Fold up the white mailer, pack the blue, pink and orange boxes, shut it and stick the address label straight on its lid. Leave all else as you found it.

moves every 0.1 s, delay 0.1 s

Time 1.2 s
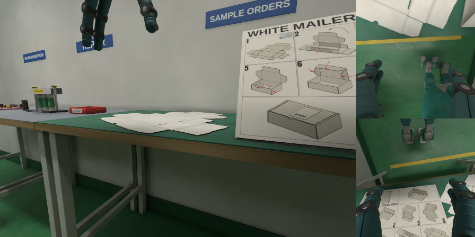C508 R542462287500600501412499547126t500425646i512574647m488574647e604422248 L474470318500600500588500453126t500575645i512426647m488426647e403436316 E528508

hold
R500498500e500502503 L500498500
R500493500e501504508 L500493500e501499503
R500487499e501502510 L500487499e502495505
R500481499e500496509 L500481500500500500500e502489504
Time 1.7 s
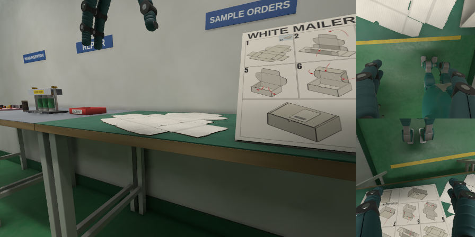C508 R541462286500600501412499547126t500425646i512574647m488574647e604425250 L474470318500600500588500453126t500575645i512426647m488426647e403437317 E528508

R499476499501500499500e498491508 L500476500e502485503
R499472500e496488506 L500472499501500500500e504483503
R499475500e496487504 L499475499e503483502
R500477500e497486502 L500477500e502483501
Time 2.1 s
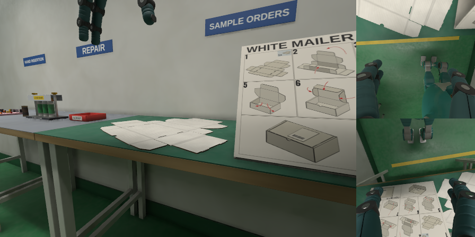C508 R541459285500600501412499547126t500425646i512574647m488574647e602430252 L473468317500600501588500453126t500575645i512426647m488426647e404439317 E528508

R500479500e498485501 L500479500e501483500
R500480500e498484500 L500480499e500482500
R500478499e497482499 L500478500e500481499
R500479499501500500500e497482498 L500479500501500499500e500481498
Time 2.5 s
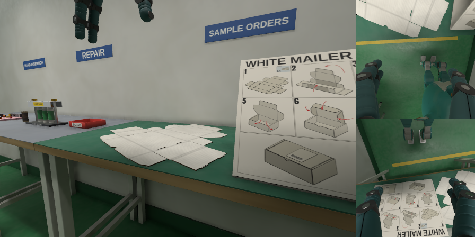C508 R540459284500600501412500547126t500425646i512574647m488574647e600432251 L472468316500600501588500453126t500575645i512426647m488426647e404441316 E528508

R499479500e497482497 L500479500e500481498
R499478500e496481497 L500478499e500480498
R500479500e496481496 L500478499e501479497
R500482500e496483495 L500481500e501481497
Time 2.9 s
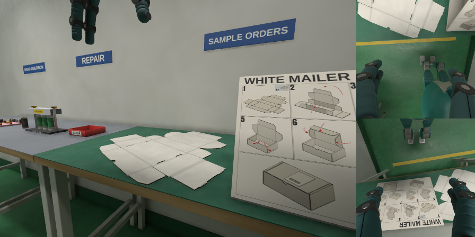C508 R539461282500600502412499548126t500425646i512574647m488574647e598435248 L472469314501600502588500453126t500575645i512426647m488426647e404443313 E528508

R500483500e495485495 L500483501e501483497
R501486501499500500500e495486493 L500486501499500500500e500484496
R501493502e496492495 L501493502499500501500e501490497
R502500503499500501500e498503500 L502500502499500501500e504500502
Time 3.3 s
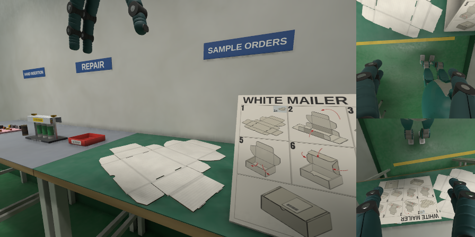C508 R539467281500600502412499547126t500425646i512574647m488574647e595442244 L471475313500600501588500453126t500575645i512426647m488426647e403449311 E528508

R502504502e500508504 L501503502e504506504
L500500501500500500500
L499498499
hold
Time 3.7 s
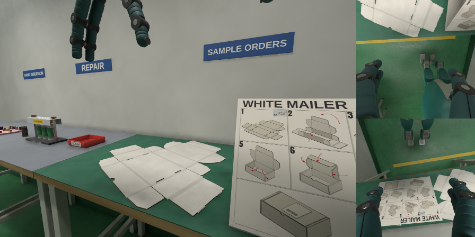C508 R539469282499600500412499548126t500425646i512574647m488574647e595444245 L471477314500600500588500453126t500575645i512426647m488426647e404451312 E528508

R499498499
E487504
E461512
E427523
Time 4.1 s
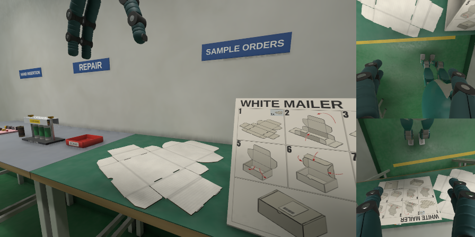C509 R536468284499600501410499543126t500425646i512574647m488574647e594443250 L467476312500600500591500458126t500575645i512426647m488426647e400450306 E525509

E396533
L500499500 E376539
E370541
E380538
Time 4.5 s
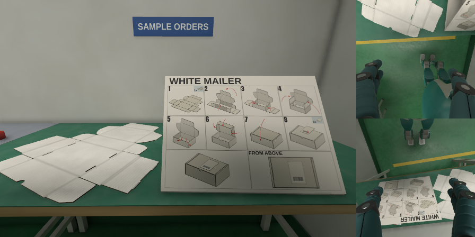C518 R505464294499600500400499495126t500425646i512574647m488574647e573440292 L431473286500600500600500506126t500575645i512426647m488426647e375447250 E497518

E404531
E439520
hold
hold
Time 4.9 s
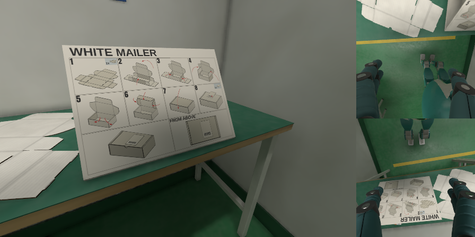C524 R484462292499600500407499463126t500425646i512574647m488574647e549438312 L416470261500600500593500537126t500575645i512426647m488426647e374445209 E479524

hold
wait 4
B500501500
B500503500
B501505500
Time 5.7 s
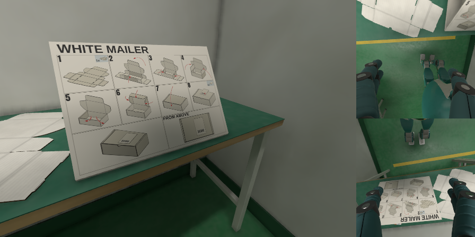C524 R483462292499600500408499461126t500425646i512574647m488574647e546437312 L415470259500600500592500539126t500575645i512426647m488426647e374444206 E477524

B501507500
B501509501
B501511501
B501514501
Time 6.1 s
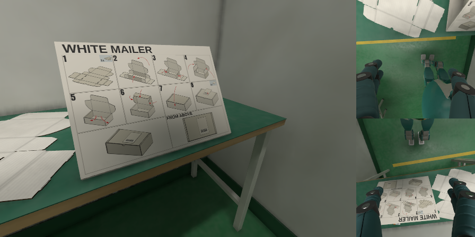C524 R483462292499600500408499461126t500425646i512574647m488574647e547437313 L415470259500600500592500539126t500575645i512426647m488426647e375444206 E477524

B502516500
B502517500
B502519501
B502522501
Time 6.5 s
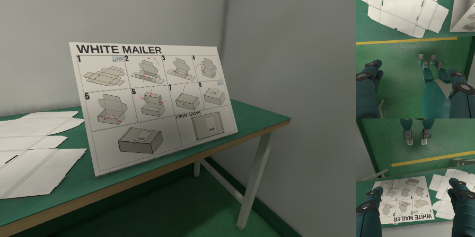C524 R483462292499600500408499461126t500425646i512574647m488574647e546437312 L415470259500600500592500539126t500575645i512426647m488426647e374444205 E477524

B503524501
B503525501
B503526501
B503528501
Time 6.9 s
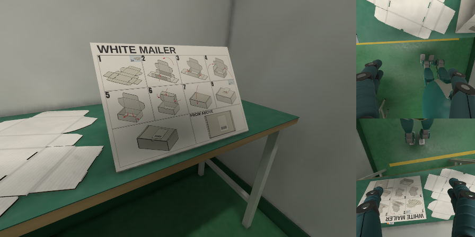C524 R483462292499600500408499461126t500425646i512574647m488574647e545437312 L415470259500600500592500539126t500575645i512426647m488426647e373444205 E477524

B503530501
B503531502
B503532502
B503534501
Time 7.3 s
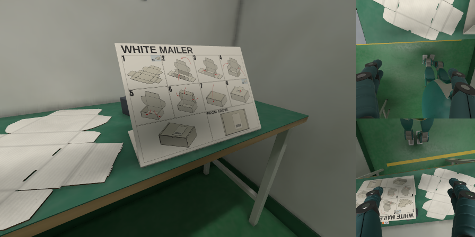C524 R483462292499600500408499461126t500425646i512574647m488574647e545437312 L415470259500600500592500539126t500575645i512426647m488426647e373444205 E477524

B504535501
B504536502
B504537502
B504537501
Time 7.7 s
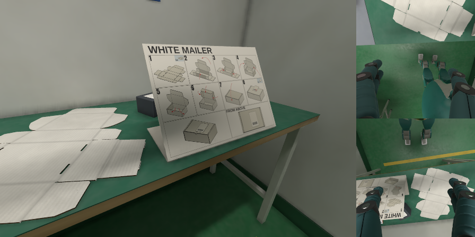C524 R483462292499600500408499461126t500425646i512574647m488574647e545437312 L415470259500600500592500539126t500575645i512426647m488426647e373444205 E477524

B504538501
B504539502
B504539502
B504539502
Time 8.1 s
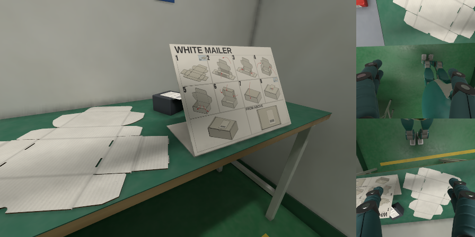C524 R483462292499600500408499461126t500425646i512574647m488574647e545437312 L415470259500600500592500539126t500575645i512426647m488426647e373444205 E477524

B504540502
B504540502
B504539501
B505539501
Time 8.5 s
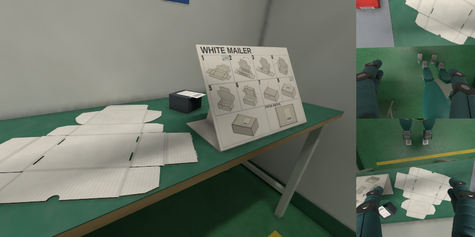C524 R483462292499600500408499461126t500425646i512574647m488574647e545437312 L415470259500600500592500539126t500575645i512426647m488426647e373444205 E477524

B505539502
B504539502
B504538502
B504538501
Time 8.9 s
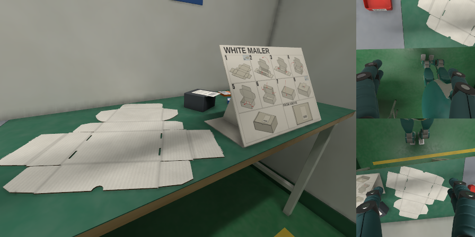C524 R483462292499600500408499461126t500425646i512574647m488574647e547437312 L415470259500600500592500539126t500575645i512426647m488426647e375444206 E477524

B504537501
B503536502
B503535502
B504533501
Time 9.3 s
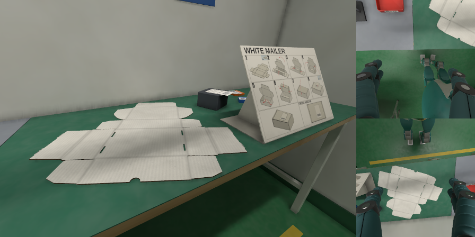C524 R483462292499600500408499461126t500425646i512574647m488574647e545437312 L415470259500600500592500539126t500575645i512426647m488426647e373444205 E477524

B504532501
B503531501
B503530501
B503528502
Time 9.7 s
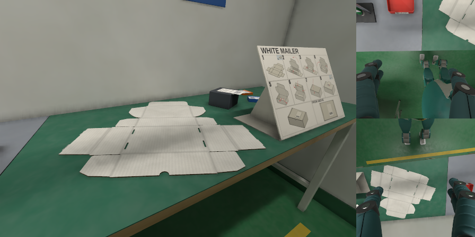C524 R483462292499600500408499461126t500425646i512574647m488574647e545437312 L415470259500600500592500539126t500575645i512426647m488426647e373444205 E477524

B503527502
B503525501
B503523500
B502522501
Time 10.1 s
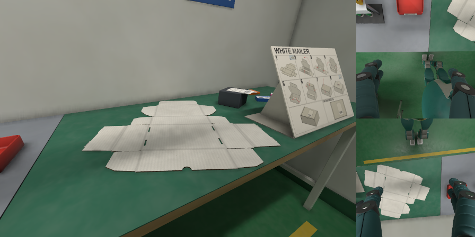C524 R483462292499600500408499461126t500425646i512574647m488574647e546437312 L415470259500600500592500539126t500575645i512426647m488426647e374444206 E477524

B502520501
B502517501
B501515501
B501514501
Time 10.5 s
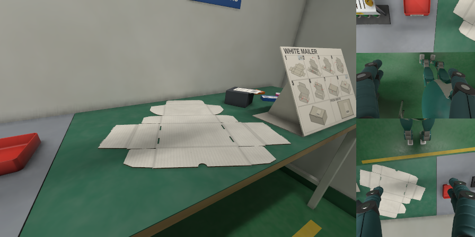C524 R483462292499600500408499461126t500425646i512574647m488574647e546437312 L415470259500600500592500539126t500575645i512426647m488426647e374444206 E477524

B501512500
B501509500
B501507500
B501505500
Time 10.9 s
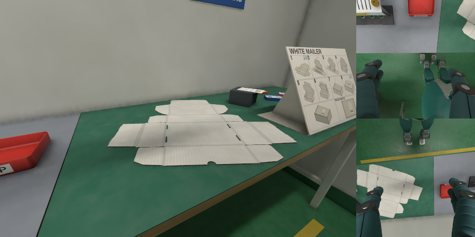C524 R483462292499600500408499461126t500425646i512574647m488574647e547437313 L415470259500600500592500539126t500575645i512426647m488426647e375444206 E477524

hold
hold
hold
hold
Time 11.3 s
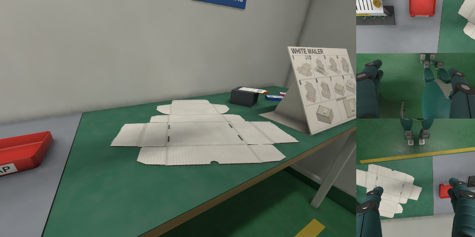C524 R483462292499600500408499461126t500425646i512574647m488574647e547437313 L415470259500600500592500539126t500575645i512426647m488426647e375444206 E477524

hold
hold
hold
R500501502
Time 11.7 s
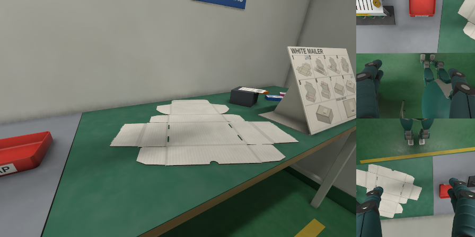C524 R483462292499600500408499461126t500425646i512574647m488574647e547437313 L415470259500600500592500539126t500575645i512426647m488426647e375444206 E477524

R498504504501500500500
R496507508502500501500
R494510511503500501500
R493513515505499502500e502502501
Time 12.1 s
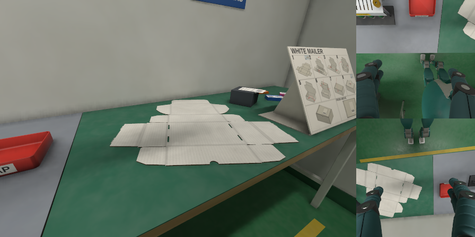C524 R481464295498600502408499461126t500425646i512574647m488574647e547439313 L415470259500600500592500539126t500575645i512426647m488426647e375444206 E477524

R492516519506499502500e504503502
R492518524507499502500e504506503
R492522528508498501500e503508503
R492523531509497501500e504508503
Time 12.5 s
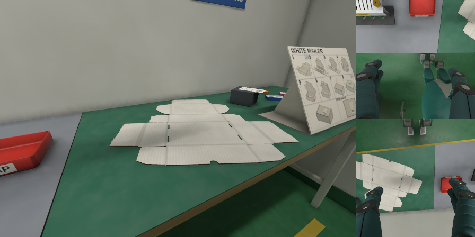C524 R478471304496599511408501460126t500425646i512574647m488574647e548441314 L415470259500600500592500539126t500575645i512426647m488426647e375444206 E477524

R493526534511496501500e505509503
R495529538513495500500e506511504
R496529541514493499500e506511504
R498532543515492498500e507513504
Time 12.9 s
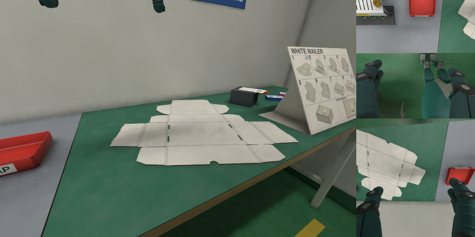C524 R475483321494596528411508454126t500425646i512574647m488574647e550446316 L415470259500600500592500539126t500575645i512426647m488426647e375445206 E477524

R500531545517490497500
R502531546518487495500
R504532546519485493500
R505530546520483492500
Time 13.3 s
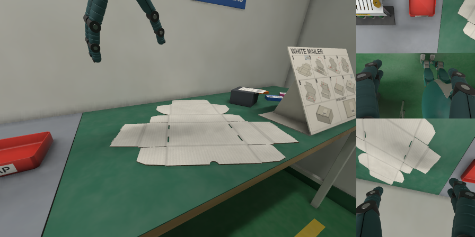C524 R475498342494586550421527444126t500425646i512574647m488574647e554453318 L415470259500600500592500539126t500575645i512426647m488426647e375444206 E477524

R506529545520481490500
R506527542520478489500
R505525538521475488500e519519502
R503523533521472487500e521521502
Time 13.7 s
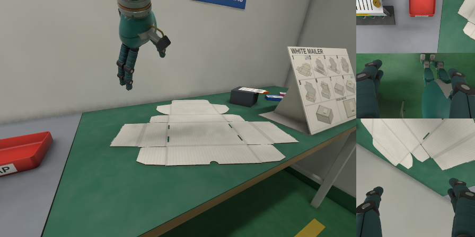C524 R477509361487569571447556436126t500425646i512574647m488574647e560460319 L415470259500600500592500539126t500575645i512426647m488426647e375444206 E477524

R502522528522469485500e524521500
R501521521522466483500e527521499
R500517514523464483500e529519497
R500518505524464482500e530519496
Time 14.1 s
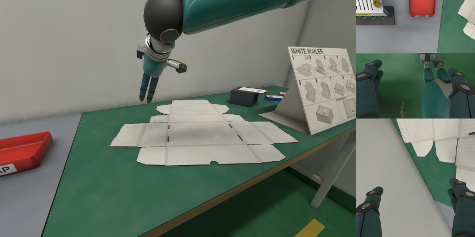C524 R478518373464549579494584446126t500425646i512574647m488574647e571469318 L415470259500600500592500539126t500575645i512426647m488426647e375444206 E477524

R499514497524463483500e529515494
R498516490522464484500e526512493
R498514486520466486500e521508494
R497515481516467487500
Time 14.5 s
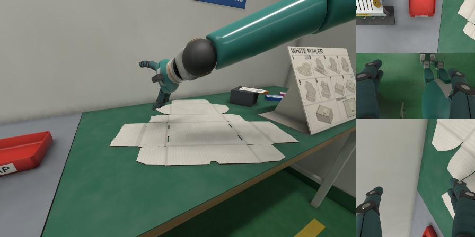C524 R476525371434536566537592487126t500425646i512574647m488574647e582474316 L415470259500600500592500539126t500575645i512426647m488426647e375444206 E477524

R498515480512469489500
R499514480507472490500
R502516481502475489500
R504515483498478488500
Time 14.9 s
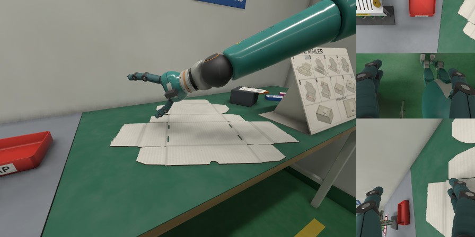C524 R475532361417541538551583522126t500425646i512574647m488574647e586474315 L415470259500600500592500539126t500575645i512426647m488426647e375444206 E477524

R508515487495482486500e494486503
R513514492493485484500e493487503
R519515496492489482500e492487502
R522511500492492481500e491486502
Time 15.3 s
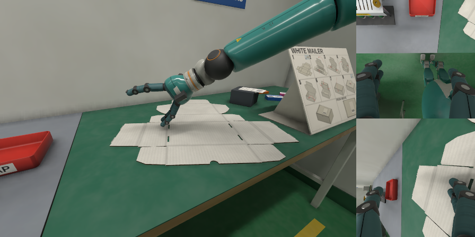C524 R480539356421561513561573530126t500425646i512574647m488574647e583468316 L415470259500600500592500539126t500575645i512426647m488426647e375444206 E477524

R526510504493496480500e491486502
R530510506494498479500e491487502
R533506509494500479500e492487502
R534503511495503479500m500503499e492488501
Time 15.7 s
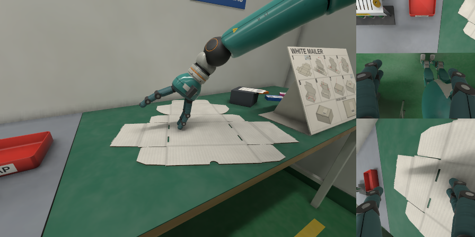C524 R493544358443582502579554527126t500425646i512574647m488573647e580462316 L415470259500600500592500539126t500575645i512426647m488426647e375445206 E477524

R534500512497505480500m500501500e493489501
R533495514498505481500e493488500
R533497512498506482500e493491501
R530493512500506484500e495491500
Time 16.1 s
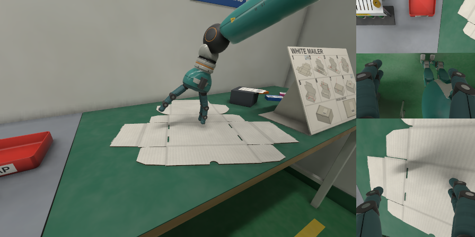C524 R509544363470595500594530519126t500425646i512574647m488574647e577458317 L415470259500600500592500539126t500575645i512426647m488426647e375444206 E477524

R528491511500506485500e495492500
R524491510500506487500e495493500
R520493508501506489500e496495500
R517492507501505491500
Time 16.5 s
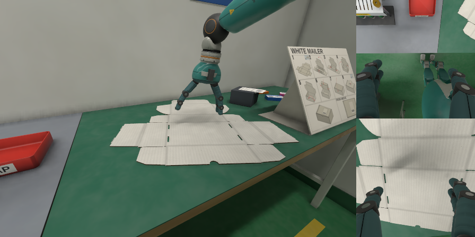C524 R521540368490600502599509509126t500425646i512574647m488574647e576454317 L415470259500600500592500539126t500575645i512426647m488426647e375444206 E477524

R513494505501503493500
R509497503500502495500
R505497502
R502499501500501499500
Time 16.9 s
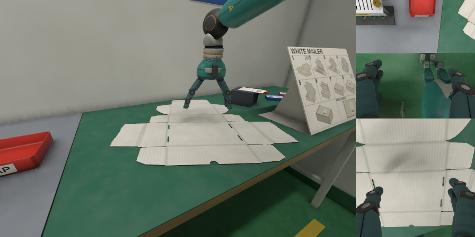C524 R526538370500600503600500504126t500425646i512574647m488574647e575453317 L415470259500600500592500539126t500575645i512426647m488426647e375444206 E477524

hold
hold
hold
L504504509501497500500t500497501i500502501m500502501e502498507
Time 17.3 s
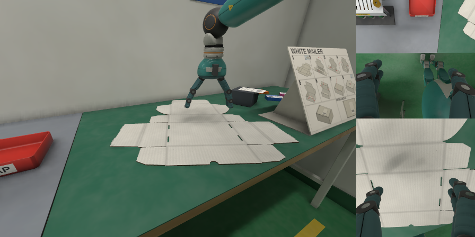C524 R527538370500600503600499504126t500425646i512574647m488574647e574453317 L415470259500600500592500539126t500575645i512426647m488426647e375444206 E477524

L509509520501493500500t500492503i500506502m500506502e504495514
L515513529502489499500t500496501i500502501m500502501e507492520
L518515536503486499500t500490503i500508502m500508502e508496526
L520519537502485499500t500501498i500500499m500500499e509502532
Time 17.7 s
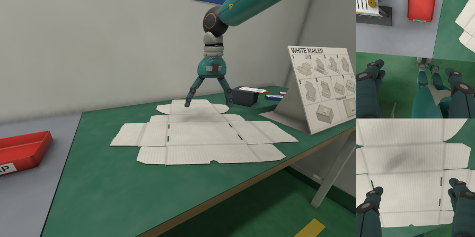C524 R527538370500600503600499504126t500425646i512574647m488574647e575453317 L421475271500600502585499553121t500569648i512430648m488430648e377442215 E477524

L522520536503486500500t500500498i500501499m500501499
L524520535503486500500t500501497i500500498m500500498
L526520533503486500500t500498499i500506499m500506499
L527521531504487500500t500496499i500503499m500503499
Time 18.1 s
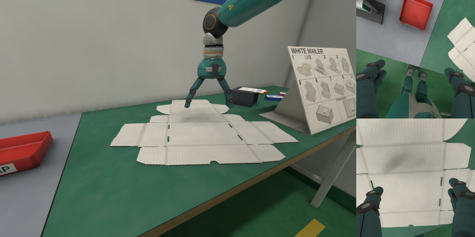C524 R527538370500600503600499504126t500425646i512574647m488574647e574453317 L431484287499600506571497570116t500567646i512434647m488434647e383445230 E477524

L528522530504487500500t500496500i500504500m500504500
L529522529504487501500t500497500i500504500m500504500
L530522528504488501500t500494500i500505500m500505500
L532522526504488500500t500497500i500504500m500504500
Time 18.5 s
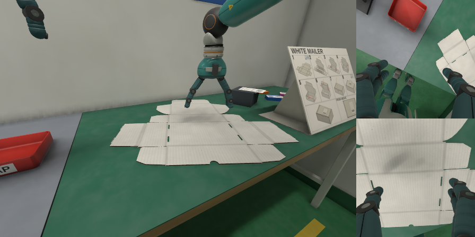C524 R527538370500600503600499504126t500425646i512574647m488574647e574453317 L444494300496599511556493583106t500562646i512439647m488439647e392448244 E477524

L533523524505488500500t500494500i500504500m500504500
L534523521506489500500i500505500m500505500
L535523520506489500500t500495500
L536523518506489500500t500493500i500505500m500505500
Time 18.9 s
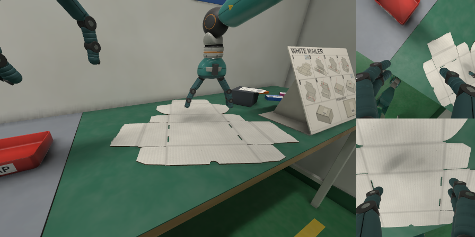C524 R527538370500600503600499504126t500425646i512574647m488574647e574453317 L459505310493598517541487590095t500556646i512444647m488444647e403453256 E477524

L537522516506490499500t500495500i500505500m500505500
L538522514506491499500t500494500i500505500m500505500
L539522512507491499500i500505500m500505500
L540521511507491498500t500494500i500505500m500505500
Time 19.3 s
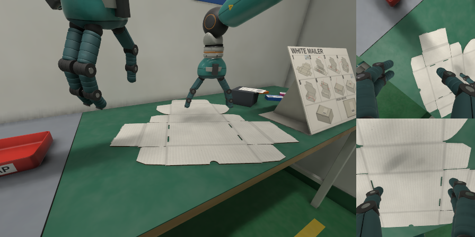C524 R527538370500600503600499504126t500425646i512574647m488574647e574453317 L476514317491596525526478594083t500550646i512450647m488450647e417458265 E477524

L540521509507491498500t500496500i500505500m500505500e533509514
L541521507508492498500t500494500i500505500m500505500
L542520504508493497500t500496500i500505500m500505500
L542520501508494496500t500494500i500505500m500505500
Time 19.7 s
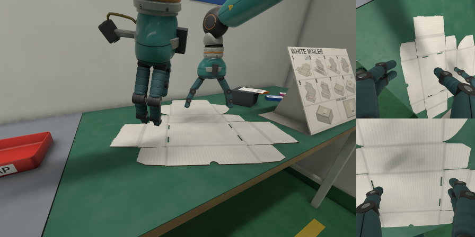C524 R527538370500600503600499504126t500425646i512574647m488574647e574453316 L492523320490594534515468593073t500544646i512455647m488455647e428461270 E477524

L542518499508495496500t500493500i500505500m500505500
L543518496508496495500t500496500i500505500m500505500
L543518495508496494500t500495500i500505500m500505500
L543517495508496494500t500495500i500505500m500505500
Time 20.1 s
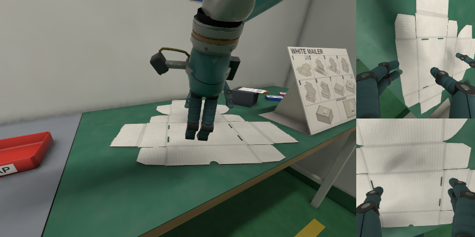C524 R527538370500600503600499504126t500425646i512574647m488574647e574453317 L511531320494589544505456590061t500538646i512460647m488460647e442468273 E477524

L541517495508497495500t500495500i500505500m500505500
L534514496506497496500t500496500i500505500m500505500
L525510497505498497500t500499500i500501500m500501500
L513506498503499498500t500492498i500506499m500506499
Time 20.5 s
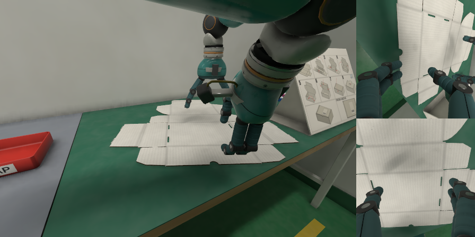C524 R527538370500600503600499504126t500425646i512574647m488574647e574453316 L529538318497584554497446584050t500533646i512466647m488466647e458475273 E477524

L504502499t500499500i500503500m500503500
Lt500495499i500504499m500504499
Lt500503501i500500501m500500501
R500501500 L500500500
R500506501 L500504500i500499500m500499500
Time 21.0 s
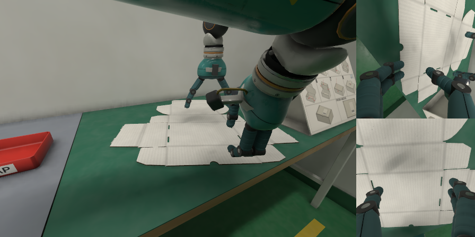C524 R527538370500600503600499504126t500425646i512574647m488574647e574453317 L530538318498584555496445584045t500531645i512469647m488469647e459476272 E477524

R499513501 L499510500
R499522501 L499518500
R499527502 L499523500
R499529502501499501500 L499523500
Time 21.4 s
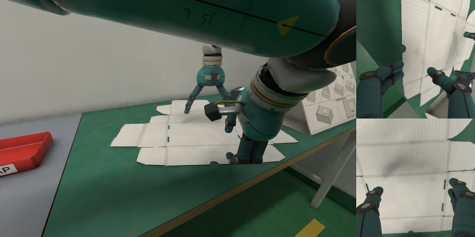C524 R526547370501600503600499504126t500425646i512574647m488574647e572459318 L530546318498584554496445584046t500532646i512469646m488469646e460480272 E477524

R499527502 L499520500
R500520501 L499515502
R500512501 L500509504
R499506501
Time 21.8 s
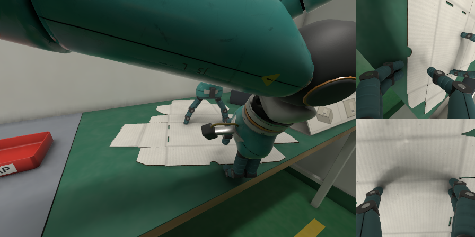C524 R526555371500600504600500505126t500425645i512574646m488575647e571464318 L530552319498584555496445584046t500532646i512469646m488469646e460484271 E477524

R500505500m500499500 L500502501
Rm500498500 Lm500500501
Li500499501m500499501
hold
R500507500m500497501 L499501506
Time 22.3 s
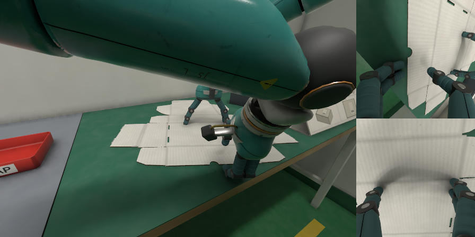C524 R526555371499600504600500505126t500425645i512575646m488575646e571464318 L530553319498584554497446584044t500532646i512470646m488470646e461484271 E477524

R500510499 L499500511i500498501
R501513498i500498501m500496502 L499500515m500497501
R501516497 L500500516i500498501
R501517497499500499500 L499501512i500498501
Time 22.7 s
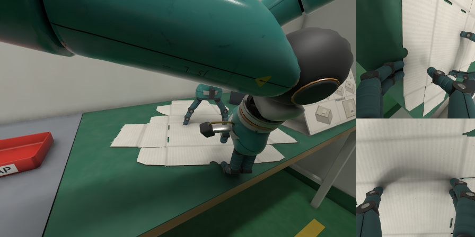C524 R526556372499600505600501504126t500425645i512575646m488576645e571465319 L529552323498584554497446584047t500532646i512468647m488468647e462484271 E477524

Rm500494503 L499502509
Ri500497501 L499500508i500503501m500502501
Rm500493503 L499496508m500503500
Rm500493503 L499490509i500505500m500504500
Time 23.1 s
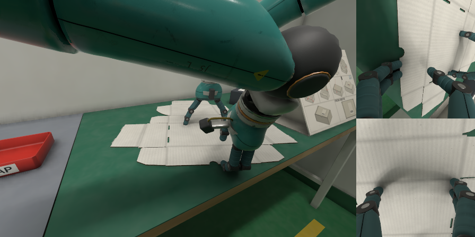C524 R526556372499600505600501504126t500425645i512575646m488576646e571465319 L529551324498585553497447585050t500532646i512464647m488464647e462483272 E477524

Rm500492503 L499486510m500506500
Ri500496501 L499481513i500509499m500508499
L499478517i500511499m500510499
Ri500496502m500491504 L498476523i500513498m500513498
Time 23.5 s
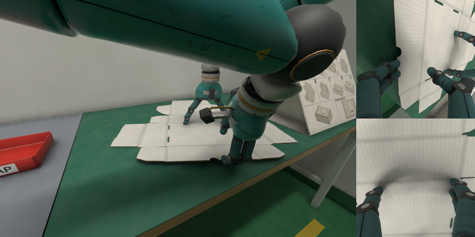C524 R526555372499600505600500504126t500425645i512575646m488576646e571465319 L529546325498585553497447585054t500532646i512460648m488461648e461480272 E477524

L498477529t500499499i500505498m500504498
Rm500491504 L498483534t500494498i500507498m500507498
L498491536505499500500t500493499
Rm500490504 L497499536506499500500t500494499i500512500m500512500
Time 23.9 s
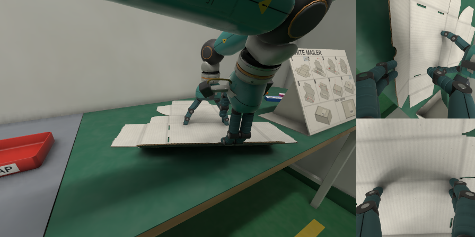C524 R526556372500600505600500504126t500425645i512574647m488576646e571465319 L529536333498586552497448586058t500529644i512453646m488454646e464475273 E477524

L497507536507499500500t500496499i500513500m500513500
L498518533507499500500t500495499i500510501m500510501
Rm500489504 L498524526506499500500t500492499i500504502m500504502
Rt500501501 L499526519505500500500t500490499i500499503m500499503
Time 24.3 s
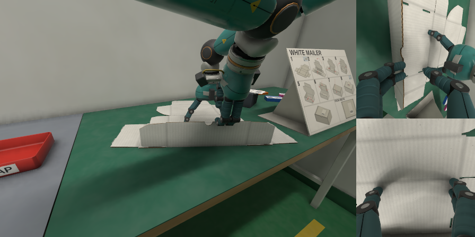C524 R526556372500600505600500504126t500424645i512574647m488575646e570465319 L528536345497583556497444583026t500522643i512479642m488480642e469477271 E477524

L499526513504500500500t500489498i500497503m500497503
Rm500489503 L499514510504500500500i500503500m500501501
L499504504t500495499i500505500m500504500
Rt500502501 L500496491t500497499i500506500m500505500
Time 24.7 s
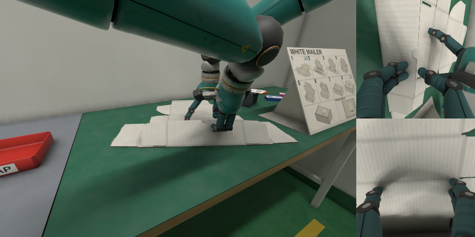C524 R526555372500600505600500504126t500424645i512574647m488575646e571464319 L528543348497580559497440580016t500512642i512478644m488479644e471481270 E477524

Rm500488504 L500490480t500512504i500500503m500498503
L497489474t500513504i500498503
L494491473t500513503
Rt500503501 L491493474t500505501i500498501m500499500e478489505
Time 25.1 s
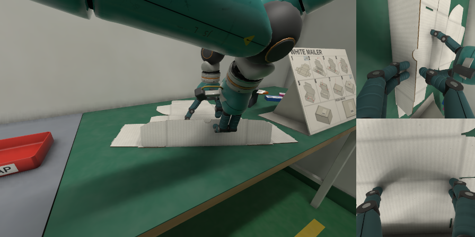C524 R526555371500600505600500504126t500424645i512574647m488575646e571464319 L528540340498580560497440580022t500518644i512480647m488480647e464478272 E477524

Rm500487504 L487495474499500500500i500498500m500499500
Rm500487505 L477497475496499500500i500499499
L466497478493498500500t500503500i500497499m500497500
Rm500486505 L457498480491497499500
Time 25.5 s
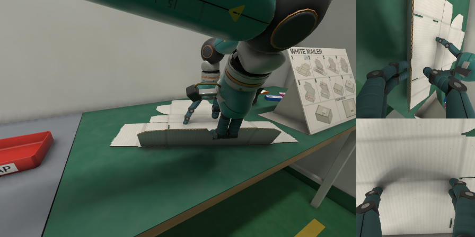C524 R526555371500600505600500504126t500424645i512574647m488575646e571464319 L520537326497581558496442581029t500524645i512477647m488478647e449473274 E477524

Rt500504502i500496501 L452500482490496499500t500503500i500497500m500496500
L450503485490496499500t500503500i500497500m500496500
L450507488489496499500t500504500i500496500m500496500
Rm500485505 L450513491489497500500m500497500e459500487
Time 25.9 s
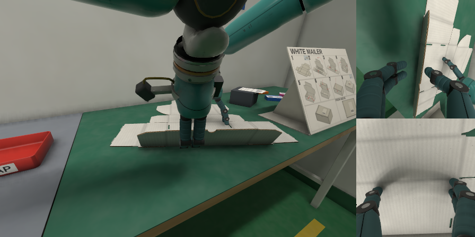C524 R526555371500600505600500504126t500424645i512574646m488575646e571464319 L499537318496589546490453588037t500527645i512474647m488474647e428473270 E477524

L453518494490497500500t500503500i500497500m500497500e464502486
Rt500505502 L466521497493498499500
L481522499496498500500
L492514501498499500500
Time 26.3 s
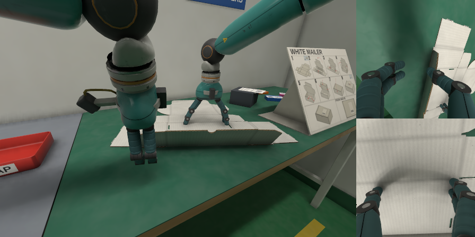C524 R526555371500600505600500504126t500424645i512574646m488575646e571464319 L482545314495594535487465593043t500531645i512471647m488471647e417476265 E477524

Rm500484505 L498505502499500500500
Ri500496502
Rt500506502
Rm500483505
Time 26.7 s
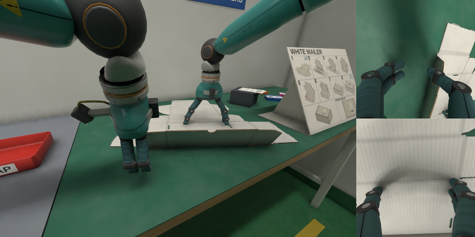C524 R526555371500600505600500504126t500424645i512574647m488575646e571464319 L480547314495594534486466593043t500531645i512470647m488470647e416477265 E477524

hold
L500502503
L500503504
Rt500507503
Rm500482506
hold
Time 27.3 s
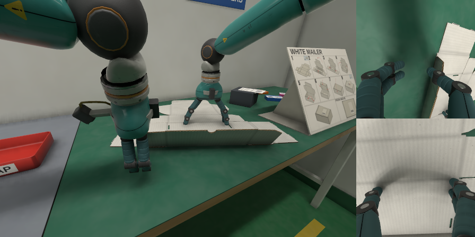C524 R526555371500600505600500504126t500424645i512574646m488575646e571464319 L480547315495594534486465593043t500531645i512470647m488470647e417477265 E477524

hold
Rt500507503m500481506 L500501509
Rt500508503 L499501517500499500500
L498501525
L498501531499497500500t500501500i500499500m500499500
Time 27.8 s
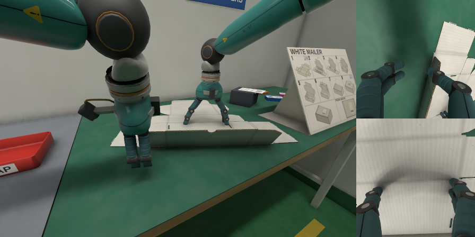C524 R526555371500600505600500504126t500424645i512574647m488575646e571464319 L480547321494594534486465593043t500531645i512470647m488470647e419477266 E477524

Rm500480506 L502501533499491500500
L507501533499486499500t500504500i500497500m500497500
L513501531498484499500
Rm500479506 L518501527497485499500t500506500i500496500m500497499
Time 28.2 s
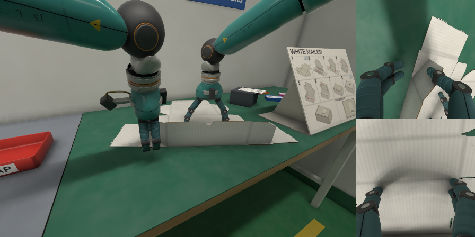C524 R526555371500600505600500504126t500424645i512574647m488575646e571464319 L483547334489595530468468589047t500532645i512468647m488468647e432478271 E477524

Rt500509503 L524501521497491499500t500506501m500497500
L526501516497498499500t500503501i500501500m500500499
L524501510499506499500i500501500m500501500
Rm500478506 L520501505501511500500t500497500i500504500m500501500
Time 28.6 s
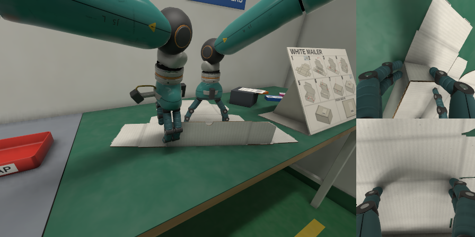C524 R526555371500600505600500504126t500424645i512574647m488575646e571464319 L493547340489596526464472589053t500536646i512467647m488466646e447479273 E477524

L516501503502511500500t500492498i500505499m500506499
Rt500510504i500495502 L512501501502509501500t500484496i500511498m500513498
L509501499502507501500t500479494i500515496m500519496
Rm500477506 L508501499502506500500t500484495
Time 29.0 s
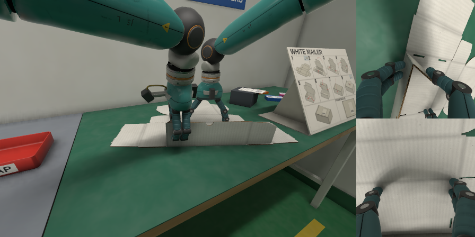C524 R526555371500600505600500504126t500424645i512574647m488575646e571464319 L499547339492595530477469592032t500523643i512476645m488471646e449479273 E477524

L506500500502506500500t500486496i500516496m500521495
L504500501501505500500t500490498i500514497m500519495
Rt500511504 L504500501501504500500i500513497m500517495
Rm500477506 L503500500502504500500t500493499i500511498m500514496
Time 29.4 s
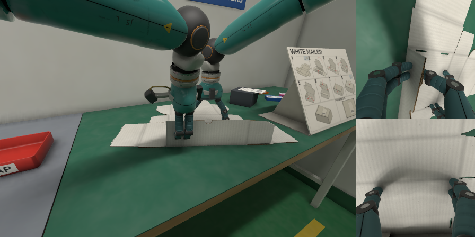C524 R526555371500600505600500504126t500424645i512574647m488575646e571464319 L501547338494594532485467593009t500512641i512488643m488485644e448479273 E477524

Rm500476506 L504499500502504500500t500493499
L504499500502504500500t500491498m500511497
L505500500502504499500t500491496i500510496
R500516498t500512504 L506500499502504499500t500488496i500512496m500513496
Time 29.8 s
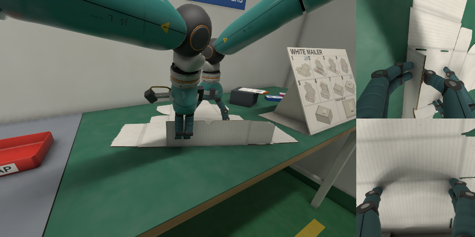C524 R526555371500600505600500504126t500424645i512574647m488575646e571464319 L502547337496593535491464593007t500512643i512489644m488487644e446478273 E477524

R500513498 L506501496501504499500t500488495i500513495
R499508499m500475506 L506502494500503499500i500513495m500513495
R499502500 L506502492500503499500t500487495i500514495m500514495
R498497500t500512504 L505503490500503500500m500513495
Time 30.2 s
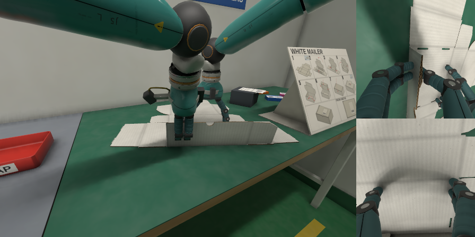C524 R526554371500600504600500505125t500428647i512572647m488570648e571463318 L503546334498593537495463593005t500511643i512489645m488489645e443478272 E477524

R496498497500499500500i500499501 L501503488500500500500i500514494
R493501493500497500500t500501501i500503499m500490503 L497503484500496500500t500487494i500516493m500513494
R489502489499495500500t500492497m500498501 L495502482500494500500
R485503486499494500500t500490497m500502500 L494502482499493500500
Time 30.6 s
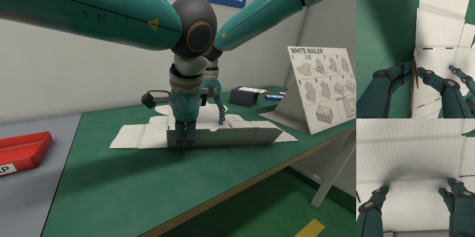C524 R523553369500600504600499509114t500433649i512572648m488556652e570462318 L502547328496593537491462592003t500510643i512490645m488489645e439478272 E477524

R484503485500494501500t500492497i500502499m500506499 L494502482499493500500t500491497i500515494m500512495
R485503486500494501500m500508498 L494502482499494500500t500494499i500512495m500510496
R485502487500493500500m500509497 L494502482499494500500
R484502486500493500500m500510497 L495501483499494500500
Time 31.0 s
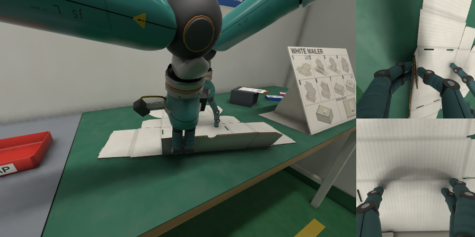C524 R516554363500600504598499519126t500426646i512574647m488564650e569461318 L500547320493593536482463591004t500511644i512490646m488489646e436478271 E477524

R485502486500494500500m500509497 L496501483499494500500
R486502486499494500500 L496502483499493500500t500491497i500512495m500511496
R485501486499493500500m500504499e492497500 L495502482499493500500
R485501486500493500500m500502499e491496500 L495501482499494500500
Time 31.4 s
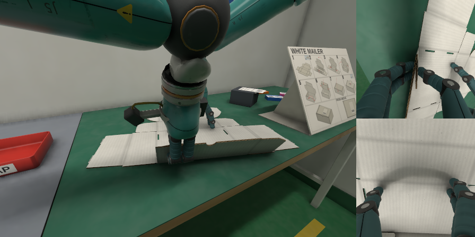C524 R510554356499600504596500529126t500425646i512574647m488573647e566460318 L497547313490593535473463589003t500511644i512492646m488489646e433479270 E477524

R485501486500494500500e492498500 L495501483499494500500
R485502486499494500500e492500501 L495502483500493500500t500489496i500512494m500514494
R485502486499493500500e491500501 L495502483500493500500t500487494i500513493m500516493e497500500
R486502487500493500500 L495501483499494500500t500485493i500514492m500517492
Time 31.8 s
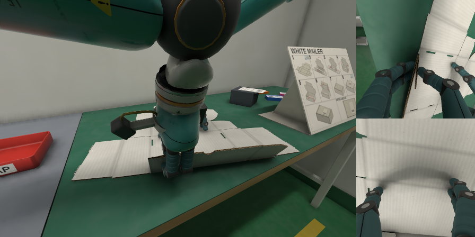C524 R503554350499600503592499538126t500425646i512574647m488574647e562459319 L495547305486593534465463586003t500511644i512493646m488489646e431479270 E477524

R487499490500495501500 L496500487499495500500
R491502491500497500500 L498502490499496500500
R495502495500498500500 L499501495
hold
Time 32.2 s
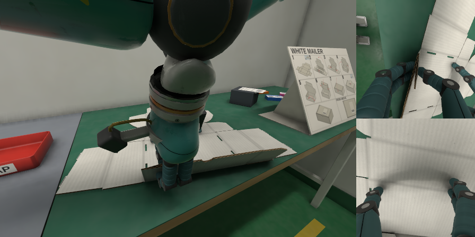C524 R499554347498600504590500544126t500425646i512574647m488574646e560459319 L494547301485593533460463584003t500511644i512493645m488489646e431479270 E477524

hold
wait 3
R501501500 L500500498
hold
hold
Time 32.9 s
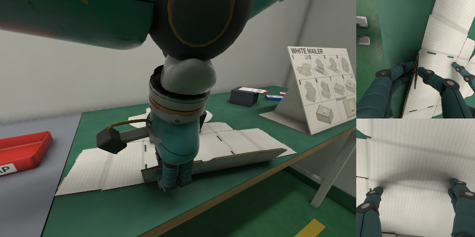C524 R499554347498600504590500544126t500425646i512574647m488574646e560459319 L494547300485593533460464584003t500511644i512493645m488489646e430479270 E477524

Lt500486494i500514492m500518491
hold
L500500500500499500500t500484493i500516491m500520490
L500500500500497500500t500482492i500517491
L500500500500495500500m500521489
L500501500500492500500
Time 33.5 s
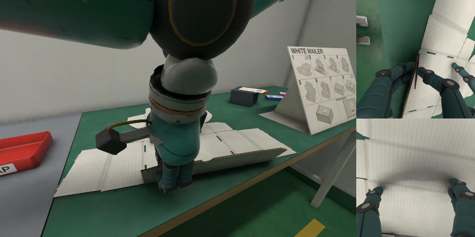C524 R499554347498600504590500544126t500425646i512574647m488574646e560459319 L494547300484593533458463583003t500511644i512493645m488489646e431479270 E477524

L500501500500490500500
L501500500500490500500
L500500500500490500500
L500500500500491500500
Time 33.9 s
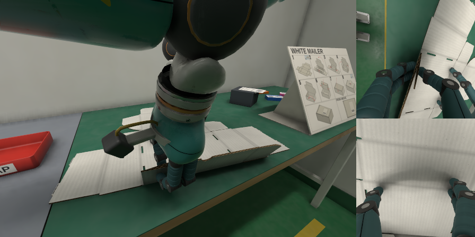C524 R499554347498600504590500544126t500425646i512574647m488574646e560459319 L494547300480593531449463578003t500511645i512494645m488489646e433480270 E477524

L500501500500493500500
hold
hold
R507502501500502500500
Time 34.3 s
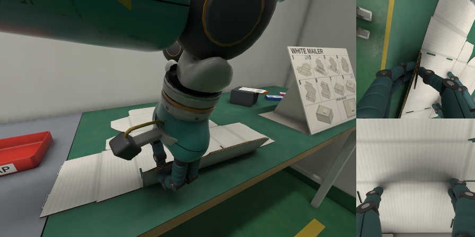C524 R499554347498600504590500544126t500425646i512574647m488574646e560459319 L494547300477593529442463573003t500511645i512494645m488489646e435481270 E477524

R513504501500505500500 L500500500500500500500t500487494i500511494m500516492
R510507500 L500500500500503500500t500495498i500504498m500506498
R504510499 L500501500500507500500t500501500i500499500m500499500
R503514498 L499501500499509500500t500502500i500498500m500498500
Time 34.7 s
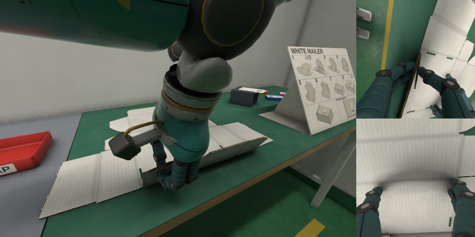C524 R502555347498600504592500540126t500424645i512574647m488574646e562459319 L494547300478593530445463575004t500512645i512493645m488489646e434481270 E477524

R504517497i500499500 L500498501499510500500t500501500i500501500m500499500
R504517497t500502501 L501486504500513500500t500501500i500500499m500499500
Rm500499501 L500472507501516500500t500503500i500497499m500496500
Rt500503501i500498501 L490462506501515499500t500513500i500485499m500488500
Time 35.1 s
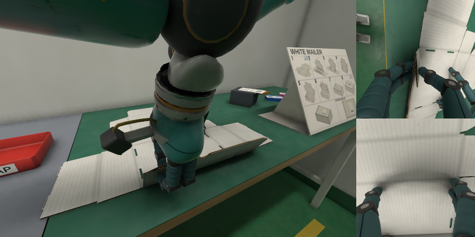C524 R502555347498600505592500540126t500423645i512575646m488575646e562460319 L494543301484593533459463584009t500514645i512489646m488487646e430476270 E477524

L479462503501514499500t500507500i500492500m500496500
L469475504502520499500t500510500i500486500m500491500
R504517498t500503502m500498502 L463489505503526499500t500504500i500494501m500495500
Rt500504502i500497502 L460495506504528499500t500504500i500495501m500494500e444490467
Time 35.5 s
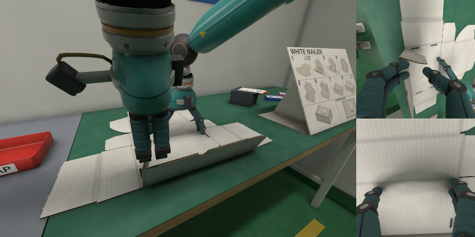C524 R502555347498600505592500540126t500424645i512575646m488575646e562460319 L484530302495592538484461591031t500525645i512476646m488478646e411469263 E477524

L461496506504529498500t500503500i500497500m500495500e447491462
Ri500496502m500497502 L462497506504530498500i500498500m500497500e452493459
Ri500496501 L462500506504530499500t500503500i500498500m500497500e458495458
Rt500504502m500496501 L462502505504529499500e465496458
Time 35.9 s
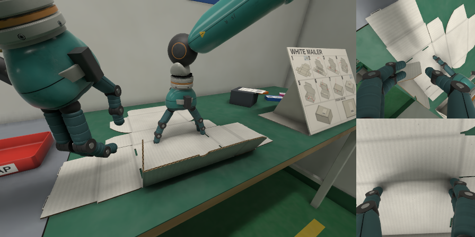C524 R502555347498600505592500540126t500424645i512575647m488576647e562460319 L470529304513590542518457588038t500528645i512473646m488473646e394466250 E477524

Ri500496501 L463505504504529498500i500498500m500498500e472497461
L465508503504528498500t500501500
L467510502504527499500t500502500i500498500m500498500
Rt500505502 L468512501505527499500
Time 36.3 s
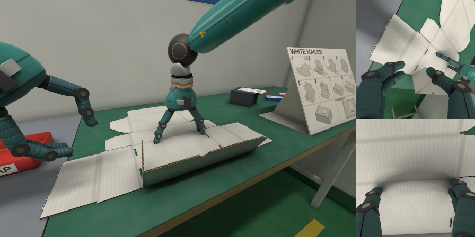C524 R502555348498600505592500540126t500424645i512575646m488575646e562460319 L452532304535587535555450567043t500530645i512471646m488471647e380466231 E477524

Ri500496502m500496502 L469515500505527499500e491520481
Rt500506502 L473515499503525499500i500499500m500499500e494524487
Ri500495502 L478512499503520499500
Rm500495502 L487508500502513500500
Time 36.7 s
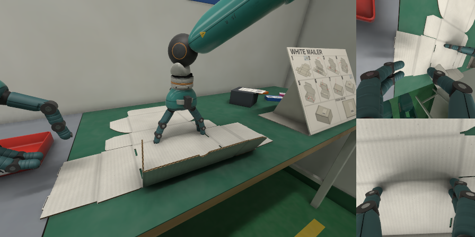C524 R502555348498600505592500540126t500424645i512575646m488575646e563459319 L440538303548584524574446540045t500532645i512470646m488469647e377474225 E477524

Rt500506503
L500501502
Rt500507503 L500500502500500500500
Ri500495502m500495502
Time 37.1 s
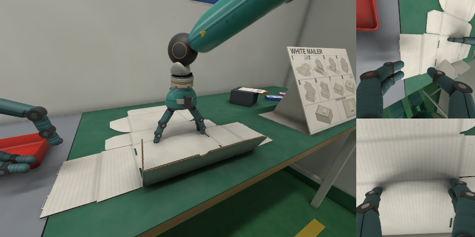C524 R502555348498600505592500540126t500424645i512575646m488575646e562459319 L437539303550584522577445533045t500532645i512469646m488469647e377475224 E477524

hold
Rt500508503i500494502
L500501502
Rm500494503 L499501503
L499501504
hold
Rt500508503
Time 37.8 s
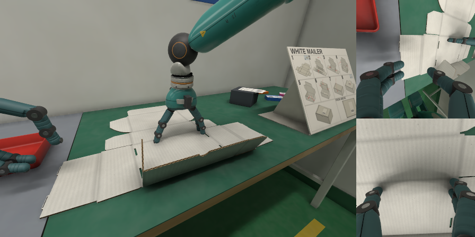C524 R502555347498600505592500540126t500424645i512574646m488575646e562459319 L437539303550584522577445533045t500532645i512469646m488469647e377475225 E477524

Rt500509503
Ri500494503m500493503 L500504501
L501515500
Ri500493503 L502525499
L503526501500499500500
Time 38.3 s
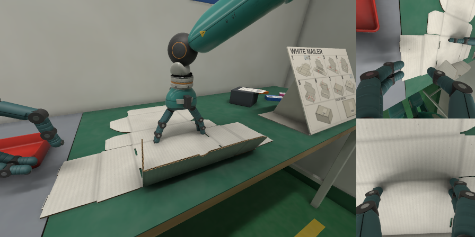C524 R502555347498600505592500540126t500424645i512575647m488575646e562459319 L437543303550584522577445533045t500532645i512469646m488469647e378478225 E477524

Rm500492503 L503523502
Rt500510504 L503517503
L503511502
Ri500493502 L505505504
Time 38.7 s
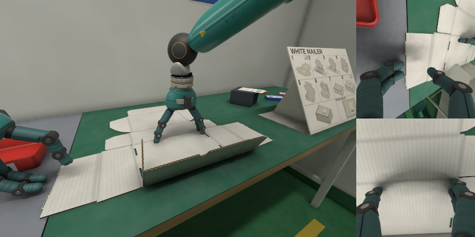C524 R502555347498600505592500540126t500424645i512574647m488575646e562459319 L439551303550584522577445533045t500532645i512469646m488469647e379482226 E477524

L508502505
Ri500493502m500492503 L512500507
Rt500511504 L513500507
L509501505
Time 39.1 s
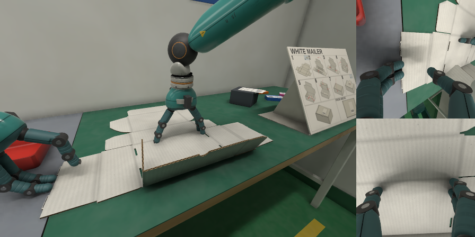C524 R502555348498600505592500540126t500424645i512574646m488575646e563459319 L442552305549584522577446534048t500532645i512467646m488467647e380482229 E477524

L507502504
Rm500491503 L506499504i500505500m500505500
Rt500511504 L506496504i500506500m500506500
L507492504i500507500m500507500
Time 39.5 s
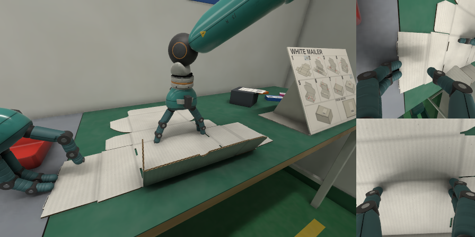C524 R502555348498600505592500540126t500424645i512574646m488575646e563459319 L443551305549585522577447534051t500532645i512464647m488464647e380482230 E477524

L508487505i500509499m500509499
L510483505i500511499m500511499
Rm500490503 L513481507i500513499m500513499
Rt500512504 L517481509i500514498m500514498
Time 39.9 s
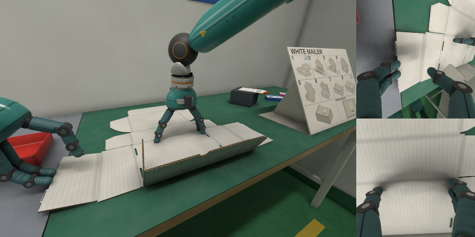C524 R502555348498600505592500540126t500424645i512574646m488575646e563459319 L444545305548585522578447534052t500532645i512462647m488462647e380478230 E477524

R504518498i500493503 L522481511i500515498m500515498
Rm500490504 L528484513i500516498m500517498e509494516
L532491514i500516498m500516498
L532501515m500510499
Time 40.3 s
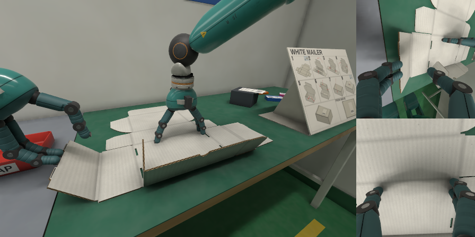C524 R502555348497600505592501540126t500425645i512575646m488575646e563460319 L451536309548585522578447534040t500532645i512474645m488474645e384474237 E477524

Ri500492503m500489504 L525504514i500502501m500502501
Rm500489504 L510495515i500495502m500495502
Rm500489504 L496486519i500492503m500492503
R505518498 L487488524i500491502m500491502
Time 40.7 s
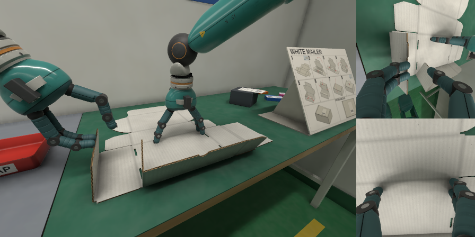C524 R501555347498600505592500540126t500424645i512574647m488575646e562459319 L459534315550584522577446534036t500532645i512479645m488479645e387474242 E477524

L483496526i500492501m500492501
Rt500512504m500488504 L482501527i500494500m500494500
L482503528
L484507528501500501500
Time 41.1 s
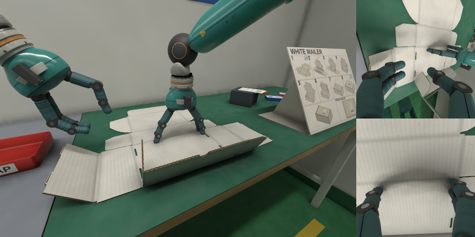C524 R502555347498600505592500540126t500424645i512574647m488575646e562459319 L451532325550584522577445534044t500532645i512470647m488470646e391476246 E477524

Rm500488505 L487515526502500501500
L495532520504500502500
Rt500513505 L502544514506500503500
L504539508505500502500
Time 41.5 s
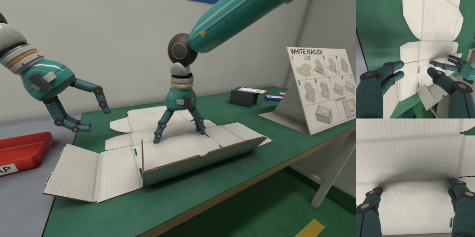C524 R502555347498600505592500540126t500424645i512574647m488575647e562459319 L447541335548584525578446531045t500532645i512469646m488469646e397483250 E477524

L504526505502499501500
Rt500513504m500487504 L503516503
L503511503
L505506504
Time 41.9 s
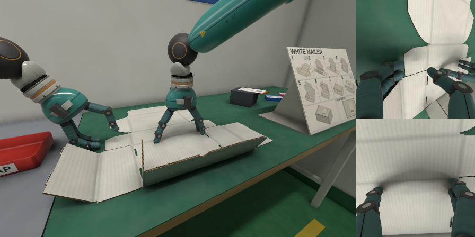C524 R502555347498600505592500540126t500425645i512574647m488574647e562459319 L449551336547584528579446529045t500532645i512469646m488469646e399487251 E477524

Ri500493502 L509503505
L511501506
L511501507500500500500
L510501506
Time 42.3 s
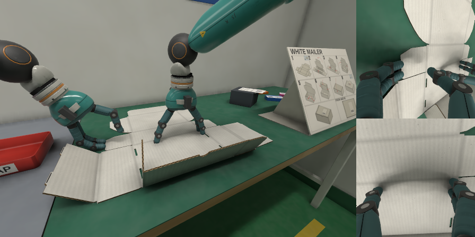C524 R502555348498600505592500540126t500424645i512574647m488574647e562460319 L452552338546584528579446530048t500532645i512467647m488467646e401487253 E477524

Rt500514504 L508501505
L507499504i500505500m500505501
L507495504i500507500m500507501
Rt500514505 L507490505i500509499m500509500
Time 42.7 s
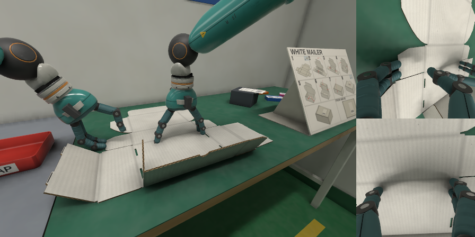C524 R502555348498600505592500540126t500425645i512574646m488575646e563460319 L453551338546585528579447530052t500532645i512463647m488463647e402486254 E477524

Rm500486504 L509484505i500511499m500511499
Ri500493503 L513480507m500512499
L517480509i500501500m500516498
Rm500486505 L523481511i500497500m500519498
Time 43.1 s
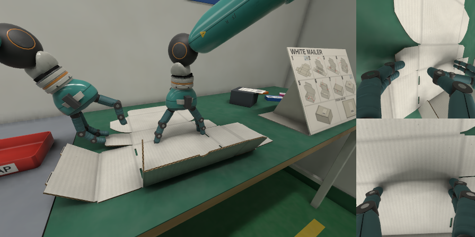C524 R502555348498600505592500540126t500425645i512574646m488575646e563460319 L455545339546585528579447530050t500532645i512472646m488458648e401483254 E477524

L529484514m500524497
Rm500485505 L534492516m500528497e519495515
L538501517m500530497
L535513515m500516498
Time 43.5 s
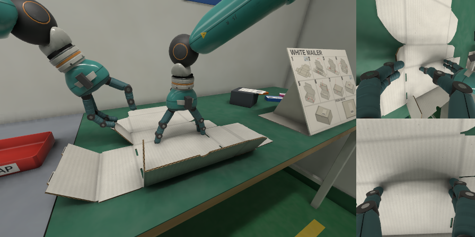C524 R502555348497600505592501540126t500425646i512574647m488575646e563460319 L465536344545585528580447530040t500532645i512474645m488476644e410478262 E477524

L528515512i500492502m500505500
Rm500485505 L524518511i500488503m500491502
L521521511i500491502m500485503
L516525509i500498500m500482503
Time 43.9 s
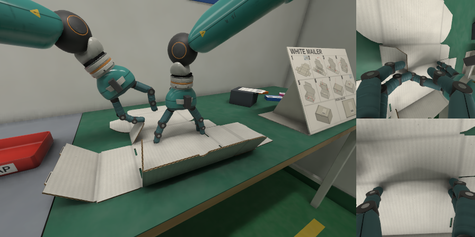C524 R502555347498600505592500540126t500425645i512574647m488574646e563459319 L476540348547584528579446529037t500532645i512470646m488485643e418481265 E477524

L511526507i500501500m500485502
Rm500484505 L506516504m500494501
Li500501500
L499502502
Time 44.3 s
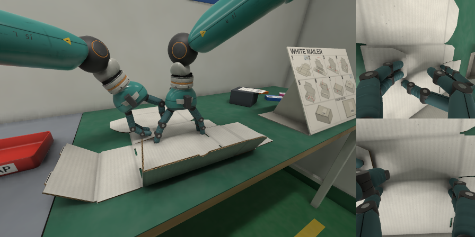C524 R502555347498600505592500540126t500425645i512574647m488574646e562459319 L482549350547584528579446529047t500532645i512468647m488468646e425486267 E477524

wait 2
Ri500494502
hold
Rm500484506 L501503502m500500501
hold
Rt500513505
L501503501
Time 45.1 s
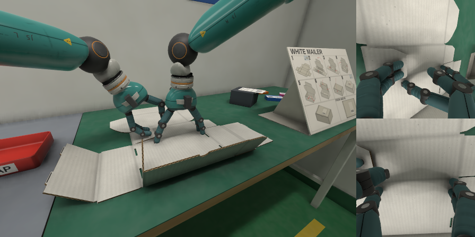C524 R502555347498600505592500540126t500425645i512574647m488574647e563459319 L481549351547584528579446529046t500532645i512468647m488469647e425486267 E477524

hold
Rt500512504m500485504
R504511499t500513501i500490500m500487501 Lm500498500
R503499500t500513500i500488500m500494500
R508490503i500488500m500501500 L499492501
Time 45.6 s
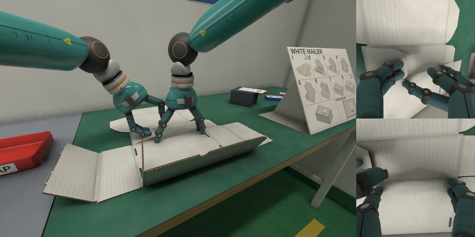C524 R503554347498600504592500540120t500431646i512566647m488569647e563459319 L482549350547584528579446529045t500532645i512468647m488470646e425486267 E477524

R515483507t500510500i500489500 L497475499t500501500m500496501
R520481509t500507500i500489500 L498467494501499505500t500504500i500497500m500493500
R522484508t500506500i500489500 L502475489501497512500t500502500i500499500m500498500
R523485509t500505500i500489500 L506487487502496516500t500507500i500493500m500494500
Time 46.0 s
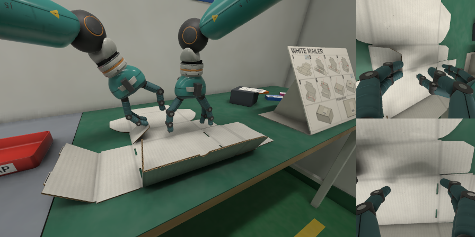C524 R511546351498600504592500540104t500442646i512552647m488574647e571454317 L481537348539587531583453530051t500534645i512467647m488465647e421476267 E477524

R523485510t500505500i500489500 L508496487502496517500t500502500i500498500m500501500
R519487510498500502500t500505500i500489500e516493495 L508502487501496518500t500509500i500491500m500492500
R513489511497500507500t500505500i500489500 L509504488501496518500t500503500i500498500m500499500
R511491513497499510500t500504500i500488500 L509505488502496518500t500508500i500491500m500492500
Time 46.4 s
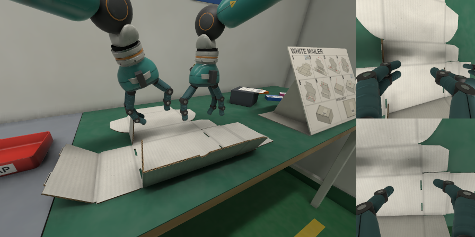C524 R518539355493600503592505540092t500448646i512540647m488574647e579451315 L484536343512593535591475534063t500541645i512461647m488460647e427465269 E477524

R511495513496499510500t500504500i500495500 L509509488501496517500t500502500i500498500m500498500
R511496513496499510500t500505500i500495500 L509510489501496516500t500508500i500491500m500491500
R511497513496499511500t500505500 L509512490501496514500t500505500i500498500m500498500
R512498513496500511500t500505500 L510515491501497511500t500508500i500492500m500492500
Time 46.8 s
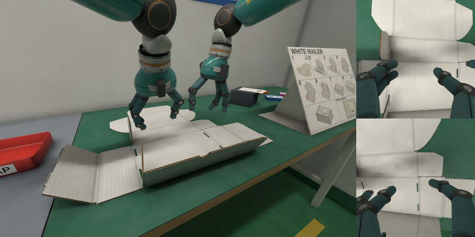C524 R523537361477597496589522540083t500453646i512533647m488574647e587455313 L487540338487592538592496540076t500547645i512455647m488455647e439462272 E477524

R512500513497500510500t500505500 L510519491501498509500t500507500i500497500m500497500
R513502513497499510500t500505500 L510523492501499505500t500507500i500491500m500491500
R513503512496499511500 L509527493t500507500i500495500m500495500
R513504512496499511500t500504500 L508526495i500492499m500492499
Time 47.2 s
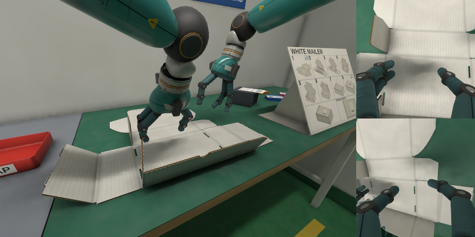C524 R528536367462592491583539540077t500459646i512532647m488574647e591461313 L491549335479590539591504541091t500555645i512448647m488448647e447467273 E477524

R513505512497499510500 L506519496499500500500t500507500i500492499m500492499
R512506511497500509500t500503500 L504511498t500505500i500493500
R510506509497500507500t500504500 L501507499500500500500
R507504506498500505500 L500507499m500498500
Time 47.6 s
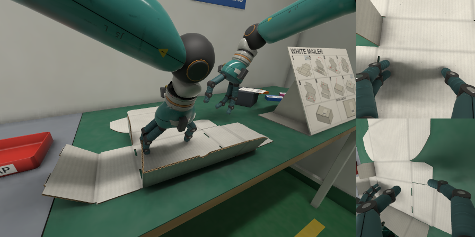C524 R533538371450585487577551538073t500463646i512532647m488574647e591467313 L493554334478590539591504542105t500562646i512440647m488440646e449470273 E477524

R505503504499500503500t500504500 L500509499
Rt500504499i500496499m500496501 L500512498
Rt500513497i500490498m500488504 L500515498m500499501
R500502501t500502500i500501500m500492500 L499517497
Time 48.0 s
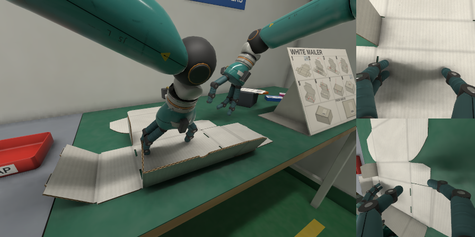C524 R535539372447584486575554538063t500469645i512528646m488570648e590469313 L493555334478589540591504541105t500561645i512439647m488439646e450471273 E477524

Ri500503501m500491499
Ri500505501m500494498
R500500502500500501500m500492498
Rt500499500m500490499 Lt500502501m500501502
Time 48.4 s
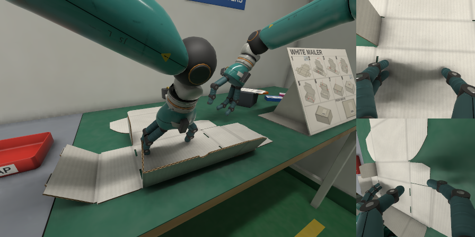C524 R535539372447583486575554538059t500468646i512531647m488559647e590470313 L493555334478589540591504541105t500561645i512439647m488439646e450471274 E477524

Rm500489500
Rm500488500
Rm500488500 Lt500502500
Rm500488500
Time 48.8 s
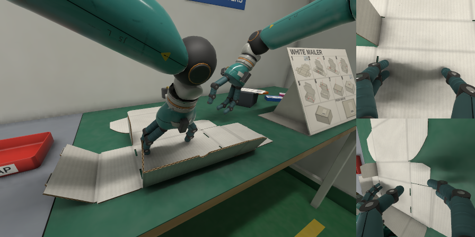C524 R535539372447583486575554538054t500468646i512531647m488547647e591470313 L493555334478589540591504541105t500561646i512439647m488439646e450471274 E477524

Rm500488500
R499501502t500503499i500498499m500498500 L499517498t500502500
R499504502t500511497i500492498m500495499 L499516498t500503500
R498509502t500499500i500501500m500495500 L499515498m500501502
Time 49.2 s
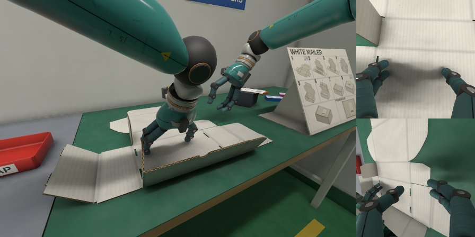C524 R535540372447583486575554538044t500471645i512528646m488537646e590470314 L493555334478589540591504541105t500561646i512439647m488439646e450471274 E477524

R497514503 L499514498
R496517503 L499513498
R497516502500499500500
R498512502 L499513498m500500501
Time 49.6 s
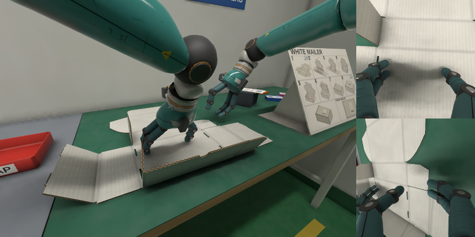C524 R533546373447583485575554538046t500468645i512531647m488531647e588474314 L493554334478589539591505542105t500562646i512439647m488440647e450471274 E477524

R498506502
Lt500503499
hold
hold
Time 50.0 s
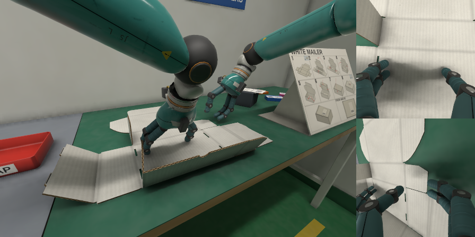C524 R533547373447583485575554538046t500468645i512531647m488531647e587475314 L493554334477589539591505542105t500562646i512439647m488440647e450471273 E477524

Lm500499500
hold
R500501502 Lt500503500
hold
Lm500499500
hold
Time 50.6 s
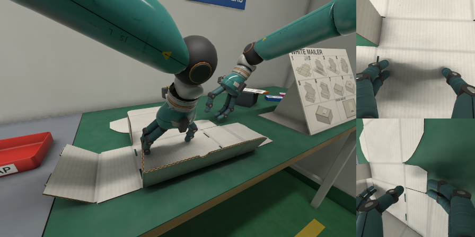C524 R533547373447583486575554538046t500468645i512531647m488531647e587475314 L493554334478589539591504542105t500562645i512439647m488440647e450471273 E477524

hold
R498506501
R497511500
R497512500
R496511500
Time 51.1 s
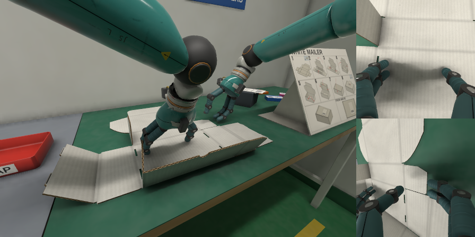C524 R532550373447583486575554538046t500468645i512531647m488531647e586477315 L493555334478589539591504542105t500562645i512439647m488439646e450471273 E477524

R494507499
R492503498 Lt500504500
R489502496
R487501495e500494502
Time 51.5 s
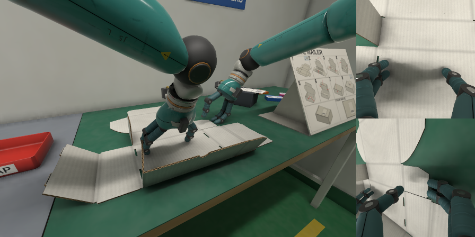C524 R530552372447584486575554538046t500468645i512531647m488531646e585477315 L493555334478589539591504541105t500562646i512439647m488439646e450471273 E477524

R488502496
R491503497i500496500
R492501497m500495501 Lt500504499m500499501
R492497497i500494499m500494501
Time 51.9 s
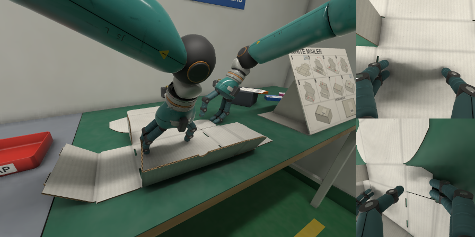C524 R528550372448584487576553538051t500468645i512536647m488536646e585475315 L493554334478589539591504541105t500561646i512439647m488439646e449470274 E477524

R491492497i500492499m500492500
R490486497i500489498m500490500
R486482495i500492499m500487499
R483480494i500499500m500482498
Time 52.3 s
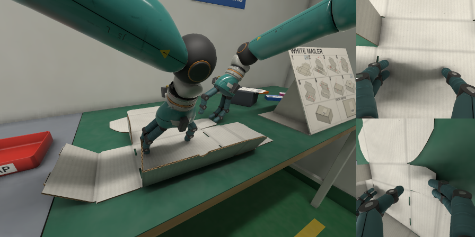C524 R527546371448584486576553539051t500468645i512529646m488542648e587471315 L493554334478589539591504542105t500562646i512439647m488439647e450470274 E477524

R477481491i500502500m500478497
R471484489m500474497 Lt500505499
R464490486i500502500m500470496
R460499484m500466496
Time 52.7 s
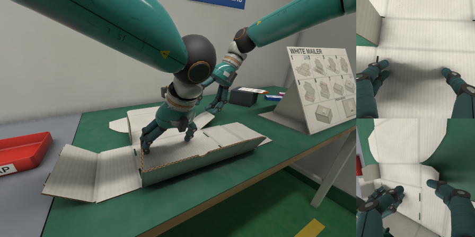C524 R521537368450585487577551539054t500468645i512530646m488547647e587465315 L493554334478589539591504542106t500562645i512439647m488439647e449471274 E477524

R457511482497499504500m500466496
R467518486i500505502 Lt500503500
R476519490i500512504m500500501 Lt500501500
R480520491i500510503m500514504
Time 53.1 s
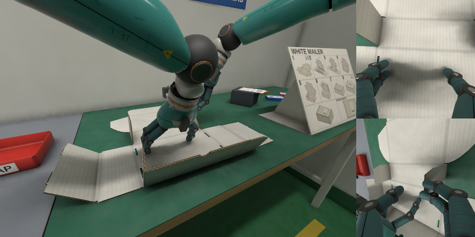C524 R506539362448584485575553538035t500468645i512527646m488512642e582467316 L493554334477589539591505541108t500565645i512439647m488440647e450470274 E477524

R483523493i500507501m500518504e489509502 Lt500500501m500498500
R488525496
R493517499i500503500m500508501 Lt500500501
Ri500501500
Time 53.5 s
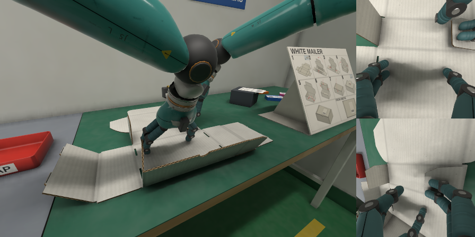C524 R500548359447584485575554538047t500468645i512534647m488529646e578471317 L493554334478589539591504541108t500564646i512439647m488439646e450470274 E477524

Ri500501500 Lt500499500
hold
Rt500501500i500498500m500501500
R501500502499500498500t500504500i500497500m500498500 Lt500499500
R502496505498500496500t500508498i500494499m500494499
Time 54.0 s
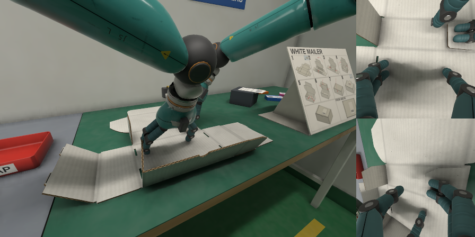C524 R499549359447584485575554538046t500468645i512533647m488529646e577471317 L493554334478589539591504541107t500563645i512439647m488438646e450471274 E477524

R503490509497500493500t500515496i500489498m500489498 Lt500498500
R506487511497500491500t500516495i500488497m500488497 Lm500500501
R509490511500500491500t500516495i500486497m500486497
R512494511504501491500t500509498m500491498 Lt500498501
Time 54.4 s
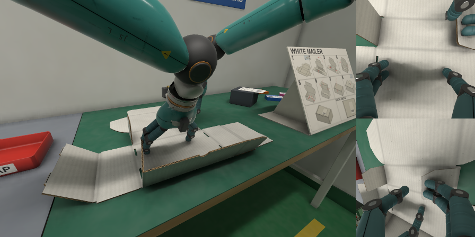C524 R502544362457588483581547536019t500484641i512521644m488518644e572467318 L493554334478589539591504541107t500563645i512439647m488438646e450471274 E477524

R512496510505500491500t500504500i500494500m500495500
R512498510505500491500t500490506i500504504m500507504 Lm500501501
R511501510505500491500 Lt500497501
R511502509505500491500t500494504i500502502m500504503
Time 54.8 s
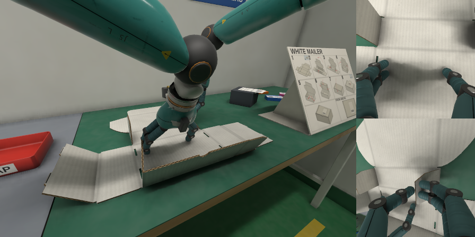C524 R508542367469595490586532539014t500485643i512517646m488515645e571463318 L493554334478589539591504541107t500563645i512439647m488438646e450471274 E477524

R510504508505501492500t500501500m500498500
R509504507505501492500t500508497i500495498m500493498
R509505507504500492500t500503500i500497500m500497500 Lm500502501
R508504506504500493500t500502499i500497499m500498499 Lt500496501
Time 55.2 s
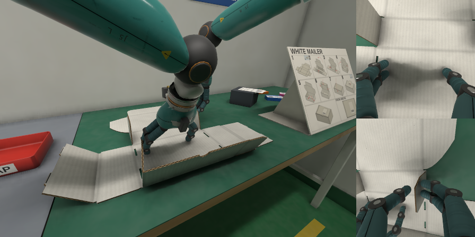C524 R513544370481598497590518540013t500485644i512516646m488514646e569461318 L493554334478589539591504541107t500563645i512439647m488438646e450471274 E477524

R505503504503500496500t500507498i500493498m500494498 Lm500502502
R503502502t500502501i500496500m500496500
R502502502i500498501m500498501
Rt500500502i500499502m500499502 Lm500503501
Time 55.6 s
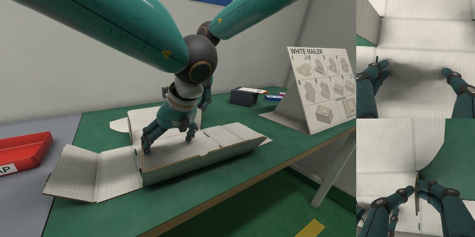C524 R515544371486599501591513540004t500490643i512511645m488511645e569460318 L493554334478589539591504541107t500563645i512439647m488438647e450471274 E477524

R500502501t500503501i500497501m500497501
R501502501t500504500i500496500m500496500 Lt500496501
Rt500505500i500495500m500495500
R501500500501500500500t500501500i500495500m500499500 Lt500495501
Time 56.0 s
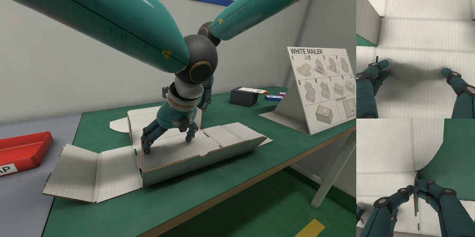C524 R515545371486599501591513540001t500491646i512509647m488509647e569460318 L493554334478589539591504541107t500563645i512439647m488438647e450471274 E477524

R503497495504500500500t500507497i500495498m500494498 Lm500504501
R505493489506501500500t500515492i500489494m500488494
R507492484507501500500t500521488i500485492m500484492e521477493 Lt500495502
R507494482507500501500e520478492
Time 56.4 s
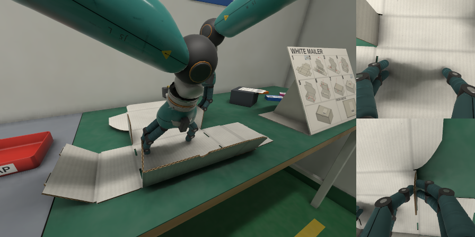C524 R517542369486599508591510541000t500492645i512507646m488507647e576453316 L494554334478589539591504541107t500563645i512439647m488438646e450470273 E477524

R507496481507500501500t500520489m500483491 Lm500505502
R508498480506500500500
R508501479506500500500
R508503479506501500500 Lt500495501
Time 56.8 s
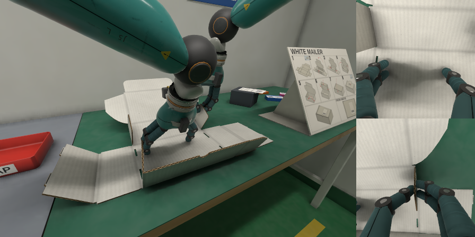C524 R520540362484597520591506541000t500492645i512506645m488507647e584447313 L494554334478589539591504541107t500562646i512439647m488438646e450471273 E477524

R509506479505501500500
R509509480505501500500 Lm500506502
R508512480506501500500
R508514481506500500500 Lt500494500
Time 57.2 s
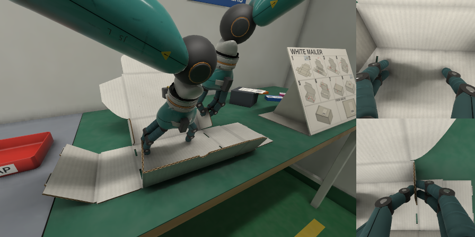C524 R523541355483593532591503540000t500492645i512506645m488507647e589444310 L494554334478589539591504541107t500562646i512439647m488438647e450471273 E477524

R508517483505500500500
R507518485505501500500
R505519486505501500500 Lm500507502
R504519488505501500500
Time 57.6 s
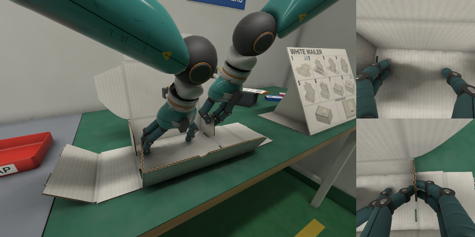C524 R525545348483589542592499540000t500493645i512507645m488507647e593448310 L493555334478589539591505541107t500563645i512439647m488438647e450471274 E477524

R503514493503501500500
R503514494 Lt500493501
hold
hold
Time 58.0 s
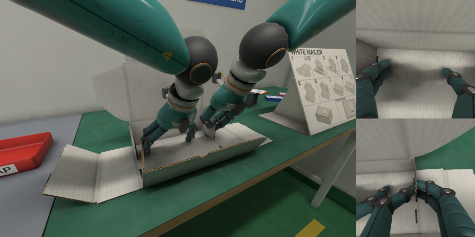C524 R525547347482586548592498539000t500493644i512507645m488507646e594450310 L493555334478589539591505541107t500563645i512439647m488438647e451471273 E477524

R503513496e495501503 L498504498m500508502
R503512497 L498494497t500491501i500504500m500508501
R503510499 L502476492t500487501i500512500m500512500
R503509500 L506457486t500492500m500509499
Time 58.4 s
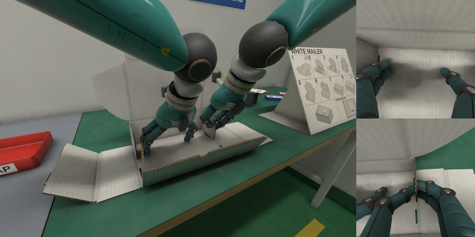C524 R525546347482587547592498539000t500494644i512507645m488507646e594448310 L493552333478590538591505541096t500556646i512441647m488445648e448467274 E477524

L504452480500499498500t500495500i500512500m500509499
L500458478498498496500t500497500i500512500m500511500
R502510500 L491471480497498494500t500496500i500512500m500512500
L483484483497498492500t500493500i500512500m500512500e467485492
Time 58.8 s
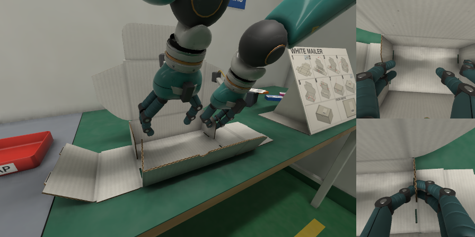C524 R525546347482587546592498539000t500493644i512507645m488507646e593448310 L494532324482591538590500543075t500549646i512457647m488457647e439454272 E477524

L478493486496497491500t500492500i500511500m500510500
L478495488496497490500t500492500i500505500m500505500
L478497488496497490500t500490500i500504500m500504500
L478498488497497491500t500496499i500504499m500505499
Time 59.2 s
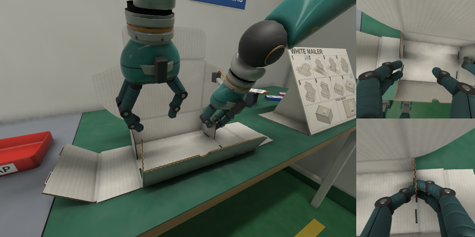C524 R525546347482587546592498539000t500493644i512507645m488507646e593449310 L485528317493594533588490547056t500540646i512467647m488467647e422451267 E477524

L478499488497497491500t500488498i500512498m500511498
L478500488496497491500t500499500i500501500m500501500
L478501488496497491500t500491498i500504499m500504499
L479502489497497490500t500501501i500495501m500495501
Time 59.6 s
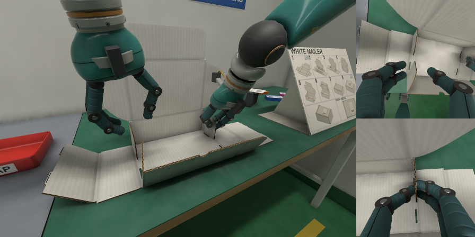C524 R525546347482587546592498539000t500493644i512507645m488507646e593449310 L477527312504596529584481551040t500531645i512474646m488474646e411452261 E477524

L479503489497497490500
L478505488496497491500
L479506488496497491500t500501500e474505476
L479507489497497490500
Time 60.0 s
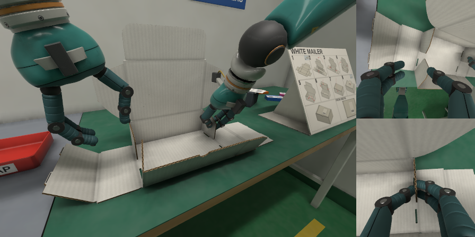C524 R525546347482587546592498539000t500493644i512507645m488507646e593448310 L466529305518595525577471556045t500532646i512470647m488470647e394456249 E477524

L479508489497497491500
L479510488497497491500
L479509488497497490500
L478509489496497490500
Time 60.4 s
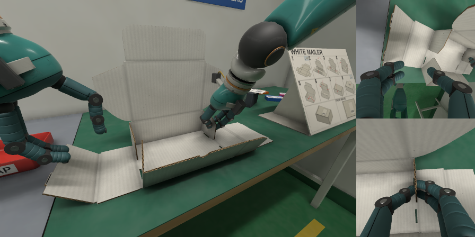C524 R525547347482587546592498539000t500493644i512507645m488507646e593449310 L457532300530593522570462561045t500532645i512470647m488470647e384460237 E477524

L477511488495495490500
L476513486492493490500
L475515485487488491500
L475516486482483492500
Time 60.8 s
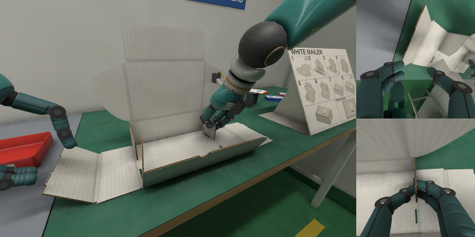C524 R525547347482587546592498539000t500493644i512507645m488507646e593449310 L447537293543589517557459571045t500532645i512470647m488470647e378465226 E477524

L480517488479481494500
L486518491477481495500e501505503
L494521495477480495500
L500523498478481496500
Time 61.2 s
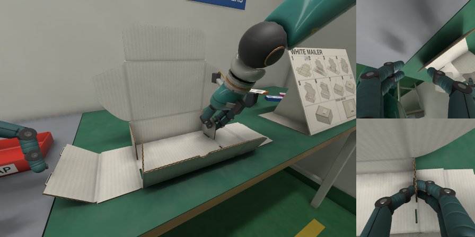C524 R525547347482587546592498539000t500493644i512507645m488507646e593449310 L440543288548588503534478592045t500532645i512470647m488470647e377467225 E477524

L504522500482485497500
L506517502487489498500
L504509502493494499500
hold
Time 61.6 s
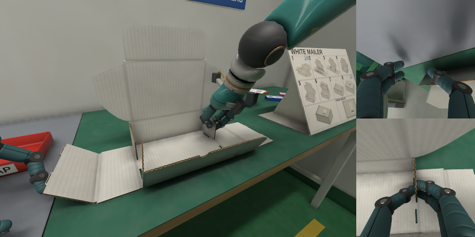C524 R525547347482587546592498539000t500493644i512507645m488507646e593449310 L441552287553584491509505600045t500532645i512470647m488470647e380473231 E477524

L500501501
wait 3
L500500501
hold
hold
L500500501
hold
hold
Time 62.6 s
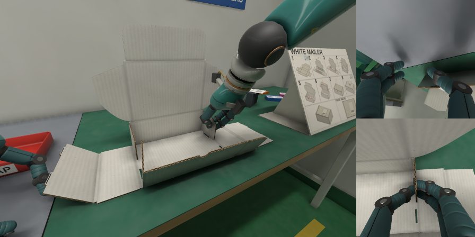C524 R525547347482587546592498539000t500493644i512507645m488507646e593449310 L441552287553584491508505600045t500532645i512470647m488470647e380473231 E477524

Rt500521488i500482492m500481491 L506502504498499500500
Rt500522488 L513504507495499500500
Rt500522487m500481490 L520506510493500500500
L523506512493500500500
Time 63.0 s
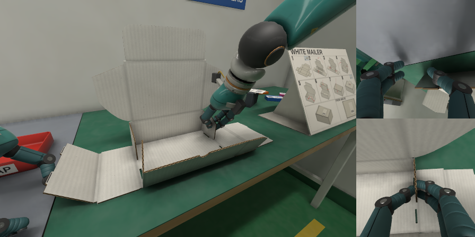C524 R525547347482587546592498539000t500494644i512507645m488507646e593449310 L446554289553583487508511599045t500532645i512470647m488470647e384475236 E477524

L523505512495500500500
L519503509497500500500
L511501506
L504499503501499500500t500502500i500498500m500498500
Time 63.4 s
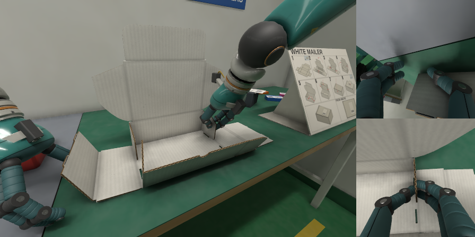C524 R525547347482587546592498539000t500494644i512507645m488507646e593449310 L454555293554583482507516598045t500532645i512470647m488470647e389477243 E477524

L504495499505492501500
L507490497510484503500t500504500i500496500m500496500
L511486497512480505500t500504500i500497500
L514485497512478505500t500506500i500496500m500496500e493465491
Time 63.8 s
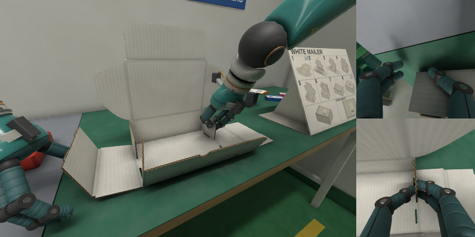C524 R526547347482587546592498539000t500494644i512507645m488507646e593449310 L456552292552585500490506599050t500534645i512467647m488467647e385473239 E477524

L516488498511480504500t500506500i500497500m500497500e499470498
L517490498509483504500t500506500e501489501
L518492499507485504500t500505501i500497500m500497500e500508502
L523493501508484507500t500505500i500496500m500496500e505526509
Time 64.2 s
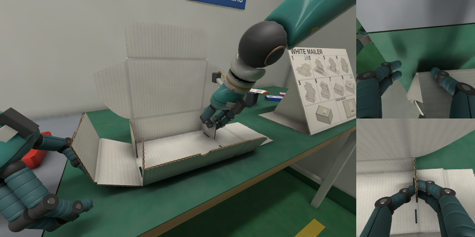C524 R526546347482587546592498539000t500494644i512507645m488507646e593449310 L463546291540587530460487591061t500542645i512464647m488464647e384463237 E477524

L528491503511481512500t500504500i500496500m500496500e517533523
L530490508511482514500i500497500m500496500e532525539
L529491511510487516500i500498500m500498500
L524493514508498517500t500499500
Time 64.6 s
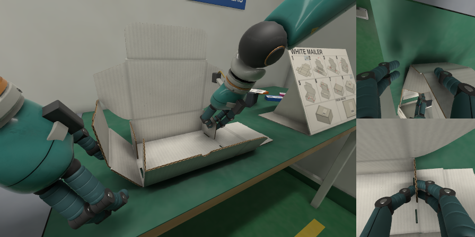C524 R526546347482587547592498539000t500494644i512507645m488508646e593449310 L475541294513585550445464575070t500547645i512460647m488460647e396473251 E477524

L517494518505509517500t500497500
L511494521504516516500t500497500
L509495523504520516500i500499500m500499500e519481514
L509497524504522517500t500497501e516479512
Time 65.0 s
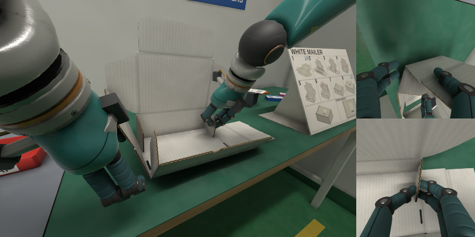C524 R526545349483586548593497538000t500495643i512512646m488507646e594448310 L479538300505582557468447578068t500544645i512459647m488459647e405469259 E477524

L509496522503524516500
L511496520499526515500t500498500
L508499516494525514500t500498500i500501500m500501500
L510503512489523510500
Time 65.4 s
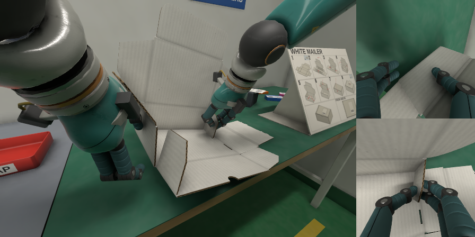C524 R527546348484587547593497538000t500497642i512514648m488507645e594448310 L481536306509582557506443582061t500537645i512459647m488459647e408461261 E477524

Rt500518490i500475489 L511508511485520508500t500501501i500503500m500502500e517480508
L512510510483516507500i500504500m500504500
L511511510483513507500t500506502i500502500m500502500
L510513509484509506500t500509502i500505500m500505500
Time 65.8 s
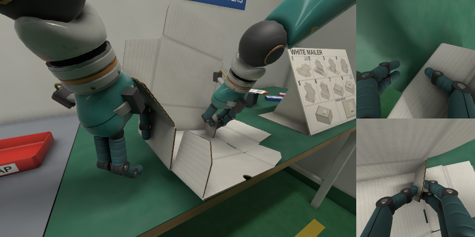C524 R527546349484587547593497537000t500497642i512514648m488508646e593448310 L483540307512592537529461588045t500524643i512462647m488462647e412454263 E477524

L509514508484506506500t500509503i500502500m500502500
L509516508485504506500t500509503i500505500m500505500
L509518508485502507500t500505502i500505500m500505500
L508517508486502509500t500503501i500505500m500505500
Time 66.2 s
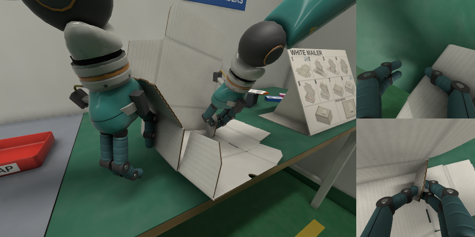C524 R527546349484587548593497537000t500498642i512515648m488508646e594448310 L483544307511597524533474591044t500527645i512466647m488466647e416456265 E477524

L509515507488502510500t500500501i500505500m500505500
L509516506489502513500i500505500m500505500
L508515506489502515500t500498500i500505500m500505500
L508513507490503515500t500499500i500505500m500505500
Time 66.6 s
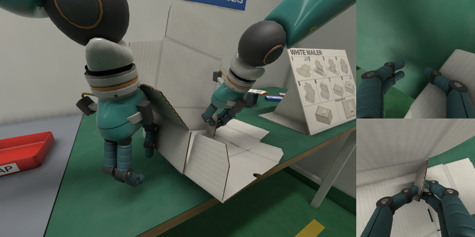C524 R527546349484586548593496537000t500498642i512516648m488508646e594448310 L483547306504598519534481592035t500524645i512472647m488472647e420457267 E477524

R498513494 L506512506490502515500t500498500i500505500m500505500
L505510506491502513500t500498500i500505500m500505500
L503507506491502510500t500497500i500505500m500505500
L502507504491502508500t500497500i500505500m500505500
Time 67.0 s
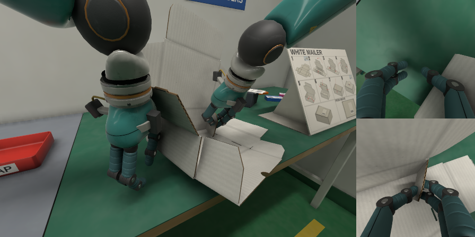C524 R527546349484586548593497537000t500498642i512515648m488508646e593448310 L483549305498598518538484591023t500518645i512478647m488477647e424457269 E477524

L502506503491502508500t500496501i500507500m500508500
L502506501492502508500t500496501i500505500m500505500
L501506500492502508500t500496500i500505500m500506500
L501506499492502508500t500494500i500505500m500506500
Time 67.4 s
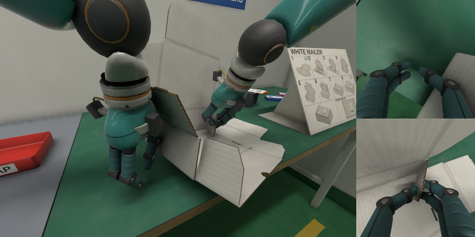C524 R527546349484587547593497537000t500497642i512515648m488508646e593448310 L483550304498599516542487590012t500513646i512484647m488484647e423458268 E477524

L500505499493502508500t500494500i500505500
L501504499494504508500t500495500i500505500m500506500
L502504499495508507500t500495500i500505500m500506500e516498506
R498511494 L502502499496511506500t500497500i500505500m500506500e513498504
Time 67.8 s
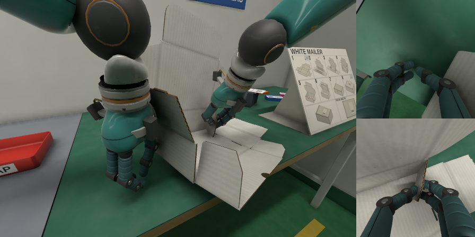C524 R527546349484587547593497538000t500497642i512515648m488508646e593448310 L482551302496599514550490586000t500507646i512490647m488491647e424457268 E477524

R498510495 L502501498497511505500i500505500m500505500
R498508495 L502501500497507505500t500498499i500502499m500502499
R499506496 L501502501497503504500t500492496i500506497m500507497
Lt500486492i500510495m500511494
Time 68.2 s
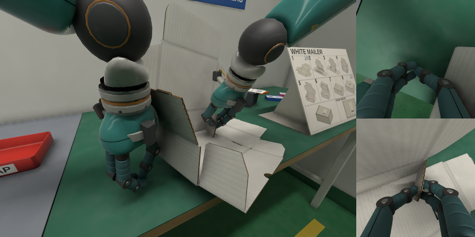C524 R526546348484587547593497538000t500497643i512514648m488508646e593448309 L482551301496599514559491580000t500504645i512494646m488495647e424457268 E477524

R499506496 Lt500479487i500516492m500517491
Lt500486492i500510495m500511494
Lt500494497i500504498m500506498
Lt500501500i500499500m500500501
L499501499t500502500i500499500
L497500496i500499501
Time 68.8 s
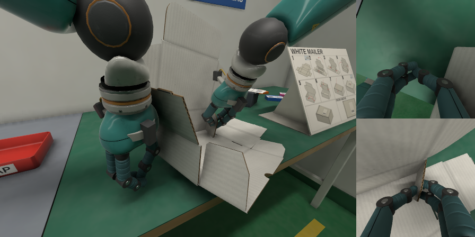C524 R527546348483587546593497538000t500497643i512514648m488508646e594448309 L482551301495599514559492580000t500503644i512495645m488496647e424457268 E477524

L493499494m500501499
L490498492t500499500
L489497490
L488496490i500501500
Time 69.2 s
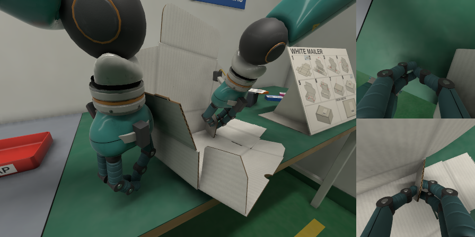C524 R526546347483587546592498538000t500497643i512513648m488508646e593448309 L479550299494599513559494580000t500504644i512494646m488496646e422456267 E477524

Rt500519488 L487495489t500501500i500499500m500499500
L486493487t500503500m500497500
Rt500520488i500477490m500480490 L485492486t500513501i500491501m500489501
L484491486500501499500t500506501i500497500m500496500
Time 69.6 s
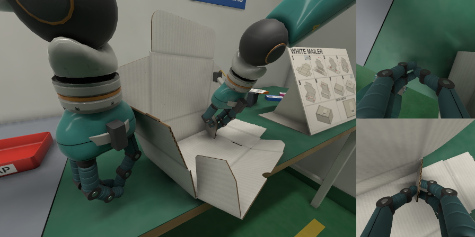C524 R526546347483587546592498538000t500496643i512511647m488508646e593448309 L473547293493599512559494580000t500506644i512494646m488494646e415452263 E477524

Ri500480492m500479490 L482491487501503497500t500511501i500491500m500490500e476489484
L479490487503505494500t500503500i500497500m500497500e469489477
R499503500 L475488488505508490500t500510500i500489500m500490500
L471487488507510486500t500502500i500497500m500497500
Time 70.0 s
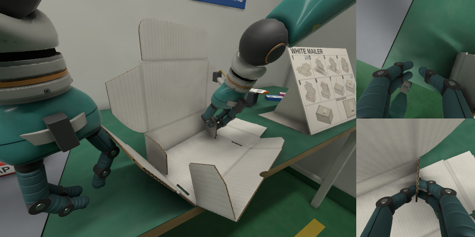C524 R526546347483587546592498538000t500495644i512511647m488508646e593448309 L466543288499599515562489577012t500516645i512486646m488486646e405448256 E477524

L470488488509512484500t500509500i500490500m500490500
L470488489509513483500t500503500i500497500m500497500
L474489491508511485500t500510500i500490500m500490500
L480492494507509489500t500509500i500490500m500491500e480499457
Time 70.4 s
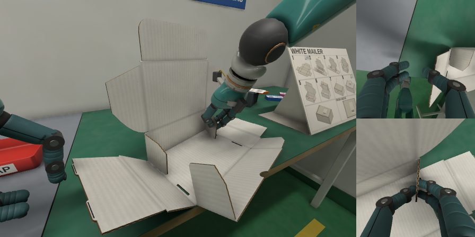C524 R526546347483587546592498538000t500495644i512511647m488508646e593448310 L454537283525594525569465563027t500523645i512478647m488478646e383448232 E477524

L488496497504505494500t500508500
Rt500522486i500481491
hold
hold
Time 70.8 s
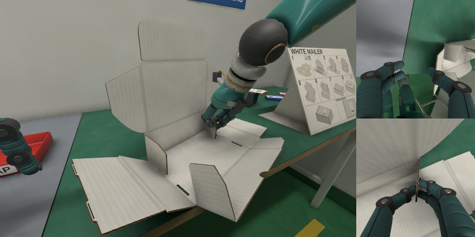C524 R526546347483587546592498538000t500495644i512511647m488508646e593448310 L448534281537588529570453554045t500532645i512469647m488470647e378448220 E477524

hold
hold
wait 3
L503489502499494501500
Ri500482492m500479489 L508478505498487502500
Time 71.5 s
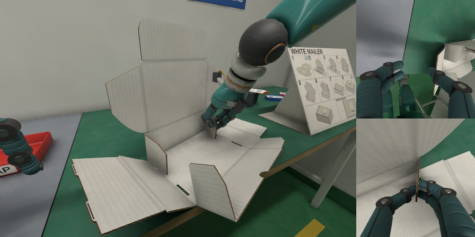C524 R526546347483587546592498538000t500495644i512511647m488508646e593448310 L449533281535589530568454557046t500532645i512469647m488469647e378447220 E477524

L516471509497479503500
L523472512496474503500
L530481515497471502500e528484542
L536492517498470501500e537489552
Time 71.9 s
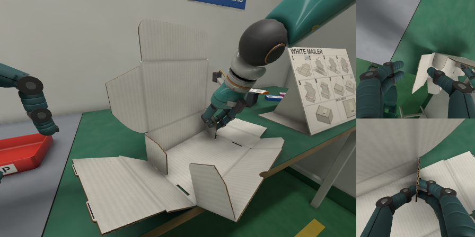C524 R526546347483587546592498538000t500495644i512511647m488508646e593448310 L458521286519591536544459580046t500532645i512469647m488469647e386440232 E477524

L540498518499470500500e544496555
L541500518500470500500e550501553
L542500519500470500500e555500548
L542501519500469500500e559501542
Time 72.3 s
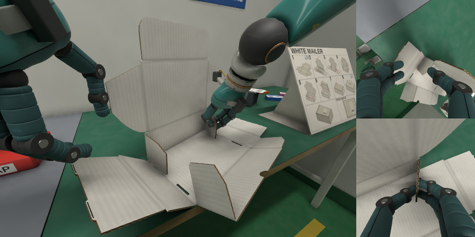C524 R526546347483587546592498538000t500495644i512511647m488508646e593448310 L476520295502592540505460591046t500532645i512469647m488469647e408438255 E477524

L541501519500469500500e561503535
L541502520501470500500e561505528
L539508522502471500500e562511523
L536515526503472501500e560516518
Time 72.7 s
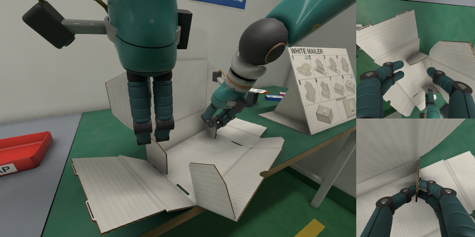C524 R526546347483587546592498538000t500495644i512511647m488508646e593448310 L493522304483591538464458583046t500532645i512469647m488469647e435441268 E477524

Ri500483493 L526526529504475503500
L516535531506480504500
L507538527506487503500
L501536520505492502500
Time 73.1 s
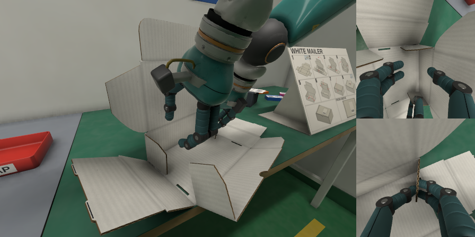C524 R526546347483587546592498538000t500495644i512511647m488508646e593448310 L501535316467587536442451565046t500532645i512469647m488469647e456453273 E477524

L497532513
L496528508501499500500
L494523508
L491517509500501500500
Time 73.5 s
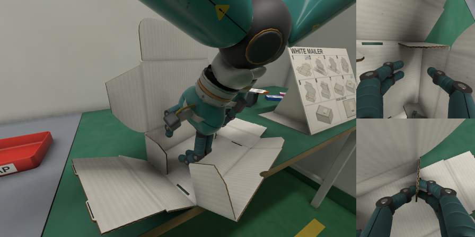C524 R526546347483587546592498538000t500495644i512511647m488508646e593448310 L499548320464586537440449562046t500532645i512469647m488469647e459463273 E477524

L488509509500505500500
L486502510500508500500
L485500511500510500500
L485500511500510500500
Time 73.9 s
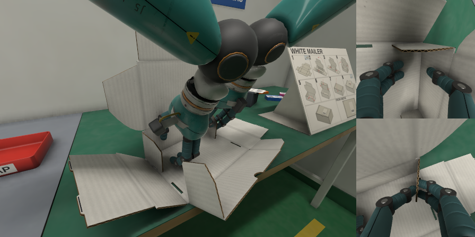C524 R526546347483587546592498539000t500495644i512511647m488508646e593448310 L494550325468586541448448568044t500530645i512469647m488469647e454463274 E477524

L485500511500510500500t500503501
L485500512500511500500
L486500512500511500500
L488500512500510500500t500503500
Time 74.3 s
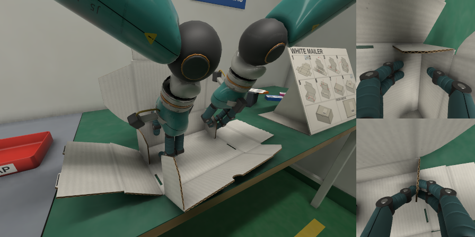C524 R526546347483587546592498538000t500495644i512511647m488508646e593448310 L488550330475586545459448575046t500532646i512469647m488469647e446461273 E477524

L491500510500508499500
Rt500523485i500484494m500478488 L492500508500506499500t500503500
L496501505500503500500
hold
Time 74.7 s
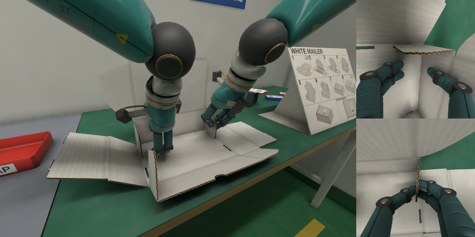C524 R526546347483587546592498538000t500495644i512511647m488508646e593448310 L485550333480586547466449579046t500532645i512469647m488469647e442461273 E477524

L500500500
L500500500
L501499499
L504494491499500500500e501490499
L508487481498500499500t500500501
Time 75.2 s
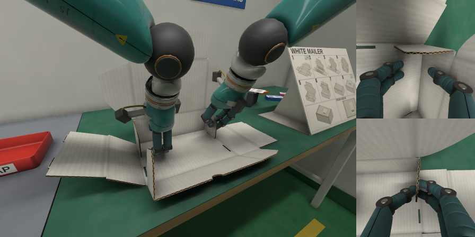C524 R526546347483587546592498539000t500496644i512511647m488508646e593448310 L485550333479586547466448579047t500533645i512469647m488469647e442461273 E477524

L512484474493500497500t500499500
L515486470488500495500t500498500
L515487469484500493500
L512488470483500493500
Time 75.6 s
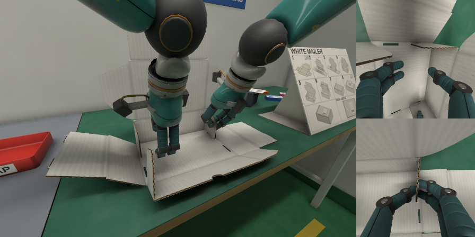C524 R526546347483587546592498539000t500496643i512511647m488508646e593448310 L491543320485592536464461585047t500533646i512469647m488469647e439454272 E477524

L502491478489500495500
L492495487495500498500
L486496494
L484497496499500500500
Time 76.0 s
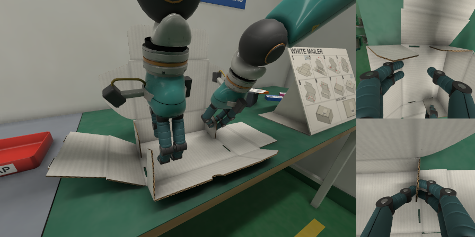C524 R526546347483587546592498539000t500496643i512511647m488508646e593448310 L491539311490597523462475589046t500532646i512469647m488469647e433452270 E477524

L484498495
L485499495
L488500495
L492501496
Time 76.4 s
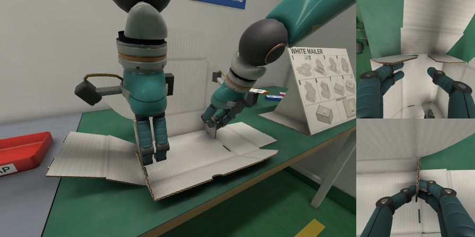C524 R526546347483587546592498539000t500496644i512511647m488508646e593448310 L484538309490597522462476589046t500532646i512469647m488469647e427451268 E477524

L496501499
hold
L506500503e507498502
Ri500485495m500477488 L513500506e514499504
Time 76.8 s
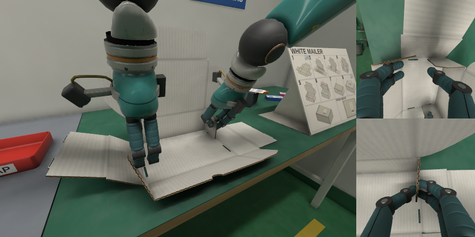C524 R526546347483587546592498539000t500496644i512511647m488508646e593448310 L483539308490597522462476589046t500532646i512469647m488469647e427451268 E477524

L518501507
L519503507
L516504505
L512503504
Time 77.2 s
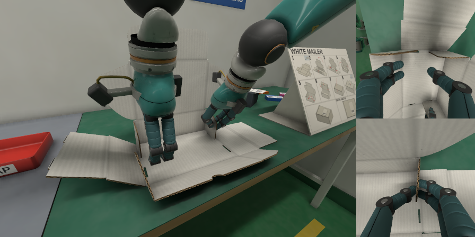C524 R526546347483587546592498539000t500496644i512511648m488508646e593448310 L490540311490597522462476589046t500532646i512469647m488469647e434453270 E477524

L507501502
hold
hold
L500501501
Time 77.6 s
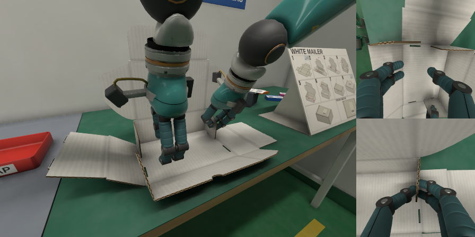C524 R526546347483587546592498539000t500496644i512511648m488508646e593448310 L493540312490597522462476589046t500532646i512469647m488469647e436453271 E477524

hold
L500498500
R500502500 L500487500
L498476500500502500500
R500501500 L488470496502510499500
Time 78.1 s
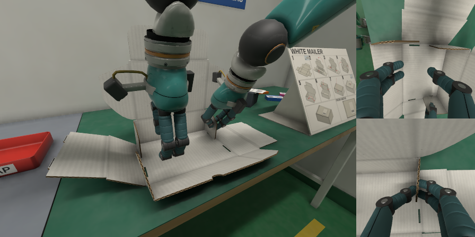C524 R526546347483587546592498539000t500496644i512511648m488508646e593448309 L493535312491597522463476590046t500532646i512469647m488469647e435450270 E477524

L477469492504519498500
L469478490505526498500
L466488488506529497500
L465493488506530497500e447495469
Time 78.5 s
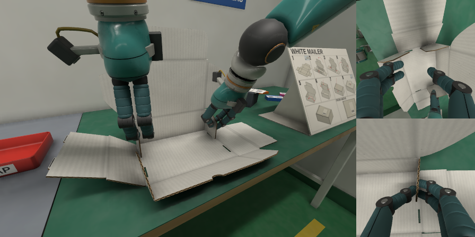C524 R526546347483587546592498539000t500496644i512511648m488508646e593448309 L483525308501595530491470595046t500532646i512469647m488469647e421444264 E477524

L465493489506530498500
L466495489506530498500
L466498490506530497500
L466503492506530497500
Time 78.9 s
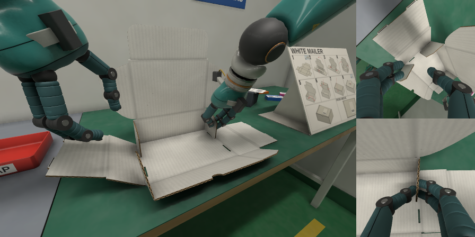C524 R526546347483587546592498539000t500496644i512511648m488508646e593448309 L466522303522591534536460584046t500532646i512469647m488469647e393444244 E477524

L467507494506530498500
L469511496506529498500
L471514497507529497500e479526474
L475519499507529498500e484531482
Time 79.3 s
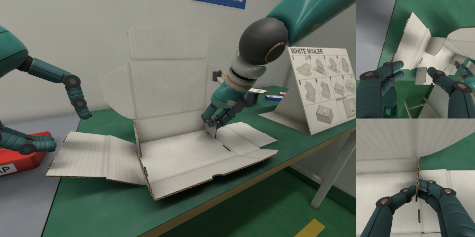C524 R526546347483587546592498539000t500495644i512511648m488508646e593448309 L452527300540587528566451557046t500532646i512469647m488469647e381453231 E477524

L481524501506527498500
L495524503504518499500
L509521506502508500500
L514517507501503500500
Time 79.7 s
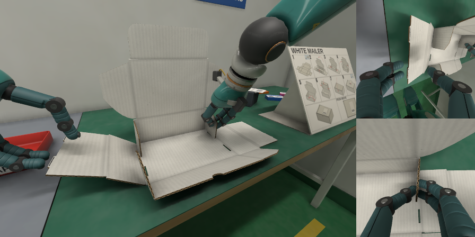C524 R526546347483587546592498539000t500495644i512511648m488508646e594448309 L449536301549585521578447534046t500532646i512469647m488469647e380463231 E477524

L512512505
Rt500523484i500486495m500477487 L506507503
hold
hold
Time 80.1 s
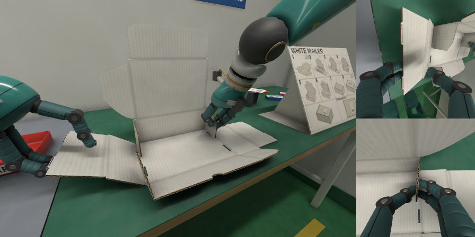C524 R526546347483587546592498539000t500496643i512511648m488508646e594448309 L453540303549585521578447533046t500532646i512469647m488469647e382466234 E477524

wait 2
L504497501
L507493503
L510487504499500501500
L512483505
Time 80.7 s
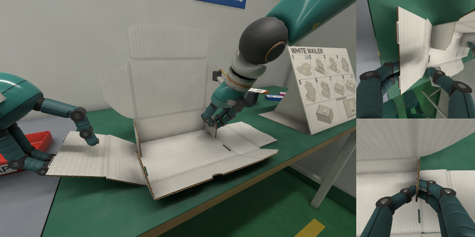C524 R526546347483587546592497539000t500496643i512511648m488508646e594448310 L455538304549585521578447533046t500532646i512469647m488469647e383464236 E477524

L512481505500500501500
L512481505500500501500
L513482506499500501500
L515484507499500501500
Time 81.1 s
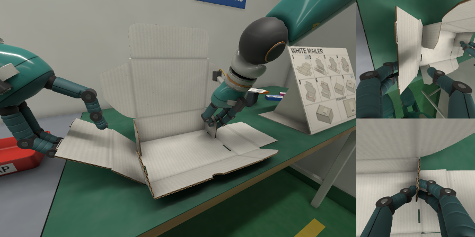C524 R526546347483587546592497539000t500496643i512511648m488508646e594448310 L460529306547586520579449534046t500532646i512469647m488469647e386460240 E477524

L516485507e512488513
L517486507500500501500
L518488507499500502500
L519491508499500502500
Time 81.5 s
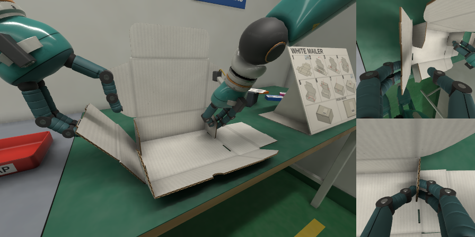C524 R526546347483587546592498539000t500496643i512511648m488508646e593448309 L467523309546587520580450534047t500532646i512468647m488469647e391455246 E477524

L520492509
L520494509500500502500
L520498509499500503500
L520501508498500504500
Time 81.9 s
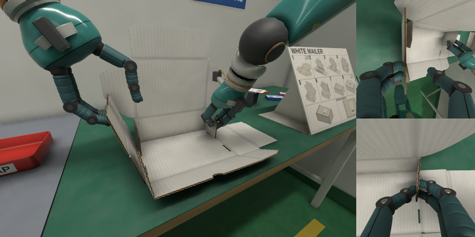C524 R526546347483587546592497539000t500496643i512511648m488508646e593448309 L476520313543588519581453535047t500532646i512468647m488469647e399453253 E477524

L516503507498500503500
L512503505499500503500
L506503502
L502501501
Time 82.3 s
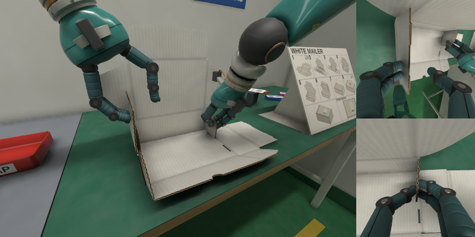C524 R526546347483587546592497539000t500496643i512511648m488508646e593448309 L482521315538591516584458536047t500532646i512468647m488469647e405453257 E477524

hold
hold
L503500502
L507499503
L511497505500500499500
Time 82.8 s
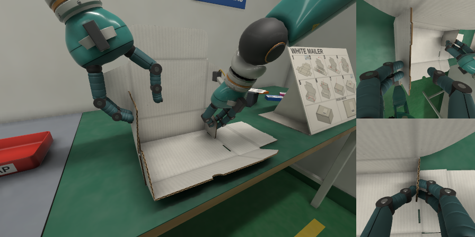C524 R526546347483587546592497539000t500496643i512511648m488508646e593448310 L483521316538591516584458536047t500532646i512468647m488469647e406453258 E477524

L513497506
L515499506
L514501506500500501500i500501500
L511505505499500503500
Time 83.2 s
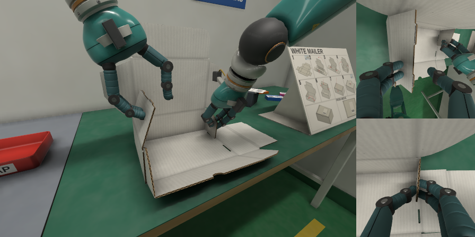C524 R526546347483587546592497539000t500496643i512512648m488508646e593448309 L489521318539591516583458536047t500532646i512468647m488468647e411453262 E477524

L506509503499500503500
L498511499499500503500
L492512497499500503500i500502500m500502500
L491510497
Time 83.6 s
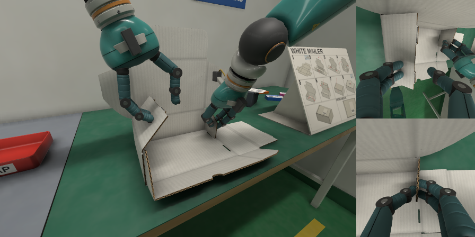C524 R526546347483587546592498539000t500496643i512511648m488508646e593448309 L490524319534593515585463536047t500532646i512469647m488469647e414454263 E477524

L494507497m500501500
L497503498
Ri500487496m500476487
Lm500499500
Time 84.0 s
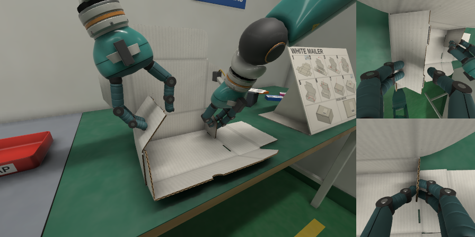C524 R526546347483587546592497539000t500496643i512511648m488508646e593448310 L488527318534593514586463536046t500532646i512470647m488470647e413454262 E477524

hold
hold
L497501499
L494502498500500499500i500499500
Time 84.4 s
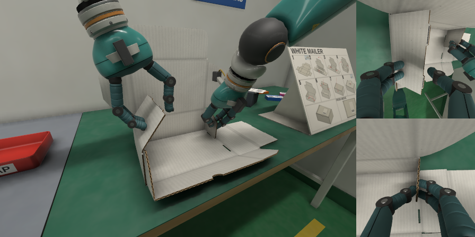C524 R526546347483587546592497539000t500496643i512511648m488508646e593448310 L488527318534593514586463536046t500532646i512470647m488469647e412454262 E477524

L490506496
L489509495500500501500
L489512495e495500497
L490513496499500501500
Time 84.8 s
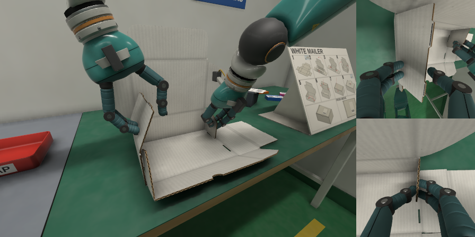C524 R526546347483587546592497539000t500496643i512511648m488508646e593448310 L483529316533593515586464536046t500532646i512469647m488469647e409455260 E477524

L493511497499500501500
L495509498
L498505499500500501500
hold
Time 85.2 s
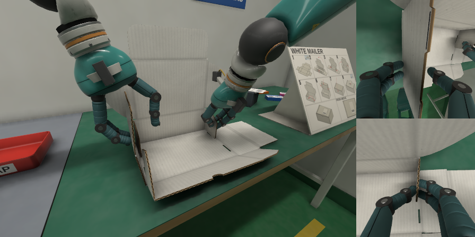C524 R526546347483587546592497539000t500496643i512511648m488508646e593448310 L480534314532594514586465537047t500532646i512469647m488469647e408456260 E477524

Li500501500m500501500
hold
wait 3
L501499501
hold
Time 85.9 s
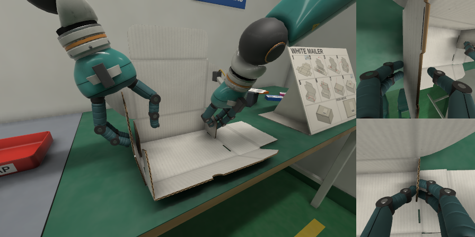C524 R526546347483587546592497539000t500496643i512511648m488508646e593448309 L480534314531594514586466537047t500532646i512469647m488469647e408456260 E477524

hold
hold
L498494498501499496500
L497487496503499492500
L495480494505498489500
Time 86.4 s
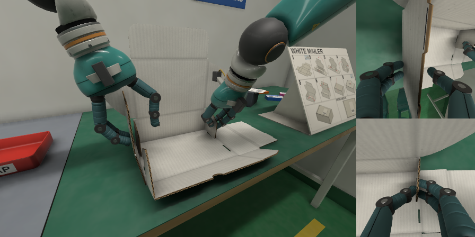C524 R526546347483587546592498539000t500496643i512512648m488508646e593448309 L480532314535592515585462537047t500532646i512469647m488469647e404456257 E477524

L494476493506496487500i500500501
L494476494506494487500i500499500
L494480495505492488500i500499500
L495489496502487491500
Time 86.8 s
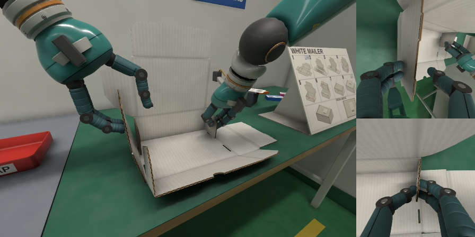C524 R526546347483587546592498539000t500496643i512512648m488508646e594448309 L478521312550583526573444538047t500532646i512468647m488469647e393455247 E477524

L496497498498481494500t500501500m500500501
L496500499497478495500m500500501
L496500499497477495500m500501500
L496500499497477495500m500501499
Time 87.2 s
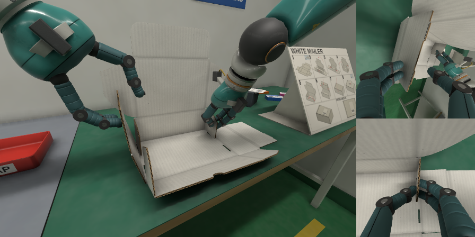C524 R526546347483587546592498539000t500496643i512512648m488508646e593448309 L476520311548578540554438558048t500533646i512468647m488468647e391452244 E477524

L496500500497477496500
L496501500498478495500e498506499
L496500499498478493500m500500499e497509499
L495500498498478492500e496513498
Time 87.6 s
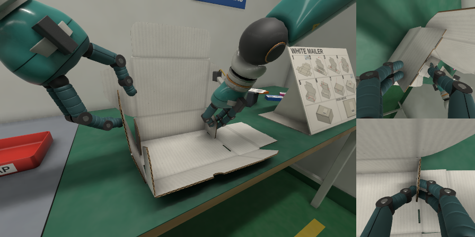C524 R526546347483587546592498539000t500496643i512512648m488508646e593448309 L474520311538576552526437573048t500533646i512468647m488468647e390454243 E477524

L495501498499478492500e497516499
L495500499499478493500
L495502498498478492500t500501500i500499500m500499501
L496503498496479492500
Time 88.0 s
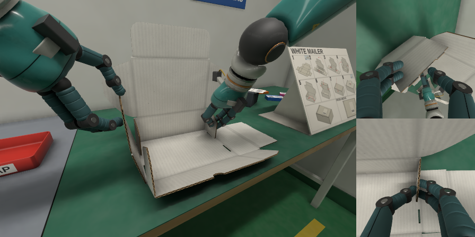C524 R526546347483587546592498539000t500496643i512512648m488508646e593448309 L471520310528574562493437578048t500533646i512468647m488468646e389461243 E477524

L496505498494481491500t500502500i500498500m500498501
L498509497489485490500
L499514496485490489500t500503500i500497500m500497500e500502500
L501517495485498490500m500496500
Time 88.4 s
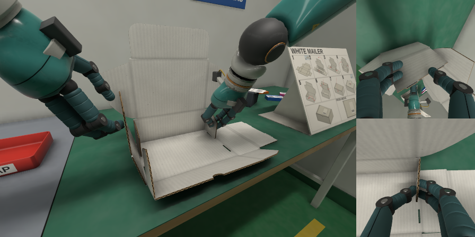C524 R526546347483587546592498539000t500496643i512512648m488508646e593448309 L470523309523578558464451580051t500535646i512466647m488466647e389465244 E477524

L503518493487504492500t500503500i500497500m500495500
L505517493490508494500m500495500
L505513495493509496500t500502500i500498500
L503508497497506498500
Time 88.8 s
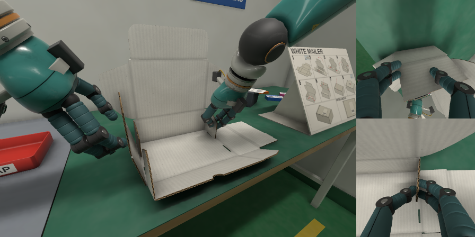C524 R526546347483587546592497539000t500496643i512512648m488508646e593448310 L472531306535584542466470589058t500538646i512464647m488461647e389467243 E477524

Lm500501500
L500500500m500502500
hold
L500500500t500501500i500499500m500501500
L502503497499500500500
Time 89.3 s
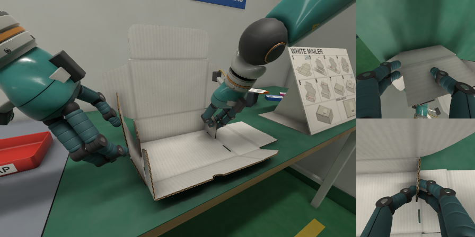C524 R526546347483587546592497539000t500496643i512512648m488508646e593448309 L472532305537584539468472591059t500538646i512463647m488462647e388467243 E477524

R500503500 L504506493498500500500t500504500i500497500m500498500
R500505500 L506509489497501500500
R500507500 L507512487496501499500t500504500i500497500m500497500
R500508501 L508514487496500499500
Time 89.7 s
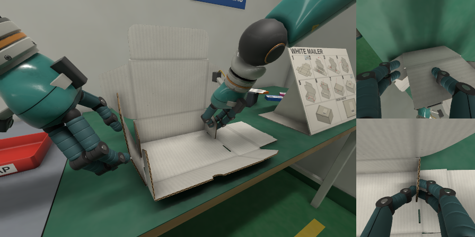C524 R526547347483587546592498539000t500496643i512512648m488508646e593449310 L474535301538585536469475592064t500542646i512461647m488461647e389470244 E477524

R500508502 L508516488498499500500t500502500i500498500m500498500e503508504
R501508502 L508517489500499501500
R501509502t500519489i500476488m500480490 L507517490500499502500i500498500
L507521490499498503500m500499500
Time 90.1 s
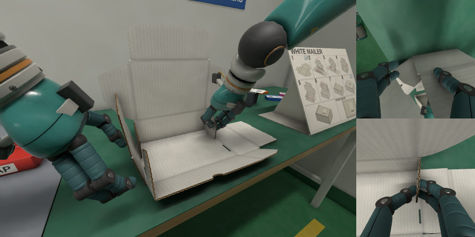C524 R526547347483587546592497539000t500496643i512512648m488508646e593449310 L477540296537585536468475591074t500549645i512459647m488459647e390474245 E477524

L508526491498495503500t500495501i500499500
L511526495495487502500t500486501i500503500m500503500
L512510504497479502500t500487499i500508499m500507499
L510505504498480502500t500486499i500510499m500509499e521513516
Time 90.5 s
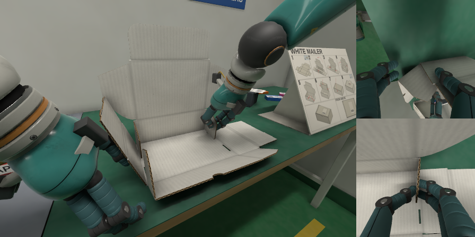C524 R526547347483587546592498539000t500496643i512511648m488508646e593449310 L481548293528587540455475586068t500545645i512459647m488460647e396484249 E477524

L507504503499485501500t500501500i500497500m500496500
L503501502500492501500t500506501
L501501501t500509501
L500500502500500500500t500506500
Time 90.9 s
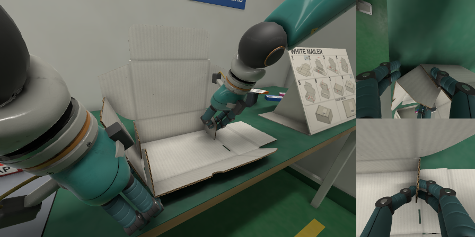C524 R526547347483587546592498539000t500496643i512511648m488508646e593449310 L483550294518588544440475576066t500542645i512460647m488459647e400487253 E477524

Lt500504500
Li500499500
hold
L499500502
L499500503t500499500
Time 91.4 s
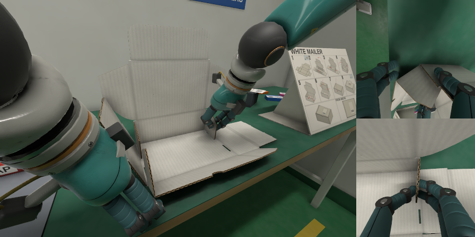C524 R526547347483587546592498539000t500496643i512511648m488508646e593449310 L483550294518588544440475576072t500546646i512458646m488457647e400487252 E477524

hold
hold
Lt500499500
Lt500499500
L501500502499498501500
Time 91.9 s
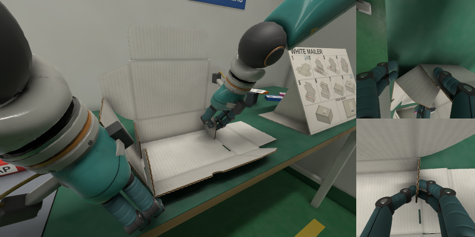C524 R526547347483587546592498539000t500496643i512511648m488508646e593449310 L483550294518588544440475576071t500545646i512458646m488457647e400487252 E477524

L502498505498493502500t500498500
L502495508497490502500
L502493511497489503500
L501491513497492504500
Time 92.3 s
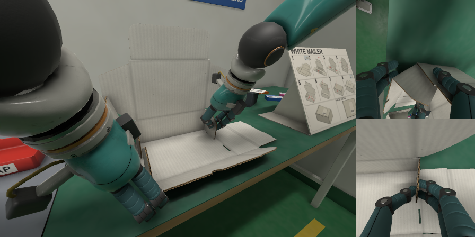C524 R526547347483587546592498539000t500496643i512511648m488508646e593449310 L483548297511590543432475569069t500543646i512458646m488457647e403487255 E477524

L499490513497497503500
L497491513497501502500m500501500
L495491514497503501500m500502500e501486504
L495492515497504502500
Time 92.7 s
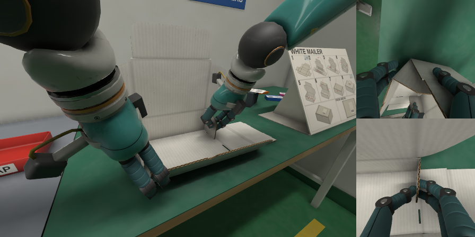C524 R526547347483587546592498538000t500496643i512511648m488508646e593449310 L482544302506592538431476569069t500543646i512458646m488456647e407481259 E477524

L495494516498506503500t500501499m500503500
L496493514502510507500t500500499
L497491509508514513500m500504500
L500491505511515515500
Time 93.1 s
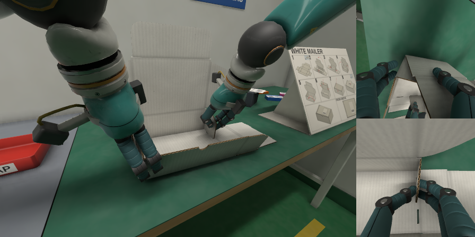C524 R526547348483587546592498538000t500496643i512511648m488508646e593449310 L480540307501591541445466576069t500543645i512458646m488455647e409476261 E477524

L501493503510513512500t500500501m500505500
L503495503507509507500m500506500
hold
Lm500506500
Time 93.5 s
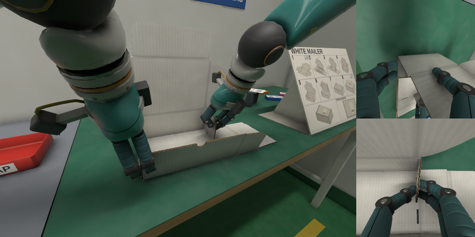C524 R526547348483587546592498538000t500496643i512511648m488508646e593449310 L480538308496586550460453578069t500542646i512458646m488456647e411473263 E477524

Lt500501500m500506500
Lm500507500
R501510499
R501512499
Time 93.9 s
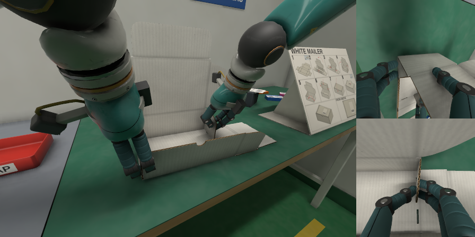C524 R526547348483587546592498538000t500496643i512511648m488508646e593449310 L480538308496586550460453578068t500542646i512458646m488458647e411473263 E477524

R501514499 L502499503502507502500m500506499
R501515499 L502498506505518505500t500501500e495490498
R501516499 L504497509506525507500e493486497
L507497510505528508500
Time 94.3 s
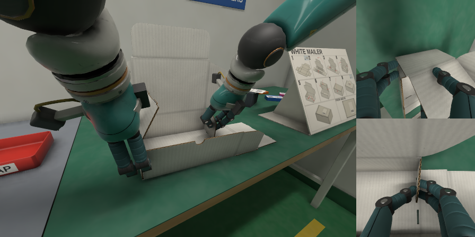C524 R526547348483587547592497538000t500496643i512511648m488508646e593450311 L481537309501583556480446582068t500543646i512458646m488459647e409470262 E477524

L507498508504526508500t500501500
L506500506503520506500m500504500
L504500504501513504500
Lt500499500
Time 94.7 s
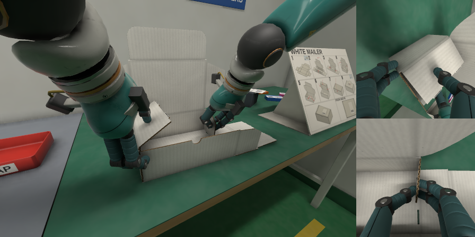C524 R525547348483587547592497539000t500496643i512511648m488508646e593450311 L483536311510581558509442581070t500545646i512458646m488458646e408467261 E477524

hold
Lt500498500
hold
L502502503498504501500t500497500
L504503504494509503500
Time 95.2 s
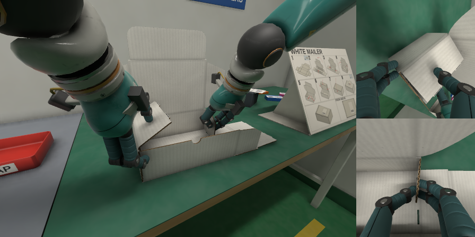C524 R525547348483587547592497539000t500496643i512511648m488508646e593449311 L483536311511581557511442581070t500545646i512458646m488458647e408466261 E477524

L505505505491512504500t500496500i500503500e506485503
L505507506488514505500t500494500i500505500m500505500
L504509505486512505500i500505500m500505500
L503511504485509505500t500494500i500505500m500506500
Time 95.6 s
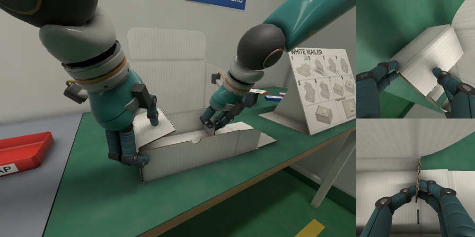C524 R525547348483587547592497538000t500496643i512511648m488508646e593450311 L485538312514589543529455584065t500541646i512460647m488460646e412461263 E477524

L503513503485507505500i500505500
L502515502487505505500t500495500m500505500
L501516502489502504500t500495499i500504500
L501516501490500504500t500491499i500507500m500507500
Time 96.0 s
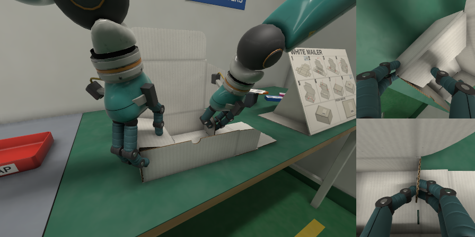C524 R525547348483587547592497539000t500496643i512511648m488508646e593450311 L485542312510597524539474588058t500538645i512463646m488463646e418461267 E477524

L500515500491500504500
L500513499494500505500i500507499m500507499
L500512498496500506500
L499511498498500507500t500492499i500509499m500508499
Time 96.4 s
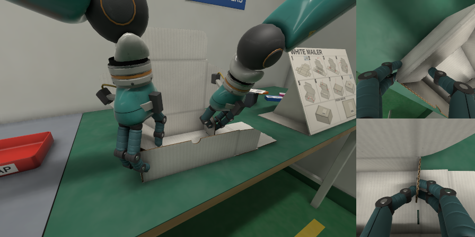C524 R525547348483587547592497539000t500496643i512511648m488508646e593450311 L485546312503599514540486590048t500533645i512467646m488468646e424463269 E477524

L499511498498500507500t500491498
L500510498498500507500t500490498i500508499m500507499
L499509498498501506500t500490498i500508499m500508499
L498508498499502503500t500490498i500509499m500508499
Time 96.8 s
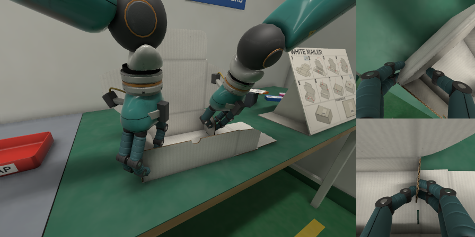C524 R525547348483587547592497539000t500496643i512511648m488508646e593450311 L485549311494599512542492591038t500528644i512472646m488473645e428463270 E477524

L498506497499502500500t500490498i500509499m500508499
L498505497499502500500t500490498i500510499m500508499
L498505497499502500500t500490498i500509499m500508499
L498505497499502500500t500489497i500509498m500508499
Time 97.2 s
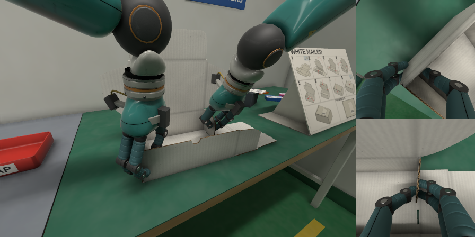C524 R525547348483587547592497539000t500496643i512511648m488508646e593450311 L484550309491599511545494589022t500520643i512480645m488481644e428463270 E477524

L498505498499502500500t500489497i500510498m500508499
L498505497499502500500t500488497i500510498m500508499
L497505496499504500500t500488496i500510497
R502514499 L498505496499508500500t500486495i500510497m500507498
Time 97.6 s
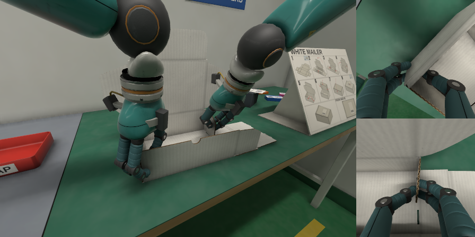C524 R525547348483587547592497539000t500496643i512511648m488508646e593450311 L484550308491599511549494587014t500517643i512485644m488487644e427463270 E477524

R502512499 L498505496499510500500t500484494i500510497m500507498
R502509499 L498505496499511500500t500483493i500510497
R502506499 L498505496499509500500t500483493i500511497m500506498
R502503499 Lt500482492i500512496m500506498
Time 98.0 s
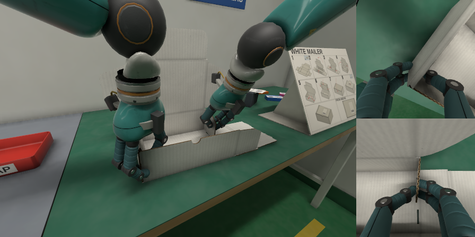C524 R526547347483587546592498539000t500496643i512511648m488508646e593449310 L484550306493599513561494579009t500515643i512487644m488491643e426462269 E477524

R501502499 L498504497t500481492i500513496m500506498
Lt500481491i500513495m500507498
R500502499 Lt500480491i500514495m500508498
Lt500480490i500516494m500509497
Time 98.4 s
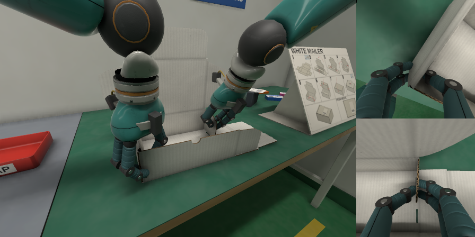C524 R526547347483587546592498539000t500495643i512510648m488508646e593449310 L483550306493599512563495578007t500514643i512488644m488492644e425462269 E477524

hold
hold
hold
Re504507500
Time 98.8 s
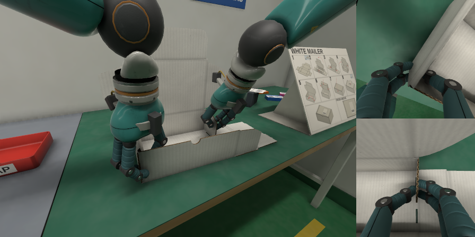C524 R526547347483587545592498539000t500495643i512510648m488508646e593449310 L483550306493599512563495578006t500513643i512488644m488492644e425462269 E477524

Ri500479489e511515498 Le500500500
Re514519497
Re512519497
Re511519497
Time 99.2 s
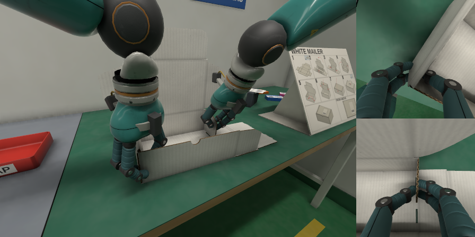C524 R526547347483588545592498539000t500495643i512510647m488508646e598456309 L483550306493599512563495578006t500513643i512488644m488492644e426462269 E477524

Re511520497
Re510520497
Re508519497
R499502500e508519496
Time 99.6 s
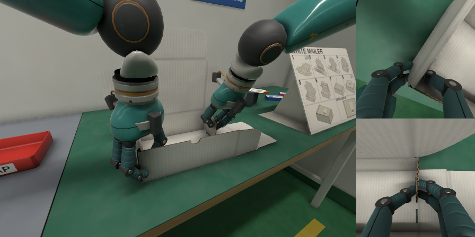C524 R526546347483588545592498538000t500495643i512510647m488508646e602463307 L483550306493599512563495578006t500513643i512488644m488492644e426462269 E477524

Re508520496
Re506521496
Re507520495
Lt500480490i500517494
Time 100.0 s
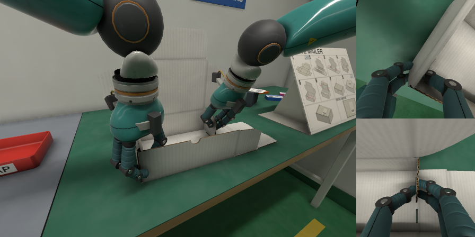C524 R526547347483588545592498538000t500495643i512510647m488508646e605470306 L483550306493599512563495578005t500513643i512488644m488493644e426462269 E477524

hold
hold
hold
R503501502500493500500 L500503499
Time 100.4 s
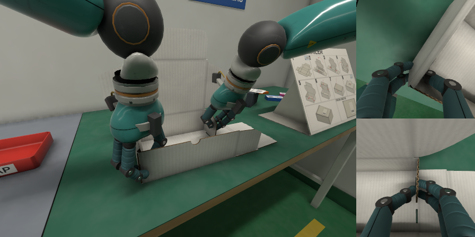C524 R526547347483588545592498538000t500495643i512510647m488508646e606473305 L483550306493599512563495578005t500513643i512488645m488493644e426462269 E477524

R506500504500485500500 L500502500
R509500505500480500500
R509500505500479501500t500516491i500484493m500484493 L499501501
Rt500506497i500495498m500494498 Lt500480490i500518493m500509497
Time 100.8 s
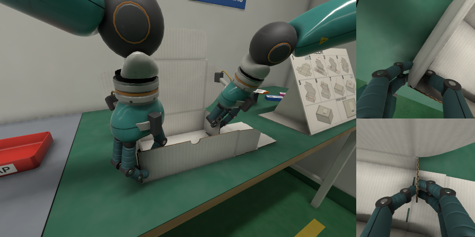C524 R529547349472587539579498562000t500495643i512510648m488508646e611469301 L483550306493599512563495578005t500512643i512488645m488492644e426462269 E477524

R499499500500501500500t500499500i500501500m500501500 L498501500t500482491i500516493m500508497
R490499498t500498500i500502500m500502500 L492501499t500487494i500513495m500504499
R482498497t500497500i500503500m500503500 L483501498
R475491494t500496500i500504500m500504500 L474501497t500486494
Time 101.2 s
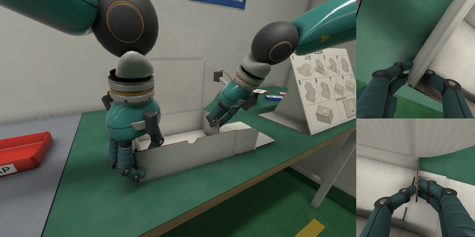C524 R526546348472587540579498561003t500492644i512513648m488511647e609470303 L479550306493599512563495578005t500513644i512488645m488493644e423461268 E477524

R470481492t500486501i500511499m500511500 L468501496
R467474490t500486502i500509499 L465501496
R467471488499501501500t500489501m500508500 L465501497t500483492i500514494m500506498
R467471485494505507500 L471501497t500481490i500516493m500508497
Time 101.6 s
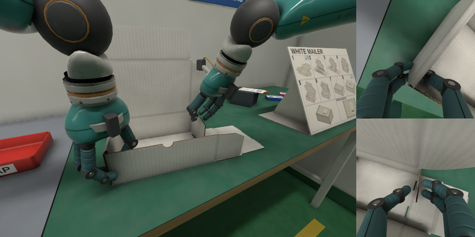C524 R512535344472587539580499560026t500479645i512522647m488521647e601470308 L465550304493599512563495578005t500512644i512488645m488492645e411460262 E477524

R465472482488509513500t500497500 L480501497t500479489i500518492m500510496
R463478477486511515500 L490501499t500482490i500516493m500507497
R461485474486512515500 Lt500487494i500512496m500503499
R458490473486512516500e481509509
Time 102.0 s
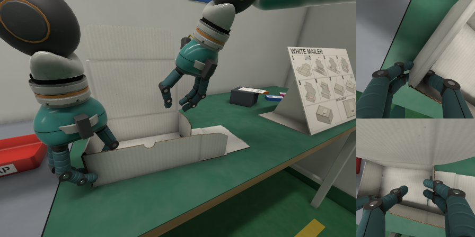C524 R495525334459587528586526545030t500476645i512523647m488523647e594471312 L459550303493599512563495578004t500512644i512489645m488493644e407460260 E477524

R456493476486512516500 Lt500484492i500513495m500505498e501498501
R454496482486511516500 Lt500482490i500516493m500507497
R451498489486511517500 Lt500480489i500517492m500509496
R450502495485512516500 Lt500485492i500513494m500505498
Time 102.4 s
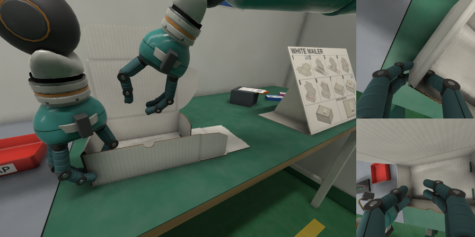C524 R474523325442579519581555521030t500476645i512523647m488523647e583478315 L459550304493599512563495578003t500511644i512489645m488493644e407459260 E477524

R450503500486512516500 Lt500485492i500513494
R450505503487511516500 Lt500486493i500512495m500504499
R453509503488510515500 Lt500487494m500503499
R467515502491508511500 Lt500485492i500514494m500505498
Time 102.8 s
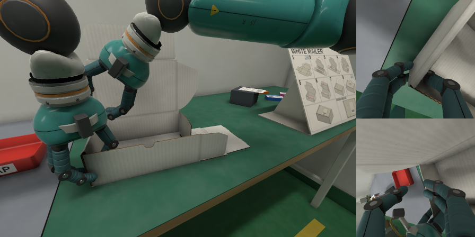C524 R452525325428567514567574494030t500476645i512523647m488523647e569491315 L459550304493599512563495578003t500511644i512489645m488493644e407459260 E477524

R483520501496505506500 Lt500483490i500516493m500507497
R494516501 Lt500480489i500517492m500509496
R499510501500500501500e500503499 L500501500t500483491i500515494m500507498
R501509500 L500502500t500488494i500512496m500503499
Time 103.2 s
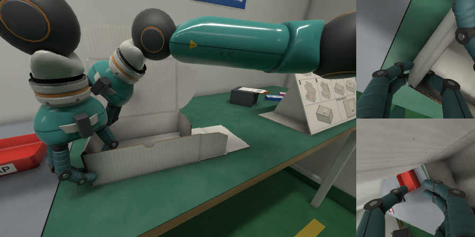C524 R447530326424564515563577488029t500476645i512523647m488521646e566497313 L459550304493599512563495578002t500511643i512489645m488493644e407459260 E477524

R502512500
R502514501i500502500m500504501 L500503500t500487494i500513495m500504499
R503515502m500508502 L500504500t500485492i500515494m500506498
R503516503i500507502m500511503 Lt500483491i500517493m500508497
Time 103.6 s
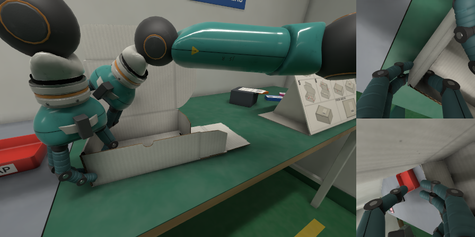C524 R448532326424563514562578489022t500476645i512516645m488513644e567498313 L459550304493599512563495578002t500510643i512489645m488493644e407459260 E477524

R503518503i500509503m500515504 L501504500t500482490i500517492
R503518503i500512503m500518505 L501504501m500507497
R503519504i500515503m500522505
R502519504i500517504m500525506
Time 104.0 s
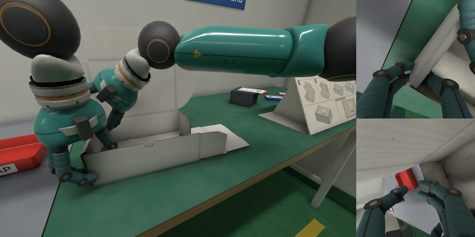C524 R448533326424563514562578489019t500476645i512514644m488510643e568498313 L459551304493599512563495578000t500508642i512491644m488495644e407460260 E477524

R502520504i500519504m500528506
Ri500521505m500530506
R502520504i500523505m500533506
Ri500525505m500536506
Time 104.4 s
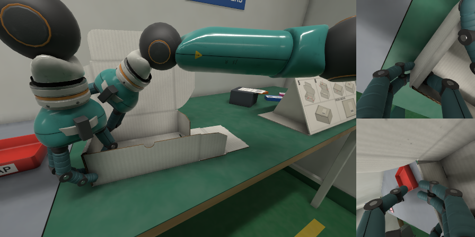C524 R448533326423563514562578489020t500476645i512514644m488511643e568498313 L459551304493599512563495578000t500508642i512491643m488495643e407460260 E477524

R502521503i500526505m500538506
Ri500527505m500539506
Ri500528505m500541505
Ri500528505m500542504
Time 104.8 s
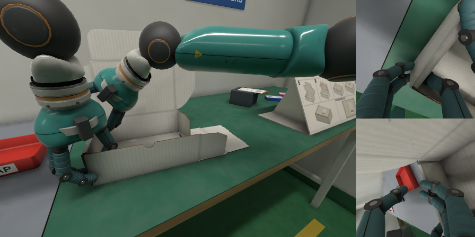C524 R448533327423562514561578489023t500476645i512518645m488515645e568498313 L459551304493599512563495578000t500508643i512491643m488495643e407460260 E477524

Ri500529504m500542503
Ri500529504m500543502
R504525503i500529504m500544502
Ri500530504m500544501
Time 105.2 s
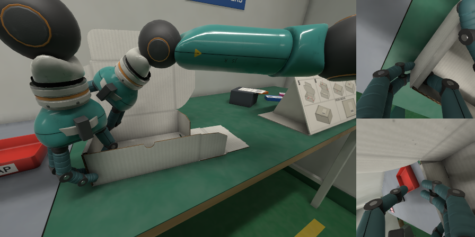C524 R448532327423562515561578489026t500476645i512520645m488517646e568498313 L459551304493599512563495578000t500508643i512491643m488495643e407460260 E477524

R504527503m500545501
Ri500530504m500545501
Ri500530504m500546500 Li500514495
Ri500530504
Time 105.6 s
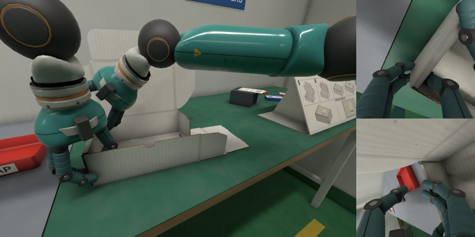C524 R448532327423562515561578489027t500476645i512521646m488519647e567498314 L459551304493599512563495578000t500508643i512491643m488495643e407460261 E477524

Rm500546499
Ri500531504m500547499
hold
hold
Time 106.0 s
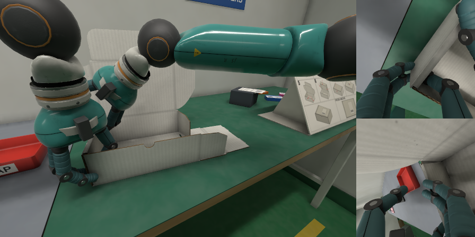C524 R448532327423562515561578489028t500476645i512522647m488521647e567498314 L459551304493599512563495578000t500508643i512491643m488495643e407460261 E477524

R504521502499501497500 L501501502t500487493i500511496m500504498
R503512502499502497500 L501499502t500496498i500504499m500501500
R503501501499502498500i500529502 L500498503t500501500i500499500m500499500
R507493501499501497500t500499500m500539496 L500497504500502499500t500502500i500498500m500498500
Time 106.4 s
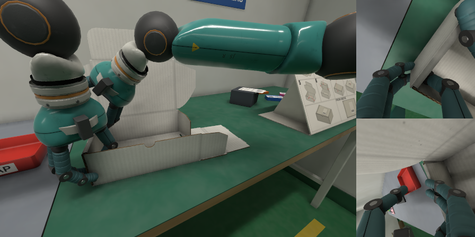C524 R447529326424563516562578487040t500476645i512532650m488534649e567497314 L459550303493599511563495578000t500510643i512490644m488495644e407459260 E477524

R525493502499495491500i500520499m500531496 L499495505497508499500t500503500i500497500m500496500
R543496503499488484500t500501500i500500498m500513497 L497494507494515498500t500504500i500497500m500496500
R549495504498483481500t500509498i500475496m500480499 L497495507492518497500t500514501i500486501m500482501
R550495503497482480500t500513495i500468494m500465498 L496498506492518497500t500522502i500473502m500470502
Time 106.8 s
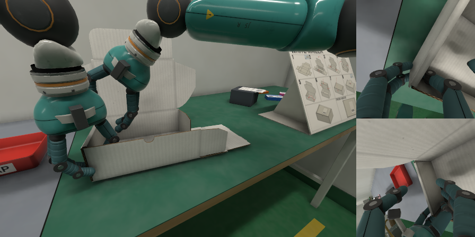C524 R463526327437577505577563496052t500478645i512540648m488553646e574485316 L458548305498600504576499565013t500516644i512484644m488488644e406459259 E477524

R550495502497483481500t500495500i500509498m500498500 L498502509497514500500t500528502i500469502m500466502
R550496501498484482500t500489502i500512500m500503500 L500505512501509503500t500529501i500472501m500470501
R550498500498485485500i500505501m500499501 L502506514503508505500i500484500m500482500
R550501498499488487500t500494501i500495500m500488500 L501506514504508505500m500491500
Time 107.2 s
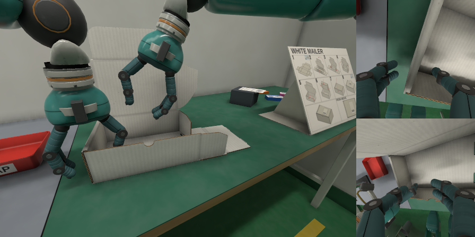C524 R485524327459591490590542514049t500473645i512538647m488541647e582476316 L458548311495600504586502550080t500548646i512451647m488452646e410461262 E477524

R550505496500491490500i500490500m500488500 L501507514504507504500
R550508495500493494500t500498501i500495500m500495500 L501507514504507504500
R549510493501495497500t500501500i500498500 L501506513504508505500
R549511492502497498500t500498500i500499500m500499500e540489480 L501506514504507505500
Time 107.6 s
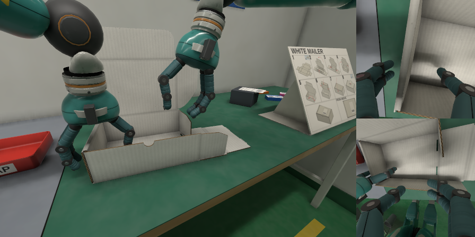C524 R507526325469594488591533525043t500471646i512531647m488531647e597472310 L458550317489599511591506540086t500552645i512449646m488449646e415462264 E477524

R548511492502497498500 L501506514504507505500
R547513492502497499500t500497500i500500499m500500499 L501507512503507504500
R544520494501498499500i500501500 L501509507502504502500
R539527496501498499500i500501500m500501500 L501511502
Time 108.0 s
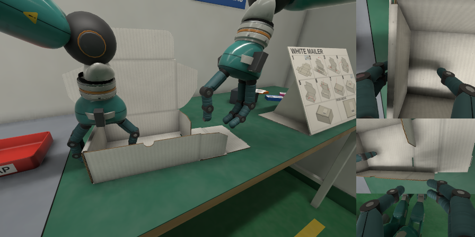C524 R528532322471595490591530529045t500469645i512530647m488530646e613467299 L458553322485597516594510532086t500552645i512449646m488449646e418464266 E477524

R525537500 L500512499
R511542505 L499513498
R500529516 L499513498499500501500
R492509526 Lt500502501
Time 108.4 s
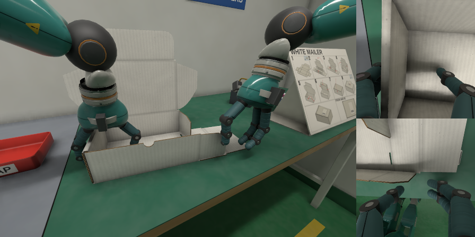C524 R534547325472595490590530531046t500468645i512531647m488532647e615472298 L459554323487597519594507532084t500550645i512449646m488449646e418465266 E477524

R485499527501500500500 Lt500503501
R480498525
R475498519 Lt500504501
R471498512t500499500e476506516 Lt500504501
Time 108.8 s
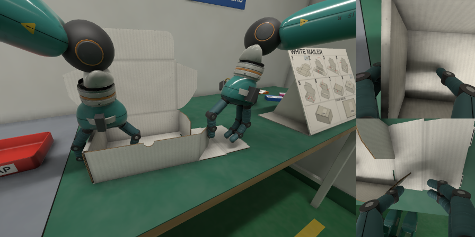C524 R526546335472595491590530531045t500469645i512531647m488532647e607477304 L459554323488597519595506532084t500550645i512449646m488449646e417465266 E477524

R470499504499500499500 Lt500505501
R471500497498500499500
R473501488497500499500
R477501482497500499500 Lt500505501
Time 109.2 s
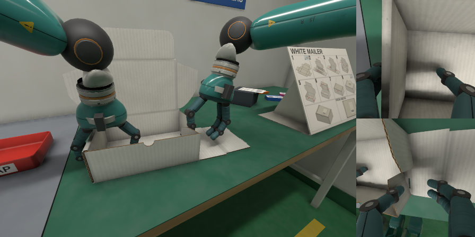C524 R514546333473595488591530530045t500469645i512531647m488531647e597479310 L459554323488597519595506532084t500551645i512449646m488449646e417465266 E477524

R484502476497500499500 Lt500506501
R490499476497500499500t500498500
R499483492499500500500
R507468511500500502500 Lt500506501
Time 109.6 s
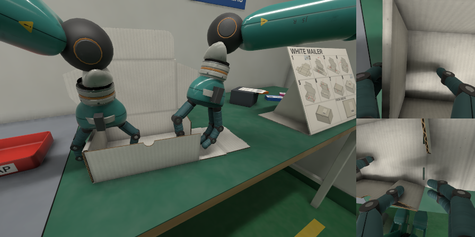C524 R509543325474595485591529529046t500468645i512531647m488531647e595479311 L459554323488597519595505532085t500551646i512449646m488449646e417464266 E477524

R519468523500500504500
R528476528499500506500 Lt500507500
R534484530498500508500t500501500 Lt500507500
R537490530498500508500
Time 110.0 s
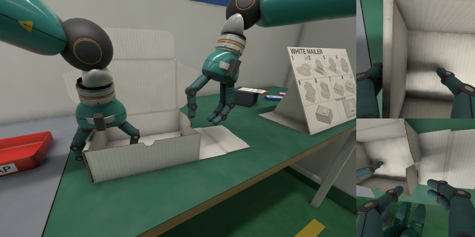C524 R520531336466593484588538529047t500467645i512531647m488531647e604473306 L459554323488597519595506532085t500551646i512449646m488449646e417465266 E477524

R538498528499500508500
R539506527499500508500 Lt500507500
R539514525499501508500
R537519522499501508500
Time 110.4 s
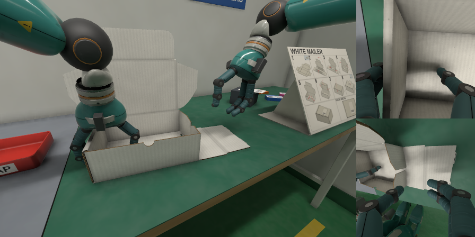C524 R537533347454587483583549528046t500468645i512531647m488531647e612473301 L458554323488597519595506532085t500552646i512449646m488449646e417464266 E477524

R530518516500500506500 Lt500508500
R520514511500500504500
R510507506
Lt500508499
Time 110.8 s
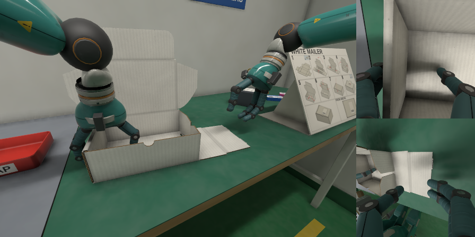C524 R546538352448584483579555527046t500468645i512531647m488531647e615476299 L458554323488597519595506532085t500552646i512449646m488449646e417464266 E477524

hold
hold
R500514499500501500500e500502500
R499526497500502500500e500507499
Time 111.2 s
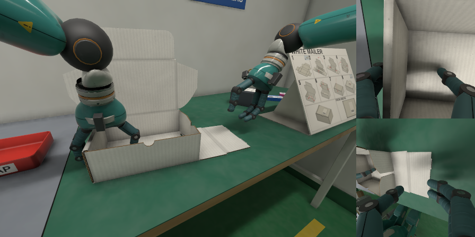C524 R547541351448584483580554527046t500468645i512531647m488531647e615477298 L458554323488597519595506532086t500552645i512449646m488449646e417465266 E477524

R498528497e499510500
R497523499500501500500
R497518500
R497512500 Lt500508501
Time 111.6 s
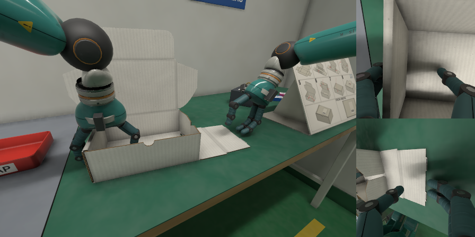C524 R545550350448584484580554526046t500468645i512531647m488531647e614481298 L458554323488597519595506532086t500552645i512449646m488449646e417464266 E477524

R495506499
R492502498
R488502497
R486502497
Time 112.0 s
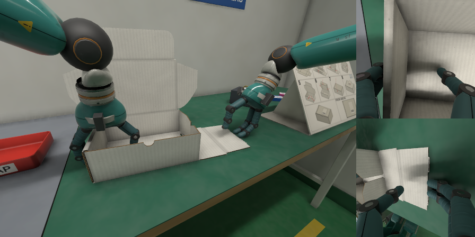C524 R542551349448584485580554526046t500468645i512531646m488531646e613481299 L458554323488597519595506532086t500552646i512449646m488449646e417464266 E477524

R489502498499500501500
Rm500498500
R493501498i500496500m500496500
R493497498i500495500m500495500
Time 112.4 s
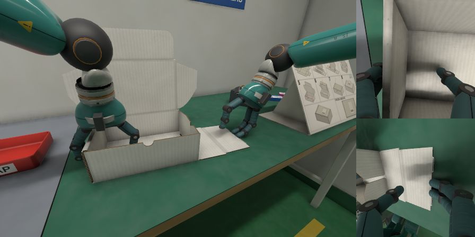C524 R541551349449585485581553525050t500468645i512535647m488535647e613481299 L458554323488597519595506532085t500551646i512449646m488449646e416464266 E477524

R492493498i500494500m500494500
R492489498i500492500m500492500 Lt500509499
R490484498i500490499m500490499 Lt500510499
R487481497i500488499m500488499
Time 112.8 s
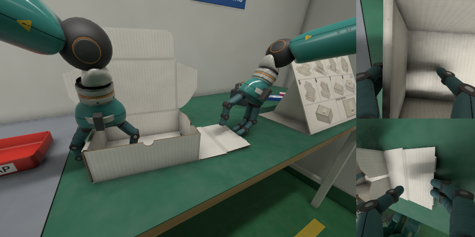C524 R540546348449585485581553525053t500468645i512538648m488538647e613479299 L458554323488597519595506532085t500552646i512449646m488449646e416464266 E477524

R482480495i500486498m500486498
R477481493i500485498m500485498
R471485492i500484497m500484498
R466491490i500484498m500484498
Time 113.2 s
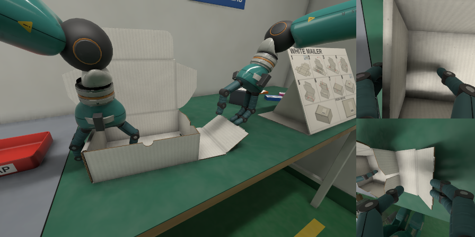C524 R535536347450585486582552525048t500468645i512532646m488532646e612475300 L458554323487597519594506532085t500552645i512449646m488449646e416465266 E477524

R464500489i500487499m500487499
R471505491i500497501m500497501 Lt500510500
R493498496498502501500i500504502m500504503 Lt500509500
R515490499496505499500i500509503m500509503
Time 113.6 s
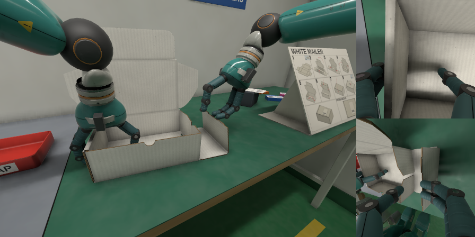C524 R525534343449584484581554524033t500468645i512518644m488518644e610476302 L458554323488597519595506532087t500553645i512449646m488449646e417464266 E477524

R533495496493512496500i500510503m500510503 Lt500508500
R542506492490519494500i500509501m500509501
R542512492487522492500
R537513494484521490500i500504500m500504500 Lt500508500
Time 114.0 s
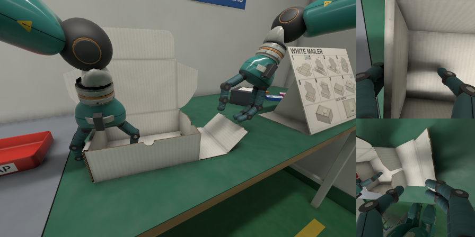C524 R541535340452586485588548495044t500468645i512529646m488529647e619469295 L458554323488597519595506532087t500553645i512449646m488449646e417464266 E477524

R531514498483520489500 L501512499
R525514501482519489500
R519515502481519489500
R514518502481519490500e490508509
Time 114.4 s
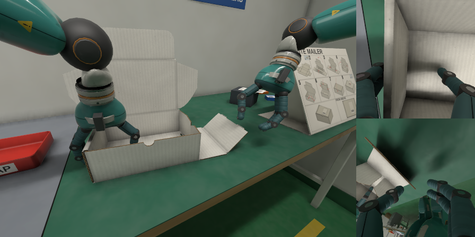C524 R553541339460588474587527458046t500468645i512531647m488530647e618470296 L458554323488597519595506532086t500553645i512449646m488449646e417464266 E477524

R507521501482518490500 Lt500508500
R500523500483517490500
R496522498485514491500
R496516499490510494500
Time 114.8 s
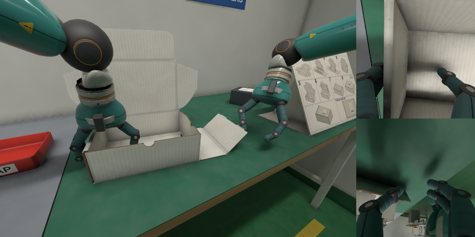C524 R554550338464585461574501433046t500468645i512531647m488531647e612476301 L458554323488597519595506532086t500553645i512449646m488449646e417465266 E477524

R497509500495505497500
hold
hold
R500501501500500500500
R499501501
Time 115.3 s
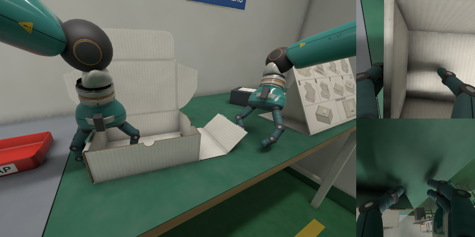C524 R553552337465584459571496430046t500468645i512531647m488531647e611478301 L458554323488597519595506532086t500553645i512449646m488449646e417465266 E477524

R494503500498500498500
R487505498496500497500 Lt500507500
R480507496495500496500
R476507495495500496500
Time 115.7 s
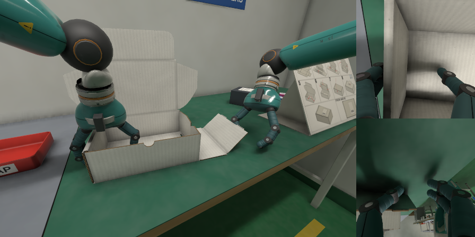C524 R548554336468583455571490430046t500468645i512531647m488531647e607480304 L458554323488597519595506532086t500552645i512449646m488449646e417465266 E477524

R476505494496500497500
R480503495497500498500
R488503497t500498501
R496503498500501500500t500495501i500502500m500502500
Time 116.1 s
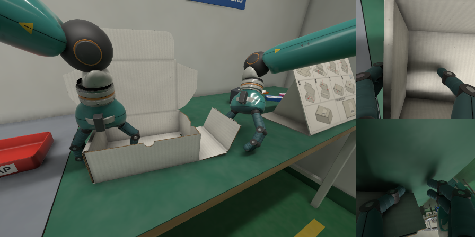C524 R540554334470582452570485430043t500471645i512531647m488531647e602482307 L458554323488597519595506532086t500552645i512449646m488449646e417465266 E477524

R498498496505508502500
R497492493509515504500t500492501i500503500m500503500
R495487491511519505500t500494501
R492486490512521505500t500493500i500504500m500504500
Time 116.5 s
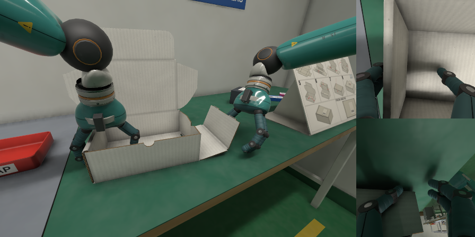C524 R539552331461585465559494419051t500465646i512533647m488533647e609478303 L458554323488597519595506532086t500552645i512449646m488449646e417465266 E477524

R489487488513523504500t500494500
R486488486513523503500t500493500i500504500m500505500
R483489486512520502500t500493500i500504500m500505500
R483491487511516501500
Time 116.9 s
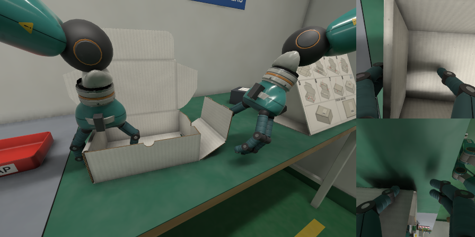C524 R533546326450587502525517405063t500457646i512537646m488538647e622465292 L458554323488597519595506532086t500552645i512449646m488449646e417465266 E477524

R482493487511513499500t500496499i500504500m500503500
R479494487513511497500t500499499
R476494489515509495500t500502500i500502500
R476494496515503494500t500504500
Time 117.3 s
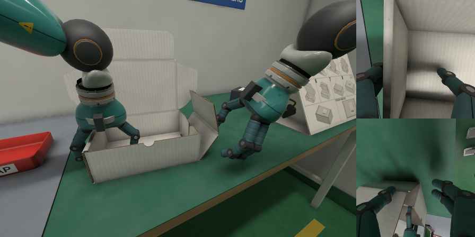C524 R524542320456585528510535407072t500452645i512540646m488540647e620468294 L458554323488597519595506532086t500552645i512449646m488449646e417465266 E477524

R478494502514496492500t500505500
R483496506511493492500t500505500
R488498506507492494500t500504500
R494500505503494496500t500503500
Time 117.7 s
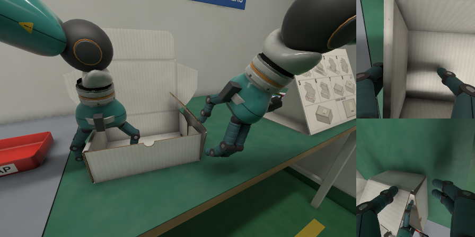C524 R516539322462584539521549415066t500457645i512541646m488540647e612475301 L458554323488597519595506532086t500552645i512449646m488449646e417465266 E477524

hold
hold
R498501504502496499500t500501501
R494500506506492498500m500501500
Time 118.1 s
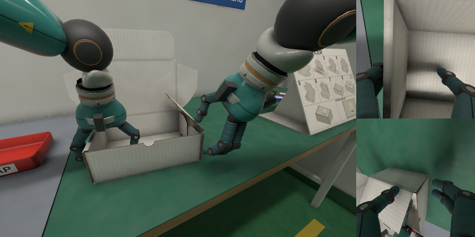C524 R516539322462584539526550418064t500459645i512541646m488540647e611475301 L458554323488597519595506532086t500552645i512449646m488449646e417465266 E477524

R490498508509488497500t500500501
R489497509510484496500t500499500i500501500
R488497508509481494500t500498500m500501500
R488498507506479493500
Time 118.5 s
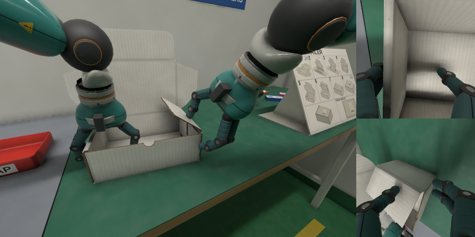C524 R511537325458580542547559434065t500458646i512541646m488541647e609475303 L458554323488597519595506532086t500552645i512449646m488449646e417465266 E477524

R489501505501478490500
R490503503497478488500i500499500m500499500
R492505502494483488500t500506500i500495500m500495500
R494508501493488488500t500507499
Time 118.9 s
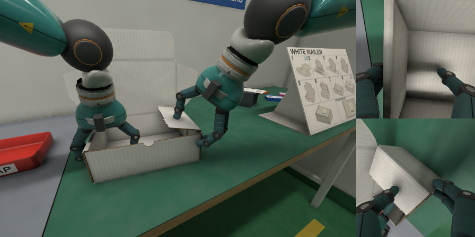C524 R507538326461588527573548451066t500458646i512540646m488542647e603471307 L458554323488597519595506532086t500552645i512449646m488449646e417465266 E477524

R496510501493492488500
R497512501492494487500m500495500
R498514501493496488500t500504500i500496500m500495500
R499514501494498490500t500507499i500493499m500492499
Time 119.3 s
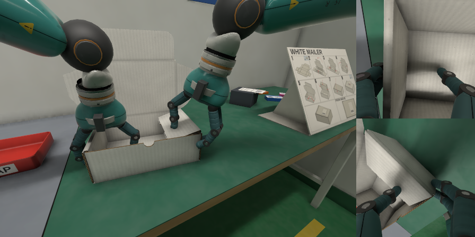C524 R506542325475596513585528455057t500464645i512538646m488538647e594472312 L458554323488597519595506532086t500552645i512449646m488449646e417465266 E477524

R501514501495500491500t500504500i500495500m500494500
R501513501496501492500t500503500i500496500m500496500
R501512501499501493500t500505500i500494500m500495500
R502510501501500493500t500506499i500493499m500494499
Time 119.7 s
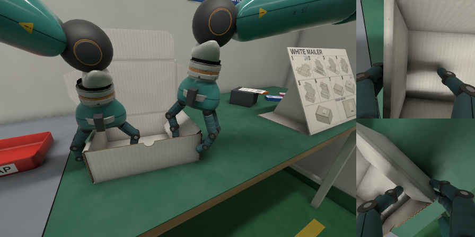C524 R506546325487599508587515454049t500468645i512534646m488534646e587474315 L458554323488597519595506532086t500552645i512449646m488449646e417465266 E477524

R503509500502500494500t500507499i500492499m500493499
R503509499503500494500t500508499i500492499m500493499 Lt500506500
R502509499504500494500t500508499i500493500m500493500 Lt500506501
R502509500503500494500t500509499i500493500m500492500e489500503
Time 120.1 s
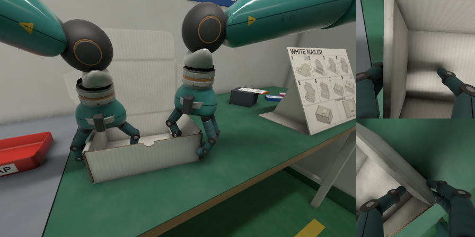C524 R507549324495599512589510455038t500473644i512528645m488528645e584474316 L458554323488597519595506532086t500552645i512449646m488449646e417465266 E477524

R503507500502500496500t500509498i500492499m500492499
R504505500501499498500t500509498i500491499m500491499
R505505499500498499500t500510497i500490498m500491498
R506505499t500512497i500491498m500491498 Lt500507500
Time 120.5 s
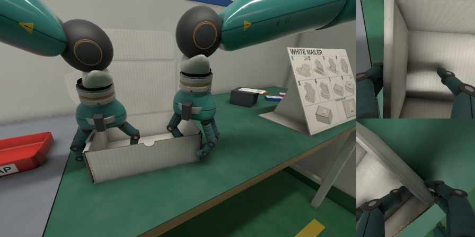C524 R508550324499599514590507458028t500477644i512522645m488522645e581474316 L458554323488597519595506532086t500552646i512449646m488449646e417465266 E477524

R506506500499499500500t500513496i500491498
R506506499499498499500t500515496m500493499
R507505499500498499500t500515495i500492498m500493499
R507505499500498499500t500516494i500492498m500494499 Lt500506499
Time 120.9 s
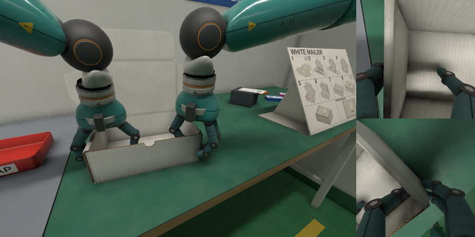C524 R510551323499599514592506461021t500480644i512518644m488517644e583474316 L459554323488597519595505532086t500552646i512449646m488449646e417465266 E477524

R507505498499495499500t500517494i500492498m500494499
R507505498499491499500t500518493i500492498m500494499
R507504498499490500500t500518493i500492498m500494499 L501510499t500506500
R507504498500490500500t500518492i500491498m500495499 L501508499
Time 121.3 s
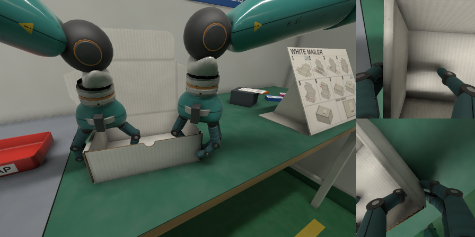C524 R511551322497599514596507473013t500483643i512514644m488512644e585473315 L459555323488597519595506532086t500553645i512449646m488449646e417465266 E477524

R506504499500494499500t500519492i500490498m500495499 L501506499
Rt500520491m500495499 L501504499
R505503499t500520491i500489497m500495499
Rt500521490i500488496m500494498
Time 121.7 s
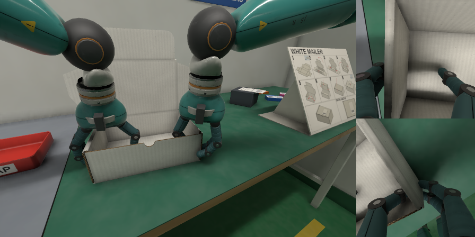C524 R511551322497599514597506478009t500486643i512513644m488510644e585473315 L458554322486597518594507532088t500554645i512449646m488449646e418464266 E477524

Rt500521490i500487496m500493498 L501505499t500503500
Rt500522489i500486495m500492497
Lt500502501
Lt500501501
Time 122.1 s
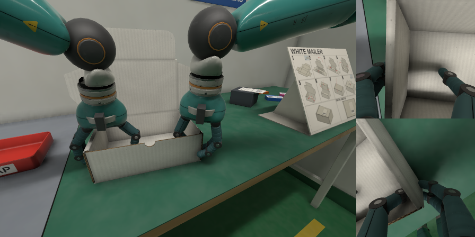C524 R511551322497599514597506478007t500487643i512512644m488510644e585473315 L458554322486597518594508532088t500555645i512449646m488449646e418464266 E477524

hold
L501505499t500499500i500503500m500503500
L499498498t500489500i500511500m500511500
R502503500 L498489497t500488500i500512500m500512500
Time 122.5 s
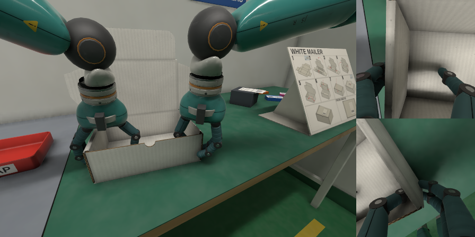C524 R511551322497599514597506478006t500487643i512512644m488509644e585473315 L458554322486597517594508532082t500552646i512453646m488452646e418464266 E477524

R501502501 L497475496t500489499i500512500m500512500
R500501501i500485495m500492498 L496466495t500494499i500512500m500512500e493474494
L496464495t500495500i500512500m500512500
Rt500516493i500488496m500494499 L498465496500499498500t500493500i500512500m500512500
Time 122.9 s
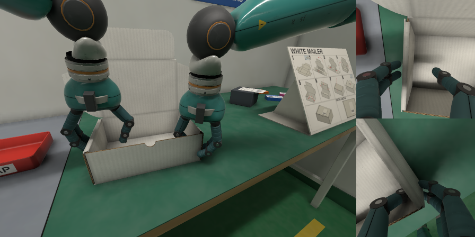C524 R511551322498599514597505478006t500488643i512513645m488510644e585473315 L457540320484597517594509532056t500541645i512467647m488467647e415454264 E477524

Rt500513494i500489496m500497499 L509471499502497494500t500488500i500506500m500510500
Rt500515493i500487495m500495498 L520478503504495490500t500488500i500505500m500505500
Rt500514493i500488496 L528483505505494486500i500501500m500501500
Rt500517492i500486495m500494498 L532485507506493484500t500496499i500506499m500505499
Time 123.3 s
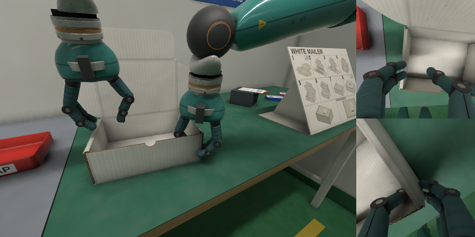C524 R511550322497599514597506478006t500488643i512513645m488510645e585473315 L464529321497597522592494538036t500528645i512475646m488476647e412450261 E477524

Rt500519490i500484494m500492497 L533488509506493483500t500499500i500501500m500502500
Rt500520489i500483493m500491496 L533490511506493483500t500496499i500503499m500503499
L532493513506493484500t500487497i500508498m500508498
L531495516507493484500t500500501i500499500m500499500
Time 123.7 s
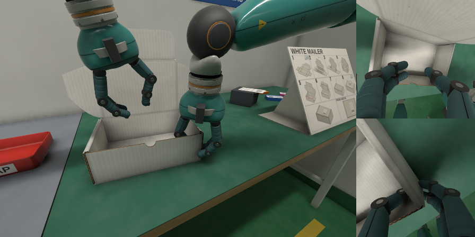C524 R511551322498599514597505478005t500489643i512513645m488510644e585473315 L480524326518593532583468546026t500523644i512479645m488480646e412453262 E477524

L530498519507493483500t500495499i500505499m500504499e503512504
L529500521507493483500t500504502i500496502m500495502
L528502523507493483500m500497501
L528504524507493483500
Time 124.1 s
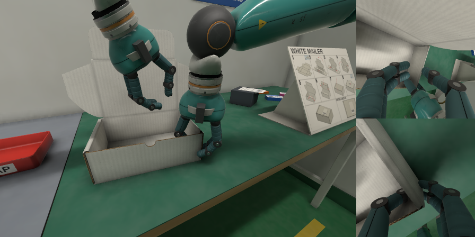C524 R511550322498599514597505478005t500489643i512513645m488510644e585473315 L493523335536582545566444550026t500522645i512479646m488479646e414459264 E477524

L528506525507492484500
L528507525507493484500t500501500m500499500
L522513520505495487500
L513520513503496492500
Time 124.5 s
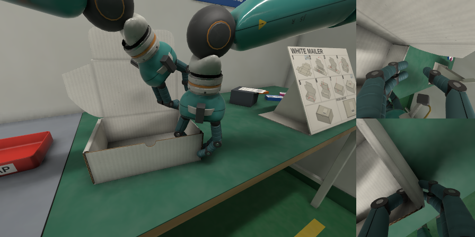C524 R511550322498599514597505478005t500489643i512513645m488510644e585473315 L505526346548568556546426549029t500524646i512477647m488477646e420471267 E477524

L506518506502498496500
L502512502501499498500
R500503500 L499509500e501504500
L499509500
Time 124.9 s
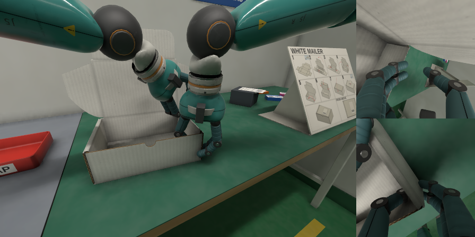C524 R511551322498599514597505478005t500489643i512513645m488510644e585473315 L507532347550564558542423549029t500524646i512477647m488479646e422477267 E477524

R499504500 L498510500
L497512500
R499505500 L496513500m500494502
L495515500i500494501m500491503
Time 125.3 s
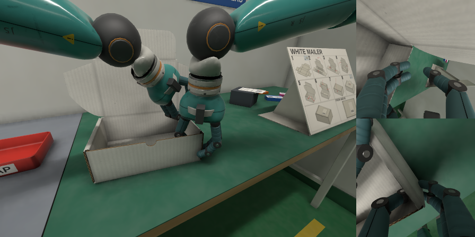C524 R511551322498599514597505478003t500491642i512512644m488509644e585473315 L506533347550564558542423549023t500524646i512482645m488485644e421478267 E477524

R499505500 L495515501i500492502m500487505
L496515501i500490502m500484505
Rt500514492m500494498 L496515502i500488503m500480506
R498504501 L496515502i500486504m500477507
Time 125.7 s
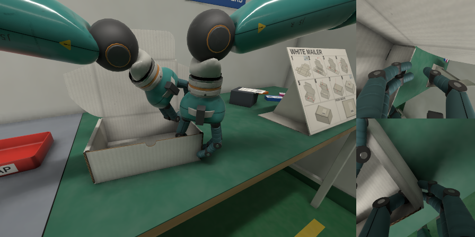C524 R512551322498599514597505477000t500494641i512511643m488508643e585474315 L505535347551564558541423548019t500524646i512485644m488490643e420479267 E477524

L496516502i500484504m500473507
Rm500494499 Li500482505m500471507
Li500481505m500468507
Li500479505m500465507
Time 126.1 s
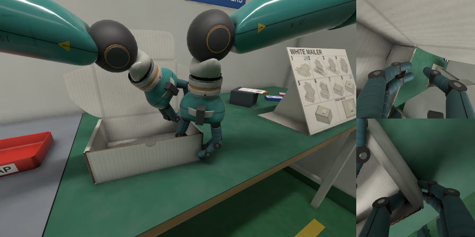C524 R512551322498599514597505477000t500494641i512511643m488508643e585474316 L505534347551563558541423548020t500524646i512484644m488489643e420479267 E477524

L496517502i500478505m500463506
Li500477505m500461505
Li500477505m500460505
Li500477505m500459504
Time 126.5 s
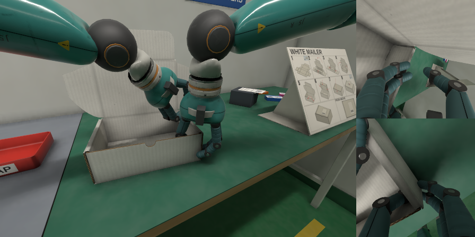C524 R512551322498599514597505477000t500493642i512511643m488507644e585474316 L505534347551563558541422548024t500524646i512481645m488486645e420479267 E477524

Li500477504m500458503
Li500476504m500457502
L496521501m500456502
L496522501i500477504m500456502
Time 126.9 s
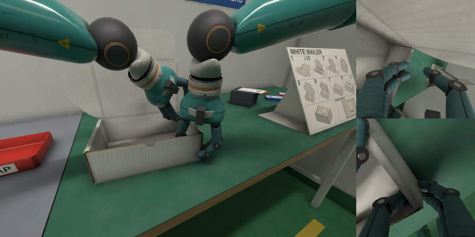C524 R512551322498599514597505477000t500493642i512510643m488507644e585474316 L505533347551563559541422548026t500524646i512478646m488483646e420479267 E477524

Li500477504m500456501
Lm500455501
Li500477504m500454500
L496523500i500477504m500453500
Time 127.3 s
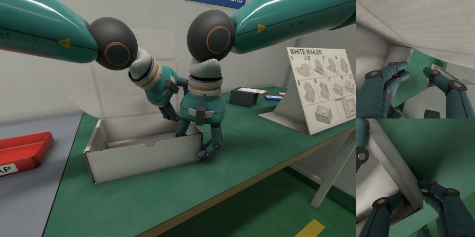C524 R512552322498599514597505477000t500493642i512510643m488507644e585474316 L505533347551563559541422548027t500524646i512477646m488481646e420479267 E477524

Lm500453500
Lm500453500
Li500477504m500452499
L496522500
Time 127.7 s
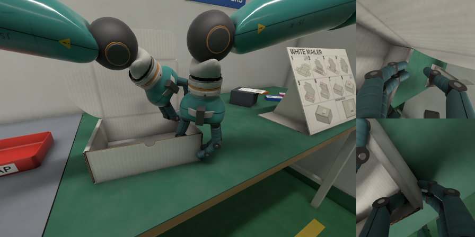C524 R511552322498599514597505477000t500493642i512510643m488507644e585474316 L505533347551563559541422548028t500524646i512477646m488480646e420479267 E477524

L498516500m500453499
L500508499i500478504
R500502502 L502497498i500480504
R501502502t500516491i500484495m500493498 L504487496i500484503m500461499e500487501
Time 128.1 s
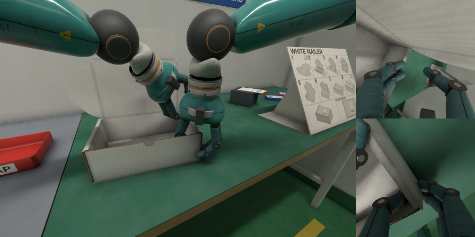C524 R511551322498599513597505478000t500493642i512510643m488507644e585473315 L506530347550564559541423549041t500524646i512466650m488465648e420477267 E477524

L497478484i500492501m500470499e487482496
R502502502 L486473470i500514497m500483499e471481487
R507502503500499500500 L475474463500501502500i500519496m500519501
R514502506500498500500t500518489 L469480462499502505500i500516496m500534501
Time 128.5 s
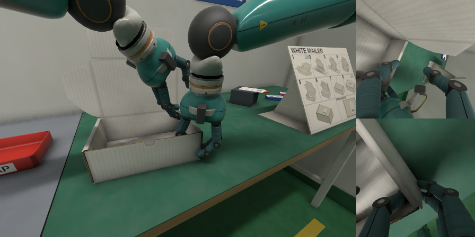C524 R513551322498599514597505478000t500492642i512509644m488506644e586473315 L501519336549565558543424549051t500524646i512469649m488442648e410468262 E477524

R524502508499498500500 L465489463497503507500i500508498m500534499
R531502510499497500500 L461496465496503508500t500499500i500504499m500507499e468476474
R534502512500497500500 L458499466496503509500t500492498i500508498m500492498e471476472
R534502512500497501500 L457500466496504510500t500501500i500501500m500506499e472478470
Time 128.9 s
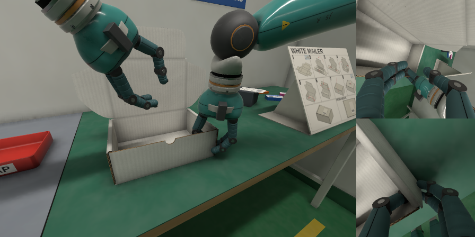C524 R525551327497599513598505482000t500492642i512509644m488506644e597470310 L484515320543572554553431550033t500522645i512478646m488466648e396459251 E477524

R534502512500496501500 L458500466496504510500i500499500m500511499e475479468
R534502512500496500500 L458500466496503510500e476482466
R535502513500497500500 L458498467497503510500e478482464
R534503512499497500500 L458501466496504510500i500499500e480485463
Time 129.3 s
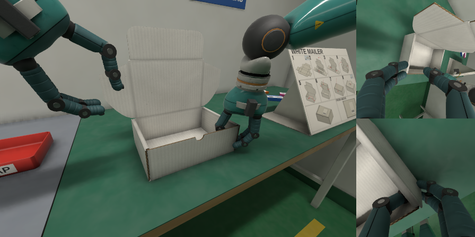C524 R540551332496599513599506488000t500492642i512509644m488506644e609465303 L465514305534580549565442550031t500524645i512477647m488476647e385450235 E477524

R535502513499497500500 L459500466496504510500e482487461
R535502513500497500500 L460500467496503509500e484489460
R535502513500497500500 L460501467496503509500e486489458
R533502512500497500500 L460502466496503510500
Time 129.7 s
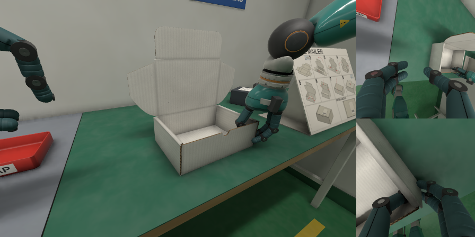C524 R555551338495599513600506493000t500492642i512509644m488506644e616461296 L446514290525587543575455549031t500524645i512477647m488476647e377445217 E477524

R529503511500497500500 L460501466497503510500
R522502508500498500500t500516491i500487495 L460502466497503509500i500499500m500499500
R514502505t500507497i500495498m500498499 L460502466496503509500
Rt500499500i500501500m500501500 L461502466496503510500
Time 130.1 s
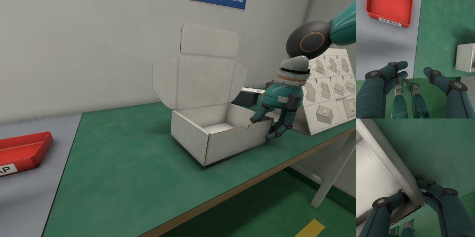C524 R565551342495599513600506496000t500492643i512509644m488506644e620459293 L428514274514591538583468546031t500524645i512476647m488476647e374443196 E477524

Rt500498500i500502500m500502500 L461502466497503510500
Rt500498499i500503500m500504500 L460501467497503510500
Rt500497500i500504500m500505501 L460501467496503510500
R500500500t500496501i500504501m500507501 L460501466496503509500t500501500
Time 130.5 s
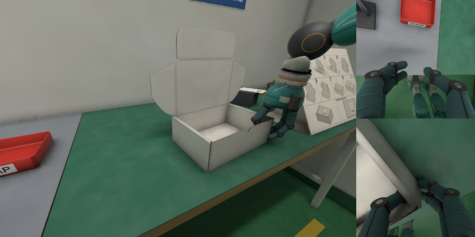C524 R565552342495599513600506496005t500489643i512512644m488509644e620459293 L410515259502594533588483544032t500524645i512476647m488476647e376443174 E477524

R500483500t500486502i500512502m500514502 L460501466497503509500
R499461501t500489503i500504502m500507502 L461501466497503510500e516504457
R500450500t500486501i500511501m500513501 L467501471497503509500
R503450498500499499500t500497501i500504501m500505501 L475501478498502506500
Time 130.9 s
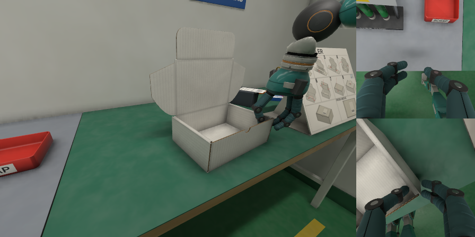C524 R565537342495599513600506496027t500476645i512520646m488520646e622453289 L393515244490595530592497540033t500525645i512476647m488475647e383444156 E477524

R506453497t500491500i500511500m500512500 L485501487
R509457495501500499500t500498500i500504500m500504500 L494501496499500502500
R509459494t500490500i500511500m500511500
R507460494501500499500t500498500i500503500m500503500
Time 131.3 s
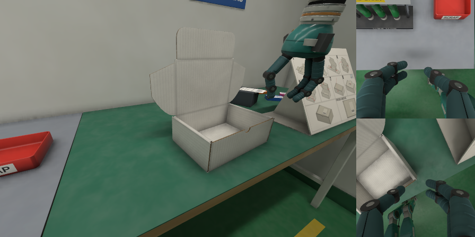C524 R568517340496599515600505496043t500469645i512529646m488529647e626446281 L389515241487595528592501539033t500525645i512476647m488475647e385444152 E477524

R503460494501500498500t500491500i500510500m500510500
R499461495501500498500t500498500i500503500m500503500
R493461496502500499500t500490500i500510500m500510500
R488462497t500498500i500502500m500502500
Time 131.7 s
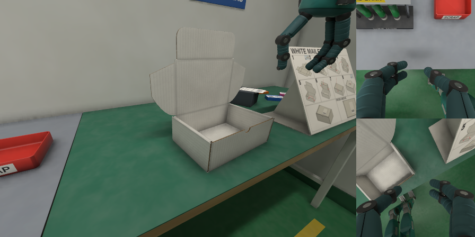C524 R568499337498598518600503497057t500463645i512537647m488537647e626443278 L389515241487595528592501539033t500525645i512476647m488475647e385444152 E477524

R483463498501500499500t500490500i500510500m500510500
R479463499501500499500t500498500i500502500m500502500
R477463498501500499500t500490500i500510500m500510500e484495519
R477464498502500498500t500495500i500502500m500503500
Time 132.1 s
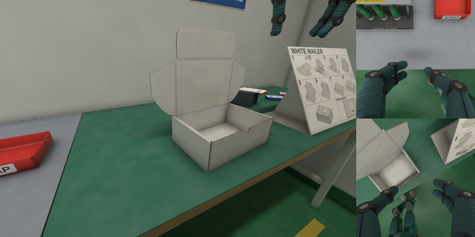C524 R560482336499598519600502497071t500455646i512543647m488543647e621442285 L389515241487595528592501539033t500525645i512476647m488475647e385444152 E477524

R480470498t500490500i500510500m500510500
R485478499t500484500i500516500m500516500
R492488500500500500500t500485500i500516500m500516500
R497496500
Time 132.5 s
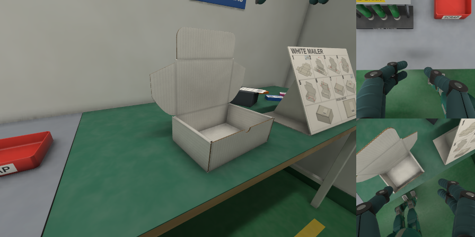C524 R553472336500598521600500497097t500442646i512556647m488556647e616440290 L389515241487595528592501539033t500525645i512476647m488475647e385444152 E477524

hold
hold
L500500500
hold
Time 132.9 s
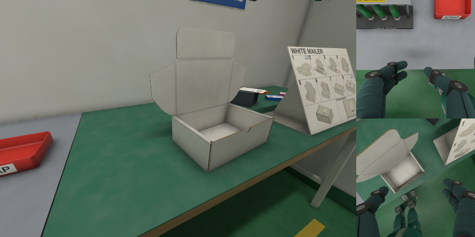C524 R553472335500598521600500497110t500436646i512563647m488563647e615440291 L389515241487595528592501539033t500525645i512476647m488475647e385444152 E477524

hold
L501500499
R500500499
hold
R500500500
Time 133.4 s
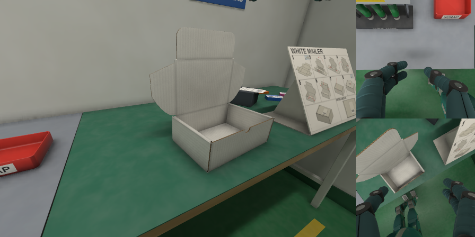C524 R553472335500598521600500497110t500436646i512563647m488563647e615440291 L389515241487595528592501539033t500525645i512476647m488475647e385444152 E477524

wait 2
Re500493496
Re501490494
Re501489493
hold
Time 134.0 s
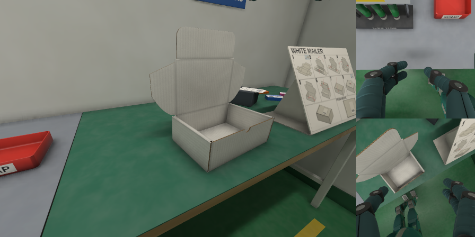C524 R553472335500598521600500497110t500436646i512563647m488563647e616437289 L389515241487595528592501539033t500525645i512476647m488475647e385444152 E477524

Re500492495 L500500500
hold
Re500490494
hold
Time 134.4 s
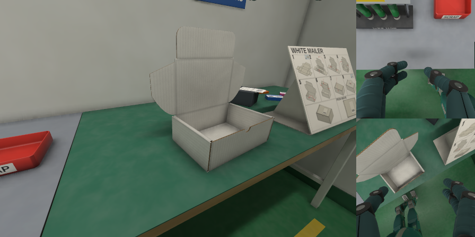C524 R553472335500598521600500497110t500436646i512563647m488563647e616433287 L389515241487595528592501539033t500525645i512476647m488475647e385444152 E477524

Re500492495
Re499491495
Re499490494
Re499490494
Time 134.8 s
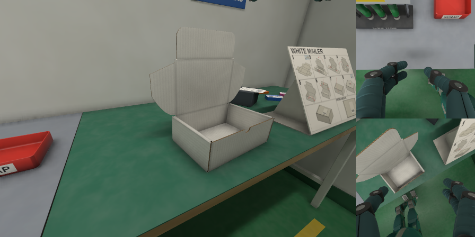C524 R553472335501598521600500497110t500436646i512563647m488563647e615429285 L389515241487595528592501539033t500525645i512476647m488475647e385444152 E477524

Re499491495
R500500500e499490494
R500501500e498490494
Re498489493
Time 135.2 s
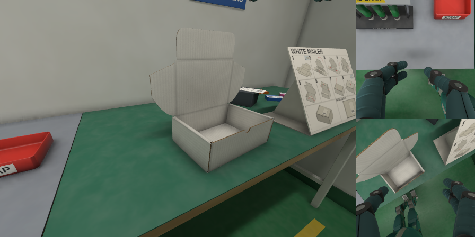C524 R553472335501598521600500497110t500436646i512563647m488563647e615425282 L389515241487595528592501539033t500525645i512476647m488475647e385444152 E477524

hold
hold
hold
hold
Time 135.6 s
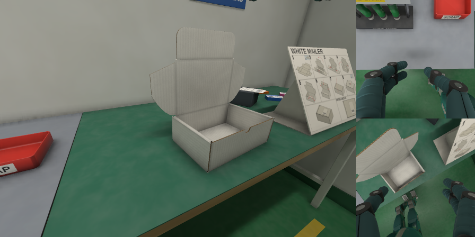C524 R553472335501598521600500497110t500436646i512563647m488563647e614423281 L389515241487595528592501539033t500525645i512476647m488475647e385444152 E477524

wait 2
B500498501
B500496502
B499495502
B499493503
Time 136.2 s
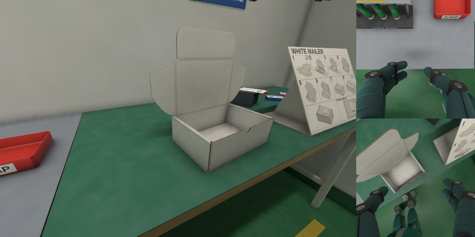C524 R553472335501598521600500497110t500436646i512563647m488563647e615423281 L389515241487595528592501539033t500525645i512476647m488475647e386444152 E477524

B499490505
L500500500 B498488506
B498486507
B498485507
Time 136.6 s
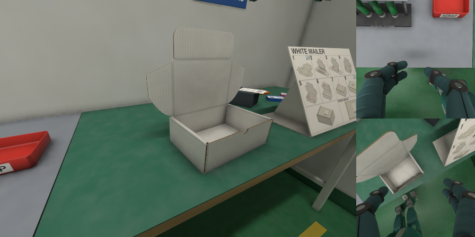C524 R553472335501598521600500497110t500436646i512563647m488563647e615423282 L389515241487595528592501539033t500525645i512476647m488475647e386444152 E477524

B498483508
B498481509
B497479510
B497477511
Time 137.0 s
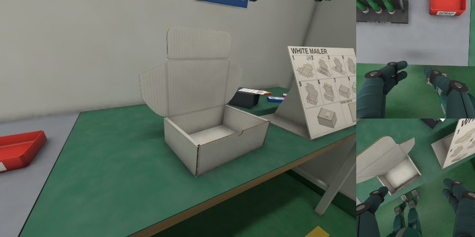C524 R553472335501598521600500497110t500436646i512563647m488563647e615423282 L389515241487595528592501539033t500525645i512476647m488475647e387444152 E477524

B497475512
B497474513
B497472514
B497471514
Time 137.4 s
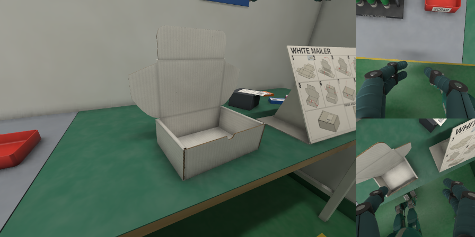C524 R553472335501598521600500497110t500436646i512563647m488563647e614423281 L389515241487595528592501539033t500525645i512476647m488475647e385444152 E477524

B496470514
B496468515
B496467516
B496466517
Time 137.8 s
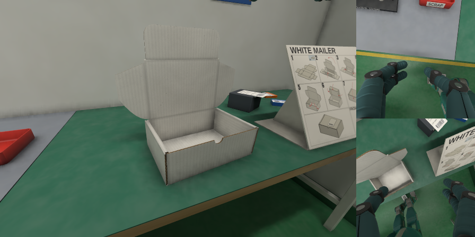C524 R553472335501598521600500497110t500436646i512563647m488563647e615423283 L389515241487595528592501539033t500525645i512476647m488475647e387444152 E477524

B496465517
B496464517
B496463518
B496462518
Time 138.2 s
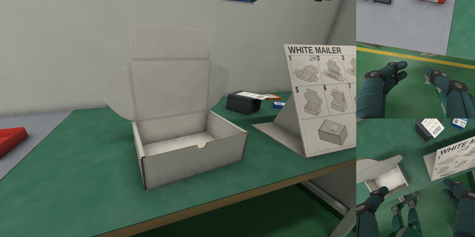C524 R553472335501598521600500497110t500436646i512563647m488563647e616423283 L389515241487595528592501539033t500525645i512476647m488475647e388444152 E477524

B495461518
B495461519
B496461519
B496461519
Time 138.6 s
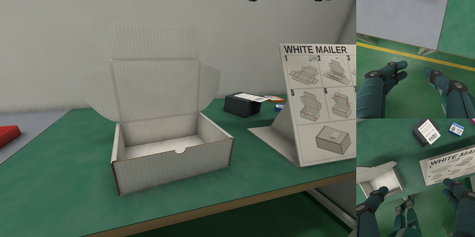C524 R553472335501598521600500497110t500436646i512563647m488563647e616423283 L389515241487595528592501539033t500525645i512476647m488475647e387444152 E477524

B495460519
B495460520
B495460520
B496460519
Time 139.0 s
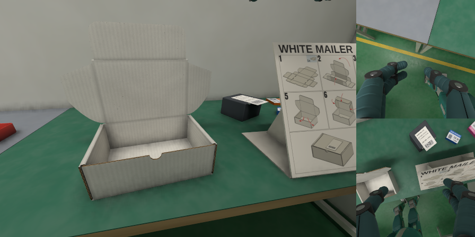C524 R553472335501598521600500497110t500436646i512563647m488563647e614423281 L389515241487595528592501539033t500525645i512476647m488475647e385444152 E477524

B496461519
B496461519
B495461518
B495462518
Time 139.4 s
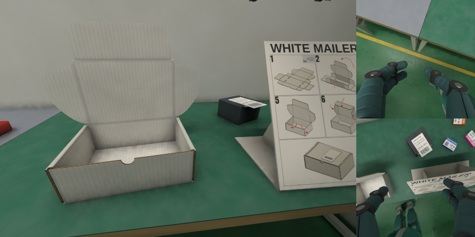C524 R553472335501598521600500497110t500436646i512563647m488563647e616423282 L389515241487595528592501539033t500525645i512476647m488475647e388444152 E477524

B496463518
B496463518
B496464517
B496465517
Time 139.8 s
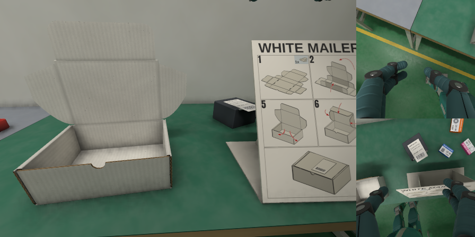C524 R553472335501598521600500497110t500436646i512563647m488563647e616423282 L389515241487595528592501539033t500525645i512476647m488475647e387444152 E477524

B496466517
B496467516
B496469515
B496470514
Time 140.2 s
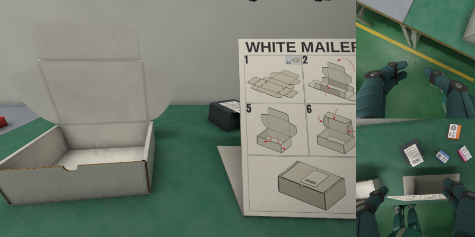C524 R553472335501598521600500497110t500436646i512563647m488563647e615423282 L389515241487595528592501539033t500525645i512476647m488475647e387444152 E477524

B497471514
B497473513
B497475512
B497476512
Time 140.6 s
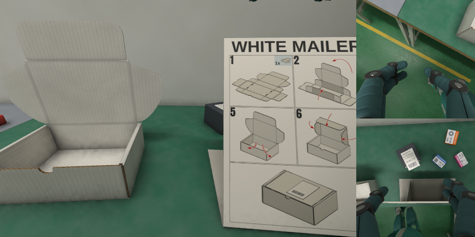C524 R553472335501598521600500497110t500436646i512563647m488563647e614423281 L389515241487595528592501539033t500525645i512476647m488475647e385444152 E477524

B497477511
B497479510
B498481509
B498483508
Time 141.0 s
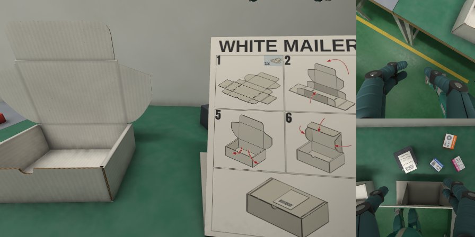C524 R553472335501598521600500497110t500436646i512563647m488563647e615423282 L389515241487595528592501539033t500525645i512476647m488475647e386444152 E477524

B498485507
B498487506
B499489506
B499491505
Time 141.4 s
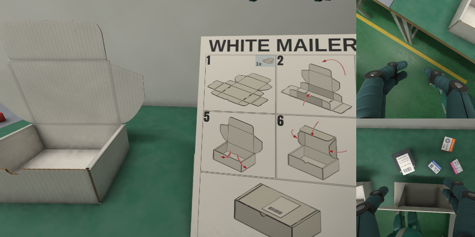C524 R553472335501598521600500497110t500436646i512563647m488563647e614423282 L389515241487595528592501539033t500525645i512476647m488475647e386444152 E477524

B499493503
B499496502
B500498501
hold
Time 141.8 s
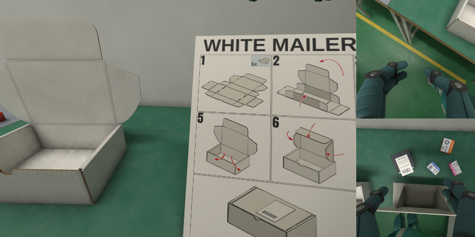C524 R553472335501598521600500497110t500436646i512563647m488563647e614423281 L389515241487595528592501539033t500525645i512476647m488475647e385444152 E477524

hold
hold
hold
R509506507500501500500
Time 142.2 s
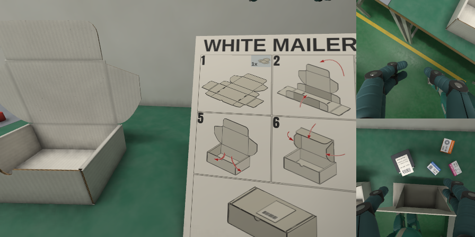C524 R553472335501598521600500497110t500436646i512563647m488563647e614423281 L389515241487595528592501539033t500525645i512476647m488475647e385444152 E477524

R518513516499502500500e508517504
R528521524498504500500e510525507
R536525530498505500500e511524505
R538526532499505501500
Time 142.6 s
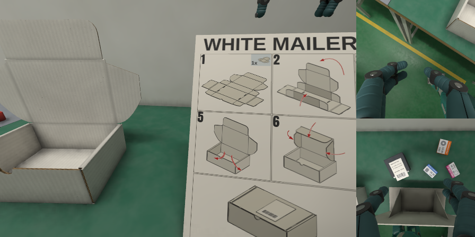C524 R562478343501598519600500492110t500436646i512563647m488563647e617429283 L389515241487595528592501539033t500525645i512476647m488475647e385444152 E477524

R538527532499505501500
R538528531498505500500
R538527532498505500500
R538527532499504500500
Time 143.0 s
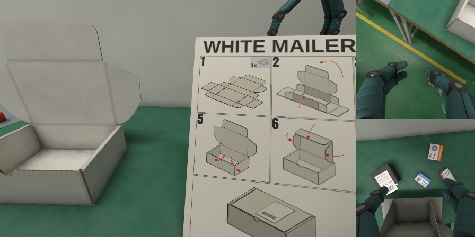C524 R581492359502599515599501484110t500436646i512563647m488563647e618436286 L389515241487595528592501539033t500525645i512476647m488475647e385444152 E477524

R537527531499505500500
R536529530499505500500
R535533529499505500500e484506519
R532539525499505500500
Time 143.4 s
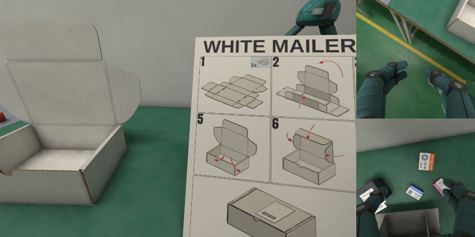C524 R598506373502599512597501477110t500436646i512563647m488563647e613439293 L389515241487595528592501539033t500525645i512476647m488475647e385444152 E477524

R528542521499505500500
R523547516498506500500
R518549512498506500500
R513542507499504500500
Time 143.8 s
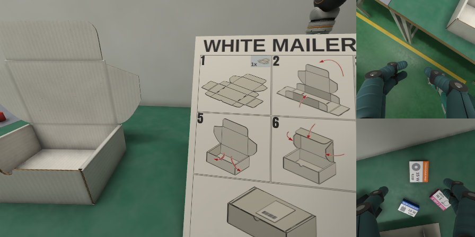C524 R608526380502600508595500468110t500436646i512563647m488563647e605449303 L389515241487595528592501539033t500525645i512476647m488475647e385444152 E477524

R508531504500503500500
R504516501
R501505500
hold
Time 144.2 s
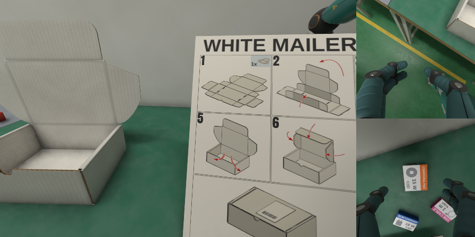C524 R610535381502600508594500466110t500436646i512563647m488563647e604454305 L389515241487595528592501539033t500525645i512476647m488475647e385444152 E477524

R500500500
R500501500t500501500m500501500
R500509500t500505500i500498500m500498500
R500518499t500504500
R499527500i500497500m500496500
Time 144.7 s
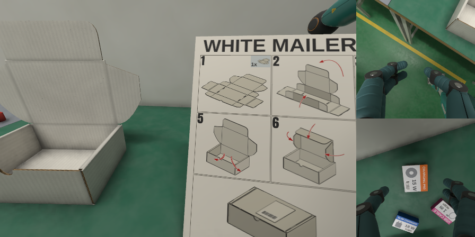C524 R610539381503600508594500466105t500439646i512561647m488562647e604456306 L389515241487595528592501539033t500525645i512476647m488475647e385444152 E477524

R499531500i500499500m500499500
R500527500t500505501i500496501m500497501
R500519500t500503500i500496500m500496500
R500514500
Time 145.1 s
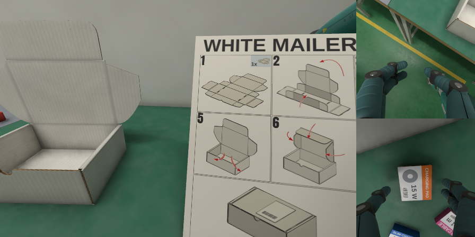C524 R610550381503600508594500466099t500442646i512558647m488559647e602463307 L389515241487595528592501539033t500525645i512476647m488475647e385444152 E477524

R500512501t500501499i500497499
R500509501t500502500i500497500m500497500
R501507500t500502500i500496500m500496500
Rt500503500
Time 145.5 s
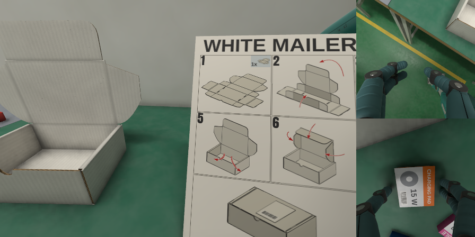C524 R610555381503600508594500466093t500444646i512554647m488555647e601466308 L389515241487595528592501539033t500525645i512476647m488475647e385444152 E477524

R500501500t500499500i500499500m500501500
Rt500504500i500497500m500497500
Rt500508500i500494500m500494500
R500501500500499500500t500509500i500493500m500493500
Rt500508500i500493500m500492500
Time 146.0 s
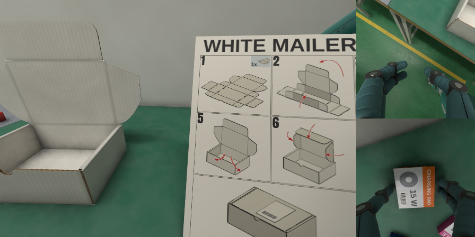C524 R610555381503600508594500466084t500450646i512549647m488552647e600466308 L389515241487595528592501539033t500525645i512476647m488475647e385444152 E477524

Rt500506500i500494500m500492500
Rt500505500i500495500m500492500
Rt500506500i500494500m500493500
Rt500506499i500493499m500494500
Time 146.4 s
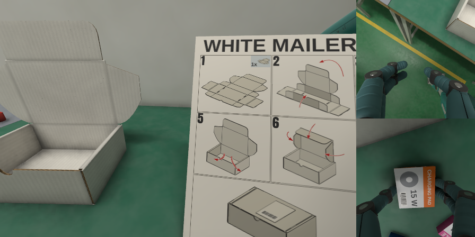C524 R610555381503600508594500467073t500456646i512545647m488546646e600466308 L389515241487595528592501539033t500525645i512476647m488475647e385444152 E477524

R500499500t500508499i500490499m500493500
R500491500t500509499i500490499m500493500
R500482501i500490499m500493500e501485498
R500477500
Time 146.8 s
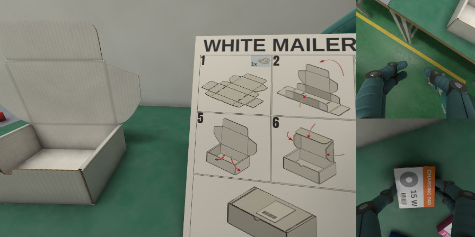C524 R610552381503600508594500467070t500456645i512543646m488544647e601463308 L389515241487595528592501539033t500525645i512476647m488475647e385444152 E477524

R500478500m500494500
R501487500
hold
R500500500
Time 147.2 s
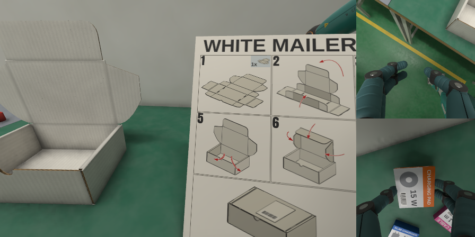C524 R610545381503600508594500467070t500456645i512543646m488543647e602459307 L389515241487595528592501539033t500525645i512476647m488475647e385444152 E477524

hold
R500499500
hold
R500499500
hold
R500499500
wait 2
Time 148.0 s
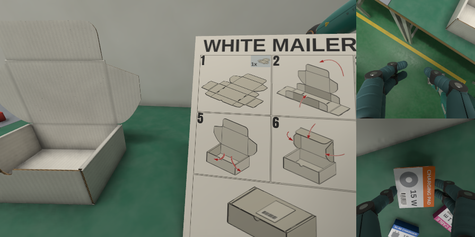C524 R610545381503600508594500467070t500456645i512543646m488543647e602459307 L389515241487595528592501539033t500525645i512476647m488475647e385444152 E477524

hold
R499486500
R498470500500499500500
R496456499
R494447498500498500500
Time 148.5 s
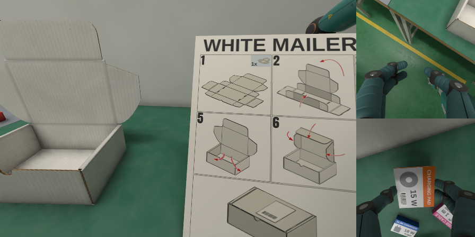C524 R610536381503600509595500467070t500456645i512543646m488543647e604452305 L389515241487595528592501539033t500525645i512476647m488475647e385444152 E477524

R490443495500498500500
R485445490499498500500
R478450485499498500500e509473484
R472455480500497500500
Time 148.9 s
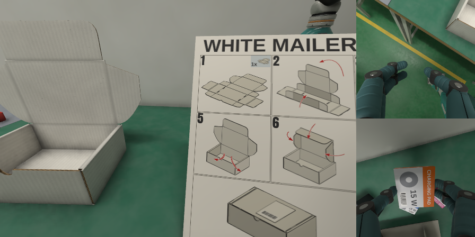C524 R604511378503600509595500470070t500456645i512543646m488543647e608441298 L389515241487595528592501539033t500525645i512476647m488475647e385444152 E477524

R466462474500497500500
R462471469499498500500
R459474468499498501500
R458478466499498500500
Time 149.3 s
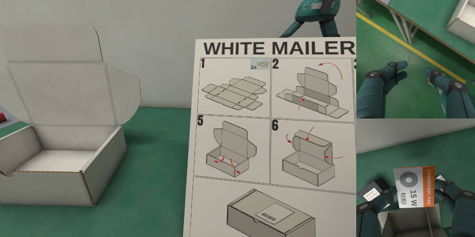C524 R589496366502600509597500474070t500456645i512543646m488543647e614435290 L389516241487595528592501539033t500525645i512476647m488475647e385444152 E477524

R457480465499498500500
R456481465499498501500
R457481465499498501500e497490496
R457481465500498500500
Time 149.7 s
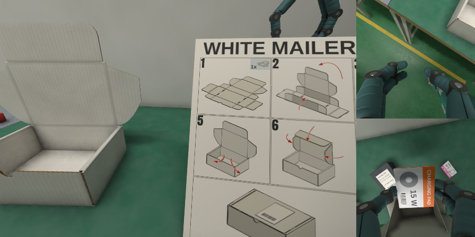C524 R570487350502600509597500477070t500456645i512543646m488543647e615432286 L389516241487595528592501539033t500525645i512476647m488475647e385445152 E477524

R456481466500498500500
R454481467499498501500
R453485469499498500500e480481506
R452487471499498500500e476479507
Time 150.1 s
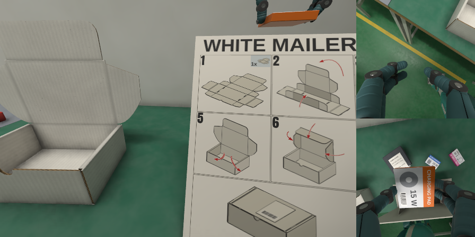C524 R550478335502600509598500480070t500456645i512543646m488543647e609425288 L389515241487595528592501539033t500525645i512476647m488475647e385444152 E477524

R450489472499498501500e472479508
R448492474500498501500e466478509
R447496477500498500500e462480510
R445498480500497500500e456481510
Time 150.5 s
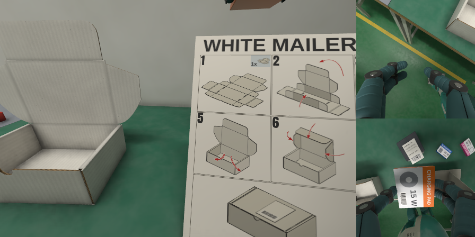C524 R527474323502600509599500483070t500456645i512543646m488543647e594415292 L389515241487595528592501539033t500525645i512476647m488475647e385444152 E477524

R444500483e454484509
R444501484499498501500e451487508
R444503485499498501500e449490506
R444503485500498501500e448493503
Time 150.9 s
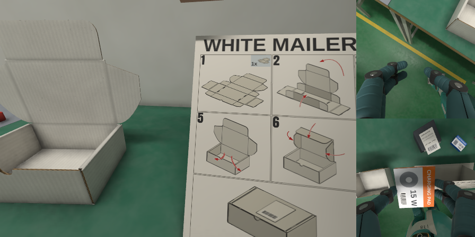C524 R503475315502600508599499486070t500456645i512543646m488543647e572409295 L389515241487595528592501539033t500525645i512476647m488475647e385444152 E477524

R444504485500498501500e447497502
R443503486501498501500e447500499
R444506487501498501500e446502496
R446514488500498500500e445510497
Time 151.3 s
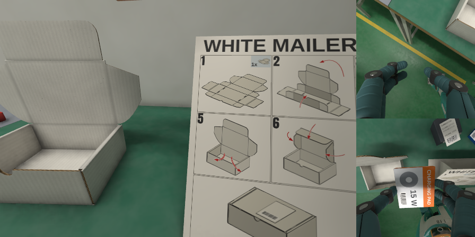C524 R477476309501600509599500489070t500456645i512543646m488543647e547409296 L389515241487595528592501539033t500525645i512476647m488475647e385444152 E477524

R447518490500497501500e448513495
R452531493500497500500
R458536497501498501500
R463544501500498501500
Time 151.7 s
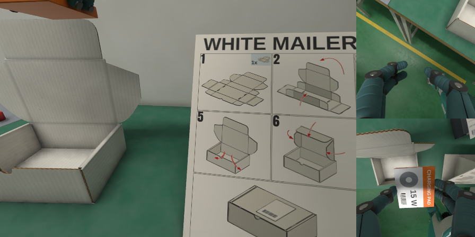C524 R455486305501600509600499493070t500456645i512543646m488543647e526417294 L389515241487595528592501539033t500525645i512476647m488475647e385444152 E477524

R468549504500498501500
R472551504500498501500
R475552505501498501500
R478552505501498500500
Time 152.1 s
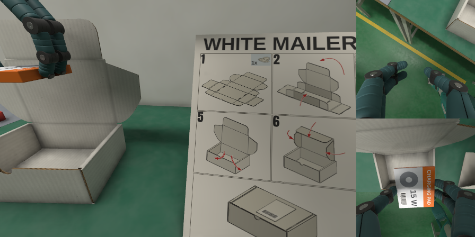C524 R441508306500600508600500496070t500456645i512543646m488543647e511433295 L389515241487595528592501539033t500525645i512476647m488475647e385444152 E477524

R485547504
R492542503500499501500e487526498
R497539503
R499538503
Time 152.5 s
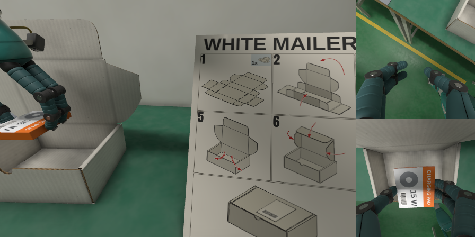C524 R435527308501600508600500498070t500456645i512543646m488543647e505444294 L389515241487595528592501539033t500525645i512476647m488475647e385444152 E477524

R501541503
R500538503
R500534503
R500528501
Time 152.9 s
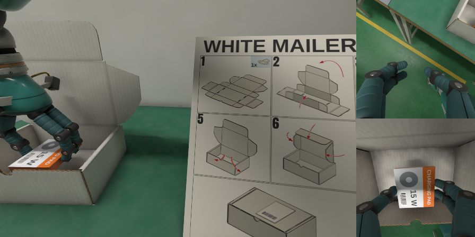C524 R435547309500600508600500498070t500456645i512543646m488543647e502459294 L389515241487595528592501539033t500525645i512476647m488475647e385444152 E477524

R500518501
R500510501
R500504500
hold
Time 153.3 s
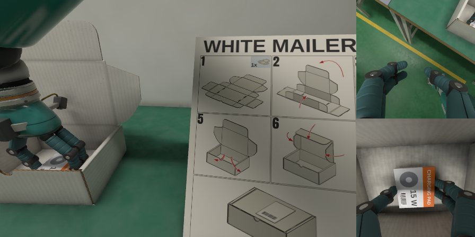C524 R435554310500600508600500498070t500456645i512543646m488543647e501463293 L389515241487595528592501539033t500525645i512476647m488475647e385444152 E477524

hold
R500500500
hold
R500501500
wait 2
Rt500505500i500496500m500497500
Rt500501500i500500501m500500501
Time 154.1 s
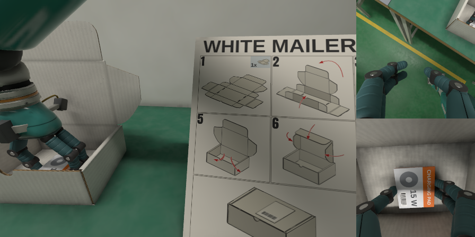C524 R435554309500600508600500498070t500456645i512543646m488543647e501463293 L389515241487595528592501539033t500525645i512476647m488475647e385444152 E477524

Rt500498500i500502500m500502500
Rt500497500i500503500m500503500
Rt500497500i500504500m500505500
Rt500493500i500507500m500509500
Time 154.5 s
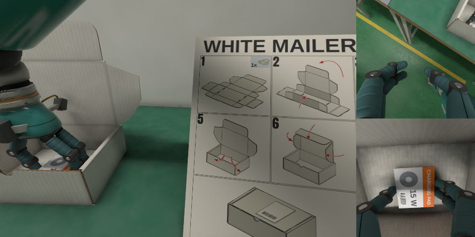C524 R435554309500600508600500498075t500453645i512545647m488544647e501463293 L389515241487595528592501539033t500525645i512476647m488475647e385444152 E477524

Rt500492500i500508500m500513500
Rm500513500
Rt500497500m500510499
Rm500506499
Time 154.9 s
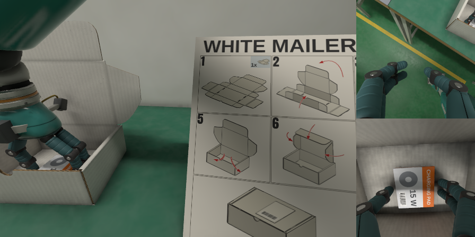C524 R435554309500600508600500498092t500445646i512553647m488556647e501463293 L389515241487595528592501539033t500525645i512476647m488475647e385444152 E477524

hold
Rm500499500
Rm500495501
R500499500
Rm500495501
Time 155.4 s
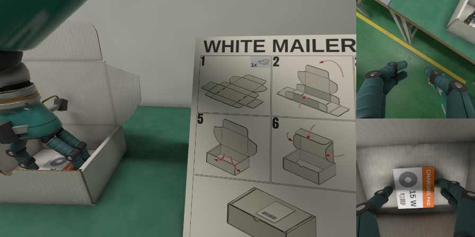C524 R435554309500600509600500498093t500445646i512554647m488558646e501463293 L389515241487595528592501539033t500525645i512476647m488475647e385444152 E477524

Rm500497500
R500486499
R499463498
R500447497
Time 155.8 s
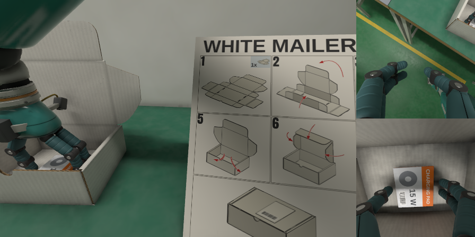C524 R435549309500600509600500498092t500445646i512554647m488554647e503457294 L389515241487595528592501539033t500525645i512476647m488475647e385444152 E477524

R501444495
R504445495
R508445496500499499500e513461498
R515446496500498499500
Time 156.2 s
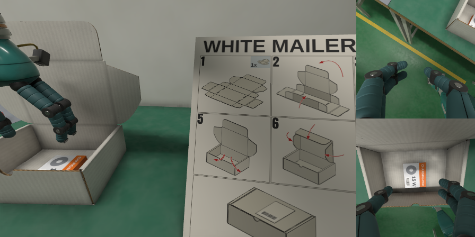C524 R436525307500600509600501498092t500445646i512554647m488554647e508440294 L389515241487595528592501539033t500525645i512476647m488475647e385444152 E477524

R521448496500498500500
R524450496499497500500
R526451497499497499500
R529452498500497499500
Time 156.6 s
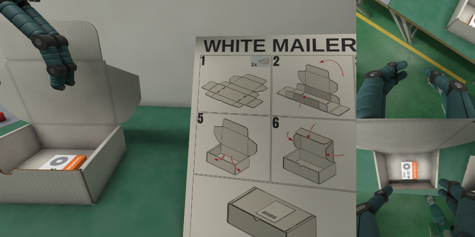C524 R445502305499600509600500502092t500445646i512554647m488554647e520424295 L389515241487595528592501539033t500525645i512476647m488475647e385444152 E477524

R532455499500497500500
R537461501499497500500e541474500
R544467505499497499500
R549475508500497499500
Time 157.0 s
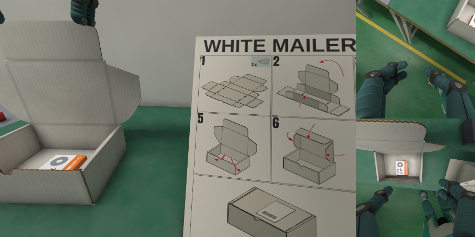C524 R461483305499600509600501507092t500445646i512554647m488554647e538412296 L389515241487595528592501539033t500525645i512476647m488475647e385444152 E477524

R552484511500497500500
R553490513500497500500
R554494514499497499500e552498501
R554497514499497499500
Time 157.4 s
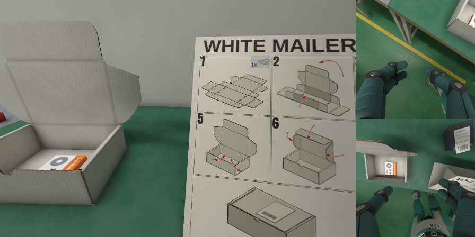C524 R484476311498600509599501512092t500445646i512554647m488554647e562410297 L389515241487595528592501539033t500525645i512476647m488475647e385444152 E477524

R554497514500497499500
R554498515500497499500
R554497514
R554498514500498500500e548513489
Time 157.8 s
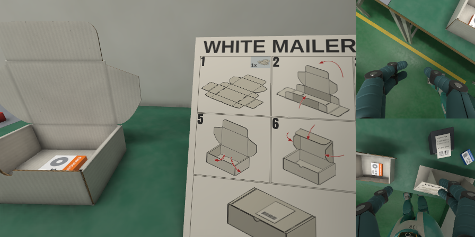C524 R508475317498600509599501516092t500445646i512554647m488554647e586415296 L389515241487595528592501539033t500525645i512476647m488475647e385444152 E477524

R554499514500497500500e546515487
R554500513500497499500e545519486
R554502513500497499500e541521485
R555506513499497499500e539524484
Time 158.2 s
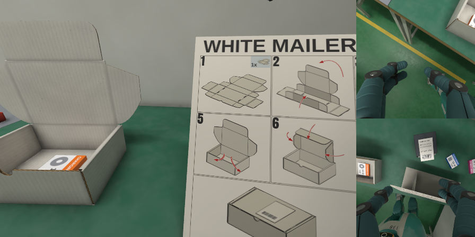C524 R529474322497600509598501519092t500445646i512554647m488554647e601420291 L389515241487595528592501539033t500525645i512476647m488475647e385444152 E477524

R554506512500497500500e537524481
R554507511500497500500
R554509510500497499500
R554511511500497499500t500502500i500498500m500498500
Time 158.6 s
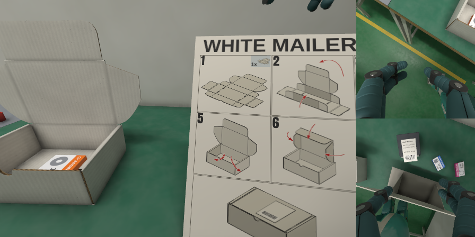C524 R557477328497600508597501525092t500445646i512554647m488554647e621434281 L389515241487595528592501539033t500525645i512476647m488475647e385444152 E477524

R553512511500497499500t500506500i500495500m500495500
R553512510500498499500t500501500i500499500m500499500
R553512510500498500500t500499500i500501500m500501500
R553513510501497500500
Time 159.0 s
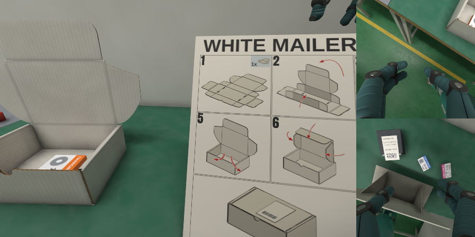C524 R578482332497600508596500528085t500448646i512551647m488551647e628442274 L389515241487595528592501539033t500525645i512476647m488475647e385444152 E477524

R554514510501497499500e512518484
R552517510500497499500e509517487
R549523510500497500500
R544531509500497500500
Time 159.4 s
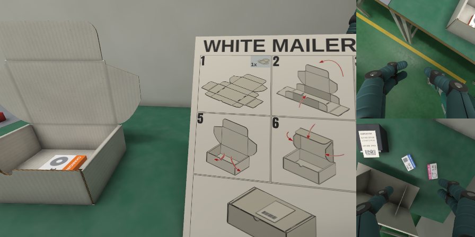C524 R604490337496600508594501533089t500446646i512553647m488552647e635451265 L389515241487595528592501539033t500525645i512476647m488475647e385444152 E477524

R537538507501496499500
R528546506501496499500
R519551505500497500500
R513554503500497500500
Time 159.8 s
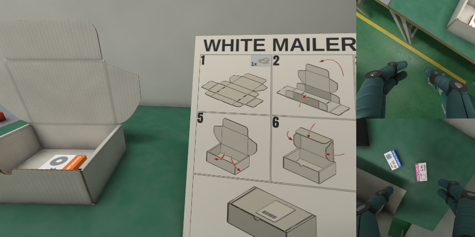C524 R618505340496600508593500538089t500446646i512553647m488553647e636452262 L389515241487595528592501539033t500525645i512476647m488475647e385444152 E477524

R509555502e496490507
R506549502501498500500e493486513
R504538502501498500500e493491514
R503524501e495496510
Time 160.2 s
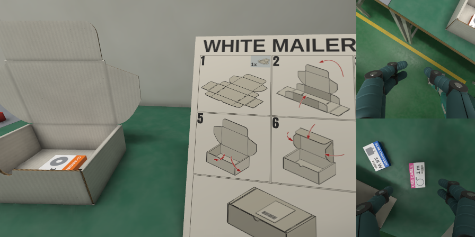C524 R623531342496600508591500542089t500446646i512553647m488553647e633448267 L389515241487595528592501539033t500525645i512476647m488475647e385444152 E477524

R502510500
hold
hold
hold
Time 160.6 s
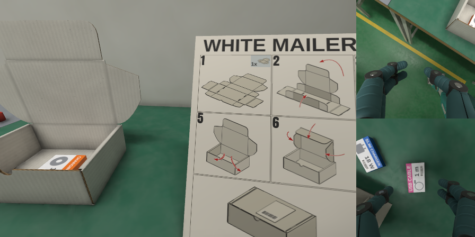C524 R624535342496600508591500542089t500446646i512553647m488553647e633447268 L389515241487595528592501539033t500525645i512476647m488475647e385444152 E477524

R500509500t500501500i500499500m500499500
R500519500t500504500i500496500m500496500
R500527500500499500500i500498500m500497500
R500530500500499500500i500497500m500497500
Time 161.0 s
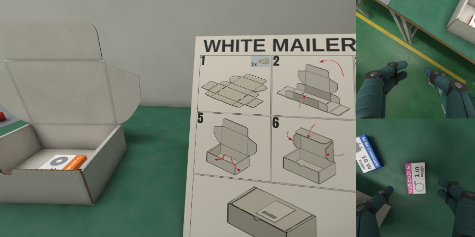C524 R624541342496600508591500542085t500448646i512551647m488551647e631447272 L389515241487595528592501539033t500525645i512476647m488475647e385444152 E477524

R500526500t500503500i500496500m500496500
R500519501i500495500m500495500
R500514501t500502500i500495500m500495500
R500512500t500503500i500495500m500495500
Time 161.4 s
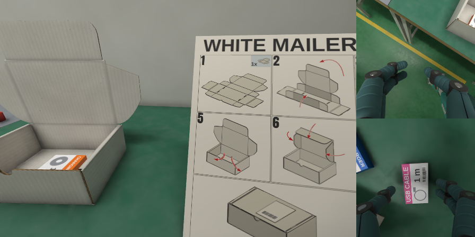C524 R624551342496600508590500543078t500451646i512547647m488546647e628448278 L389515241487595528592501539033t500525645i512476647m488475647e385444152 E477524

R500509500i500496500
R500506500t500503500
R500503501t500503500e501503501
Rt500499500
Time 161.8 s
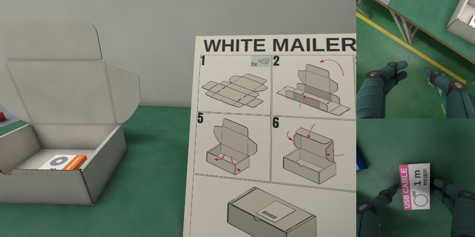C524 R624555342496600508590500543071t500454646i512543647m488542646e628449279 L389515241487595528592501539033t500525645i512476647m488475647e385444152 E477524

R500501499t500503500i500496500m500496500
Rt500506500i500494500m500494500
Rt500508500i500492500m500492500
Rt500509499i500492499m500490499
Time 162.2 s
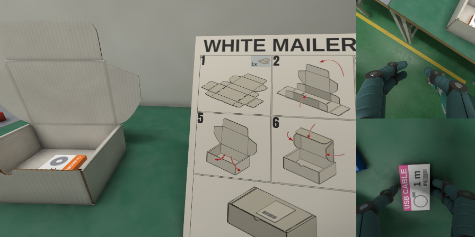C524 R624555342496600508590500543064t500459646i512539647m488541646e628449279 L389515241487595528592501539033t500525645i512476647m488475647e385444152 E477524

Rt500508499i500492499m500490499
Rt500508499i500492499m500490500
Rt500508499i500492499m500492500
R500499500i500492499m500492500
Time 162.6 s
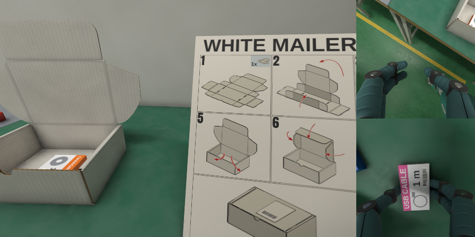C524 R624555342496600508590500543051t500465645i512533646m488533646e628449279 L389515241487595528592501539033t500525645i512476647m488475647e385444152 E477524

R500491500
R500482500t500509498
R500477500
R499478500
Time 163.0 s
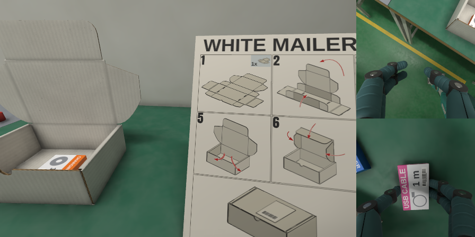C524 R624550342496600508590500543050t500465645i512532646m488532647e630448275 L389515241487595528592501539033t500525645i512476647m488475647e385444152 E477524

R500487500
hold
hold
hold
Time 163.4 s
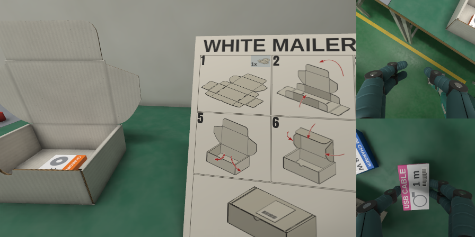C524 R624545342496600508590500543050t500465645i512532646m488532647e630447274 L389515241487595528592501539033t500525645i512476647m488475647e385444152 E477524

R499487500500501500500
R498472500
R498457500500502500500
R498448501500503500500
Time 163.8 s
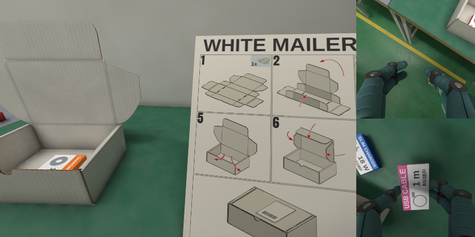C524 R623536342496600508591500542050t500465645i512532646m488532647e632446269 L389515241487595528592501539033t500525645i512476647m488475647e385444152 E477524

R498444501500503500500
R496444500499502500500
R493444499499502500500
R488445499500503500500e501501497
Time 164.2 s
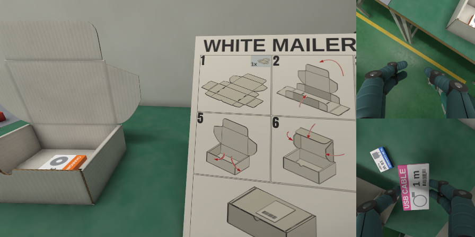C524 R622511342496600508593500538050t500465645i512532646m488532647e634444263 L389515241487595528592501539033t500525645i512476647m488475647e385444152 E477524

R480449497500504500500
R471454495499503500500
R462462493499503500500
R454470492500503500500
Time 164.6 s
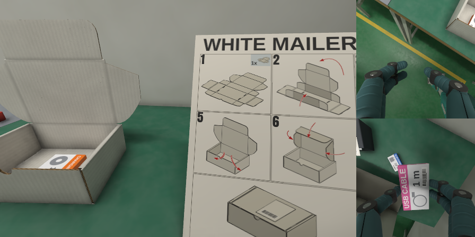C524 R611489340497600509594500533050t500465645i512532646m488532647e633443265 L389515241487595528592501539033t500525645i512476647m488475647e385444152 E477524

R449479490500503500500
R446486489499503500500
R446490489499503500500
R445491489500503500500
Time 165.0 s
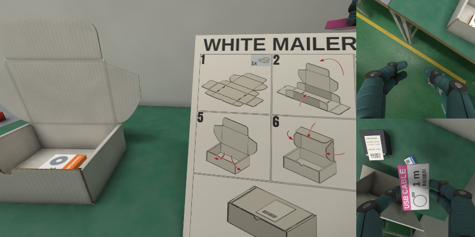C524 R589481336498600509596500528050t500465645i512532646m488532647e629441272 L389515241487595528592501539033t500525645i512476647m488475647e385444152 E477524

R445491489500503501500
R445491489500503501500e481490525
R445491488500503500500
R445492488500503500500
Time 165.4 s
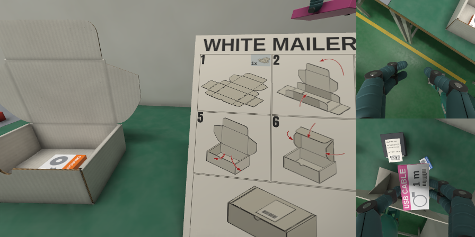C524 R567477331498600509597500525050t500465645i512532646m488532647e624439280 L389515241487595528592501539033t500525645i512476647m488475647e385444152 E477524

R445496488499503501500
R445495488500503501500
R445496487500502500500e464486525
R445497487500502500500
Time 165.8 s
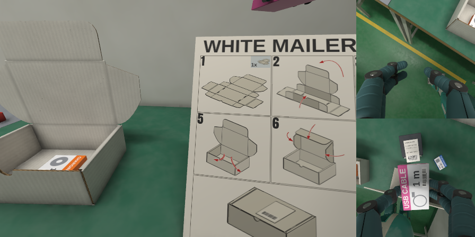C524 R540475325499600509598500520050t500465645i512532646m488532647e606433295 L389515241487595528592501539033t500525645i512476647m488475647e385444152 E477524

R445498487500503501500
R445500487500503501500
R445502486500503500500t500508499m500492498e453490517
R445503486500503500500e451489513
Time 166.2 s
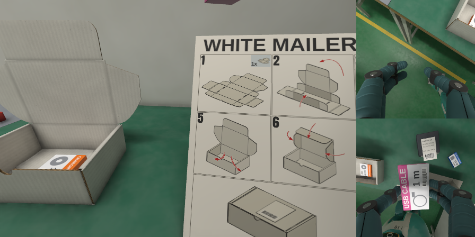C524 R515474319499600509599500516050t500465645i512532646m488532647e586428305 L389515241487595528592501539033t500525645i512476647m488475647e385444152 E477524

R445502486500503501500e450492510
R446503485500503501500e449494507
R446503485500502501500e447495503
R446504486500502500500e446497500
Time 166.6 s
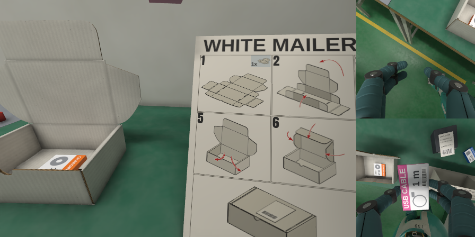C524 R491475312499600509599500511050t500464645i512531646m488531646e563425308 L389515241487595528592501539033t500525645i512476647m488475647e385444152 E477524

R445506487500503501500e447498496
R446513488500503500500
R448516490501503501500
R452526493501503501500
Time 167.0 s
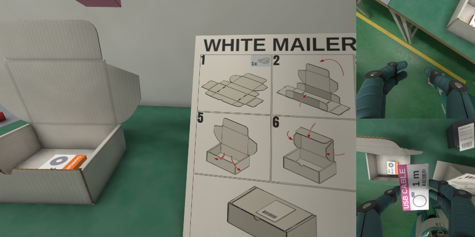C524 R466479307500600508600499507050t500464645i512531646m488531646e539426305 L389515241487595528592501539033t500525645i512476647m488475647e385444152 E477524

R457535496500503501500
R462541499500503501500
R468546502500503500500
R472548504501502500500
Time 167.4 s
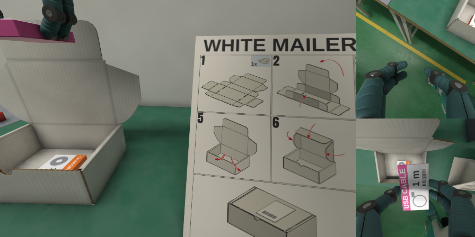C524 R448496305500600508600500502050t500464645i512531646m488531646e521437303 L389515241487595528592501539033t500525645i512476647m488475647e385444152 E477524

R474550504501502501500
R476550504500502501500
R483547504500502501500
R489543504
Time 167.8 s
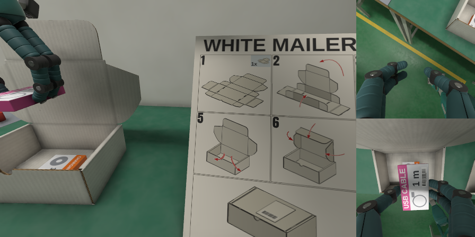C524 R437518307501600508600499499050t500464645i512531646m488531646e510451300 L389515241487595528592501539033t500525645i512476647m488475647e385444152 E477524

R495540504
R498539503
R499538503
R500537503
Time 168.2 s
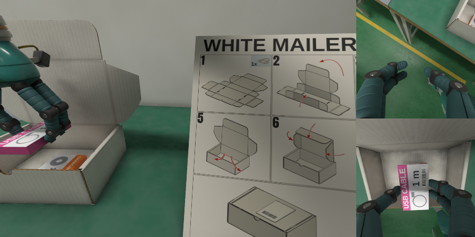C524 R435536309500600508600500498050t500464645i512531646m488531646e507462299 L389515241487595528592501539033t500525645i512476647m488475647e385444152 E477524

R500533502
R500526502
R500517501
R501510501
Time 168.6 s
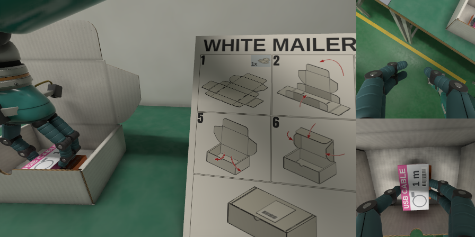C524 R435549309500600508600500498050t500464645i512531646m488531646e506469298 L389515241487595528592501539033t500525645i512476647m488475647e385444152 E477524

R500504500
hold
hold
Rt500507499i500496500m500495499
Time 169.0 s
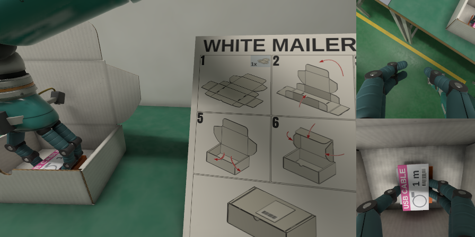C524 R435551310500600509600500498050t500464645i512532646m488532646e506470298 L389515241487595528592501539033t500525645i512476647m488475647e385444152 E477524

Rt500502500i500498500m500498500
Rt500499500i500501500m500501500
Rt500498500i500502500m500502500
Rt500497500i500503500m500504500
Rt500496500i500504500m500505500
Rt500492500i500510500m500512501
Rt500494500m500514501
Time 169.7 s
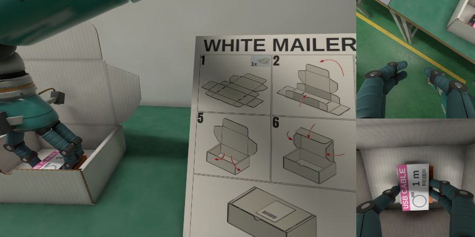C524 R435551310500600509600500498061t500458645i512537647m488536646e506470298 L389515241487595528592501539033t500525645i512476647m488475647e385444152 E477524

Rt500497500m500514501
Rm500505500
Rm500499500
R500499500m500496500
Rm500497500
R500499500
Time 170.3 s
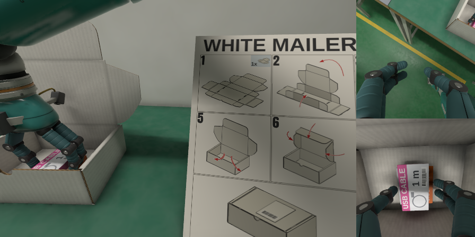C524 R435551310500600509600500498071t500455645i512543646m488545647e506470298 L389515241487595528592501539033t500525645i512476647m488475647e385444152 E477524

R500495500
R500475498
R500454496
R501444496e505462502
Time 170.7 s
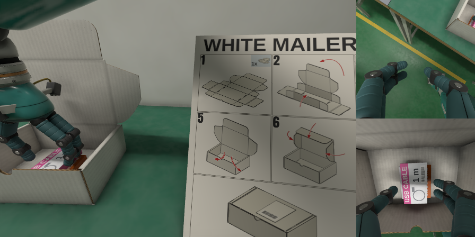C524 R435540309500600509600501498071t500455645i512543646m488544647e507463299 L389515241487595528592501539033t500525645i512476647m488475647e385444152 E477524

R503444495t500499500i500501500
R509446495500499499500
R516448496500497499500m500501500
R522448496500495500500i500501500
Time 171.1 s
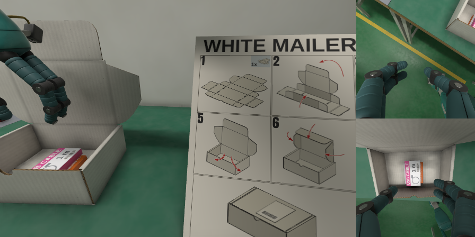C524 R438518307500600509600500500072t500455645i512544646m488544647e511450300 L389515241487595528592501539033t500525645i512476647m488475647e385444152 E477524

R525449496499495500500t500499500i500502500
R526450496499495500500
R527452497500494499500t500499500m500501500
R533456499500494499500t500499500
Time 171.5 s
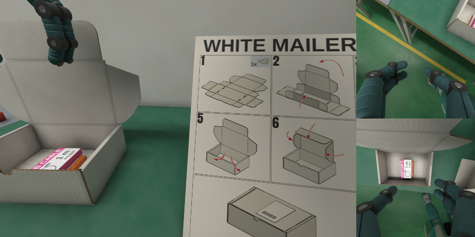C524 R450493305499600509600501509074t500454645i512545646m488545647e526433304 L389515241487595528592501539033t500525645i512476647m488475647e385444152 E477524

R539460502499494499500t500498500i500501500m500501500
R545468506499494499500m500501500
R549476509500494500500i500501500m500502500
R552485511500494500500i500501500e552492506
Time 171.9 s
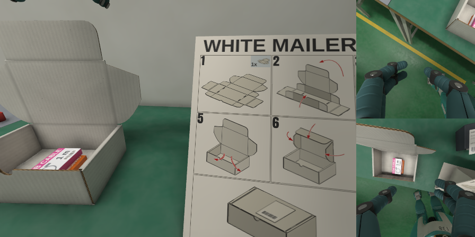C524 R470478307498600509598501518076t500453645i512546647m488546647e546426307 L389515241487595528592501539033t500525645i512476647m488475647e385444152 E477524

R553491513499495499500t500499500i500502500
R554495514499495499500
R554496514500495499500t500499500m500501500
R554496514500495500500
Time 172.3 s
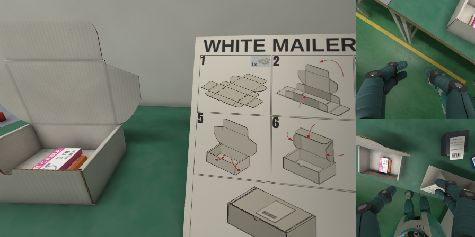C524 R494475313497600509597500526078t500452645i512547647m488547647e570426308 L389515241487595528592501539033t500525645i512476647m488475647e385444152 E477524

R554497515499495500500t500499500i500501500m500501500e552505491
R555498515499494499500t500499500m500501500
R554498515500494499500t500499500i500501500
R554501515500495499500t500499500i500501500m500501500
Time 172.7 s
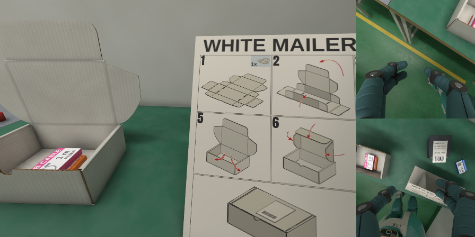C524 R518474320496600508594500535080t500451645i512548647m488548647e593430303 L389515241487595528592501539033t500525645i512476647m488475647e385444152 E477524

R554503516500495500500t500499500m500502500
R553506517500495500500t500499500i500501500
R552508518500495499500t500498500i500502500
R551511518500494499500t500499500
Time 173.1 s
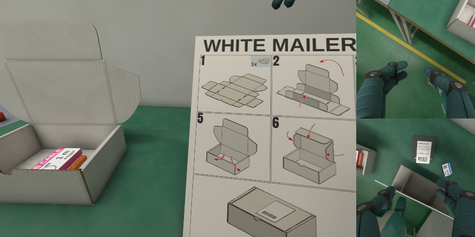C524 R542477327496600508591500542082t500450646i512549647m488549647e611436293 L389515241487595528592501539033t500525645i512476647m488475647e385444152 E477524

R550514519500494500500t500499500m500501500
R549518520500495500500t500499500
R548522520500495499500i500501500m500502500
R545528519500494499500t500499500m500501500
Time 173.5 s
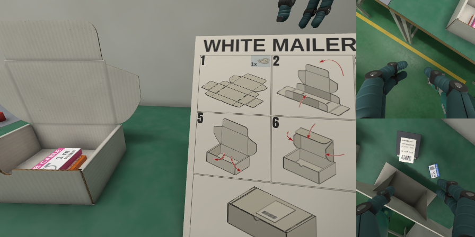C524 R564484336495600507587500549084t500449646i512550647m488550647e622440283 L389515241487595528592501539033t500525645i512476647m488475647e385444152 E477524

R541533517500494500500t500499500i500502500m500501500
R534540515501494500500t500499500m500501500
R528546512501494500500t500498500
R520550508500494500500m500501500
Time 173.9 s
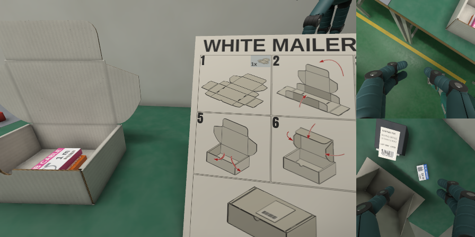C524 R579502343495600507582500557087t500448646i512551647m488551647e627443278 L389515241487595528592501539033t500525645i512476647m488475647e385444152 E477524

R514553505500494500500i500501500m500502500
R510555504501495500500
R508553503501495500500m500501500
R505544501500496500500
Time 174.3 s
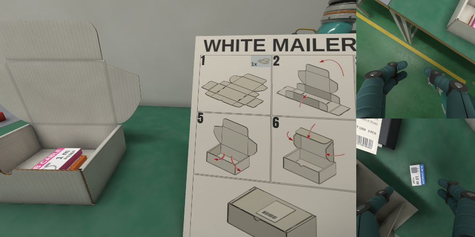C524 R585526345494600507577500564089t500447646i512552647m488552647e626446280 L389515241487595528592501539033t500525645i512476647m488475647e385444152 E477524

R504532501500497500500e495503508
R502517500
R500504501
R500501499
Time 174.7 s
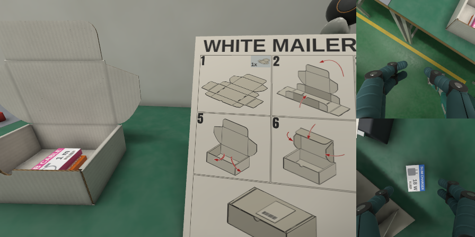C524 R586535345494600506575500566089t500447646i512552647m488552647e625447282 L389515241487595528592501539033t500525645i512476647m488475647e385444152 E477524

hold
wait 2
R500509500t500501500i500499500m500499500
R500519500t500503500i500497500m500496500
R500527500500499500500t500504500i500498500m500498500
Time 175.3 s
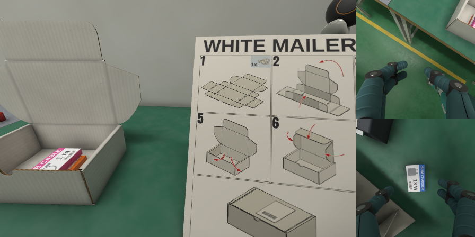C524 R586538345494600506575500566088t500447646i512552647m488552647e625448284 L389515241487595528592501539033t500525645i512476647m488475647e385444152 E477524

R500531500t500503500i500497500m500498500
R500527500t500503500i500496500m500496500
R500520500i500495500
R499514500t500503500i500495500m500495500
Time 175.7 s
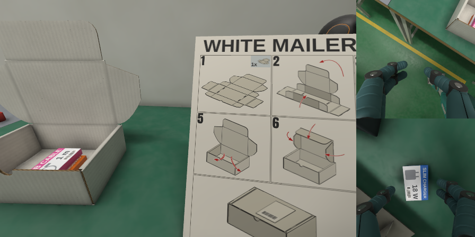C524 R585550345494600506575500566080t500451646i512548647m488548647e623452288 L389515241487595528592501539033t500525645i512476647m488475647e385444152 E477524

R499512500i500495500m500495500
R499509501t500503500i500496500m500495500
R500507501
Rt500503500
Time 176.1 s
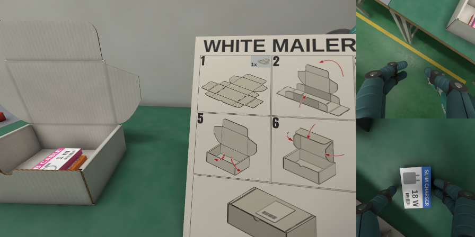C524 R585555345494600506575500567072t500454646i512543647m488543647e622454289 L389515241487595528592501539033t500525645i512476647m488475647e385444152 E477524

Rt500498500
Rt500503500i500496500m500497500
Rt500506500i500493500m500493500
Rt500509499i500492499m500492499
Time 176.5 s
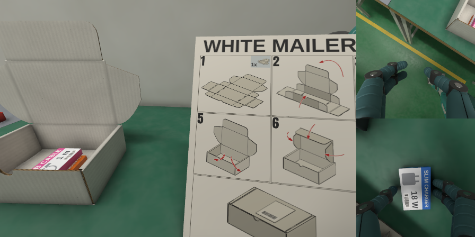C524 R585555345494600507575500567066t500457646i512539647m488541646e621454289 L389515241487595528592501539033t500525645i512476647m488475647e385444152 E477524

Rt500509499i500493499m500490499
Rt500508499i500492499m500490499
Rt500508500i500492500m500491500
Ri500492500m500492500
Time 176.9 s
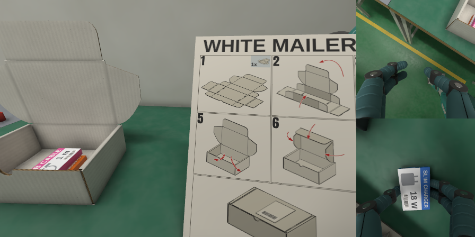C524 R585555345494600506575500567051t500464645i512533646m488533646e621454289 L389515241487595528592501539033t500525645i512476647m488475647e385444152 E477524

R500495500t500508499m500492500
R500486500t500509498i500492499
R500479500
R500477499m500493499
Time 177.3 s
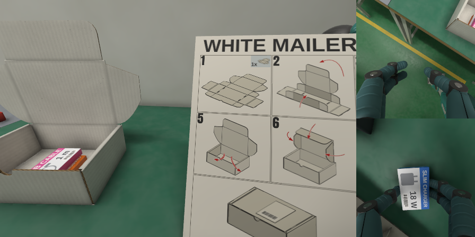C524 R585550345494600507575500566050t500465645i512532647m488532647e623452287 L389515241487595528592501539033t500525645i512476647m488475647e385444152 E477524

R500482500
hold
R500499500
hold
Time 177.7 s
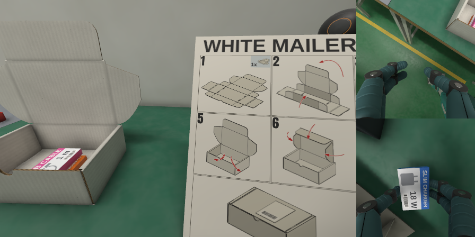C524 R585545345494600506575500567050t500465645i512532647m488532647e624450286 L389515241487595528592501539033t500525645i512476647m488475647e385444152 E477524

hold
R499487500500501500500
R499472500500502500500
R498457500500504500500
R498448500500505500500
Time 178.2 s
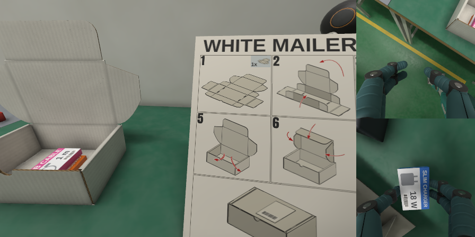C524 R585537345494600507576500565050t500465645i512532647m488532647e625448282 L389515241487595528592501539033t500525645i512476647m488475647e385444152 E477524

R497444501500505500500
R496444500500505500500
R494444499500505500500
R490445497499505500500
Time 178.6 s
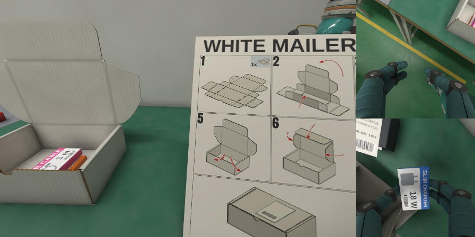C524 R583512345494600508581500558050t500465645i512532647m488532647e627444278 L389515241487595528592501539033t500525645i512476647m488475647e385444152 E477524

R484448494499506499500
R477452491500506500500
R468458487500506500500
R461464484500506500500e487491513
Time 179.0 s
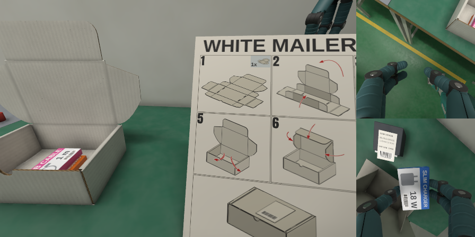C524 R577492342495600508585500552050t500465645i512532647m488532647e626442279 L389515241487595528592501539033t500525645i512476647m488475647e385444152 E477524

R455473481500506500500
R452480479500505500500
R450486479499505500500
R449488480499505500500
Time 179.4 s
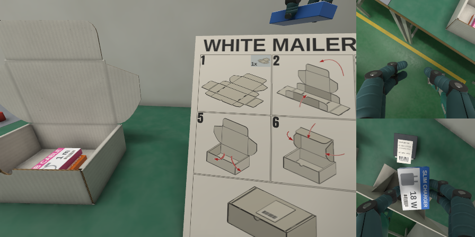C524 R555478333496600508590500544050t500465645i512532647m488532647e616437289 L389515241487595528592501539033t500525645i512476647m488475647e385444152 E477524

R448491480500505500500
R447493481500506500500e467487522
R447496482500506501500e462486521
R446497483500505501500e459487520
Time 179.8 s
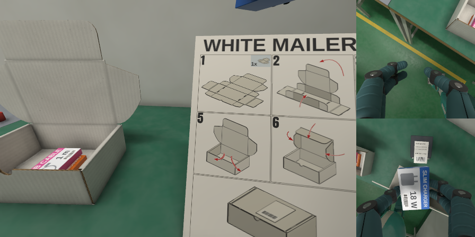C524 R532474324497600509593499536050t500465645i512532647m488532647e601432299 L389515241487595528592501539033t500525645i512476647m488475647e385444152 E477524

R446500484500505500500
R446500485500505500500
R446503485500505501500
R446503486500505501500e451491509
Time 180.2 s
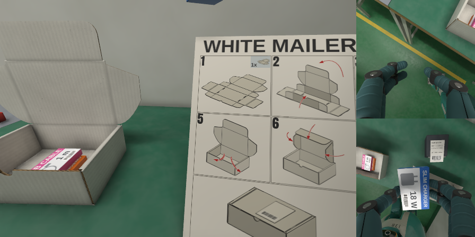C524 R508475317498600509596499529050t500465645i512532647m488532647e580428307 L389515241487595528592501539033t500525645i512476647m488475647e385444152 E477524

R446503486500505501500
R445503486500505501500
R445505486500505500500
R446506486500505500500
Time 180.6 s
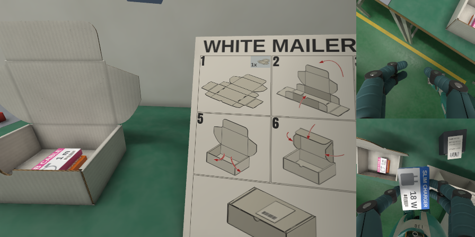C524 R483476311498600508598500521050t500465645i512532647m488532647e556426308 L389515241487595528592501539033t500525645i512476647m488475647e385444152 E477524

R447511488500505501500
R449519490501505501500e451505491
R453528494501506500500
R458535497500506501500
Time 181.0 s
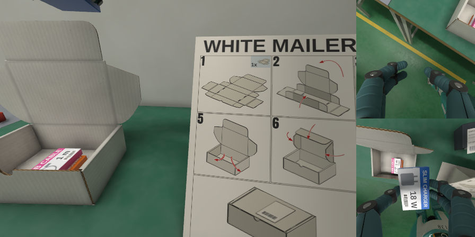C524 R460483305499600509599499513050t500465645i512532647m488532647e533429305 L389515241487595528592501539033t500525645i512476647m488475647e385444152 E477524

R464542500500505501500
R469546502500505501500
R472548503500505501500
R474549504501505500500
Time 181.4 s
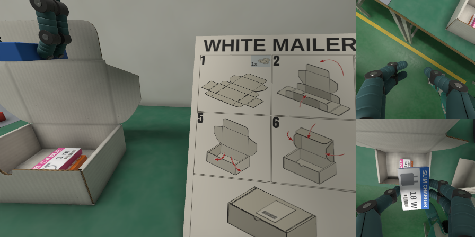C524 R445502306500600508600500504050t500465645i512532647m488532647e518441302 L389515241487595528592501539033t500525645i512476647m488475647e385444152 E477524

R478549505501504500500
R483548505500503501500
R490543504500502501500
R495539504
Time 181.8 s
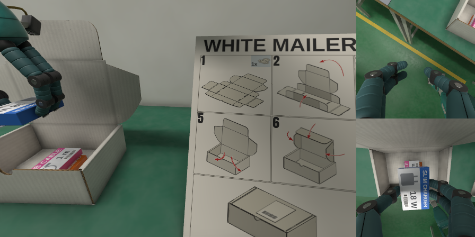C524 R436523308501600508600500498050t500465645i512532647m488532647e509454300 L389515241487595528592501539033t500525645i512476647m488475647e385444152 E477524

R498537504
R500537503
R500532503
R500526502
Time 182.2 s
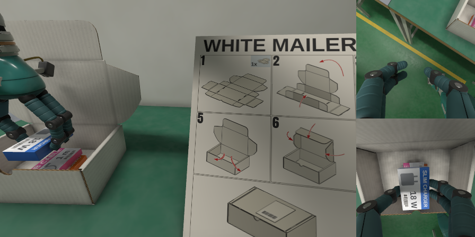C524 R435540309500600508600500498050t500465645i512532647m488532647e507464299 L389515241487595528592501539033t500525645i512476647m488475647e385444152 E477524

R500517501
R500510500
hold
hold
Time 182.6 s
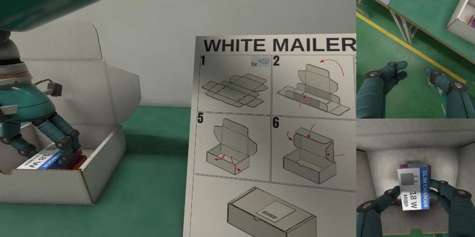C524 R435547310500600508600500498050t500465645i512532647m488532647e506467298 L389515241487595528592501539033t500525645i512476647m488475647e385444152 E477524

Rt500506499i500494499m500494499 L501500502500502500500
Rt500502500i500498500m500498500 L502499505501504500500
Rt500499500i500501500m500501500 L504498509501507499500
R500500500t500498500i500502500m500502500 L505497512501511499500
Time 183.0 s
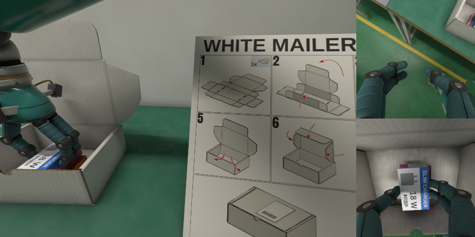C524 R435546310500600508600500498051t500464645i512532647m488532647e506467298 L390515242489595529594500535033t500525645i512476647m488475647e384444153 E477524

R500500500t500497500i500504500m500504500 L507496515502513499500
R500496499t500496500i500504500m500505500 L507496517502514499500
R499476496t500492500i500510500m500510500 L508496517502515499500
R499455492t500497500i500505500m500505500 L508496517503515499500
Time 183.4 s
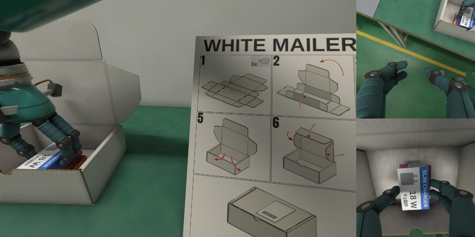C524 R435545309500600508600500498059t500460645i512536647m488536647e507464299 L393513249497594533599498516033t500525645i512476647m488475647e382444158 E477524

R501445490500497500500t500497500i500506500m500505500 L507495517503515499500
R504446490500493498500t500501500i500501500m500501500 L507496517502515499500
R510448491500485497500 L508496517502515499500
R516451492499477495500e514467502 L508496517502515499500
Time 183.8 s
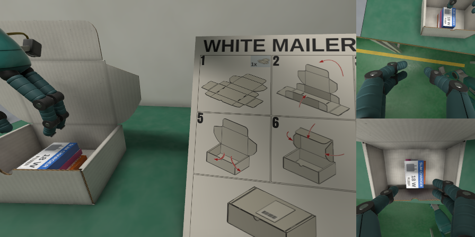C524 R435524306500600509600499503068t500457645i512542647m488542647e509453300 L396512256505593536600497495033t500525645i512476647m488475647e380444163 E477524

R520453493499473494500t500505500i500496500m500496500 L508496517502514499500
R522456494499472494500t500503500i500497500m500497500 L507496517502514499500
R524460496499471494500t500505500i500496500m500496500 L507496517502515499500
R526463499499471495500t500511499i500491499m500491499 L508496517502515499500
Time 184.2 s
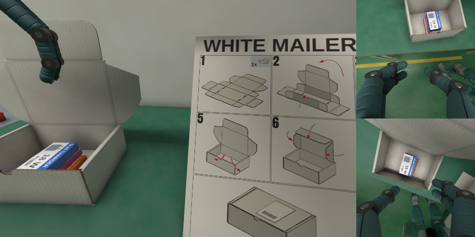C524 R445501302505599510588491546062t500460645i512539647m488539647e518438302 L400510264516592536595495470033t500525645i512476647m488475647e377443172 E477524

R529467502499471495500t500502500i500498500m500498500 L508496517502515499500
R532471505499471494500t500508499i500493499m500493499 L508496517503515499500
R535475509499471494500t500499500i500499500m500499500 L507497517503514499500
R538478512499471494500t500501500i500498500m500498500 L507497517502514499500
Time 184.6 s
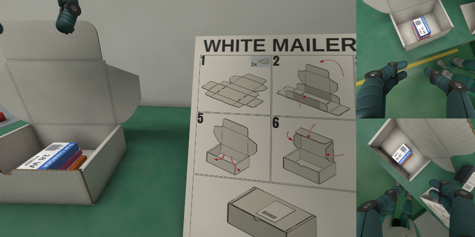C524 R459487303508599512559486580048t500467645i512533646m488533646e531431305 L404508272525590535586496449033t500525645i512476647m488475647e375443180 E477524

R541482515499471494500t500499501 L508496518502515499500
R543486517499471494500t500502500i500497500m500497500 L508496518502515499500e499497523
R544487518500471494500t500505500i500496500m500496500 L507496518502515499500
R544487518500471494500t500503500i500497500m500497500e542495504 L507495517502514500500
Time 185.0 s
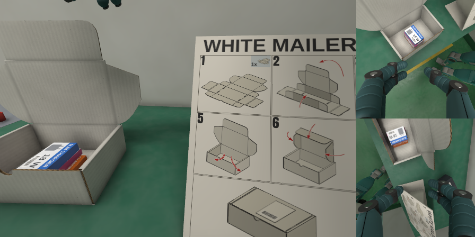C524 R477479310510598515517483597046t500468645i512531646m488531646e548429309 L408506280534589530572496430033t500525645i512476647m488475647e374443191 E477524

R544488518499471494500t500504500i500497500m500497500e543490499 L507497515502513499500
R542487517499472494500t500509498i500492499m500493499e541491497 L506497514502512499500
R535490514499476495500t500502500i500498500m500499500e534498498 L504498510501509500500
R526493510499483497500t500507499i500494499m500494499 L503498507501505500500
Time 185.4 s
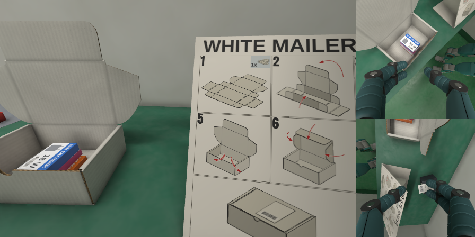C524 R496473318510598519474484595034t500475644i512526646m488526646e566427309 L411505286541588525557497418033t500525645i512476647m488475647e374443199 E477524

R513494505500491498500t500496502i500502501m500501501
R504500502t500496501
L499500500500500500500
R499500500
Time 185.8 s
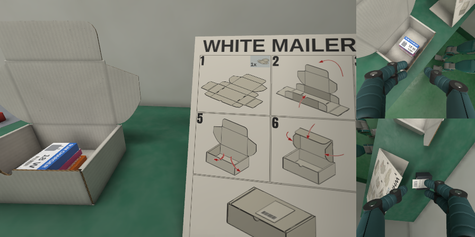C524 R501472320510597520462485591036t500473646i512526647m488526647e569427309 L411505287542588524554497416033t500525645i512476647m488475647e374443200 E477524

hold
B500502499
B500505497
B499508495
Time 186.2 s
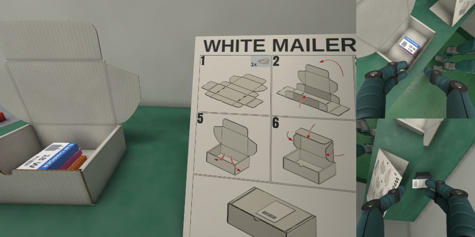C524 R501472320510597520462485591038t500472646i512527647m488526647e569427308 L411504287541588524554498416033t500525645i512476647m488475647e374443200 E477524

B499512493
B499515491
B499518488
B499521486
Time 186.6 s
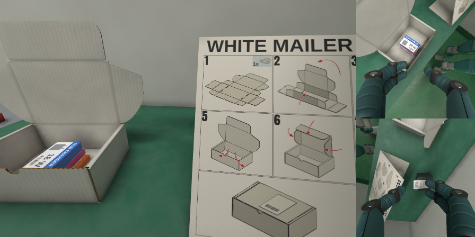C524 R501472320511597520462485591038t500472646i512527647m488526647e569427308 L411504287541588524554498416033t500525645i512476647m488475647e373443200 E477524

B499524485
B498526484
B498529482
B498531481
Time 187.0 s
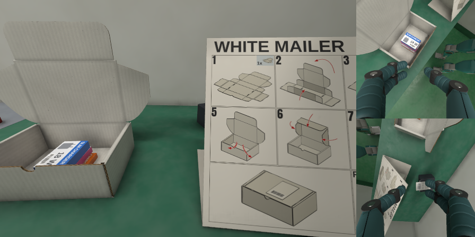C524 R501472320511597520462485591038t500472646i512527647m488526647e568427307 L411504287542588524554497416033t500525645i512476647m488475647e373443200 E477524

B498533480
B498534478
B498536477
B498537477
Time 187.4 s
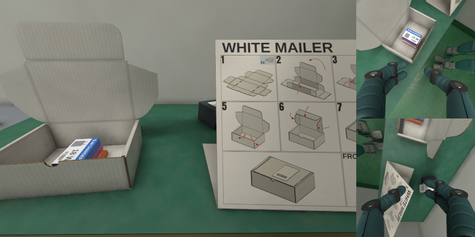C524 R501472320511597520462485591038t500472646i512527647m488526647e568427307 L411504287542588524554497416033t500525645i512476647m488475647e372443201 E477524

B498538477
B498538476
B498538476
L500500500 B498538476
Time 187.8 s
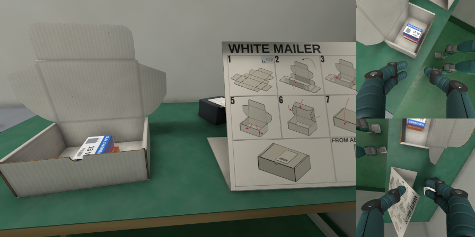C524 R501472320511597520462485591038t500472646i512527647m488526647e568427307 L411504287542588524554497416033t500525645i512476647m488475647e372443201 E477524

B498538476
B498537477
B499536477
B499534478
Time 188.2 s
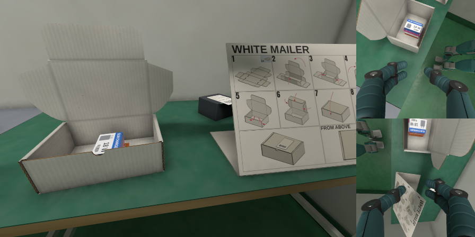C524 R501472320511597520462485591038t500472646i512527647m488526647e568427307 L411504287542588524554497416033t500525645i512476647m488475647e373443201 E477524

B498533479
B498531481
B498529482
B498527483
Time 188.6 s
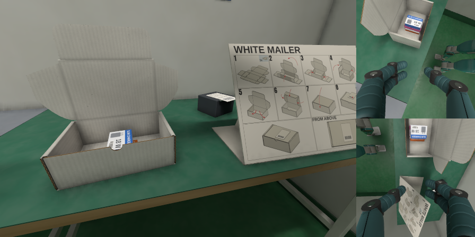C524 R501472320511597520462485591038t500472646i512527647m488526647e568427308 L411504287542588524554497416033t500525645i512476647m488475647e373443201 E477524

B499524485
B499521487
B499518489
B499515490
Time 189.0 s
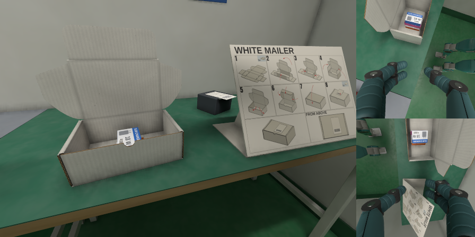C524 R501472320511597520462485591038t500472646i512527647m488526647e569427308 L411505287542588524554497416033t500525645i512476647m488475647e374443200 E477524

B499512492
B499509494
B499506497
hold
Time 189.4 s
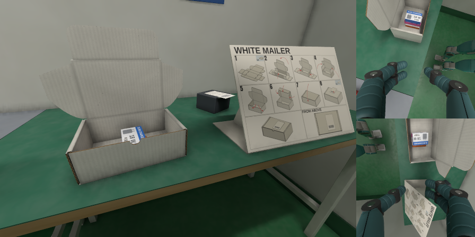C524 R501472320511597520462485591038t500472646i512527647m488526647e569427308 L411505287542588524554497416033t500525645i512476647m488475647e374443200 E477524

hold
hold
hold
hold
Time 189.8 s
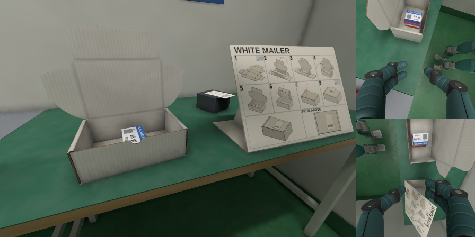C524 R501472320511597520462485591038t500472646i512527647m488526647e569427308 L411504287542588524554497416033t500525645i512476647m488475647e374443200 E477524

hold
R494500509 L501499510
R487499519 L503499522
R478499530 L504499535
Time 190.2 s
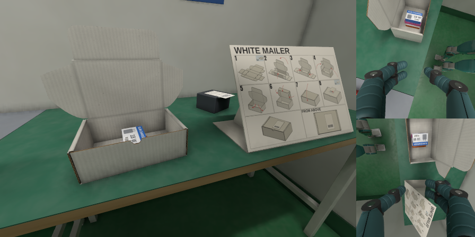C524 R499472323511597520463485591038t500472646i512527647m488526647e566428309 L412504290542588524554498416033t500525645i512476647m488475647e375444205 E477524

R473499538500499500500 L504498544
R471499541 L504497548
R472500542 L505497548e516503545
R475504543 L505497547e519502544
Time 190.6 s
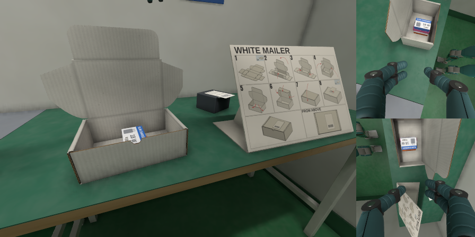C524 R488471339511598519462486591038t500472646i512527647m488527647e550431310 L413503309542588524554497416033t500525645i512476647m488475647e380446224 E477524

R478507542 L505497546
R483508535 L504499537
R488504526 L502497527
R494502513 L501499513
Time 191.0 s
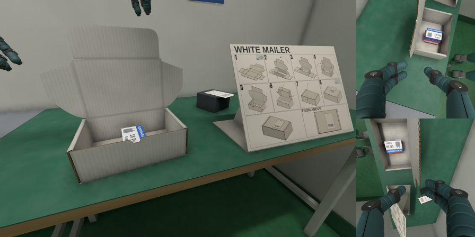C524 R479474356511598519462486591038t500472646i512527647m488527647e535435309 L415502327542588523554497416033t500525645i512476647m488475647e388448240 E477524

L501500503
R500500500
hold
R500502500
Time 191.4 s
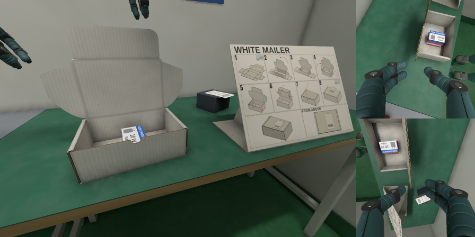C524 R478474358510597520462485591038t500472646i512527647m488527647e534435309 L416502329542588524554497416033t500525645i512476647m488475647e389448241 E477524

R500509499
R501517499t500501500i500499500m500499500
R501524499t500504499i500496499m500497499
R501527499501500500500t500503500i500496500m500496500
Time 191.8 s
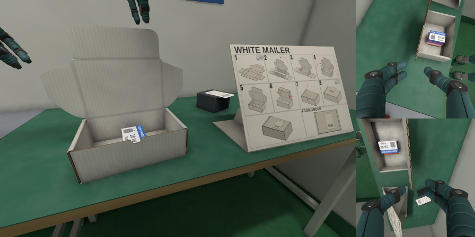C524 R478480358510597520462485591037t500472646i512526647m488526647e537438311 L416502329542588524554497416033t500525645i512476647m488475647e389448241 E477524

R501524499t500504499i500496499m500497499
R501518499501500501500t500509497i500493498m500492498
R500517499502500501500t500504500i500496500m500496500e507503503
R500517499502500501500t500503500i500497500m500497500
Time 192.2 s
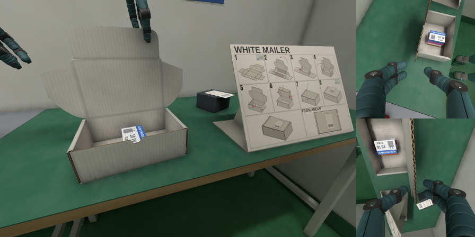C524 R479489357510597522462483591024t500479644i512520645m488520645e541441313 L416502329542588524554497416033t500525645i512476647m488475647e389448241 E477524

R500516499502500501500t500499502i500500501m500500501
R501516499503500501500t500502501i500496501m500497501
R501511498508500502500t500503501
R501505496515501503500t500504500i500495500m500496500
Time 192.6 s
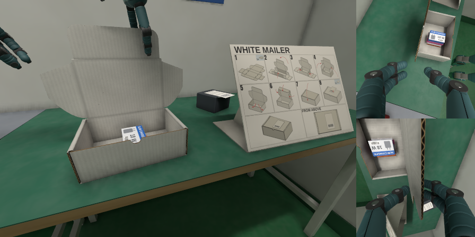C524 R479496357509596527462478590021t500480645i512518647m488518647e545443314 L416502329542588524554497416033t500525645i512476647m488475647e389448241 E477524

R501501494519501504500t500505500i500494500m500495500
R502501494520502505500t500505500i500494500m500495500
R503503494524503505500t500505500i500495500m500495500
R503504493527503506500t500505500i500494500m500495500
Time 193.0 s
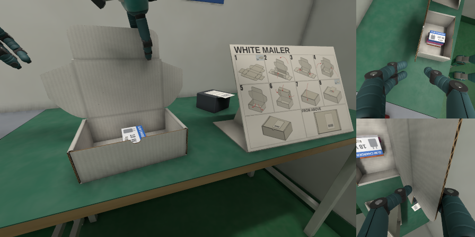C524 R479497355504584554467450580009t500486645i512512647m488513647e552440314 L416502329542588524554497416033t500525645i512476647m488475647e389448241 E477524

R502505492528503508500t500500501i500499500m500495500
R502506493529503509500t500499500m500495500
R501508494529503509500t500503499i500497499m500499500
R500510496529504510500t500512495i500490496m500494497
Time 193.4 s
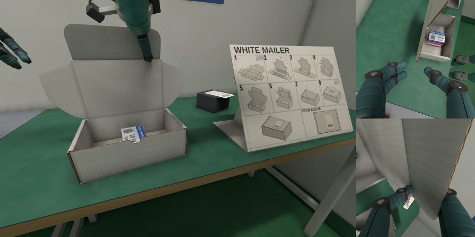C524 R480498353498554584479417552007t500486646i512511647m488509647e550442315 L416502329542588524554497416033t500525645i512476647m488475647e389448241 E477524

R500511497529504510500t500519491i500484493m500488494e469513498
R500511497528503509500t500521489i500482492m500483492e459505492
R500508498524503507500t500517491i500486494m500481490e460505490
R499506498517503505500t500512494i500490496m500486493e467507491
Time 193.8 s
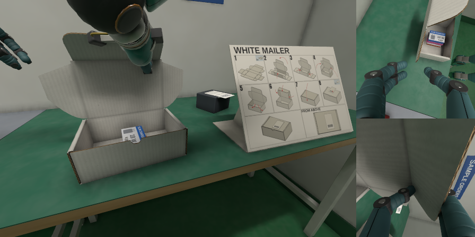C524 R481500351497515599495401515000t500492644i512506645m488510647e537445313 L416502329542588524554497416033t500525645i512476647m488475647e389448241 E477524

R499502499506502500500t500504499i500497499m500495498e480495492
R499499501494501496500t500499500i500501500m500501500e494482493
R500497502485501493500t500497500i500502500m500502500
R501494502480500492500t500499500i500499500m500499500
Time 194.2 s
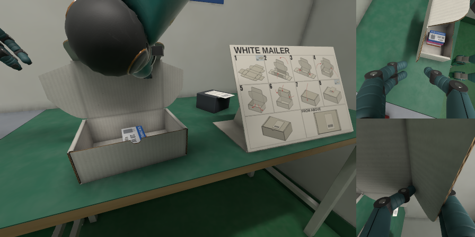C524 R481500351497513599495401513002t500491644i512508646m488511647e535439310 L416502329542588524554497416033t500525645i512476647m488475647e389448241 E477524

R504493504476499493500t500499500i500500499m500501500
R508493506474498495500t500496500i500503500m500504500
R515493509473496499500t500487500i500513500m500510499
R520493512472494504500t500493501i500508501m500503499
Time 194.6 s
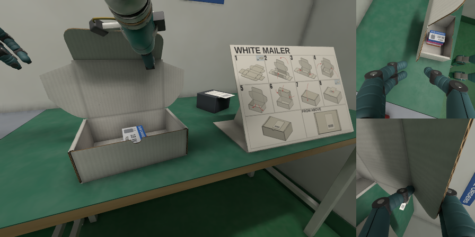C524 R484498353497549587486413548007t500488644i512510645m488514647e552429310 L416502329542588524554497416033t500525645i512476647m488475647e389448241 E477524

R522492513472494507500t500491501i500510501m500507500
R522493514473494507500m500505500
R521494514473494506500t500495501i500506501m500506500
R521495514472494506500t500497500i500504500m500504500
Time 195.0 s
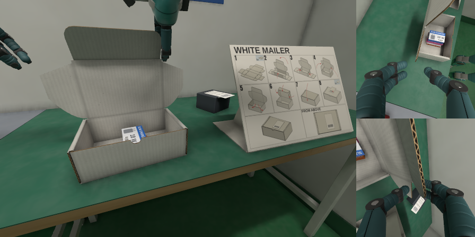C524 R493496358485579559487439578027t500477645i512521646m488521647e574429309 L416502329542588524554497416033t500525645i512476647m488475647e389448241 E477524

R520497514472494507500t500498500
R520502515472494507500
R518506515473494506500
R516509515474494506500
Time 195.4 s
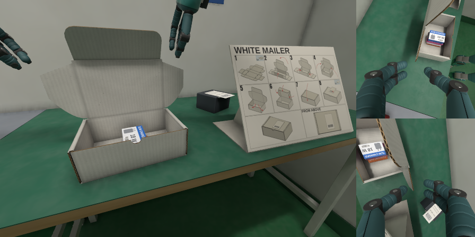C524 R502495364472594520484475595032t500475645i512524646m488524647e580437311 L416502329542588524554497416033t500525645i512476647m488475647e389448241 E477524

R513509512478495506500
R509507508484496504500
R505503504492498502500
hold
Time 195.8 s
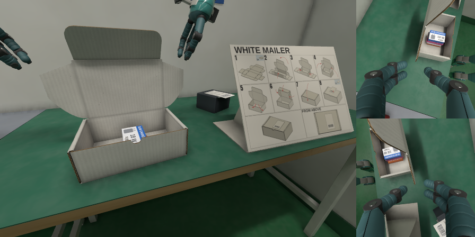C524 R507499367465593490478502598032t500475645i512524646m488524647e574445315 L416502329541588524554497416033t500525645i512476647m488475647e389448240 E477524

hold
hold
R497507501 L503508503m500501500
R493515501499500500500m500499500 L507517506499500499500t500499500i500501500
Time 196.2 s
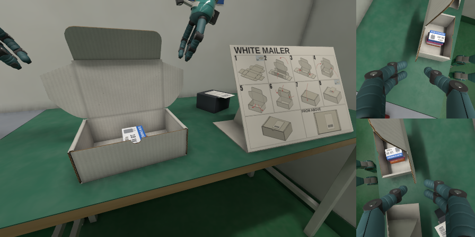C524 R507499368464593490478502598032t500475645i512524646m488524647e574445315 L416502330542588524554498416033t500525645i512476647m488475647e389449241 E477524

R490523500t500504499i500497499m500496499 L512525509t500496499i500503499m500504499
R488526500499500499500t500503500i500497500m500496500 L514528511t500497500i500503500m500504500
R491520500t500503499m500497499 L512524508499500500500t500496499i500503499m500504499
R495512499t500509497i500493498m500493498 L507515505t500490497i500508498m500508498
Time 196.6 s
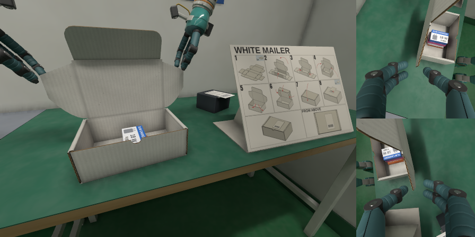C524 R502509367465593488478505597027t500478645i512522646m488521646e570450317 L421513333542588523554496416027t500522645i512478646m488479647e392455246 E477524

R497508499t500504500i500496500m500496500e498500500 L504510503t500496500i500504500m500503500
R497509498i500497501m500497501 L504509502t500498501i500503501m500503501
R497509499t500500502i500498501m500498501 L505509502t500499502i500502501m500502501
R497509499t500502501i500496500m500496500 L504509502t500497501i500503501m500504501
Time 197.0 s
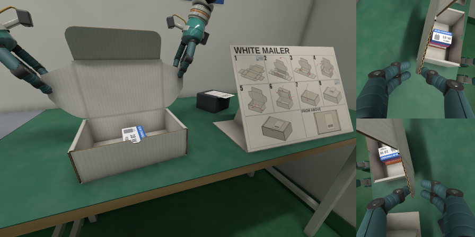C524 R501513367465593488478504598018t500482645i512518646m488517646e569451317 L423518335542588523554496416018t500518645i512483646m488483646e393457248 E477524

R497507499t500504501i500495500 L503507502t500499500i500501500m500502500
R498504499t500502499i500498499 L502505501t500494497i500505498m500506498
R499502499500501500500t500509497i500493498m500493498 L502502500500498500500t500497500i500503500m500504500
R500501499500503500500t500516492i500488495m500487495 L501501499500497500500t500497500i500504500m500505500
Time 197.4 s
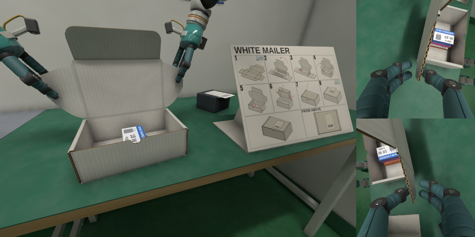C524 R500515367465593488478504598011t500485645i512514646m488513646e569452317 L424521335542588523554495416009t500513644i512486646m488488646e394458248 E477524

R501500499500505500500t500519491i500486494m500485494 L500499499500496500500t500498502
R501499498500507500500 L501500498500493500500t500497501i500504501m500505500
R502499494500515499500i500493497m500487494 L504500494500485501500t500496500i500504500m500505500e493484488
R503499489500524499500m500486494 L507500490499476501500t500500499i500505500m500500499e492475485
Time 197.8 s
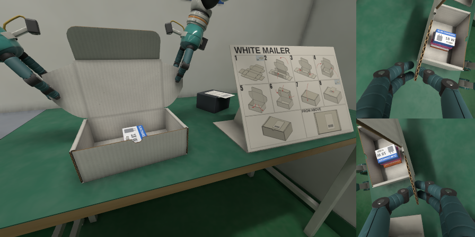C524 R500516366465593492488504599000t500492642i512506643m488509645e573450316 L425521335539588527563496422004t500511646i512490647m488491647e391454245 E477524

R502499486501529499500t500513494 L509499489499472501500t500501500i500505500m500500499
R501500484500530499500i500493498 L511500489499472500500t500492497i500505498m500509497
R498498484499529500500e509478491 L512499490499472500500t500484493i500509495m500516494
R496499485498529500500t500514493m500484493 L513500491499472501500t500480490i500511493m500520491
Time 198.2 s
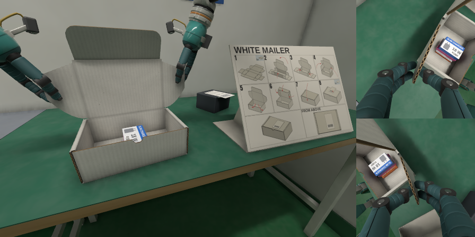C524 R501515360466594507530503595000t500492643i512505643m488510645e580441312 L428520330524589539589497454001t500510645i512495646m488488648e391442241 E477524

R494500485498530500500 L515500493499472501500t500480490i500511494m500522490
R493500485499530501500i500491496m500484493 L516500494500471501500t500481490m500522490
R492501485499530501500 L517500496500471501500t500482490
R491501486499530502500 L517501498500471501500
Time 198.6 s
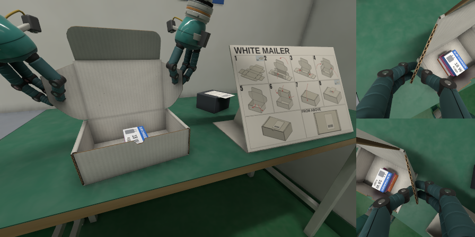C524 R499515354471594520568505573000t500492643i512506644m488508645e577433310 L434520327504589545600498494000t500507645i512496645m488489647e402429245 E477524

R489501487501529502500e479480495 L516502500501471501500
R488502487503529503500 L516502502503471502500
R488503487504528504500 L517503503504472502500e537495521
R490504488505525504500 L516504503505473502500e537498520
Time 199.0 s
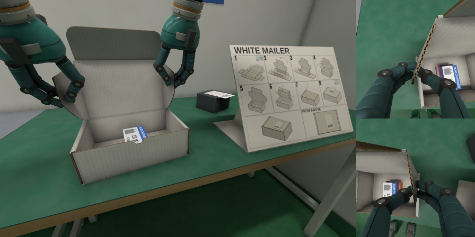C524 R494516348479592534592508537000t500492643i512506644m488507645e568426308 L441521326483587545593500536000t500508645i512496645m488490647e417424253 E477524

R497507488510514504500i500489495m500487494e489496499 L512506500508481503500
R504512488514501505500e509511505 L508510495512490505500
R507513488516495506500e518518508 L505512492516498507500
R507514489516493506500e515519508 L503513491517504509500
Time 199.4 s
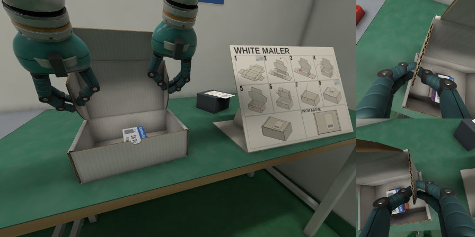C524 R494519343478583551596510525000t500492643i512506644m488507645e569428309 L445523325467579552583497556000t500508645i512495645m488491647e427425258 E477524

R507516490517490504500e512522509 L500515490517509511500
R506516492517487502500e514529510 L499515491516513512500
R505513495514489501500e515531509 L500513494512512510500
R504510497511492500500m500489495e511524507 L500510496508509508500
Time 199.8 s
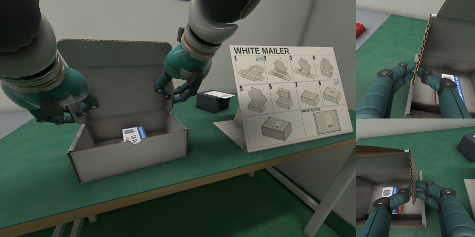C524 R497524339464567566591507542000t500492643i512507644m488506644e575439313 L446528321467558575591499542000t500508645i512495645m488492647e429431263 E477524

R502507499506495500500 L500507498504505504500
Li500513494m500516492
R499501502
hold
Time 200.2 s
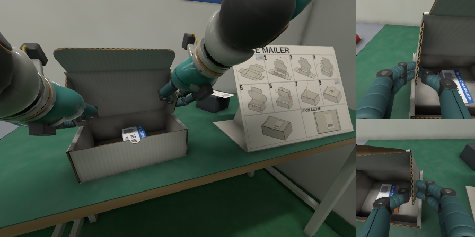C524 R497525338460561568588504547000t500492643i512507644m488506645e576441313 L446530320469552580593501535000t500508645i512494645m488493646e430433264 E477524

R500500500500500500500 L498502501500499501500
hold
hold
L499501501
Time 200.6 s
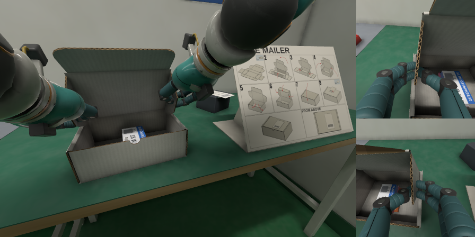C524 R498525338460561568588505547000t500492643i512507644m488506645e576442313 L446530320468551580593502536000t500508645i512494645m488493646e430434264 E477524

R500500500500500500500
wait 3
Rt500514493m500490495
R499501501t500507497i500494498m500495498
R499501502500499499500t500499500i500500501m500501500
R499501502t500498500i500502500m500502500
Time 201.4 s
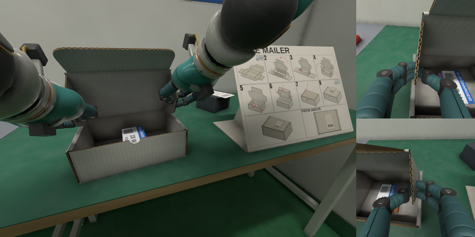C524 R498525338460561568588504548000t500491644i512507644m488507645e577442313 L446530320468551580593502536000t500508645i512494645m488493646e430434264 E477524

R499502502500500499500t500497500i500503500m500503500
Rt500497500i500504500m500504500
Rt500492501i500509501m500510501
Rt500491501i500512501m500512501
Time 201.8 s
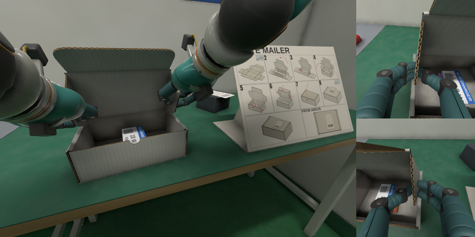C524 R497525338461562568588504548009t500486644i512512645m488513645e576442314 L446530320468551580593502536000t500508645i512494645m488493646e430434264 E477524

Rt500492501i500509501m500510501
Ri500505501m500505501
Rm500501501
R500500500
hold
R500499500
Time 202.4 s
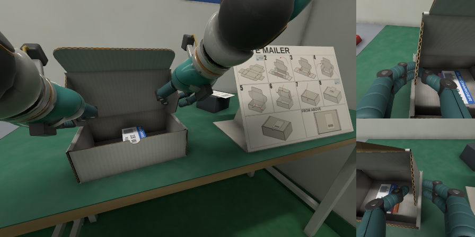C524 R497525338461562568588504548026t500478645i512521646m488521647e576442314 L446530320468551580593502536000t500508645i512494645m488493646e430434264 E477524

R501499499
R504489491498502498500t500499501
R510474479494506495500t500498501i500501501m500501500
R517463476491511496500t500498500i500501500e506461482
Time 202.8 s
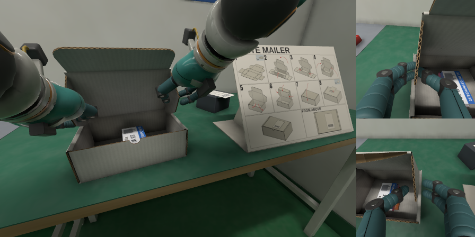C524 R500520334465566567590503544027t500477646i512522646m488521647e577436311 L446530320468551580593502536000t500508645i512494645m488493646e430434264 E477524

R524462482489516499500t500499500
R524464491487521503500t500498500i500502500m500502500
R520466499486524506500t500499500i500501500m500501500
R507466504487525507500t500497500i500503500m500503500
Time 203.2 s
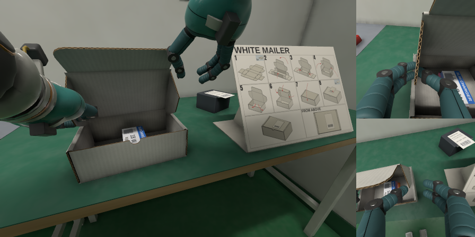C524 R509506329480575562598510520030t500476646i512523646m488523647e583425304 L446530320468551580593502536000t500508645i512494645m488493646e430434264 E477524

R491464506487526508500t500499500i500501500m500501500
R479465505487526508500t500496500i500504500m500504500e478479494
R472468504487525508500t500499500i500501500m500501500
R466476502487525509500t500496500i500504500m500505500
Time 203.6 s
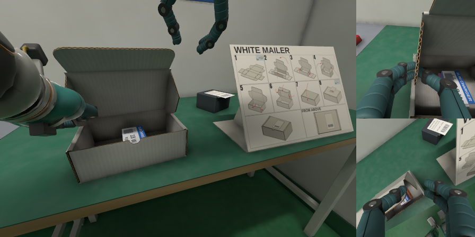C524 R503489330493586550593523473036t500473646i512526647m488526647e578416300 L446530320468551580593502536000t500508645i512494645m488493646e430434264 E477524

R463486502487525509500t500499500i500501500m500501500
R459495503488525508500t500495500i500505500m500505500
R456500502488525508500t500499500i500501500m500500499
R454503502487525509500t500495500i500505500m500505500
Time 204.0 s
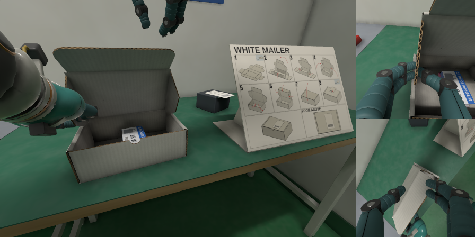C524 R485485331497594534572525436042t500469646i512529647m488529647e559416302 L446530320468551580593502536000t500508645i512494645m488493646e430434264 E477524

R454504503488525509500t500499500i500501500m500501500
R460511499492522510500t500495500i500505500m500506500e466510502
R469521494497519511500i500504500e479506500
R482525491500513509500
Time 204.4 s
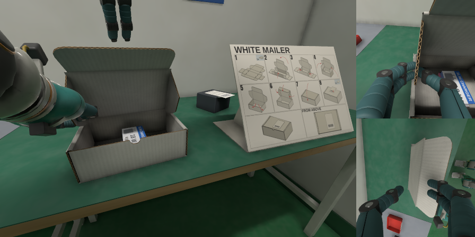C524 R467490329493597523542524412050t500466646i512533647m488533647e544420304 L446529320468551580593502536000t500508645i512494645m488493646e430433264 E477524

R496523489501505504500t500499500i500501500m500501500
R502521492499500500500t500496500i500504500m500504500
R502523497496500499500t500499500i500501500m500502500 L499501501500500500500
R500525503494500497500t500494500i500508500m500509500
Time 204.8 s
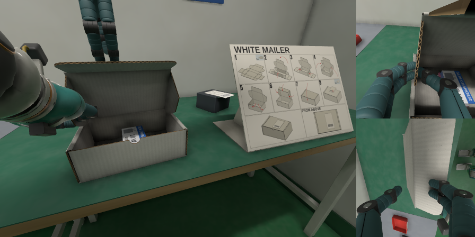C524 R466500326491597521537523410055t500463646i512535646m488534646e543423305 L446530320468552580593502536000t500508645i512494645m488493646e430434264 E477524

R498525507493499497500t500499500i500504500m500505500
R497524508492499497500t500498500i500506501m500507501
R498521507492500496500t500501500i500503501m500503501
R498517506494500497500t500503500i500499501m500498500
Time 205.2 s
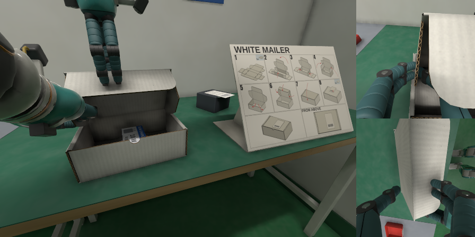C524 R465509328496600509538510408063t500461646i512540646m488541647e538432309 L446530320468552580593502536000t500508645i512494645m488493646e430434264 E477524

R498514506497499499500t500510498i500490499m500490499
R498512506501499500500t500506499i500493499m500493499
R498510506505500502500i500495500
R499508506507500503500t500499500
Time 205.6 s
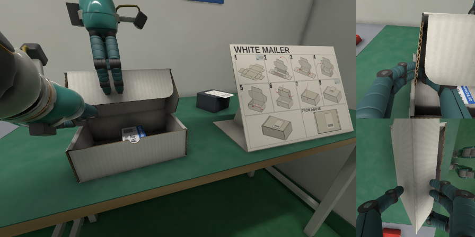C524 R464514330496600509538509408050t500468645i512534646m488535646e536435309 L446529320468551580593502536000t500508645i512494645m488493646e430434264 E477524

R499506505507500503500
R499505505508500503500
R499505506508499503500
R499504505507499503500
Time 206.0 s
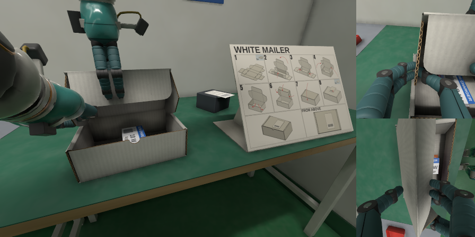C524 R464516332492598519538521410051t500467645i512535646m488534646e538433309 L446529320468551580593502536000t500508645i512494645m488493646e430434264 E477524

R499503504506500502500t500504500i500494500m500496500
R499503504505500502500
R498503504505499502500m500496500
R499502504505499502500t500503500i500494500m500496500e500494497
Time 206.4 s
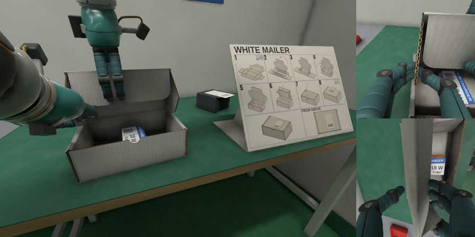C524 R463517333489596526537528412045t500470645i512532646m488532646e538432309 L446529320468551580593502536000t500508645i512494645m488493646e430434264 E477524

R499502504505500502500t500503500i500494500m500496500
R499502505505500502500t500503500m500496500
R498502505504500502500t500504499i500494499m500495499
R498500505504500501500t500505499i500493499m500494499
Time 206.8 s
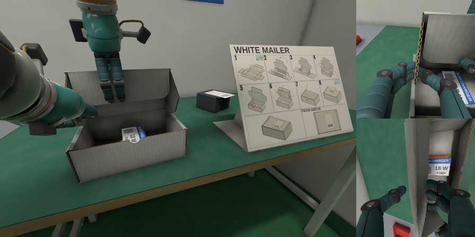C524 R463517334486594532536535413037t500474644i512528646m488528646e538430308 L446529320468551580593502536000t500508645i512494645m488493646e430434264 E477524

R498500505504499501500t500506499i500493499m500494499
R499500504t500505499i500493499m500494499 L500502500
R500499502499500499500t500506499i500492499m500493499
R501498500496500498500t500506499i500492499m500493499
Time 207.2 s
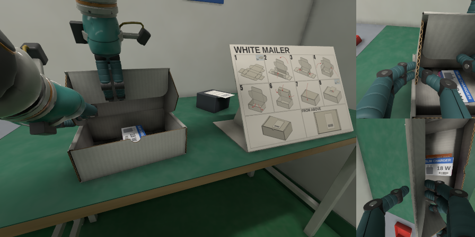C524 R462518335486593534536536414026t500480643i512523646m488524645e537430307 L446529320468551580593502536000t500508645i512494645m488493646e430434264 E477524

R501497499495500498500t500506499i500492499m500493499
R501496498494500497500t500502500i500495499m500496500
R502495496493500497500t500499501i500498500m500499501
R502495495492500497500t500488502i500510501m500510502
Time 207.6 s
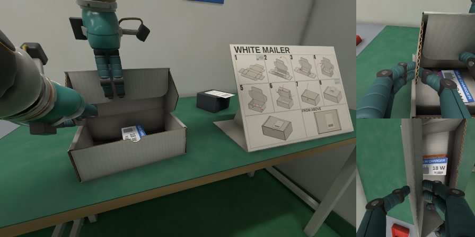C524 R463516333490596525537527411024t500480644i512520646m488521646e538431308 L446529320468551580593502536000t500508645i512494645m488493646e430434264 E477524

R502494494491500496500i500509501m500508501
R504492495491499496500t500489500i500509500m500509500
R508490498492500497500t500496500
R510491500494500497500t500496500i500506499m500506499
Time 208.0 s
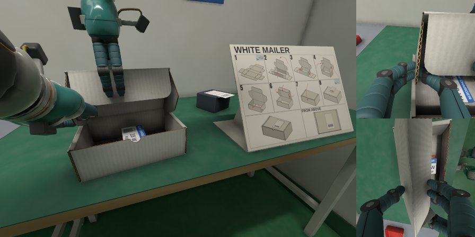C524 R466513331495599512538513409047t500468645i512532647m488532647e539433309 L446529320468551580593502536000t500508645i512494645m488493646e430434264 E477524

R509494500496500498500
R506497500497500499500i500503500
R503499500
Rm500499500
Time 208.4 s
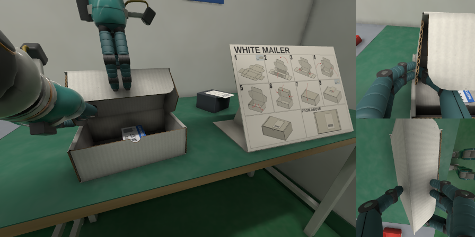C524 R468511330497600507539508408053t500466645i512536646m488536646e541433310 L446529320468551580593502536000t500508645i512494645m488493646e430434264 E477524

Ri500499500
Ri500498500m500498500 L500500500500500500500
Rm500497500
Ri500497501
Rm500497501
Ri500497500m500497501
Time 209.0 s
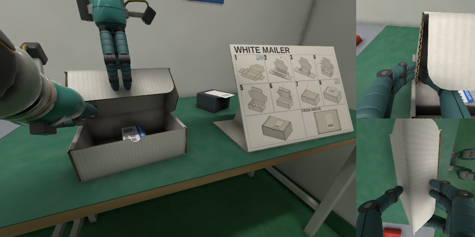C524 R468511330497600507539508408051t500466645i512535647m488535646e541433310 L446529320468551580593502536000t500508645i512494645m488493646e430434264 E477524

Ri500497500 L500500500
Rm500497500
hold
hold
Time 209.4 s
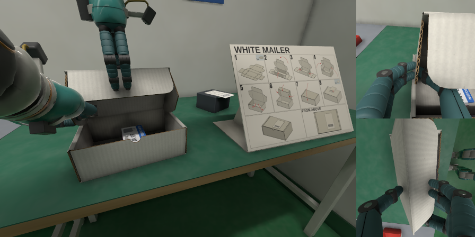C524 R468511330497600507539508408050t500466645i512533647m488533647e541433310 L446529320468551580593502536000t500508645i512494645m488493646e430433264 E477524

Ri500498499 L500501500t500487493i500508496m500510495
Rm500498499 L500502500t500497499i500502499m500503499
L501503499t500501500i500499500m500499500
Lt500502500i500498500m500498500
Lt500503500i500497500m500497500
Lt500505500i500495500m500494500
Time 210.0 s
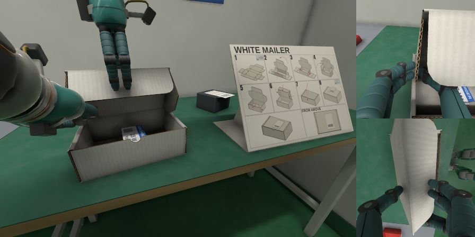C524 R468511330497600507539508408049t500466645i512532646m488532646e540433310 L446530320468551580593502536002t500510645i512492646m488491647e430434264 E477524

Lt500509500i500489500m500489499
Lt500508500i500491501m500491500
Ri500501501m500500501 Li500493501
hold
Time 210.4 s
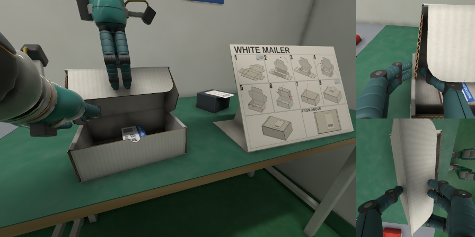C524 R468511330497600507539508408048t500466645i512531646m488531646e541433309 L446530320468551580593502536020t500519645i512483646m488482646e430434264 E477524

Rm500501501
Rm500501500
hold
L500500499
Ri500501500m500501500 L501499493
L503498474
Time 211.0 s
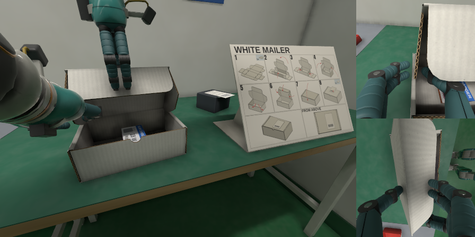C524 R468511330497600507539508408050t500466645i512533647m488533647e541433309 L446530318468551580593502536022t500520645i512481646m488481647e430434264 E477524

L498497460499500500500e496495497
L479493463e478490488
L462488475495501499500t500502500i500498500m500499500e453483471
L456481489486504498500e440467448
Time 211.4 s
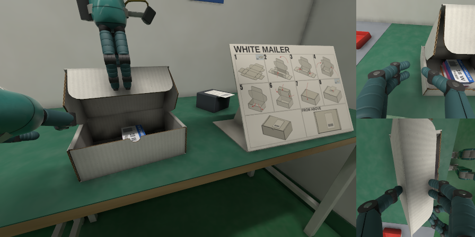C524 R468510330496600508539508408051t500465646i512533647m488533647e540432309 L438526304469554578593502536023t500521645i512480647m488480647e419429257 E477524

R501504499502500500500t500502500i500498500m500499500 L462479499478507498500t500503500i500497500m500497500e447461438
R505506496507500502500t500506499i500496499m500496499e501498500 L474478507477508497500e471465447
R508509494510500504500i500495499m500495499e512489498 L483481511479507496500e500467468
R510511493511500505500t500507499 L488483512481507497500t500502500i500498500m500498500e521468485
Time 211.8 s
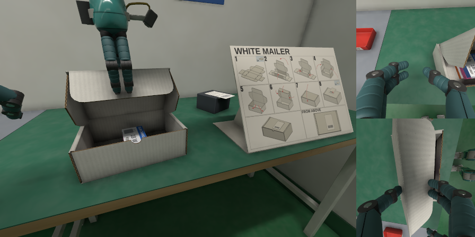C524 R469513329493598517538518409048t500466645i512531646m488531646e543430309 L425519305479578559597508524028t500523645i512478647m488478647e406414236 E477524

R509512493509500504500 L491487511484506498500e521478494
R506506496508500504500 L492484512488504498500e511487495
R505508495507500503500t500506499i500497500m500497500 L491489509488504498500e499500499
R505507495507500503500i500497500 L491489509488505499500t500501500i500499500m500499500e488508498
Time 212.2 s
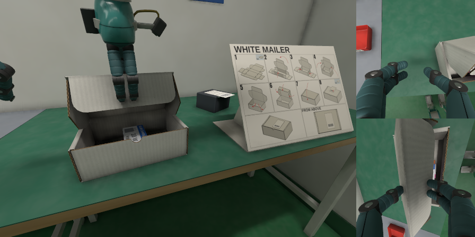C524 R472516327488595529537532413044t500468645i512530646m488529646e546426307 L420512310485589543598509515031t500525645i512476647m488476647e411408234 E477524

R506511493509501503500i500497500 L491490509486505499500e480518501
R507516491513501505500 L490490509484505498500e478524505
R506515491513500505500 L493489507488504498500e486517504
R505513492510500504500m500498500e490499497
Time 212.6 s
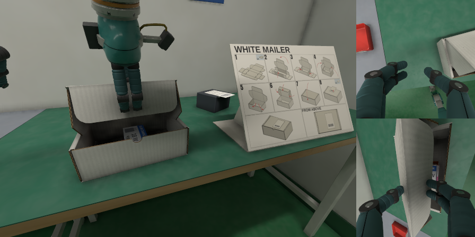C524 R474521324481587545534549419042t500469645i512529646m488528646e544424306 L417507313490596525599509507033t500526645i512476647m488476647e403415235 E477524

R504510495506500503500
R501502499
Rt500505500i500496500m500497500
hold
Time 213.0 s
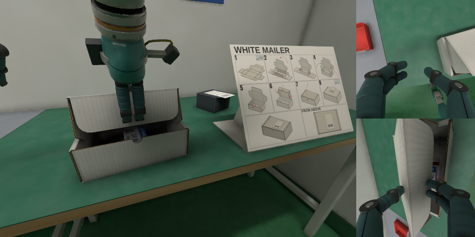C524 R474523323479584549533554422041t500470645i512528646m488528646e542424306 L417508313490597524599509506033t500526645i512476647m488476647e403416235 E477524

Rt500505499
Ri500497499
R501503499501500500500
R502507497503500501500
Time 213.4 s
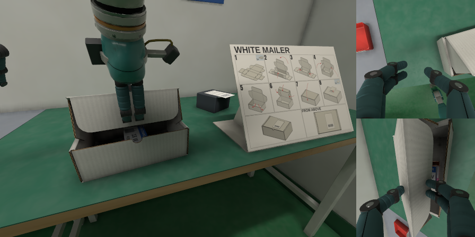C524 R474523323479584550533554423040t500470645i512528646m488527646e541424306 L417508313490597524599509506033t500526645i512476647m488476647e403416235 E477524

R503511495505500502500
R504514493506500502500i500498500
R505513491498500498500t500502500i500499500m500499500
R506511490484501493500t500499500i500501500m500501500e503496499
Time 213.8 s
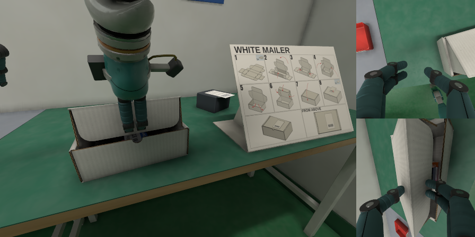C524 R476528320478582553532557425041t500470645i512527646m488527646e539428307 L417508313490597524599509506033t500526645i512476647m488476647e403416235 E477524

R505509491476501490500e506497500
R503510494473500489500e508509507
R501512496472500489500
R500513498473500489500 L498501501i500501500m500501500e495506501
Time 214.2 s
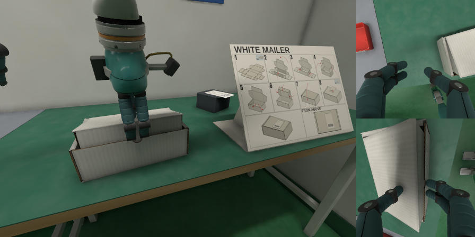C524 R477533317493598518538519409045t500466645i512528646m488528646e542431309 L417507313490597524599509506033t500526645i512476647m488476647e403416235 E477524

R500510498480500492500t500504500 L496500502499500499500t500498499i500502499m500502499e493508501
R500508497 L495502503499501499500t500494499i500505499m500505499e492509500
R500497498t500504499 L494502503t500498500i500502500m500502500e493509501
R501481499499499500500 L492502504499501499500t500494499i500505499m500505499e495508502
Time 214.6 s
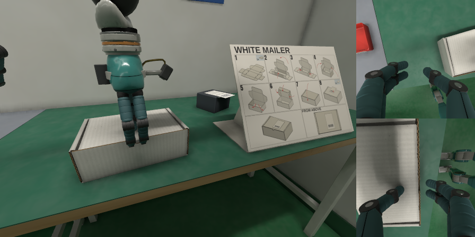C524 R477535316500600501538501408041t500470645i512528646m488528646e542438312 L415508314491597523600508505026t500522645i512479646m488479646e400420236 E477524

R503465502501493499500t500501500i500501500m500502500 L491500505499500499500t500500501i500501500m500501500
R508458504504485497500t500499501i500502500 L491503505498500499500t500495499i500504499m500504499
R512460506506478497500t500498501m500502500 L492503505498501499500t500500501i500500501m500500501
R515470508507473497500 L491503505t500496499i500503500m500503500
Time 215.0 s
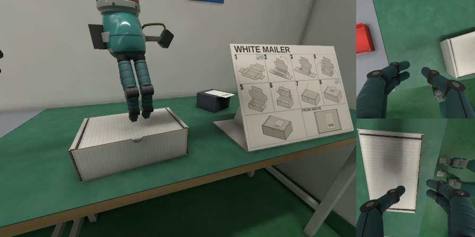C524 R481518317502600506557504418043t500470645i512529646m488530646e548429309 L411509316493598521600506504020t500519645i512481646m488482646e399422237 E477524

R515478509508471496500t500498500i500502500m500501500 L491503505499501500500t500500501i500499500m500500501
R515482508508471496500t500499500i500501500 L491502506499501499500t500501501i500500501
R515483508508471496500t500498500i500502500m500501500e517487494 L491502506499501499500t500500501i500501500m500501500
R516484508508471496500t500499500m500501500 L491502505499501499500i500499500m500501500
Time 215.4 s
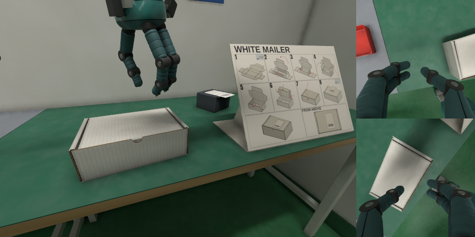C524 R487509321502598519587508451045t500468645i512531646m488530646e556424307 L407510318494598519600506503020t500519646i512481646m488482646e398426238 E477524

R516484508508471496500t500499500m500502500 L491502505498500499500t500498500i500501500
R516486509508471496500t500499500 L491505505498500500500t500495498i500503499m500504499
R515484509508471497500 L491502506499501500500t500497499i500501500m500501500
R516484508508471497500t500499500i500501500 L491502505499501499500t500493498i500505499m500505499
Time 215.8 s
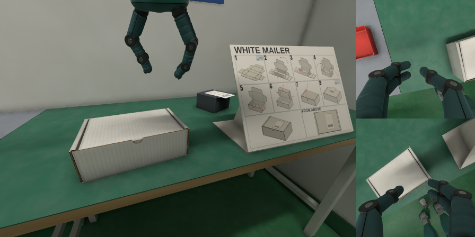C524 R494503325496595531600506495048t500467645i512532646m488532646e567421305 L403511320495598517600505502014t500515644i512483646m488484646e398429240 E477524

R516484508508471496500t500499500m500501500e531497493 L492502505499501499500t500501500i500499500m500500501
R516484509508471496500t500499500e531497491 L491503505t500495499i500504499m500505499
R516484509508471496500t500499500i500501500m500501500 L491503505499500499500t500502502i500502501m500501501
R516484509508471496500t500499500m500501500 L491501506498501499500t500497500i500502500m500503499
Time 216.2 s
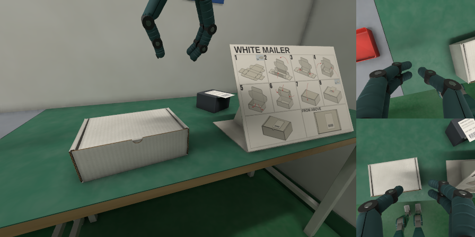C524 R501495329485591539592499539049t500466645i512532646m488533646e582420302 L399512323497599515600503501008t500512644i512486646m488487646e397432242 E477524

R516485509508471496500t500499500i500501500m500501500 L491503505t500492497i500506498m500507498
R516484509508470496500t500499500m500501500 L491502506499501499500t500499500i500501500m500501500
R517484509508470496500t500499500i500502500m500501500 L491503505t500497499i500503499m500503499
R516485509508471496500t500499500m500501500 L491503505499500500500t500504503i500500502m500499502
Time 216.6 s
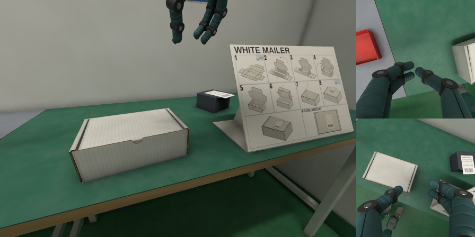C524 R508488334472587541566486574051t500465645i512533646m488533646e598425297 L395513325498599513600502499002t500509644i512489645m488490645e398436245 E477524

R516484510508471496500t500499500m500501500e529508485 L491502505498501500500t500500501i500500501m500501500
R516484510508470497500t500499500m500501500 L491502506498501499500t500494498i500504499m500505499
R516484509508470497500t500499500m500501500 L491502506t500496500i500504500m500504500
R516484510508471496500t500499500m500501500 L491502505499500499500m500503501
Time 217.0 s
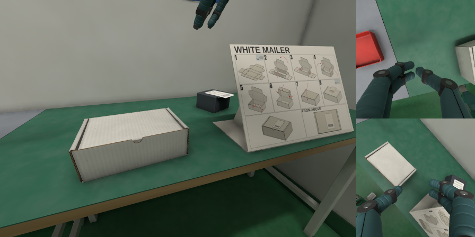C524 R515480338459584536527473593053t500465645i512534646m488534646e610429291 L391514327499599510600501499000t500506644i512491645m488494645e399440248 E477524

R516483510508471496500t500499500i500501500m500502500 L492502505499501499500t500499502i500502501m500502501
R516484510508470496500t500499500m500501500 L493503504i500504501
R514486509508474496500 L495501503499500500500t500499500i500501500
R510489507506479497500 L497501502499500500500t500492496i500507497m500508497
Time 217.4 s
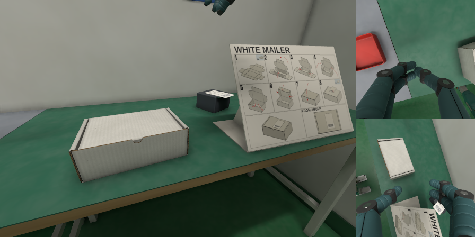C524 R522473342451583527486462591054t500464645i512535646m488535646e615433288 L388515329501600509600500498000t500506646i512494647m488495647e400443251 E477524

R506493504504487498500 Lt500485492i500511494m500513494
R502498502 Lt500480489i500515493m500517492
R500499500500499500500 Lt500488494i500509496m500511495
R500500500 Lt500496498i500503499m500505498
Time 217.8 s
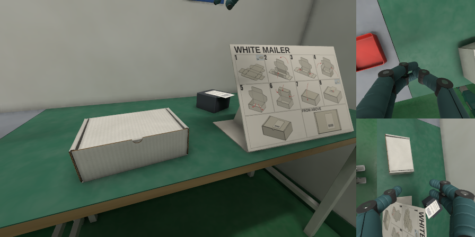C524 R523471343449583523474459588055t500464645i512535646m488535646e615433288 L388515329501600509600499498000t500502644i512497645m488498646e400444252 E477524

Lt500501500i500498501m500500501
Lt500501500m500499500
Lm500500499
Lm500501499
Lt500499499i500501499m500502499
hold
Li500501500 B500498501
B500494503
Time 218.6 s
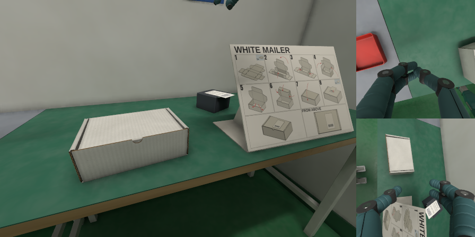C524 R524472343449583523474459588055t500464645i512535646m488535646e615433288 L388515329501600509600500498000t500504644i512495646m488496646e401444251 E477524

L500500500i500501500 B500491505
B500489506
B500486507
B501483509
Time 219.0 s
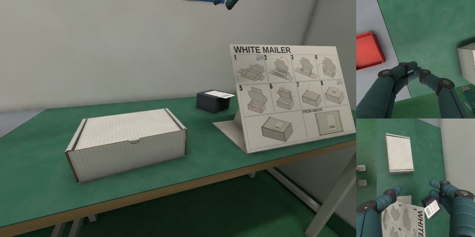C524 R524472343449583523474459588055t500464645i512535646m488535646e616433288 L387515329501600509600500498000t500504644i512495646m488496646e401444251 E477524

B501481510
B500478511
B500476513
B501474514
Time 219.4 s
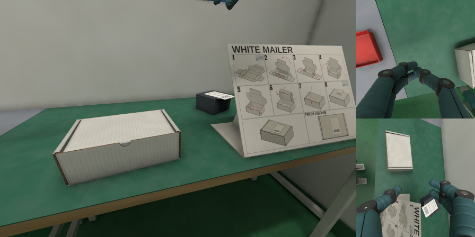C524 R524472343449583523474459588055t500464645i512535646m488535646e615433288 L387515329501600509600499498000t500504644i512495646m488496646e401444251 E477524

B501472515
B501470516
B501468517
B501466518
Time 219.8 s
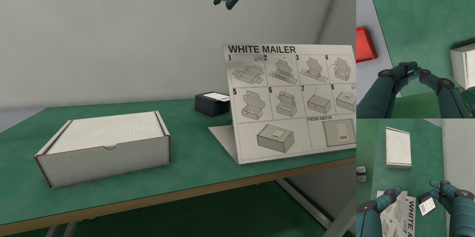C524 R523472343449583523474459588055t500464645i512535646m488535646e616433289 L387515329501600509600499498000t500504644i512495646m488496646e402444251 E477524

B501465518
B501464519
B501463520
B501462520
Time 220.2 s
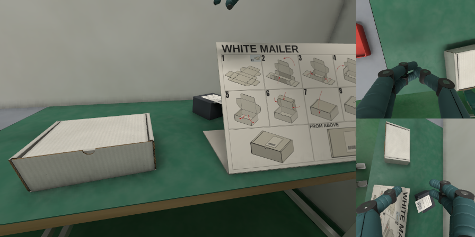C524 R524472343449583523474459588055t500464645i512535646m488535646e616433289 L387515329501600509600500498000t500504644i512495646m488496646e402444251 E477524

Lt500498500 B501461520
B501461520
B501461521
B502461521
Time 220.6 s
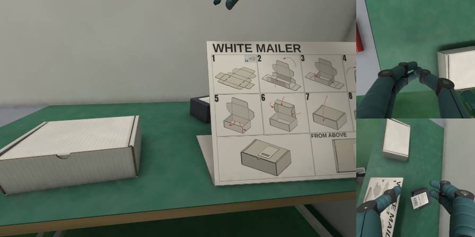C524 R524472343449583523474459588055t500464645i512535646m488535646e615433288 L387515329501600509600500498000t500504645i512495646m488496646e400444251 E477524

Lt500499499 B502462520
B501463519
B501463519
B501464519
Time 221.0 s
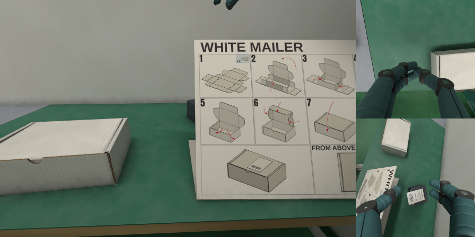C524 R524472343449583523474460588055t500464645i512535646m488535646e616433289 L387515329501600509600500498000t500504644i512495646m488496646e402444251 E477524

B501465519
B501466518
B501468517
B501470516
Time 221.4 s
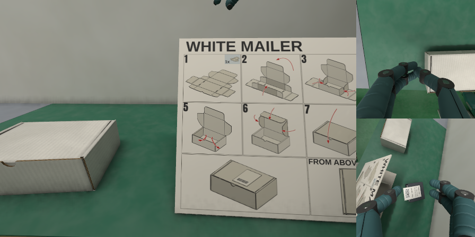C524 R524472343449583523474459588055t500464645i512535646m488535646e615433288 L387515329501600509600500498000t500504644i512495646m488496646e400444251 E477524

B501472515
B500474513
B500477512
B501479511
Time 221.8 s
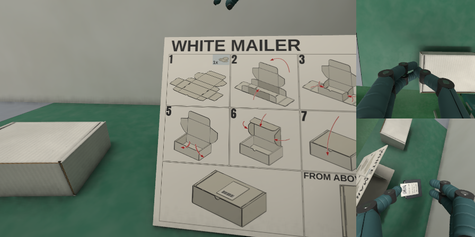C524 R524472343449583523474459588055t500464645i512535646m488535646e616433288 L387515329501600509600500498000t500504644i512495646m488496646e401444251 E477524

B501481510
B500484509
B500487507
B500489506
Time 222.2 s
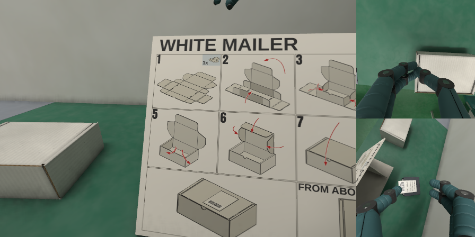C524 R524472343449583523474460588055t500464645i512535646m488535646e615433288 L387515329501600509600500498000t500504644i512495646m488496646e401444251 E477524

B500492504
B500495503
hold
hold
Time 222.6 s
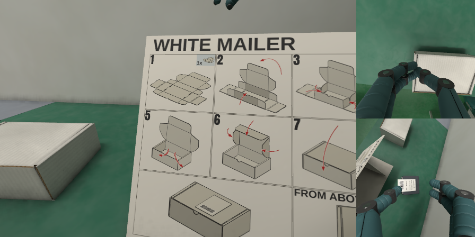C524 R524472343449583523474459588055t500464645i512535646m488535646e615433288 L387515329501600509600500498000t500504644i512495646m488496646e400444251 E477524

hold
E506500
E528503
E561507
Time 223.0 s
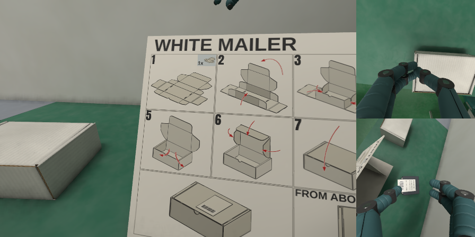C524 R525472342449583524476459588055t500464645i512535646m488535646e616433286 L389515331501600509600500496000t500504644i512495646m488496646e401444253 E478524

E592510
E612512
E614513
E598511
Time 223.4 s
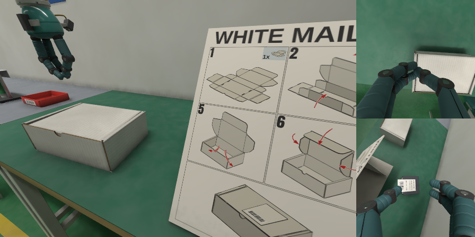C526 R560471329460583539505459591055t500464645i512535646m488535646e628432246 L427514361503600508594500465000t500504644i512495646m488496646e414443284 E497526

E566507
hold
hold
hold
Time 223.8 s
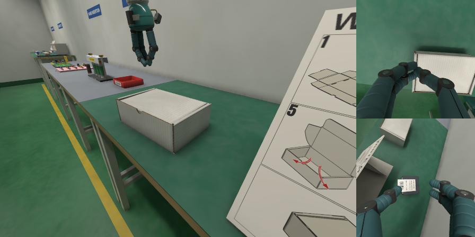C529 R591470303475583550536459584055t500464645i512535646m488535646e627432202 L477514378506600506576500435000t500504644i512495646m488496646e438442310 E516528

hold
hold
hold
R500511501
R500523501
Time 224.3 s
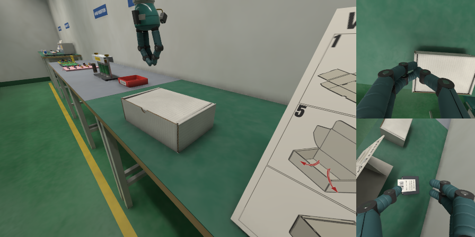C529 R592470301476583551537459584055t500464645i512535646m488535646e627432200 L479513378506600506575500434000t500504644i512495646m488496646e439442311 E517529

R500536502
R499546503
R499551503
R499551503
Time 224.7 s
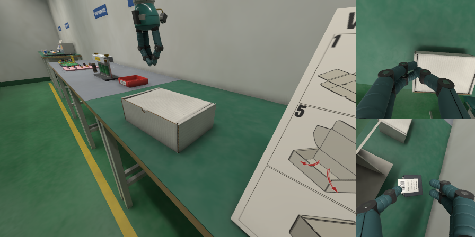C529 R592488303476583551537460584055t500464645i512535646m488535646e628436202 L479514378506600506575500434000t500504644i512495646m488496646e439442311 E517529

R499551503e501505511
R500550503
R500550503
R500550502
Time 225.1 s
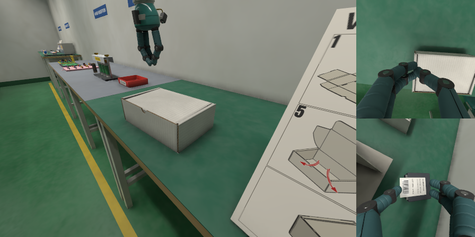C529 R591510304476583551537459584055t500464645i512535646m488535646e629440208 L479514378506600506575500434000t500504644i512495646m488496646e439443311 E517529

R500539502
R499527501
R500514500
hold
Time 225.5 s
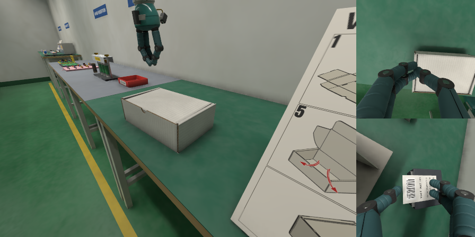C529 R591526305476583551537460584055t500464645i512535646m488535646e629443213 L479514378506600506575500434000t500504644i512495646m488496646e439442311 E517529

hold
hold
hold
R500499501
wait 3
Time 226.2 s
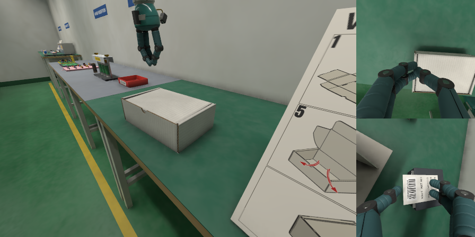C529 R591526305476583551537459584055t500464645i512535646m488535646e629443213 L479514378506600506575500434000t500504644i512495646m488496646e439443311 E517529

R500506500
R500513500
R501519500e499504509
R501522501e498506513
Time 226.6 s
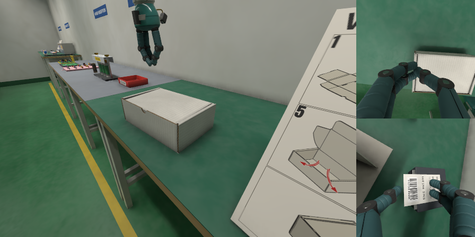C529 R591531305476583551537459584055t500464645i512535646m488535646e629445215 L479514378506600506575500434000t500504644i512495646m488496646e439442311 E517529

R502518505
R504511508
R504502508t500504500i500497500m500497500
R502498504t500503500
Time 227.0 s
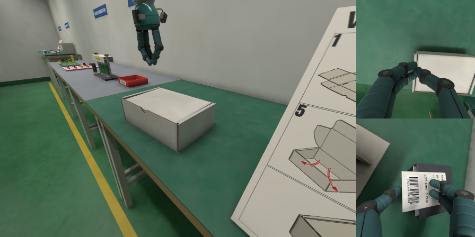C529 R593536308476583551537459584054t500464645i512535646m488535646e628446219 L479513378506600506575500434000t500504644i512495646m488496646e439442311 E517529

R501496501t500504500m500497500
R500495500t500510498i500492499m500492499
R499496499t500504500i500496500m500495500
R499497498t500505500i500496500m500496500
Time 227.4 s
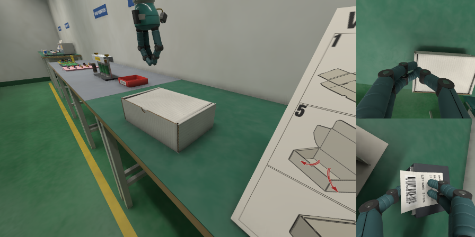C529 R593534308476583551537459584040t500472644i512529646m488529646e628446219 L479513378506600506575500434000t500504644i512495646m488496646e439442311 E517529

Rt500501501i500499501m500498501
R499498499t500503500i500498500m500498500
R499498498t500510498i500492499m500492499
Rt500504500i500496500m500495500
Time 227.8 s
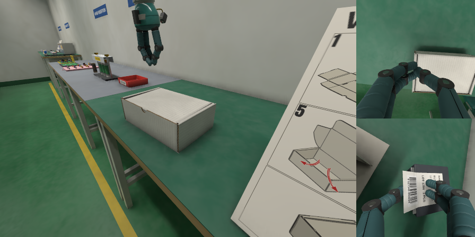C529 R592533307476583551537459584033t500476645i512526646m488525646e629445218 L479513378506600506575500434000t500504644i512495646m488496646e439442311 E517529

R500500498t500503501i500496501m500496501
R499500497t500502502i500497501m500496501
R499501497i500496500m500495500
R499501497t500504500i500495500m500494500
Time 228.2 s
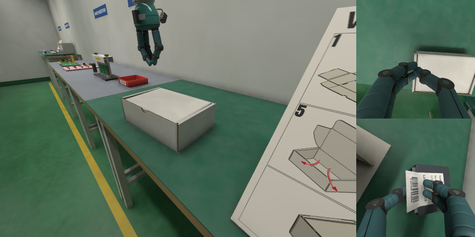C529 R592533306476583551537459584023t500480646i512521647m488520647e629445217 L479513378506600506575500434000t500504644i512495646m488496646e439442311 E517529

R499501498i500495500
R499500499t500506498i500496499m500496499
R499500499t500501500i500498500m500499500
Ri500499500
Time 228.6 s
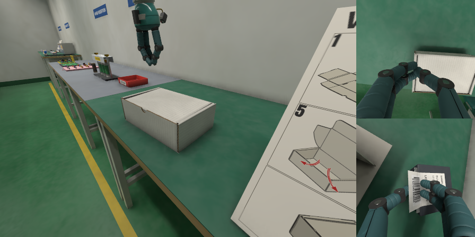C529 R592534306476583551537459584014t500485645i512517646m488515646e629445217 L479513378506600506575500434000t500504644i512495646m488496646e439442311 E517529

hold
hold
R501497502
R502493503t500505500i500496500m500495500
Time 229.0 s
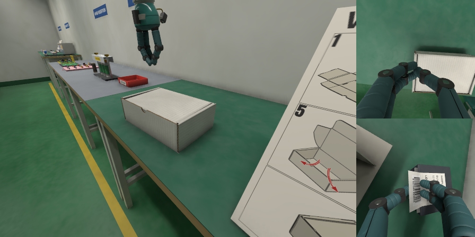C529 R592533306476583551537459584016t500483646i512516646m488516647e629445217 L479513378506600506575500434000t500504644i512495646m488496646e439442311 E517529

Ri500495500m500494500
R500498501t500506500m500494500
Rt500506500i500495500m500494500
Rt500505500i500495500m500494500
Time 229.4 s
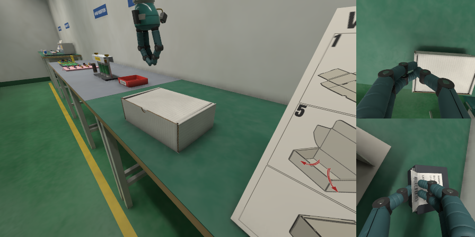C529 R592532306476583551537459584005t500489646i512512646m488510647e629445216 L479513378506600506575500434000t500504644i512495646m488496646e439442311 E517529

Rt500505500i500495500m500495500
Ri500495500m500499499
Rt500503499i500499500m500496498
Rt500505497i500498498m500493497
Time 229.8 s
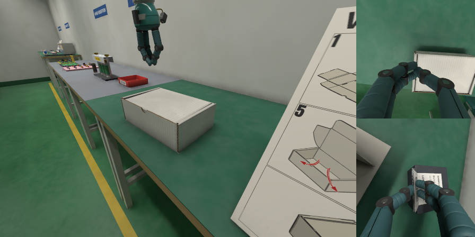C529 R592532306476583551537459584000t500492646i512507647m488509648e629445216 L479513378506600506575500434000t500504644i512495646m488496646e439442311 E517529

Rt500507496i500496497m500491496
Ri500496498m500491497
Rm500492497
hold
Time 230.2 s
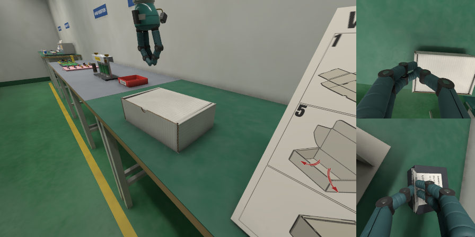C529 R592532306476583551537459584000t500493645i512507646m488508647e629445216 L479513378506600506575500434000t500504644i512495646m488496646e439442311 E517529

hold
hold
hold
hold
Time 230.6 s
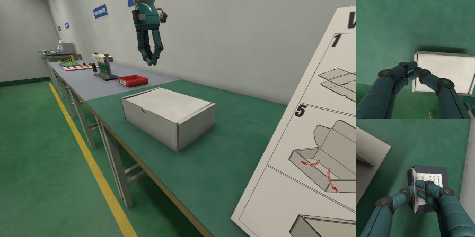C529 R592532306476583551537459584000t500493645i512507646m488508647e629445216 L479513378506600506575500434000t500504644i512495646m488496646e439442311 E517529

hold
R500499500
R500493500
R500487500
R500485499
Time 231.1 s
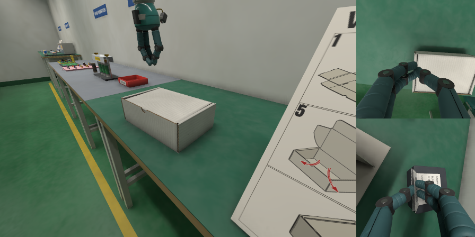C529 R592529307476583551537459584000t500493645i512507646m488508647e629444215 L479513378506600506575500434000t500504644i512495646m488496646e439442311 E517529

R500485499
R500482501
R500478502e499491495
R501473502
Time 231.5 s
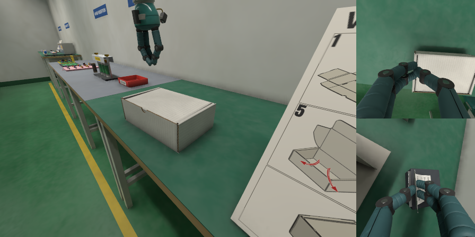C529 R592521307476583551537459584000t500494645i512507646m488507647e629441212 L479513378506600506575500434000t500504644i512495646m488496646e439442311 E517529

R502468503
R501466503
R501466503
R501473503
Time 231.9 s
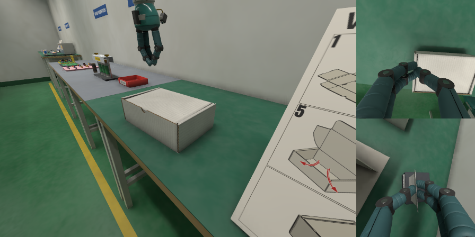C529 R593506308476583551537459584000t500494645i512507646m488507647e628438209 L479514378506600506575500434000t500504644i512495646m488496646e439442311 E517529

R501482502
R501491501
R500497500
hold
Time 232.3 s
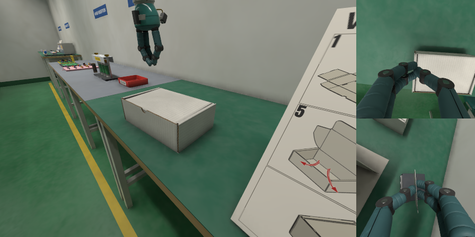C529 R593501308476583551537459584000t500494645i512507646m488507647e628437208 L479514378506600506575500434000t500504644i512495646m488496646e439442311 E517529

hold
hold
Rt500505498i500495498m500494498
R500501500
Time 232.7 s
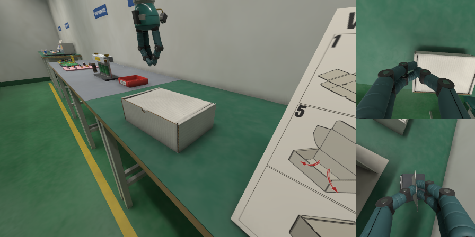C529 R593501308476583551537459584000t500494645i512507646m488507647e628437208 L479514378506600506575500434000t500504644i512495646m488496646e439442311 E517529

hold
R500501500
hold
hold
hold
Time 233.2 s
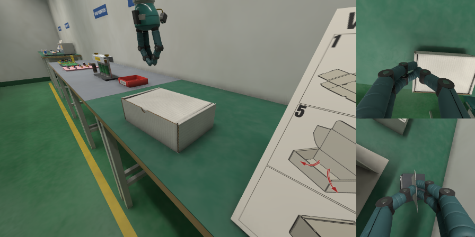C529 R593502308476583551537459584000t500493645i512507646m488507647e628437208 L479514378506600506575500434000t500504644i512495646m488496646e439442311 E517529

R490500509
R479500519500502500500e493493524
R469500528500503500500e487489537
R462501534500503499500
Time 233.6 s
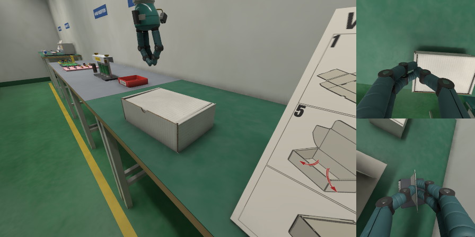C529 R585501316477583551539460583000t500493645i512507646m488507647e625435218 L479513378506600506575500434000t500504644i512495646m488496646e439442311 E517529

R458501536500503499500
R458500537500504500500
R459500537500504500500e471493545
R459501536501503500500e467495544
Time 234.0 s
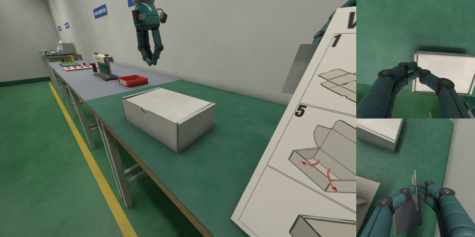C529 R566502332480583552543460581000t500493645i512507646m488506647e614432239 L479513378506600506575500434000t500504644i512495646m488496646e439442311 E517529

R457501534502504499500e465496540
R455501531503504499500e462496537
R452504526504504497500
R450505521506505496500
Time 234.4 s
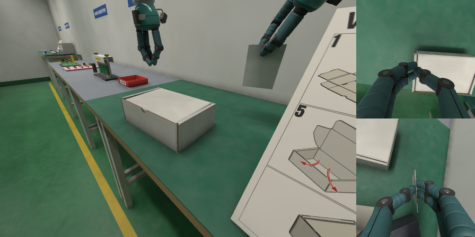C529 R546503346485582556546456577000t500493645i512507646m488506647e597430256 L479514378506600506575500434000t500504644i512495646m488496646e439442311 E517529

R447506515508505495500
R446508509510505493500
R445509503511505492500
R444509499512506492500
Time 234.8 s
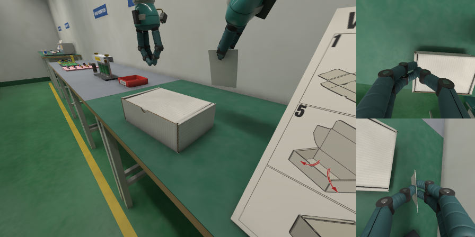C529 R522506350498574567546441566000t500493645i512507646m488506647e575430268 L479513378506600506575500434000t500504644i512495646m488496646e439442311 E517529

R444509498513506491500e437507516
R445511497512505491500e433511512
R448513496511505492500
R453516494510505493500
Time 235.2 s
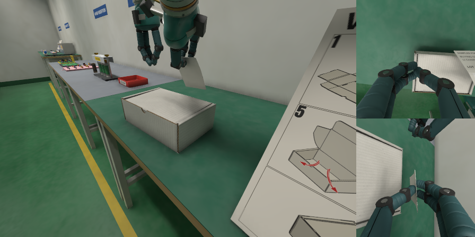C529 R499511349513560579543425551000t500493645i512507646m488506647e547435273 L479514378506600506575500434000t500504644i512495646m488496646e439442311 E517529

R467519492507503495500
R482521491 L500500498
R489521490 L500500488
R489522488t500505498i500494497m500495498 L501501477500501500500
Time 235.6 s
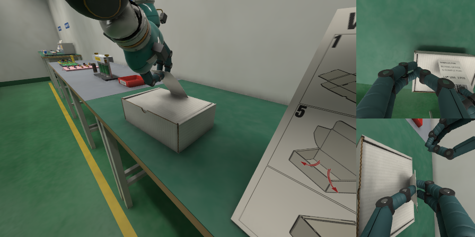C529 R488520345518555582541420545000t500493645i512507646m488506647e533444274 L479514376506600506575500434000t500504644i512495646m488496646e437441310 E517529

R489522487 L508503465
R490522489 L516505459
R493519493 L520504466
R497515496 L518504478
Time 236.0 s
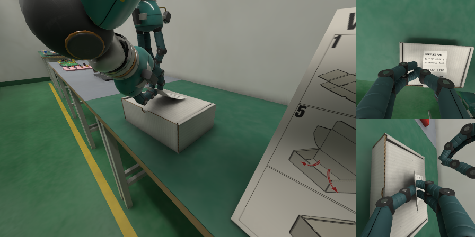C529 R484529341517555582541420545000t500493645i512507646m488507647e529450274 L485515361506600507575500433000t500504644i512495646m488496646e431433307 E517529

R499509498 L511503489
hold
hold
L500500500
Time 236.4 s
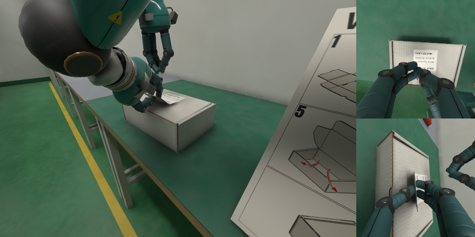C529 R483531340517555582541420545000t500493645i512507646m488507647e528452274 L487516358506600506575500433000t500504644i512495646m488496646e432432307 E517529

L501501500
L505506499
R500500501500501500500 L509512498
L515519496
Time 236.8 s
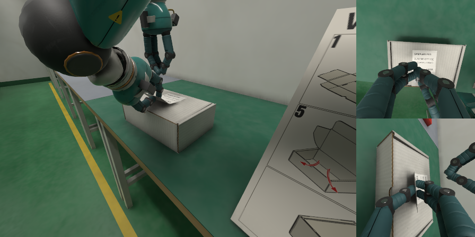C529 R483531341518555582541420545000t500493645i512507646m488507647e528452274 L490519358506600506574500433000t500504644i512495646m488496646e434434308 E517529

R500500500500502500500 L518526495e520509505
R499500501 L516531496e520513506
R499500501501502500500 L511531498
L504523499
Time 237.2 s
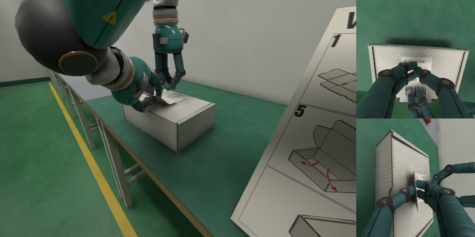C529 R483531341520555581542420543000t500493645i512507646m488507647e527453274 L496531356506600506574500433000t500504644i512495646m488496646e441440310 E517529

L501514500
L500510500
L500512500t500494498i500503498m500504499
R500501501 L500512500t500487494i500509495m500510496
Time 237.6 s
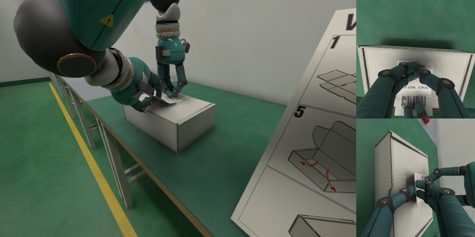C529 R483531341520554582542420542000t500493645i512506645m488507647e527453274 L497534357506600507574500433000t500504644i512496646m488497645e442442311 E517529

Lt500481490i500514493m500515494
Lt500482490
Lm500514494
hold
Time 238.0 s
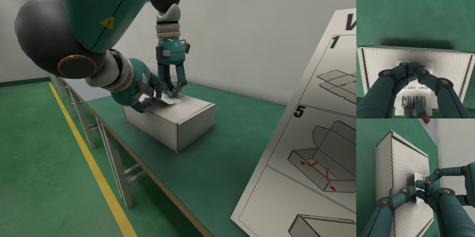C529 R483532341520554581542420543000t500493645i512506645m488507647e527453274 L497534357506600506574500433000t500501643i512497645m488498644e442442311 E517529

Ri500496498m500494497
hold
hold
hold
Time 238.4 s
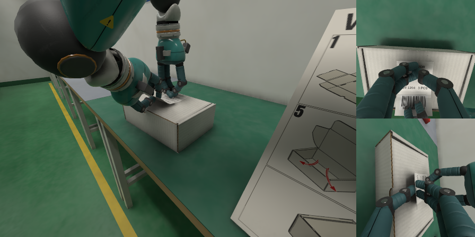C529 R483531341520554581542420543000t500493645i512506645m488507647e527453274 L497534357506600506574500433000t500501643i512497645m488498644e442442311 E517529

hold
hold
R500499502
hold
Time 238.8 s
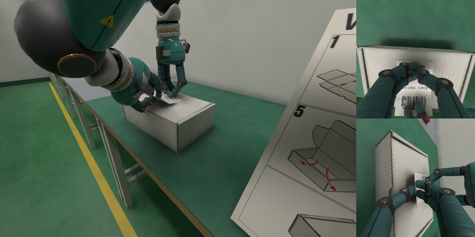C529 R483531341520554581542420543000t500493645i512507645m488507647e527453274 L497534357506600506574500433000t500501643i512497645m488498644e442442311 E517529

hold
R500500502
hold
Rt500504498i500497499m500496498
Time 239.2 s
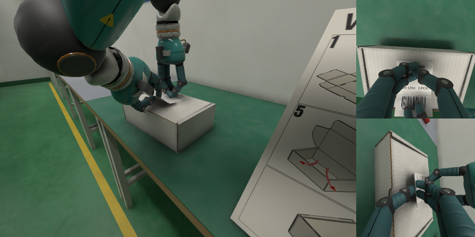C529 R483531341520554582542420543000t500493645i512507645m488507647e527453274 L497534357506600507574500433000t500501643i512497645m488498644e442442311 E517529

R500499502t500501500i500499500m500499500
Rt500499500i500501500m500501500
R500498502t500498500i500502500m500502500
R500498502t500496500i500504500m500503500
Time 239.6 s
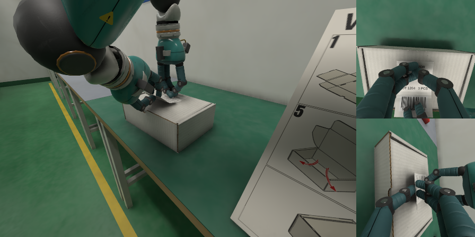C529 R483530341520554582542420543000t500492645i512508646m488508647e527452274 L497534357506600507574500433000t500501643i512497645m488498644e442442311 E517529

R499498500t500495500i500505500m500505500
R497499498t500490500i500508500m500508499
R495499496t500491500i500505501
R493498495t500493499i500504501
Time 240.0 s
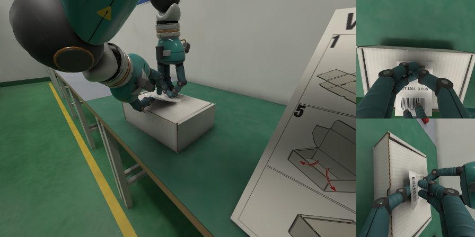C529 R483530341521554582542420542015t500482646i512514646m488515647e527452274 L497534357506600506574500433000t500501643i512497645m488499644e442442311 E517529

R492498493t500496499m500502500
R490499492
Rt500500498
Rt500501498
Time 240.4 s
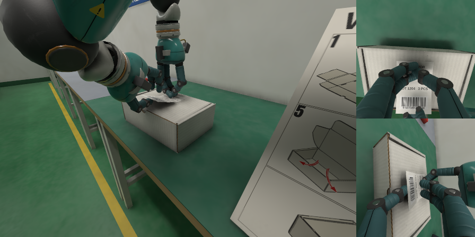C529 R483529340522553582542419541020t500479646i512516646m488516646e526452273 L496534356506600506574500433000t500501643i512497645m488499644e442442311 E517529

Rt500502498
Rt500503498
Rt500500499i500496500m500496500
Ri500495500m500495500 L499511499
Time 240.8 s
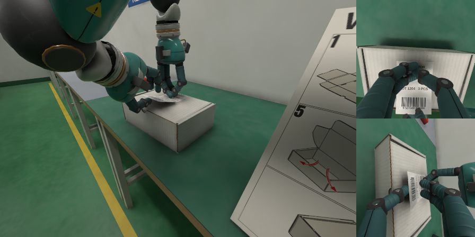C529 R482529340522553582542419542019t500480645i512515647m488516647e526452273 L497534357506600506574500433000t500501643i512497645m488499644e442442311 E517529

Rt500499500m500495500
Ri500495500m500495500
Ri500495500m500495500
Ri500495500m500495500
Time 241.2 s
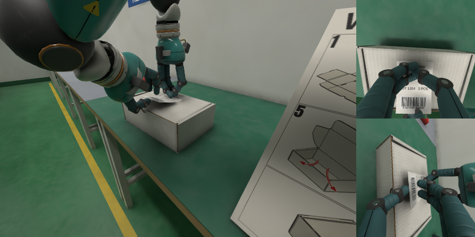C529 R482529339521554582542420542014t500479646i512509647m488510647e526452273 L497534357506600506574500433000t500501643i512497645m488499644e442442311 E517529

Ri500495500m500495500
R500501500499500500500t500502500i500499500m500499500
Rt500506498i500497498m500497498
Rt500505500i500498500m500498500
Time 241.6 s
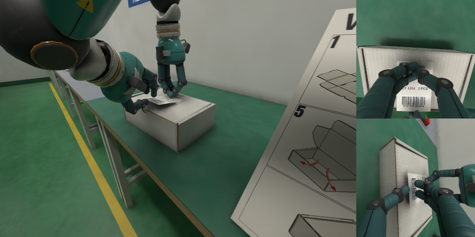C529 R481529338520555581542420543008t500481645i512505646m488506646e525451273 L497534357506600507574500433000t500501643i512497645m488499644e442442311 E517529

Rt500504500
Rt500503501
Rt500504500
Rt500504500
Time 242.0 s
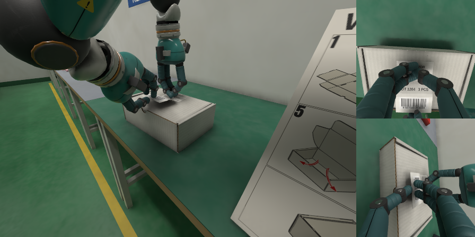C529 R481529338520555581542420543001t500486645i512504647m488504647e526451273 L497534357506600507574500433000t500501643i512497645m488499644e442442311 E517529

Rt500505500
Rt500504500
Rt500504500
R500502501t500505500
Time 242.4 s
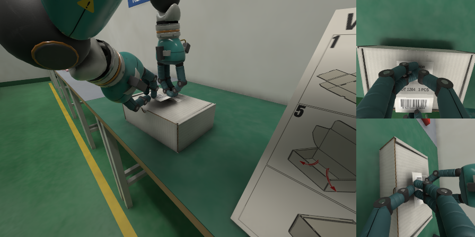C529 R481529338520555581542420543000t500491645i512504647m488504647e526451273 L497534357506600507574500433000t500501643i512497645m488499644e442442311 E517529

Rt500501499i500499499m500498499
R500503502t500504498i500496498m500496498
Rt500505498i500495498m500494498 L499509499
Rt500505498 L499499499
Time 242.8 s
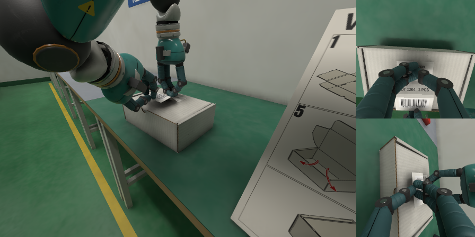C529 R481530338521555581542420543000t500493645i512503646m488503646e525452273 L497534357506600507574500433000t500501643i512497645m488499644e442442311 E517529

L497486500
R501500501t500503499i500496499 L490468503
R502501501t500502499m500497499 L482458504
R503503503t500501499i500499499m500499499 L480466504
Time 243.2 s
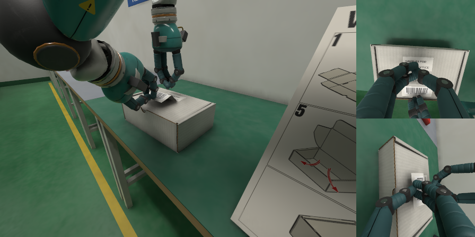C529 R481529339520554581542420543000t500493645i512502646m488502646e526452273 L492522357506600507574500433000t500501643i512497645m488498645e436435309 E517529

R504504505 L483477504
R505504505 L490489503
R505503504 Le501495498
R503502503 Lt500489494i500508496m500509496
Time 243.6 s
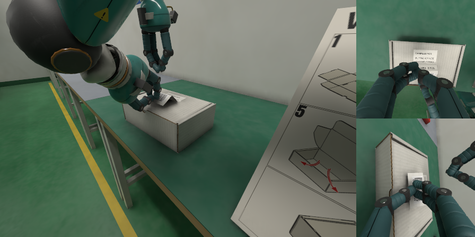C529 R483530341520555581542420543000t500493645i512503646m488502646e527452274 L487516358506600506574499433000t500501643i512497645m488498645e432432307 E517529

R501501501t500503499 Lt500496498i500503499m500504499
Rt500504499i500498499m500498499 Lt500502501i500498501m500499501
Ri500497499m500497499 Lt500502500i500498501
Rt500504499 Lm500499500
Rt500504498i500496499
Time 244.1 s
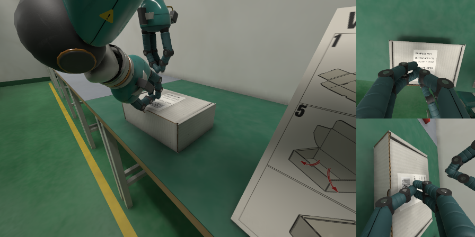C529 R483530341520555581542420543000t500494645i512503646m488502646e527452274 L488516358506600506574500433000t500504644i512495646m488497646e433431307 E517529

R500502499t500501500i500499500m500499500 L500502500
R500502498t500501499
Rm500499499
R500501500
hold
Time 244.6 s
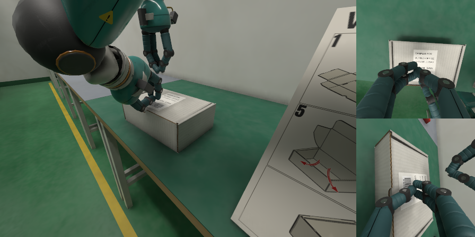C529 R483531341520555581542420543000t500493645i512503646m488503646e527452274 L488516358506600506574500433000t500504644i512495646m488497646e433432307 E517529

hold
L504507499
L509514498
R500501500500501500500 L515522496i500501500
L518528496
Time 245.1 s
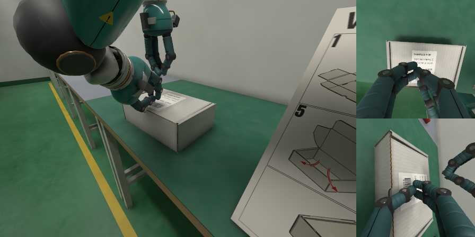C529 R483531341521555581542420543000t500493645i512503646m488503646e527453274 L490520358506600506575500433000t500504644i512495646m488497646e436434308 E517529

R499500500500501500500 L515532497
R499500501500501500500 L510533498
R499500501500501500500 L505525499
R500501500 L501515499
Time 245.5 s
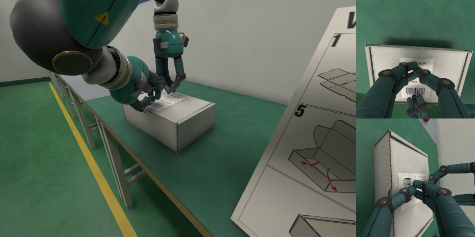C529 R483531341522555581543420542000t500493645i512503646m488503646e526453274 L496533356506600506574500433000t500504644i512496646m488497646e441441311 E517529

L501512499t500500499m500498501
L500515499t500493496i500505497m500504498
L500516499t500486492i500511494m500510496
Lt500483491i500513494m500513495
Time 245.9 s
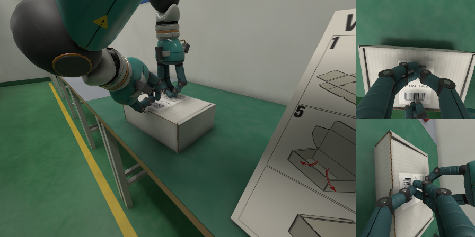C528 R483531341522554581543420542000t500493645i512503646m488503646e526454274 L496534357506600507575500433000t500504643i512497645m488498644e442442311 E517529

hold
Lt500484492
hold
Lt500485492m500511496
Lt500484492m500513495
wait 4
R501499504
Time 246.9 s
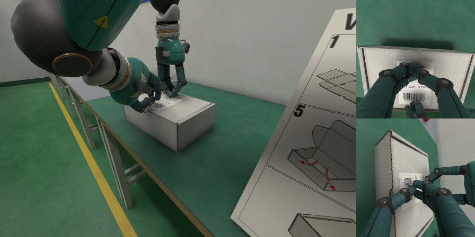C528 R483531341522555581543420542000t500493645i512503646m488503646e526454274 L497534357506600507574500433000t500500642i512498645m488499643e442442311 E517529

hold
R500499503
hold
hold
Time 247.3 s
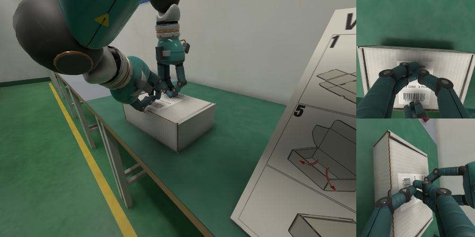C528 R483531342522555581543420542000t500493645i512503646m488503646e526454274 L497534357506600507574500433000t500500642i512498645m488499643e442442311 E517529

R501500502
R501499502t500499500i500501500m500501500
R500498502t500495500i500507500m500507500
R500498501t500491501i500512500m500512501
R499499500t500491501i500512500m500512501
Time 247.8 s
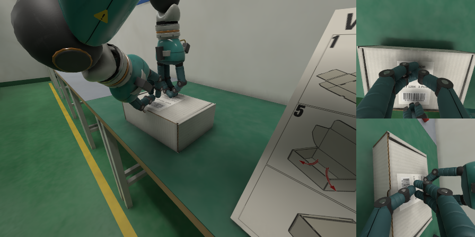C528 R483530341522554581543420542002t500489645i512508646m488508646e526453274 L497534357506600507574500433000t500500642i512498645m488499643e442442311 E517529

R497499499
R496499498
R496499497
R496499497
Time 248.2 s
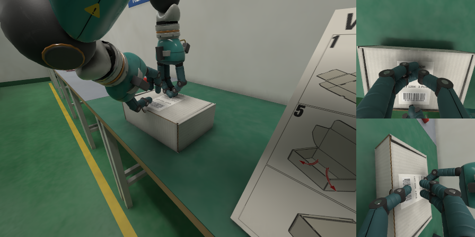C528 R482529340522554581543420542016t500483646i512516646m488516647e525452274 L497534357506600507574500433000t500500642i512498645m488499643e442442311 E517529

R497499498
hold
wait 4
R501502502
hold
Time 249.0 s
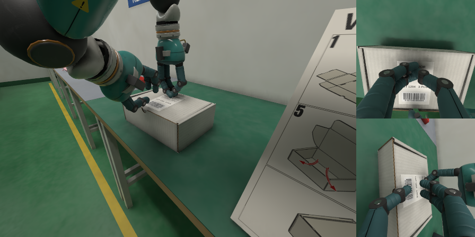C528 R481529339522554581543420542016t500483646i512516646m488516647e525452274 L497534357506600507574500433000t500500642i512498645m488499643e442442311 E517529

R500502501
hold
hold
R497500498
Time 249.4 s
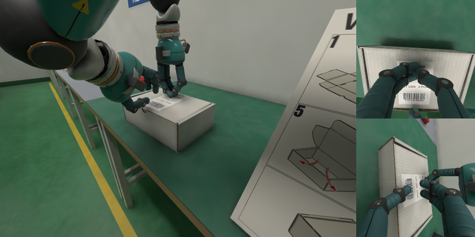C528 R481529339522554581543420542016t500483646i512516646m488516647e525452273 L497534357506600507574500433000t500500642i512498645m488499643e442442311 E517529

R495498493t500497500i500503500m500503500 L499513499
R500492484 L496506496
R508486475t500496500i500504500m500504500 L491499491i500512494m500513495
R521481470499500502500t500496500i500504500m500504500 L485498484
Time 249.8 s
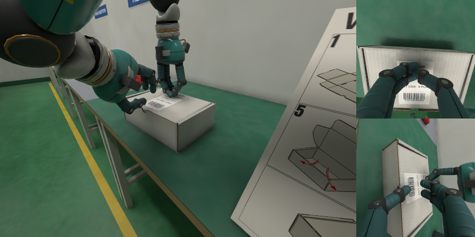C529 R480526333522555581543420542021t500480646i512518646m488518647e526446273 L496534356506600506574500433000t500500643i512498645m488499644e439440310 E517529

R532480467497499503500t500496500i500504500m500504500 L483500481
R540482469495498504500t500496500i500505500m500504500 L490508488t500486492i500511494m500512494e493494497
R544486472494498505500t500496500m500504500 L497516496t500487493i500510495m500511495
R546487475493499505500t500496500i500504500m500504500 L501515499t500486492i500511494m500512495
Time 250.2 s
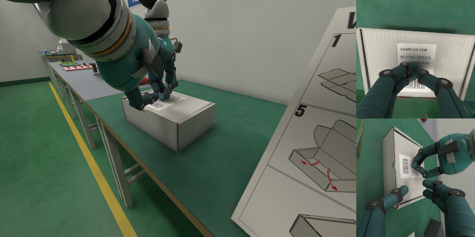C529 R495518319517559579546424547030t500476646i512523646m488523647e544432272 L490535350507600507574500433000t500501643i512498645m488499644e435437309 E517529

R545489476493499505500t500496500i500503500m500504500e552477491 Lt500485491i500512494m500512495
R537491480494498505500i500503500e545480488
R528493486496499504500
R515496494
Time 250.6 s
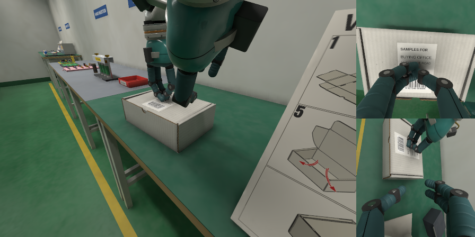C529 R512513309510566574550432554038t500472646i512527646m488527647e563423267 L490535351506600507574500433000t500500643i512498645m488499644e435438309 E517529

R504500499499500500500
R500501502
hold
hold
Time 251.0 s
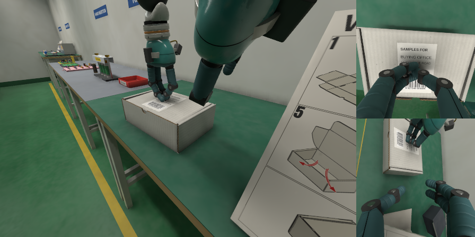C529 R514512308509567574550433555039t500471646i512528646m488527647e565423267 L491535351506600507574500433000t500500643i512498645m488499644e436438309 E517529

L499513498
L496507495
R500500502 L492500490
L485499483
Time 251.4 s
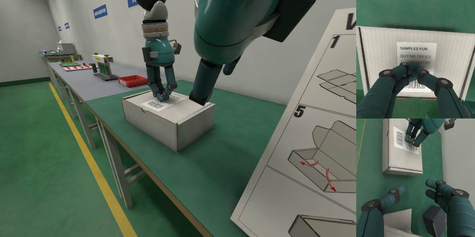C529 R514512308509567573550433555039t500471646i512528646m488527647e565423267 L489534348506600506574500433000t500500643i512498645m488499645e433436308 E517529

L481501480e480493495
L488508486500500500500t500487493i500510495m500511495e484504499
L497515496
L500515499
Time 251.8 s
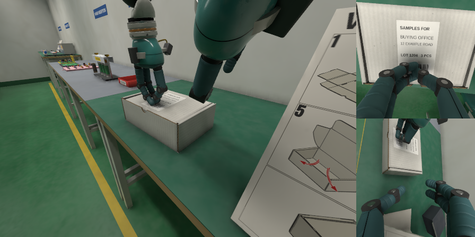C529 R514511308510567574550433555039t500471646i512528646m488527647e565423267 L484535343506600507574500433000t500501643i512498645m488500644e427435307 E517529

Lt500486492i500511494m500511495
Lt500485491i500512494m500512495
hold
hold
hold
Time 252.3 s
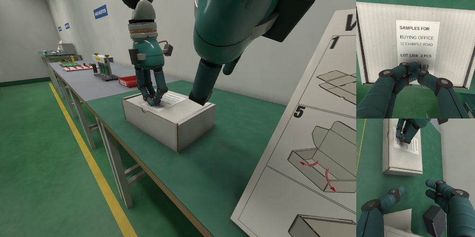C529 R514512308509567574550433555039t500471646i512528646m488527647e565423267 L484535343506600507574500433000t500500643i512498645m488499644e427435308 E517529

hold
hold
Li500512494
hold
R500499502
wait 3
R501501501 L499506499t500488493i500509495m500509496
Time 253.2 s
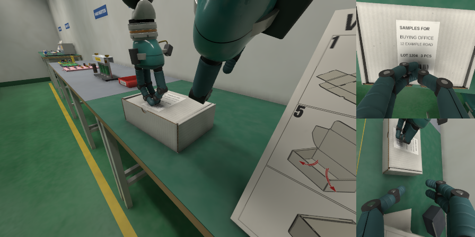C529 R514511308509567574550433555039t500471646i512528646m488527647e565423267 L484535343506600507574500433000t500500643i512498645m488499644e427435308 E517529

L499499499t500503499i500497499m500496500
R500500501 L500498499t500519502i500484501m500483502
Lt500520502i500483501m500479502
Lt500521503i500482502m500481502
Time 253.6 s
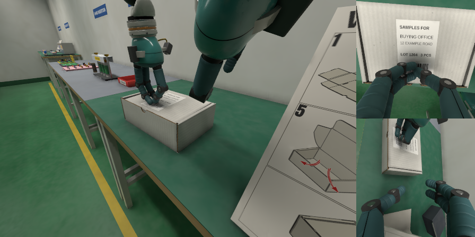C529 R514511308509567574550433555039t500471646i512528646m488527647e565422267 L484534343506600506574500433010t500514644i512487645m488487645e427435307 E517529

L500502501m500488501
L500511501
L500519500
L500519499
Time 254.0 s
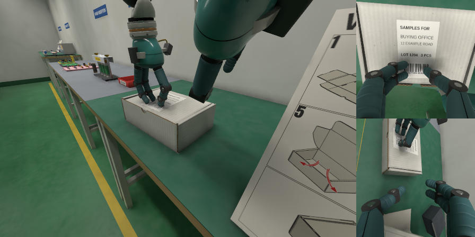C528 R514511308510567574550433554039t500471646i512528646m488527647e565423267 L484535343506600507574500433030t500524644i512476646m488477645e427436308 E517529

L499519499t500502501m500497502
L499519500t500503502i500499501m500497503
Lt500501501i500501500m500498502
Lt500497500i500503500m500501501
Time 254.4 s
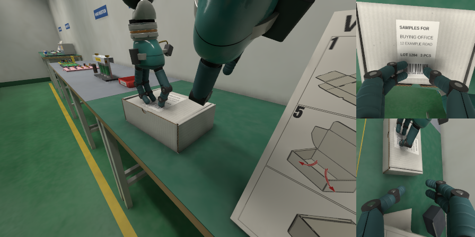C528 R514512308509567574550433555039t500471646i512528646m488527647e565423267 L484535344506600507574500433030t500523644i512476646m488477644e427436308 E517529

Lt500493499i500506499m500504501
Lt500492498i500507499m500505500
L499517500t500491498i500507499
L502508504t500493499
L507499508t500498500i500501500m500503501
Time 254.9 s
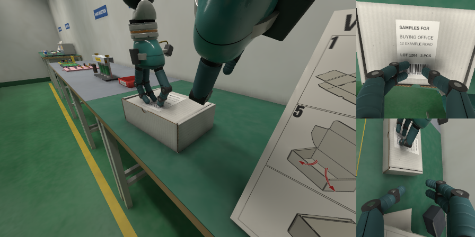C528 R514512308509567574550433555039t500471646i512528646m488527647e565423267 L484535344505600507574501433020t500517642i512482644m488478643e428436308 E517529

L516497516t500503501i500498501m500501502
L519499520t500510503i500493502m500494503
L512509512m500495502
L503517503
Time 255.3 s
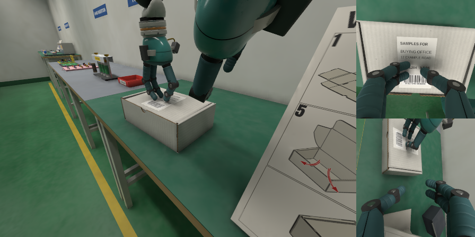C529 R514511308510567574550433555039t500471646i512528646m488527647e565422266 L490534350506600506574500433025t500521644i512479646m488479645e433439310 E517529

L499519499t500504501i500497501m500495502
L499519500t500505502i500497501m500495503
Lt500506502i500496501m500494503
Lt500506503i500496502m500494504
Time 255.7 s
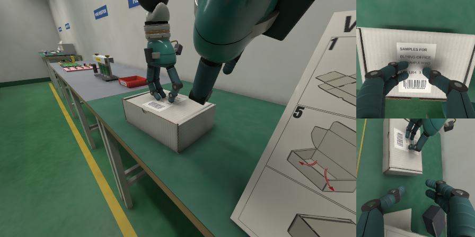C528 R514512308509567574550433555039t500471646i512528646m488527647e565423267 L491535351506600507574500433027t500522644i512478645m488479644e434440310 E517529

Lt500507503i500495502m500493504
Lt500508503
Lt500509503m500492505
L499517500i500494502m500491505
L502509504t500510504m500490506
L507500509t500511503i500493502m500489505e509501501
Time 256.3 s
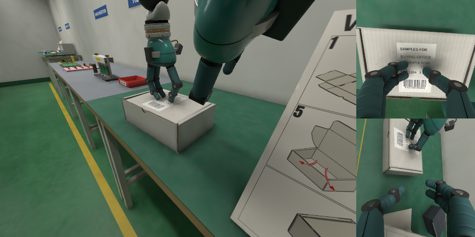C528 R514512308509567574550433555039t500471646i512528646m488527647e565423267 L491534351505600506575500433029t500524645i512476646m488479646e434440310 E517529

L515499517t500510503m500488505
L518502520t500501500i500500501m500490503
L511512513t500495498i500503499m500494501
L503521504t500493498i500504499m500496500
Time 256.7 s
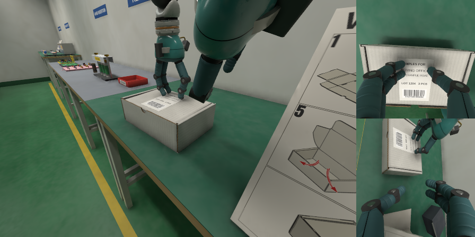C529 R514511308510567574550433555039t500471646i512528646m488527647e565422267 L497533357505600507575501433042t500531647i512472648m488471648e441443311 E517529

L500522500m500497501
L500521499m500498502
Lt500498500
Lt500498500m500501502
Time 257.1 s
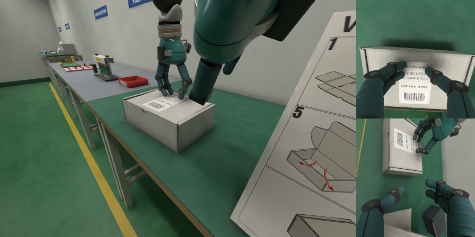C528 R514512308509567574550433555039t500471646i512528646m488527647e565423267 L497534358505600508575502434037t500527645i512475647m488470646e442444312 E517529

Lt500498500
Lm500503503
Lt500497500m500504503
L499518500m500505503
L499509500m500506503
L499495499t500499500i500497500m500502502
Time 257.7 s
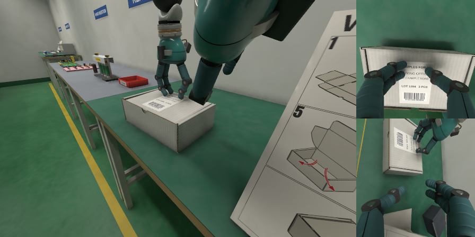C528 R514512308509567573550433555039t500471646i512528646m488527647e565423267 L497534358504600507575502433034t500525645i512475647m488473647e442444312 E517529

L499475499t500503500
L497455501t500504500
L495447501t500505500i500497499m500497498e491473490
L495451501t500503500i500498500m500498498
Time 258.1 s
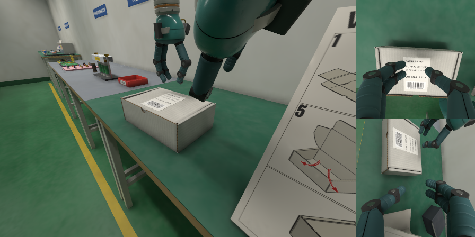C529 R514511308510567574550433555039t500471646i512528646m488527647e565422267 L496517358506600507574500433039t500529645i512472647m488473648e438435308 E517529

L496462502t500504500i500497500m500496499
L497474502
L498487501m500498500
hold
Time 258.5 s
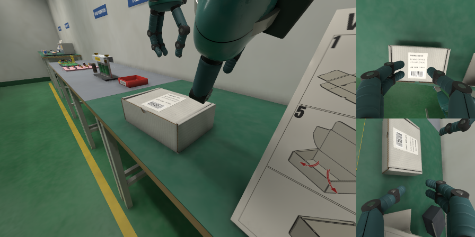C529 R514511308510567574550433555039t500471646i512528646m488527647e565423266 L494504358506600506574500433046t500532645i512469647m488470647e436430306 E517529

L500502500
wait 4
L500502501
hold
hold
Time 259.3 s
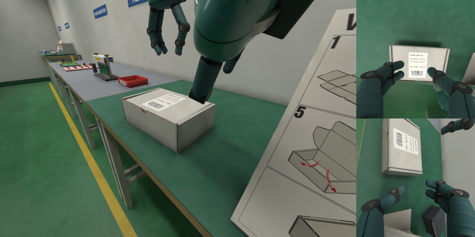C529 R514512308509567574550433555039t500471646i512528646m488527647e565423266 L494504358506600506574500433046t500532645i512469647m488469647e436430306 E517529

hold
hold
hold
hold
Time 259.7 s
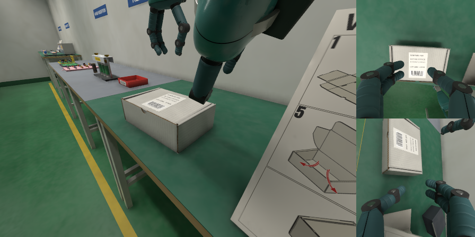C529 R514512308509567574550433555039t500471646i512528646m488527647e565423267 L494504358506600506574500433046t500532645i512469647m488469647e436430306 E517529

hold
hold
hold
hold
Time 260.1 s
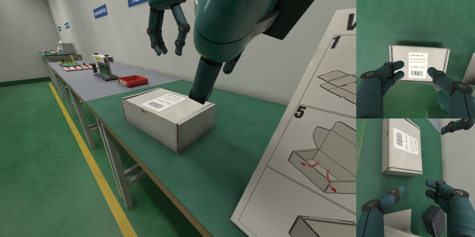C529 R514512308509567574550433555039t500471646i512528646m488527647e565423267 L494504358506600506574500433046t500532645i512469647m488469647e436430306 E517529

done
